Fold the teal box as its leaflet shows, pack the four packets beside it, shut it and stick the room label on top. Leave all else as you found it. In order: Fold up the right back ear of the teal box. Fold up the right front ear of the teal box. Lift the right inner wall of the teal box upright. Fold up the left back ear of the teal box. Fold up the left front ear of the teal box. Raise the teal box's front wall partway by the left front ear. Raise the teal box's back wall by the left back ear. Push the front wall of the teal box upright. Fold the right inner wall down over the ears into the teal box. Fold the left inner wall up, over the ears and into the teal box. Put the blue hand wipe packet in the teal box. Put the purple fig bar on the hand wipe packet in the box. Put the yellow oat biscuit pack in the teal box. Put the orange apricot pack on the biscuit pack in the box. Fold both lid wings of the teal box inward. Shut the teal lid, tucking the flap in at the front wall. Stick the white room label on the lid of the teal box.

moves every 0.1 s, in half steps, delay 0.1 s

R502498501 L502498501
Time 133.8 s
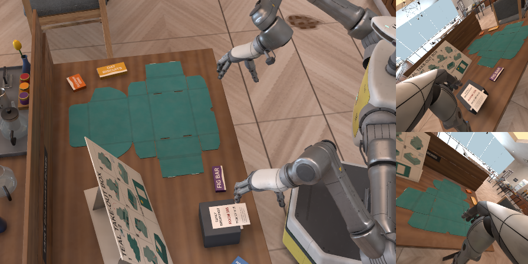C550 R541832578500600500403500524104t509490633i525612635m507613635r489613631e591785656 L551830455500600500597500476104t509510633i525388635m507387635r489387631e633837415

R502496501 L502494501
R502488501e498492499 L502486501e500488500
R502476501e498480499 L502476501e500478500
R502466501e498468499 L502466501e500468500
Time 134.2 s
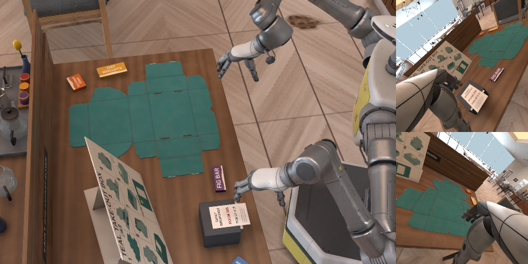C550 R541830578500600500403500524104t509490633i525612635m507613635r489613631e591785655 L551828455500600500597500476104t509510633i525388635m507387635r489387631e633836415

R504458501e499460498 L504458501e500460500
R502450501e499456498 L502448501e498452501
R503442503e501452498 L503442503e496446501
R503446503e499454498 L503446503e498450501
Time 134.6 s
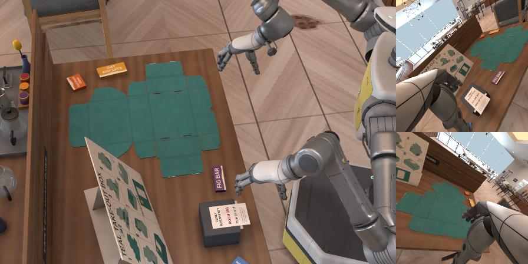C550 R541821578500600500403500524104t509490633i525612635m507613635r489613631e591776655 L551819455500600500597500476104t509510633i525388635m507387635r489387631e633828415

R502450501e499456496 L502450501e500452500
R502458501e497460497 L502456501e500458500
R502458501e497460497 L502456501e500458500
R502456501e497458497 L502454501e500456500
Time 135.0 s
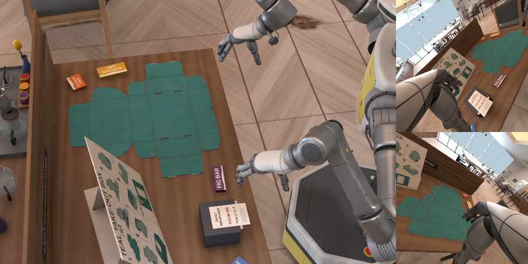C550 R541811578500600500403500524104t509490633i525612635m507613635r489613631e591767655 L551809455500600500597500476104t509510633i525388635m507387635r489387631e632817415

R502452501e499456496 L502452501e500454500
R504456501e499458496 L504456501e500456500
R504460501e498462499 L504460501e500460500
R502454501e498460499 L502454501e498456501
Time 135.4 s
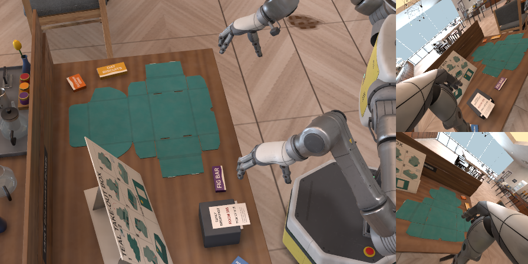C550 R541802578500600500403500524104t509490633i525612635m507613635r489613631e591757655 L551800455500600500597500476104t509510633i525388635m507387635r489387631e632808415

R502456501e498460499 L503454503e500456500
R503456503e498460499 L503456503e500456500
R503456503e499458498 L502454501e500456500
R502454501e499458496 L502454501e500456500
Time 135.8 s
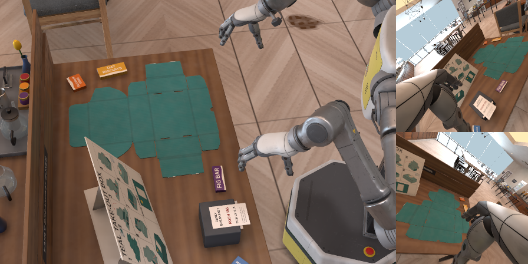C550 R541793578500600500403500524104t509490633i525612635m507613635r489613631e591748655 L551791455500600500597500476104t509510633i525388635m507387635r489387631e632799415

R502456501e497460497 L504456501e500458500
R502456501e497460497 L504456501e500456500
R502458501e497460497 L502456501e500456500
R504458501e497460497 L503456503e500458500
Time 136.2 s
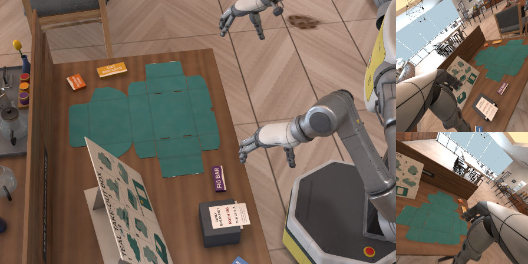C550 R541784578500600500403500524104t509490633i525612635m507613635r489613631e591739655 L551782455500600500597500476104t509510633i525388635m507387635r489387631e633790415

R504462501e498462499 L503462503e500462500
R503470503e496468499 L502470501e502468499
R503482503e496482499 L502482501e502480499
R502492501
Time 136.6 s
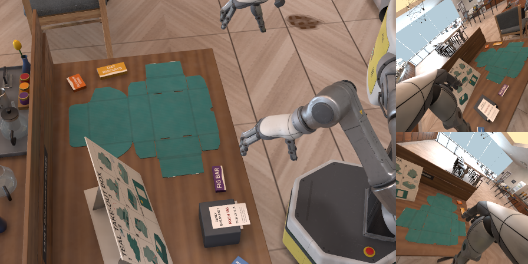C550 R541777578500600500403500524104t509490633i525612635m507613635r489613631e591731656 L551775455500600500597500476104t509510633i525388635m507387635r489387631e633783415

hold
hold
hold
hold
B503497504
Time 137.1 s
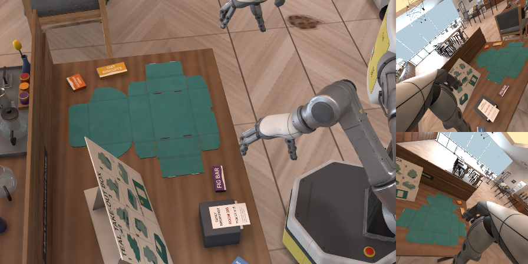C550 R541777577500600500403500524104t509490633i525612635m507613635r489613631e591730656 L551775455500600500597500476104t509510633i525388635m507387635r489387631e633782415

B511490514
B522481527
B533473539
L496496509 B541467549
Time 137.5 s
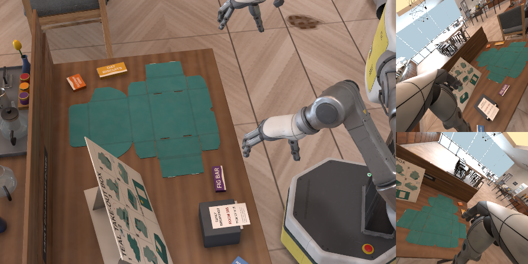C550 R538776576500600501402500520104t509490633i525612635m507613635r489613631e584730657 L553775454500600501598500480104t509510633i525388635m507387635r489387631e635781418

B546462556
B549460560
B550460560
B548462558
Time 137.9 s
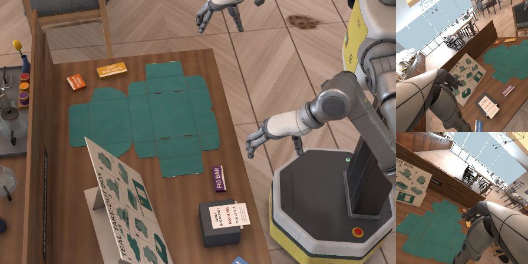C550 R522777574500600500400500505104t509490633i525612635m507613635r489613631e556730660 L556775456500600500600500495104t509510633i525388635m507387635r489387631e644781432

B543465552
B536470543
B527478532
B516486520
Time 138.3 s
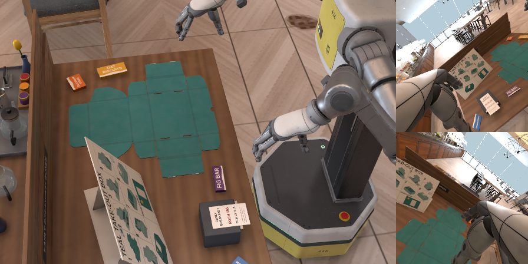C550 R507777567501600500401501489104t509490633i525612635m507613635r489613631e528730657 L559775456500600500599500511104t509510633i525388635m507387635r489387631e650782446

hold
hold
hold
hold
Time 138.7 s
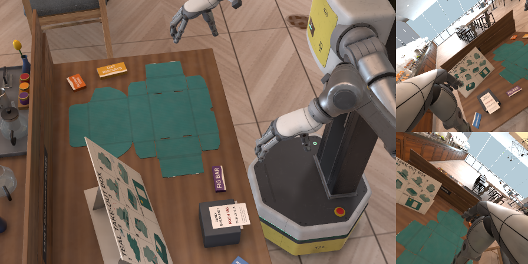C550 R505777565500600500401500486104t509490633i525612635m507613635r489613631e522730656 L560775456500600500599500514104t509510633i525388635m507387635r489387631e651782449

hold
hold
hold
hold
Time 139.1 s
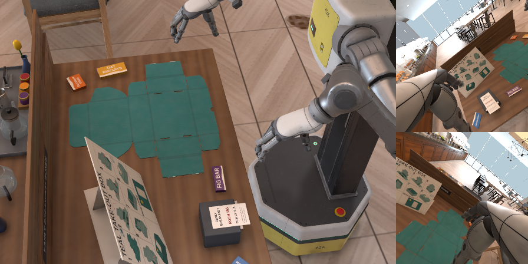C550 R504777566500600500401500486104t509490633i525612635m507613635r489613631e522730657 L560775456500600500599500514104t509510633i525388635m507387635r489387631e650782449

hold
hold
hold
B505501502
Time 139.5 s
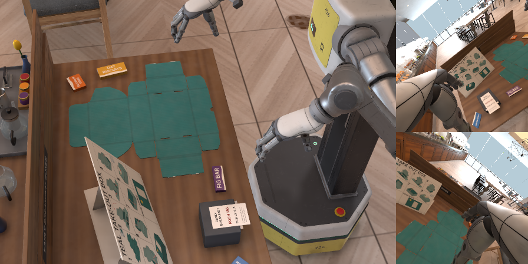C550 R505777565500600500401500486104t509490633i525612635m507613635r489613631e522730656 L560775456500600500599500514104t509510633i525388635m507387635r489387631e651782449

B515502505
B523502507
B522502507
B513502504
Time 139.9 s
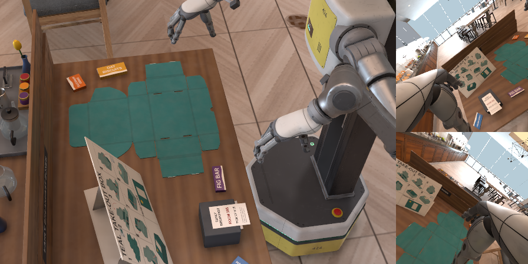C550 R501776563500600500401500485104t509490633i525612635m507613635r489613631e516730654 L558774454500600500599500515104t509510633i525388635m507387635r489387631e647781448

hold
hold
hold
hold
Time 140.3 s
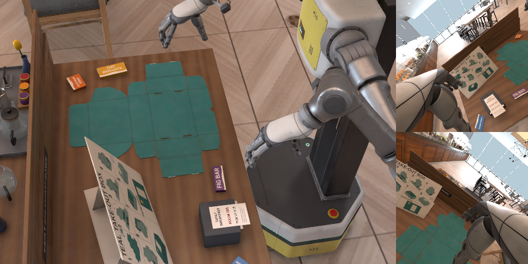C550 R497777561500600500401500484104t509490633i525612635m507613635r489613631e512730652 L555775452500600500599500516104t509510633i525388635m507387635r489387631e645782447

hold
hold
hold
hold
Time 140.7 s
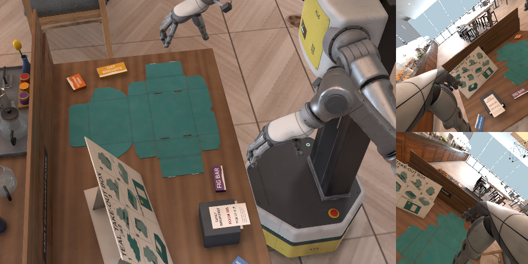C550 R497777561500600500401501484104t509490633i525612635m507613635r489613631e512730652 L554775452500600500599500516104t509510633i525388635m507387635r489387631e645781447

hold
hold
Rm500499500
Ri498500500m499487501r500493501
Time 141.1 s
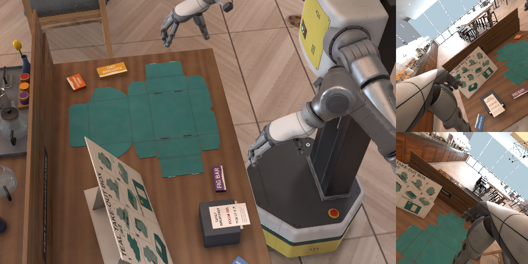C550 R498777561500600500401500484104t509490633i525612635m507613635r489613631e512730652 L555775452500600500599500516104t509510633i525388635m507387635r489387631e645782447

Ri495500500m498454486r499465497
Ri493500499m499442464r500435471
Ri494500499m501452451r500442448
Rm502478463r503469446
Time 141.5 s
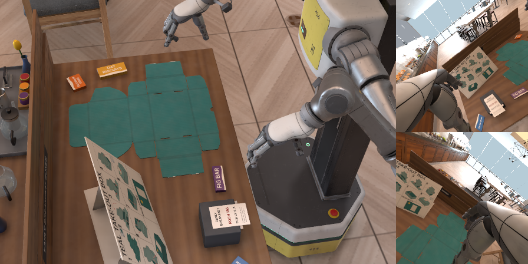C550 R497777561500600500401500484084t509490633i520612635m505568622r487575627e512730652 L555775452500600500599500516104t509510633i525388635m507387635r489387631e645782447

Rm501494482r501493467
Ri499500500m501498493
Rm500500495
Rr500500499
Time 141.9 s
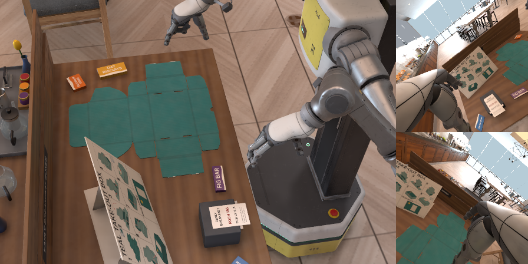C550 R497777561500600500401500484073t509490633i517612634m507547584r489543572e512730652 L555775452500600500599500516104t509510633i525388635m507387635r489387631e645782447

R507502502497500497500
R512508499496502491500
R517514495492502486500e494514500
R527522491488504476500e493516504
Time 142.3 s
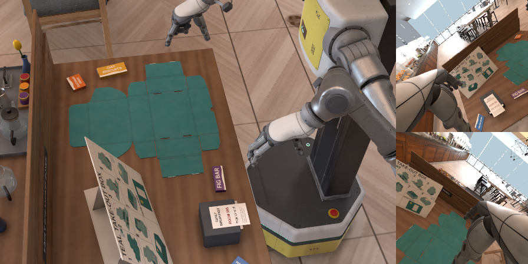C550 R499778560503600499401503484073t509490633i516612634m507547581r489543572e512731652 L555775452500600500599500516104t509510633i525388635m507387635r489387631e645782447

R536526488482506470500e492520508
R544526486479510460500e489528511
R549524483475512453500e485536514
R555520479471516446500e484540517
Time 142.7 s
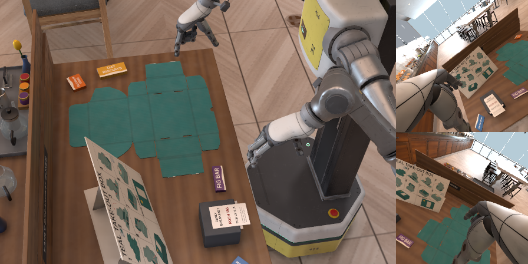C550 R506783557524596487403522487073t509490633i516612634m507547581r489543572e510735654 L555775452500600500599500516104t509510633i525388635m507387635r489387631e645782447

R558512476469522436500e484546519
R559498472468528428500e485550521
R551484468468536419500e483558523
R539468467469542413500e484562525
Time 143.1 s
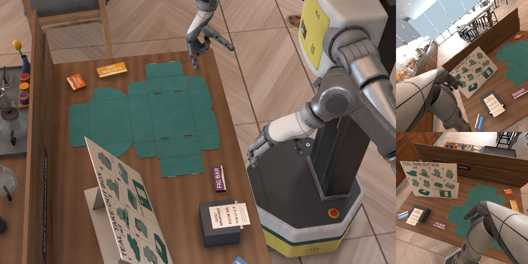C550 R519785550557572461420559493073t509490633i516612634m507547581r489543572e507743658 L555775452500600500599500516104t509510633i525388635m507387635r489387631e645782447

R520456468469548405500e486568533
R494446470471554398500e488572534
R462442473477562388500e491576536
R426444480481566383500e494576533
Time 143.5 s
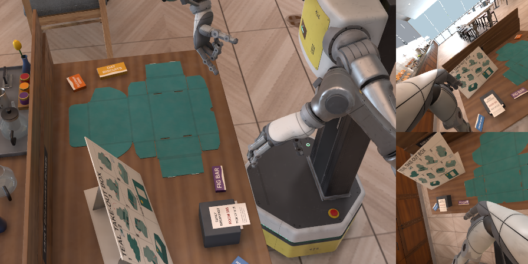C550 R524774541568516428472596495073t509490633i516612634m507547581r489543572e505756664 L555775452500600500599500516104t509510633i525388635m507387635r489387631e645782447

R390458490484568376500e498582538
R356480503487570371500e500582539
R330514520493572365500e504582538
R314554539496572360500e508584539
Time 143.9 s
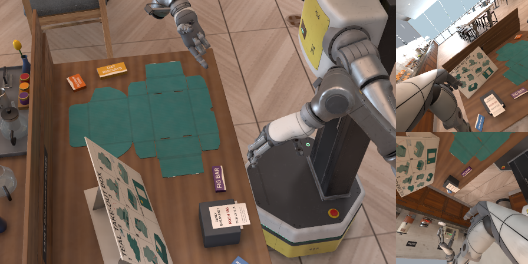C550 R500763537515467407550584478074t509490633i516612634m507547581r489543572e504770672 L555775452500600500599500516104t509510633i525388635m507387635r489387631e645782447

R309600559499572357500e513584540
R316642578501572357500e517580541
R333678596502572359500e521578540
R356702613503572365500e525576539
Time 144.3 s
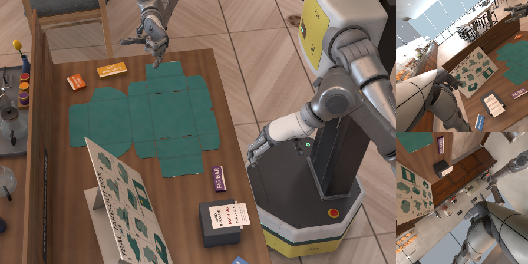C550 R458783548442491419580509441074t509490633i516612634m507547581r489543572e507785681 L555775452500600500599500516104t509510633i525388635m507387635r489387631e645782447

R380712627506574374500e526572535
R407704634512572389500e524560527
R433684638521566406500e522554519
R456650632528552424500e520546511
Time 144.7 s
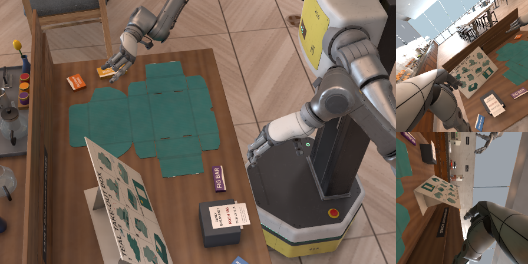C550 R431829575430556456524460412074t509490633i516612634m507547581r489543572e512798688 L555775452500600500599500516104t509510633i525388635m507387635r489387631e645782447

R480612619532536440500e513536503
R499578599531518453500e508524498
R516552583526502458500e502516493
R528532567521490463500e499512490
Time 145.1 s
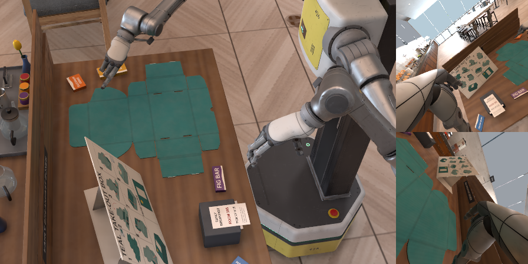C550 R427856600457589486483477404073t509490633i516612634m507547581r489543572e515806691 L555775452500600500599500516104t509510633i525388635m507387635r489387631e645782447

R537516554516482467500e499510488
R544508542509476471500e499508490
R546498533501474473500e500506492
R546492525498472476500e496506486
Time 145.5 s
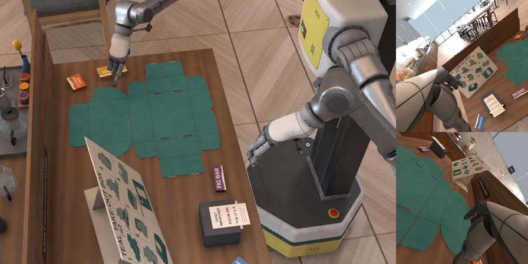C550 R435861612480598493490491401073t509490633i516612634m507547581r489543572e516808691 L555775452500600500599500516104t509510633i525388635m507387635r489387631e645782447

R542488520495472481500e496506486
R539486514493476483500e497504488
R532486512493480487500e497502490
R525488510494482491500e497502490
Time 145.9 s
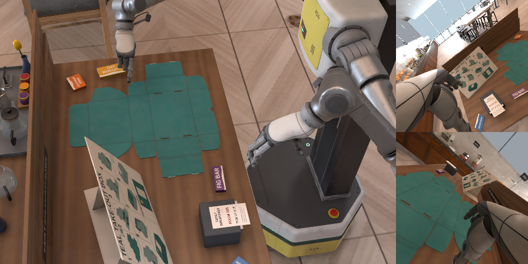C550 R444860616496599487507488401073t509490633i516612634m507547581r489543572e517810690 L555775452500600500599500516104t509510633i525388635m507387635r489387631e645782447

R519490508494488493500
R512492505497494495500
hold
R502498501500498500500
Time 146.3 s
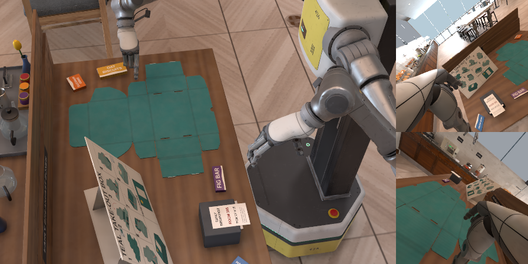C550 R448858617503599483515483403073t509490633i516612634m507547581r489543572e517810690 L555775452500600500599500516104t509510633i525388635m507387635r489387631e645782447

hold
hold
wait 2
R503496503
R503496505
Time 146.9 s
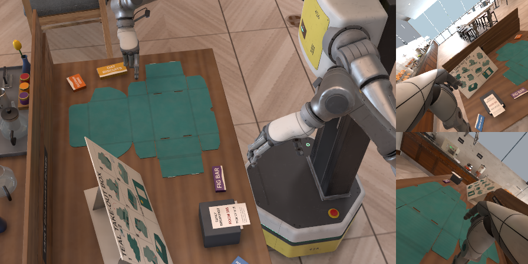C550 R449858617503599483516483403073t509490633i516612634m507547581r489543572e516810690 L555775452500600500599500516104t509510633i525388635m507387635r489387631e645782447

hold
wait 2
Lm500501500
Li497500500m499516499r500509501
Li494500500m498543486r499540495
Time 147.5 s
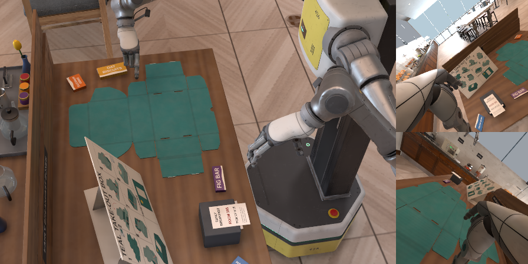C550 R449858617503599483516483403073t509490633i516612634m507547581r489543572e517810690 L555775452500600500599500516104t509510633i525388635m506388635r489387631e645782447

Li493500500m499559462r500566467
Li494500500m501546449r500557446
Lm502522460r502528451
Lm501505481r501506474
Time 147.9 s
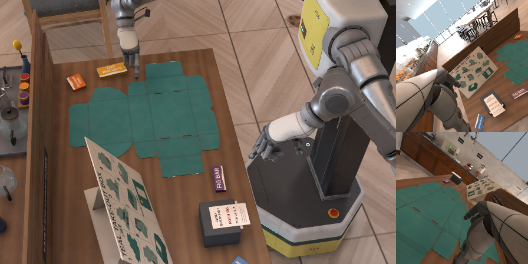C550 R449858617503599483516483403073t509490633i516612634m507547581r489543572e517810690 L555775452500600500599500516075t509510633i517388634m506451591r489456590e645782447

Lm501501494r501500490
Lr500500494
R502508501t501505501i500492502 L494508516500504500500t501495501i500508502r500499496
R502532501t501508501i500488502 L475532546500514500500t501492501i500511502
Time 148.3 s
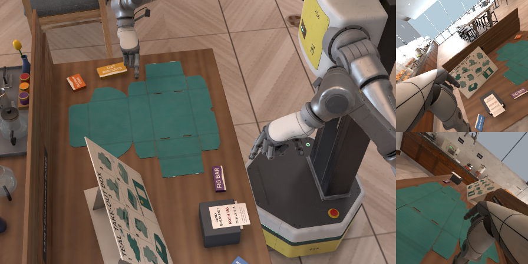C550 R449858617503599483516483403073t509490633i516612634m507547581r489543572e517810690 L554775452500600500599500516074t509510633i516388634m507453580r489457572e645782447

R501552504498500501500t502511501i500486501 L459552571500524500500t502489501i500513501
R501560502t502511500i500489499 L453558581500526500500t502489500i500511500
R501558502t502509500i500491496 L451558581501526502500t502491500i500509497
R502556501t502509497i500491493 L453558581501526502500t502491496i500509493
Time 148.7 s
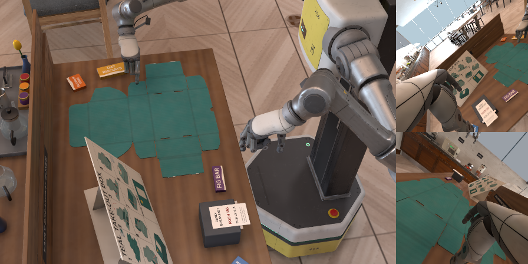C550 R449869617503598482516482403052t511503634i516595635m507547581r489543572e517814688 L546786466501600500600499500052t511497634i516404636m507453580r489456571e644782447

R504546501t502509493i500490490 L455558578501526502500t502491493i500509490
R503524503500502500500t503510490i500495495 L455558578501526502500t502490490i500509490
Rt502509491i500496495 L453558581501526502500t502490491i500504495
Rt501504495i500497497 L451558581501526502500t501496495i500505498e462422498
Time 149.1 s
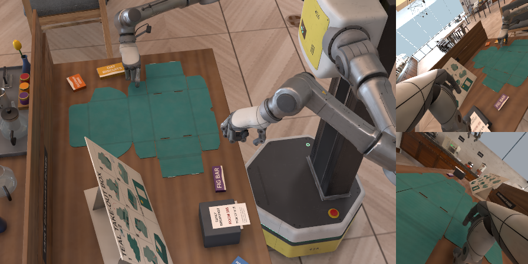C550 R449877617503598482515482403034t514516626i516585626m507547581r489543572e518818685 L536798482501600499598499481034t514484626i516417624m507453580r489456571e639777446

Rt500502498 L458552575503524503500t500498498e460400506
Rt500501499 L466542561503520503500e462420506
Rt500501501i500498500 L475534546503516503500t500499500e456482499
Rt499497502i500500501 L477528539501514504500t500497500e447548489
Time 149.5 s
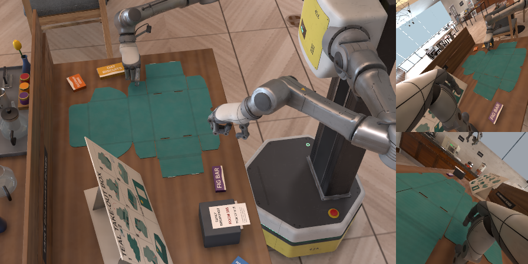C550 R449877617503598482515482403029t514519622i517581623m507547581r489543572e518818685 L527809496501600499594499466029t514481623i517420624m507453580r489456571e631759447

Rt500501499i500501500 L470538551501518502500t500500501i500502500
Ri500501500 L460550567501522502500t500495500i501506498m500500499r500500499
L453558579501526502500t500500499i500500499m499500500r500500501
Rt500501500 L451558581500526500500t500499499i499497500r500500501
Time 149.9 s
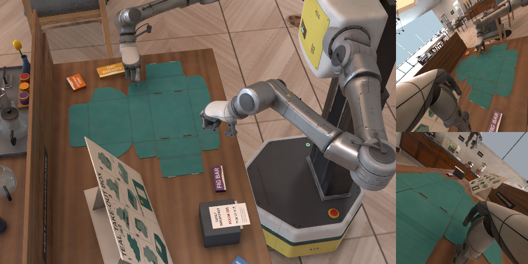C550 R449877617503598483515482403029t515519622i517582623m507547581r489543572e518818685 L520818508500600500588500453024t515479623i517424623m507453580r489456571e616775445

L453556581500526500500i499496501m500500501r500500501
L455556580501526502500
L455556578501524502500
L454556576501524502500t500499500
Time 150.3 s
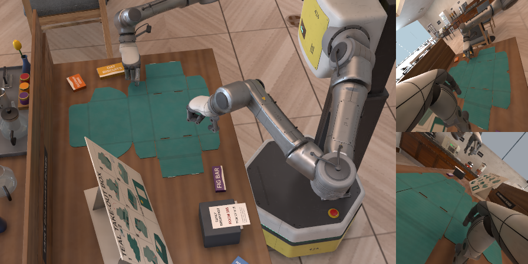C550 R449877617503598483515482403028t515520622i517582623m507547581r489543572e519818685 L510831525501600500578499437026t515479622i517420623m507453580r489456572e595796450

L454558576501526502500
L454558576501526502500
L454558576501524502500
L454558576501524502500
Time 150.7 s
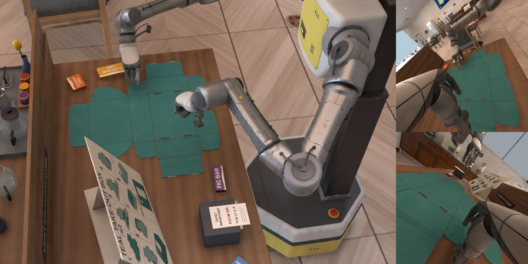C550 R449877617503598483515482403028t515520622i517582623m507547581r489543572e519818685 L500844541501600500564499423026t515478622i517420623m507453580r489456572e579808460

L454558576501526502500
L454558574501526502500
L456562568501524502500
L462566560501520502500
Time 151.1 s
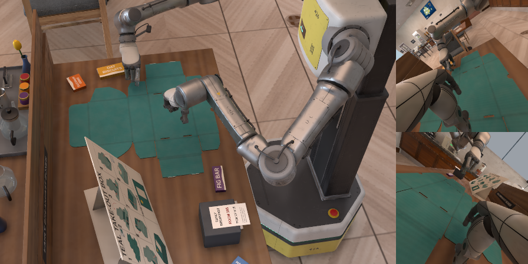C550 R449877617503598482515482403028t515520622i517582623m507547581r489543572e519818685 L490857557501600499549499413026t515478622i517420623m507453580r489456572e564816473

L475578540502512501500
L490592517
L499574502501500502500
hold
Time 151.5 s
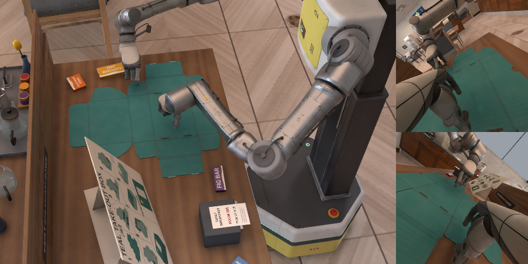C550 R448877617503598482515482403028t515520622i517582623m507547581r489543572e519818685 L485874565501600500541499409026t515478622i517420623m507453580r489456572e559824484

L503506495
hold
hold
hold
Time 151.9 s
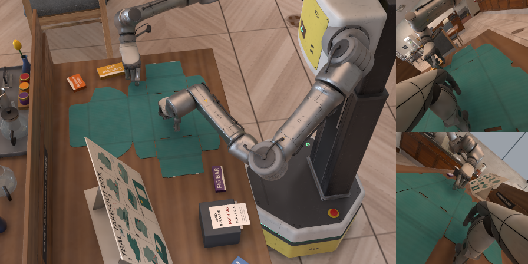C550 R449877617503598482515482403028t515520622i517582623m507547581r489543572e519818685 L485876565500600499541499409026t515478622i517420623m507453580r489456572e560826484

hold
R503498497 L501496498
hold
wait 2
L504516501
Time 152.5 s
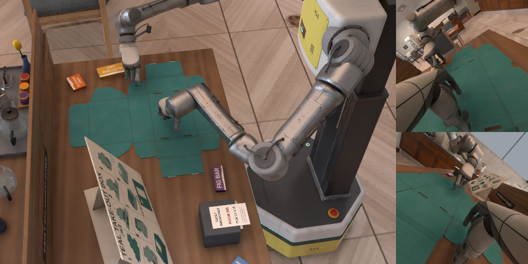C550 R449877617503598482515482403028t515520622i517582623m507547581r489543572e519818685 L485876564500600499541500409026t515478622i517420623m507453580r489456572e560826484

L506532500
L504532501
L502520501
hold
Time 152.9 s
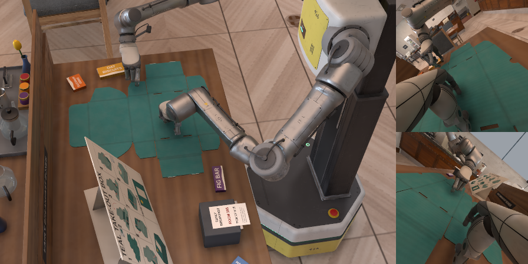C550 R449877617503598482515482403028t515520622i517582623m507547581r489543572e519818685 L485881564500600500541500409026t515478622i517420623m507453580r489456572e561828485

R502498499 L504508499
hold
hold
R505516495500498500500 L504512499i500499502
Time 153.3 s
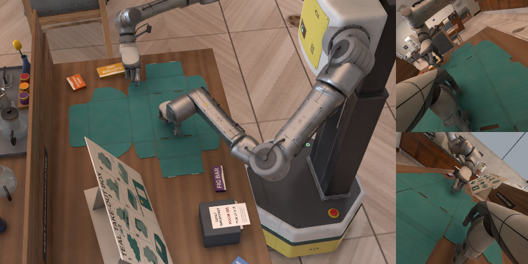C550 R449877617503598482515482403028t515520622i517582623m507547581r489543572e518818685 L485881564500600500541500409025t515478622i517421623m507453580r489456572e561828485

R505530488 L504516499
R505524488 Lt500500501
R503508489 L504516499
R504504484
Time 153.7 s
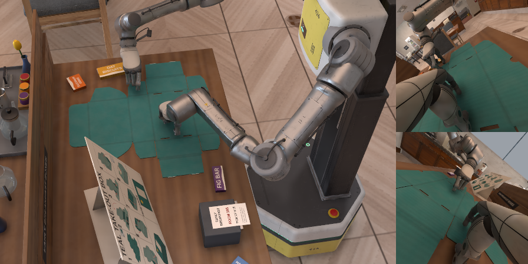C550 R449880615503598482516482403028t515520622i517582623m507547581r489543572e518820682 L485881565499600500542500409026t515479622i517421623m507453580r489456572e561829485

R505502480 L504518499499500498500i499498502
R504498482
R501496487 Lt500499502i499497503
R502492491t501506500
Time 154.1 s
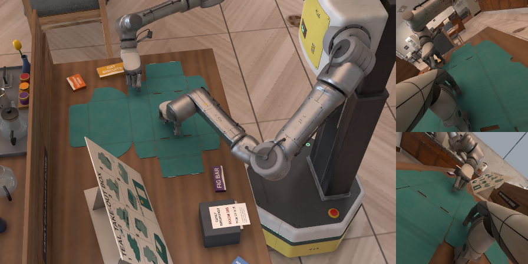C550 R450880613503599483516483403034t514515622i517582623m507547581r489543572e518820681 L485881565499600500542500409026t515479622i517422623m507453580r489456572e561829485

R502484493t501507500 Lt500498502i499496503
R502474493t502509500
R503466489t502510499
R504460482t502511499e492482502 Li499495503
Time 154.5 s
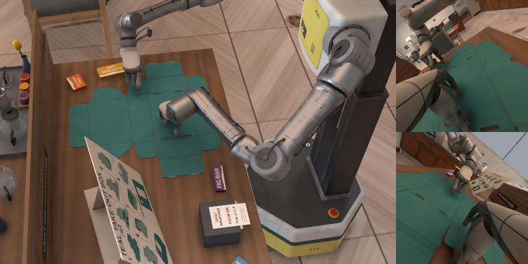C550 R450877612503598483516483403034t514514623i517582623m507547581r489543572e518819682 L485881565499600500542500409026t515479622i517422623m507453580r489456572e561829485

R506458476t502512498e490480501
R508458467t502513498 Lt500498501
R510462458t503514498 Li499494503
R511470449t503514498
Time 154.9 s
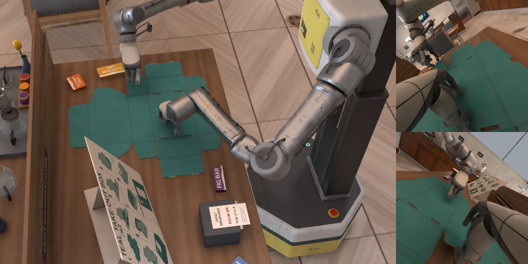C550 R450868608502599483516483403032t514516622i517582623m507547581r489543572e517816683 L485881565499600500542500409025t515479622i517422623m507453580r489456572e561828485

R514482443t502514499 Li499493503
R516502436 Lt500498501
R517522433 Lt500498501
R515540438t500498503
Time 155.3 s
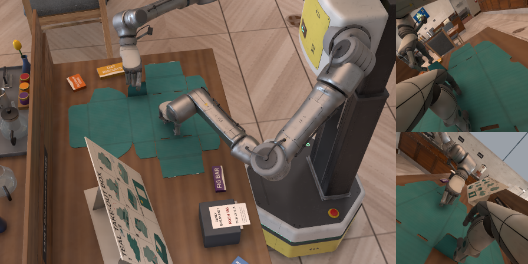C550 R452864596503599483517483403016t517532619i517582623m507547581r489543572e515814679 L485881564499600500542501409025t515478622i517421623m507453580r489456572e561828485

R512548445t498492504 L504518501i499494503
R510542452t499492502
R510538460t499492501
R506534476t499493501 Li499493503
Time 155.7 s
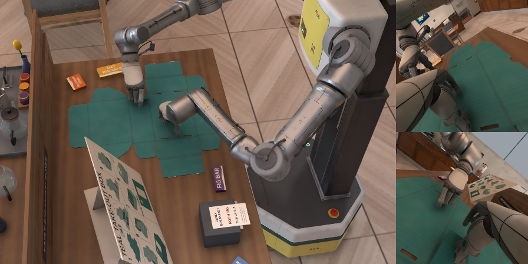C550 R454873585503598483516482403023t516525622i517582623m507547581r489543572e515819669 L485881564499600501541501409025t515478622i517421623m507453580r489456572e561828485

R505526486t499495500
R503514495t499496500
hold
hold
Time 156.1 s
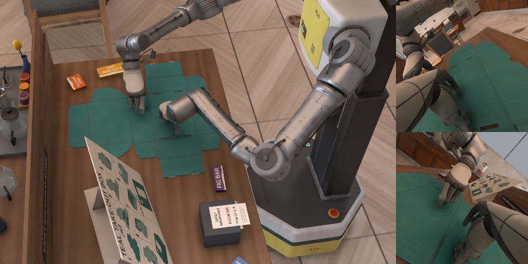C550 R455878582503598483516482403029t515519622i517582623m507547581r489543572e516821665 L485881564499600501541501409025t515478622i517421623m507453580r489456572e561828485

Lt500500501i498493503
R501494502
R499458502
R505422503e486468526
R536426517 Li498492503
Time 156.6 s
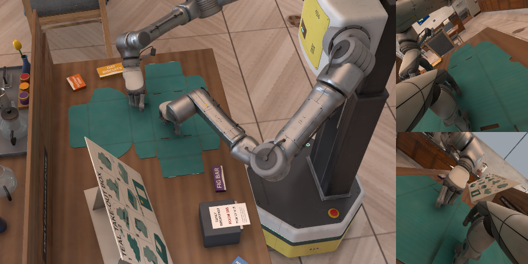C550 R455872582503598483516482403030t514518622i517582623m507547581r489543572e515820667 L485881564499600501541501409025t515478622i517421623m507453580r489456572e561828485

R567456536t500501500
R580484553t500502500
R577498562
R574508567
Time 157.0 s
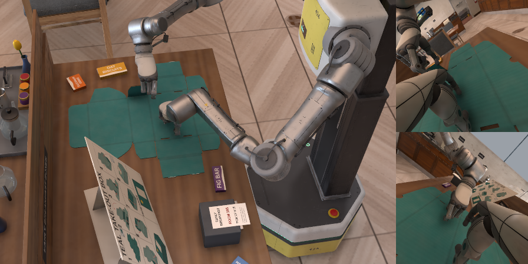C550 R468863590502598483516483403029t515519622i517582623m507547581r489543572e519819683 L485881564499600501541501409025t515478622i517421623m507453580r489456572e561828485

R570514570 Lt500500501
R569514573
R569514575499498498500
R569516575 Li499491503
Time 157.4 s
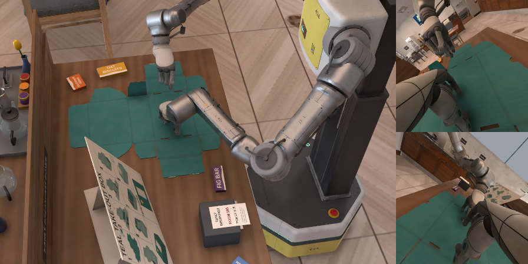C550 R483866604502598482516482403028t515520622i517582623m507547581r489543572e529823702 L485881564499600501541501409025t515478622i517421623m507453580r489456572e561828485

R569516575e555492576 Lt500501501
R569514575 Li498491503
R566518571
R552536555
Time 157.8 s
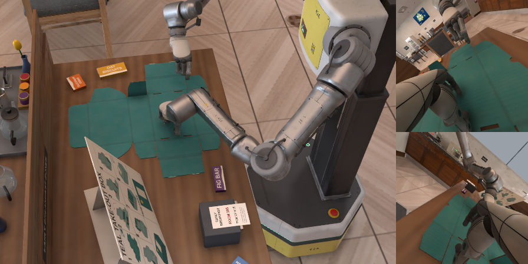C550 R498868620502598482517482403028t515520622i517582623m507547581r489543572e542822718 L485881564499600501541501409025t515478622i517421623m507453580r489456572e561828485

R534552536
R518556514
R507546496 Li498490503
R503528489
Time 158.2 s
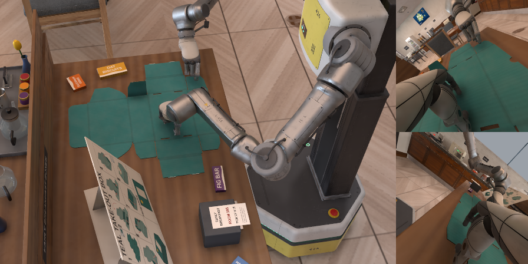C550 R504879626503598482517482403028t515520622i517582623m507547581r489543572e551824725 L485881564499600501541501409025t515478622i517421623m507453580r489456572e561828485

R501510489
R504502484
R505500480
R504498484
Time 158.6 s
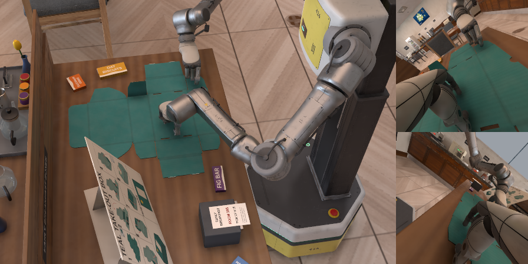C550 R505880623503598483517483403030t514518622i517582623m507547581r489543572e551826723 L485881564499600500541501409025t515478622i517421623m507453580r489456572e561828485

R501496489 Li498489503
R500492492t501505500
R500484494t501507500
R500474492t502509500
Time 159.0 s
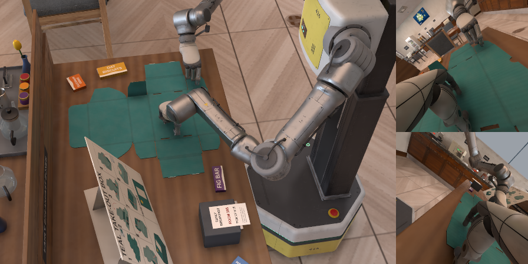C550 R505879622503598483517483403034t514514623i517582623m507547581r489543572e550826722 L485881564499600500541501409025t515478622i517421623m507453580r489456572e561828485

R501468489t502510499
R504462482t502511499 Li498488503
R506458476t502512498
R506458467t503514498
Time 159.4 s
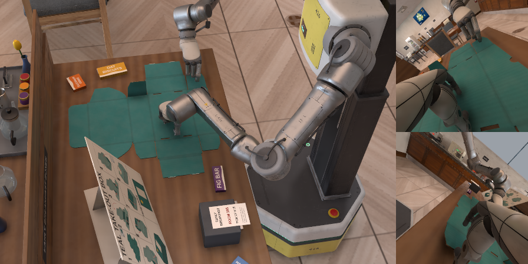C550 R505873621503598483516483403034t514514623i517582623m507547581r489543572e549824723 L485881564499600500541501409025t515478622i517421623m507453580r489456572e561828485

R508462459t503515498
R511470449t503515498
R512480443 Li498488503
R514502436t502512500
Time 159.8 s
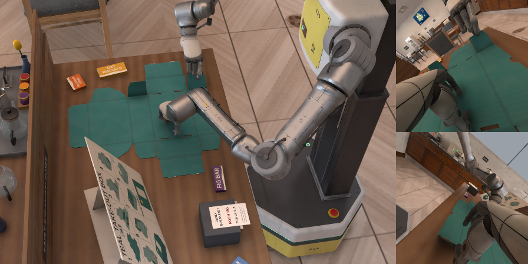C550 R506864613502599483517483403027t515521620i517582623m507547581r489543572e544822720 L485881564499600500541501409025t515478622i517421623m507453580r489456572e561828485

R517524433 Li498488503
R516538436t500499503 Li498488503
R514544443t499494503
R510540452t499493502 Lt500502502
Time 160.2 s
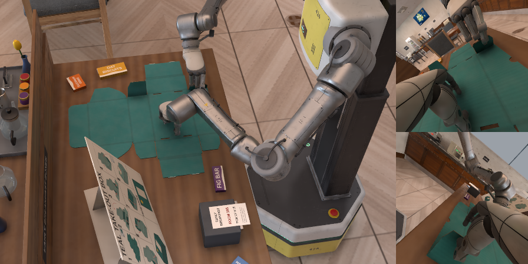C550 R509869600503598483517483403018t516530621i517582623m507547581r489543572e540828711 L485881564499600501541501409025t515478622i517420623m507453580r489456572e561828485

R509538463t499492502
R505534474t499493501
R504526484t499494501
R502516493t499495500
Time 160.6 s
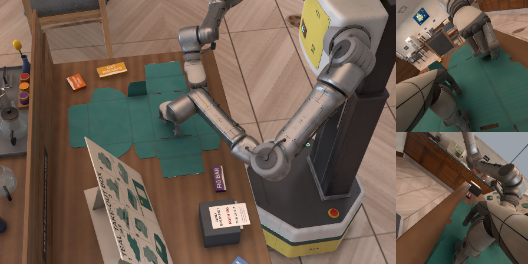C550 R510876592503598483517482403026t515522623i517582623m507547581r489543572e540835703 L485881564499600500541501409025t515478622i517419623m507453580r489456572e561828485

Lt499503501
hold
Li498490503
R501494502
R499458502
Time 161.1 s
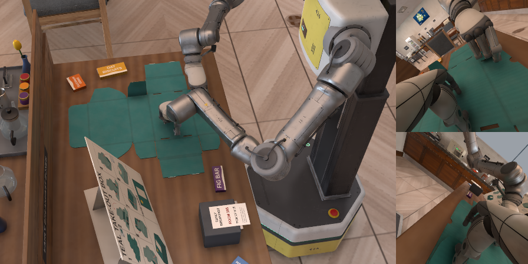C550 R510877592503598483517482403028t515520622i517582623m507547581r489543572e540836702 L485881564499600501541501409026t515478622i517420623m507453580r489456572e561828485

R493424504t500498500
R463436516t500499500
R432472531t500501500
R413494540t500502500 Li498490503
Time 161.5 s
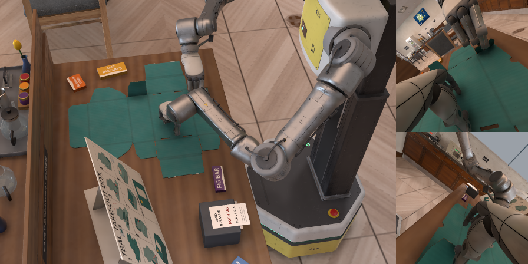C550 R505866594503598482517482403031t514517622i517582623m507547581r489543572e536830704 L485881564499600501541501409026t515478622i517420623m507453580r489456572e561828485

R412496544
R423498552
R433502561
R447508574
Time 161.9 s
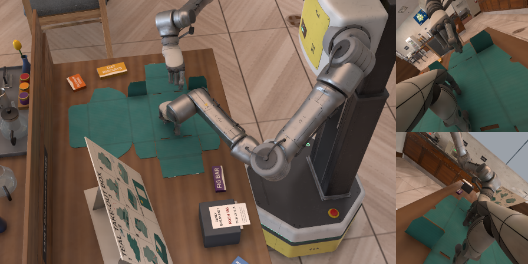C550 R488866604503598482517482403029t514519622i517582623m507547581r489543572e532824706 L485881564499600501541501409026t515478622i517420623m507453580r489456572e561828485

R456510582 Li498491503
R463512586
R467518587
R470522589
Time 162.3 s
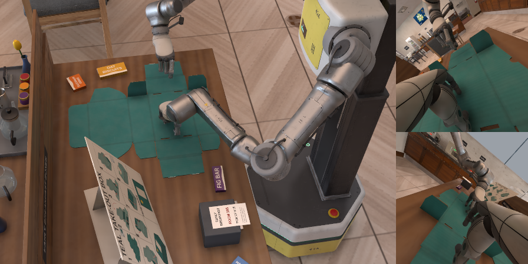C550 R479868621503598482517482403029t514519622i517582623m507547581r489543572e534820711 L485881564499600501542501409026t515478622i517420623m507453580r489456572e561828485

R474528588
R474532588
R475536579 Li498491504
R485540545
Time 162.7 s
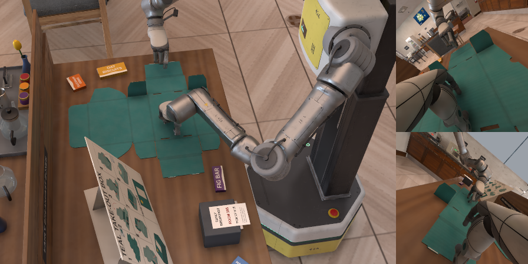C550 R473874640503598482517481403029t514519622i517582623m507547581r489543572e538819716 L485881564499600501542501409026t515478622i517420623m507453580r489456572e561828485

R496540509
R502526491
R503508487
R506504482 Li498490503
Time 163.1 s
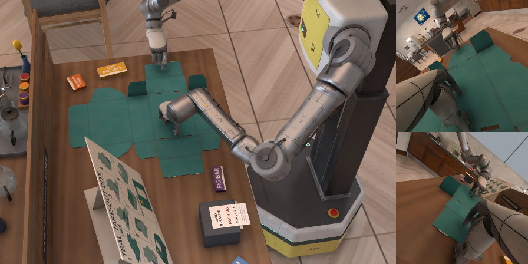C550 R472880643503598482517482403029t515519622i517581623m507547581r489543572e539822716 L485881565499600501542501409026t515479622i517421624m507453580r489456572e561828485

R506502478t500501501
R504498482
R501496489
R502490493t501504500
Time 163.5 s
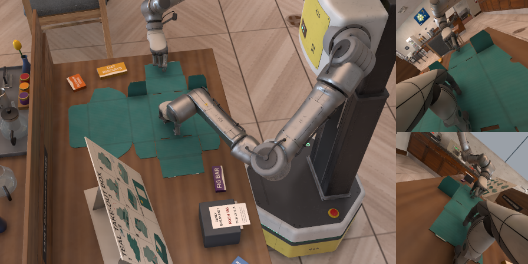C550 R473880641503598483517483403032t514516622i517581623m507547581r489543572e539822715 L485881565499600501542501409026t515479622i517421624m507453580r489456572e561828485

R500482494t501505500
R502472491t501506499 Lt500501501
R503466487t501507499 Li499489502
R505460480t501508499
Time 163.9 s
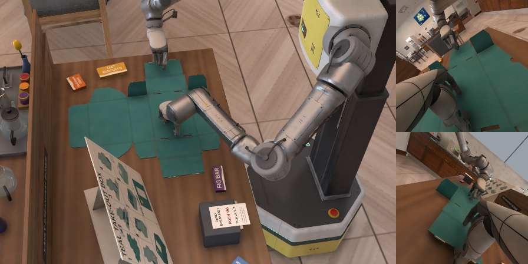C550 R473876640503598483517482403033t514516623i517581623m507547581r489543572e538821716 L485881565499600501542501409026t515479622i517421624m507453580r489456572e561828485

R505456474t502509499
R507454465491498498500t502511499
R508456461484498496500 Lt500501501
R506474469t502513498
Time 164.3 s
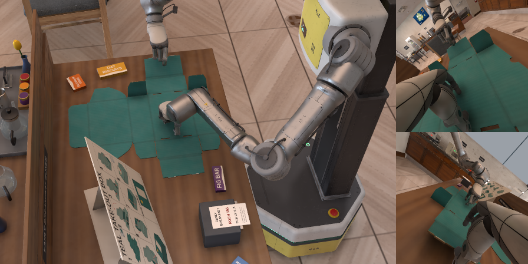C550 R474867636503598480517479404034t514514623i517581623m507547581r489543572e537818716 L485881565499600500542501409026t515479622i517420623m507453580r489456572e561828485

R504492482t502513498e495498495
Rt502512499
R504504493498500499500t502510500
R504506491496500499500
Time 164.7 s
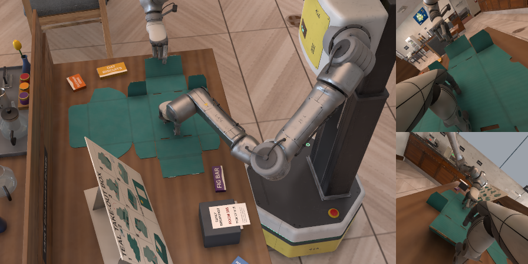C550 R474864634504597477517476404026t515522620i517581623m507547581r489543572e536817716 L485881564499600500542501409026t515479622i517419623m507453580r489456572e561828485

R508496475487500497500t501506501 Lt500500501i498491503
R512486458478500495500t501504502 Li498491504
R515498446482500494500
R513518449t500499503 Lt500500502
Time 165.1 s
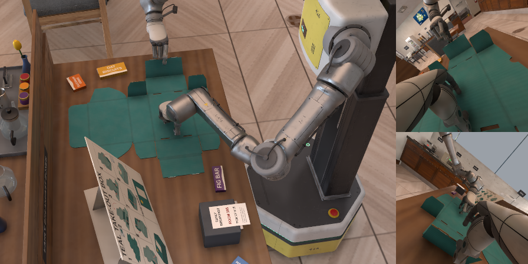C550 R475861628505595468517467407020t516528620i517581623m507547581r489543572e537819715 L485881564499600501541501409026t515479622i517420623m507453580r489456572e561828485

R509530473500500500500t499495503
R503532505506500500500t498489504 Li499492503
R496524526509500502500t499492502 Lt500501501
R495524528511500503500t499494501
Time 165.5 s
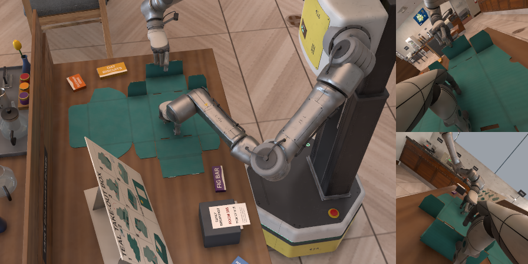C550 R476866625506595470516469406025t515523623i517581623m507547581r489543572e537822712 L485881564499600501541501409026t515478623i517419624m507453580r489456572e561828485

R499530511504500501500
R503534489498500499500t500498499 Li499492503
R506538476491500498500
R505538478487500499500 Li499493503
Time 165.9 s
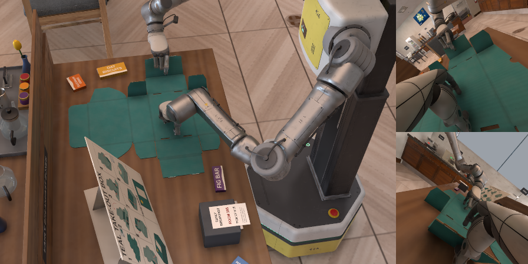C550 R476873626506596471517470406031t514517623i517581623m507547581r489543572e537824712 L485881564499600501541501409026t515478623i517420624m507453580r489456572e561828485

R502526485t500501499
R502508493t501502499
R502484493t501503499
R503462487504500499500e489478507
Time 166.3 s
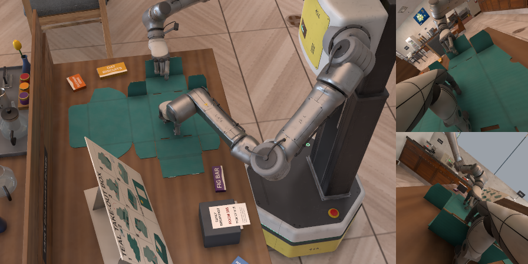C550 R476877624506594466517466408031t514517622i517581623m507547581r489543572e538828709 L485881565499600501542501409026t515479623i517420624m507453580r489456572e561828485

R503450479504500501500t501504500 Li499493502
R505448474504500501500
R507452465509500502500t501506500 Lt500499500
R509456456515500502500t501507500
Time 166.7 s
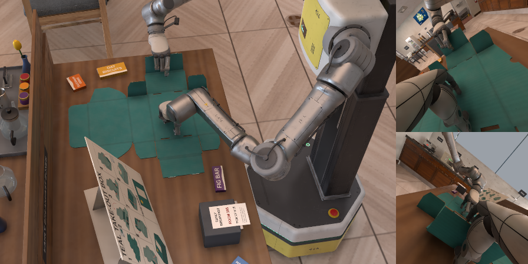C550 R477867620505595470516469406032t514516622i517581623m507547581r489543572e536824710 L485881565499600500542501409026t515479622i517420623m507453580r489456572e561828485

R509466450526500504500t501508500
R510474444533500506500t502509500
R511484441535500507500t502510500
R513492441537500507500r501500500
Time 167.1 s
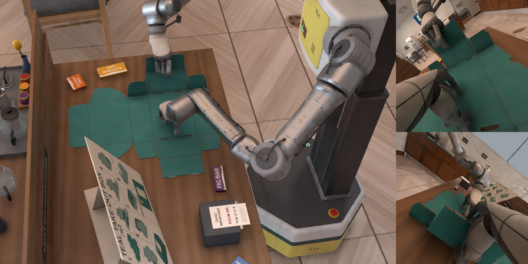C550 R478860611502599489517489402031t514517622i517581623m507547581r489544571e529817706 L485881565499600501542501409026t515479622i517420623m507453580r489456572e561829485

R512498443537500507500t502508499
R510498446535500507500
R509472456524500506500
R508436467514500505500t501504500r500499500 Lt500499501i499494503
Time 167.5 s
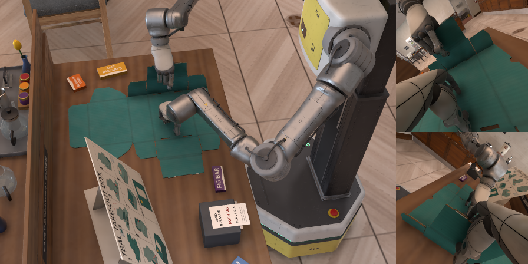C550 R480860601498599515518515403026t515522622i517581623m507547581r490544571e519812694 L485881564499600501541501409026t515479622i517420623m507453580r489456572e561829485

R506414476
R505418478504500501500t500502500
R503448487t500499500
R500480494t500497500
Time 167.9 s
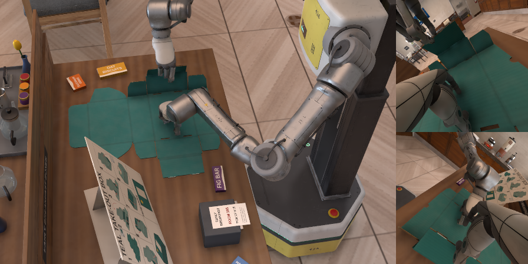C550 R481844596496598520517520404023t516525622i517581623m507547581r490543571e513803688 L485881564499600501541501409026t515478622i517419623m507453580r489456572e561829485

Rt499496500 Li499495503
R501500502t499496500
R502500499498502501500t500499500i500499500 L504516501t500501501i499493503
R501508487492512500500t500502500i500498500m500500499 L504500501t500502501
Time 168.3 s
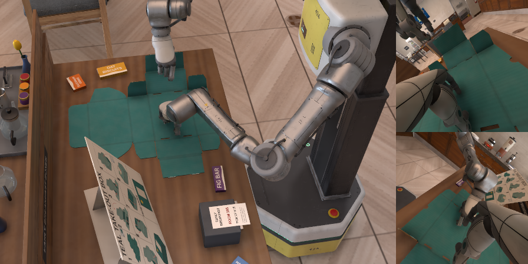C550 R481842596497598520517520404027t515521622i517581623m507547581r490543571e512802687 L485881564499600501541501409026t515478622i517420623m507453580r489456572e561829485

R501516473483522498500t501507499i501494499m500500498r499501498 L504478499
R503522466477528498500t500501500i500499500m500500499r499500500 L496450491502506501500i499493502
R506526467475528500500t500498500m500500501 L488432476507512502500i500501499
R507540473480524501500m500500501r500500501 L474450449509516504500t500500499i501505497
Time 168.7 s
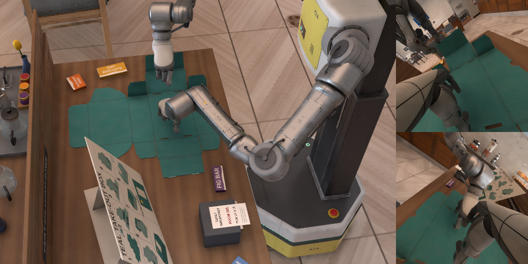C550 R481846589500600508502508400022t515525622i517578623m507547579r489543571e515807688 L484874563499600502539502408032t515480623i516412626m507453580r489456572e561826484

R505560480488516501500 L458476426511516503500
R503582487494508500500e522546496 L448492412511516503500i501504499
R500598494 L445496409511516503500
R502604499 L445496411509516504500i500501500
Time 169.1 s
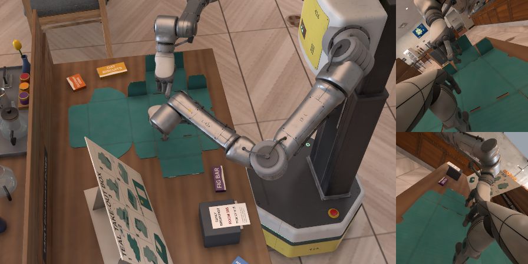C550 R481860585501600500491500400025t515522622i517579623m507547580r489544571e520818688 L475869548497599510528510404029t515480622i517418624m507453580r489456572e559819480

R504602501 L449498416509514504500
R503576503 L462520436507512502500
R502546501 L477546461504508501500
R502528501 L491542482
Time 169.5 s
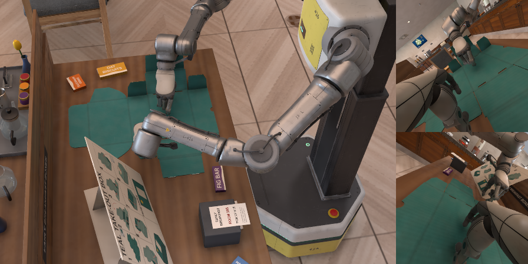C550 R481879585501600500492500400025t515522622i517579623m507547580r489544571e524827686 L465872533497598517518518403028t515480622i517419623m507453580r489456572e553816483

R502524501
R503518503
Rt500501501
Rt500501502i500501502
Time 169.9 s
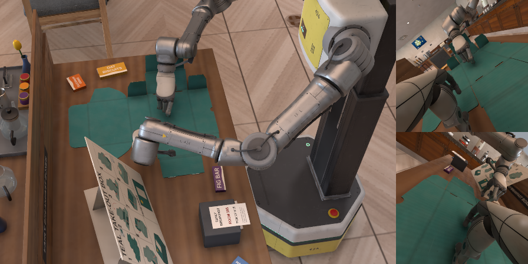C550 R481881585500600499492499400026t515521621i517579622m507547580r489544571e525829686 L464876531497598518517518403028t515480622i517419623m507453580r489456572e552817486

Ri499502502
Ri499502503
hold
Rt500501502 L501500502
Ri499503503 L499500502
Rt500501503
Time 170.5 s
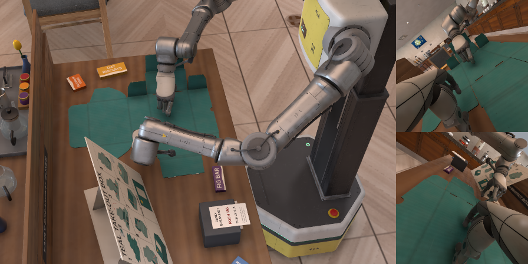C550 R481881585500600499492499400025t515521621i517578623m507547580r489544571e525829686 L464876531497598517517518403028t515480622i517419623m507453580r489456572e552817487

hold
Ri499504503
Rt500501502
L501508502
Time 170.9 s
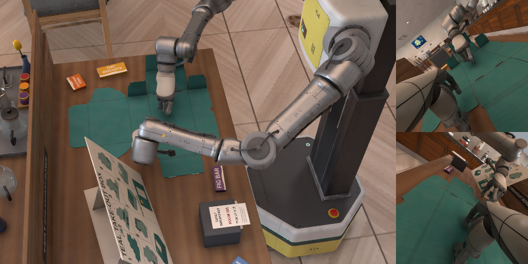C550 R481881585500600499492499400025t515522622i517579623m507547580r489544571e525829686 L464876531497598517517518403028t515480622i517419623m507453580r489456572e551817487

L498526507
Ri499505503 L499532511
Ri499505502 L499518511
L499504511
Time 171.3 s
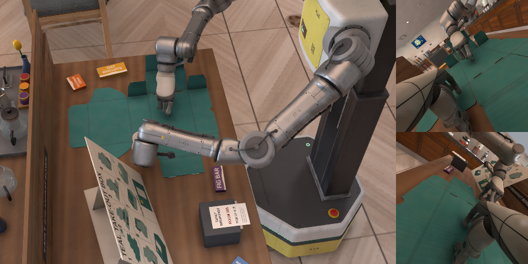C550 R481881585500600499492499400025t515522622i517579624m507547580r489544571e525829686 L464881533497598517518518403028t515480621i517419623m507453580r489456572e551819489

L498502517
Ri499505502 L497500519t500500501
L498496515
R502520501500502500500i499506502 L498492509
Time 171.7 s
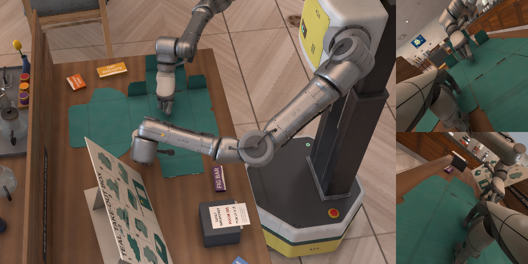C550 R481881585500600499492499400025t515522622i517579623m507547580r489544571e525828686 L463880535497599517518517403031t514483622i517419623m507453580r489456572e550819490

Rt500500501 L499488504
L500480506t501495500
L500472508
L499464513t501493500
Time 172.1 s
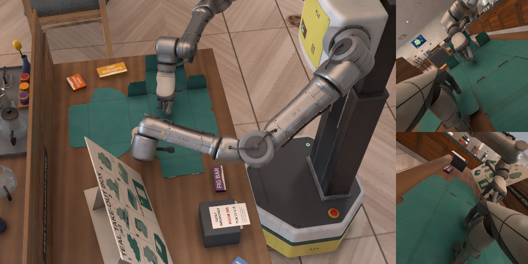C550 R481881585499600499491499400025t515522622i517579623m507547580r489544571e525829686 L463878536497599517518517403033t514485623i517419623m507453580r489456572e550819490

Ri498507503 L497460519t501492499
L495458526
L495460535t502491498
Rt500501502i498508503 L493464543t502490498
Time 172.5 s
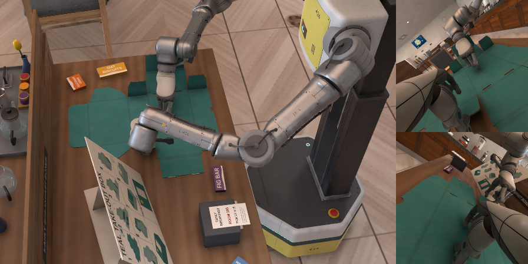C550 R481881585499600499491499400025t515521622i517579623m507547580r489544571e525829686 L462869539497599517518517403032t514484623i517419623m507453580r489456572e550816488

L493472552t502490499
L491486560t502490500e479494524
L491510567e478502533
L491532569
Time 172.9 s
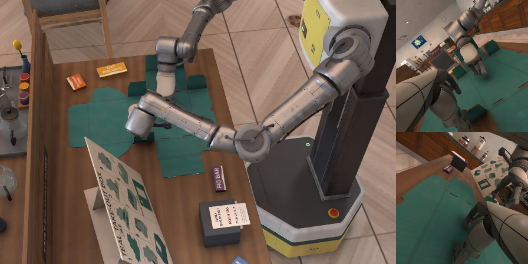C550 R481881585499600499491499400025t515522622i517579623m507547580r489544571e525829686 L460863549497599516517517403023t516475620i517419623m507453580r489456572e546814491

Ri498508503 L492548562t499503503
L493554552t498509504
Ri498508502 L493542543t499507502
L497538534t499506501
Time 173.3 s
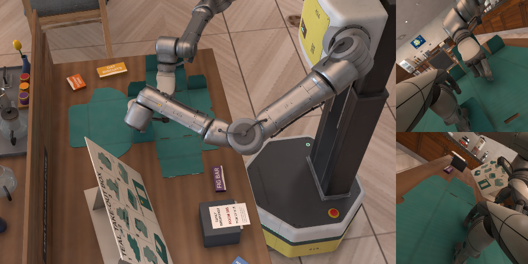C550 R481881585499600499491499400025t515522622i517579623m507547580r489544571e525829686 L458872562497599517517517403023t515475622i517419623m507453580r489456572e543817499

L498532523t499505501
Rt500499502 L499522511t499504500
L499510504
hold
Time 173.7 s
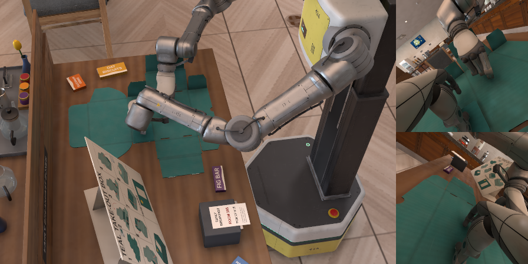C550 R481881585499600499491499400025t515523622i517580623m507547580r489544571e525829686 L458878566497598517517517403029t515481623i517419623m507453580r489456572e542820505

hold
hold
Rt499498502 L499458498
L506420498
L538422496t500499500
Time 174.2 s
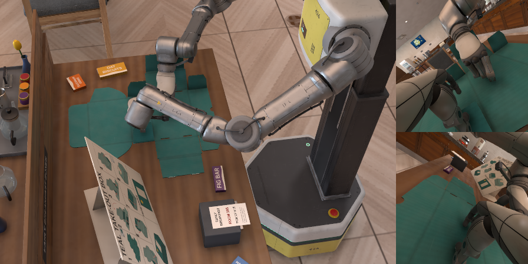C550 R481881585499600499491499400025t515522622i517580623m507547580r489544571e525829686 L457872566497598517518517403030t514482623i517419623m507453580r489456572e542819504

L577458492e545500426
Ri498508503 L594484481
L596498471
Rt499497502 L593508461
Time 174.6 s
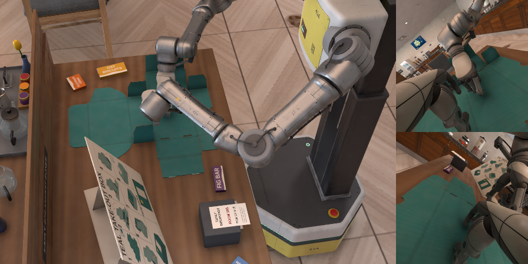C550 R481881585499600499491499400025t515522622i517580623m507547580r489544571e525829686 L473863563496599517518517403029t514481623i517419623m507453580r489456572e550818489

L593512459
L592516457
L592516457
L590514458
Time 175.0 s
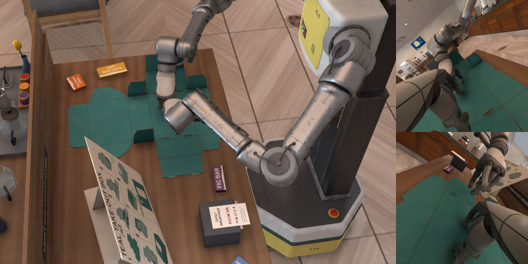C550 R481881585499600499491499400025t515522622i517579623m507547580r489544571e525829686 L492866554496598517518517403029t514481623i517419623m507453580r489456572e566821475

L590514458
L592516457
L589518460
Ri498509503 L570534469
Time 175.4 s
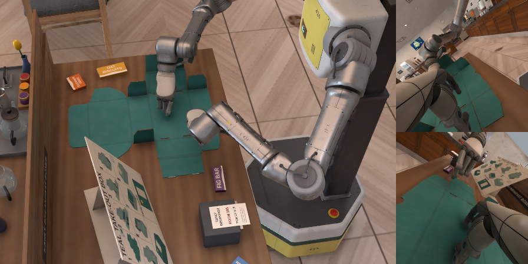C550 R481881585499600499491499400025t515522622i517579623m507547580r489544571e525829686 L511869545496598517518518403029t514481623i517419623m507453580r489456572e583820463

L546552479
L521556494499502498500
L504548507
Ri498510503 L499528511
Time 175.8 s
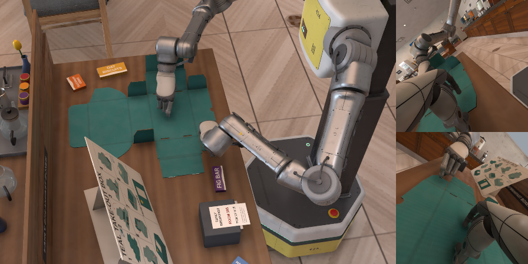C550 R481881585499600499491499400025t515522622i517579623m507547580r489544571e525829686 L519878542497598517517518403029t514481623i517419623m507453580r489456572e594822460

L497508511
L498502515
L497502519t500499500
L498498515
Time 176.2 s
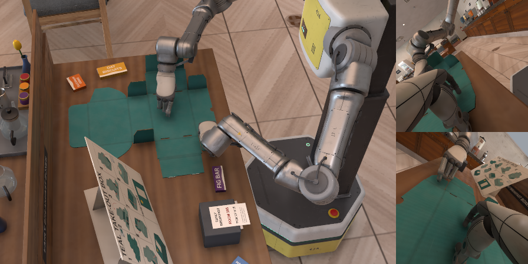C550 R481881585499600499491499400025t515522622i517579623m507547580r489544571e525829686 L519880544497599517517517403029t515481622i517419623m507453580r489456572e593824462

L499494511
L498490507t501496500
L498482507
L498474507t501493500
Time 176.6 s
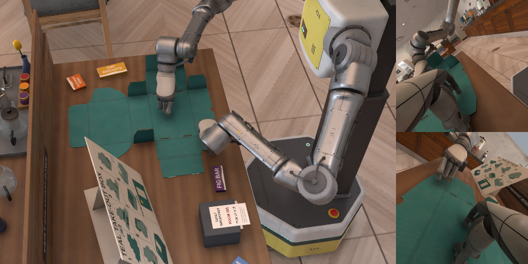C550 R481881585499600499491499400025t515521622i517579623m507547580r489544571e525829686 L518879545497599517517517403033t514485622i517419623m507453580r489456572e592825462

Ri498511503 L499468511t501492500
L496462518t502491499
L496458524
L494458531t502489498
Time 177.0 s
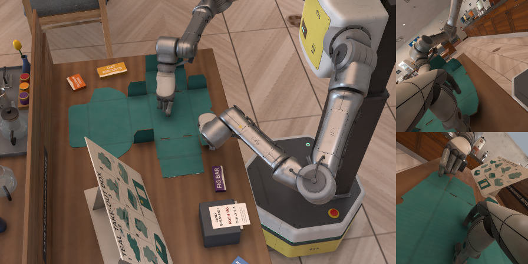C550 R481881585499600499491499400026t515521622i517579623m507547580r489544571e525829686 L518872547497599517517517403033t514485623i517419623m507453580r489456572e590822462

L492462539t502489498
L490468548t502488499
L490478556
L488500565t502491500
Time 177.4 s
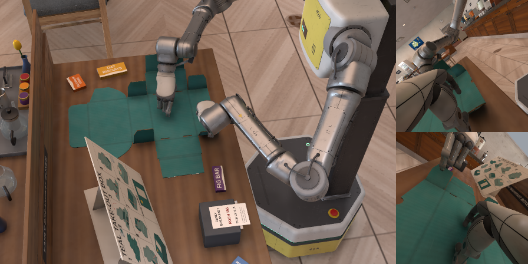C550 R481881585499600499491499400026t515521622i517580623m507547580r489544571e525829686 L517864555497599516517517403027t515479621i517419623m507453580r489456572e585821463

L489522569t501495501
L488532563t500500501
L490536556t500502501
L492540548t499504501
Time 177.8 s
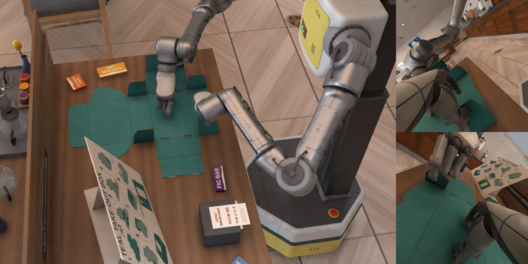C550 R481881585499600499491499400025t515522622i517580623m507547580r489544571e525829686 L514869568497599517517517403022t516474621i517419623m507453580r489456572e578827471

L494540539t499504501
L497534528t499504501
L498526517t499504501
Rt499498501 L498516507
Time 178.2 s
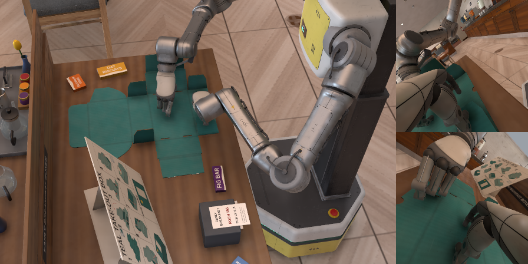C550 R481881585499600499491499400025t515522622i517580623m507547580r489544571e525829686 L513876575497599517517517403027t515478622i517419623m507453580r489456572e575834478

Lt500502500
Lt500502500
hold
L500492500t500499500i500502500
L500456500t501496500i501505500
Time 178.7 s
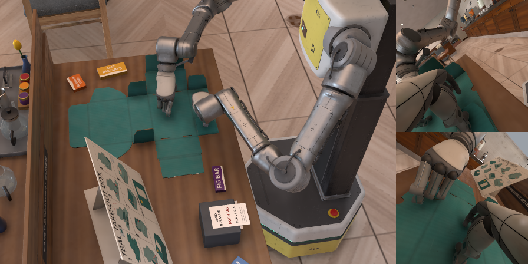C550 R481881585499600498491498400026t515522622i517580623m507547580r489544571e526829686 L513878576497599517517517403028t515480622i517419623m507453580r489456572e576835479

L501420498499500502500
L505416488493498512500t501496500i501505500
L508434477489498520500t501496500i500504500
L512456466485498523500t500498499i500503499r500500499
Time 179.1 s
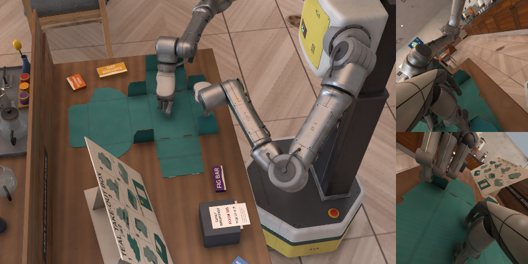C550 R481881585499600498491498400026t515522622i517580623m507547580r489544571e526829686 L513863574491599514517515403021t515475622i518424623m507453580r489456572e573830476

L514474461484498525500t501489497i502511496m500500497r500500497
L517492454482498525500t500499500i500500501m499500500r500500499
L519506447482498525500t500493499i501506499m500500499r500500499
L522514442484498525500t499504502i498495502m500500502r500500502
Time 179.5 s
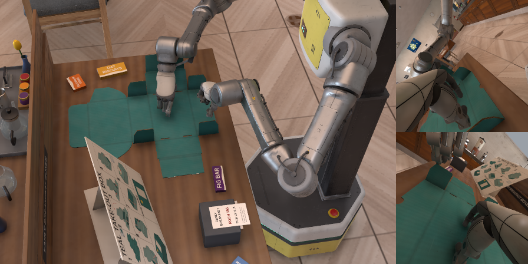C550 R481881585499600498491498400026t515522622i517580623m507547580r489544571e526829686 L516858565473596502517506402012t517469621i518430623m506453579r489456570e579827470

L521516445484498525500i499497501
Ri498510503 L512510466490498515500m500500501r500500501
L503504489
hold
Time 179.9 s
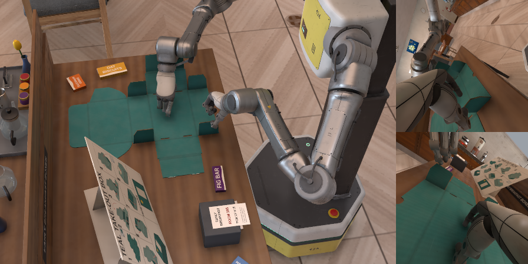C550 R481881585499600498491498400026t515522622i517580623m507547580r489544571e526829686 L519860555460591493517500402016t516472622i517427624m507453580r489456571e591827464

hold
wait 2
L500500500
L500502500
hold
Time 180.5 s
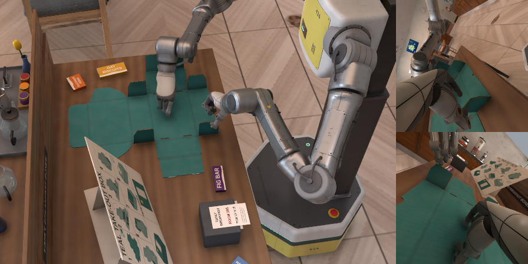C550 R481881585499600498491498400026t515522622i517580623m507547580r489544571e526829686 L518861555460591493517500402016t516472622i517427624m507453580r489456571e591827464

hold
hold
L500510500496500516500t501496500i501504500
Ri498509503 L501520502494500531500t501494500i501505500
L502524501494500539500i501505500
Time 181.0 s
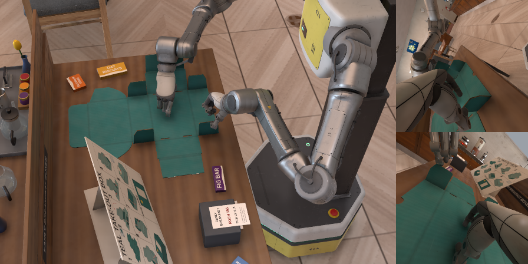C550 R481881585499600498491498400026t515522622i517580623m507547580r489544571e526829686 L518862555457590492517500402016t516472623i518427624m507453580r489456571e593829465

Rt499499502 L502524501494500539500t501494500i500505500
L501526502491500537500t501495500i500505500
L501524502493500535500t501495500i500505500
L501516502496500524500t501495500i501506500
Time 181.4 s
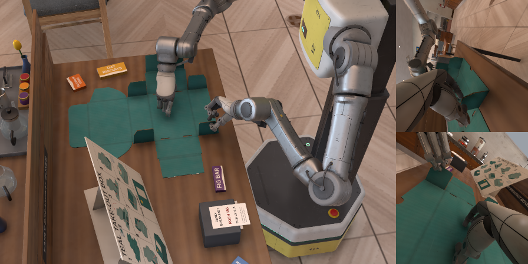C550 R481881585499600498491498400026t515522622i517580623m507547580r489544571e526829686 L517866555434574488517500402005t517464623i518434624m507453580r489456571e606841470

Lt501495500i501506500
Lt501495500i501506500
L500500500t501495500i501506500
Lt500499499i500502499
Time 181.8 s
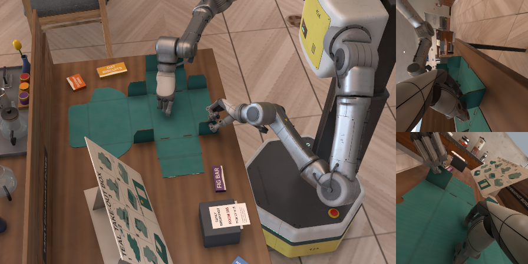C550 R481881585499600499491499400025t515522622i517580623m507547580r489544571e525829686 L517868555427567487517500401000t518459623i519440624m507453580r489456571e613845473

Lt500496498i500504497m500500499r500500499
L496496499500500492500t501493497i501507495m500500496r500500497
L491492498502500485500t501491496i502508495
L487490497503500481500t501492497m500500496r500500497
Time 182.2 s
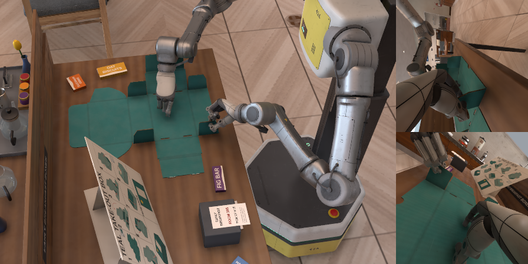C550 R481881585499600499491499400025t515522622i517580623m507547580r489544571e525829686 L517868555428568487517500402000t518457622i519442624m507453579r489456570e611844472

L487490497505500480500t500492497i501508496m500500497r500500497
L487492499505500480500t501492497m500500497r500500497
L489492497503500481500t501492497m500500497r500500497
L487492497503500481500
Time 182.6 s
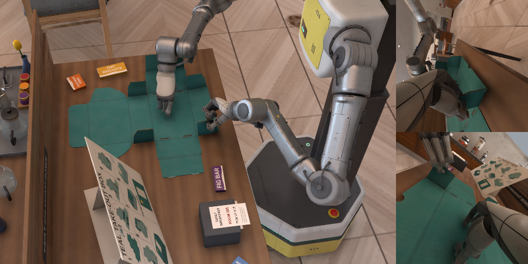C550 R481881585499600499491499400025t515522622i517580623m507547580r489544571e525829686 L515867555438578489517500402000t519457622i519442623m507453574r489456566e602838469

Rt500498501 L485490498503500481500t501492497m500500497r500499497
L485490498505500480500
L485492498505500480500t501492497m500500497r500499497
Ri499507503 L485492498503500481500
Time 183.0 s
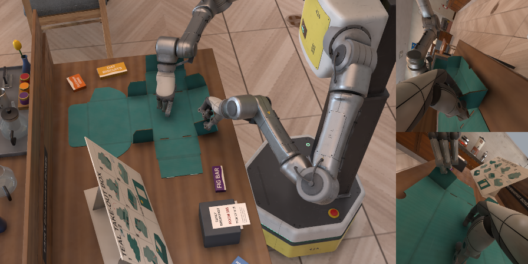C550 R481881585499600498491498400025t515522622i517581623m507547580r489544571e526829686 L513866555450586491517500402000t519456622i519442623m507453571r489455563e593832467

L485492498503500481500t500492497m500499498r500499498
L485494498505500480500
L485494498503500481500
Rt499497502 L489494499503500487500
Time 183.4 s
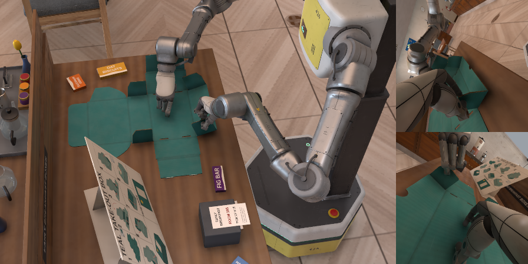C550 R481881585499600498491498400025t515523622i516581623m507547580r489544571e526829686 L510865554463593494517500402000t519456622i519442623m507452568r489454561e586825465

Ri499506503
hold
Rt499496502 Lt500492497m500499499r500499500
Rt499496501 Lt500492497
Ri499505502 L493498498500500494500t500492497
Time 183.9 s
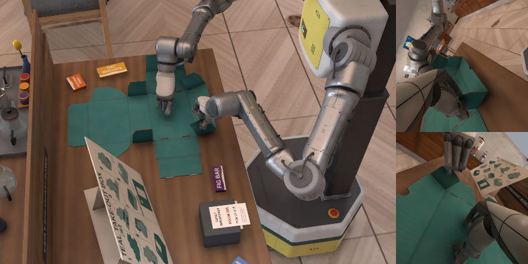C550 R481881585499600498490498400025t515523622i516581624m507547580r489544571e526829686 L510865554468595495517500401000t519456622i519442624m507452568r489454560e583823465

L487496497502500485500t500492497
Rt499495501 L483496498503500481500t500492497
L483498498503500481500t500492497
Ri499505503 L483498498503500481500t500492497
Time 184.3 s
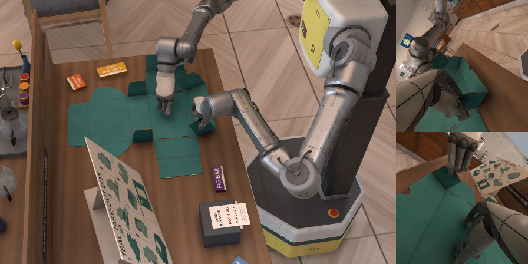C550 R481881585499600498490498400025t515522622i517581623m507547580r489544571e526829686 L508865554477597496517500401000t519456622i519442623m507451567r489453560e579820465

Ri499504503 L482498496505500480500t500492497
L482500496505500480500t500492497
L482502496503498481500t500492497
Rt499496502 L483502498503498481500t500492497
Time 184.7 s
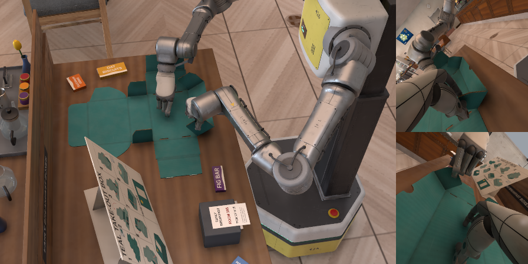C550 R481881584499600498490498400026t515522622i517580623m507547580r489544571e526829686 L506865553490600499517500401000t519456622i519442623m507451567r489453560e573816467

L485502498503500481500t500492497
L485504498503500481500t500492497
L485504498503500481500t500492497
L485506498503500481500t500492497
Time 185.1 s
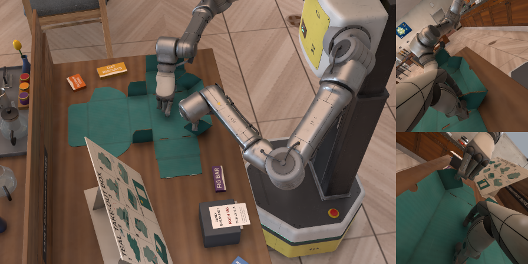C550 R481881584499600498490498400026t515522622i517580624m507547580r489544571e526829686 L503865553504600501517500402000t519456622i519442623m507451567r489453560e568814469

L485506498503500481500t500492497
L484508496503500481500t500492497
L485508498503500481500t500492497
Ri499504503 L485510498503500481500t500492497
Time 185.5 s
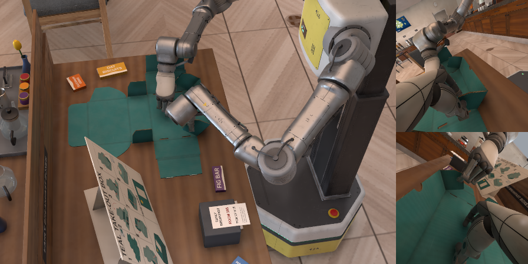C550 R481881584499600498490498400026t515522622i517580624m507547580r489544571e526829686 L501866553518598503517500402000t519456622i519442623m507451567r489453560e562814473

L485510498503500479500t500492497
L487510497503500479500t500492497
Ri499503502 L487512497503500481500t500492497
L487512497503500481500t500492497
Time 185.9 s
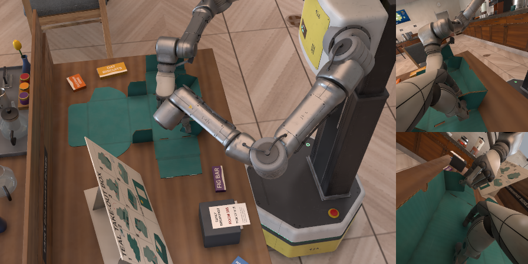C550 R481881584499600498490498400026t515522622i517580624m507547580r489544571e526829686 L499867552533594506517500401000t519456622i519442623m507451567r489453560e557814478

L489514497503500481500t500492497
L489514497503500481500t500492497
L489514499503500481500t500492497
L491516498503500481500t500492497
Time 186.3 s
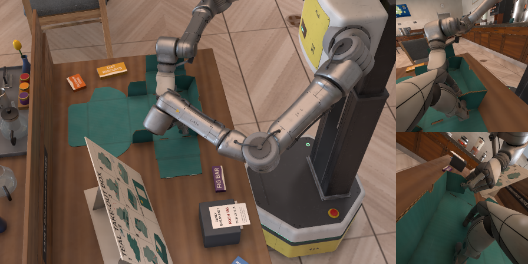C550 R481881584499600498490498400026t515522622i517580624m507547580r489544571e526829686 L497868552545589508517500401000t519456622i519442623m507451567r489453560e552814484

Ri500503502 L491516498503500481500t499492497
Lt499492497
Lt499492497
Lt499492497
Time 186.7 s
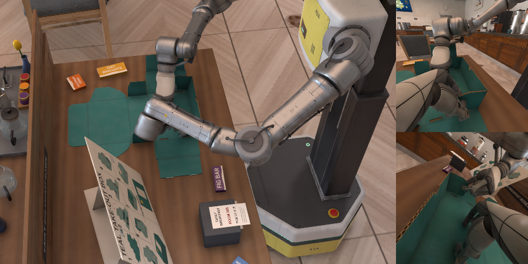C550 R481881584499600498490498400026t515522622i517580624m507547580r489544571e526829686 L495870552556582510517500402000t519456622i519442623m507451567r489453560e548815490

Lt499492497
L500500500t499492497
Lt499492497
Lt499492497
L500502500t499492497
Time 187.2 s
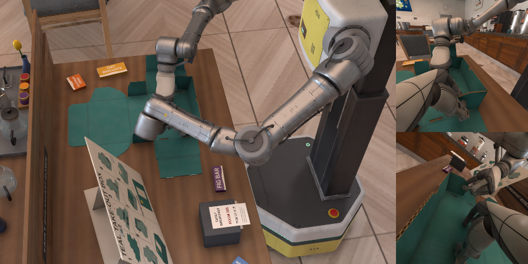C550 R481881584499600498490498400026t515522622i517580624m507547580r489544571e526829686 L495869552556582510517500401000t519456622i519442623m507451567r489453560e548815490

L500500500t499492497
Lt499492497
Ri500502501 Lt499492497
Lt499492497
Lt499492497
Lt500496499i501504499
Lt500501500i500500501
Li500499500
Ri500501502 Lt500501500
Lt500501500i500499499
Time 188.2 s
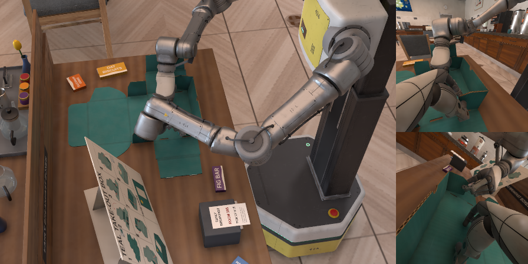C550 R481881584499600499490499400026t515522622i517580623m507547580r489544571e526829686 L495869551556582510517500402000t518458622i519441625m507451567r489453560e548815490

Li500498499
Lt499505499i499494499m500500501r500501501
Lt499509500i499491500m500501506r500502505
Ri500501502 Lt498511500i498489500r500501506
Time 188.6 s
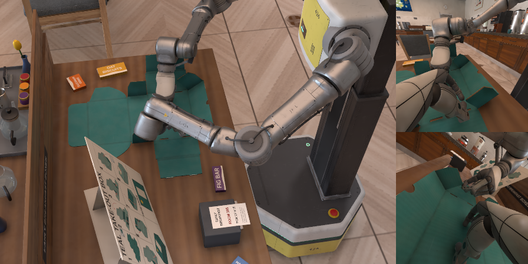C550 R481881584499600499490498400026t515522622i517580623m507547580r489544571e526829686 L495869551556582510517500402000t518460622i519439623m507451567r489454561e548815490

Lt499510501i499491501m500500506r500501506
Lt499506500m500500506r500501506
Lm500501506
Lr500501503
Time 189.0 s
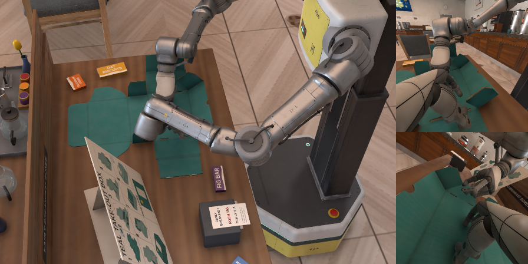C550 R481881584499600498490498400026t515522622i517580623m507547580r489544571e526829686 L495869551556582510517500401016t516471622i518427624m507452575r489456568e548815490

Lm500501503
hold
hold
L485480498499500504500
Ri500500502 L463450493498500515500
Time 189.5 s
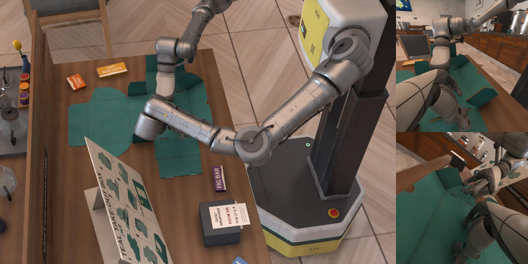C550 R481881584499600498490498400026t515522622i517580623m507547580r489544571e526829686 L495870551556582510517500401016t516472622i518426624m507453580r489457571e548815490

L439436487495502522500
L424442485494502524500
L412464486494500524500
L407488485496500526500
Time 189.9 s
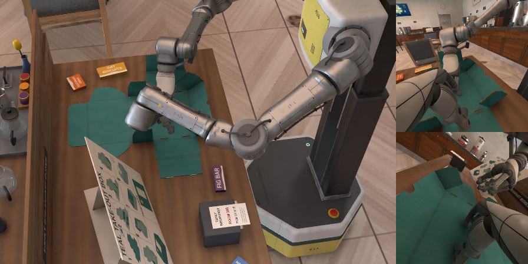C550 R481881584499600498490498400026t515521622i517580623m507547580r489544571e526829686 L483859549544589507516500401016t516472622i518426624m507453580r489457571e543808491

L407510483496502526500
Rt499497502 L404522482495502526500
L429522488495502520500
L468512496497500511500
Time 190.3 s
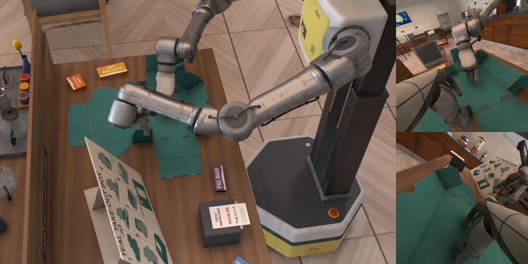C550 R481881584499600498490498400026t515521622i517580623m507547580r489544571e526829686 L462860545528596505516501401016t516472622i518426624m507453580r489457571e534802505

hold
hold
hold
hold
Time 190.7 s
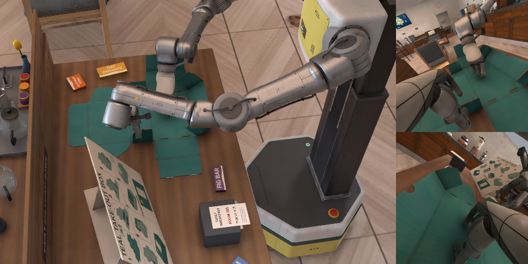C550 R481881584499600498490498400026t515522622i517580624m507547580r489544571e526829686 L457861545524597504516501401016t516472622i518426624m507453580r489457571e532801509

hold
L504498501
hold
L504498501
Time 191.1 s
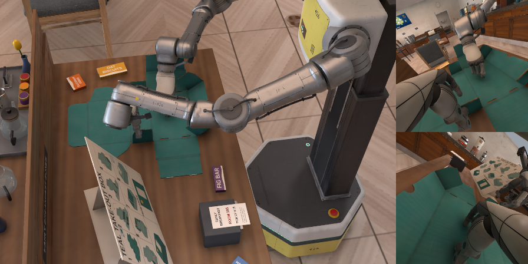C550 R481881584499600498490498400026t515522622i517580624m507547580r489544571e526829686 L458861545524597504516500401016t516472622i518426624m507453580r489457571e532801509

hold
hold
L502510501t500498500i500503500
L502520501t501495500i501505500
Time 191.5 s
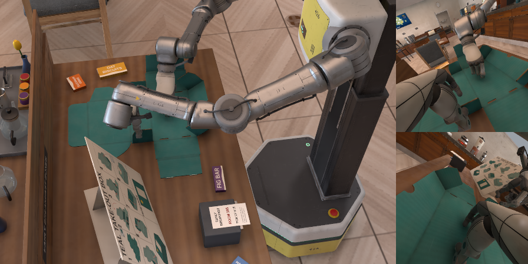C550 R481881584499600498490498400026t515522622i517580624m507547580r489544571e526829686 L458861545524597504516500401016t516472622i518426624m507453580r489457571e532801508

L502526501i501506500
L502524501t501495500i501506500
L503524503t501496500i500505500
Rt499497502 L503524503t501496500i500505500
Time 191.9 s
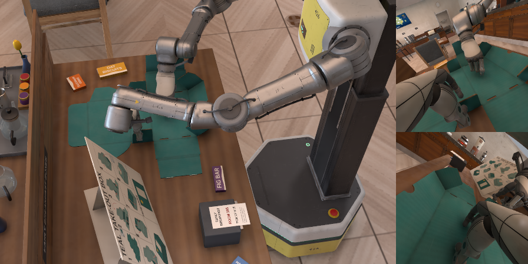C550 R481881584499600498490498400026t515522622i517580624m507547580r489544571e526829686 L458867545524597504516500401007t517467622i519433624m507453580r489457571e532803511

Lt500496500i500505500
L502504501t501496501i501506500
Lt501496501i501506500
Lt501495500i501506499
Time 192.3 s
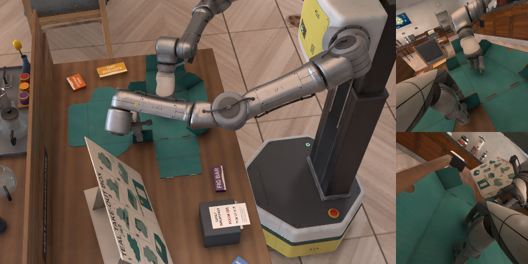C550 R481881584499600498490498400026t515522622i517580624m507547580r489544571e526829686 L458869545524597504516500401000t518462623i519439624m507453580r489457571e531804513

Lt500497499i500503499
L504498501498500501500t501489495i502509494m500500497r500500498
L509496502498500507500t502479490i503517488r500500497e512504468
L513494503498500515500t503473486i505522483m500500496r500500497
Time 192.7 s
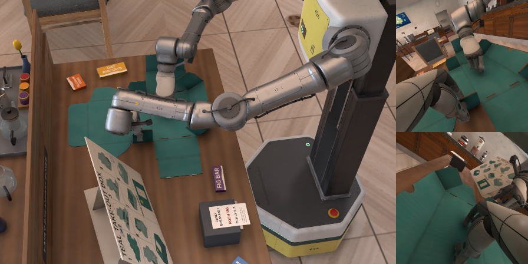C550 R481881584499600498490498400026t515522622i517580624m507547580r489544571e526829686 L458869545523597503516500401000t518459622i520445622m507453579r489457570e531804513

L515490500497500519500t503474486m500500497r500500497
L515490502497500519500t503473486i504522484m500500497r500500497
Rt499498502 L515490502497500519500t503473486m500500497r500500497
L515490502499500521500t503473486m500500497r500499497
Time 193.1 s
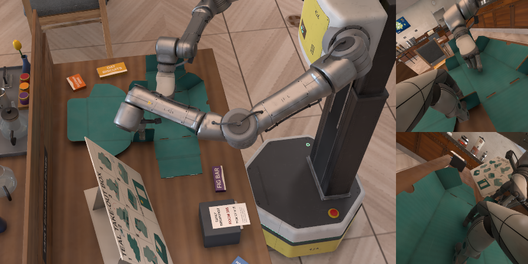C550 R481881584499600498491498400026t515522622i517580624m507547580r489544571e526829686 L460868546510600501515499401000t518458622i520445622m507453575r489457566e538807499

L515492502499500521500t503473486m500500497r500499497
Ri500500501 L515492502497500519500t503474486m500500497r500499497
L515492502497500519500t503474485i505523483m500500497
R504520507 L516492504497500519500t503474485m500500497r500499498
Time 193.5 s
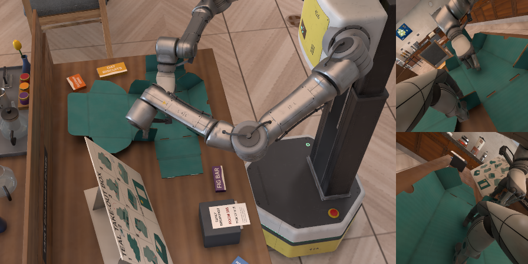C550 R481881584499600499491498400026t515522622i517580624m507547580r489544571e525829686 L462867546495600499515500401000t518458622i520445622m507452571r489455562e545810490

L516492504497500519500t503474485m500499497
Ri500500501 L515492502497500521500t503474485r500498499
L516492504497500521500t503474485
L516494504497500519500t503474485
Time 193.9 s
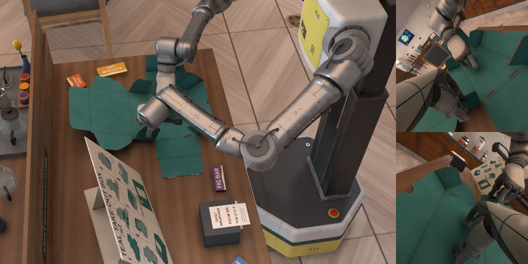C550 R481881584499600499491499400026t515522622i517580623m507547580r489544571e525829686 L464866546481598497516500401000t518458622i520445623m507452568r489454561e551812483

L516494504497500519500t503474485
L516494504497500521500t503474485
L516494504495500522500t503474485
L516496504495500520500t503474485
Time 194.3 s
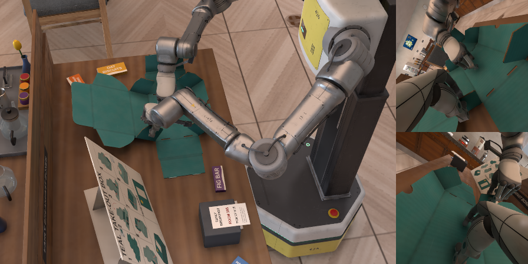C550 R481881584500600499491499400026t515522622i517580623m507547580r489544571e525829686 L467866546467594495516500401000t518458622i520445623m507451568r489453560e558815478

L516496504497502519500t503474485
L516496506497502519500t503474485
L516498506497500521500t503474485
L516498504497500521500t503474485
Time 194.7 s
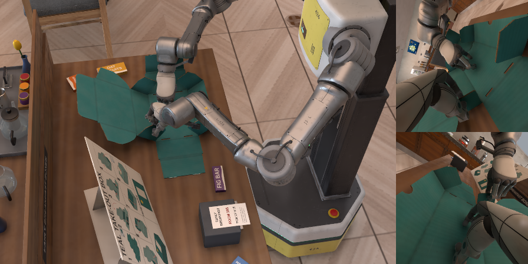C550 R481881584499600499491499400026t515522622i517580623m507547580r489544571e525829686 L469865547454589493516500401000t518458622i520445623m507451568r489453560e564819475

Ri499500502 L516498504497500519500t503474485
L518500506495500520500t503474485
L531508508495500520500t503474485
L542514510497500519500t503474485
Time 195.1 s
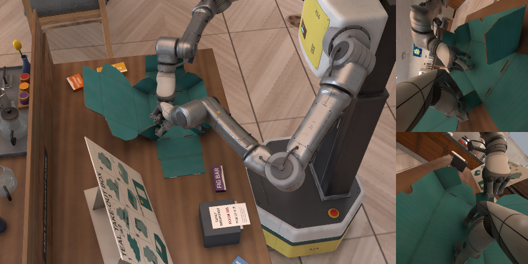C550 R482881584499600499491499400026t515521622i517579623m507547580r489544571e525829686 L472865547442581491516500401000t518458622i520445623m507451568r489453560e570825474

L544520509497500513500t503474485
Rt500499501 L537526507t503474485
Ri499501501 L531528506t503474486
Ri498501501 L524532506t503474486
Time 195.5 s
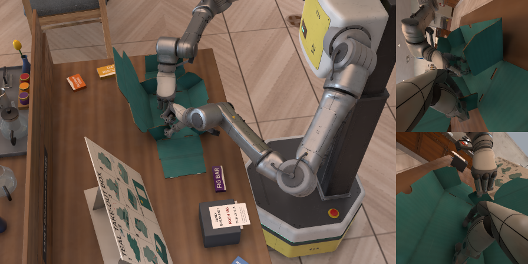C550 R482881584499600499491499400026t515521622i517579624m507547580r489544571e525829686 L480868548436576490516500401000t518458622i520444623m507451568r489453560e580832473

L513530503t503474486
L504528501t503474486
L498518499t503474486
Lt503474486
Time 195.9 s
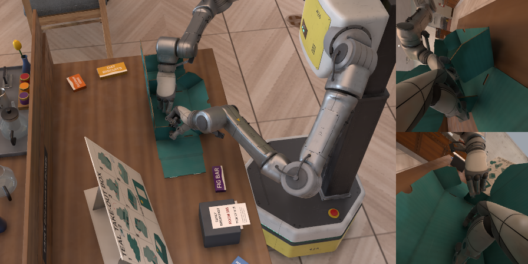C550 R482881585499600499491499400026t515521622i517579623m507547580r489544571e525829686 L483872549436576490516500401000t518458621i520444622m507451568r489453560e583835474

Rt500500502 Lt503474487
Lt503474487
R502516506t499498502i498503502 Lt503474487
R501498504t499497502i498504502 Lt503474487
R501474504501502498500 Lt503474487
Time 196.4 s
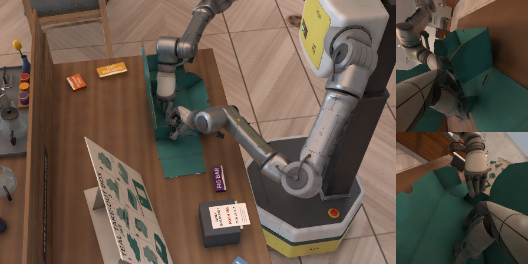C550 R482881585499600499491499400025t515522622i517580624m507547580r489544571e525829686 L483872549436576490516500401000t518458621i520444622m507451568r489453560e583835474

R505436503498514501500t499497500 Lt503474487
R515406502493526504500t500500499i500500499 L500508500t503474486
R546420502491534504500i500499498 Lt503474486
R575450501493536504500t500501499i500498498 Lt503474486
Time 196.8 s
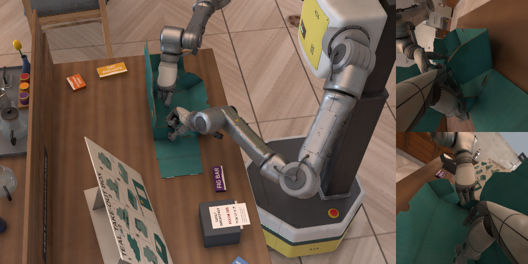C550 R483867585498600496479496402030t514519623i516583625m507547580r489544571e525827689 L482872549436576490516500401000t518458622i520444622m507451568r489453560e583835474

R598474501493534504500i500499499 Lt503474486
R612484499492534502500 Lt503474486
R617490498492534502500 Lt503474486
R617492498493536504500 Lt503474486
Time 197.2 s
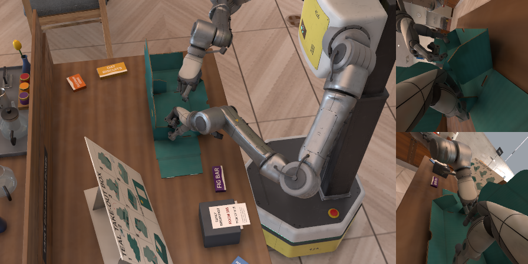C550 R504862585494599492455490411029t515520622i516582623m507547580r489544571e536838693 L482872549436576490516500401000t518458622i520444622m507451568r489453560e583835474

R614494499493534504500 Lt503474486
R609498498492532502500 Lt503474486
R590520497494526502500 Lt502474486
R564548493496520501500 Lt502474486
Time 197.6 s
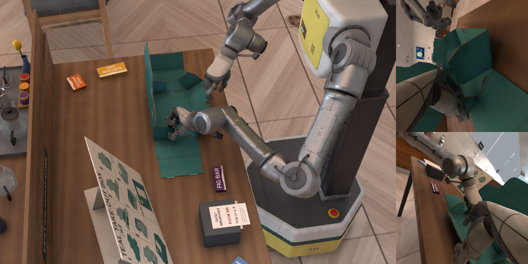C550 R526861584489599487436483425029t515520622i516582623m507547580r489544571e553854688 L482872549436576490516500401000t518458622i520444622m507451568r489453560e583835474

R536580488 Lt502474487
R513590488 Lt502474487
R485550490 Lt502474487
R464498491 Lt502474487
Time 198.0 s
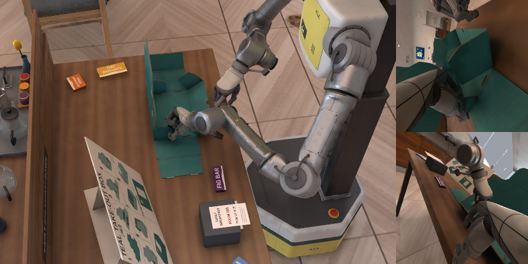C550 R532877582488598488431483430029t515520622i516582623m507547580r489544571e568863687 L482872549436576490516500401000t518458622i520444623m507451568r489453560e583835474

R458472490 Lt502474487
R463474493 Lt502474487
R464482495 Lt502474487
R461486494i499504501 L502508499t502474487
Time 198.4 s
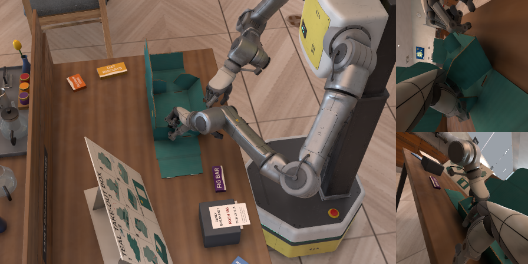C550 R524872580488598487432482429027t515520622i517579623m507547580r489544571e562861685 L482872549436576490516500401000t518458622i520444623m507451568r489453560e583835474

R459488492e466482490 Lt502474487
R461492492i499504501e469484492 Lt502474487
R476496496e480490495 Lt502474487
Lt502474487
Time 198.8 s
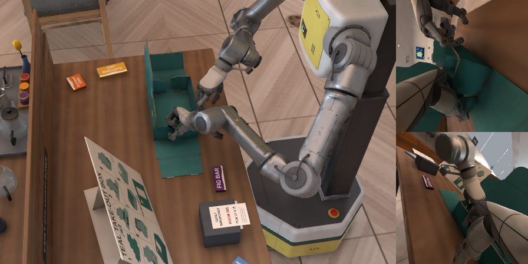C550 R516870578488598487432482429028t515520622i517581624m507547580r489544571e556858683 L482872549436576490516500401000t518458622i520444623m507451568r489453560e583835474

R498500501i500503500 Lt502474487
Lt502474487
Lt502474487
L502508499499500502500t502474487
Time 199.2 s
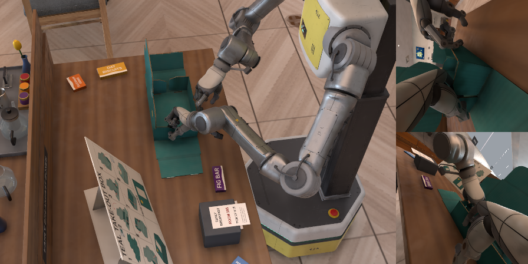C550 R515870578488598487431482429028t515520622i517581624m507547580r489544571e555857683 L482872549436576490516500401000t518458622i520444623m507451568r489453560e583835474

Ri499503500 L504508499497500513500t502474487
L504506499495500522500t502474487
L504506501495500526500t502474486
L504506501495498526500t502474486
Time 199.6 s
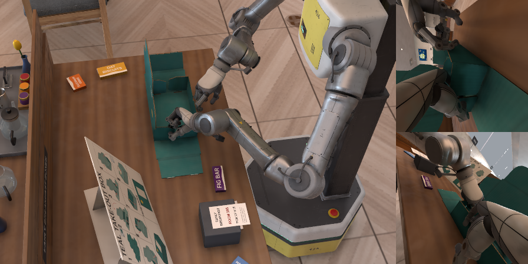C550 R515870578488598487431482429029t515520622i516582624m507547580r489544571e555857683 L482872549428568489516500401000t518458622i520444623m507451568r489453560e587839475

L504504501495498526500t502474486
L504504501495498528500t502474486
L505502503493500529500t502474486
Ri500501500 L504502501494500524500t502474486
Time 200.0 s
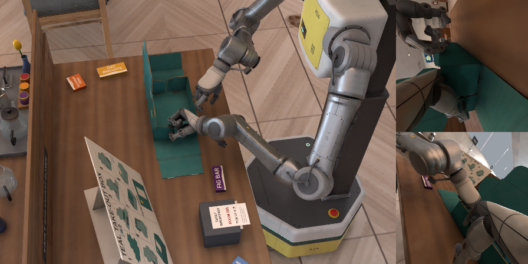C550 R515870578488598487431482430029t515520622i516582623m507547580r489544571e555857683 L481872549416553486517501401000t518458622i520445623m507452568r489453560e596847480

L504508501496500516500t502474486
Lt503473486
Lt503473486
Lt503473486
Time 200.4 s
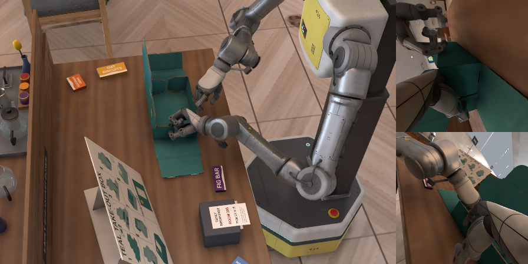C550 R516870578488598487431482429028t515520622i517582623m507547580r489544571e555857683 L481871549414549486517500401000t518458622i520444623m507452568r489453560e599850483

R512498507 Lt503474486
R543494522i499502500 Lt503474486
R559492528i499500500 L504510499t503474486
R540494518i500499500 Lt503474486
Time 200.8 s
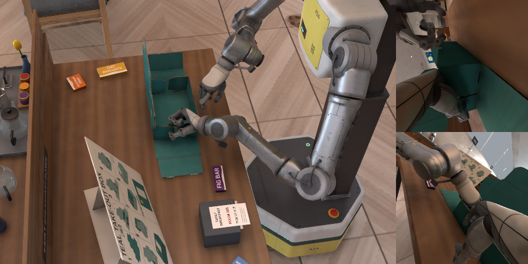C550 R521869581488598487431482430029t515520622i516583623m507547580r489544571e557858684 L482871549414549486517501401000t518458622i520444623m507452568r489453560e598850482

Lt503474486
Ri500499500 Lt503474486
Lt503474486
Lt503474486
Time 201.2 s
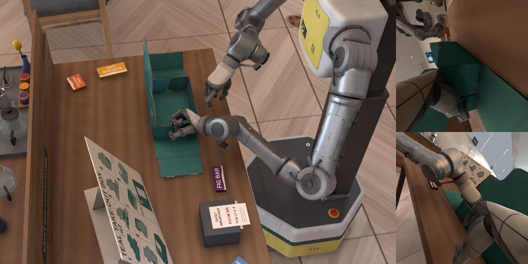C550 R524869582488598487431482430029t515520622i516582623m507547580r489544571e561859686 L482871549414549486517500401000t518458622i520444623m507452568r489453560e598850483

Lt503474486
Rt500499502i500502503m500500503 Lt503474486
Rt498492508i502511509m499503519 Lt503474486
Rt496481512i504522512m498520542 Lt503474486
Rt495475509i506524508m499546550 Lt503474486
Rt496479503i506514503m501556535 Lt503474486
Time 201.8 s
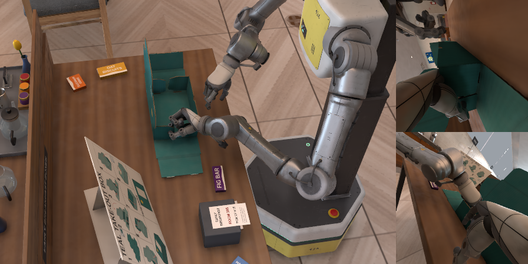C550 R524869582488598487431482430044t513512631i518595633m506550601r489544571e560859686 L482871549414549486517500401000t518458622i520444623m507452568r489453560e598850482

Ri506507499 Lt503474486
Rt499495499i504503499m502526501 Lt503474486
Ri502503499 Lt503474486
R501498504t500501500i500499500m500500499 Lt503474486
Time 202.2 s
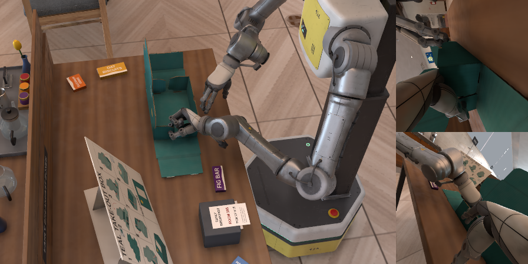C550 R524869582488598487431482430101t509491633i525611635m507606636r489544571e560859686 L482871549414549486517500401000t518458622i520444623m507452568r489453560e598850482

R493494529501488498500t501505501i500494501m500492500 Lt503474486
R485488560505474495500t501508501i500490501m500488500 Lt503474486
R478482580504466493500t502510500i500490500m500489500 Lt503474486
R477480585504466491500t502510500i500490500m500489500 Lt503474486
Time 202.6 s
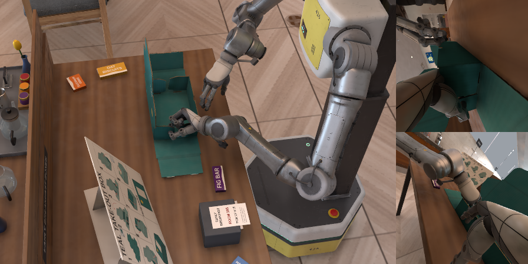C550 R523868588491599488437485424093t510495634i526605636m507603636r489544571e558854694 L482871549414549486517501401000t518458622i520444623m507452568r489453560e598850483

R477478585505464488500t501509500i500490500m500489500 Lt503474486
R476478583505464488500t501509500i500490500m500495500 Lt503474486
R476478583506464490500t501504500i500497500m500496500 Lt503474486
R478480582506464490500t500503500i500497500 Lt503474486
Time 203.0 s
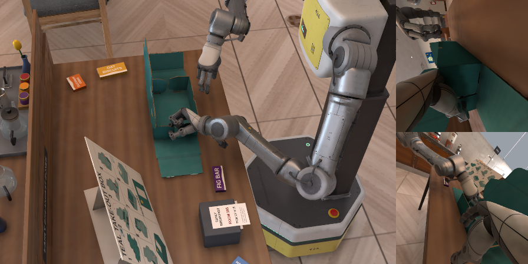C550 R518864605500600490458491410068t511507634i526592636m507591636r489544571e550833717 L482871549414549486517500401000t518458622i520444623m507452568r489453560e599850482

R476480583505466488500t501503500i500498500 Lt503474486
R476480583505466488500 Lt503474486
R476480581506466490500t500507499i500498499m500495499 Lt503474486
R476478581506464490500t500500499i500500499m500499500 Lt503474486
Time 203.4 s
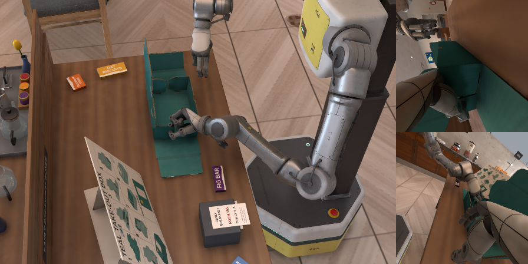C550 R514861623509599495482497402062t512511634i525589636m507589636r489544571e547808731 L482871549414549486517500401000t518458622i520444623m507452568r489453560e599850482

R470484574504466491500t500501500 Lt503474486
R462492566500470492500t500499500 Lt503474486
R448506555487478497500m500501500 Lt503474486
R436516546473488501500 Lt503474486
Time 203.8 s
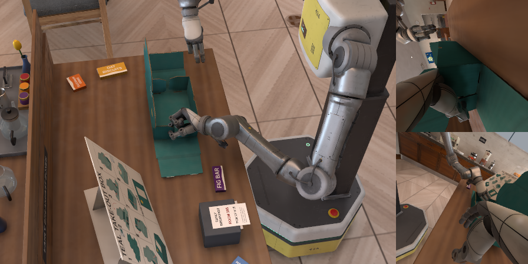C550 R508858639515599500505499400059t512513634i526589635m507588636r489544571e546795734 L482871549414549486517500401000t518458622i520444623m507452568r489453560e599850482

R428526532466496505500i500500501 Lt503474486
R422530519464500505500 Lt503474486
R419528501465500507500 Lt503474486
R419524484465498507500 Lt503474486
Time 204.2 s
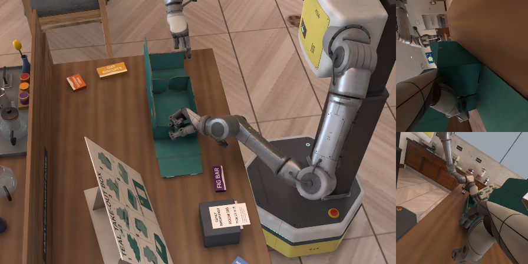C550 R493863646513597478511476403059t513514634i526589636m507588635r489544571e547802733 L482871549414549486517500401000t518458622i520444623m507452568r489453560e599850482

R420520472467498507500e463562437 Lt503474486
R422516465467500507500e456556429 Lt503474486
R447510473477500506500 Lt503474486
Lt503474486
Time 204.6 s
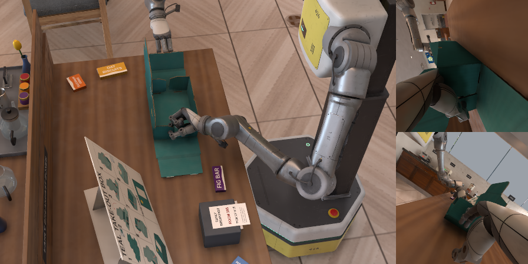C550 R476867640510588454514453413059t513514634i525589636m507588635r489544571e540816721 L482871549414549486517500401000t518458622i520444623m507452568r489453560e599850483

R499498498 Lt503474486
Lt503474486
Lt503474486
R502494493 Lt503474486
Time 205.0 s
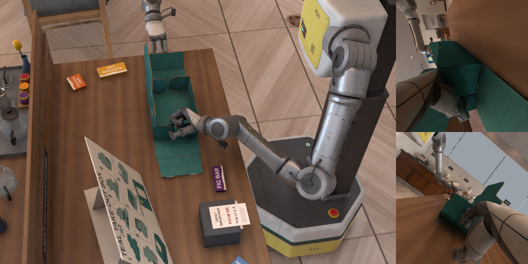C550 R473867639508586450515449415059t513514634i525589636m507588635r489544571e539818718 L482871549414549486517500401000t518458622i520444623m507452568r489453560e599850483

R506482476 Lt503474486
R509470463498500499500 Lt503474486
R511464456 Lt503474486
R511462449 Lt503474486
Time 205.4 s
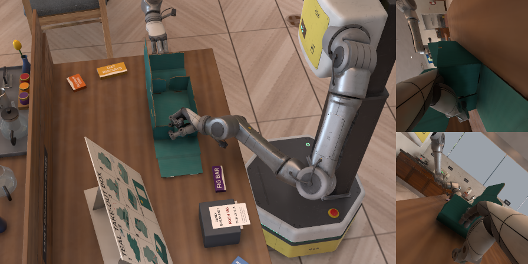C550 R474864634509586450514449415059t513514634i525589636m507588635r489544571e538817718 L482871549414549486517500401000t518458622i520444623m507452568r489453560e599850483

R514464434496502501500e487496489 Lt503474486
R516468419494502500500e482502478 Lt503474486
R517482409493500498500e479512466 Lt503474486
R516492413491500498500e482520463 Lt503474486
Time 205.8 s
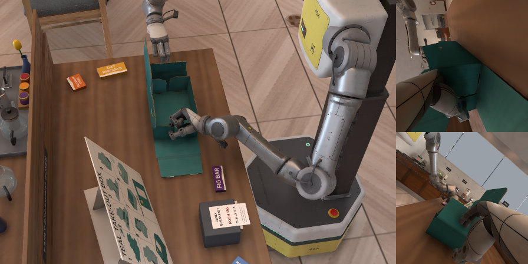C550 R476857621509585448513447416059t513514634i525588636m507588635r489544571e536816716 L482871549414549486517500401000t518458622i520444623m507452568r489453560e599850483

R513502439489500499500i500501499 Lt503474486
R507510465487500499500 Lt503474486
R505520478m500501500 Lt503474486
R505524480 Lt503474486
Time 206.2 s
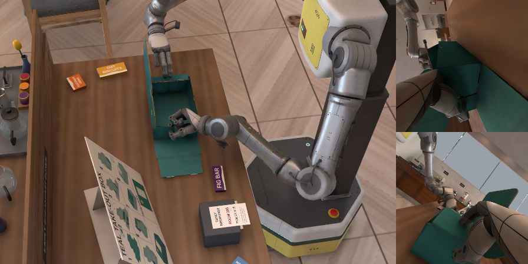C550 R478857608510581442513441420059t513514634i525589635m507588635r489544571e534821710 L482871549414549486517500401000t518458622i520444623m507452568r489453560e599850483

R507524473 Lt503474486
R507520471502500501500m500501500 Lt503474486
R505512480 Lt503474486
Lt503473486
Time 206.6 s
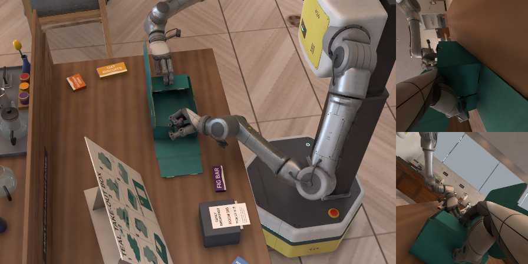C550 R479862603510580441513440421060t512513633i525589635m507589635r489544571e534825706 L482871549414549486517500401000t518458622i520444623m507452568r489453560e599850483

Rt500502501 Lt503473485
Rm500500501 L502508499498500509500t503473485
Rt500503501 Lt503473485
Rt500504500i500498500m500499500 Lt503473485
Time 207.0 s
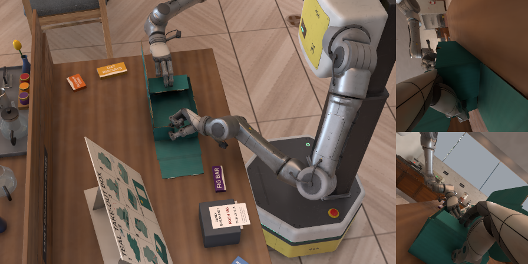C550 R479862602510580441513441421062t512511634i525589635m507590635r489544571e533825706 L482871549414548485517500401000t518458622i520444623m507451568r489453560e599851483

R503500497502500501500t501509499i500496500m500496499r500500499 Lt503473485
R503502495509500504500t501509499r500500498 Lt503473485
R504504491516500506500t500508499 Lt503473485
R506504490519500509500t500507500r500500498 Lt503473485
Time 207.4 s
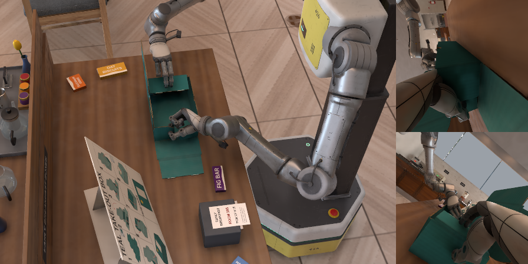C550 R479863602509582444514443419059t512512634i525587635m507588635r489544570e533824706 L482871549414548485517500401000t518458622i520444623m507451568r489453560e599851483

R506506492521500509500t500507500m500499500 Lt503473485
R506506492521502509500t500507500 Lt503473485
R504506493521502509500t500506500e482466501 Lt503473485
R505506495520500511500t500505500 Lt503473485
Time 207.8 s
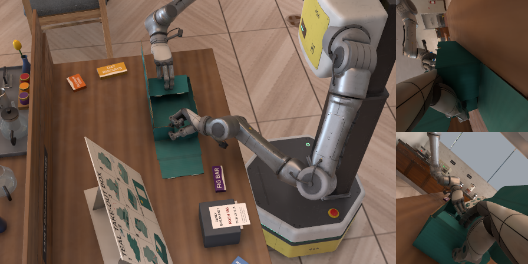C550 R479864601503590457516457411056t513514634i525585635m507586635r489544568e530818707 L482871549414548485517500401000t518458622i520444623m507451568r489453560e599851483

R505508495521500511500t499505500 Lt503473485
R505508495521502509500t500507499i500496500m500497500 Lt503473485
R505506495521502509500t500507499 Lt503473485
R505506497521502509500t500507499m500497500 Lt503473485
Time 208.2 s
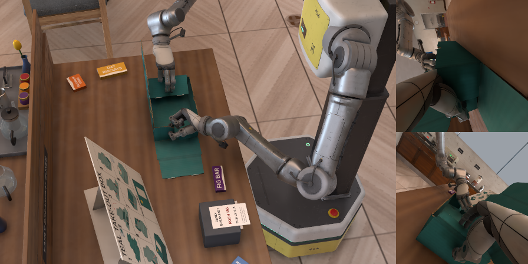C550 R479866601497596471518472406054t513516634i525585635m507586635r489544568e526812707 L482871549414548485517500401000t518458622i520444623m507451568r489453560e599851483

R503506497521502509500t499507500 Lt503473485
R503506497520504511500t499507500i500497500m500498500 Lt503473485
R503506497520504511500t499508500m500497500 Lt503473485
R501506498521504509500t499509499i500496500m500497500r500500499 Lt503473485
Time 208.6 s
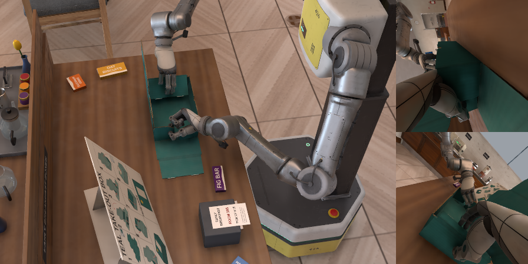C550 R480867601490598485518487402048t513518634i525582635m507583635r489544568e524808706 L482871549414548485517500401000t518458622i520444623m507451568r489453560e599851483

R501506498521502509500t499510499i500496500m500496500 Lt503473485
R503506497521504511500t499511499i500495500m500496500 Lt503473485
R504506499521504511500t499512498i499495500m500496499r500501499 Lt503473485
R502506499521504509500t499514498i499494500m500496499 Lt503473485
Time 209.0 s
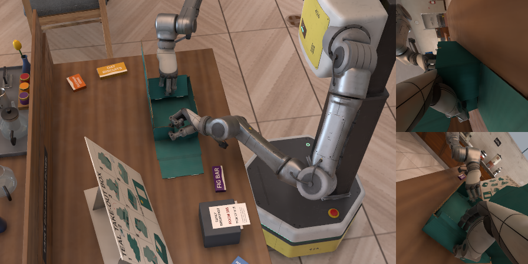C550 R479868602483599500516503401041t514521634i526578635m507578635r489544568e521806703 L482871549414548485517500401000t518458622i520444623m507451568r489453560e599851483

R501506498521504509500t499515497i499494499m500495499 Lt503473485
R501506498521504509500t499515497i500494499m500495499r500500499 Lt503473485
R503506497519504509500t499517496i500494498m500495499 Lt503473485
R501504498520506511500t499517496i500494499m500496499r500500499 Lt503473485
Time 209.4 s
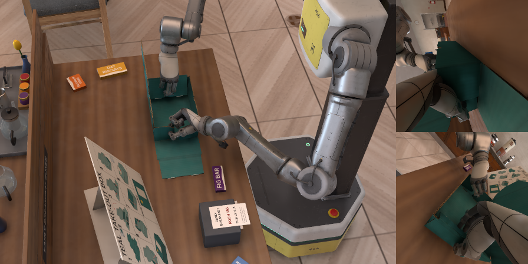C550 R479870603477596515512519402032t514525634i525573635m507573634r489545567e518805699 L482871549414548485517500401000t518458622i520444623m507451568r489453560e599851483

R502506499519506509500t499519496i499494499m500496499r500500499 Lt503473485
Rt498519495i499493499m500495499 Lt503473485
R502504501t498521495i499493499m500495499r500500499 Lt503473485
R502504501502500501500t498522494i499492498m499494498 Lt503473485
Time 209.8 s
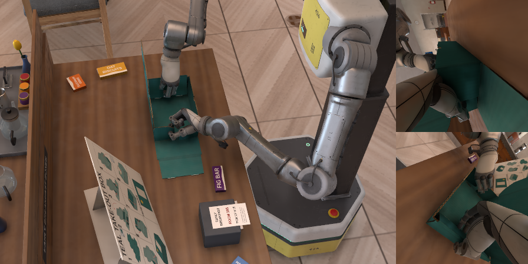C550 R479870603473592527508530405028t515527633i525572635m507571633r489544565e517805695 L482871549414548485517500401000t518458622i520444623m507451568r489453560e599851483

Rt498523494i499492498m499493498 Lt503473485
Rt498524493i499490497m499492497r500501499 Lt503473485
Rt498525493 Lt503473485
Rt498526492 Lt503473485
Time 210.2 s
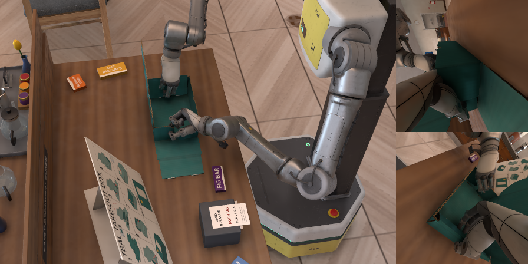C550 R479870603472592527508531405026t515528633i525570635m506570633r489545565e517805695 L482871549414548485517500401000t518458622i520444623m507451568r489453560e599851483

Rt498527492i499491498m500493498r500500499 Lt503473485
R502502501499500498500t498528491i499490498m500492498 Lt503473485
R503500510487496497500t497528490i499490497m500492497 Lt503473485
R503496520474492495500t497529490i498490497m500491497r500500499e525498554 Lt503473485
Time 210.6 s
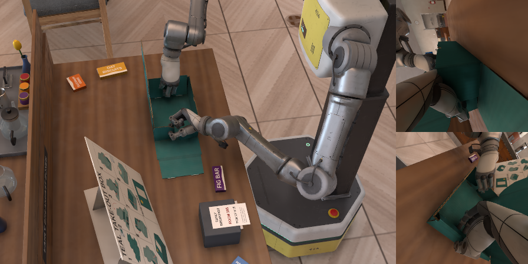C550 R479870603472592527508530405024t515529634i526569635m506569633r489545563e517805695 L482871549414548485517500401000t518458622i520444623m507451568r489453560e599851483

R504496524465492493500t497530489i498487496m500488496e530498560 Lt503473485
R501498520463492493500t496527490i498486495m500487495 Lt503473485
R500500515465492495500t496526490i498483494m499485493 Lt503473485
R499502511469492494500t495525490i497482494m499484493r500501499 Lt503473485
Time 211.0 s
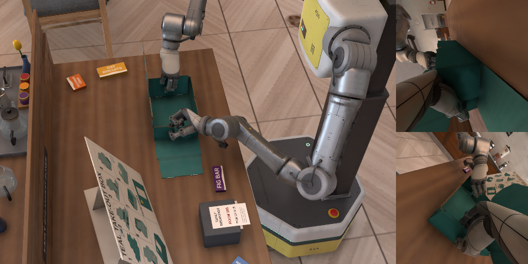C550 R479869606475597504514508401015t517537632i526569635m507568634r489545563e523805706 L482871549414548485517500401000t518458622i520444623m507451568r489453560e599851483

R498506509476494496500t495525490i497481494 Lt503473485
R498512507485496498500t495526489i497481493m499484492 Lt503473485
R499516504489498499500t494526489i497480492m499484492 Lt503473485
R499518502489498497500t494526489m499483492r500500499 Lt503473485
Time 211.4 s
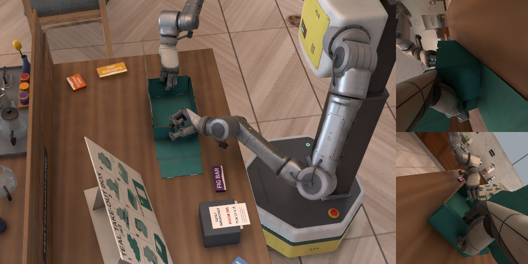C550 R479870607478596486519490402008t517541631i525566635m507565633r489546562e527806711 L482871549414548485517500401000t518458622i520444623m507451568r489453560e599851483

R499520502489498497500t494526488i497482493 Lt503473485
R501520502489498499500t494527488 Lt503473485
Rt503530485m499488494 Lt503473485
Rt503529486 Lt503473485
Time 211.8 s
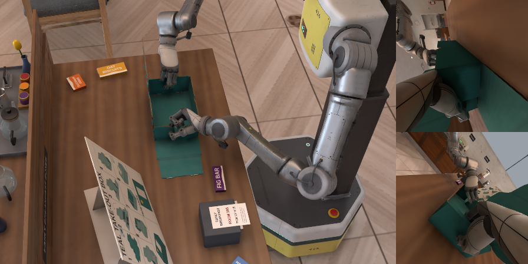C550 R479871607479595478521482404003t518543630i525561633m507562632r489546561e528808713 L482871549413548485517500401000t518458622i520444623m507451568r489453560e599851483

Rt503529486r500500499 Lt503473485
Rt503529486 Lt503473485
R501520498t502526488i498487495m499489495 Lt503473485
R501524498506502498500t501519493i499490497m499492497r500500499 Lt503473485
R501528496514504498500t500513496i499494498m499495498 Lt503473485
R503534495518504499500t500509498i499495498m500497499 Lt503473485
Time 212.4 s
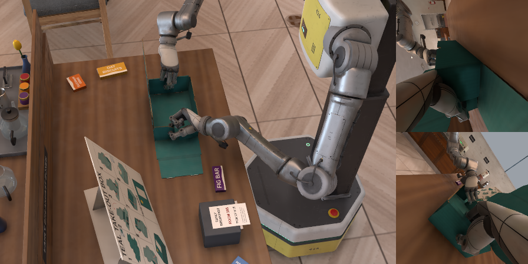C550 R479871607478595478521483404003t518543630i525562634m507562633r489547560e528808713 L482871549413548485517500401000t518458622i520444623m507451568r489453560e599851483

R503538495519504501500t500507499i499497499m500498500 Lt503473485
R501540498518506499500t500506498i500498499m500499500 Lt503473485
R502540499518506499500t500505499i500499500m500501501e490510480 Lt503473485
R502540501t500505499e492508484 Lt503473485
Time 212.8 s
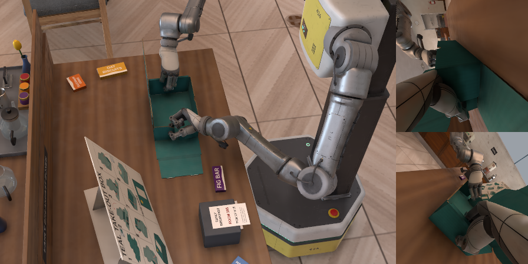C550 R479872607475596490518494402006t517540632i525562634m507562633r489546557e526807710 L482871549414548485517500401000t518458622i520444623m507451568r489453560e599851483

Rt500504499i500501500 Lt503473485
Rt500505498m500501500 Lt503473485
Rt500505498 Lt503473485
Rt500505499m500501500 Lt503473485
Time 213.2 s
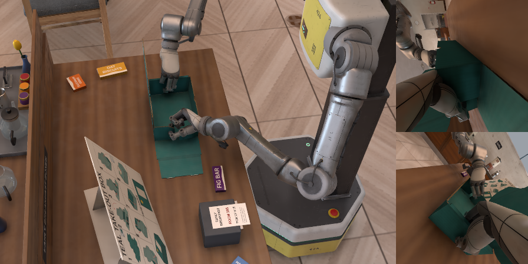C550 R478873606473596494517499401009t517538633i525562634m507563634r489546556e525807708 L482871549414548485517500401000t518458622i520444623m507451568r489453560e599851483

Rt500504499 Lt503473485
Rt500504499 Lt503473485
Rt500505499i500500501 Lt503473485
R498500501500500500500t500505499 L498500501500500500500t503473485
Rt500505499 Lt503473485
Rt500505499i500499500m500499500 Lt503473485
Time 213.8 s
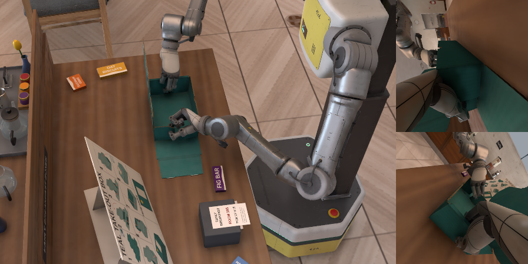C550 R478872606472596495517500401009t517538633i525563635m507564634r489547559e525807709 L482871549415550485517500401000t518458622i520444623m507451568r489453560e598850483

R504502501t500505499i500498499 L504500499t503473485
Rt500506499r500500501 Lt503473485
Rt500506499m500499500 Lt503473485
R505508503503502497500t501514495i499495498m500495498r500499502 Lt502484493i503514492
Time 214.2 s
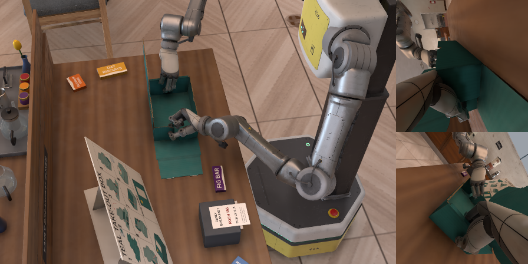C550 R478873606473596494517499401008t517538633i525562634m507563634r489547559e525807709 L482871549414549485517500401000t518458622i520444623m507451568r489453560e599851483

R508518506509502494500t503527488i498488495m499489495r500499503 Lt500499499i500502499
R510526508511502493500t504536481i497483493m499485492r500499502 L502498501t500501500i500499500
Rt504535482
R510526508505502495500t504535481i497483493m499486492r500500502 L502482499503502495500t500501500i500499500
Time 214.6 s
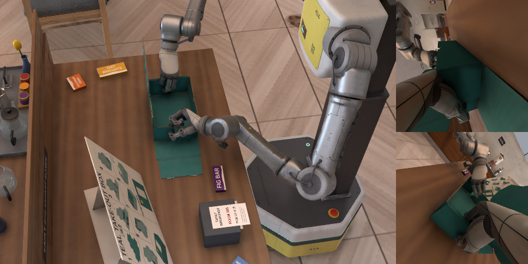C550 R478873606474597499516503401004t517541633i525560634m507560633r489546558e524806707 L482871549414549485517500401000t518460623i520443623m507451568r489453560e599851483

Rt504535481m499486493 L506448498508504481500i500499500
Rt504535481 L513428493511504470500t499504499i499496499
Rt504535481 L523438477513506463500t499508500i499490500m500501505r500502505
Rt504535481 L530456459513506461500t498510500i498487501m500502508
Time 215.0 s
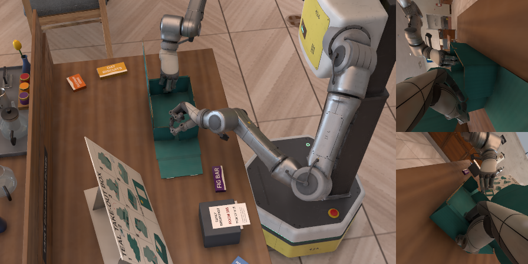C550 R478873606474597500516504401003t517541633i525560634m508560633r489547558e524806707 L484862548422562490515503401000t518462622i519440623m507452568r489453561e593841475

Rt504535481 L538472440513506461500t498511500i498487501m500500506r500501506
Rt504535481 L542484433514506461500t498511500i498489500m499500507r500501506e506376428
Rt504535481 L542490433514506461500t498511500i499489500r500501505
Rt504535481 L534500441513506461500t499507500m500500504r500501504
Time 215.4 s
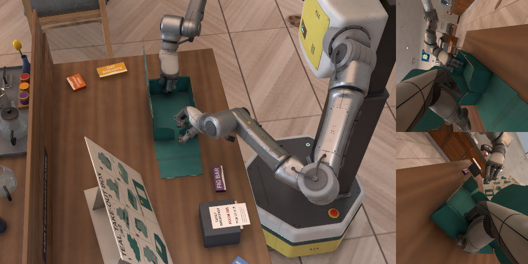C550 R478873606474597500515504401003t517541633i525560634m508560633r489547558e524806707 L493858536441581500512509401021t515475622i517424623m507453577r489456569e591817458

Rt504535481 L524520456513504461500m500500502
Rt504535481 L512544474514504461500
Rt504535481 L501564489514506461500
Rt504535481 L493560514510506468500
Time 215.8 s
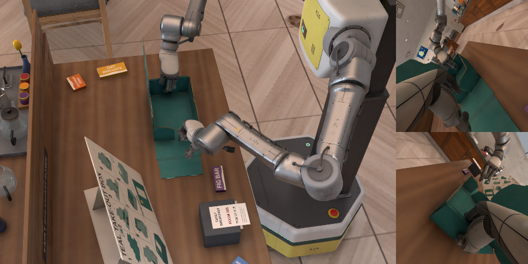C550 R478873606474597500515504401003t517541633i525560634m508560633r489547558e524806707 L498865528465593510512515402029t515480622i517419624m507453580r489456571e589802453

Rt504535481 L489534546506502482500
Rt504535481 L489512569
Rt504535481 L489502577
Rt504535481 L490500565
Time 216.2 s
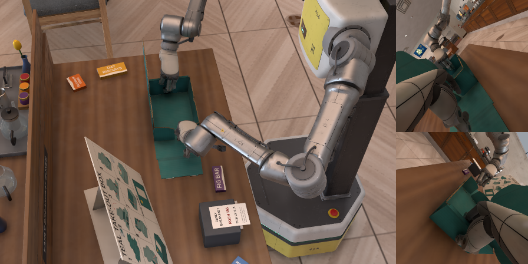C550 R478873606474597500515504401003t517540633i525560634m508560633r489547558e524806707 L496872538476596514512517402029t515480622i517419624m507453580r489456571e581808459

Rt504535481 L495500536
Rt504535481 L500498494
Rt504535481 L509496448
Rt504535482 L511494418499500496500
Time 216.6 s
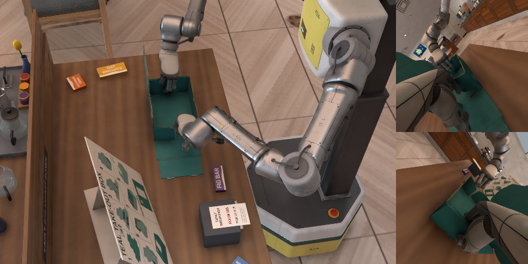C550 R478873606474597500516504401003t517540633i525560634m508560633r489547558e524806707 L495872542476596514512517402029t515480622i517418624m507453580r489456571e577810461

Rt504535482 L505492408501500489500
Rt504535481 L494492408503500481500
Rt504536481 L488490408504500474500
Rt504536481 L485502421504500476500
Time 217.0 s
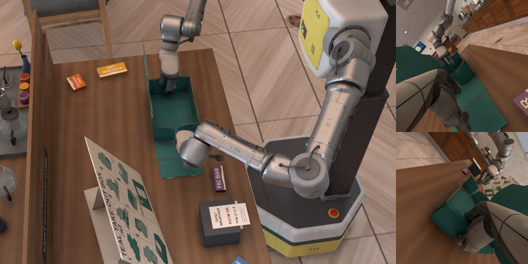C550 R478873606474597500515504401003t517540633i525560634m508560633r489547558e524806707 L496871522485598515514517403029t515480622i517418624m507453580r489456571e582805457

Rt504535481 L490530445504500482500
Rt504535481 L495544472501500489500
Rt504535481 L497526490
Rt504536481 L500506500
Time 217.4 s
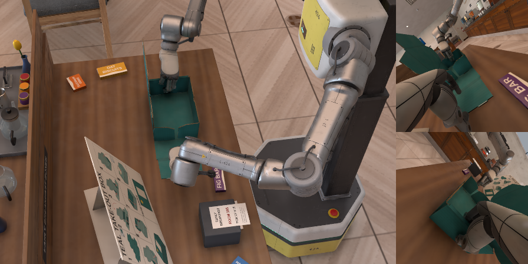C550 R478873606474597500515504401003t517540633i525560634m508560633r489547558e524806707 L494876512495598518516518403029t515480622i517418624m507453580r489456571e579807459

Rt504536481
Rt504535481
Rt504535481
Rt504535481
Rt504535481 L499498502
Rt504535481
Rt504535481 L499498502
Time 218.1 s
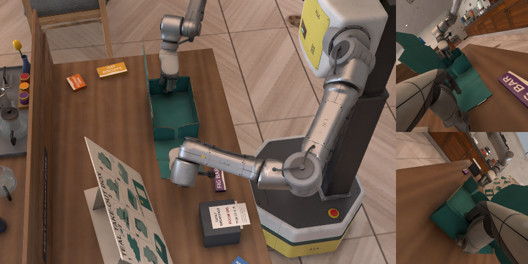C550 R478873606474597500515504401003t517540633i525560634m508560633r489547558e524806707 L494877512495598517516518403029t515480622i517418624m507453580r489456571e579807460

Rt504535481
Rt504535481
Rt504535481
Rt504535481 L499514504500502500500e489504507
Rt504535481 L498530507
Rt504535482 L499526511
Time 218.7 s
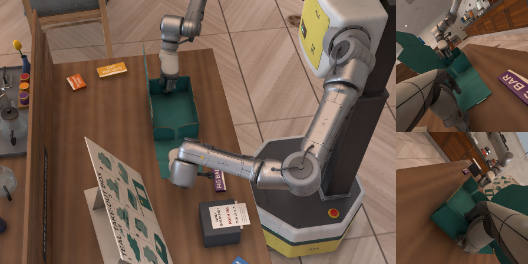C550 R478873606474597500515504401003t517540633i525560634m508560633r489547558e524806707 L494879512496598517515518403029t515480622i517418624m507453580r489456571e578808460

Rt504535481 L499510511
Rt504535481 L500504516
Rt504535481 L497502521
Rt504536481 L499500519
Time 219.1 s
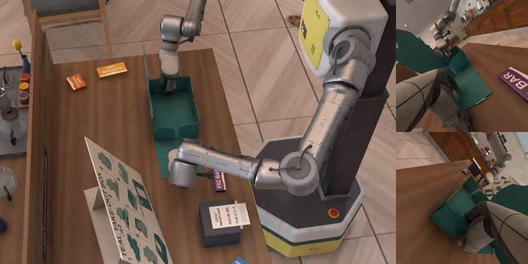C550 R478873606474597500515504401003t517540633i525560634m508560633r489547558e524806707 L493880514496598517515517403029t515481621i517418624m507453580r489456571e577809461

Rt504535481 L499496513t500499501
Rt504535481 L502490506
Rt504535481 L502482506t500498501
Rt504536481 L500472506
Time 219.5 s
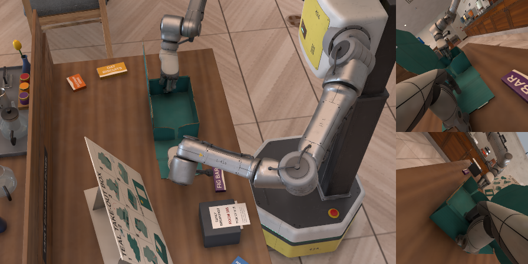C550 R478873606474597500515504401003t517540633i525560634m508560633r489547558e524806707 L493879516496598517515517403030t514482623i517418624m507453580r489456571e576809461

Rt504536481 L498466509t501497500
Rt504535481 L498460515
Rt504535481 L498456523t501495499
Rt504536481 L496454532506500500500
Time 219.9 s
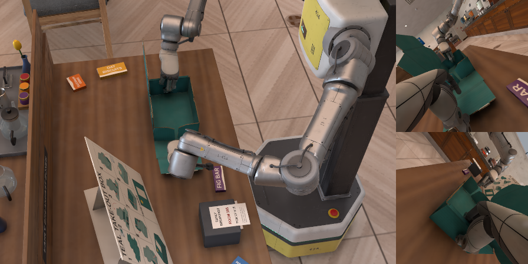C550 R478873606474597500515504401003t517540633i525560634m508560633r489547558e524806707 L493872517495598517516517403032t514484623i517418624m507453580r489456571e576806460

Rt504536481 L494456539515500502500t502492499e490496503
Rt504536481 L493460545523502502500t502491499
Rt504536481 L493468552526502504500t502490499
Rt504536481 L492492556519500503500t502490499
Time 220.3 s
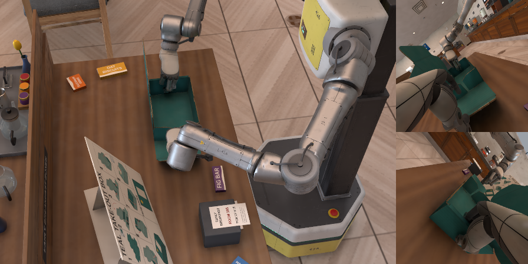C550 R478873606474597500515504401003t517540633i525560634m508560633r489547558e524806707 L492863525494596528515528405032t514484622i517418624m507453580r489456571e576804460

Rt504536481 L494518555t502491500
Rt504536481 L500532531502500499500
Rt504536481 L504536499495500497500t500502503
Rt504536481 L504522476491500498500t500502501
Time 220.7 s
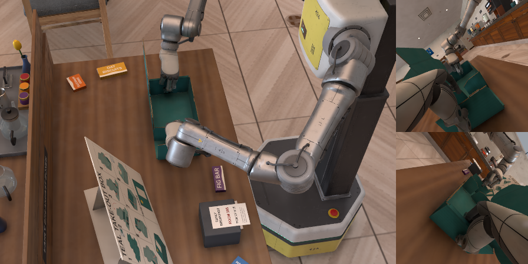C550 R478873606474597500516504401003t517540633i525560634m508560633r489547558e524806707 L491865532494595532515533407023t516475621i517418624m507453580r489456571e574809462

Rt504536481 L505524472487500499500t500502501
Rt504536481 L503530489494500500500t500502501
Rt504536481 L499534513504500501500t500502501e493518512
Rt504536481 L498538523511500501500t500503500e492530519
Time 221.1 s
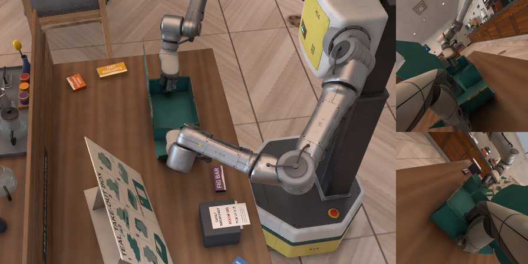C550 R478873606474597500515504401003t517540633i525560634m508560633r489547558e524806707 L491871528494596527515528405026t515478623i517418624m507453580r489456571e575809462

Rt504536481 L496538524511500503500
Rt504536481 L498526517507500502500
Rt504536481 L498508509t500501500
Rt504536481 L500484508
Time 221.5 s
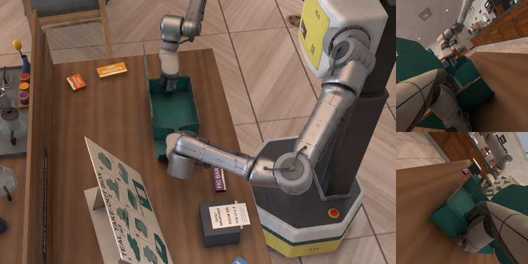C550 R478873606474597500515504401003t517540633i525560634m508560633r489547558e524806707 L491877532493594534514534407029t515480622i517418624m507453580r489456571e574815466

Rt504536481 L500462515498500499500
Rt504536481 L497448521496500499500
Rt504536481 L495448528494500500500
Rt504536481 L493450535489500499500t501497499
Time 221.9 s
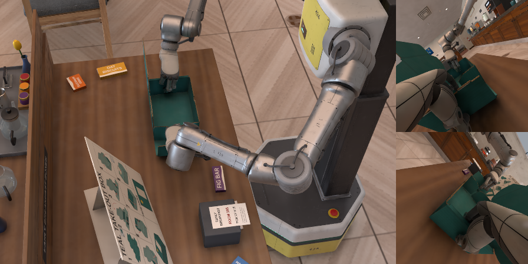C550 R478873606474597500515504401003t517540633i525560634m508560632r489547558e524806707 L490870535494595532515532406032t514483623i517418624m507453580r489456571e573812464

Rt504536481 L493456543483500498500t501495499
Rt504536481 L491464552474500496500t501494499e452452513
Rt504536481 L492474556467500494500t501493499r500501500
Rt504536481 L491482558463500493500
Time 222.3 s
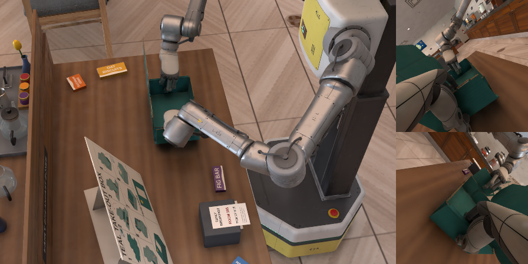C550 R478873606474597500515504401003t517540633i525560634m508560632r489547558e524806707 L489862542496598517515518403032t514484622i517418624m507453580r489456571e567804465

Rt504536481 L491490560463500493500t501493500
Rt504536481 L491498558463500493500t501493500
Rt504536481 L490500556463500493500t501492501
Rt504536481 L493474545474500496500
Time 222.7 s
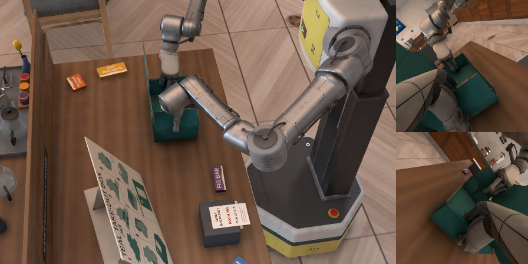C550 R478873606474597500515504401003t517540633i525560634m508560632r489547558e524806707 L488860553501600490515490402029t515481621i517418624m507453580r489456571e554796473

Rt504536481 L494438533487500499500
Rt504536481 L496416526494500500500e475448515
Rt504536481 L497416521496500499500
Rt505538481i497486494 L500434494
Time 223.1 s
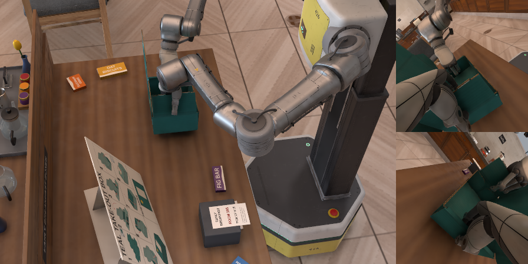C550 R478873607475597500515504401004t517538633i525558633m508558631r489547560e524806708 L487848559502598480515480403027t515478623i517418624m507453580r489457571e546788479

Rt505539481 L505456465t501497499
Rt505538481 L507478463
Rt505537481 L504492482500500500500t500501499
Rt505537481 L502500499t500504500
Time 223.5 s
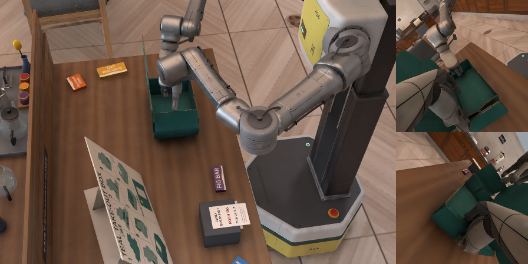C550 R478873606475597500515504401003t517539633i524558633m508558632r489547560e524806707 L487840554502598480515480403024t515476622i517418624m507453580r489457571e547782477

Rt505537481
Rt505537481 Lt499504501
Rt505537481 Lt499503502i500497503m500500502
Rt505537481 Lt498509508i501489509m499497519
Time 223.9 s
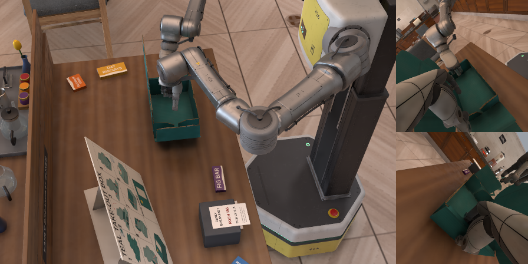C550 R478873606475597500515504401003t517539633i524558633m508558632r489547560e524806707 L487840554502598479515479403028t515480622i517418624m507453580r489457571e547782476

Rt505537481 Lt496519511i503478511m499480541
Rt505537481 Lt495525509i505476508m500454550
Rt505537481 Lt496521503i506485503m501444536
Rt505537481 Li503493499m501454514
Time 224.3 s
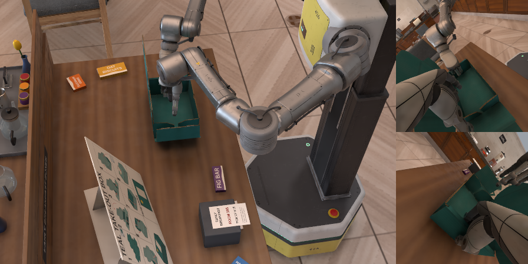C550 R478873606475597500515504401003t517539633i524558633m508558632r489547560e524806707 L487840554502598479515479403078t510502635i520392636m506424630r489457571e547782476

Rt505537481 Li504497499m501475501
Rt505537481 Li503496499
Rt505537481 L501498498t500497501i503496499m500500499
R509522502506500498500t505537481 L507494465509500502500t501493501i501501500m500506500
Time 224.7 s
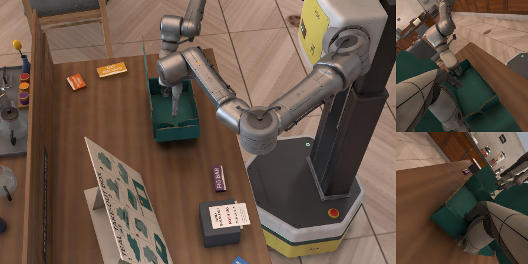C550 R478873606475597500515504401003t517539633i524558633m508558632r489547560e524806707 L487840554502598479515479403104t509509633i525390636m507388635r489457571e547782477

R510522497515500500500t505537481 L517486423519500503500t502490500i500506500m500510500
Rt505537481 L522482395528500505500t502490500i500509500m500511500
R508522500t505537481 L525482390530500504500t501491499i500510499m500511500e591498430
R507522504501502498500t505538481 L524482394528500505500t501491500i500510500m500511500
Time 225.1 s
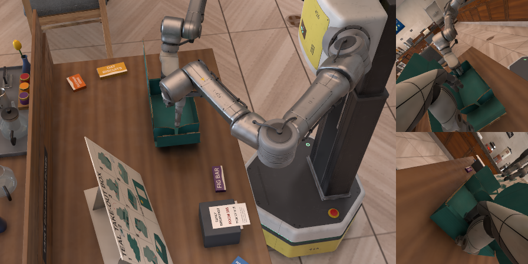C550 R479873606474596506515511402003t517539633i524558633m508558632r489547560e522806705 L490837539499600494515494401083t511498634i525397636m507400635r489457571e559782466

Rt505538481 L523484399528500503500t502490500i500510500m500505500
Rt505538481 L517500409528500503500t501495500i500505500m500505500
Rt505538481 L512522422528500503500t501496500i500504500m500504500
Rt505538481 L507552447528500503500i500501500m500501500
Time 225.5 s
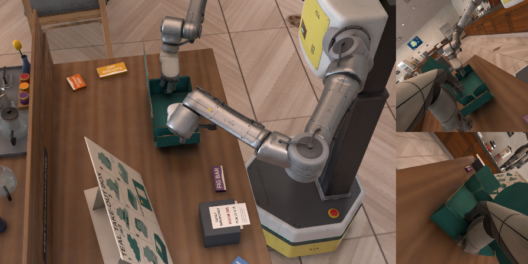C550 R479873606474596507515511402003t517539633i524558633m508558632r489547560e522806704 L494835519496599515515515402064t512488634i525408635m507408635r489457571e576783455

Rt505538481 L500576469528502503500t501486499i500507500m500506499r500499498
Rt505538481 L495594489528502503500t500499500i500502500m500501500r500499500e500572515
Rt505538481 L494602500526500504500t500502500i500501500
Rt505538481 L494600516526500504500i500499500r500500501
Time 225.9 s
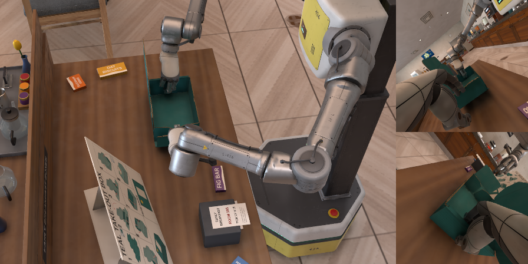C550 R479873606474596507515511402003t517538633i524558633m508558632r489547560e522806704 L494852513494593535514536408054t513482634i525412636m507412635r489456570e580795455

Rt505538481 L494594531526500505500
Rt505538481 L495564528518500504500
Rt505538481 L498526515
Rt505538481
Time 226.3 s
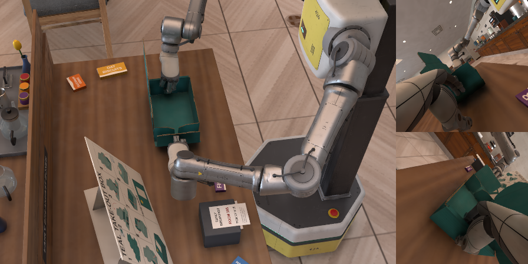C550 R479873605474596507515511402003t517538633i524558633m508558632r489547560e522806704 L493868518491587549512550414060t512487634i525411636m507411635r489456571e579812461

Rt505538481 L501498502500500500500
Rt505538481
Rt505538481
Rt505538481 L501496504
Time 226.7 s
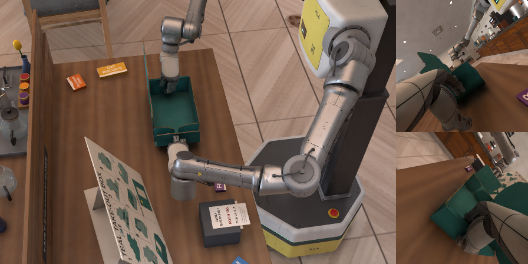C550 R479873605474596507515511402003t517538633i524558633m508558632r489547560e522806704 L493868519492586550512550414060t512487634i525411636m507411635r489456571e579813462

Rt505538481 L498472523500498500500
Rt505538481 L493446552502498501500e493480496
Rt505538481 L490440573504500501500e484480500
Rt505538481 L489454582506500500500e476496511
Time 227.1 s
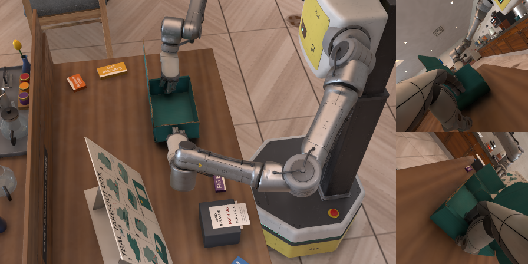C550 R479873606474596507515511402003t517538633i524558633m508558632r489547560e522806704 L492861526491586550513551415060t512487634i525411636m507411635r489456571e578811461

Rt505538481 L486472587507500502500e472508518
Rt505538481 L485486591507500502500e469516525
Rt505538481 L488500573509500502500e474524526
Rt505538481 L494510549513500501500e486532524
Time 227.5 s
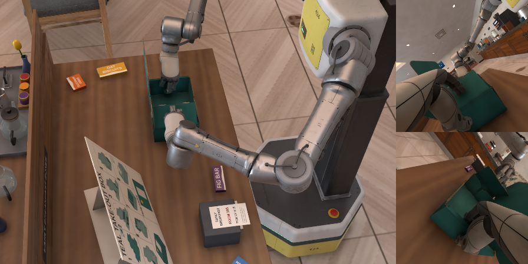C550 R479873606474596507515511402003t517538633i524558633m508558632r489547560e522806704 L489856544490583554512555417059t512487634i525412635m507411635r489456571e573811464

Rt505538481 L498520530511500501500e493532520
Rt505538481 L497526521507500502500i500499500
Rt505538481 L496526526501500502500i501498500
Rt505538481 L496524530i500499500
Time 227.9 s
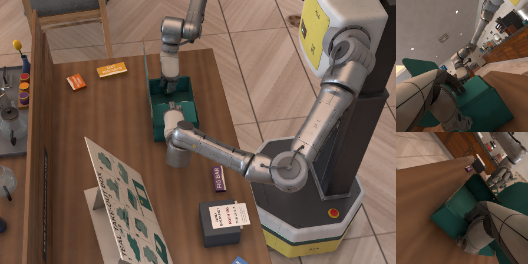C550 R479873605474596507515511402003t517538633i524558633m508558632r489547560e522806704 L488860550490580560512560421059t512487634i525412635m507412635r489456571e571817468

Rt505538481 L496516526496500499500
Rt505538481 Li500501500
Rt505538481 Lm500500501
Rt505538481
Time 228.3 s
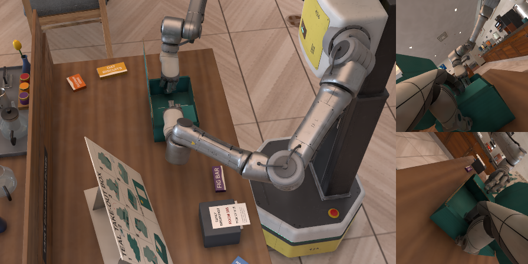C550 R479873606474596507515511402003t517538633i524558633m508558632r489547560e522806704 L488862554490581558512559420061t512488634i526411635m507411635r489456571e570818470

Rt505538481
Rt505538481 L501502504492500500500i500504500
Rt505538481 L500504508484500502500i500505500
Rt505538481 L501506510478500502500i499500500
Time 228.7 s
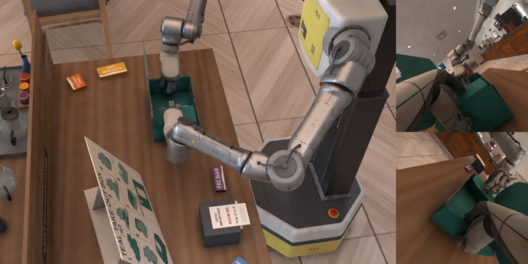C550 R479873606474596507515511402003t517538633i524558633m508558632r489547560e522806704 L488863554490583555512556418060t512488634i526413636m507411636r489456571e569818470

Rt505538481 L503506510478498502500t501491500i499502500m500504499r500500499
Rt505538481 L502506508478498502500t501490500i500501500r500500498e480462495
Rt505538481 L502506506478500502500t500491500i500503500m500504499e482458494
Rt505538481 L502506506478500502500t500492500i500503500r500500498
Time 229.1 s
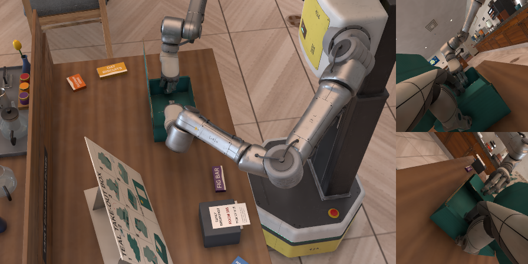C550 R479873605474596507515511402003t517538633i524558633m508558632r489547560e522806704 L488864554488590541512542410055t513485634i525414635m507414635r489456570e567810468

Rt505538481 L502506508478498502500t500493500m500502500
Rt505538481 L502506508476498502500t500493499i500504500m500503500
Rt505538481 L502508508476498502500t500493499
Rt505538481 L502508506478498504500t499492499i500503500m500503500
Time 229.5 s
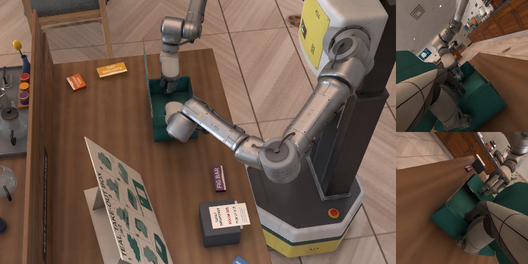C550 R479873606474596507515511402003t517538633i524558633m508558632r489547560e522806704 L488866554486596525512527404049t513482634i525417635m507417635r489456568e563802467

Rt505538481 L502506506478498504500t499493499
Rt505538481 L502508506478498502500t499492500i500503500m500502500
Rt505538481 L500508506478498502500t499492499m500503499
Rt505538481 L501508504478496502500t499491499i500504500r500500499
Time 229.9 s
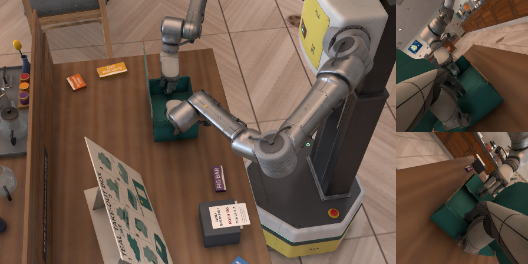C550 R479873606474596507515511402003t517538633i524558633m508558632r489547560e522806704 L488867554484598510513512402044t514480634i525420635m507419635r489456568e559796468

Rt505538481 L501508504478496502500t499489498i500504499m500504499
Rt505538481 L501508504478496502500t499488498i500505499m500504500
Rt505538481 L501506504478496502500t498488498i500505499m500504500r500500499
Rt505538481 L501506504476496502500t498487498m500503500
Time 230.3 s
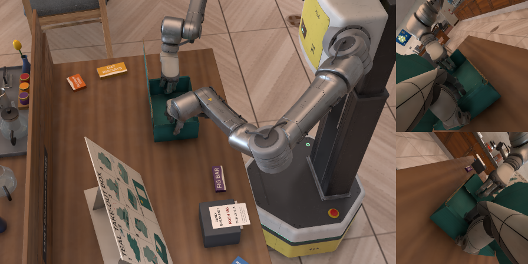C550 R479873606474596507515511402003t517538633i524558633m508558632r489547560e522806704 L488869554482598493516496401037t514476634i526423635m507424634r489456567e556794470

Rt505538481 L499506504476496502500t498486497i500505499m500503499
Rt505538481 L499508504478496502500t498485497i500505499m500504499r500499499e477496521
Rt505538481 L501506504478496502500t498485496i499506499m500504499
Rt505538481 L501506504478496502500t498484496m500504499
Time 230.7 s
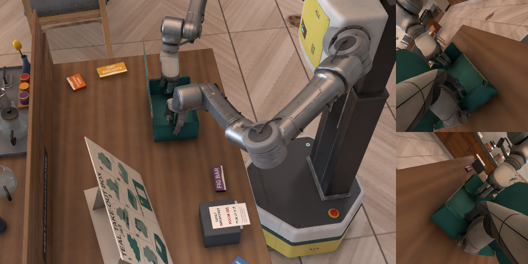C550 R479873606474596507515511402003t517538633i524558633m508558632r489547560e522806704 L488869553481595477519480404029t515473633i526427634m506428633r489456566e552793474

Rt505538481 L501506504480494501500t498483496i499505500m500504500r500500499
Rt505538481 L501506504486496502500t497482496i500505500
Rt505538481 L501506502t497481495i500505499m500504499r500500499
Rt505538481 Lt497479494i500507498m500506498r500500499
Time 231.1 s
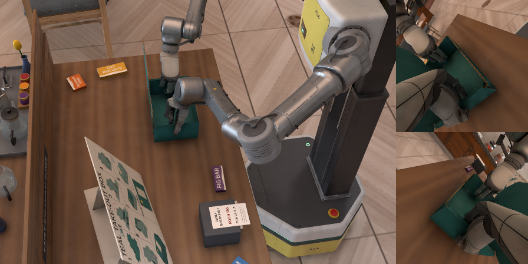C550 R479873606474596507515511402003t517539633i524558633m508558632r489547560e522806704 L488870552481592465522469407024t515471633i525430635m507430633r489455565e549793477

Rt505538481 Lt497478493m500507497
Rt505538481 Lt497477493i499508499m500508498
Rt505538481 Lt497476492i499508498r500500499
Rt505538481 Lt497475492m499508497
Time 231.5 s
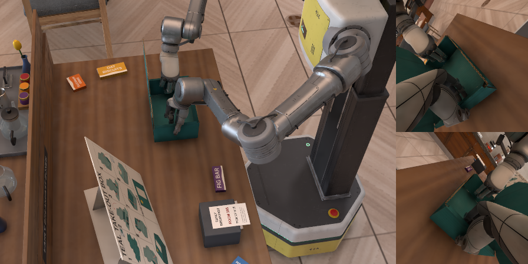C550 R479873606474596507515511402003t517538633i524558633m508558632r489547560e522806704 L487870552480592465522469407022t515470633i526431635m507432633r489455564e549793477

Rt505538481 Lt497473491i499508498m499509497
Rt505538481 Lt497472490m499509496r500499499
Rt505538481 L505502497508502500500t497471490i498509498
Rt505538481 L509498485523506502500t497470489i498509497m500510496
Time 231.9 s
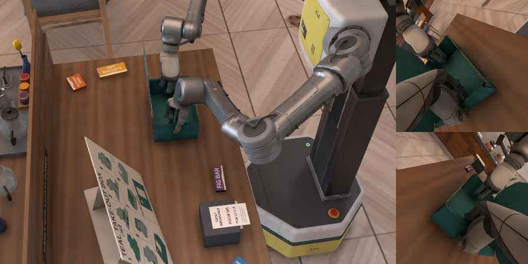C550 R479873606474596507515511402003t517538633i524558633m508558632r489547560e522806704 L488870552480592465522470407020t515469633i526432635m506433633r489455563e549793477

Rt505538481 L509498481535510505500t497469489i498511497m500512496r500500499
Rt505538481 L509500481536510505500t496471489i498513496m500513495
Rt505538481 L506500484536508505500t496473489i498515495m499515493
Rt505538481 L503504489535508505500t495474489i498518493m499518491
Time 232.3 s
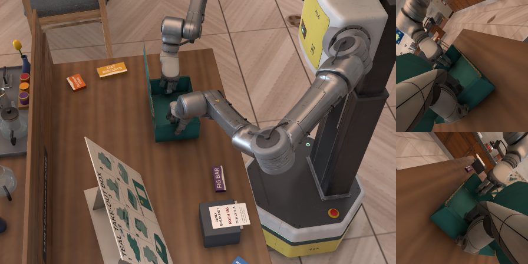C550 R479873605474596507515511402003t517539633i524558633m508558632r489547560e522806704 L489869550476596489516493401012t517460632i526431635m507432634r489454562e557793469

Rt505538481 L500508492526506504500t494475489i497519493m499519491
R506522507501500498500t505538481 L500510494517502502500t494475489i497519493r500499499
Rt505538481 L501514496513502501500t494475489m499518491
Rt505538481 L501518496511502501500t494475488i497518493m498518490
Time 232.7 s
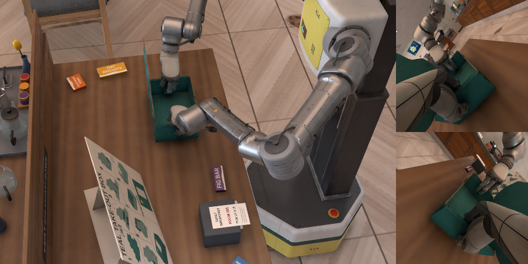C550 R479873605474596507515511402003t517539633i524558633m508558632r489547560e522806704 L489870549473596507512510401008t517458631i526434635m508435634r489454562e563794465

Rt505538481 L501522498511502501500t493474488m498518490r500500499
Rt505538481 L501524498511502501500t493475488e504516501
Rt505538481 L501524498508502500500t503471486i497518493m498515493e499514504
Rt505538481 Lt503472486
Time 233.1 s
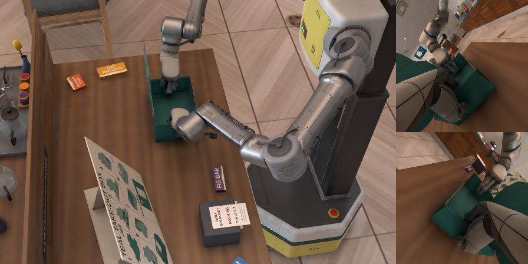C550 R479873605474596507515511402003t517539633i524558633m508558632r489547560e522806704 L488871549471595515510518402004t518456630i526435634m509436633r489454561e564795464

Rt505538481 Lt503473487
Rt505538481 Lt503473487
Rt505538481 Lt502473487
Rt505538481 L501524504495498497500t501480492i497513495m500512495
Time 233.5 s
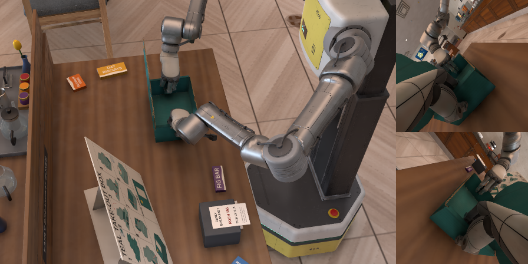C550 R479873605474596507515511402003t517539633i524558633m508558632r489547560e522806704 L489871549471595516509519402004t518455630i526435634m506435633r489454561e565795464

Rt505538481 L501528504488496495500t500487496i498509497m500508497r500499499
Rt505538481 L502532506484496494500t500492498i499507498m500506498
Rt505538481 L502536506482496494500t499495499i500505499m499504499
Rt505538481 L501540504482496494500t499496499i500503499m500502499e480510518
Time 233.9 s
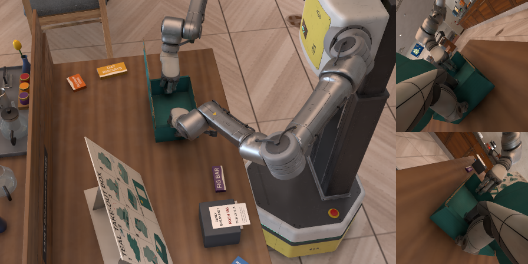C550 R479873605474596507515511402003t517539633i524558633m508558632r489547560e521806704 L489871549472596508512511401004t518457631i525436634m507436633r489453559e563794465

Rt505538481 L501542502482494494500t499496499i499502499m500501500
Rt505538481 L502540501486496493500t499497499i499501499
Rt505537481 L504538499492498494500t499497499m500499501
Rt505537481 Lt500497499i500499500
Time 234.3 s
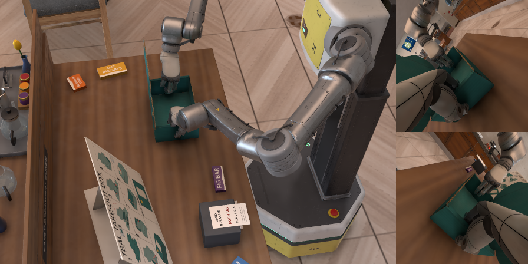C550 R479873606474596507515511402003t517539633i524558633m508558632r489547560e522806704 L488873550472596497514501401007t517460632i525437633m507437633r489453557e560794467

Rt505537481 Lt500497500i500499501
Rt505537481 Lt500496499i500500501
Rt505538481 Lt500496499
Rt505538481 L505534495t500495499i500501500m500501500
Rt505537481 Lt500495499i500501500
Rt505537481 Lt500495499
Rt504536482 Lt500495499m500501500r500500502
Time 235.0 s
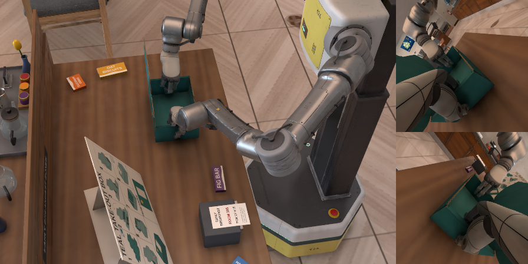C550 R479873606474596507515511402003t517539633i524558633m508558632r489547560e522806704 L488873550472596496514500401008t517461633i525438634m507437634r489454557e560794467

R503518505t502518494i499493498m499495498 L505530495t499499500i501497501m500497501r500501502
R503516503t500499500i500500501m500499500 L503524497501498496500t497514501i501483502m500483502r500502506
R503512503i500501500m500501500 L503518497499500498500t495529501i501474502m500471502r500502511
R503508503 L503512497500500500500t495531500i500471500m500475501r500502511
R503502503500500500500t500501499i500501499m500502500r500500501 L503504495i500481499m500481499r500502510
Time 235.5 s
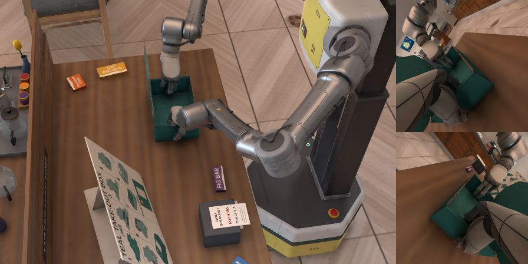C550 R479874605475596507515511402007t516536634i524559634m508559632r489547559e522806704 L488873550471596496514500401047t514480635i526418637m507416636r489456560e560795467

R503498503t500500499i500502500m500502500 L501500498500500500500r500501509
R502474501t499496499i500506500m500506500r500499502 L500478500r500500508
R502440501t499491500i501511501m500511502r500499505 L501444502m500499500r500500508
R502412501t498489501i501515502m500514503r500499507 L501414502r500499505
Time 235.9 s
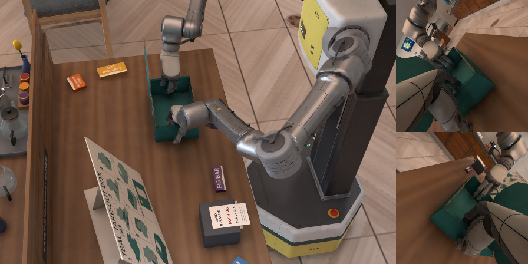C550 R479870605475596507515511402014t516534633i524563633m508563632r489546560e522805705 L488869549470595496514500401075t511495634i526404636m507403635r489457570e561794466

R505406503t498489501i501515501m499514502r500499506 L504406501r500500501
R509420518t498490501i500514501m499513501r500499505 L510426483502490499500r500500498
R516446543i500508500r501498504 L517458454504476499500
R521466565r501498504 L523482432506466498500
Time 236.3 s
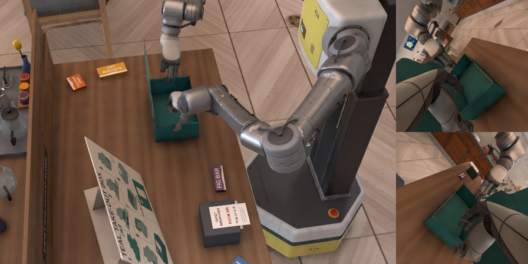C550 R480853608474596507515511402045t514520634i525582635m507581635r489545568e520794708 L489853547470595496519501402075t511495634i526404635m507403635r489457572e563783463

R526474576 L526488427506462498500
R528478582 L524490425506462498500
R526478582 L522492426506462498500e561492471
R518484561 L520494426506462498500e561492473
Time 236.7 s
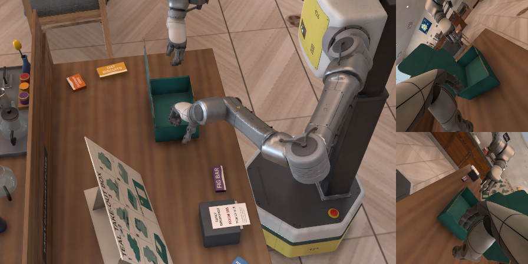C550 R486847624474596507515511402049t513518634i525584635m507583635r490543571e529787721 L493850531473596492544505411075t511495634i526404635m507403635r489457571e577783454

R510494528 L520496426506464498500e558498478
L521496424506464498500
L526494425504462499500
L531492428504462499500
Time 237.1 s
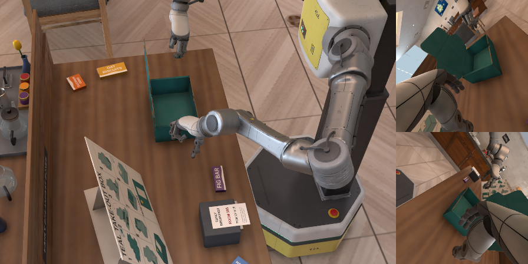C550 R487846629474596507515511402049t513518634i525584635m507583635r490543571e534783727 L497849515477597490567508426075t511495634i526404635m507403635r489457571e591781449

L531492430506464498500
L531494430506464498500
L533498429504462499500
L535502431504462499500
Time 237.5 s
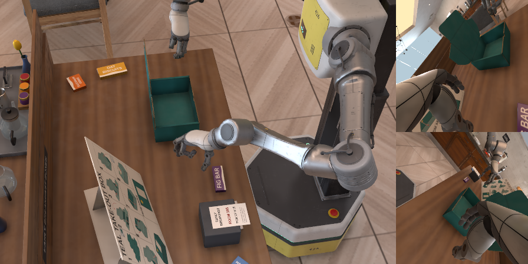C550 R487846629475596507515511402049t513518634i525584635m507583635r490543571e534783727 L504847500481598488584510447075t511495634i526404635m507403635r489457571e604778446

L536506433506462498500
L536508433506462498500
L535510431504464499500
L535510431504464499500
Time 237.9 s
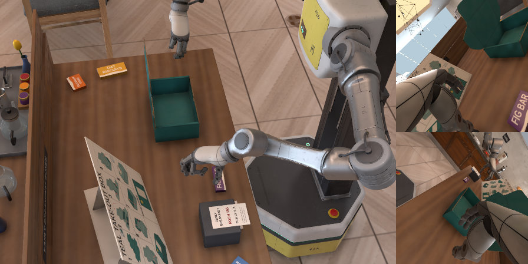C550 R487846629475596507515511402049t513518634i525584635m507583635r490543571e534783727 L511849485486598488596510473075t511495634i526404635m507403635r489457571e616775445

L536510433506462498500
L536510433506462498500
L537510430504462499500
L537508430504462499500
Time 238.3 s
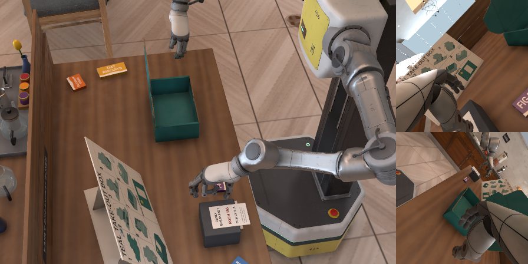C550 R487846629475596507515511402049t513518634i525584635m507583635r490543571e534783727 L518851470490599489599510500075t511495634i526404635m507403635r489457571e624770445

L536508433506464498500
L536510433506464498500
L536510433504462499500
L538508432503462497500
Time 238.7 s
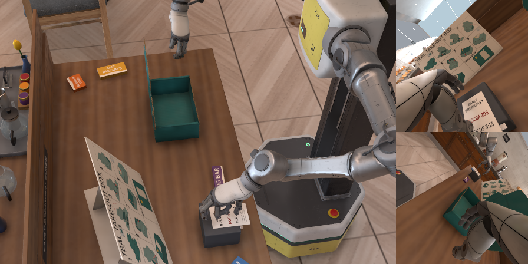C550 R487846629475596507515511402049t513518634i525584635m507583635r490543571e534783727 L525853455494599491596509527075t511495634i526404635m507403635r489457571e629765446

L538508432505462497500
L538508432506464498500
L537508430504464499500
L537508430504462499500
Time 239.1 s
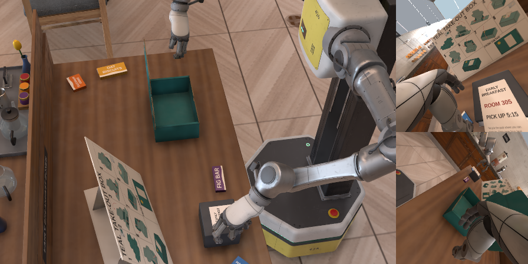C550 R487846629475596507515511402049t513518634i525584635m507583635r490543571e534783727 L533856440497600494585505553075t511495634i526404635m507403635r489457571e631760447

L536508433504462499500
L532522442504468499500
L527538454503474497500e492530494
L518538473501484498500
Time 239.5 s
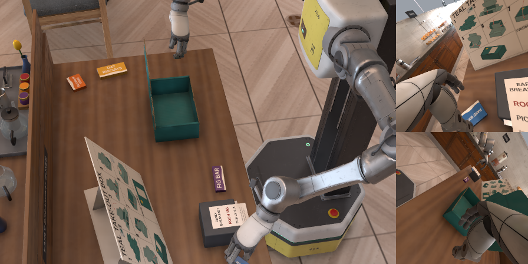C550 R487846629475596507515511402049t513518634i525584635m507583635r490543571e534783727 L540860427499600498569502572075t511495634i526404635m507403635r489457571e632759447

L508518490
hold
hold
hold
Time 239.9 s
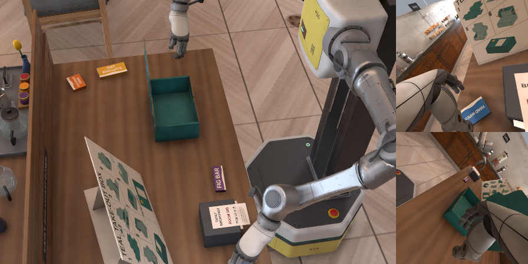C550 R487846629475596507515511402049t513518634i525584635m507583635r490543571e534783727 L541864424500600498566501576075t511495634i526404635m507403635r489457571e631762446

hold
hold
R501500504 L502496501
hold
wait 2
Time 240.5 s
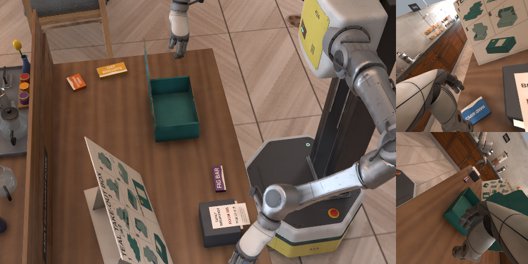C550 R487846629475596507515511402049t513518634i525584635m507583635r490543571e534783727 L541863424500600498566502575075t511495634i526404635m507403635r489457571e631762446

L502504501t500499500
L508534500t501496500i500503500m500504500
L513562501t500495500i500502500m500502500
L511560501t500498500i500501500m500501500
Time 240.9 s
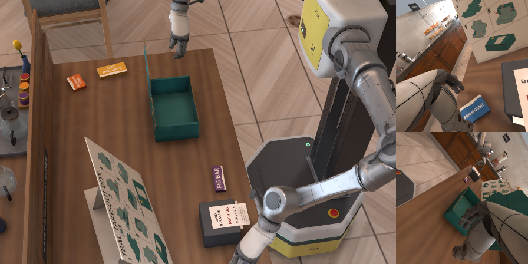C550 R487846630475596507515511402049t513518634i525584635m507583635r490543571e534783727 L542868424501600498566501575072t512493634i526405635m507405635r489457571e631764446

L504540501t500499500m500501500
L502528501i500502500m500502500
L501524502i500502500
L501514502
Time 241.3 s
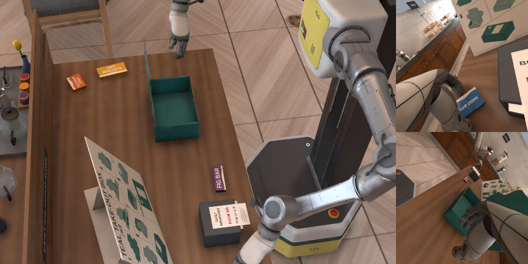C550 R487846629475596507515511402049t513518634i525584635m507583635r490543571e534783727 L543878424500600498566501575068t512491634i526406635m507407635r489457571e631774445

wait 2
L502500501t500498500i500501500m500502500
Lt501494500i500505500m500505500
L502498501
Li500505500m500505500
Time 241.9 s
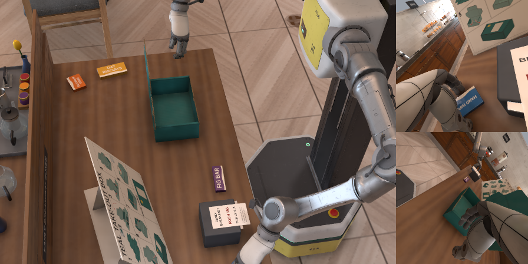C550 R487846630475596507515511402049t513518634i525584635m507583635r490543571e534783727 L543879424501600498566501575066t512491634i526408635m507409635r489457571e631775445

Lt501495500i500505500m500505500
Lt501495500i500505500m500505500
Li500505500m500505500
Lt501496500i500505500m500505500
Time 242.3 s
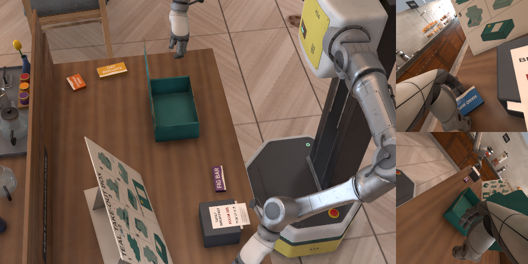C550 R487846630475596507515511402049t513518634i525584635m507583635r490543571e534783727 L543878424500600498566501575055t513486634i526415636m507416635r489457571e631775445

Lt501495501i500505500m500505500
Li500505500m500505500
Lt500500501i500505500m501500500
Lt500497500i500501500m500501500
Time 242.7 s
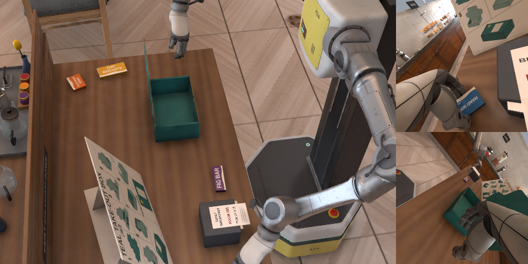C550 R487846630475596507515511402049t513518634i525584635m507583635r490543571e534783727 L543878424500600498566501575048t513484634i526420636m507421636r489457571e631775445

Lt501492499i499503499m500503499r500499498
Lt501487498i499505499m499506498r500500497
Lt501487498r500500497
Lt501486498i500507499m500506499r500500497
Lt501487498r500500497
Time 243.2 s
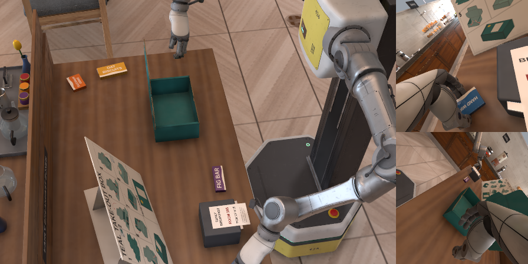C550 R487846630475596507515511402049t513518634i525584635m507583635r490543571e534783727 L543878424501600498566501575046t513483634i525421635m506421635r489457568e631775445

Lt501487498r500500497
Lt501487498i499506499r500500497
L502496501t501487498r500499497
L502484501t501487498r500499497
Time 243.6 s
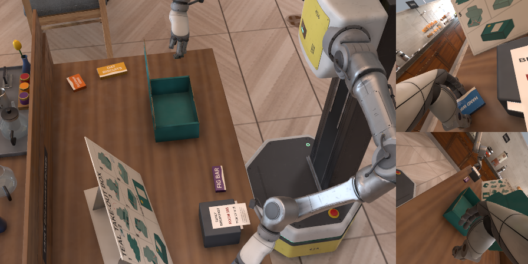C550 R487846630475596507515511402049t513518634i525584635m507583635r490543571e534783727 L543878424501600498566501575045t513483634i526421635m507422635r489456565e631775445

L501464502t500487498r500499497
L501428502t500487498
L500402508500502500500t500487498r500499498
L486406535500514500500t500487498r500498499
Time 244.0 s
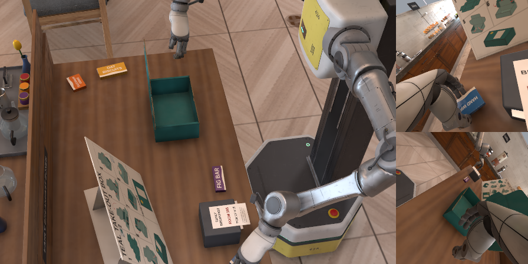C550 R487846629475596507515511402049t513518634i525584635m507583635r490543571e534783727 L543869424500600498566502575045t513483634i526421635m507421636r489455561e632768445

L471428563500530500500t500487498
R501500502 L462446583500538500500t500487498
L458454590500540500500t500487498
L456456592502538499500t500487498
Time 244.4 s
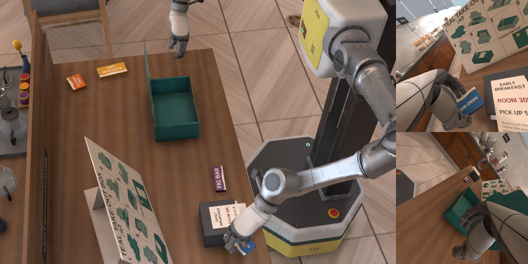C550 R487846630475596507515511402049t513518634i525584635m507583635r490543571e534783727 L536854437500600497580502560045t513483634i526421635m507422636r489453560e632756448

L457456594502538499500t500487498
L457456596500540500500t500487498
L457458596500540500500t500487498
L460466598502538499500t500487498
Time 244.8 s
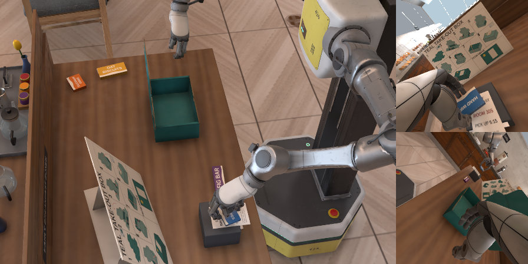C550 R487846630475596507515511402049t513518634i525584635m507583635r490543571e534783727 L527846457500600497594501535045t513483634i526421635m507422636r489453560e630756447

L460476600502538499500t500487498
L460486600500538500500t500487498
L461494603500540500500t500487498e448560491
L464502605500540500500t500487498e442560493
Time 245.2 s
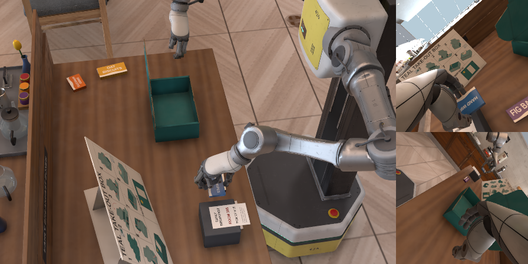C550 R487846630475596507515511402049t513518634i525584635m507583635r490543571e534783727 L518841478499600497600501507045t513483634i526421635m507422636r489453560e624765445

L464504607501538502500t500487498
L464506607502538501500t500487498
L466506606502540499500t500487498
L466506606500540500500t500487498
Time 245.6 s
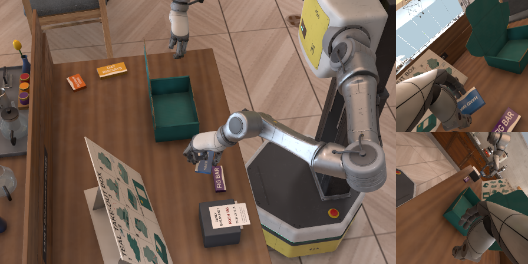C550 R487846630475596507515511402049t513518634i525584635m507583635r490543571e534783727 L511843500499600498598501479045t513483634i526421635m507422636r489453560e611778445

L466508606500538500500t500487498
L468508606502538499500t500487498
L469508608502538499500t500487498
L470510607500538500500t499487498
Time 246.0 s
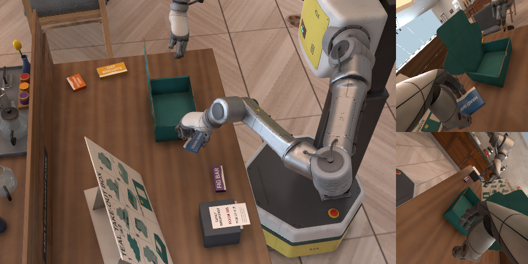C550 R487846630475596507515511402049t513518634i525584635m507583635r490543571e534783727 L504845522499600498588500452045t513483634i526421635m507422636r489453560e593789449

L470510607501538502500t499487498e408528543
L470510605501538502500t499487498e409520547
L470508605502540499500t499487498e407520556
L470508607502538499500t499487498e411520561
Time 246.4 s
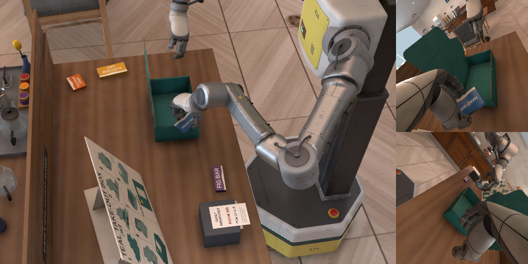C550 R487846630475596507515511402049t513518634i525584635m507583635r490543571e534783727 L497848545499600498571500429045t513483634i526421635m507422636r489453560e574796458

L470508607502538499500t499487498
L470508605501538502500t499487498
L469506603501538502500t499487498
L471510601500538500500t499487498
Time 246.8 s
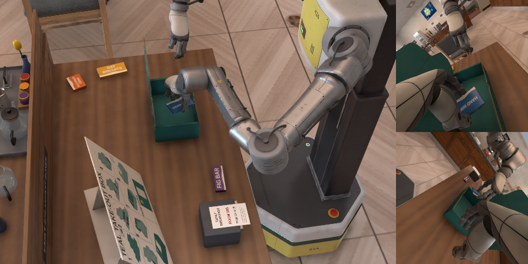C550 R487846630475596507515511402049t513518634i525584635m507583635r490543571e534783727 L490850568499600499548500412045t513483634i526421635m507422636r489453560e556799472

L471516593502536499500t499487498
L476538573502526501500t499487498
L480562549501516502500t499487498
L485586523t499487498
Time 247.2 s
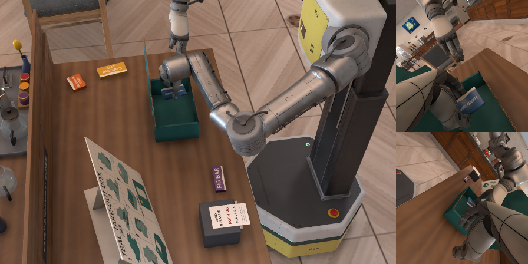C550 R487846630475596507515511402049t513518634i525584635m507583635r490543571e534783727 L484856586499600499527500404045t513483634i526421635m507421636r489453560e542800489

L491598506t499487498
L498586499t499487498
L501562496t499487498
L503530495t499487498
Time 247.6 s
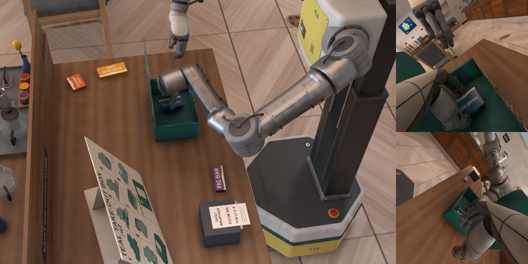C550 R487846630475596507515511402049t513518634i525584635m507583635r490543571e534783727 L482875588499600499525499403045t513483634i526421635m507422636r489453560e541811496

L503510497t499487498m500506498
Lt499487498
Lt499487498
Lt499487498
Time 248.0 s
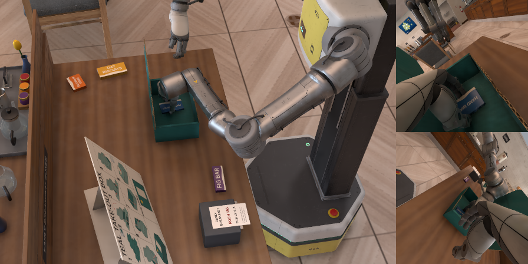C550 R487846630475596507515511402049t513518634i525584635m507583635r490543571e534783727 L482877588499600499525500403045t513483634i526421635m507422635r489453560e542813496

Lt499487498
R503496497 L503496497t499487498
R503496495 L503496495t499487498
Lt498487498
R503498497 Lt498487498
Lt498487498
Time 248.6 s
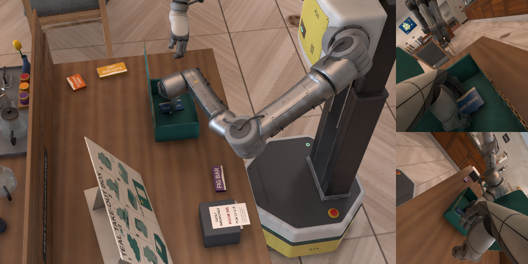C550 R487846630475596507515511402049t513518634i525584635m507583635r490543571e534783727 L482877587499600499525500403045t513483634i526421635m507422635r489453560e543813496

Lt498487498
Lt499494499i500503499m500503499
Lt500499500i500501500m500501500
Lt500501500i500499500m500499500
hold
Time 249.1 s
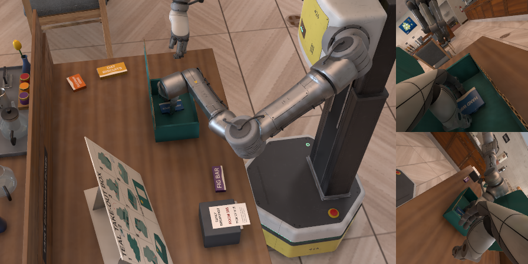C550 R487846630475596507515511402049t513518634i525584635m507583635r490543571e534783727 L482877587499600499526500403046t513484634i526421635m507421635r489453560e543813496

Lt500501500i500499500m500499500
Li500498500m500499500
Lt499504500i500495500m500495500
Lt499505500i500492500m500491500r500502505
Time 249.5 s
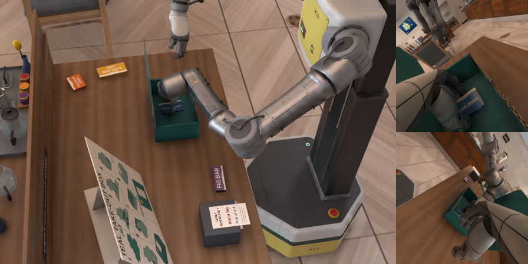C550 R487846630475596507515511402049t513518634i525584635m507583635r490543571e534783727 L482877587499600499526500403049t513485634i526419635m507420635r489453560e543813496

Lt500503500i500493500r500503507
Lt500499500r500503507
Lt500499500r500501506
Lt500499500
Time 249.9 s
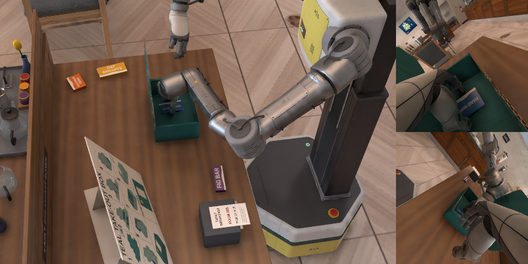C550 R487846630475596507515511402049t513518634i525584635m507583635r490543571e534783727 L482877587499600499526500403061t512489634i526411635m507411635r489456567e543813496

Lr500500503
Lm499500500
L502486499
L502464499
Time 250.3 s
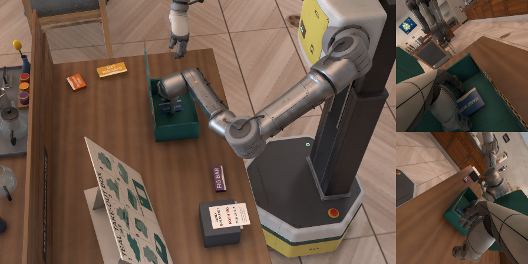C550 R487846630475596507515511402049t513518634i525584635m507583635r490543571e534783727 L482877587499600499526500403061t512488634i526411635m507411635r489457571e543813496

L501434498
L503406497e486446485
L506398492502492499500e492444477
L513414478500476500500
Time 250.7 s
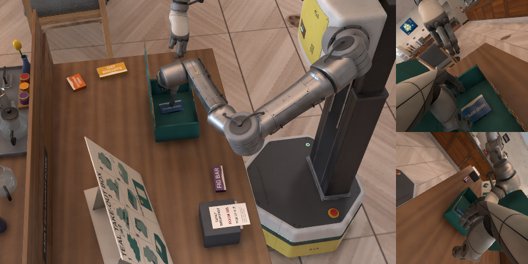C550 R487846630475596507515511402049t513518634i525584635m507583635r490543571e534783727 L482862587498600499526500403061t512488634i526411635m506411635r489457571e541806493

L524444456500464500500
L535472431500462500500
L541490413502460499500
L543496406502460499500
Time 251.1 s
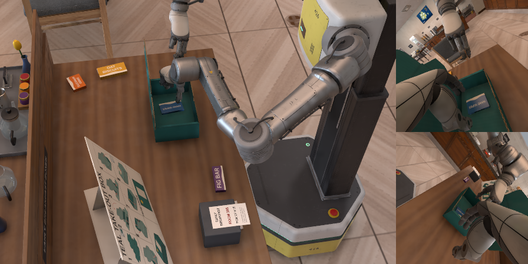C550 R487846630475597507515511402049t513518634i525584635m507583635r490543571e534783727 L487852576498600499549500413061t512488634i526411635m506411635r489457571e547801483

L544498408500462500500
L544498410500462500500
L547500411500460500500
L547500411500460500500
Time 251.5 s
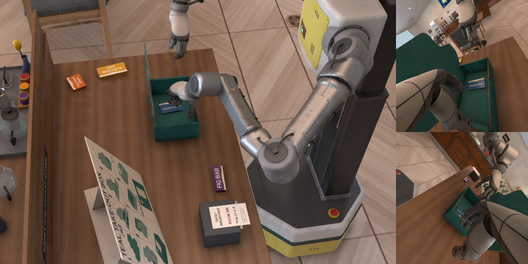C550 R487846629475596507515511402049t513518634i525584635m507583635r490543571e534783727 L496851557498600500572501430061t512488634i526411635m506411635r489457571e563804468

L549504412499462498500
L552508414499462498500
L555510417498460501500
L560512420498460501500
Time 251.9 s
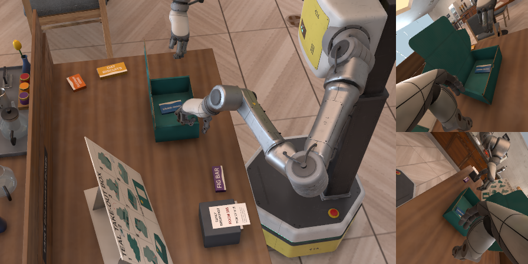C550 R487846629475596507515511402049t513518634i525584635m507583635r490543571e534783727 L506852539498600500589502454061t512488634i526411635m506411635r489457571e581804457

L561514424500462500500e583488470
L558516423499462498500
L553518418499460498500
L545516413498460501500
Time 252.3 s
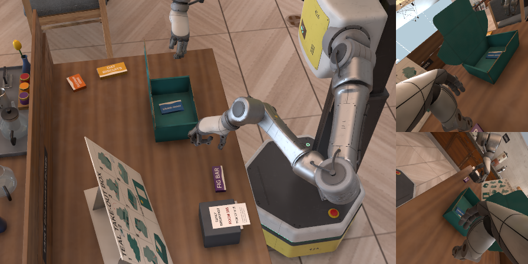C550 R487846629475596507515511402049t513518634i525584635m507583635r490543571e534783727 L518855522498600499598502481061t512488634i526411635m506411635r489457571e600802450

L537524422498466501500
L529540437498472501500
L518542458500482500500
hold
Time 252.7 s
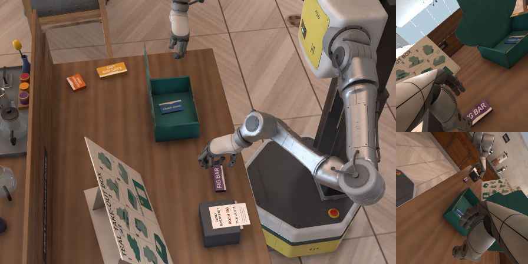C550 R487846629475596507515511402049t513518634i525584635m507583635r490543571e534783727 L524862506498600499600502504061t512488634i526411635m506411635r489457571e614799447

L503504497
hold
hold
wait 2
R501498504 L501500504
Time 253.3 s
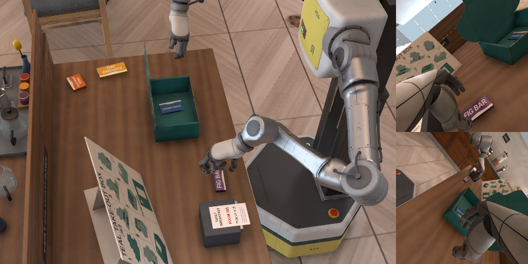C550 R487846629475596507515511402049t513518634i525584635m507583635r490543571e534783727 L525863505498600499600502506061t512488634i526411635m506411635r489457571e617800447

hold
hold
hold
L505532503500496500500t501496500i500503500m500504500
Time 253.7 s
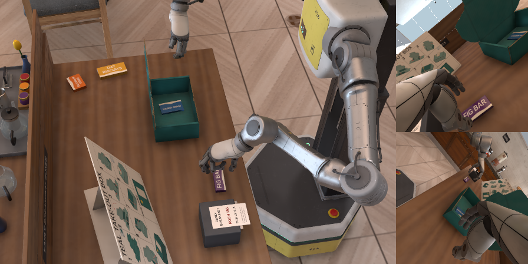C550 R487846630475596507515511402049t513518634i525584635m507583635r490543571e534783727 L525864505498600499600502506061t512488634i526411635m506411635r489457571e616801447

L507564504500492500500t500496500i500502500m500502500
L507564504t500492499i499504499m500504499r500500498e500550516
L502542501t500499500i500502500m500501500r499500500
R502500501 L501530502t500498500i500502500m500502500r499500500
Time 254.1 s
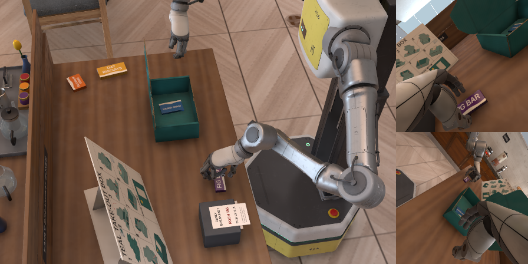C550 R487846630475596507515511402049t513518634i525584635m507583635r490543571e534783727 L525874506498600499600502509052t513482634i525414635m506414635r489457570e617809450

L502526501t500502500m501500500r500500501
L502514501t500501500
hold
hold
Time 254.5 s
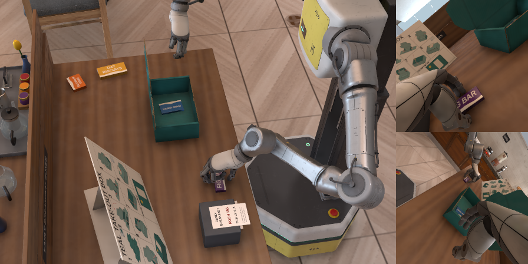C550 R487846630475596507515511402049t513518634i525584635m507583635r490543571e534783727 L525878506498600499600502509052t513483634i526415635m507415635r489457571e618812451

Lt500497500i500503500m499503500
Lt501496500i500505500m499505500
hold
Li500505500m500504500
Lt501496500i500505500m500504500
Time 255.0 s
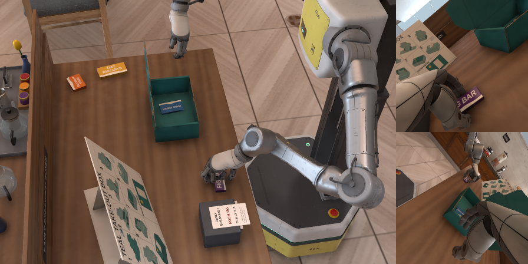C550 R487846630475596507515511402049t513518634i525584635m507583635r490543571e534783727 L526878506499600499600502509046t513482634i526420635m506419635r489457571e618812451

Li500505500m500504500
Lt501496500i500505500m500504500
Lt501495500i500505500m500504500
Li500505500m500504500
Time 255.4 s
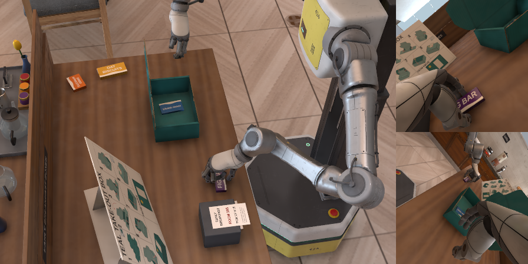C550 R487846630475596507515511402049t513518634i525584635m507583635r490543571e534783727 L526878506499600499600501509040t513481634i526426635m506424635r489457571e618812451

Lt501495500i500505500m500504500
Lt501495500i500505500m500504500
Lt501494500i500505500m500504500
Lt500499500i500501500m500504500
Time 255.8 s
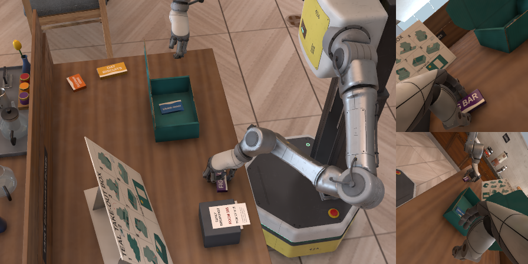C550 R487846630475596507515511402049t513518634i525584635m507583635r490543571e534783727 L526878506499600499600501509034t514480634i526431636m506429635r489457571e617812451

Lm500504500
Lt501495499i499503499m501500500
Lt501490499i499506499m500501499r500500499
Lt501485498i499507498m500503498r500500497
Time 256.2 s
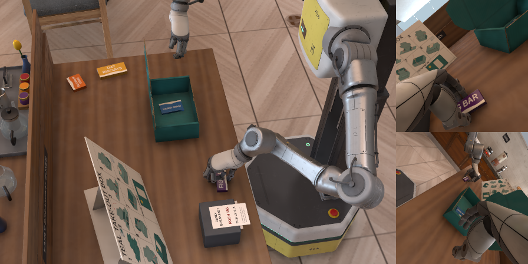C550 R487846630475596507515511402049t513518634i525584635m507583635r490543571e534783727 L525878506499600499600502509033t513480634i526432636m507431635r489457571e617812451

Lt501484498m500505498
Lt501485497i499507498r500500497
Lt501485497r500500497
Lt501485497r500500497
Lt501486498r500500497
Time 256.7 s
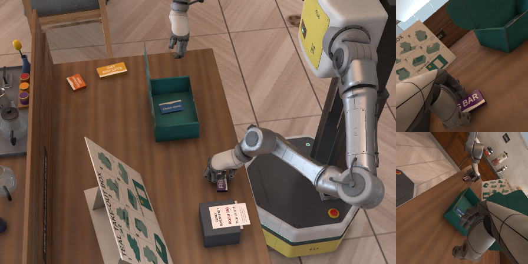C550 R487846630475596507515511402049t513518634i525584635m507583635r490543571e534783727 L526878506499600499600501509030t514479634i526433636m507431635r489457567e617812451

Lt501486498r500499497
L502492499t501486498r500499497
L502478499t501486498r500499497
L500448500t501486498m499505498r500499498
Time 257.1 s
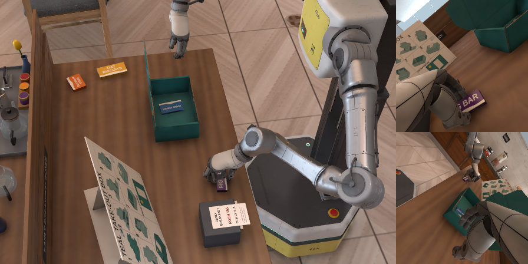C550 R487846630475596507515511402049t513518634i525584635m507583635r490543571e534783727 L526878506499600499600501509030t514478634i526433636m507431635r489456563e618812451

L501412502t501486498r500499498
L495406514500508500500t501486498r500499499
L483430536499522498500t501486498r500498499
L467456556499532498500t501486497
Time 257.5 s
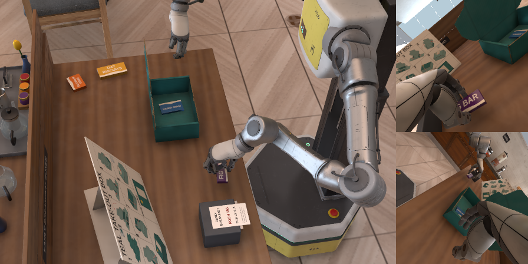C550 R487846630475596507515511402049t513518634i525584635m507583635r490543571e534783727 L525863507498600499600502507030t514478634i526433636m507431635r489455561e616802448

L460470567500536500500t501486497
L457474571500538500500t501486497e425506514
L459474573500538500500t501487498e422502517
L459472573500536500500t501487498e422502519
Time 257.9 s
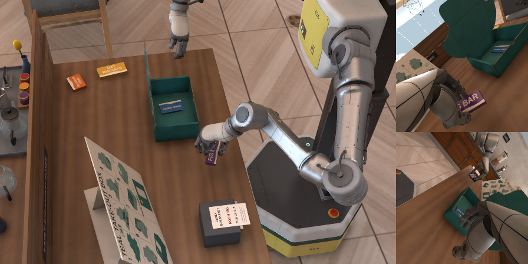C550 R487846630475596507515511402049t513518634i525584635m507583635r490543571e534783727 L517856520499600498598501482030t514478634i526432636m507431635r489453560e603802450

L458474575500536500500t501486498e421500521
L457472573500536500500t501486498
L458466567501536502500t501486498
L461466564502536501500t501486498
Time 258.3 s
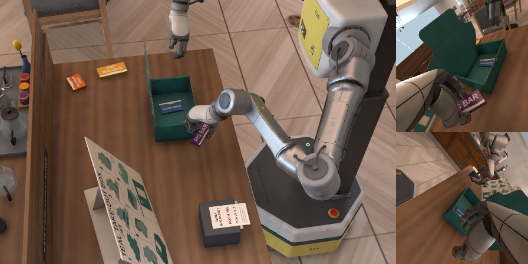C550 R487846630475596507515511402049t513518634i525584635m507583635r490543571e534783727 L508851535499600498590500457030t514478634i526432636m507431635r489453560e586802454

L464472567502536499500t501486498
L465486571500536500500t501486498
L467498577500536500500t501486497
L467506579502536499500t501486497
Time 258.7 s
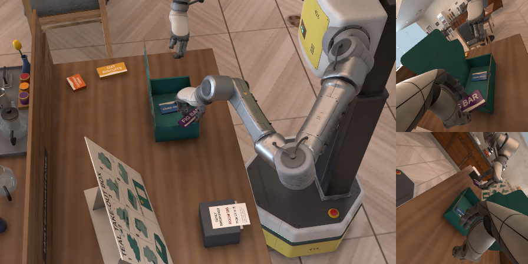C550 R487846630475596507515511402049t513518634i525584635m507583635r490543571e534783727 L500846550498600499576500435030t514478635i526432636m507431635r489453560e571799461

L468508581502536499500t501486497
L469510579501536502500t501486498
L469510579501536502500t501486498
L470510580500536500500t501486498
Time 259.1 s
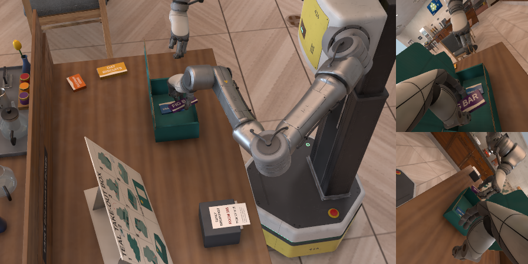C550 R487846630475596507515511402049t513518634i525584635m507583635r490543571e534783727 L493848567499600499556500417030t514478634i526432636m507431635r489453560e556800472

L469508579500536500500t501486497
L473520569500532500500t501486497
L475538554501526502500t501486497
L480560534502516501500t501486498m500505499
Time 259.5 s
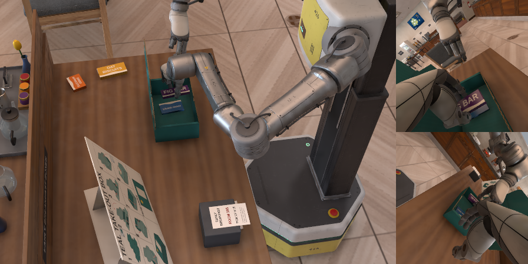C550 R487846630475596507515511402049t513518634i525584635m507583635r490543571e534783727 L486852583499600499532499405030t514478634i526432636m507431635r489453560e543799487

L486582516t500486498
L493586504t500487498
L498570501t500487497e503534518
L501544498t500486497
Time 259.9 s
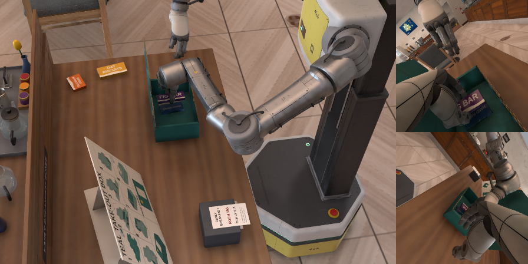C550 R487846630475596507515511402049t513518634i525584635m507583635r490543571e534783727 L482867588499600500525500403030t514478635i526432636m507431636r489453560e541807495

L503518497t500486497
Lt500487498
Lt500487498
Lt500487498
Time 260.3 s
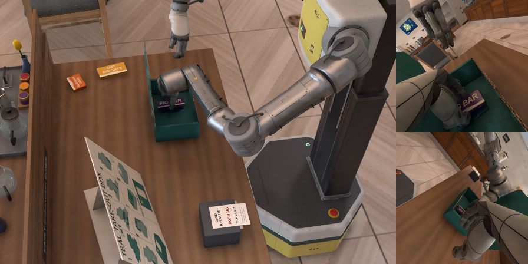C550 R487846630475596507515511402049t513518634i525584635m507583635r490543571e534783727 L482873588499600500525500403030t514478634i526432636m507431636r489453560e541810496

Lt500486498
Lt500486497
R503498497 Lt500486497
R503498495 L503496497t500486497
Lt500487498
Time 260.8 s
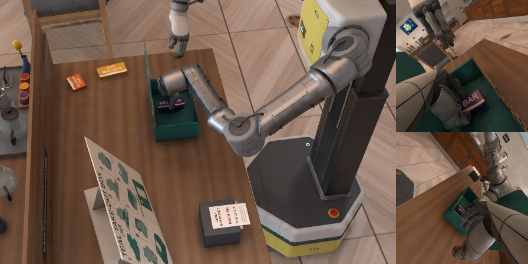C550 R487846630475596507515511402049t513518634i525584635m507583635r490543571e534783727 L482873588499600500526500403030t514478634i526432636m507431636r489453560e541810495

L501498498t500487498m500505498
Lt500487498
R497498503499500498500t500499500i500501500m500502500 Lt500490498i499506498m500504498
R467502523496504493500t499496499i500505500m500505500 Lt500496500i500502500m500501500
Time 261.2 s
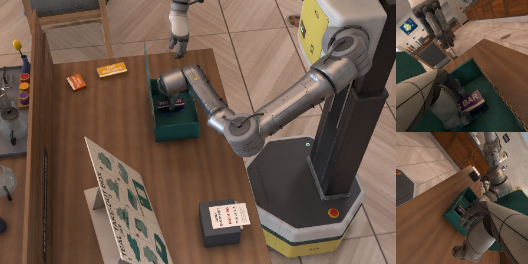C550 R487846630475597507515511402049t513518634i525584635m507583635r490543571e534783727 L482873588499600500526500403030t514478634i526432636m507431635r489453560e541810495

R436506546494506487500t499492499i500508500m500508500 Lt500501500i500499500m500499500
R418508557493508483500t498490500i500510500m500510500
R416508557493508483500t498489500i500511500m500511500 L502494499i500499500m500499500
R418508557493508483500 L502474499t500501500i500499500m500499500
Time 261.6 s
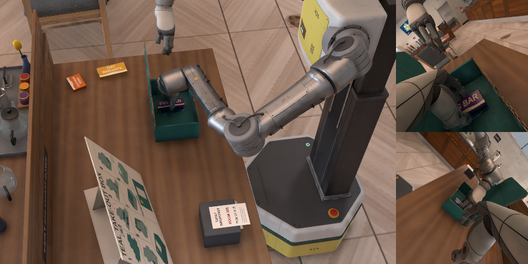C550 R474848639485599503512505401068t512509634i525593635m507593635r490543571e534783727 L482873588499600500526500403034t513480635i526431636m507430636r489453560e541810495

R418508557495510483500t499495500 L504448499t500503500i500497500m500497500
R418508557495510483500e464516458 L504418499t499505500i500492500m500492500r500502503
R423508553496508485500e460516451 L501402498t500503500i500489500m500491500r500503507
R453504533497504490500e471514462 L501424498t500499500r500503507
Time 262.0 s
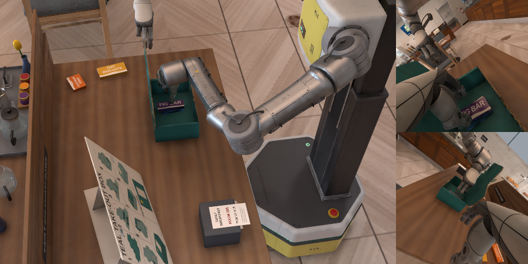C550 R457850652498600499506499400080t511503634i525599635m507599635r490543571e529786721 L482861588498600500526500403042t513483635i526426636m507424636r489454562e540805494

Re487504483 L506458492t501497500i500496500r500502507
R502498499 L522472465t501496500
L537470436t501497500r500500503
L543468420
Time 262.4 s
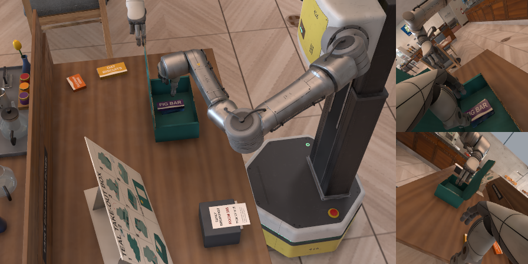C550 R453851655501600498505498400080t511502634i525599635m507599635r490543571e526787717 L484851584498600500526500403045t513480634i526420636m507420636r489457570e541798490

L544468418
L544468418r500500501
L545468420t500499500
L545468420
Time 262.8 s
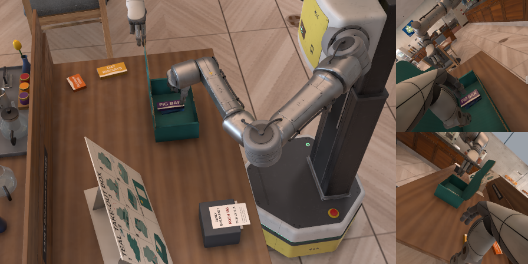C550 R453851654501600498505498400080t511502634i525599635m507599635r490543571e525786717 L493845567498600500526501403044t514479634i526420636m507420636r489457571e551793475

L544468418e560458445
L544468418
L542468423
L528480451
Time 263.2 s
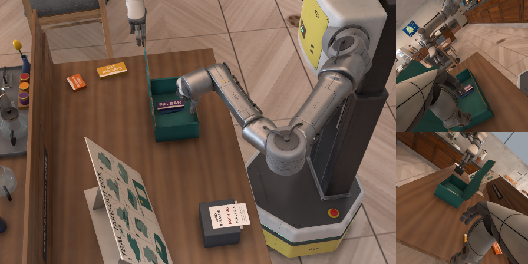C550 R453851654501600498505498400080t511502634i525599635m507599635r490543571e525786717 L502838550498600500526501403043t514479634i526420636m507420636r489457571e565785462

hold
hold
hold
L502500499
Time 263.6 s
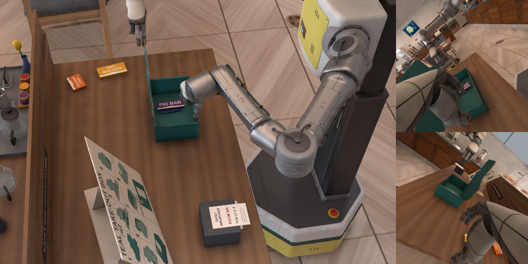C550 R453851654501600498505498400080t511502634i525599635m507599635r490543571e525786717 L504836546498600500526500403043t514479634i526420636m507420636r489457571e570782458

hold
R504496501
L504500499
hold
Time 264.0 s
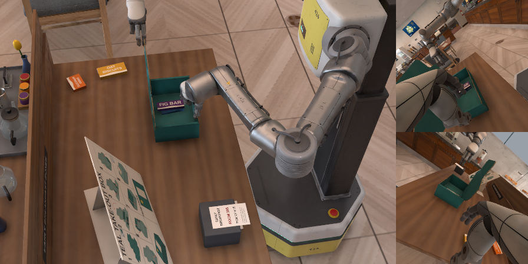C550 R453851654501600498505498400080t511502634i525599635m507599635r490543571e525786717 L504836546499600500526500403043t514479634i526420636m507420636r489457571e570782458

hold
hold
B501497505
B503489518
B507477535
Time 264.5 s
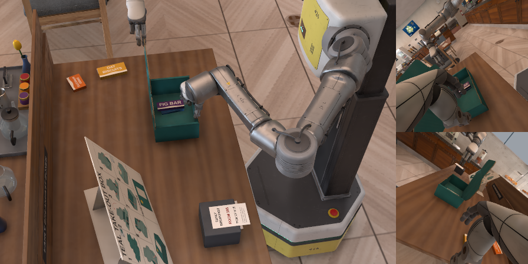C550 R453851654501600498505498400080t511502634i525599635m507599635r490543571e525786717 L504837545499600500526500403043t514479634i526420636m507420636r489457571e571782458

B510466551
B512460561
B513458563
B512462558
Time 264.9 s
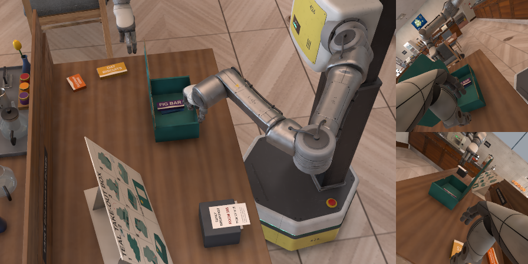C550 R441851641501600498519498402080t511502634i525599635m507599635r490543571e504786713 L507837540499600500539500408043t514479634i526420636m507420636r489457571e585782463

B510469548
R505494497 B506480532
B503491514
hold
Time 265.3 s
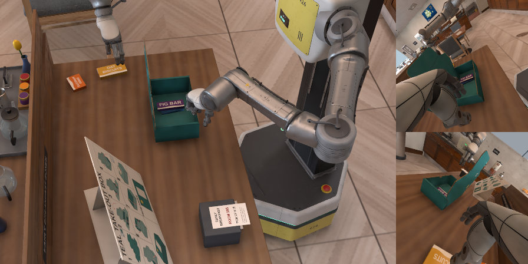C550 R431851627502600499532498405080t511502634i525599635m507599635r490543571e483786707 L510837536499600499551500414043t514479634i526420636m507420636r489457571e598782470

hold
hold
hold
R497504505
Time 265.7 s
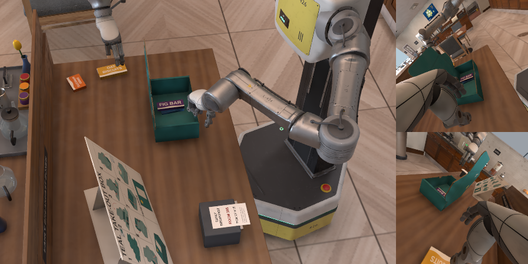C550 R431850626501600499533498406080t511502634i525599635m507599635r490543571e483786707 L511837536499600500552500414043t514479634i526420636m507420636r489457571e599782470

R486524516
R472546528
R466560536
R466556536501500502500
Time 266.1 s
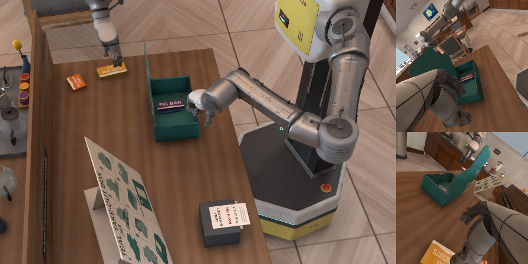C550 R428856629502600498533498406080t511502634i525599635m507599635r490543571e483789705 L511837536499600500552500414043t514479634i526420636m507420636r489457571e598782470

R479536522
hold
hold
hold
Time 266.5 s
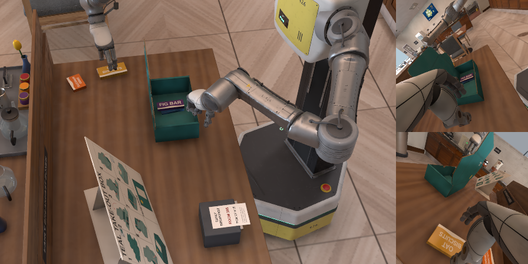C550 R423864634501600498533498406080t511502634i525599635m507599635r490543571e482794702 L510837536499600500552500414043t514479634i526420636m507420636r489457571e599782470

hold
hold
R500498500
R499498498
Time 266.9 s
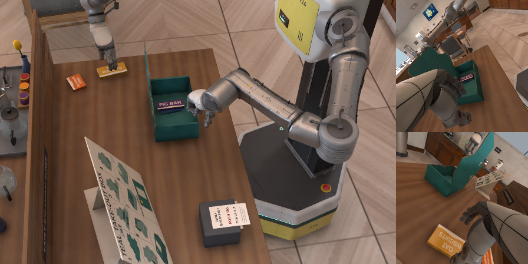C550 R423864634501600499533498406080t511502634i525599635m507599635r490543571e482794702 L511837536499600500552500414043t514479634i526420636m507420636r489457571e599782470

hold
hold
hold
R502532501498498501500t501504500i500496500m500497500
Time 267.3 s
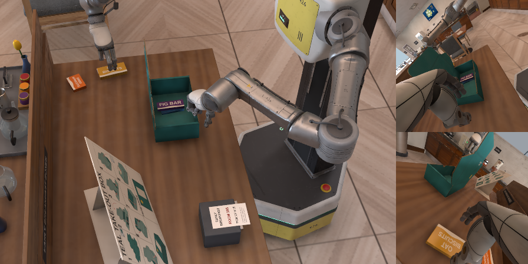C550 R422864633501600499533498406080t511502634i525599635m507599635r490543571e482794702 L511837536499600500552500414043t514479634i526420636m507420636r489457571e599782470

R501564502498494501500t500503500i500498500m500498500
R501564502500494500500t500508500i500495500m500496500r500501498e496532462
R502542499t500502500i500499500m500498500r500501500
R502528499t500504500i500497500m500498500
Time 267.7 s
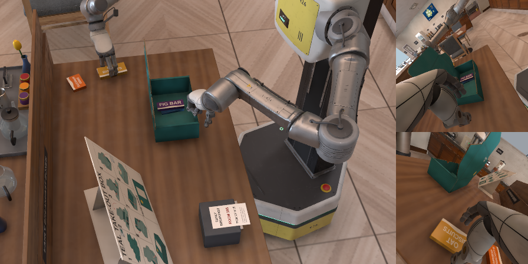C550 R422874634501600498536498407074t511506634i525596635m507596635r490543571e482799697 L510837536499600500552500414043t514479634i526420636m507420636r489457571e599782470

R504524501t500498500i500501500m500500501r500500501
R504514501
Ri500501500m500501500
hold
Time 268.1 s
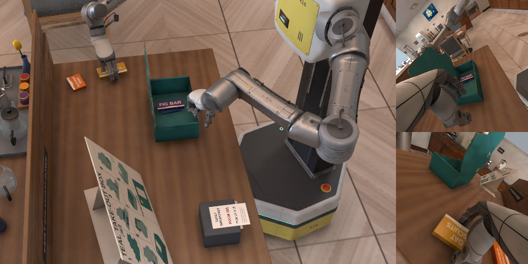C550 R422878633501600498536498407071t512508634i525595635m507595636r490544571e482801695 L511836536499600500552500414043t514479634i526420636m507420636r489457571e599782470

hold
Rt500501500i500498500m500498500
R501500504t501505500i500494500m500495500
hold
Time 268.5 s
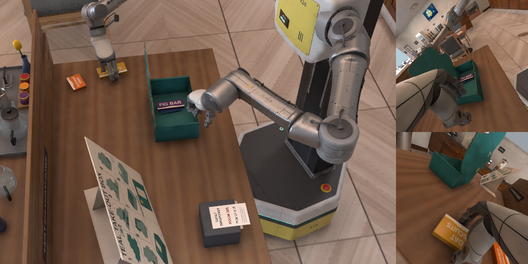C550 R422879633500600499536499407071t512508634i525595635m507595635r490544571e482801695 L511837536499600500552500414043t514479634i526420636m507420636r489457571e598782470

R502500501t501505500i500495500m500495500
Rt501505500i500495500m500495500
Ri500495500m500495500
Rt501505500i500495500m500495500
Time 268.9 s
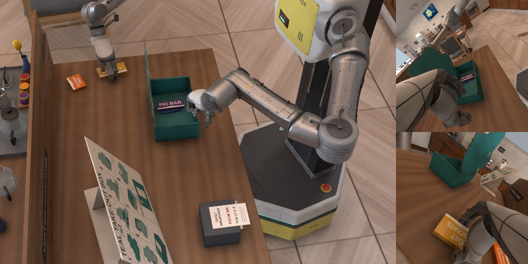C550 R422878634501600499536499407063t512510634i525588635m507589635r490544571e482801696 L511837536499600500552500414043t514479634i526420636m507420636r489457571e598782470

Rt501505500i500495500m500495500
R504498499t501505500i500495500m500495500
Rt501506500i500495500m500495500
Rt500501500i500499500m500495500
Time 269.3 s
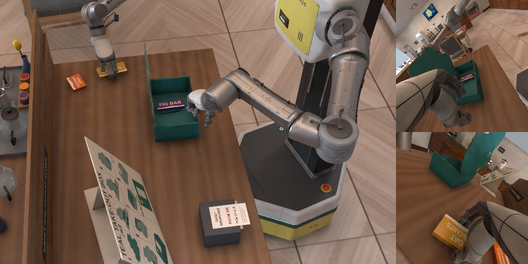C550 R422878634501600499536499407054t512512634i525582635m507583635r490544571e482801696 L511837536499600500552500414043t514479634i526420636m507420636r489457571e598782470

R502498501i500501500m500498500
Rt500506500i500498500
Rt501511500i500496500m500497499r500500497
Rt501514499i500494499m500495498
Rt501513499r500500497
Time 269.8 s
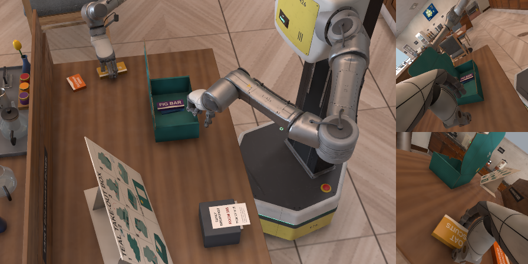C550 R422878634501600498536498407051t512513634i526581636m507581636r490544570e482801696 L511837536499600500552500414043t514479634i526420636m507420636r489457571e599782470

Rt501514499i499493499m500493499r500500497
Rt501513499r500500497
Rt501513499r500500497
Rt501514499m499494498r500500497
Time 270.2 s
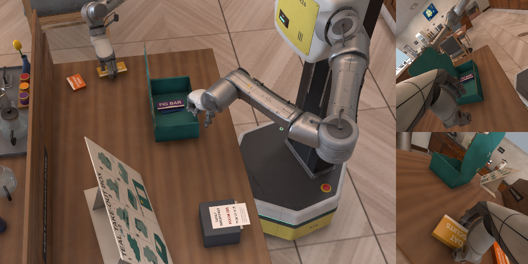C550 R422878634501600499536498407050t513514634i525580635m507580636r490544566e482801696 L511837536499600500552500414043t514479634i526420636m507420636r489457571e599782470

Rt501514499r500501497
Rt501514499r500501497
Rt501514499
Rt501514499r499501498
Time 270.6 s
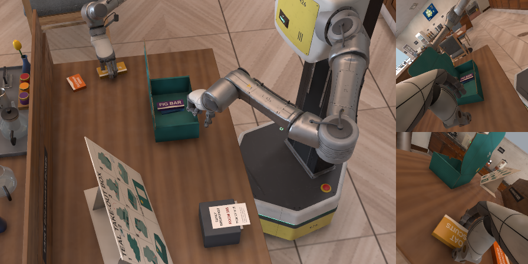C550 R422878634501600499536498407049t513514634i525579635m507579635r490545562e482801696 L511837536499600500552500414043t514479634i526420636m507420636r489457571e599782470

R504496499t501514499 L506502500
R504484499t501514499r499501499 L521514501
R502464501t500513498r500501499 L539530500
R502426501t500513498i500494499 L552538501
R509402502t500513498e499450527 L550538501
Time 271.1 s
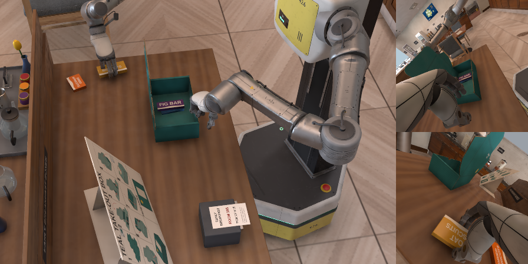C550 R422875634501600498536498407049t513514634i525580635m507580635r489546560e482800697 L514840536499600500552500414043t514479634i526420636m507420636r489457571e602783470

R538412511500504500500t500513499e509448556 L533524501
R569442519500506500500t500513499
R593466523500508500500t500513499
R604476518499508498500t500513499
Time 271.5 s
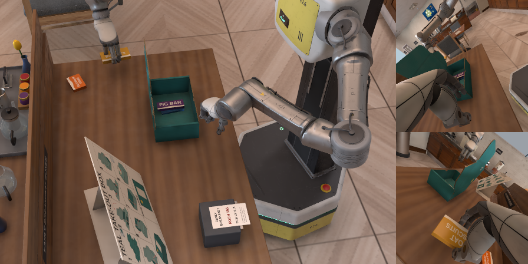C550 R429859635500600499533499406049t513514634i526580635m507580635r489547560e485789710 L521845536498600500552501414043t514479634i526420636m507420636r489457571e608785469

R609486506499508498500t500513499
R612492493499508498500t500513499e530470552
R611496481499508498500t500513499m500495499
R606494470499508498500t500513498
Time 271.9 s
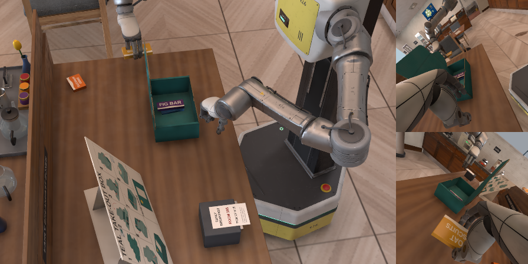C550 R451856637500600499528499404049t513514634i526580635m507580635r489547560e494782726 L521845536499600500552500414043t514479634i526420636m507420636r489457571e607785469

R598492457499508498500t500513498
R588488443499508498500t500513498
R576484428498508501500t500513499
R565484417498508501500t500513499
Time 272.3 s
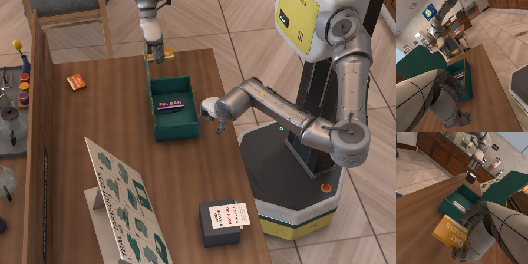C550 R471854628500600500522500402049t513514634i526580635m507580635r489547560e496780730 L521845536499600500552500414043t514479634i526420636m507420636r489457571e607785469

R550486406500508500500t500513499
R537490399499508498500t500513499
R526494394499508498500t500513499
R519498392498508501500t500513499e461542407
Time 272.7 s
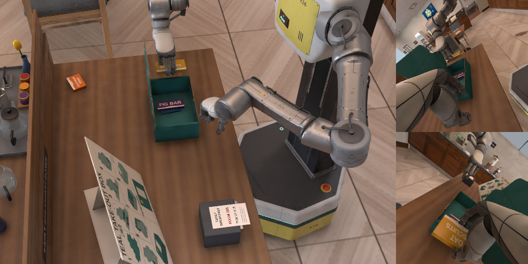C550 R481851609500600500516500401049t513514634i526580635m507580635r489547560e489787719 L521845536499600500552500414043t514479634i526420636m507420636r489457571e607785469

R516498390499508502500t500513499
R517500392501508502500t500513498
R516504396500510500500t500513498
R512512406498510501500t500513498
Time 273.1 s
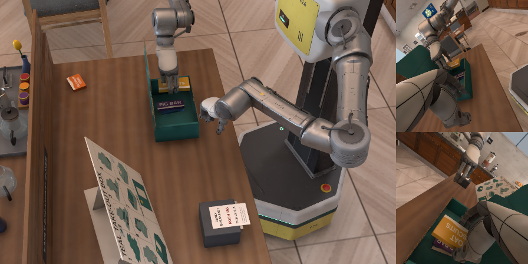C550 R485852585500600501510501401049t513514634i526580635m507580635r489547560e481795698 L521845536499600500552500414043t514479634i526420636m507420636r489457571e607785469

R508536428t499513499
R501560450t499513499
R495586474t499513499
R493598489t499513499
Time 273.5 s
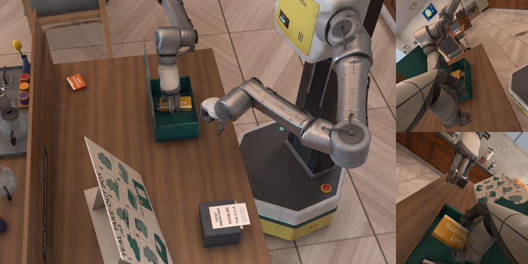C550 R486859569501600500506500400049t513514634i526580635m507580635r489547560e480804682 L521845536499600500552500414043t514479634i526420636m507420636r489457571e607785469

R494588502t499513499
R497564505t499513498
R499534504t499513498
Rt499513498
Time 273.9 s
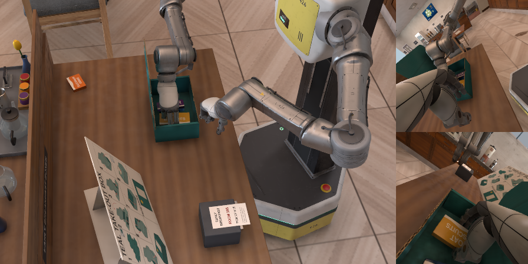C550 R485876567500600500506500400049t513514634i526580635m507580635r489547560e484815679 L521845536499600500552500414043t514479634i526420636m507420636r489457571e607785469

Rt499513499
R501498504500502500500t499513499
Rt499513499
Rt499513499
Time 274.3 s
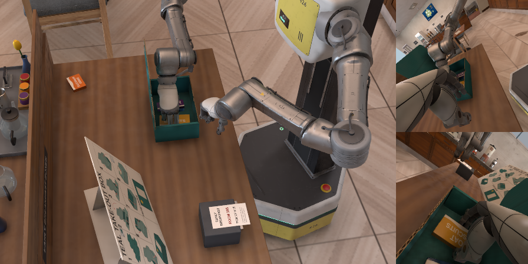C550 R485878567500600500505500400049t513514634i526580635m507580635r489547560e484816680 L521845536499600500552500414043t514479634i526420636m507420636r489457571e607785469

R501498502t499513498
Rt499513498i499494499
R501498502t499513498 L499498504
R501500504t499513499
Rt499513499
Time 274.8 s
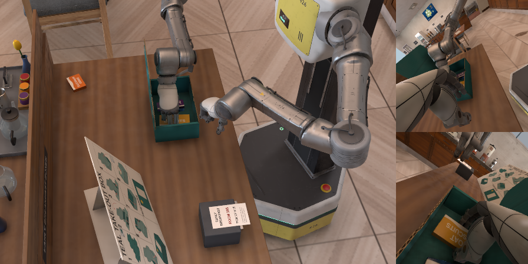C550 R485878567500600500505500400049t513514634i525580635m507580635r489547560e485816680 L521845536499600500552500414043t514479634i526420636m507420636r489457571e607785469

Rt499513499
Rt499513499
R501498502t499513498
Rt499507499i500497499m500497499
Rt500500499i500499500m500499500
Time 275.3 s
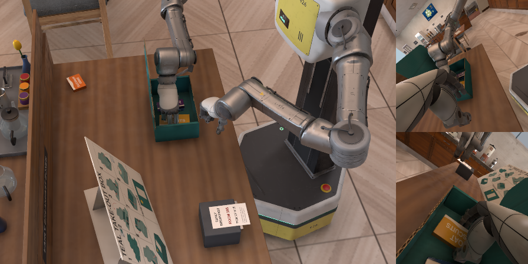C550 R485878567500600500505500400049t513514634i525580635m507580635r489547560e485816680 L521845536499600500552500414043t514479634i526420636m507420636r489457571e607785469

Rt500499500i500501500m500501500
hold
Rt500500501i500501500m500502500
Ri500502500
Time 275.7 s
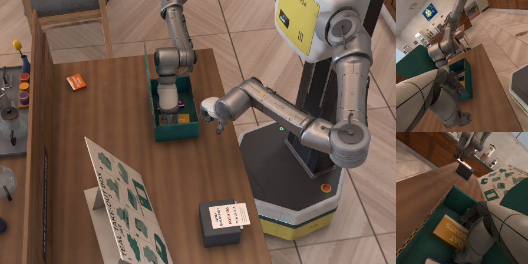C550 R485878567500600500505500400053t512512634i525581635m507581635r489547560e485816680 L521845536499600500552500414043t514479634i526420636m507420636r489457571e607785469

Rt499496500i500505500m500506500r500500501
Rt499493499i500511500m500511500r500498505
Rt499491499i500513500m500513500r500497507
Rt499493500i500511500m500513500r500497507
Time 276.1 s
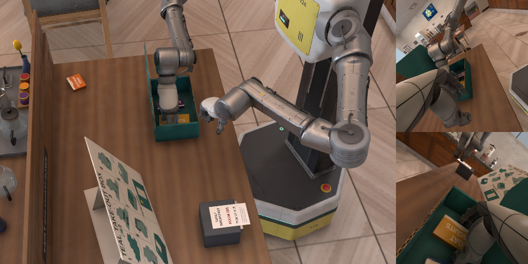C550 R485878567500600500505500400065t511507634i526589636m507589635r489545563e485816680 L521845536499600500552500414043t514479634i526420636m507420636r489457571e607785469

Rm500511500r500499506
Rm500508499r500500504
Rr500500503
hold
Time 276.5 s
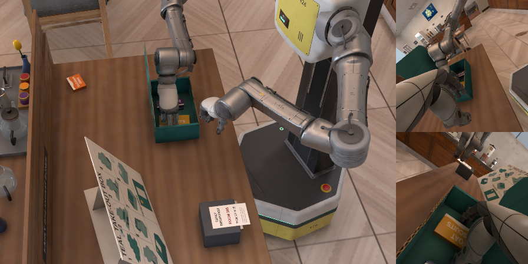C550 R485878567500600500505500400081t511502634i526597636m507600635r489543570e485816680 L521845536499600500552500414043t514479634i526420636m507420636r489457571e607785469

R502486501
R502462501m500500501
R501434502t500501500m500497501
R501406502t500502500m500496501
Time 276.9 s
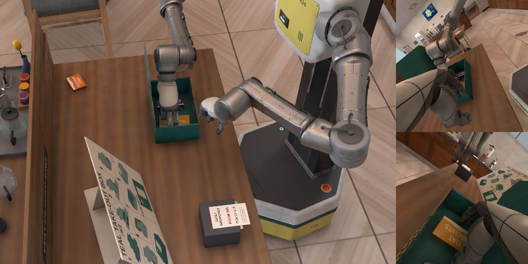C550 R485873567500600500505500400082t511502634i526597636m507602635r489543571e484814680 L521845536499600500552500414043t514479634i526420636m507420636r489457571e607785469

R499400513500504500500t500503500e478436510
R498416530500512500500
R491444558500518500500
R486474587500520500500
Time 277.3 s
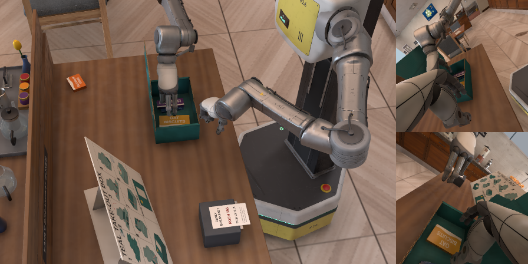C550 R484854571500600500499500400077t511504634i526597636m507598636r489543571e480803684 L521845536499600500552501414043t514479634i526420636m507420636r489457571e607785469

R484494605500520500500
R482500612500522500500
R482500610500522500500
R484498610502520499500
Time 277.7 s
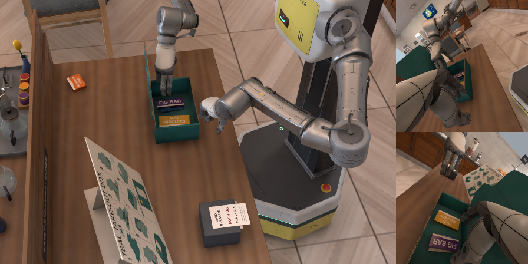C550 R481853593499600499484499401077t511504634i526597636m507598636r489543571e485801704 L521845536499600500552501414043t514479634i526420636m507420636r489457571e607785469

R484498610502520499500
R483498608500520500500
R481500608500520500500
R481500607502522499500
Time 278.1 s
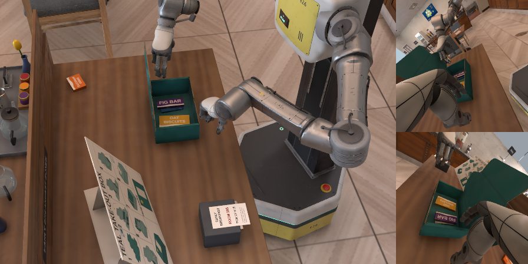C550 R477852615499600499469499405077t511504634i526597636m507598636r489543571e495794725 L521845536499600500552501414043t514479634i526420636m507420636r489457571e607785469

R474498596500522500500
R463500580500520500500
R447500559500520500500
R429500535502522499500
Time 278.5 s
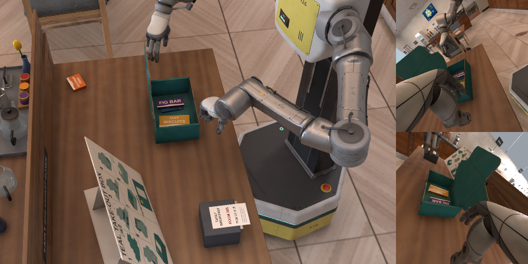C550 R470852635499600499455499411077t511504634i526597636m507598636r489543571e506785740 L521845536499600500552500414043t514479634i526420636m507420636r489457571e607785469

R413500515502522499500e480502480
R402500499500520500500e468512467
R396500488501520502500e462522456
R396500484501520502500
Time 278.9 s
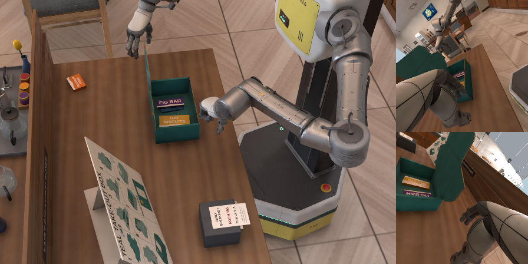C550 R451853637500600499442499419077t511504634i526597636m507598636r489543571e504784738 L520845536499600500552500414043t514479634i526420636m507420636r489457571e607785469

R397498480501522502500
R397496471499522502500
R397498463501522504500
R400504458501522504500
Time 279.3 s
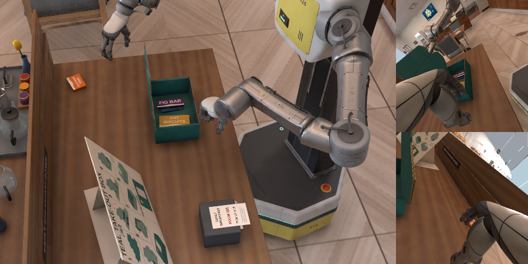C550 R429853633500600499430499429077t511504634i526597636m507598636r489543571e496789728 L521845536499600500552500414043t514479634i526420636m507420636r489457571e607785469

R403508455501520502500
R405512453499520502500
R405514453499522504500
R405516453501522504500e462520388
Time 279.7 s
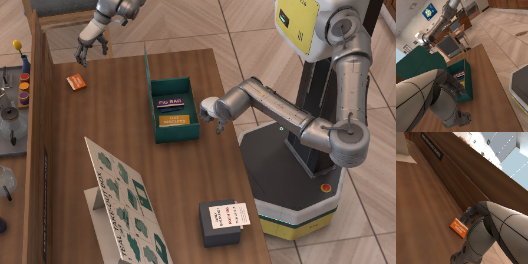C550 R408855624500600499420499440077t511504634i526597636m507598636r489543571e487796711 L521845536499600499552500414043t514479634i526420636m507420636r489457571e607785469

R415524459501518504500
R433540464501514504500
R459542478501510504500
R485522490
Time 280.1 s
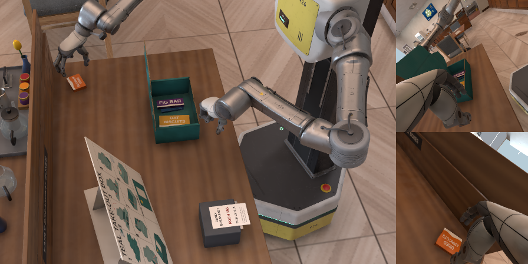C550 R391862617500600499413499450077t511504634i526597636m507598636r489543571e480800690 L521845536499600500552500414043t514479634i526420636m507420636r489457571e607785469

hold
R504498499
hold
R502500499
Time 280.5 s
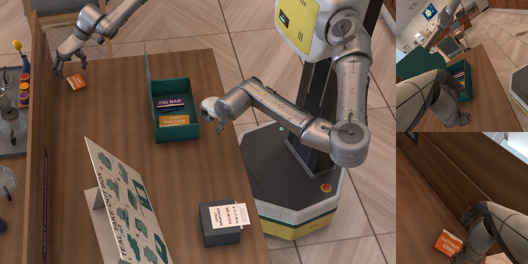C550 R390864616498600499413498451077t511504634i526597636m507598636r489543571e480802686 L521845536499600500552500414043t514479634i526420636m507420636r489457571e607785469

hold
R502504501i500499500m500498500
R504532507500496500500t501504500i500496500m500496500
R503560512500494500500
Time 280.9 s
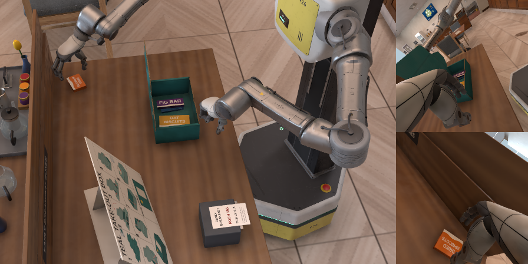C550 R389865616498600499413498451076t511505634i526597636m507597636r489543571e480802686 L521845536499600500552500414043t514479634i526420636m507420636r489457571e607785469

R503560510t500503500i500499500m500499500
R502540501t500507500i500497500m500496499r500501498
R502528501t500499500i500500499m500499500r501500500
R502524501t500504500i500497500m500497500 L502498501
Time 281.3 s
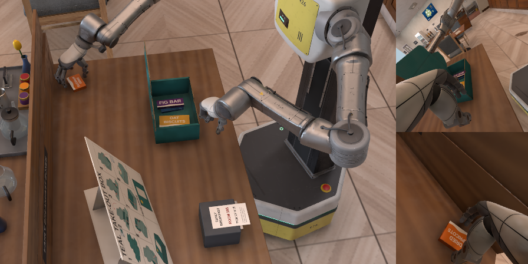C550 R389876617499600499414498449066t512510634i526593636m507593635r489544570e482808683 L520845536499600500552500414043t514479634i526420636m507420636r489457571e607785469

R502516501t500497500i500501500m500501500r500500501
hold
hold
hold
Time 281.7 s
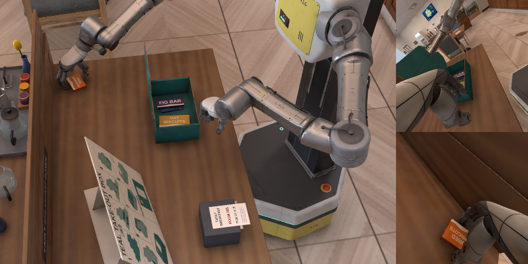C550 R389878617499600500414499449068t512509634i526593635m507593635r489544571e482809682 L521845536499600500552500414043t514479634i526420636m507420636r489457571e607785469

R502502501t500501500i500498500m500498500
R505502503498500501500t501504500i500495500m500495500
Ri500495500
Rt501505500i500495500m500495500
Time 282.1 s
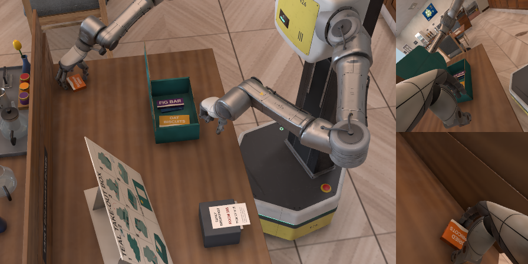C550 R390878617499600499414499448064t512510634i525590635m507590635r489544571e482809682 L521845536499600500552500414043t514479634i526420636m507420636r489457571e607785469

Rt501505500i500495500m500495500
Ri500495500m500495500
R502500499t501505500i500495500m500495500
Ri500495500m500495500
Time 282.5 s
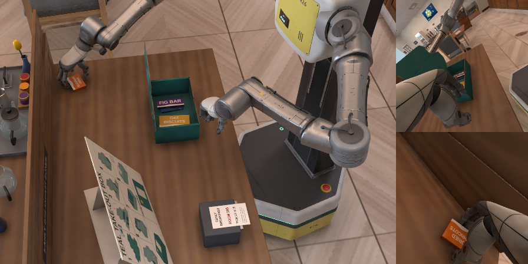C550 R390879618499600499414499448057t512511634i525584635m507584635r489544571e482809682 L521845536499600500552500414043t514479634i526420636m507420636r489457571e607785469

Rt501505500i500495500m500495500
R502498501t501506500i500495500m500495500
Ri500495500m500495500
Rt500501500i500499500m500498500
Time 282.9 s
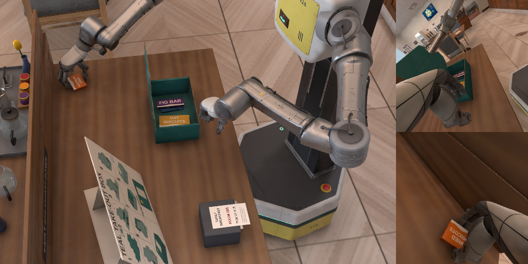C550 R390878617499600499414499448050t512513634i526579636m507579635r489544571e482809682 L521845536499600500552500414043t514479634i526420636m507420636r489457571e607785469

Rt500506500i500498500
Rt501511499i500497499m500497498r500500497
Rt501514499i499495499m500495498
Rt501513499r500500497
Rt501514499i499493499m500494499r500500497
Rt501513499r500500497
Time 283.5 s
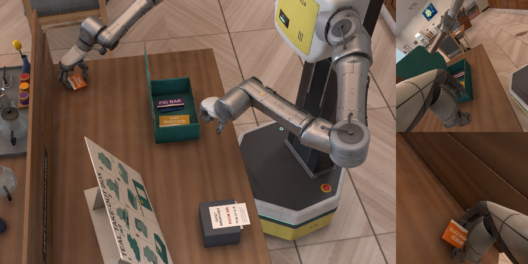C550 R390878617499600499414499449048t513514634i525578635m507578635r489544568e482809682 L521845536499600500552500414043t514479634i526420636m507420636r489457571e607785469

Rt501513499r500500497
Rt501513499r500501497
Rt501514499r500501497
Rt501514499r500501497
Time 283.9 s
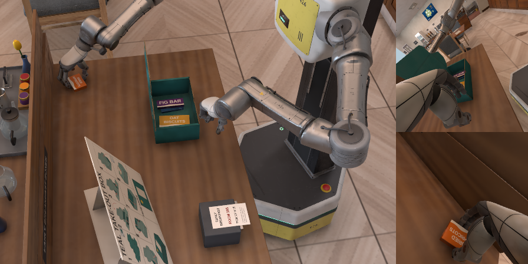C550 R390878617499600499414499449047t513514634i525578635m507578635r489544564e482809682 L521845536499600500552500414043t514479634i526420636m507420636r489457571e607785469

Rt501514499r500501497
Rt501514499
Rt501514499r500501499
R502486501t501514499r500501499 L501498498
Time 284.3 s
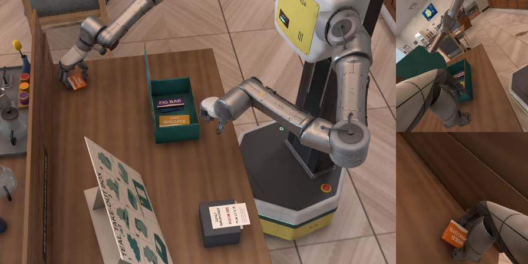C550 R390878617499600499414499449047t513514634i525578635m507578635r489545561e482809682 L521845536499600500552500414043t514479634i526420636m507420636r489457571e607785469

R502466501t501514499 L502498493
R501430502t501513498
R507404502500498500500t501513498e488450524 L504498499
R532418518500492500500t501513498e495454553
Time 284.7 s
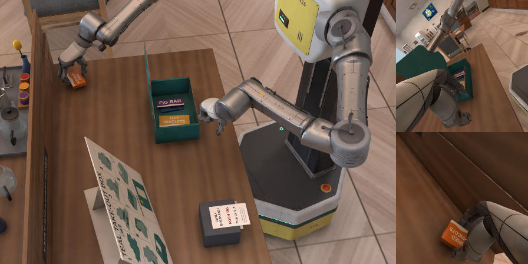C550 R389872617498600499414498449047t513515634i526578636m507578635r489546560e481806685 L520845535499600500552500414043t514479634i526420636m507420636r489457571e608785469

R563452535500484500500t501513499
R586482550499478498500t501513499
R595490553499476498500t501513499
R600492550499478498500t501513499
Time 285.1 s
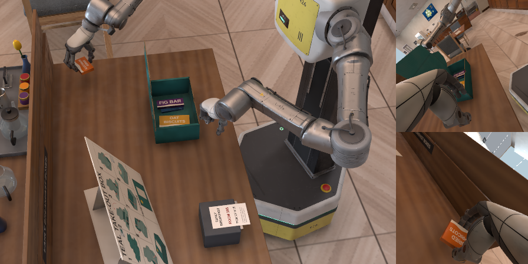C550 R400860623498600499420498440047t513515634i526578636m507578635r489546560e484799702 L521845535499600500552500414043t514479634i526420636m507420636r489457571e608785469

R605492545501478498500t501513499
R606488534501478496500t500513499e534468574
R609484527499476496500t500513499e534464567
R611484520499476498500t500513499e535464561
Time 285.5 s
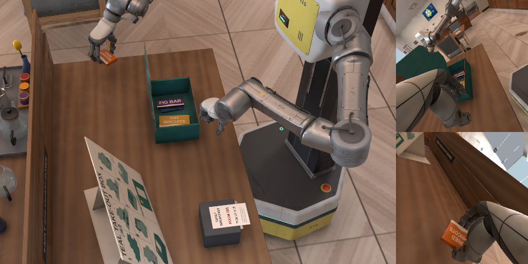C550 R421858632498600499430498429047t513515634i526578636m507578635r489546560e492794721 L521845535499600500552500414043t514479634i526420636m507420636r489457571e608785469

R611482514501478498500t500513499
R612482508501478496500t500513498
R610482502499478496500t500513498
R609482498499478498500t500513498
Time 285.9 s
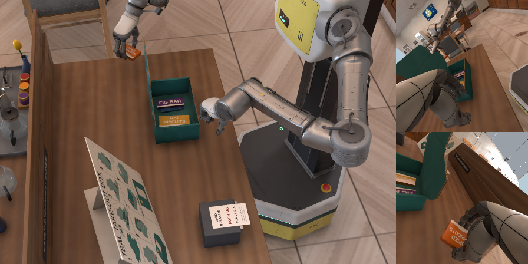C550 R444854635498600500443498418047t513515634i526578636m507578635r489546560e500787733 L521845535499600500552500414043t514479634i526420636m507420636r489457571e608785469

R608484492501476498500t500513499
R595486477501476498500t500513499
R580488460499478498500t500513499
R564494437499478496500t500513499 L502500499
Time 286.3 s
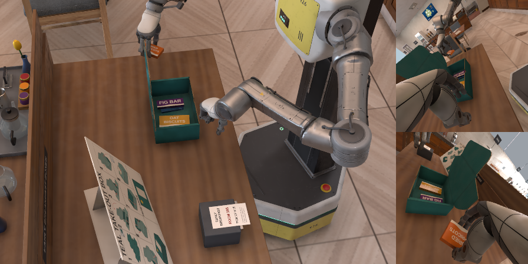C550 R465851633498600500457499410047t513515634i526578636m507578635r489546560e504783738 L521845535499600500552500414043t514479634i526420636m507420636r489457571e608785469

R549498419501478498500t500513499i500494499
R539500405501478498500t500513499
R531500397499478498500t500513499
R530500393500478500500t500513498
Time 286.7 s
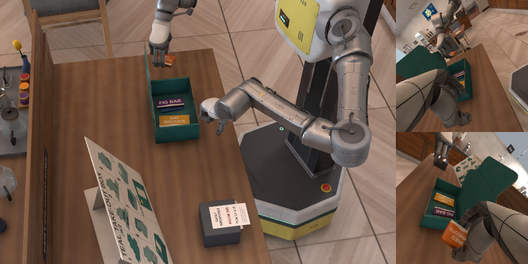C550 R476850617499600500471500404047t513515634i526578636m507578635r489546560e496791728 L521845535499600500552500414043t514479634i526420636m507420636r489457571e608785469

R528500393500478500500t500513498e451532399
R528502395500478500500t500513498e456524396
R528500393498478501500t500513499e462520396
R528500393498478501500t500513499
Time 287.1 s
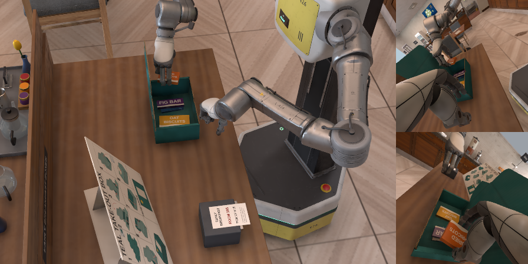C550 R481851594500600501487501401047t513515634i526578636m507578635r489546560e486798707 L521845535499600500552500414043t514479634i526420636m507420636r489457571e608785469

R527504398498478501500t500513499
R521518414498482501500t501513499
R515540432498486501500t501513499
R503566458t501513499
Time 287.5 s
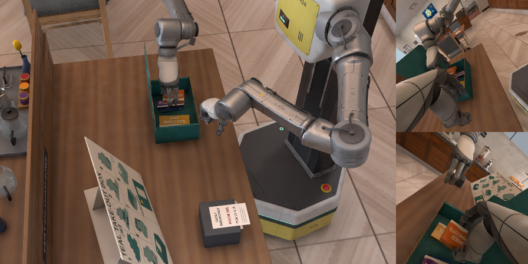C550 R486853573500600501503501400047t513515634i526578636m507578635r489546560e480802686 L521845535499600500552500414043t514479634i526420636m507420636r489457571e608785469

R495590481t501513499
R493586498t501513499
R497564503t501513499i499494499
R499534504t501513499
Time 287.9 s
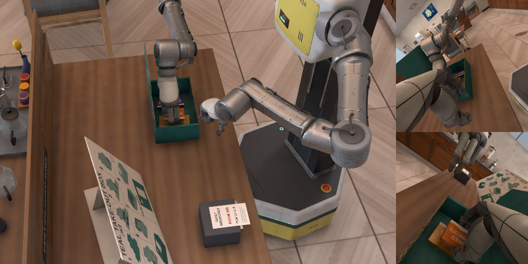C550 R485869566500600500506500400047t513515634i526578636m507578635r489546560e482811679 L521845535499600500552500414043t514479634i526420636m507420636r489457571e608785469

R501512504500500500500t501513499
Rt501513499
Rt501513499
Rt501513499
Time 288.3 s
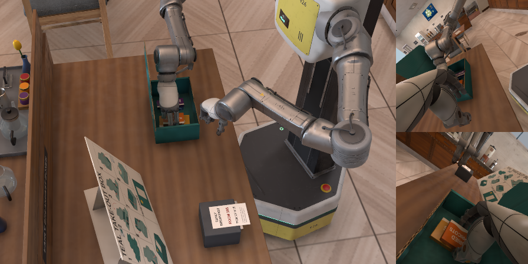C550 R485874566500600500506500400047t513515634i526578636m507578635r489546560e484814679 L521845535499600500552500414043t514479634i526420636m507420636r489457571e608785469

Rt501513499
Rt500507499i500497499m500497499 L496488499500506500500
Rt500501500i500499500m500499500 L483466492500516500500
Rt500499500i500501500m500501500 L472448489500526500500
R501498502 L468442488499530498500
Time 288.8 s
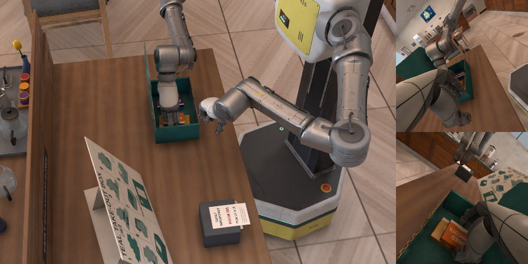C550 R485874566500600500506500400048t513514634i526578635m507578635r489546560e484814679 L519843534498600500547501412043t514479634i526420636m507420636r489457571e606783469

R501486502t500499500i500501500m500501500 L468440488499530498500
R502464501i500501500m500501500 L470440487499530498500
R502436501t499496500i500504500m500505500 L470440487499530498500
R501408502t499495500i500510500m500510500r500498505 L470442487499530498500
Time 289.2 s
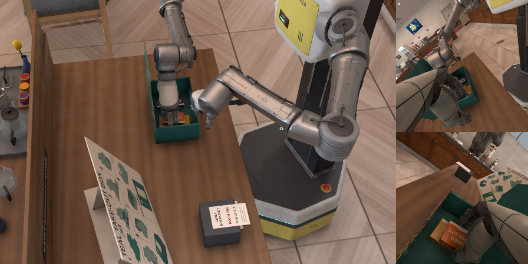C550 R485871566500600500506500400051t512512634i526580636m507580636r489546560e483812679 L512831531499600500527500404043t514479634i526420636m507420636r489457571e596779471

R501410504t500498500 L477452490499526498500
R502440501t500501500r500500507 L488474495
R506468513500494500500t501503500r500499506
R514474538500480500500t501503500m499500500r500499506
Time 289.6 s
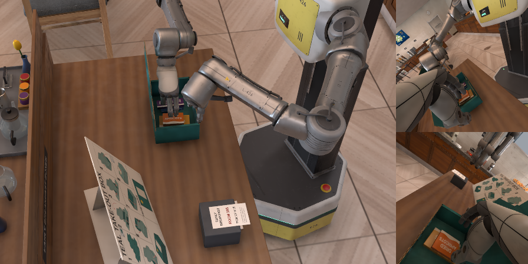C550 R485855566500600500506500400064t512509634i526589636m507589636r489545565e480803679 L507821529500600501510501400043t514479634i526420636m507420636r489457571e588777473

R519472557500470500500
R522472567500468500500
R524472566499466498500
R524472566501466498500
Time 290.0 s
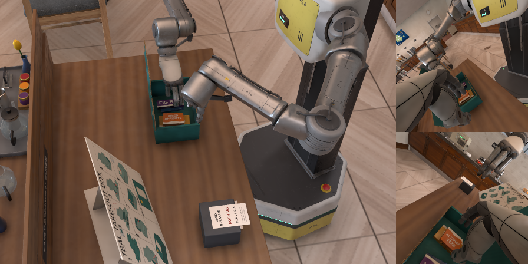C550 R489849576499600500523500403061t512512634i526589636m506590636r489544571e479796688 L507821528500600500510500400043t514479634i526420636m507420636r489457571e588777473

R523472564502466499500
R523472564502466499500
R522472567501466498500e506460538
R522474567501466498500
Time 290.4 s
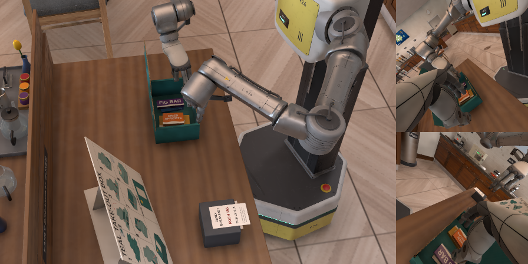C550 R493844589499600500546500411061t512512634i526589636m506589636r489544571e480788698 L507821528500600500510500401043t514479634i526420636m507420636r489457571e588777473

R523474564500466500500
R523472564502466499500
R520478553501472498500
R512488528501484498500
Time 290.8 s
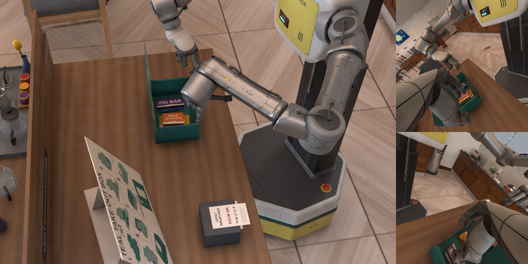C550 R498838603499600499566500425061t512512634i526589636m506589636r489544571e483781707 L507821529500600500510500401043t514479634i526420636m507420636r489457571e588777473

R503496510
hold
hold
hold
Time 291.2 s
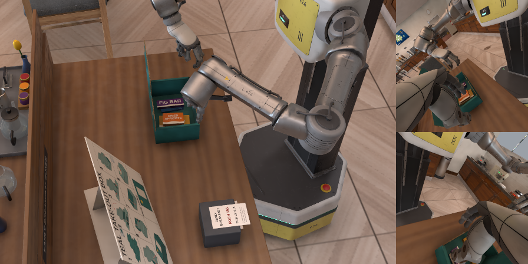C550 R499837606500600500572500430061t512512634i526589636m506589636r489544571e483780709 L507821528501600500510500401043t514479634i526420636m507420636r489457571e588777473

hold
R504500501
hold
hold
hold
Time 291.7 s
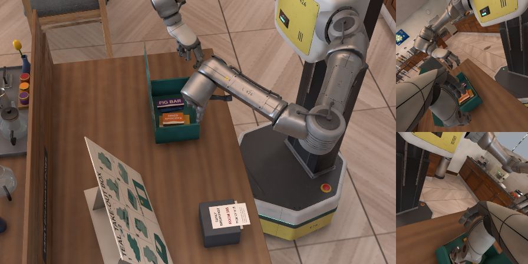C550 R499837606500600500572500430061t512512634i526589636m506589636r489544571e483780708 L507821528500600500510500401043t514479634i526420636m507420636r489457571e588777473

B499503497
B497512484
B494525466
B491538450
L507498494501500502500 B490546440
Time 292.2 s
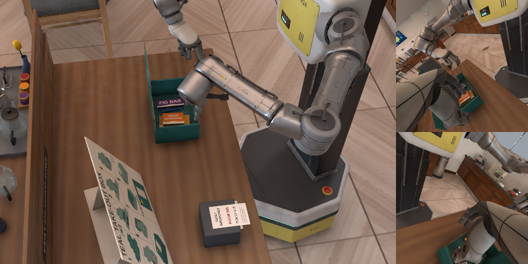C550 R501837609501600500568499427061t512512634i526589636m506589636r489544571e490780711 L505821531501600500505500400043t514479634i526420636m507420636r489457571e584777471

B489548437
B490544441
B492536452
B495523468
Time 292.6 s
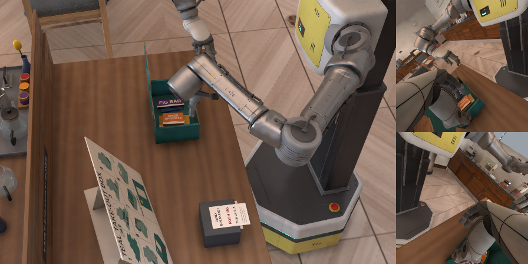C550 R513837612500600500554500416061t512512634i526589636m506589636r489544571e519780716 L503821534500600500488500401043t514479634i526420636m507420636r489457571e569777463

B498510486
hold
hold
hold
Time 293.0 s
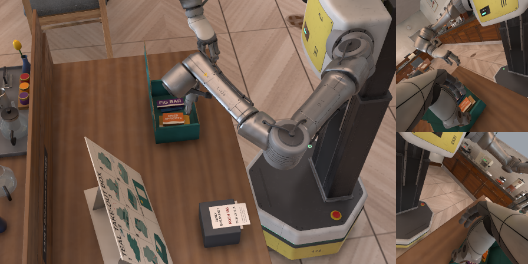C550 R515837613500600500549500413061t512512634i526589636m506589636r489544571e528780716 L501822536500600500482500402043t514479634i526420636m507420636r489457571e563777461

L506498498
hold
hold
hold
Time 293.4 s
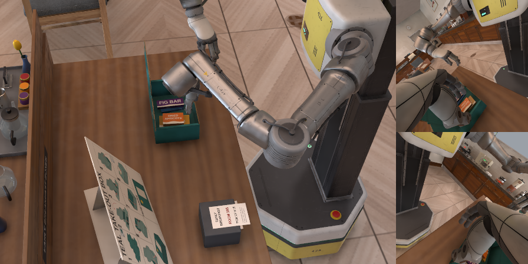C550 R515837613500600500549500413061t512512634i526589636m506589636r489544571e528780716 L501821537500600500482500402043t514479634i526420636m507420636r489457571e563777461

hold
hold
R496496499500498500500t500499500 L500498500501502502500t500499500i500501500m500501500
R462484498497486505500t500501500i499499500m500499500 L484496500500514506500t500503500i500498500m500497500
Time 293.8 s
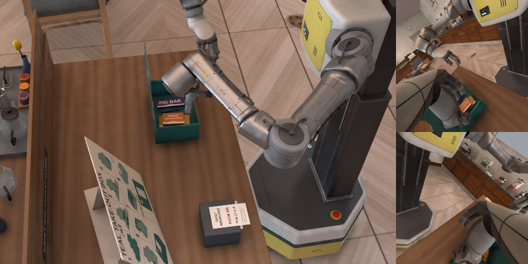C550 R515837614500600500549500413061t512512634i526589636m506589636r489544571e528780716 L501821537500600500482500402043t514479634i526420636m507420636r489457571e563777461

R424472495496474509500t500505499i499497499m500497499r500500499 L463496500501526510500t499506499i500494499m500494499
R402468497497468511500t500500499i499500500m500499500r500500501 L451496501501534510500t499508499i500492499m500491499
R400468496495466514500t500500499 L448496499499534513500t499506500m500494500
R403466495495466514500t500498500i500501500r500500501 L450494499500534515500
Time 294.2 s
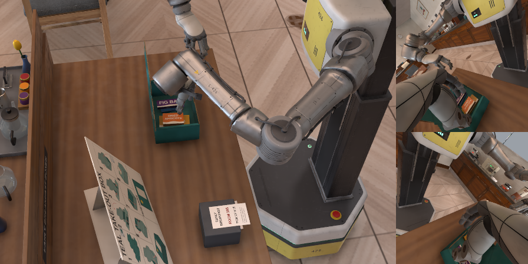C550 R501833613495600497562501422057t513515634i525587635m506588635r489544571e523780710 L494821536495600502467500406053t513483634i526415635m507414635r489457571e557778466

R405464494495468514500e463488437 L454494500500534515500
R403464495497468513500 L454494500499534513500
R401464495497468513500 L452494498497534513500
R401466495496466516500 L450494499498534515500
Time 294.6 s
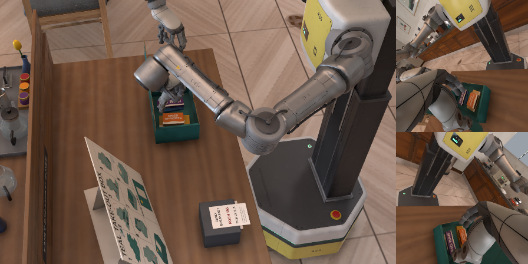C550 R480826612488599491579504439059t512513634i525588635m506588636r489544572e516778698 L483820536486599505444496417059t512487634i526412635m507411635r489457571e549779475

R408468497495468514500 L454494498500532515500
R444478498498480509500 L475496498500520508500
R483490498502494506500 L494496500
hold
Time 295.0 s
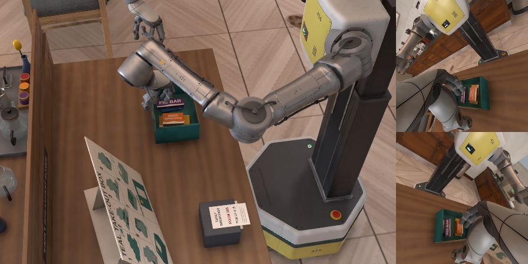C550 R462820611484597485590508457059t512513634i525588635m506588636r489544572e510776684 L473820536479597509428491431059t512487634i526412635m507411635r489457571e542778483

hold
hold
hold
R498500501
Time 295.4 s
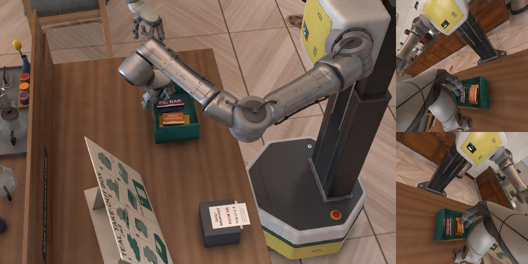C550 R462819611482597486590510457059t512513634i525588635m506588636r489544572e510775684 L474819536479597508428490431059t512487634i526412635m507411635r489457571e542778483

R498500501 L502500499
hold
hold
hold
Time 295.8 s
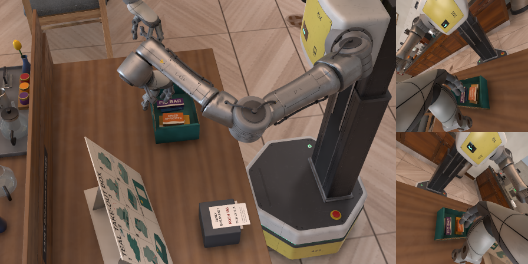C550 R461820611482597486590510457059t512513634i525588635m506588636r489544572e509776683 L473820536479597508429490431059t512487634i526412635m507411635r489457571e542778483

R504524501t501504500i500497500m500496499e498508492 L502524501t501495500i500504500m500504500e497506505
R504548501499500498500t501505500i500495500m500495499 L502548501t501494500i500505500m500505500
R505560503t501505500m500495500 L502560501499500498500t501494500i500505500m500505500
R505556503499502498500t501504500i500495500m500496500 L502556501t501495500i500505500m500505500
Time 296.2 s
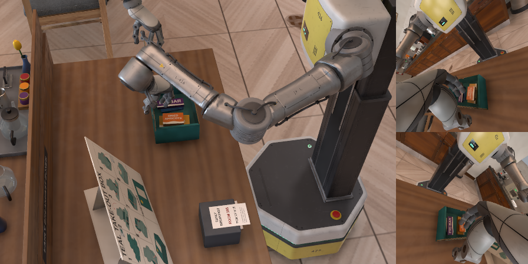C550 R461826611483597486590509457052t513516634i525585635m506584635r489544572e510777684 L473826536479597508428490431051t513482634i526416635m507415635r489457571e542780483

R507536502499502498500t501504500i501495500m500496500 L504536501501500498500t501496500i500505500m500505500
R509512502499502498500m500495500 L509510502503500497500t501496500i500505500m500505500
R508498500499502496500t500503500i500496500 L511498501503498497500t501496500i500504500m500505500
R508498500499502496500t500503500i500496500m500496500 L509498502t501496500i500504500m500505500
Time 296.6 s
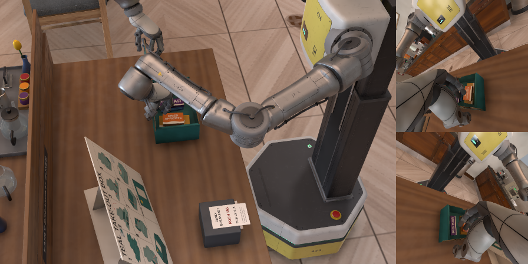C550 R462833611484598485589508456043t514521634i526580635m506579635r489544572e510782684 L474833536481598509428493431040t514477634i526422635m507421635r489457571e542785484

R508500500497502497500t500503500i500496500m500496500 L507500502504498499500t501496500i500504500m500505500
R507500502497502497500t500503500i500496500m500496500 L507500502503498497500t501496500i500504500m500505500
R507498502499502496500t500503500i500496500m500496500 L507500502503498497500t501495500i500504500m500505500
R507498502499502496500t500503500i500496500m500496500 L507498502503498497500t501495500i500504500m500505500
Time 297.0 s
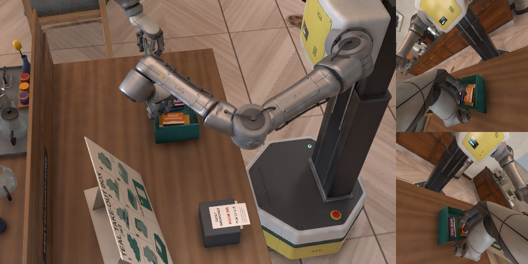C550 R463833611487598484589504454035t514524634i526575635m506574635r489544572e510783685 L475833537483598511429496429030t515473634i526426635m507427636r489457571e543785483

R508498500499502496500t501503500i500496500m500496500 L508498500503498497500t500501500i500504500m500506500
R508500500497502497500t501503500i500496500m501496500 L508498500501498498500t500502500i500504500m500506500
R508500500497502497500t501504500i500496500m501496500 L509500502501498498500i500504500m500506500
R507500502497502497500t500499500i500496500m500496500 L507500502503498497500i500504500m500506500
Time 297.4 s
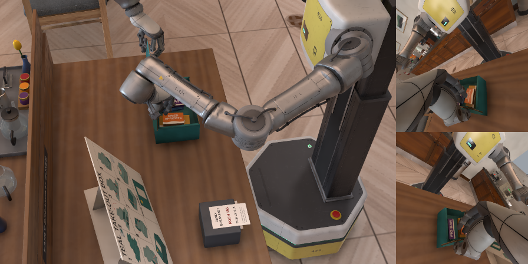C550 R464834611489598483588501453027t515527634i526570635m507570635r489544572e511784685 L476833537485598513430498428024t515473634i526431635m507434636r489457571e543786482

R507498502499502496500i500496500m500495500 L507500502503498497500i500504500m500506500
R508498500499502496500i500496500m500495500 L507500502503498497500i500504500m500506500
Ri500496500m500495500 Li500505500m500506500
R504498501500502500500i500495500m500495500 L504498501500498500500i500505500
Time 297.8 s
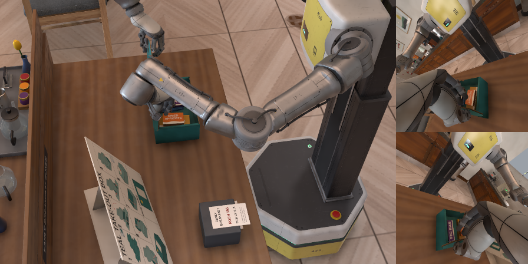C550 R466834611492598482587498452023t514525634i526565635m507564635r489544572e511784686 L477834538487598515431502427019t515474635i526436635m507442636r489457571e544787482

R506498500500508500500i500495500m500495500 L507498502500492500500i500505500
R510498497500516500500i500495500m500495500 L510498506500484500500i500505500
R511498495500520500500i500495500m500495500 L510498508500480500500i500505500
R511498495501520502500i500495500e507498517 L510496508500480500500t501491498i499501499m499503498
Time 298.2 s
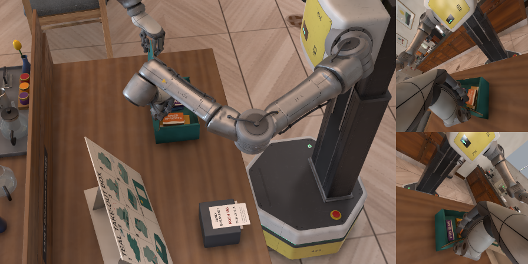C550 R466834611491598483583498445017t514525634i526559635m507558635r489544572e512785688 L478834538486598513437501422015t514474635i526442636m507445636r489457571e545787480

R512498497500520500500t501508499i499498499m500498499r500500499e507498517 L508498506500480500500t502485497i498502498m499506497r500500497
R511498495500520500500t501515497i498496497m499496497r500500497e506500515 L508498506500480500500t501485497
R509498496498520501500t501513498i499498498m499497498e506502515 L506498509501480502500t501487497i499502499m499507496r500500497e511498487
R509498494498518501500t501511499i500498500m499495498r500500497 L506496509501480502500t501487497i500502499m499509496r500500497
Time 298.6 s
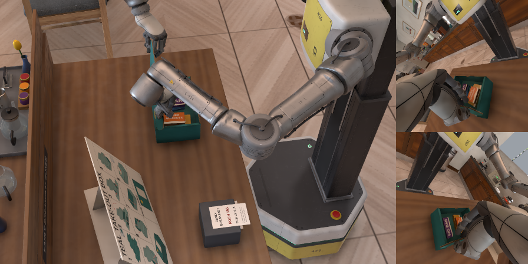C550 R468834610488598485574499433010t515529633i524554633m507555635r489544570e514784693 L479834539484598511449501414009t515470634i524445634m507445636r489457569e549788476

R507496496500512500500t500510498i500499500r500500497 L506496507t501485496i500503499m499509495r500500497
Rt500512497i499497499m500493497r500500497 Lt501483495i500503499m499510495r500500497
Rt500514496i499497498m500492496r500500497 Lt501481494i499504499m499511494r500499497
Rt500515496i499497499m499491495r500501497 Lt501480494i499503498m499512493r500499497
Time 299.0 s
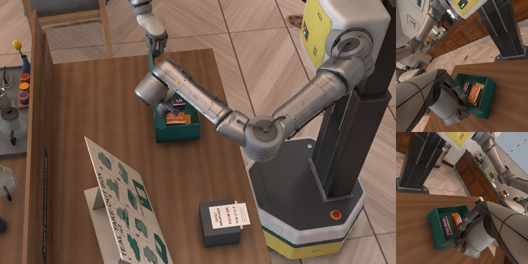C550 R469833610487598486569499428006t515531634i524551633m507555635r489544566e515784695 L480834540483598510455501411004t516467633i524448633m506446635r489457565e551787474

R504500499498502501500t500518495i499496499m499490495r500501497 L502498501500498500500t500482495r500499497
R506498498500508500500t500518495m498489494r500501497 L505496503500490500500t500482494i500503499m500515492r500499497
R509498496500516500500t500519494i499495498m499487493r500501497 L508496506500484500500t500483495
R511498493500520500500t500519494i499496499m498485493 L508498506500480500500t499483495i499503500m501516492r500499498
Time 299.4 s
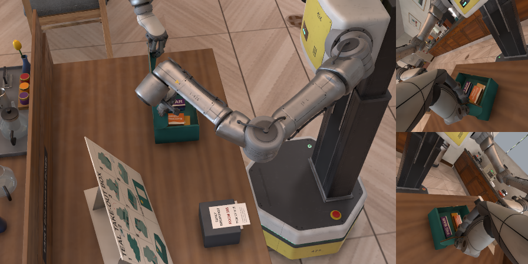C550 R469834609487598486567499426002t516534633i523548632m506555635r489545562e515784696 L480834541483598509459501409000t516464633i524451631m504446635r489455561e551787474

R509498496501522502500t500519494i499496499m501484492r500501498 L508498508500478500500t499482494i499503499m501516491r500498499
R507498496501522502500t499518495r500501499 L506498509500478500500t499481494i499504499m500517491
R507498494500522500500t499520494i499494498 L504498509500480500500t499480494
R507498494500520500500t499520493i499495498 L504498509500480500500t499480494
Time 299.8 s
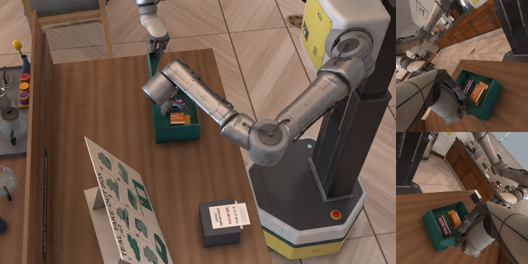C550 R470833608484598489555499417000t516534634i523547632m506553635r489546560e517783699 L481834542482598506473501404000t516465634i524452632m507447636r489453560e554787471

R507500494500520500500t499520493 L504498509500478500500t499479493m498515492
R508500492500520500500t499521493 L504498509499478502500t499479493m498514492
R508500492500522500500t499521493 L504498509501480502500t498479493
R506500492499522502500t499521493m499487493 L504498509500480500500t498480493m498515491
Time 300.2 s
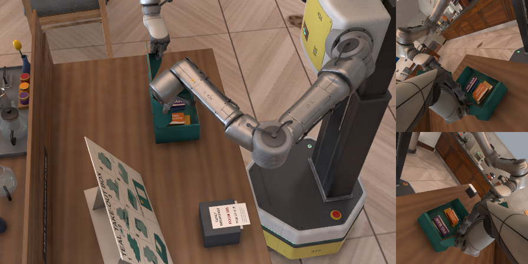C550 R471833606483598492542500409000t516534634i523546632m506553635r489546560e518783702 L481833544481598503487500401000t516465634i524452632m506447636r489453560e556787469

R506500492499520502500t498520493e504492509 L504498509500480500500t498480493
R506498492500520500500t498520493e501492502 L503498510500480500500t498480493
R504500493500520500500t498520493 L503498510500480500500t498480493m498514492
R504500493500520500500t498520493 L503498510500478500500t498480493i499504498m497513492
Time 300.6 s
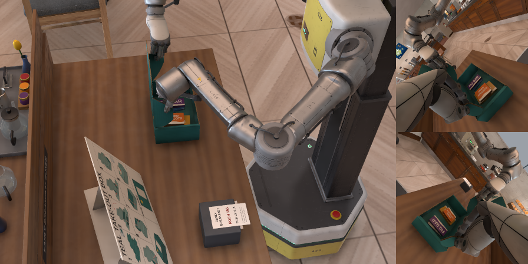C550 R472833605482598495529500404000t516534634i523546633m506553635r489546560e519781704 L482833546481598500502500400000t516465634i524452632m508448636r489453560e557787467

R506500492500520500500t498520493 L503500510500478500500t497480493
R504500493500522500500t497520493 L502498508499480502500t497480493m498514492
R504498491501522502500t497520493 L501498510499480502500t497480493m497513492
R504498491501520502500t497520493 L501498510500480500500t497480493m497513493e498496501
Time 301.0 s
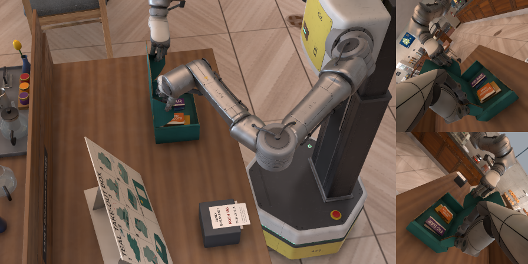C550 R473833603482598498514500401000t516534634i523546633m506553635r489546560e519781705 L482833547481598497517500401000t516465634i524453632m508448636r489453560e558787466

R504500493498520501500t497520493 L501498510500480500500t497480493m497512493
R502500493498520501500t496520493 L501498510500480500500t497480493
R502500491500520500500t496520493 L501498510500480500500t497480493m498514492
R502500491501520502500t496520493 L501498510500480500500t497480493m499514491
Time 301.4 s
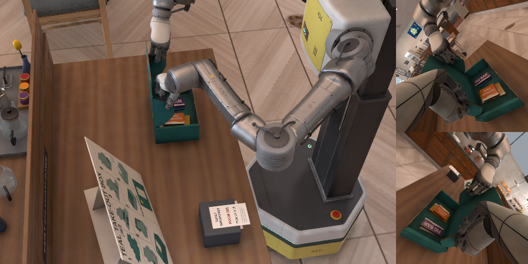C550 R473833601481598500500500400000t516534634i523546633m506552635r489546560e520782705 L481833549482598494531500405000t516465634i524453632m506448636r489453560e558786466

R502500491501522502500t496520493 L498498509501480502500t496480493
R502500491500522500500t495520493 L498498509501478502500t496480493m498513492
R502500491500520500500t495520493 L498498509498478501500t496480493
R502500491500520500500t495520493 L498498509498480501500t496480493
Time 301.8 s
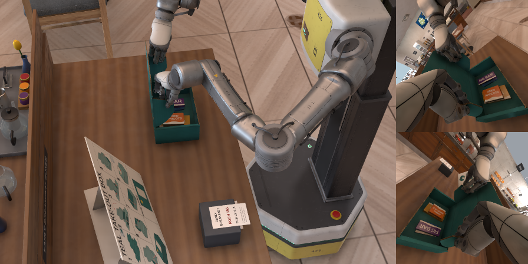C550 R473833599482598503484501401000t516534634i523546633m506552635r489546560e519783704 L481833551483598491545500411000t516465634i524453632m508448635r489453560e558788467

R502500491501518502500t495520493 L498498509500482500500t496480493m497511494
R503500495501512502500t494520493 L502498506500488500500t496480493i498504498
Rt494520493 L503498503t496480493
Rt494520493 Lt496481493m497512493
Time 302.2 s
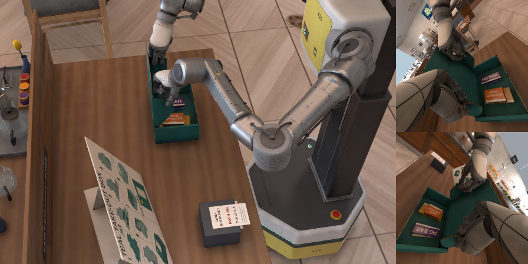C550 R473833598481598506474501403000t516534634i523546633m506552635r489546560e519785702 L480833552485598489554499416000t516465634i523452632m508448636r489453560e557790468

Rt494520493 Lt495481493i499505497
R500498500t494520493i499495497 Lt495481493
Rt493520493 Lt495481494m497511494
Rt493520493 Lt495481493
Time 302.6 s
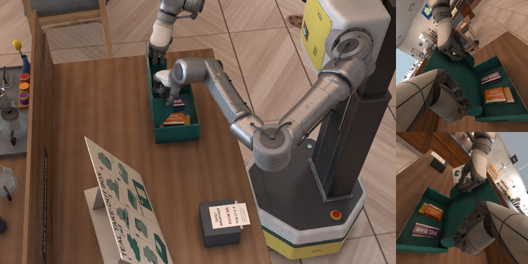C550 R473833598481598506474501403000t516534634i523546632m506552635r489546560e519785702 L480833552484598489554499416000t516465634i524453632m508449635r489453560e557790468

Rt493520493i499495498 L502496501t495481493i499504498
Rt493519493 Lt495480493m500515491
Rt492519493 Lt495480493m501515490
Rt492519493 Lt494480493m500515491
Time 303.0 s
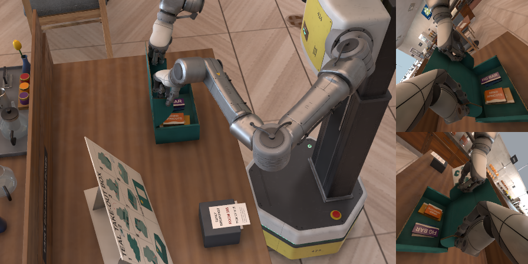C550 R473833598481598506474501403000t516534634i524546633m506552635r489546560e518785702 L480833552485598489554499416000t516466634i524453632m506449636r489453560e557790469

Rt492520493 Lt494481493m499512493
R509502502500502506500t492520493 L511500501498498507500t494481493m498511494
R524510504497504519500t492520493 L524508504497496519500t494481493
R537516507496504530500t492520493 L535514507496496530500t494481494i498505498m499512493
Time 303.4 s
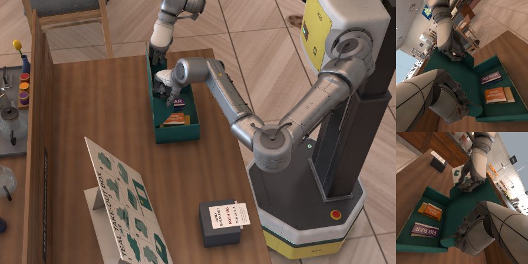C550 R473834598478597506474500404000t516534633i524546632m506552635r489546560e519786703 L481834552481597488554500416000t516466634i524453632m507449636r489453560e557790468

R541520508494502533500t492520493 L539518508495498535500t493481494
R537524507492500533500t492520493e531562523 L537520507495498535500t493481494
R535526505493500535500t492520493 L535524507494500533500t494480493
R535528505495500535500t492520493 L533526508494500533500t494480493
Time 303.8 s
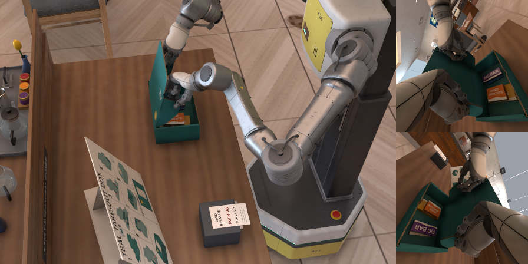C550 R480837599456590502474489404000t516534633i524546632m506552635r489546560e524796708 L488837553458590485554511417000t516466634i523453632m507449636r489453560e565801465

R533532506495500535500t492520493 L533528506495500535500t494480493
R531534506495500535500t492520493 L530530504495502535500t494480493
R529536507495500535500t492520493 L528532503492502533500t494480493
R524538506497498534500t492520493 L526534504492502533500t494480493
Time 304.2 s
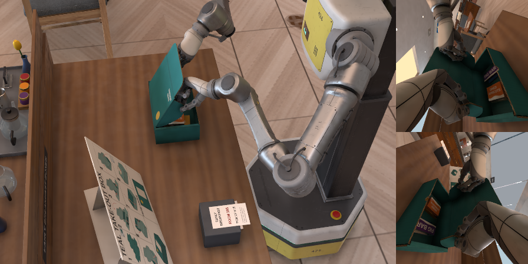C550 R486842600435576499478480404000t516534633i524546632m506552635r489546560e533812711 L493842554438576482549520415000t516466634i523453632m507449636r489453560e575817465

R522538506499494535500t492520493 L523534502490504534500t494480493
R520540507501492537500t492520493i498495497 L523536502486508535500t494480493
R519542508503490536500t492520493 L521538501484510533500t494480493
R517544508505488536500t492520493e557546512 L518538499482512532500t494480493e560542509
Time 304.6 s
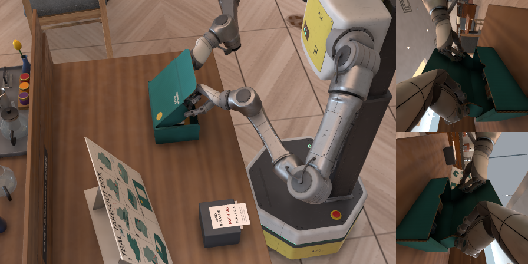C550 R490849601419558495488476404000t516534633i523546632m506552635r489546560e545827713 L498849555421558480540524412000t516466634i523453632m507449636r489453560e588832468

R514544507508488537500t492520493i498494497 L514538498482512532500t494480493e556538510
R512538505508490531500t492519493 L512532499484510525500t494480494i498506497e549534512
R507522502504494515500t492519494m500489494 L508518500491506513500t494480494m499510494e527520509
Rt492519494i499493497 L502502501497502505500t494480494e507506504
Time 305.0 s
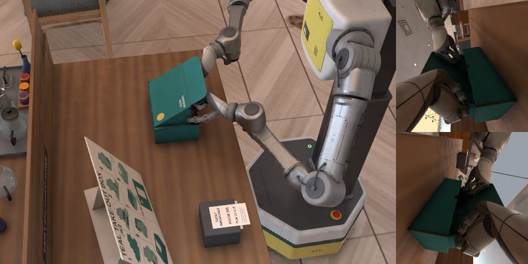C550 R492856602408538492501480402000t516534633i523547633m506551635r489546560e556836715 L500856554410539481529520406000t516466634i523453632m507450635r489453560e600840470

Rt492519493m500489493 Lt493480493i499507496m499512493
Rt492520493m502486491 Lt493480493m502515490
R501500502500500500500t495512496i498496498m502491494 L502498499498500501500t496488496i500504498m502510494
R501502502502498501500t499502500i498500500m497498500 L502498499496502501500t499498500i500501500m498502499
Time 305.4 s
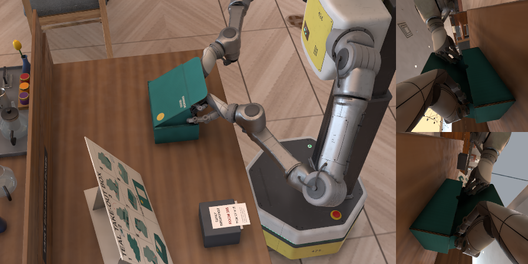C550 R492856602408538491501480402000t516533634i525545632m507550634r489546560e557836715 L500856555410538481528520406000t516466634i522453632m506450635r489453560e601841470

R501502502505496503500t500499500i499501500m496501501 L503500497494504502500t500501500i500499500m497499500
R501502504507496502500i500501500m496502501 L503500497494504500500m499499500
R501502504507496502500i500502500m498502500 L501500498494504500500t500499499i500498500m499499500
R501502504505496503500t500499500 L502500499494504502500t500500499i499498501m499499500
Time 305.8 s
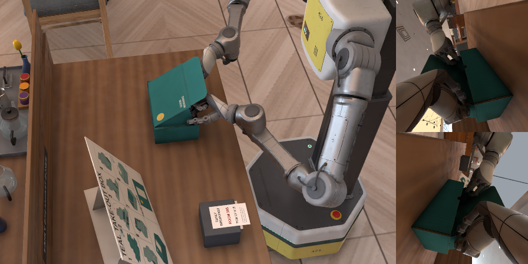C550 R492856602408537490504484401002t515531634i525547633m503553636r489546560e556835716 L500856554409537482526516405003t515469635i523452632m503448636r489453560e601839469

R507498504505496503500t499497500i500510501m499508500r500499503 L508498500494504502500t500502500i500491502m499492500r500502503
R522490505t499494500i502519501m500517500r500498506 L524492504t499505500i501484502m500483500r500501505
R536484505t499492500i501521501m502519499r500497507 L535486507t499507500i502484502m501481500r500501506
R543484505t498490500i501520501m503516500r500498507 L541484508t499509500i503482502m503484500r500501506
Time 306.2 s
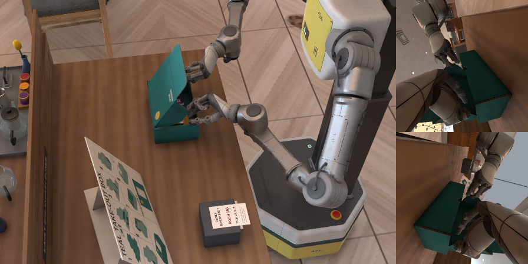C550 R495856603407536489506487401019t515528634i525561634m502564635r489545564e556833717 L503855554408536483523513404017t515472634i523441634m502437636r489454564e601838467

R534482512498502494500t498490500i500515501m503512500r500499505 L537484490t498509500i502484501m502488500r500501505
R514482529497504482500t498489500i500513501m503511500 L528486449t498510500i501485501m503489500r500502504
R499482542496508470500t499493500m502508500r500500502 L517490425505498497500t498511500i501487500m502489500r500501503
R494480547497510464500t499497500 L508492436515494494500t498511500i500488500m502489500e548470471
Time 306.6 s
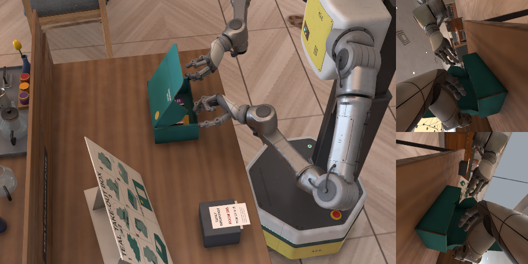C550 R500853607411544490503485401049t513515634i526581635m506581635r489543570e557830721 L509852548408536482524513404046t513483634i525421636m505420636r489456570e607835463

R494476547497510464500 L502492462524490489500t498511500i500488500m501489500e530492490
R493472543497510464500t500502500 L498494484530488488500t498511500i500489500m501489500e519510503
R492468539497510464500t500503500 L497496495533486485500t499507500i500492500e513518511
R490462534497510464500 L495494495533486485500t500503500
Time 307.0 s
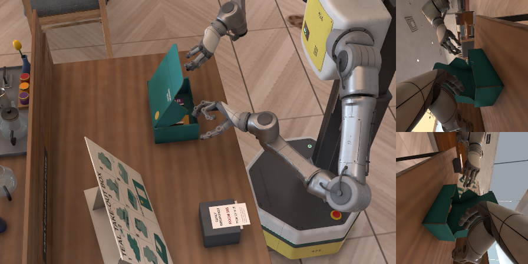C550 R499849617425566495492483402053t513515634i526583635m506584635r489543571e554815729 L509852541413547484532528410074t511497634i525406636m507406636r489456571e615831459

R489456528496510462500t500503500 L497494495533486485500t500499500
R489450521496510462500 L497494495534486487500t500498500
R489448520497510464500 L495496495534486487500t501497500
R489448520497512464500 L495496495533486485500
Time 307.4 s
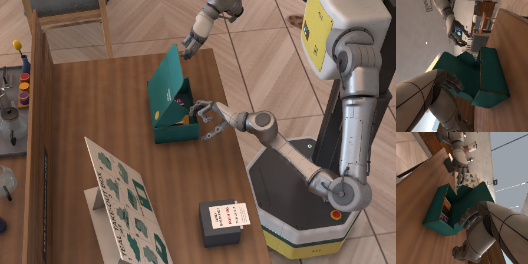C550 R497840622445583497481483403050t513517634i526583635m506584635r489543571e549796733 L508852540421560489545545423077t511497634i525403636m507404636r489456571e618835462

R488448518497512464500 L497496495533488485500
R487450514497510464500 L496496493533488485500
R488450509495512464500 L496496493533486485500
R490448503496518468500 L496496493533486485500
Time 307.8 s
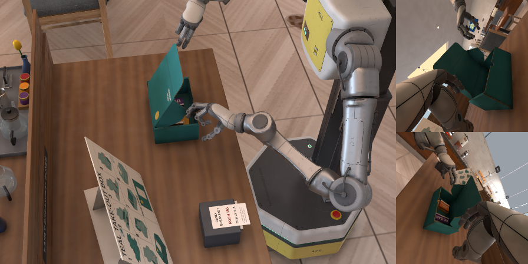C550 R495830626468595498469487406050t513518634i526583635m506584635r489543571e547776734 L507852539429571499557556440075t511495634i525403636m507404636r489456571e619839464

R492456500496518478500e489454489 L497496495528488488500
R498476499499510488500e492474494
L502498499504498499500
hold
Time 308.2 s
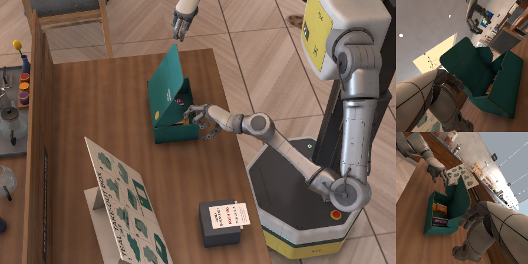C550 R494824626481598498459490409050t513518634i526583635m506584635r489543571e545766732 L507851539434575506565560453075t511495634i525403636m507404636r489456571e620841467

R502500501
hold
hold
R504498501
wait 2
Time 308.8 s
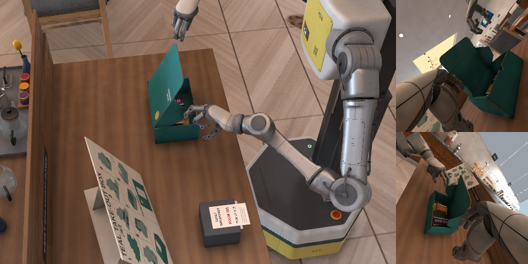C550 R494824626481598498459490409050t513518634i526583635m506584635r489543571e545766732 L507851539434575506565560453075t511495634i525403636m507404636r489456571e621841467

hold
R498480494499516496500 L499498498513494494500
R495460489498530492500 L497496495528490488500
R493450483497536490500 L496496493533488485500e500508508
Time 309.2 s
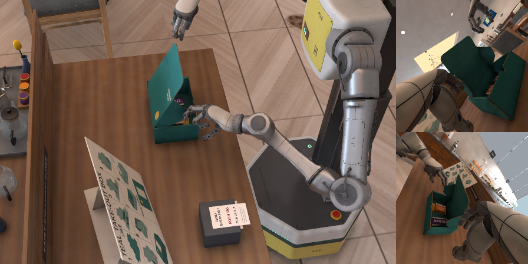C550 R494821626483599499452491413050t513518634i526583635m506584635r489543571e545766732 L506851539436577509568561459075t511495634i525403636m507404636r489456571e621842467

R492452479499536490500 L496496491533486485500e500508508
R492452477499536490500 L496498491533486485500
R492452477497536490500 L496498493533486485500
R492452477497538490500 L496498493533486485500
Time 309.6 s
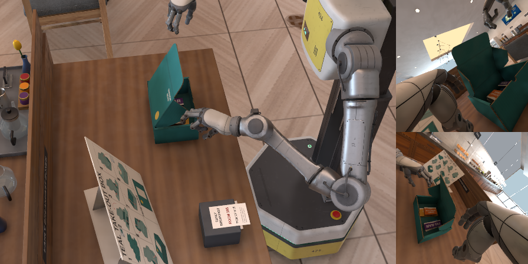C550 R492811622491600501430494428050t513518634i526583635m506584635r489543571e539764727 L505851537444580522578560481075t511495634i525403636m507404636r489456571e622844469

R491454475499536490500 L496498493533486485500
R492462463499534490500 L496498493533488485500
R490472447499530490500 L496498493534488487500
R487486427500526492500 L496498491534486487500
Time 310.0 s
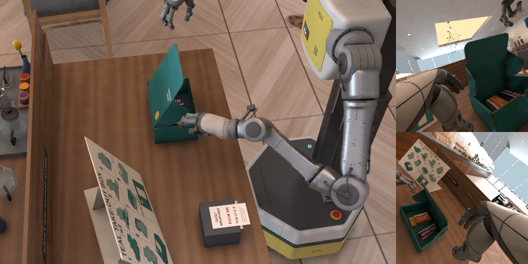C550 R490803615499600500414499449050t513518634i526583635m506584635r489543571e530760718 L504851537450578537585553502075t511495634i525403636m507404636r489456571e622847472

R485498411502520493500 L496500493533486485500
R484504399503518495500e434498383 L496500493533486485500
R484506394503518497500 L498500492533486485500
R484506394501518498500 L498500492533486485500
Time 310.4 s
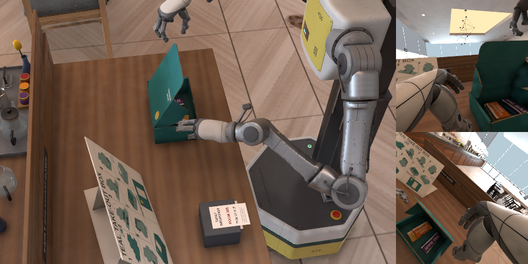C550 R486803596505600502407505463050t513518634i526583635m506584635r489543571e516760697 L503851536454573551589540523075t511495634i525403636m507404636r489456571e624850475

R484508394501516496500 L498498494533488485500e499508511
R484508394501516496500 L497500497533488485500
R483508395501518496500 L497500495533486485500
R483508395501518496500 L497500495533486485500
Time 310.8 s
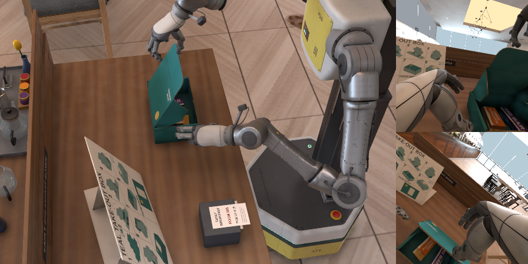C550 R482805573509600503404510475050t513518634i526583635m506584635r489543571e507760672 L502851535457563564590521539075t511495634i525403636m507404636r489456571e624852478

R485508403501516496500e496498385 L499500496531486485500
R492504438500510500500 L499500496531488485500
L497500497533488485500
R501498504 L496500499533486485500
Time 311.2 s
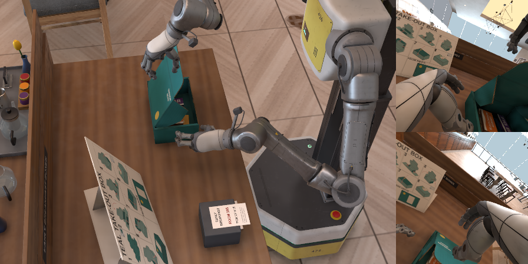C550 R479806556512599503402513485050t513518634i526583635m506584635r489543571e506759649 L501851533457551574587500550075t511495634i525403636m507404636r489456571e625856482

L493502504531486485500e495514520
L483522521522492490500
L470538537511496495500
L477528531
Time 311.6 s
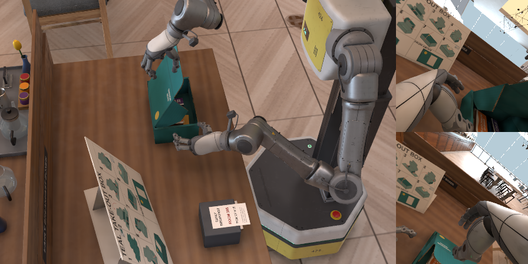C550 R479806557512599502402512485050t513518634i526583635m506584635r489543571e506759650 L498854536455540580582482554075t511495634i525403636m507404636r489456571e624859487

L493508514500498500500
hold
L502498501
hold
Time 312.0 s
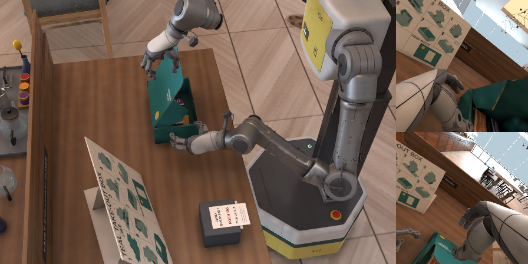C550 R479806557512599502402512485050t513518634i526583635m506584635r489543571e506759649 L496856539455540580581482555075t511495634i525403636m507404636r489456571e622862492

hold
R499498504
R499498504 L501500504
hold
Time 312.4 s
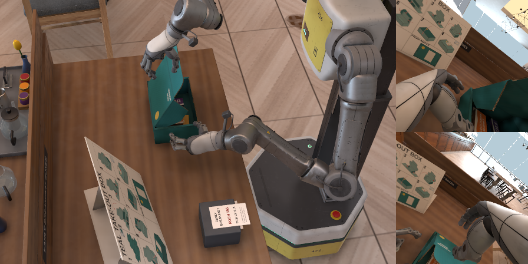C550 R479806557512599502402512485050t513518634i526583635m506584635r489543571e506759650 L496857539455540580581482555075t511495634i525403636m507404636r489456571e622862492

L501498502
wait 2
R507514502 L491508519
R511530503 L480518534500498500500
R511540503499498498500 L475524540
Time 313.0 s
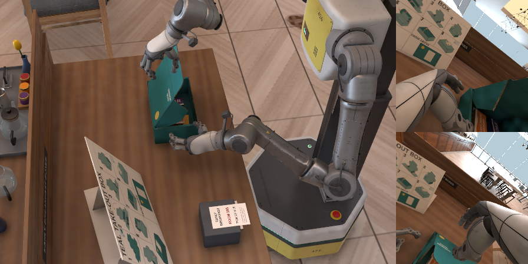C550 R479807557511599502402512485050t513518634i526583635m506584635r489543571e506760650 L495858540455540580581482555075t511495634i525403636m507404636r489456571e621862494

R512538505 L476522533
R526534505 L483522523
R541528508 L493518514
R550524509 L500510508
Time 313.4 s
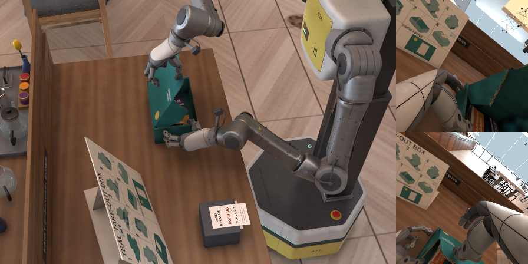C550 R482816557512599502402513484049t513518634i526583635m506584635r489543571e505765650 L490863546454540580581481556075t511495634i525403636m507404636r489456571e617866501

R549526512
R542528510500500500500
R537530509t500498500
R535530507e499514502
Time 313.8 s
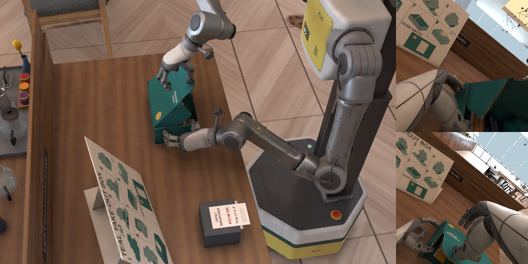C550 R492821559512599502402512484048t513519634i526583635m506584635r489543571e505769652 L490864547454540580581481556075t511495634i525403636m507404636r489456571e616866502

R533532508
R535544507501500502500t500497501 Lt500499500
R535554507500500506500 Lt500499499
R524542506498500515500
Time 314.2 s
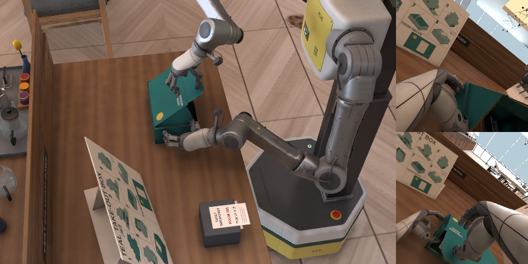C550 R499829560511599502402511484048t513519634i526583635m506584635r489543571e505773652 L490864547454540580581481556076t511495634i525403636m507404636r489456571e616866502

R514526505496500524500
R507516502495500528500 Lt500498500
R505514503494500531500
R505514503494500531500
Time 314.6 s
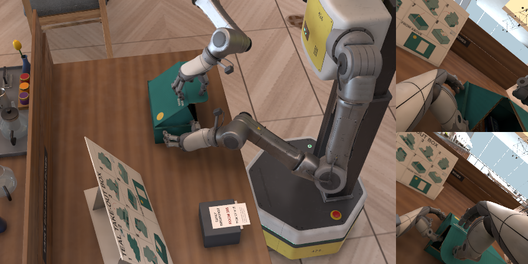C550 R502835560497600500401497484049t513518634i526583635m506584635r489543571e505778651 L490864547454540580581481556075t511495633i525403636m507404636r489456571e616866502

R505516503496500530500t500497500e502516485
R498524501495500535500e503520481 Lt500499501
R487532499494500533500e504524482
R475534498497500513500e501516498
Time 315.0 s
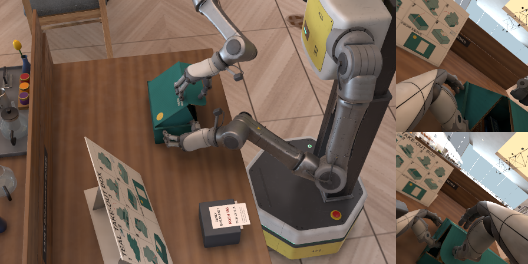C550 R501838560475597496405475484050t513517634i526583635m506584635r489543571e505782648 L490864547454540580581481556075t511494633i525403636m507404636r489456571e616866502

R466530497502500491500 L500504500
R466522497503500481500
R473514499503500481500t500502500 Lt500499500
R477510500503500481500 Lt500499500
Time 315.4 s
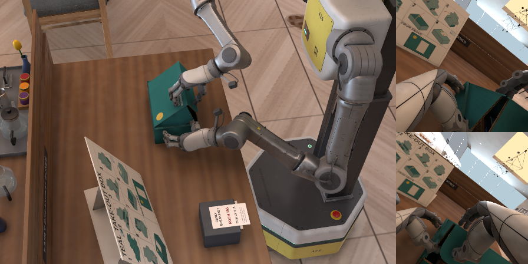C550 R496844559476597496404476484053t513514634i526583635m506584635r489543571e506783648 L490864547454540580581481556075t511495634i525403636m507404636r489456571e616866502

R479510499503500481500t501504500
R477508498505500478500t501508499i500497500m500497499r500500499
R477508498505500478500t501510499r500501498
R484506500502500485500t501510499r500500497
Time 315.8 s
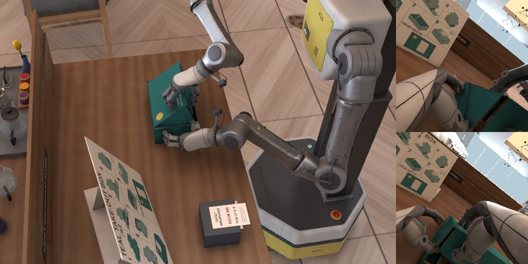C550 R492846558491600499402491483055t512513634i526583635m506584635r489543571e505783650 L490864547454540580581481556075t511495634i525403636m507404636r489456571e616866502

R492504502t501511499i500499500m500498501r500501497
Rt501510499
Rt501510499
hold
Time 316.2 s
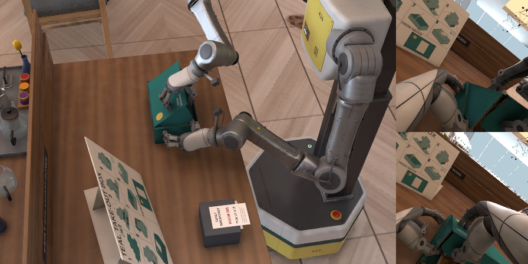C550 R491846558497600499401497483052t513514634i526581635m506582634r489544568e505782651 L490864547454540580581481556075t511495634i525403636m507404636r489456571e616866502

Rt501509499r500500499
Rt501509499
R499502502500500500500t501509500
R499502502501502502500t501509500m500498500
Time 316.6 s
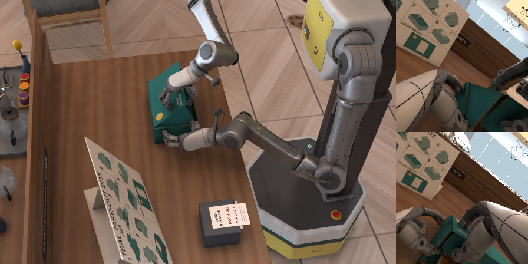C550 R491846558497600499401497483052t513514634i526581635m506583635r489544567e505782651 L490864547454540580581481556075t511495634i525403636m507404636r489456571e616866502

R499500502501502502500t501509500 L505496495
R501498502499500504500t501508499i500499500 L509484485
R501498502499500504500t500508499 L519476472
R501496502499502504500 L532472458
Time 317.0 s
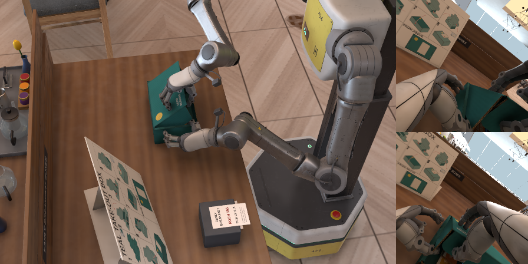C550 R491846558494600499402494484050t513516634i526582635m506583635r489544567e505782650 L491862545454540579581481556075t511494634i525403636m507404636r489456571e616866501

R507500502499500511500e500500494 L538468455e531472444
R513508503498500517500t500508499i499496499m500495499 L535464460500502500500t500501500e524470444
R516514504495500522500t500506500 L531462463
R516518506496500524500t500506500i500495500 L530460463
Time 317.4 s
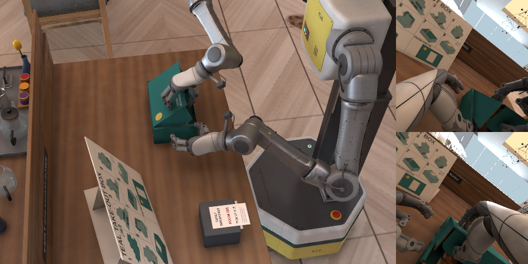C550 R492846558485599498402485484048t513518634i525582635m506583635r489544567e505783649 L498855536454540580581481556075t511494634i525403636m507404636r489456571e622861491

R516520506496500526500t500506500 L522470475
R518526506495500528500t500506499i500497500m500497500
R518530506495500528500t500506499e507532480
R516528504495500528500t499506499e508528475
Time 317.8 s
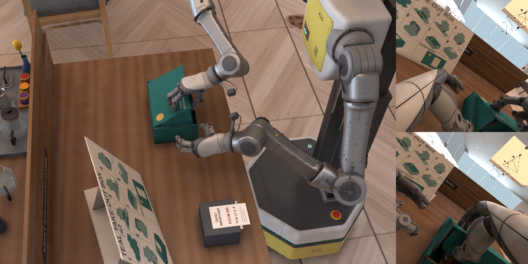C550 R495850559466594495407466485046t513518634i526580635m507581635r489544567e506789647 L501851531455540580581481556075t511495634i525403636m507404636r489456571e626857485

R509520504497500519500t499505500
R505510503t499505500
Rt499505499
Rt499505499
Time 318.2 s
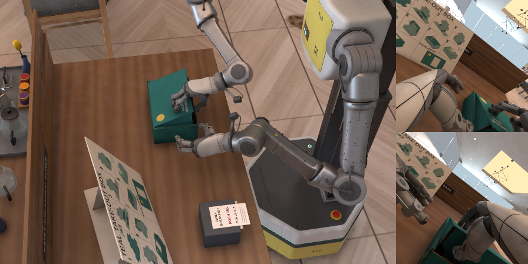C550 R496853559456589493412455486046t513518634i526580635m507581635r489544567e508793644 L501851531455540580581481555075t511495634i525403636m507404636r489456571e626857485

Rt499505499
R504498501502502491500t500502500i500499500m500499500
R510496499504504476500t500500501i500501500m500501500
R515500500505502465500
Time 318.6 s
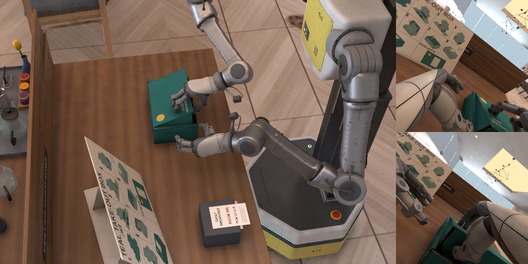C550 R496853559460591494410459486049t513517634i526582635m507583636r489544567e508793644 L501851531455540580581481555075t511495634i525403636m507404636r489456571e626857485

R515506500506500461500t500501500e496490516
R513510503507500463500i500499500m500497500e496490516
R511512503505500465500t500499499i500501500m500499499e498496515
R509512504504500468500t499495500i500506500m500503500r500500501e499498513
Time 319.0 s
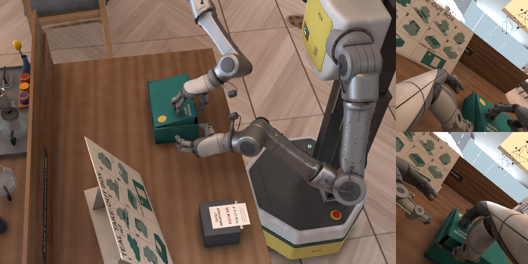C550 R500855559485599499402485486052t513517634i526583635m507586636r489544567e507791646 L501851531455540580581481555075t511495634i525403636m507404636r489456571e626858485

R505512503503500472500t499495500i500507500m500504499r500499503e499498511
R503512503502500483500i500506500
R501512502t500499500i500502500m500502500r500499503
R501508502i500501500r500500502
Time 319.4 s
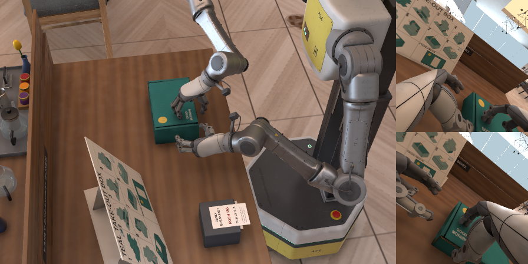C550 R502858559501600500401501486062t512512634i526589635m507591635r489543569e507791648 L501851531455540580581481556075t511495634i525403636m507404636r489456571e626858485

hold
hold
R501472502t500503500i500498500m500498500 L506496492491512506500t500498500i500502500m500502500
R499448504500498500500t501506500i500494500m500494500 L514496482485526512500t501495500i500505500m500506500
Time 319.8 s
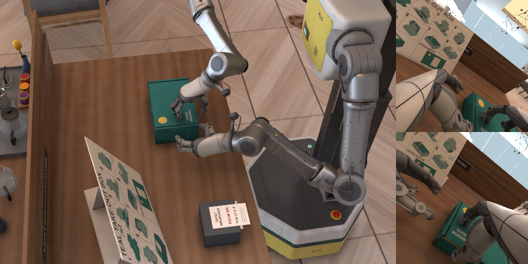C550 R502858559501600500401501486062t512512634i526589635m507591635r489543571e507792649 L501851532455540580582482555075t511495634i525403636m507404636r489456571e626858485

R492452517500484500500t501509500i500490500m500491500 L517496477481532515500t501492500i500508500m500509500
R487476530500470500500t502510500i500489500m500489500e494470557 L517496477481532515500t502490500i500510500m500511500
R482490540500462500500t502510500i500489500m500489500e497472573 L515494479479532516500t502489500i500511500m500511500
R482492542500462500500t502510500i500495500m500489500e501476572 L516494481479532516500t502490500i500511500m500511500
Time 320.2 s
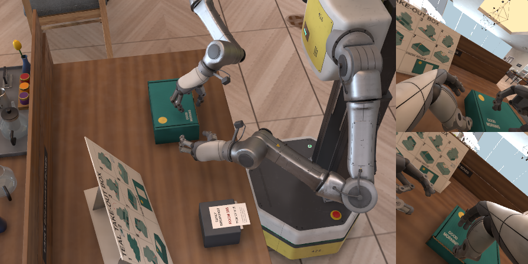C550 R500850563501600501404501472041t514522634i526578635m506580635r489543571e506786655 L505851527469547583593498536056t513486634i525413636m507414636r489456571e628844469

R484492540498462501500t501504500i500495500m500495500e504482571 L517496479481530513500t502490500i500511500m500511500
R484492540498462501500t500503500i500496500m500496500 L517496479481530513500t501491500i500505500m500506500
R484494540499460498500t500502500i500498500 L518496481481532513500t500498500i500506500m500504500
R483492538499462498500t501516496i499493498m500492498r500500498 L517496485481532513500t500497500e433314433
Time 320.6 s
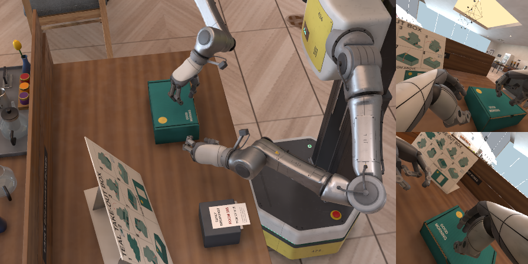C550 R496849571501600501416501446027t515528634i526571635m506572635r489543571e507781670 L508851522482556581598512514033t514474634i525424636m507426636r489456571e625822453

R485494531498472501500t500502500i500499500m500499500r500500501 L511496489485526512500i500502499m500503499e413310453
R490496523498480501500t500508498i500495499m500496499r500500499 L508496481487516507500t501485497i499507498m500508497r500500498e420342478
R493496520500484500500t499493502i501503501m500503501r500500501 L508494483491512504500t500499500i501500500m500500499r500501500e436386494
R494494518500484500500 L511494489491512504500t500495499i500502500m500502500r500500499e459428501
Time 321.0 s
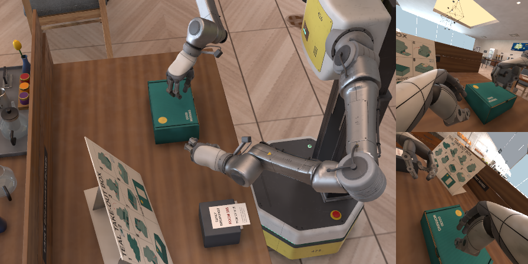C550 R493848576501600501428501430016t516536633i525568635m506568634r489543570e509777681 L510851518490563577598520497020t516467633i525430634m507431634r489456570e611787443

R493494520500480500500i500503501r500500501 L515496494489516507500t499505501i501497501m500496501r500500501e466448503
R489494528500472500500 L516498492486524510500m500498501e466454505
R485494537498466499500 L517498487483530513500e465458507
R484492540498462499500 L519498485481532513500
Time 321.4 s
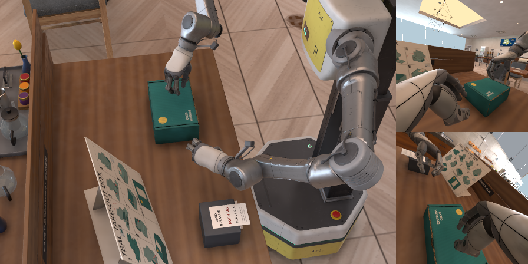C550 R491848581500600501442501419024t515531634i526571636m506570635r489543571e510773686 L513850515495569573595526481026t515470634i526428635m507428635r489456571e604774444

R484492540500462500500 L519498485481532513500
R484492540500462500500 L520498482481532513500
R484492540500462500500 L520498482481532513500
R484492540500462500500 L520498482479532514500
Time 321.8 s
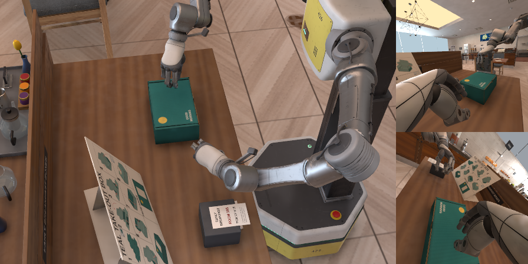C550 R487846589501600501466501406024t515531634i526570636m506570635r489543571e513763692 L517850510503578562585531457027t515471634i526428635m507428635r489456571e600767445

R482492540500462500500 L518498483481532513500
R481490538500462500500e504464491 L518496483481532513500
R483490538500462500500e502520516 L518496483481532513500
R487494539502460499500 L517496485481532515500
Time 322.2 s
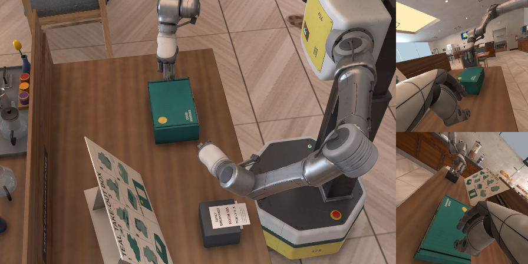C550 R483845597500600500493500400024t515531634i526570636m506570635r489543571e515750690 L521850505507587549569532434027t515471634i526428635m507428635r489456571e598763446

R486492541502460499500 L517496485481532515500
R487492539499460498500 L518496483479532514500
R487492539499460498500 L520496482481532513500
R486494539502460499500 L520496482481532513500
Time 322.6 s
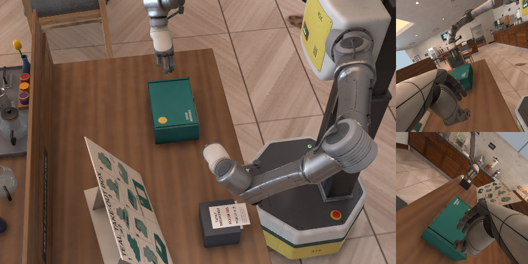C550 R479843604500600499521499402024t515531634i526570636m506570635r489543571e516759696 L524850501507594534548527416027t515471634i526428635m507428635r489456571e597759446

R488496534502466499500 L520496482481532513500
R495498520 L520496482481530513500
R500498506500494500500 L517496485483526513500
hold
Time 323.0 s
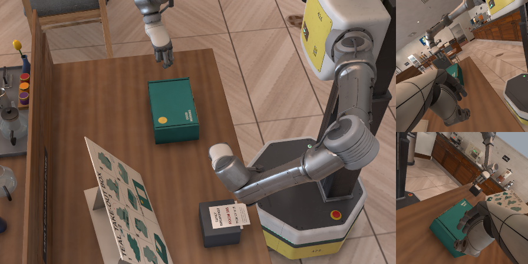C550 R477843610500600499539500408024t515531634i526570636m506570635r489543571e515765697 L528850496503598520525519405027t515471634i526428635m507428635r489456571e598756447

hold
hold
L501498502500502500500
hold
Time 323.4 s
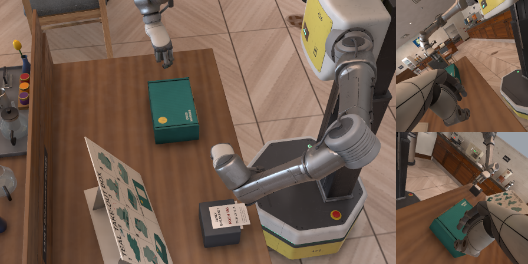C550 R477843609500600500540500408024t515531634i526570636m506570635r489543571e515765697 L529850495502598518521517404027t515471634i526428635m507428635r489456571e598756447

R503498503 L506498500497504503500
L513498493489516507500
L519496487483526513500
L521496484481530513500
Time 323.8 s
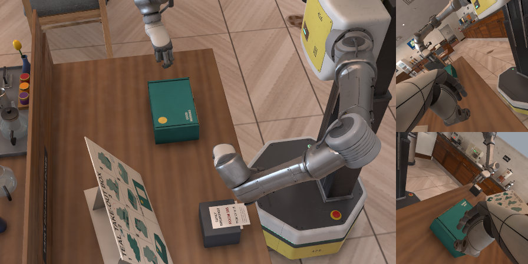C550 R477843610500600500540500408024t515531634i526570636m506570635r489543571e515765697 L530850494499599513513513402027t515471634i526428635m507428635r489456571e599755447

L523496484481532513500
L522498482481532513500
L522498480481532513500
L522498482481532513500
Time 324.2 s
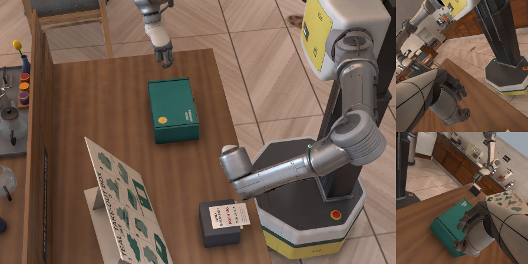C550 R477843610500600500540500408024t515531634i526570636m506570635r489543571e515765697 L534850489490599500489499401027t515471634i526428635m507428635r489456571e601752447

L522498482479530514500
L522498482479530516500
L522498482481532513500
L522498482481532513500
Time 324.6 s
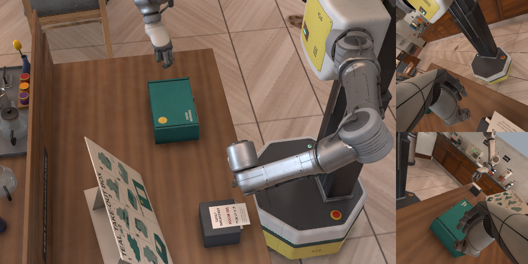C550 R477843610500600500540500408024t515531634i526570636m506570635r489543571e515765697 L538850484477597490468483407027t515471634i526428635m507428635r489456571e605750447

L522498482481530513500
L522498482481530513500
L522498482479530514500
L522498482479530514500
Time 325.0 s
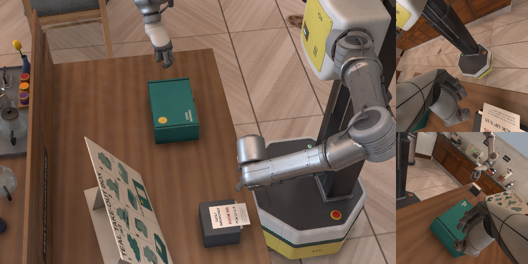C550 R477843610500600500540500408024t515531634i526570636m506570635r489543571e515765697 L541850479464592483451466420027t515471634i526428635m507428635r489456571e610748447

L523498479481532513500
L523498479481532513500
L524500481481530513500
L522500480481530513500
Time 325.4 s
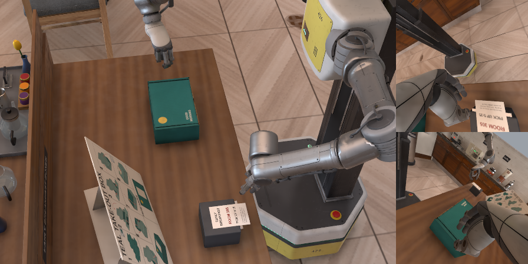C550 R477843610500600500540500408024t515531634i526570636m506570635r489543571e515765697 L545850475450585481439450439027t515471634i526428635m507428635r489456571e617748446

L522500480481530513500
L522500480479530516500
L523500479479530516500
L523498479481532513500
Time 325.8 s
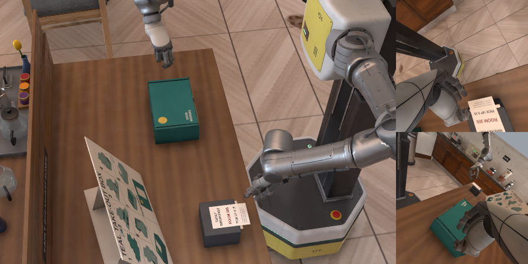C550 R477843610500600500540500408024t515531634i526570636m506570635r489543571e515765697 L549850470437575482434435461027t515471634i526428635m507428635r489456571e626748446

L523500479481532513500
L521506478481530513500
L516522481482526511500
L501552487489514507500
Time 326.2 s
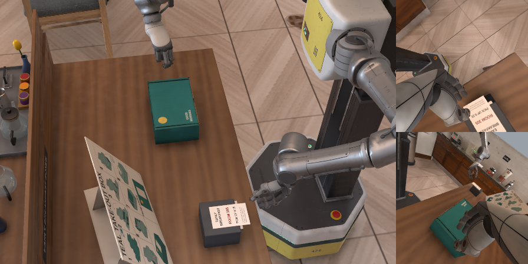C550 R477843610500600500540500408024t515531634i526570636m506570635r489543571e515765697 L553851465426566488435425486027t515471634i526428635m507428635r489456571e635748447

L493566496
L494542500
L501510502500500500500
R505496503500500500500 L505496503
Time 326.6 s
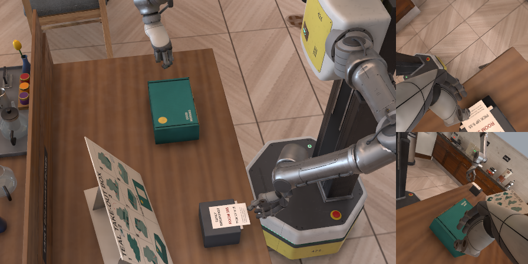C550 R476843609500600500540500408024t515531634i526570636m506570635r489543571e515765697 L551861464424564489436423490027t515471634i526428635m507428635r489456571e627749446

hold
L501500502
L495506497
L484508494
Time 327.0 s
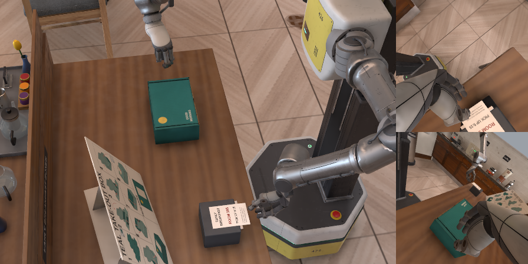C550 R477843610500600500540500408024t515531634i526570636m506570635r489543571e515765697 L551861464424564489437423490027t515471634i526428635m507428635r489456571e628749446

L467504494
L462498496
L477496498
hold
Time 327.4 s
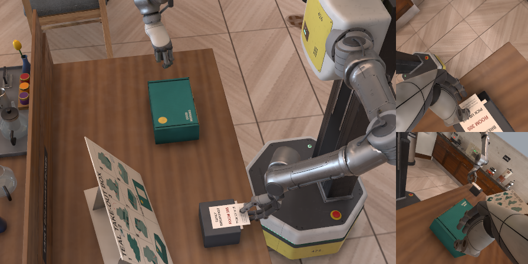C550 R477843610500600500540500408024t515531634i526570636m506570635r489543571e515765697 L545862462424564489436423490027t515471634i526428635m507428635r489456571e622750446

hold
L503498503
hold
Lt500498500i500503500m500503500
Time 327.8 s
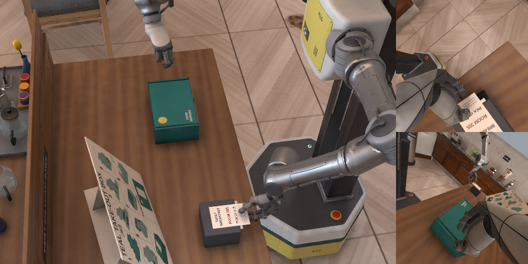C550 R477843610500600500540500408024t515531634i526570636m506570635r489543571e515765697 L545862462424564489437423490027t515471634i526428635m507428635r489456571e621750446

Lt501496500i500505500m500505500
Lm500505500
Lt501496500i500505500m500505500
Li500505500m500505500
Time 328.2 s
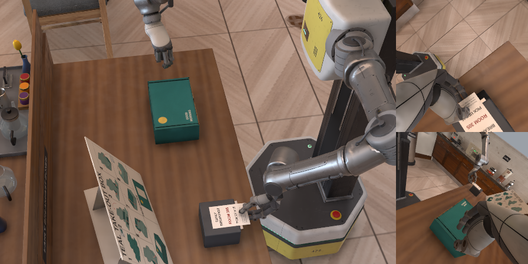C550 R477843610500600500540500408024t515531634i526570636m506570635r489543571e515765697 L545862462424564489436423490019t516467634i526432635m507433635r489456571e621750446

Lt500497501i500505500m500505500
Lt500497501i500505500m500505500
Lt501496500i500505500m500505500
Lt501494500i500505500m500505500
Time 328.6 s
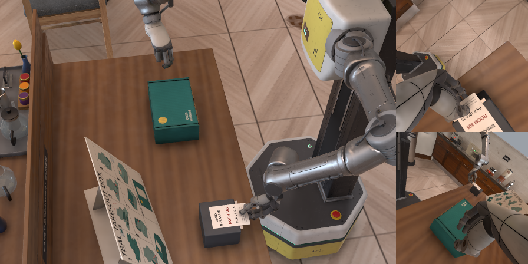C550 R477843610500600500540500408024t515531634i526570636m506570635r489543571e515765697 L545862462424564489436423490009t516464635i526438636m507439635r489456571e621750446

Lt501494500i500506500m500505500
Lm500504500
Lt500497499i499502499m500502499
Lt501492497i498504498m499503498r500500498
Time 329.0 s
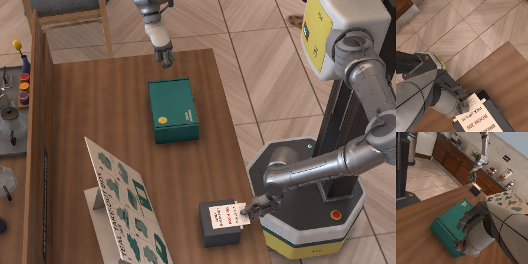C550 R477843610500600500540500408024t515531634i526570636m506570635r489543571e515765697 L545862462424564489437423490001t517460635i527443636m507443636r489456571e621750446

Lt501486494i498505497m499505496r500500497
L501498502t501485495m499506497r500500497
Lt501485495i499506498m500506497r500500497
Lt501486495r500500497
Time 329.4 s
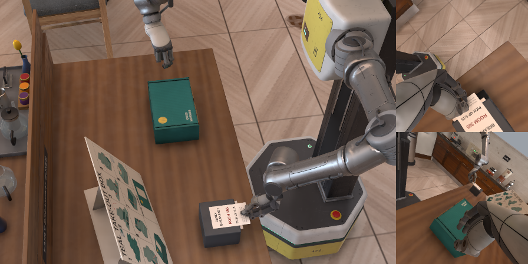C550 R477843610500600500540500408024t515531634i526570636m506570635r489543571e515765696 L545862462424564489437423491000t517459634i525444635m506444635r489456568e621750446

Lt501486495r500500497
Lt501486495r500499497
L502498501t501486495r500499497
L502492501t501486495r500499497
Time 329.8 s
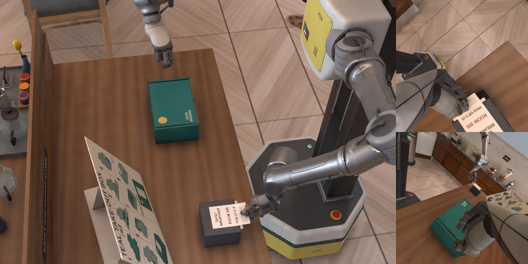C550 R477843610500600500540500408024t515531634i526570636m506570635r489543571e515765697 L545862462424564489437423491000t517458634i526444635m507444635r489456564e621750446

L502484501t501486495r500499497
L502474501t501486495
L501462502t500486495r500499498
L498450501t500487495r500499499
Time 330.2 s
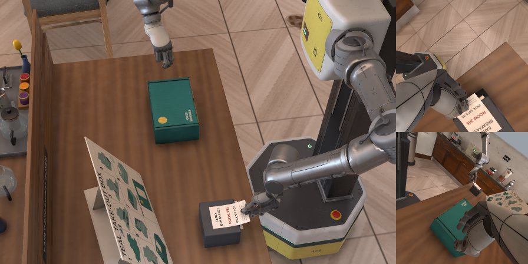C550 R477843610500600500540500408024t515531634i526570636m506570635r489543571e515765697 L544859462424564489436423490000t517457634i526445635m507445634r489455561e623750446

L494436502t500488496
L494420502t500488496
L497408503t500488496
L501404502t500487496
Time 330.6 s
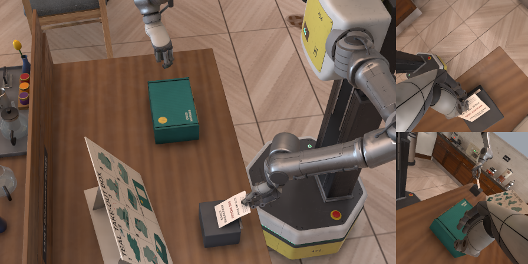C550 R477843610500600500540500408024t515531634i526570636m506570635r489543571e515765697 L543844462424564489436424490000t517457634i526445635m507445634r489454560e631748447

L494416516t500488496m499505498
L475452552t499488495
L457482586t499488495
L448496601t499488496
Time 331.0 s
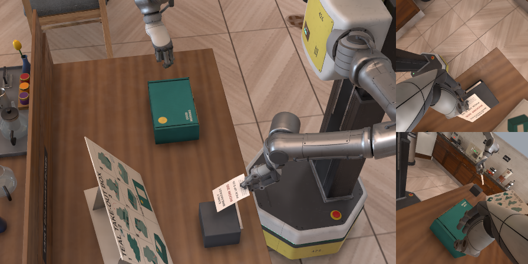C550 R477842610500600500540500408024t515531634i526570636m506570635r489543571e515765696 L540831469424564489436423490000t517457634i526445635m506445635r489454560e636746448

L448496601t499488496e382482500
L452496600t499487496
L454494599500500500500t499487495
L456496599t499487495
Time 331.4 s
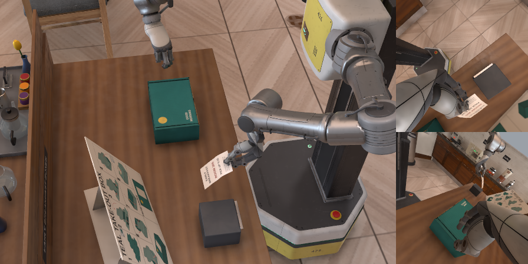C550 R477843610500600500540500408024t515531634i526570636m506570635r489543571e515765696 L529830489424564489436423491000t517457634i526445635m506445635r489454560e613743448

L453496597t499488495
L451496598t499488496e377486543
L451496598t498488496e379484553
L453494597t498488496
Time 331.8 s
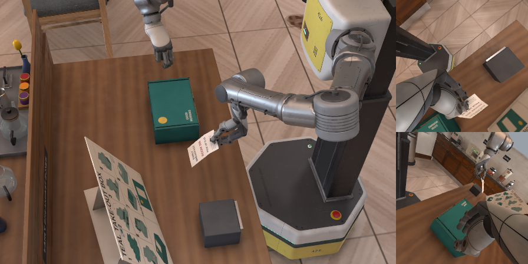C550 R477843610500600500540500408024t515531634i526570636m506570635r489543571e515765697 L519830510424565488436424490000t517457634i526445635m506445635r489454560e587741455

L456494599t498487495
L454494599501500502500t498487495
L451496598t498488495m500504498
L453496595t498488495e413500579
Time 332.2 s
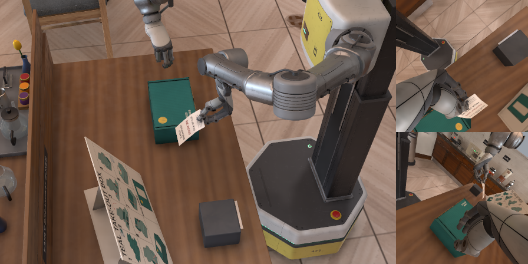C550 R477843610500600500540500408024t515531634i526570636m506570635r489543571e515765697 L509829530424564488436423490000t517457634i526445635m506445635r489454560e564739468

L453496597t498488495e421500583
L455496597t498488496e427506583
L453496597t497488496e433512584
L453496595t497488496e440512584
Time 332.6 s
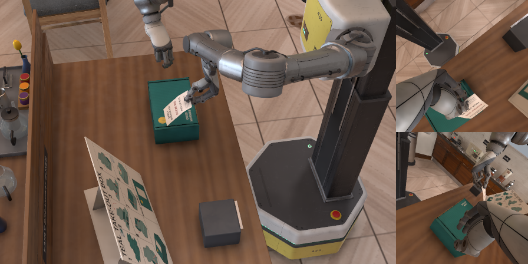C550 R477843610500600500540500408024t515531634i526570636m506570635r489543571e515765697 L499829551424564488436424490000t517457634i526445635m507445635r489454560e547739486

L453496595t497488495
L454494593t497488495
L457502588t497488495
L464518574t497488496
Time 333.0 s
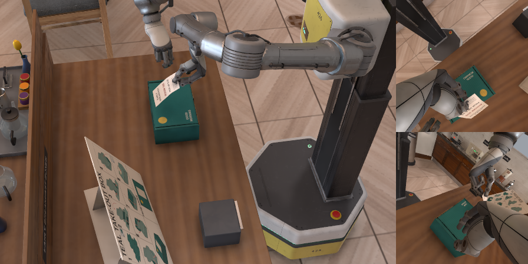C550 R477843610500600500540500408024t515531634i526570636m506570635r489543571e515765697 L489828572425564488436424490000t517457634i526445635m507445635r489454560e536741504

L475528552t497488496
L488518524t497488496
Lt497488495
Lt497488495
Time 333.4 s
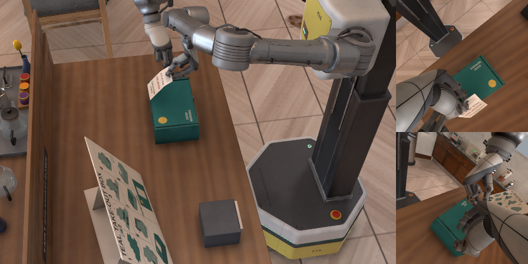C550 R477843610500600500540500408024t515531634i526570636m506570635r489543571e515765697 L484833581424564488436423490000t517457634i526445635m507445635r489454560e530746516

Lt496488495
Lt496488496
Lt496488496
L503498497t496488496
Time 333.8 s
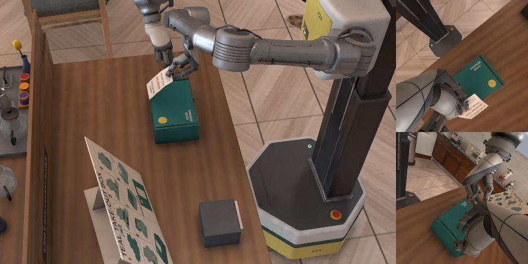C550 R477843610500600500540500408024t515531634i526570636m506570635r489543571e515765697 L484833581424564488437423490000t517457634i526445635m507445634r489454560e530746516

R503498497 L505498495t496488496
Lt496488496
R503498497 Lt496488495
Lt496488495
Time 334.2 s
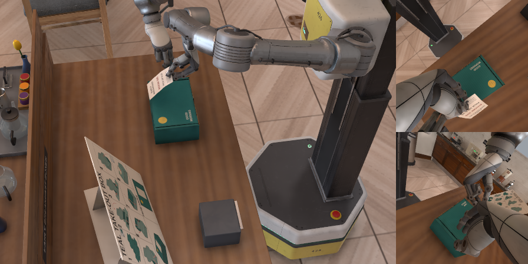C550 R477843610500600500540500408024t515531634i526570636m506570635r489543571e515765697 L484833581424564488437423490000t517457634i526445635m507445635r489454560e531746515

L502500499t496488495
L504520499t496488496
R503498495 L504546499500498500500t495488496
R502504468e486506471 L514554498t495488496
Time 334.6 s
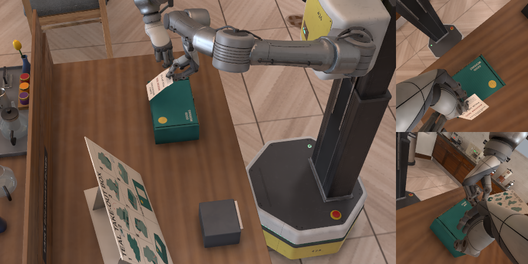C550 R477843610500600500540500408024t515531634i526570636m506570635r489543571e515765697 L484836581424564488437423490000t517457634i526445635m507445634r489454560e530747516

R503508435e474508443 L525548502t495488496e492522510
R506512412e470510427 L532540502t495488495
R505510408501498502500 L532538502t495488495
R505512410 L530538502t495488495
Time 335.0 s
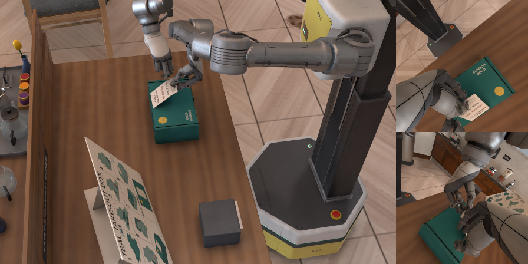C550 R477845596500600500540500408024t515531634i526570636m506570635r489543571e511765688 L489846581424564488437423490000t517457634i526445635m507445634r489454560e529751518

R504514414 L526540504t495488496
R503532435e483530436 L519532503t495488496m500503499
R504554462e488538456 L513522503t495488496
R504552484e493538475 L509510502t495488495
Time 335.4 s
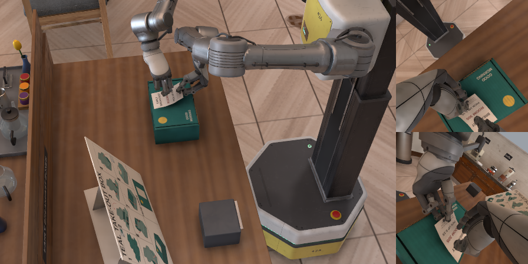C550 R477851581500600500541500409024t515531634i526570636m506570635r489544571e507769673 L493853582424564488437423490000t517457634i526445635m507445635r489454560e527756520

R503536497e498530486 Lt495488495m499504498e499506498
R502520499e499520490 Lt495488495
R502518501e497518490 Lt495488496
R504518501500500500500i500501500e500516494 Lt495488496
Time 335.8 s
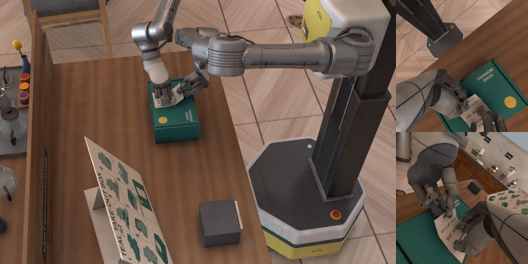C550 R477857579500600500541500409023t515531634i525569635m506570635r489544571e506774670 L493854582424564488437423490000t517457633i526444635m506445635r489454560e527756520

Lt495488496
Ri501503501 Lt495488496
Ri501504501 Lt495488496
Lt495490496m500504498
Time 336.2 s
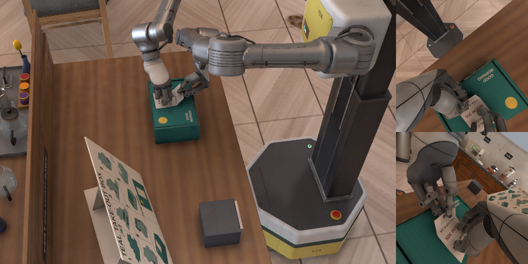C550 R477858579500600499540499408023t515531634i525568635m506570635r489543571e506775670 L493855582424564488437423490000t517457634i526444635m506444635r489454560e527756521

Ri501504501 Lt498496498i499502499m500502499
Ri500505501 Lt500501500i500499500m499500500
Lm500499500
Lt500501500i500499500
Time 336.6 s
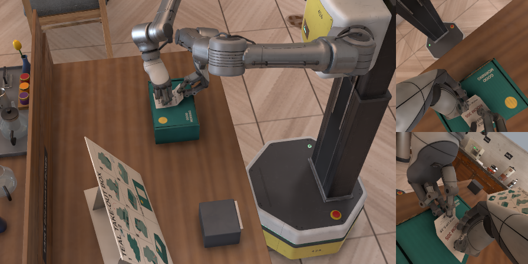C550 R477858579500600500540500408023t515531634i525569635m506570635r489543571e506775670 L493855582424564488437423490000t517458634i526443635m506443635r489454560e527756521

Ri501505502 Lt500501500i500499500m500499500
Rt500499500i501505502 Lt500502500i500498500m500498500
Lt499506500i500492499m500493499r500501502
Ri501506501 Lt499508500i500488499m500489498r500501506
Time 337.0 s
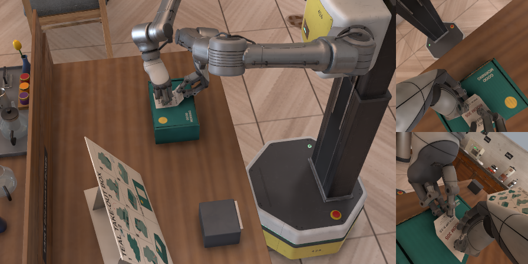C550 R477858580500600500540500409022t515531634i526569635m506570635r489543571e506775670 L493854582424564488437423490003t517460634i526440636m506440636r489454560e527756521

Lm500490499r500503507
Rt500498500 Lt499503501i499493500m500493499r500502507
Lt500501500i499500500r500501505
Rt500498501 Li500503500r500500504
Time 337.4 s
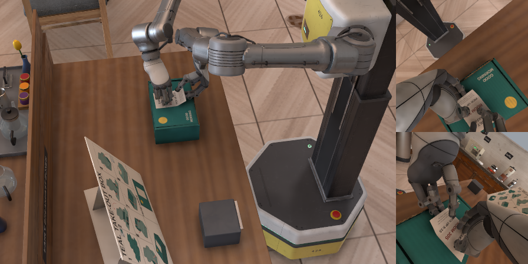C550 R477858580500600500540500409023t515531634i526571635m506570635r489543571e506775670 L493854582424564488437423490023t516467634i525428635m506428635r489457568e527756521

Ri500505502 Li500504500m500502500
Rt500501500i500501500m500499500 Lm500504500
Rt500508498i499495499m500496499r500500498 Lm500504500
Rt501511497i499494498m500495498r500500497 Li500501500m500503500
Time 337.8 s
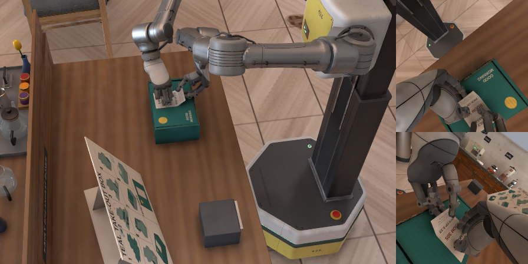C550 R477858579500600500540500409023t515531634i526571636m506570635r489543571e506775670 L494854582424564488437423490020t516467634i525432635m507430635r489457571e527756521

Rt501509498i499495499m500497499r500500497 L510500499
Rt500503500i500499500m500501500r500500497 L523498502
Rt499497501r500500497 L539496506
Rt498490503i501505502m500505502r500500503 L550494509
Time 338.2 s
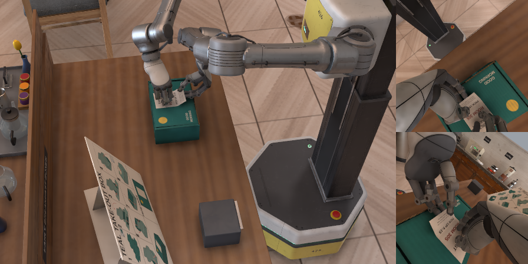C550 R477859579500600500541499409011t517540632i525566634m506567634r489544567e506775670 L496854582424564488437423490018t516467634i525432635m506432635r489457571e527755521

R512494505t498488503i501506502 L556478510
R525480508t498487503i501506502m501505502 L560456507
R539482508t498490501m500502500r500500502 L557436481
R548494508t500499500i500499500 L550430447e528440443
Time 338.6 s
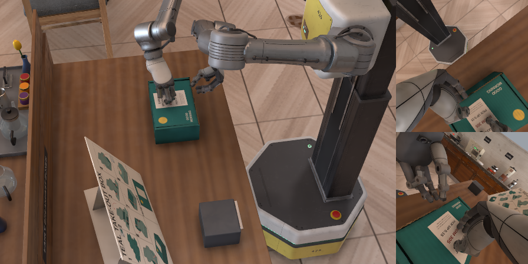C550 R480857580500600500540500409028t515528635i526572636m507571636r489544571e507774672 L508848584424564488437423490018t516467634i525432635m506432635r489457571e528751522

R538512504t501503499m500499500 L546428426e540438423
R518520499i500499499m500499500 L544430422e546444417
R515506500t501503499 L529452445e536464439
R522482505t500502500 L512480476
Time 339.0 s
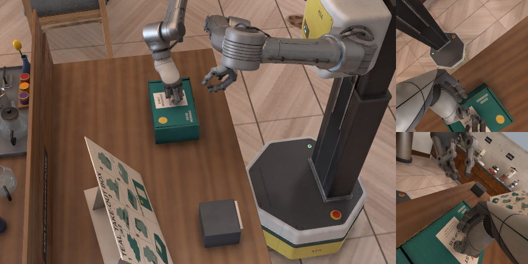C550 R486859581500600500540500409026t515529634i526571636m507571635r489543572e507772675 L517834569424564488437423490018t516467634i525432635m506432635r489457571e535738508

R535482507
R546494511e504484514
R537512507e501494502
R519520501
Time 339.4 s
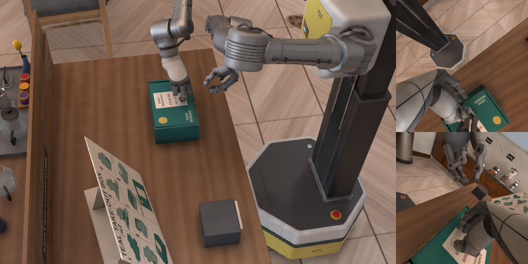C550 R493857583500600500540500409024t515531634i526571635m507571635r489543572e508768678 L517833568424564488437423490018t516467634i525432635m506432635r489457571e537736505

R506500498
R501468502
R498452525
R496448555
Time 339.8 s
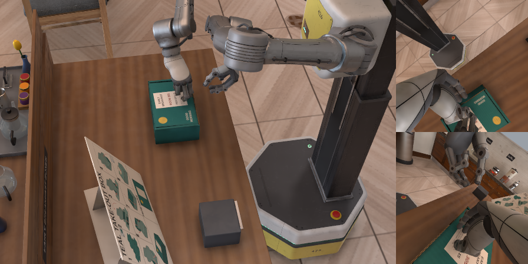C550 R494855583500600500541500409024t515531634i526571635m507571635r489543572e508767678 L517833568424564488437423490018t516467634i525432635m506432635r489457571e537736505

R495448574e523472564
R494450578e525476562
R493452576e529476563
R493452576e530480560
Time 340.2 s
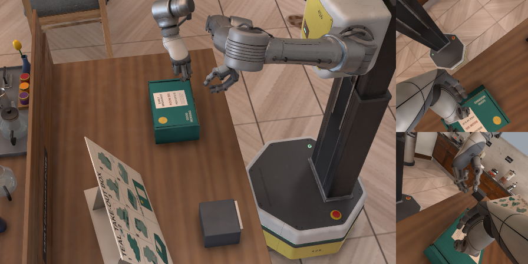C550 R493844598500600499540500409024t515531634i526571635m507571635r489543572e513761691 L517833568424564488437423490018t516467634i525432635m506432635r489457571e537736505

R493450576e531482556
R493452574e532480551
R497466550e521488532
R499484521
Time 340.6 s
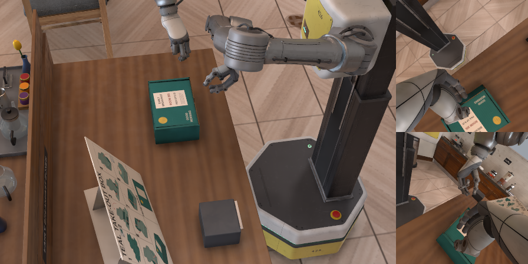C550 R491835614499600499540500409024t515531634i526571635m507571635r489543572e521755704 L517833568424564488437423490018t516467634i525432635m506432635r489457571e537736505

hold
hold
hold
hold
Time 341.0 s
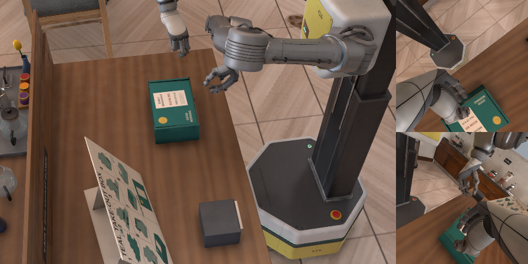C550 R491834615500600500541500409024t515531634i526571635m507571635r489543572e522755706 L517833568424564488437423490018t516467634i525432635m506432635r489457571e537736505

L504496501
R504498499
L504498499
hold
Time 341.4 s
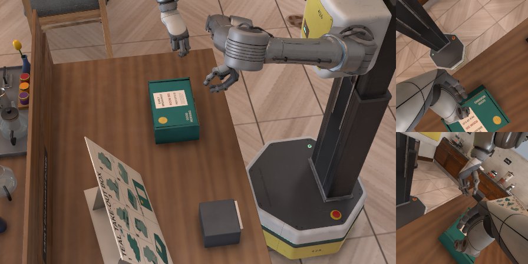C550 R491834615500600500541500409024t515531634i526571635m507571635r489543572e522755706 L517832568424564488437423490018t516467634i525432635m506432635r489457571e537736505

hold
hold
hold
hold
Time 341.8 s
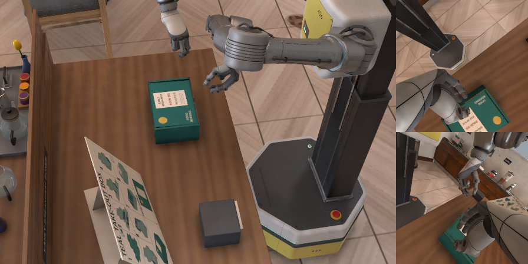C550 R491834615500600500541500409024t515531634i526571635m507571635r489543572e522755706 L518833568424564488437423490018t516467634i525432635m506432635r489457571e537736505

hold
hold
hold
hold
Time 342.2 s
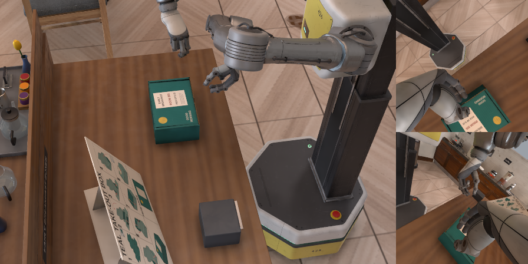C550 R491834615500600500541500409024t515531634i526571635m507571635r489543572e522755706 L518833568424564488437423490018t516467634i525432635m506432635r489457571e537736505

done
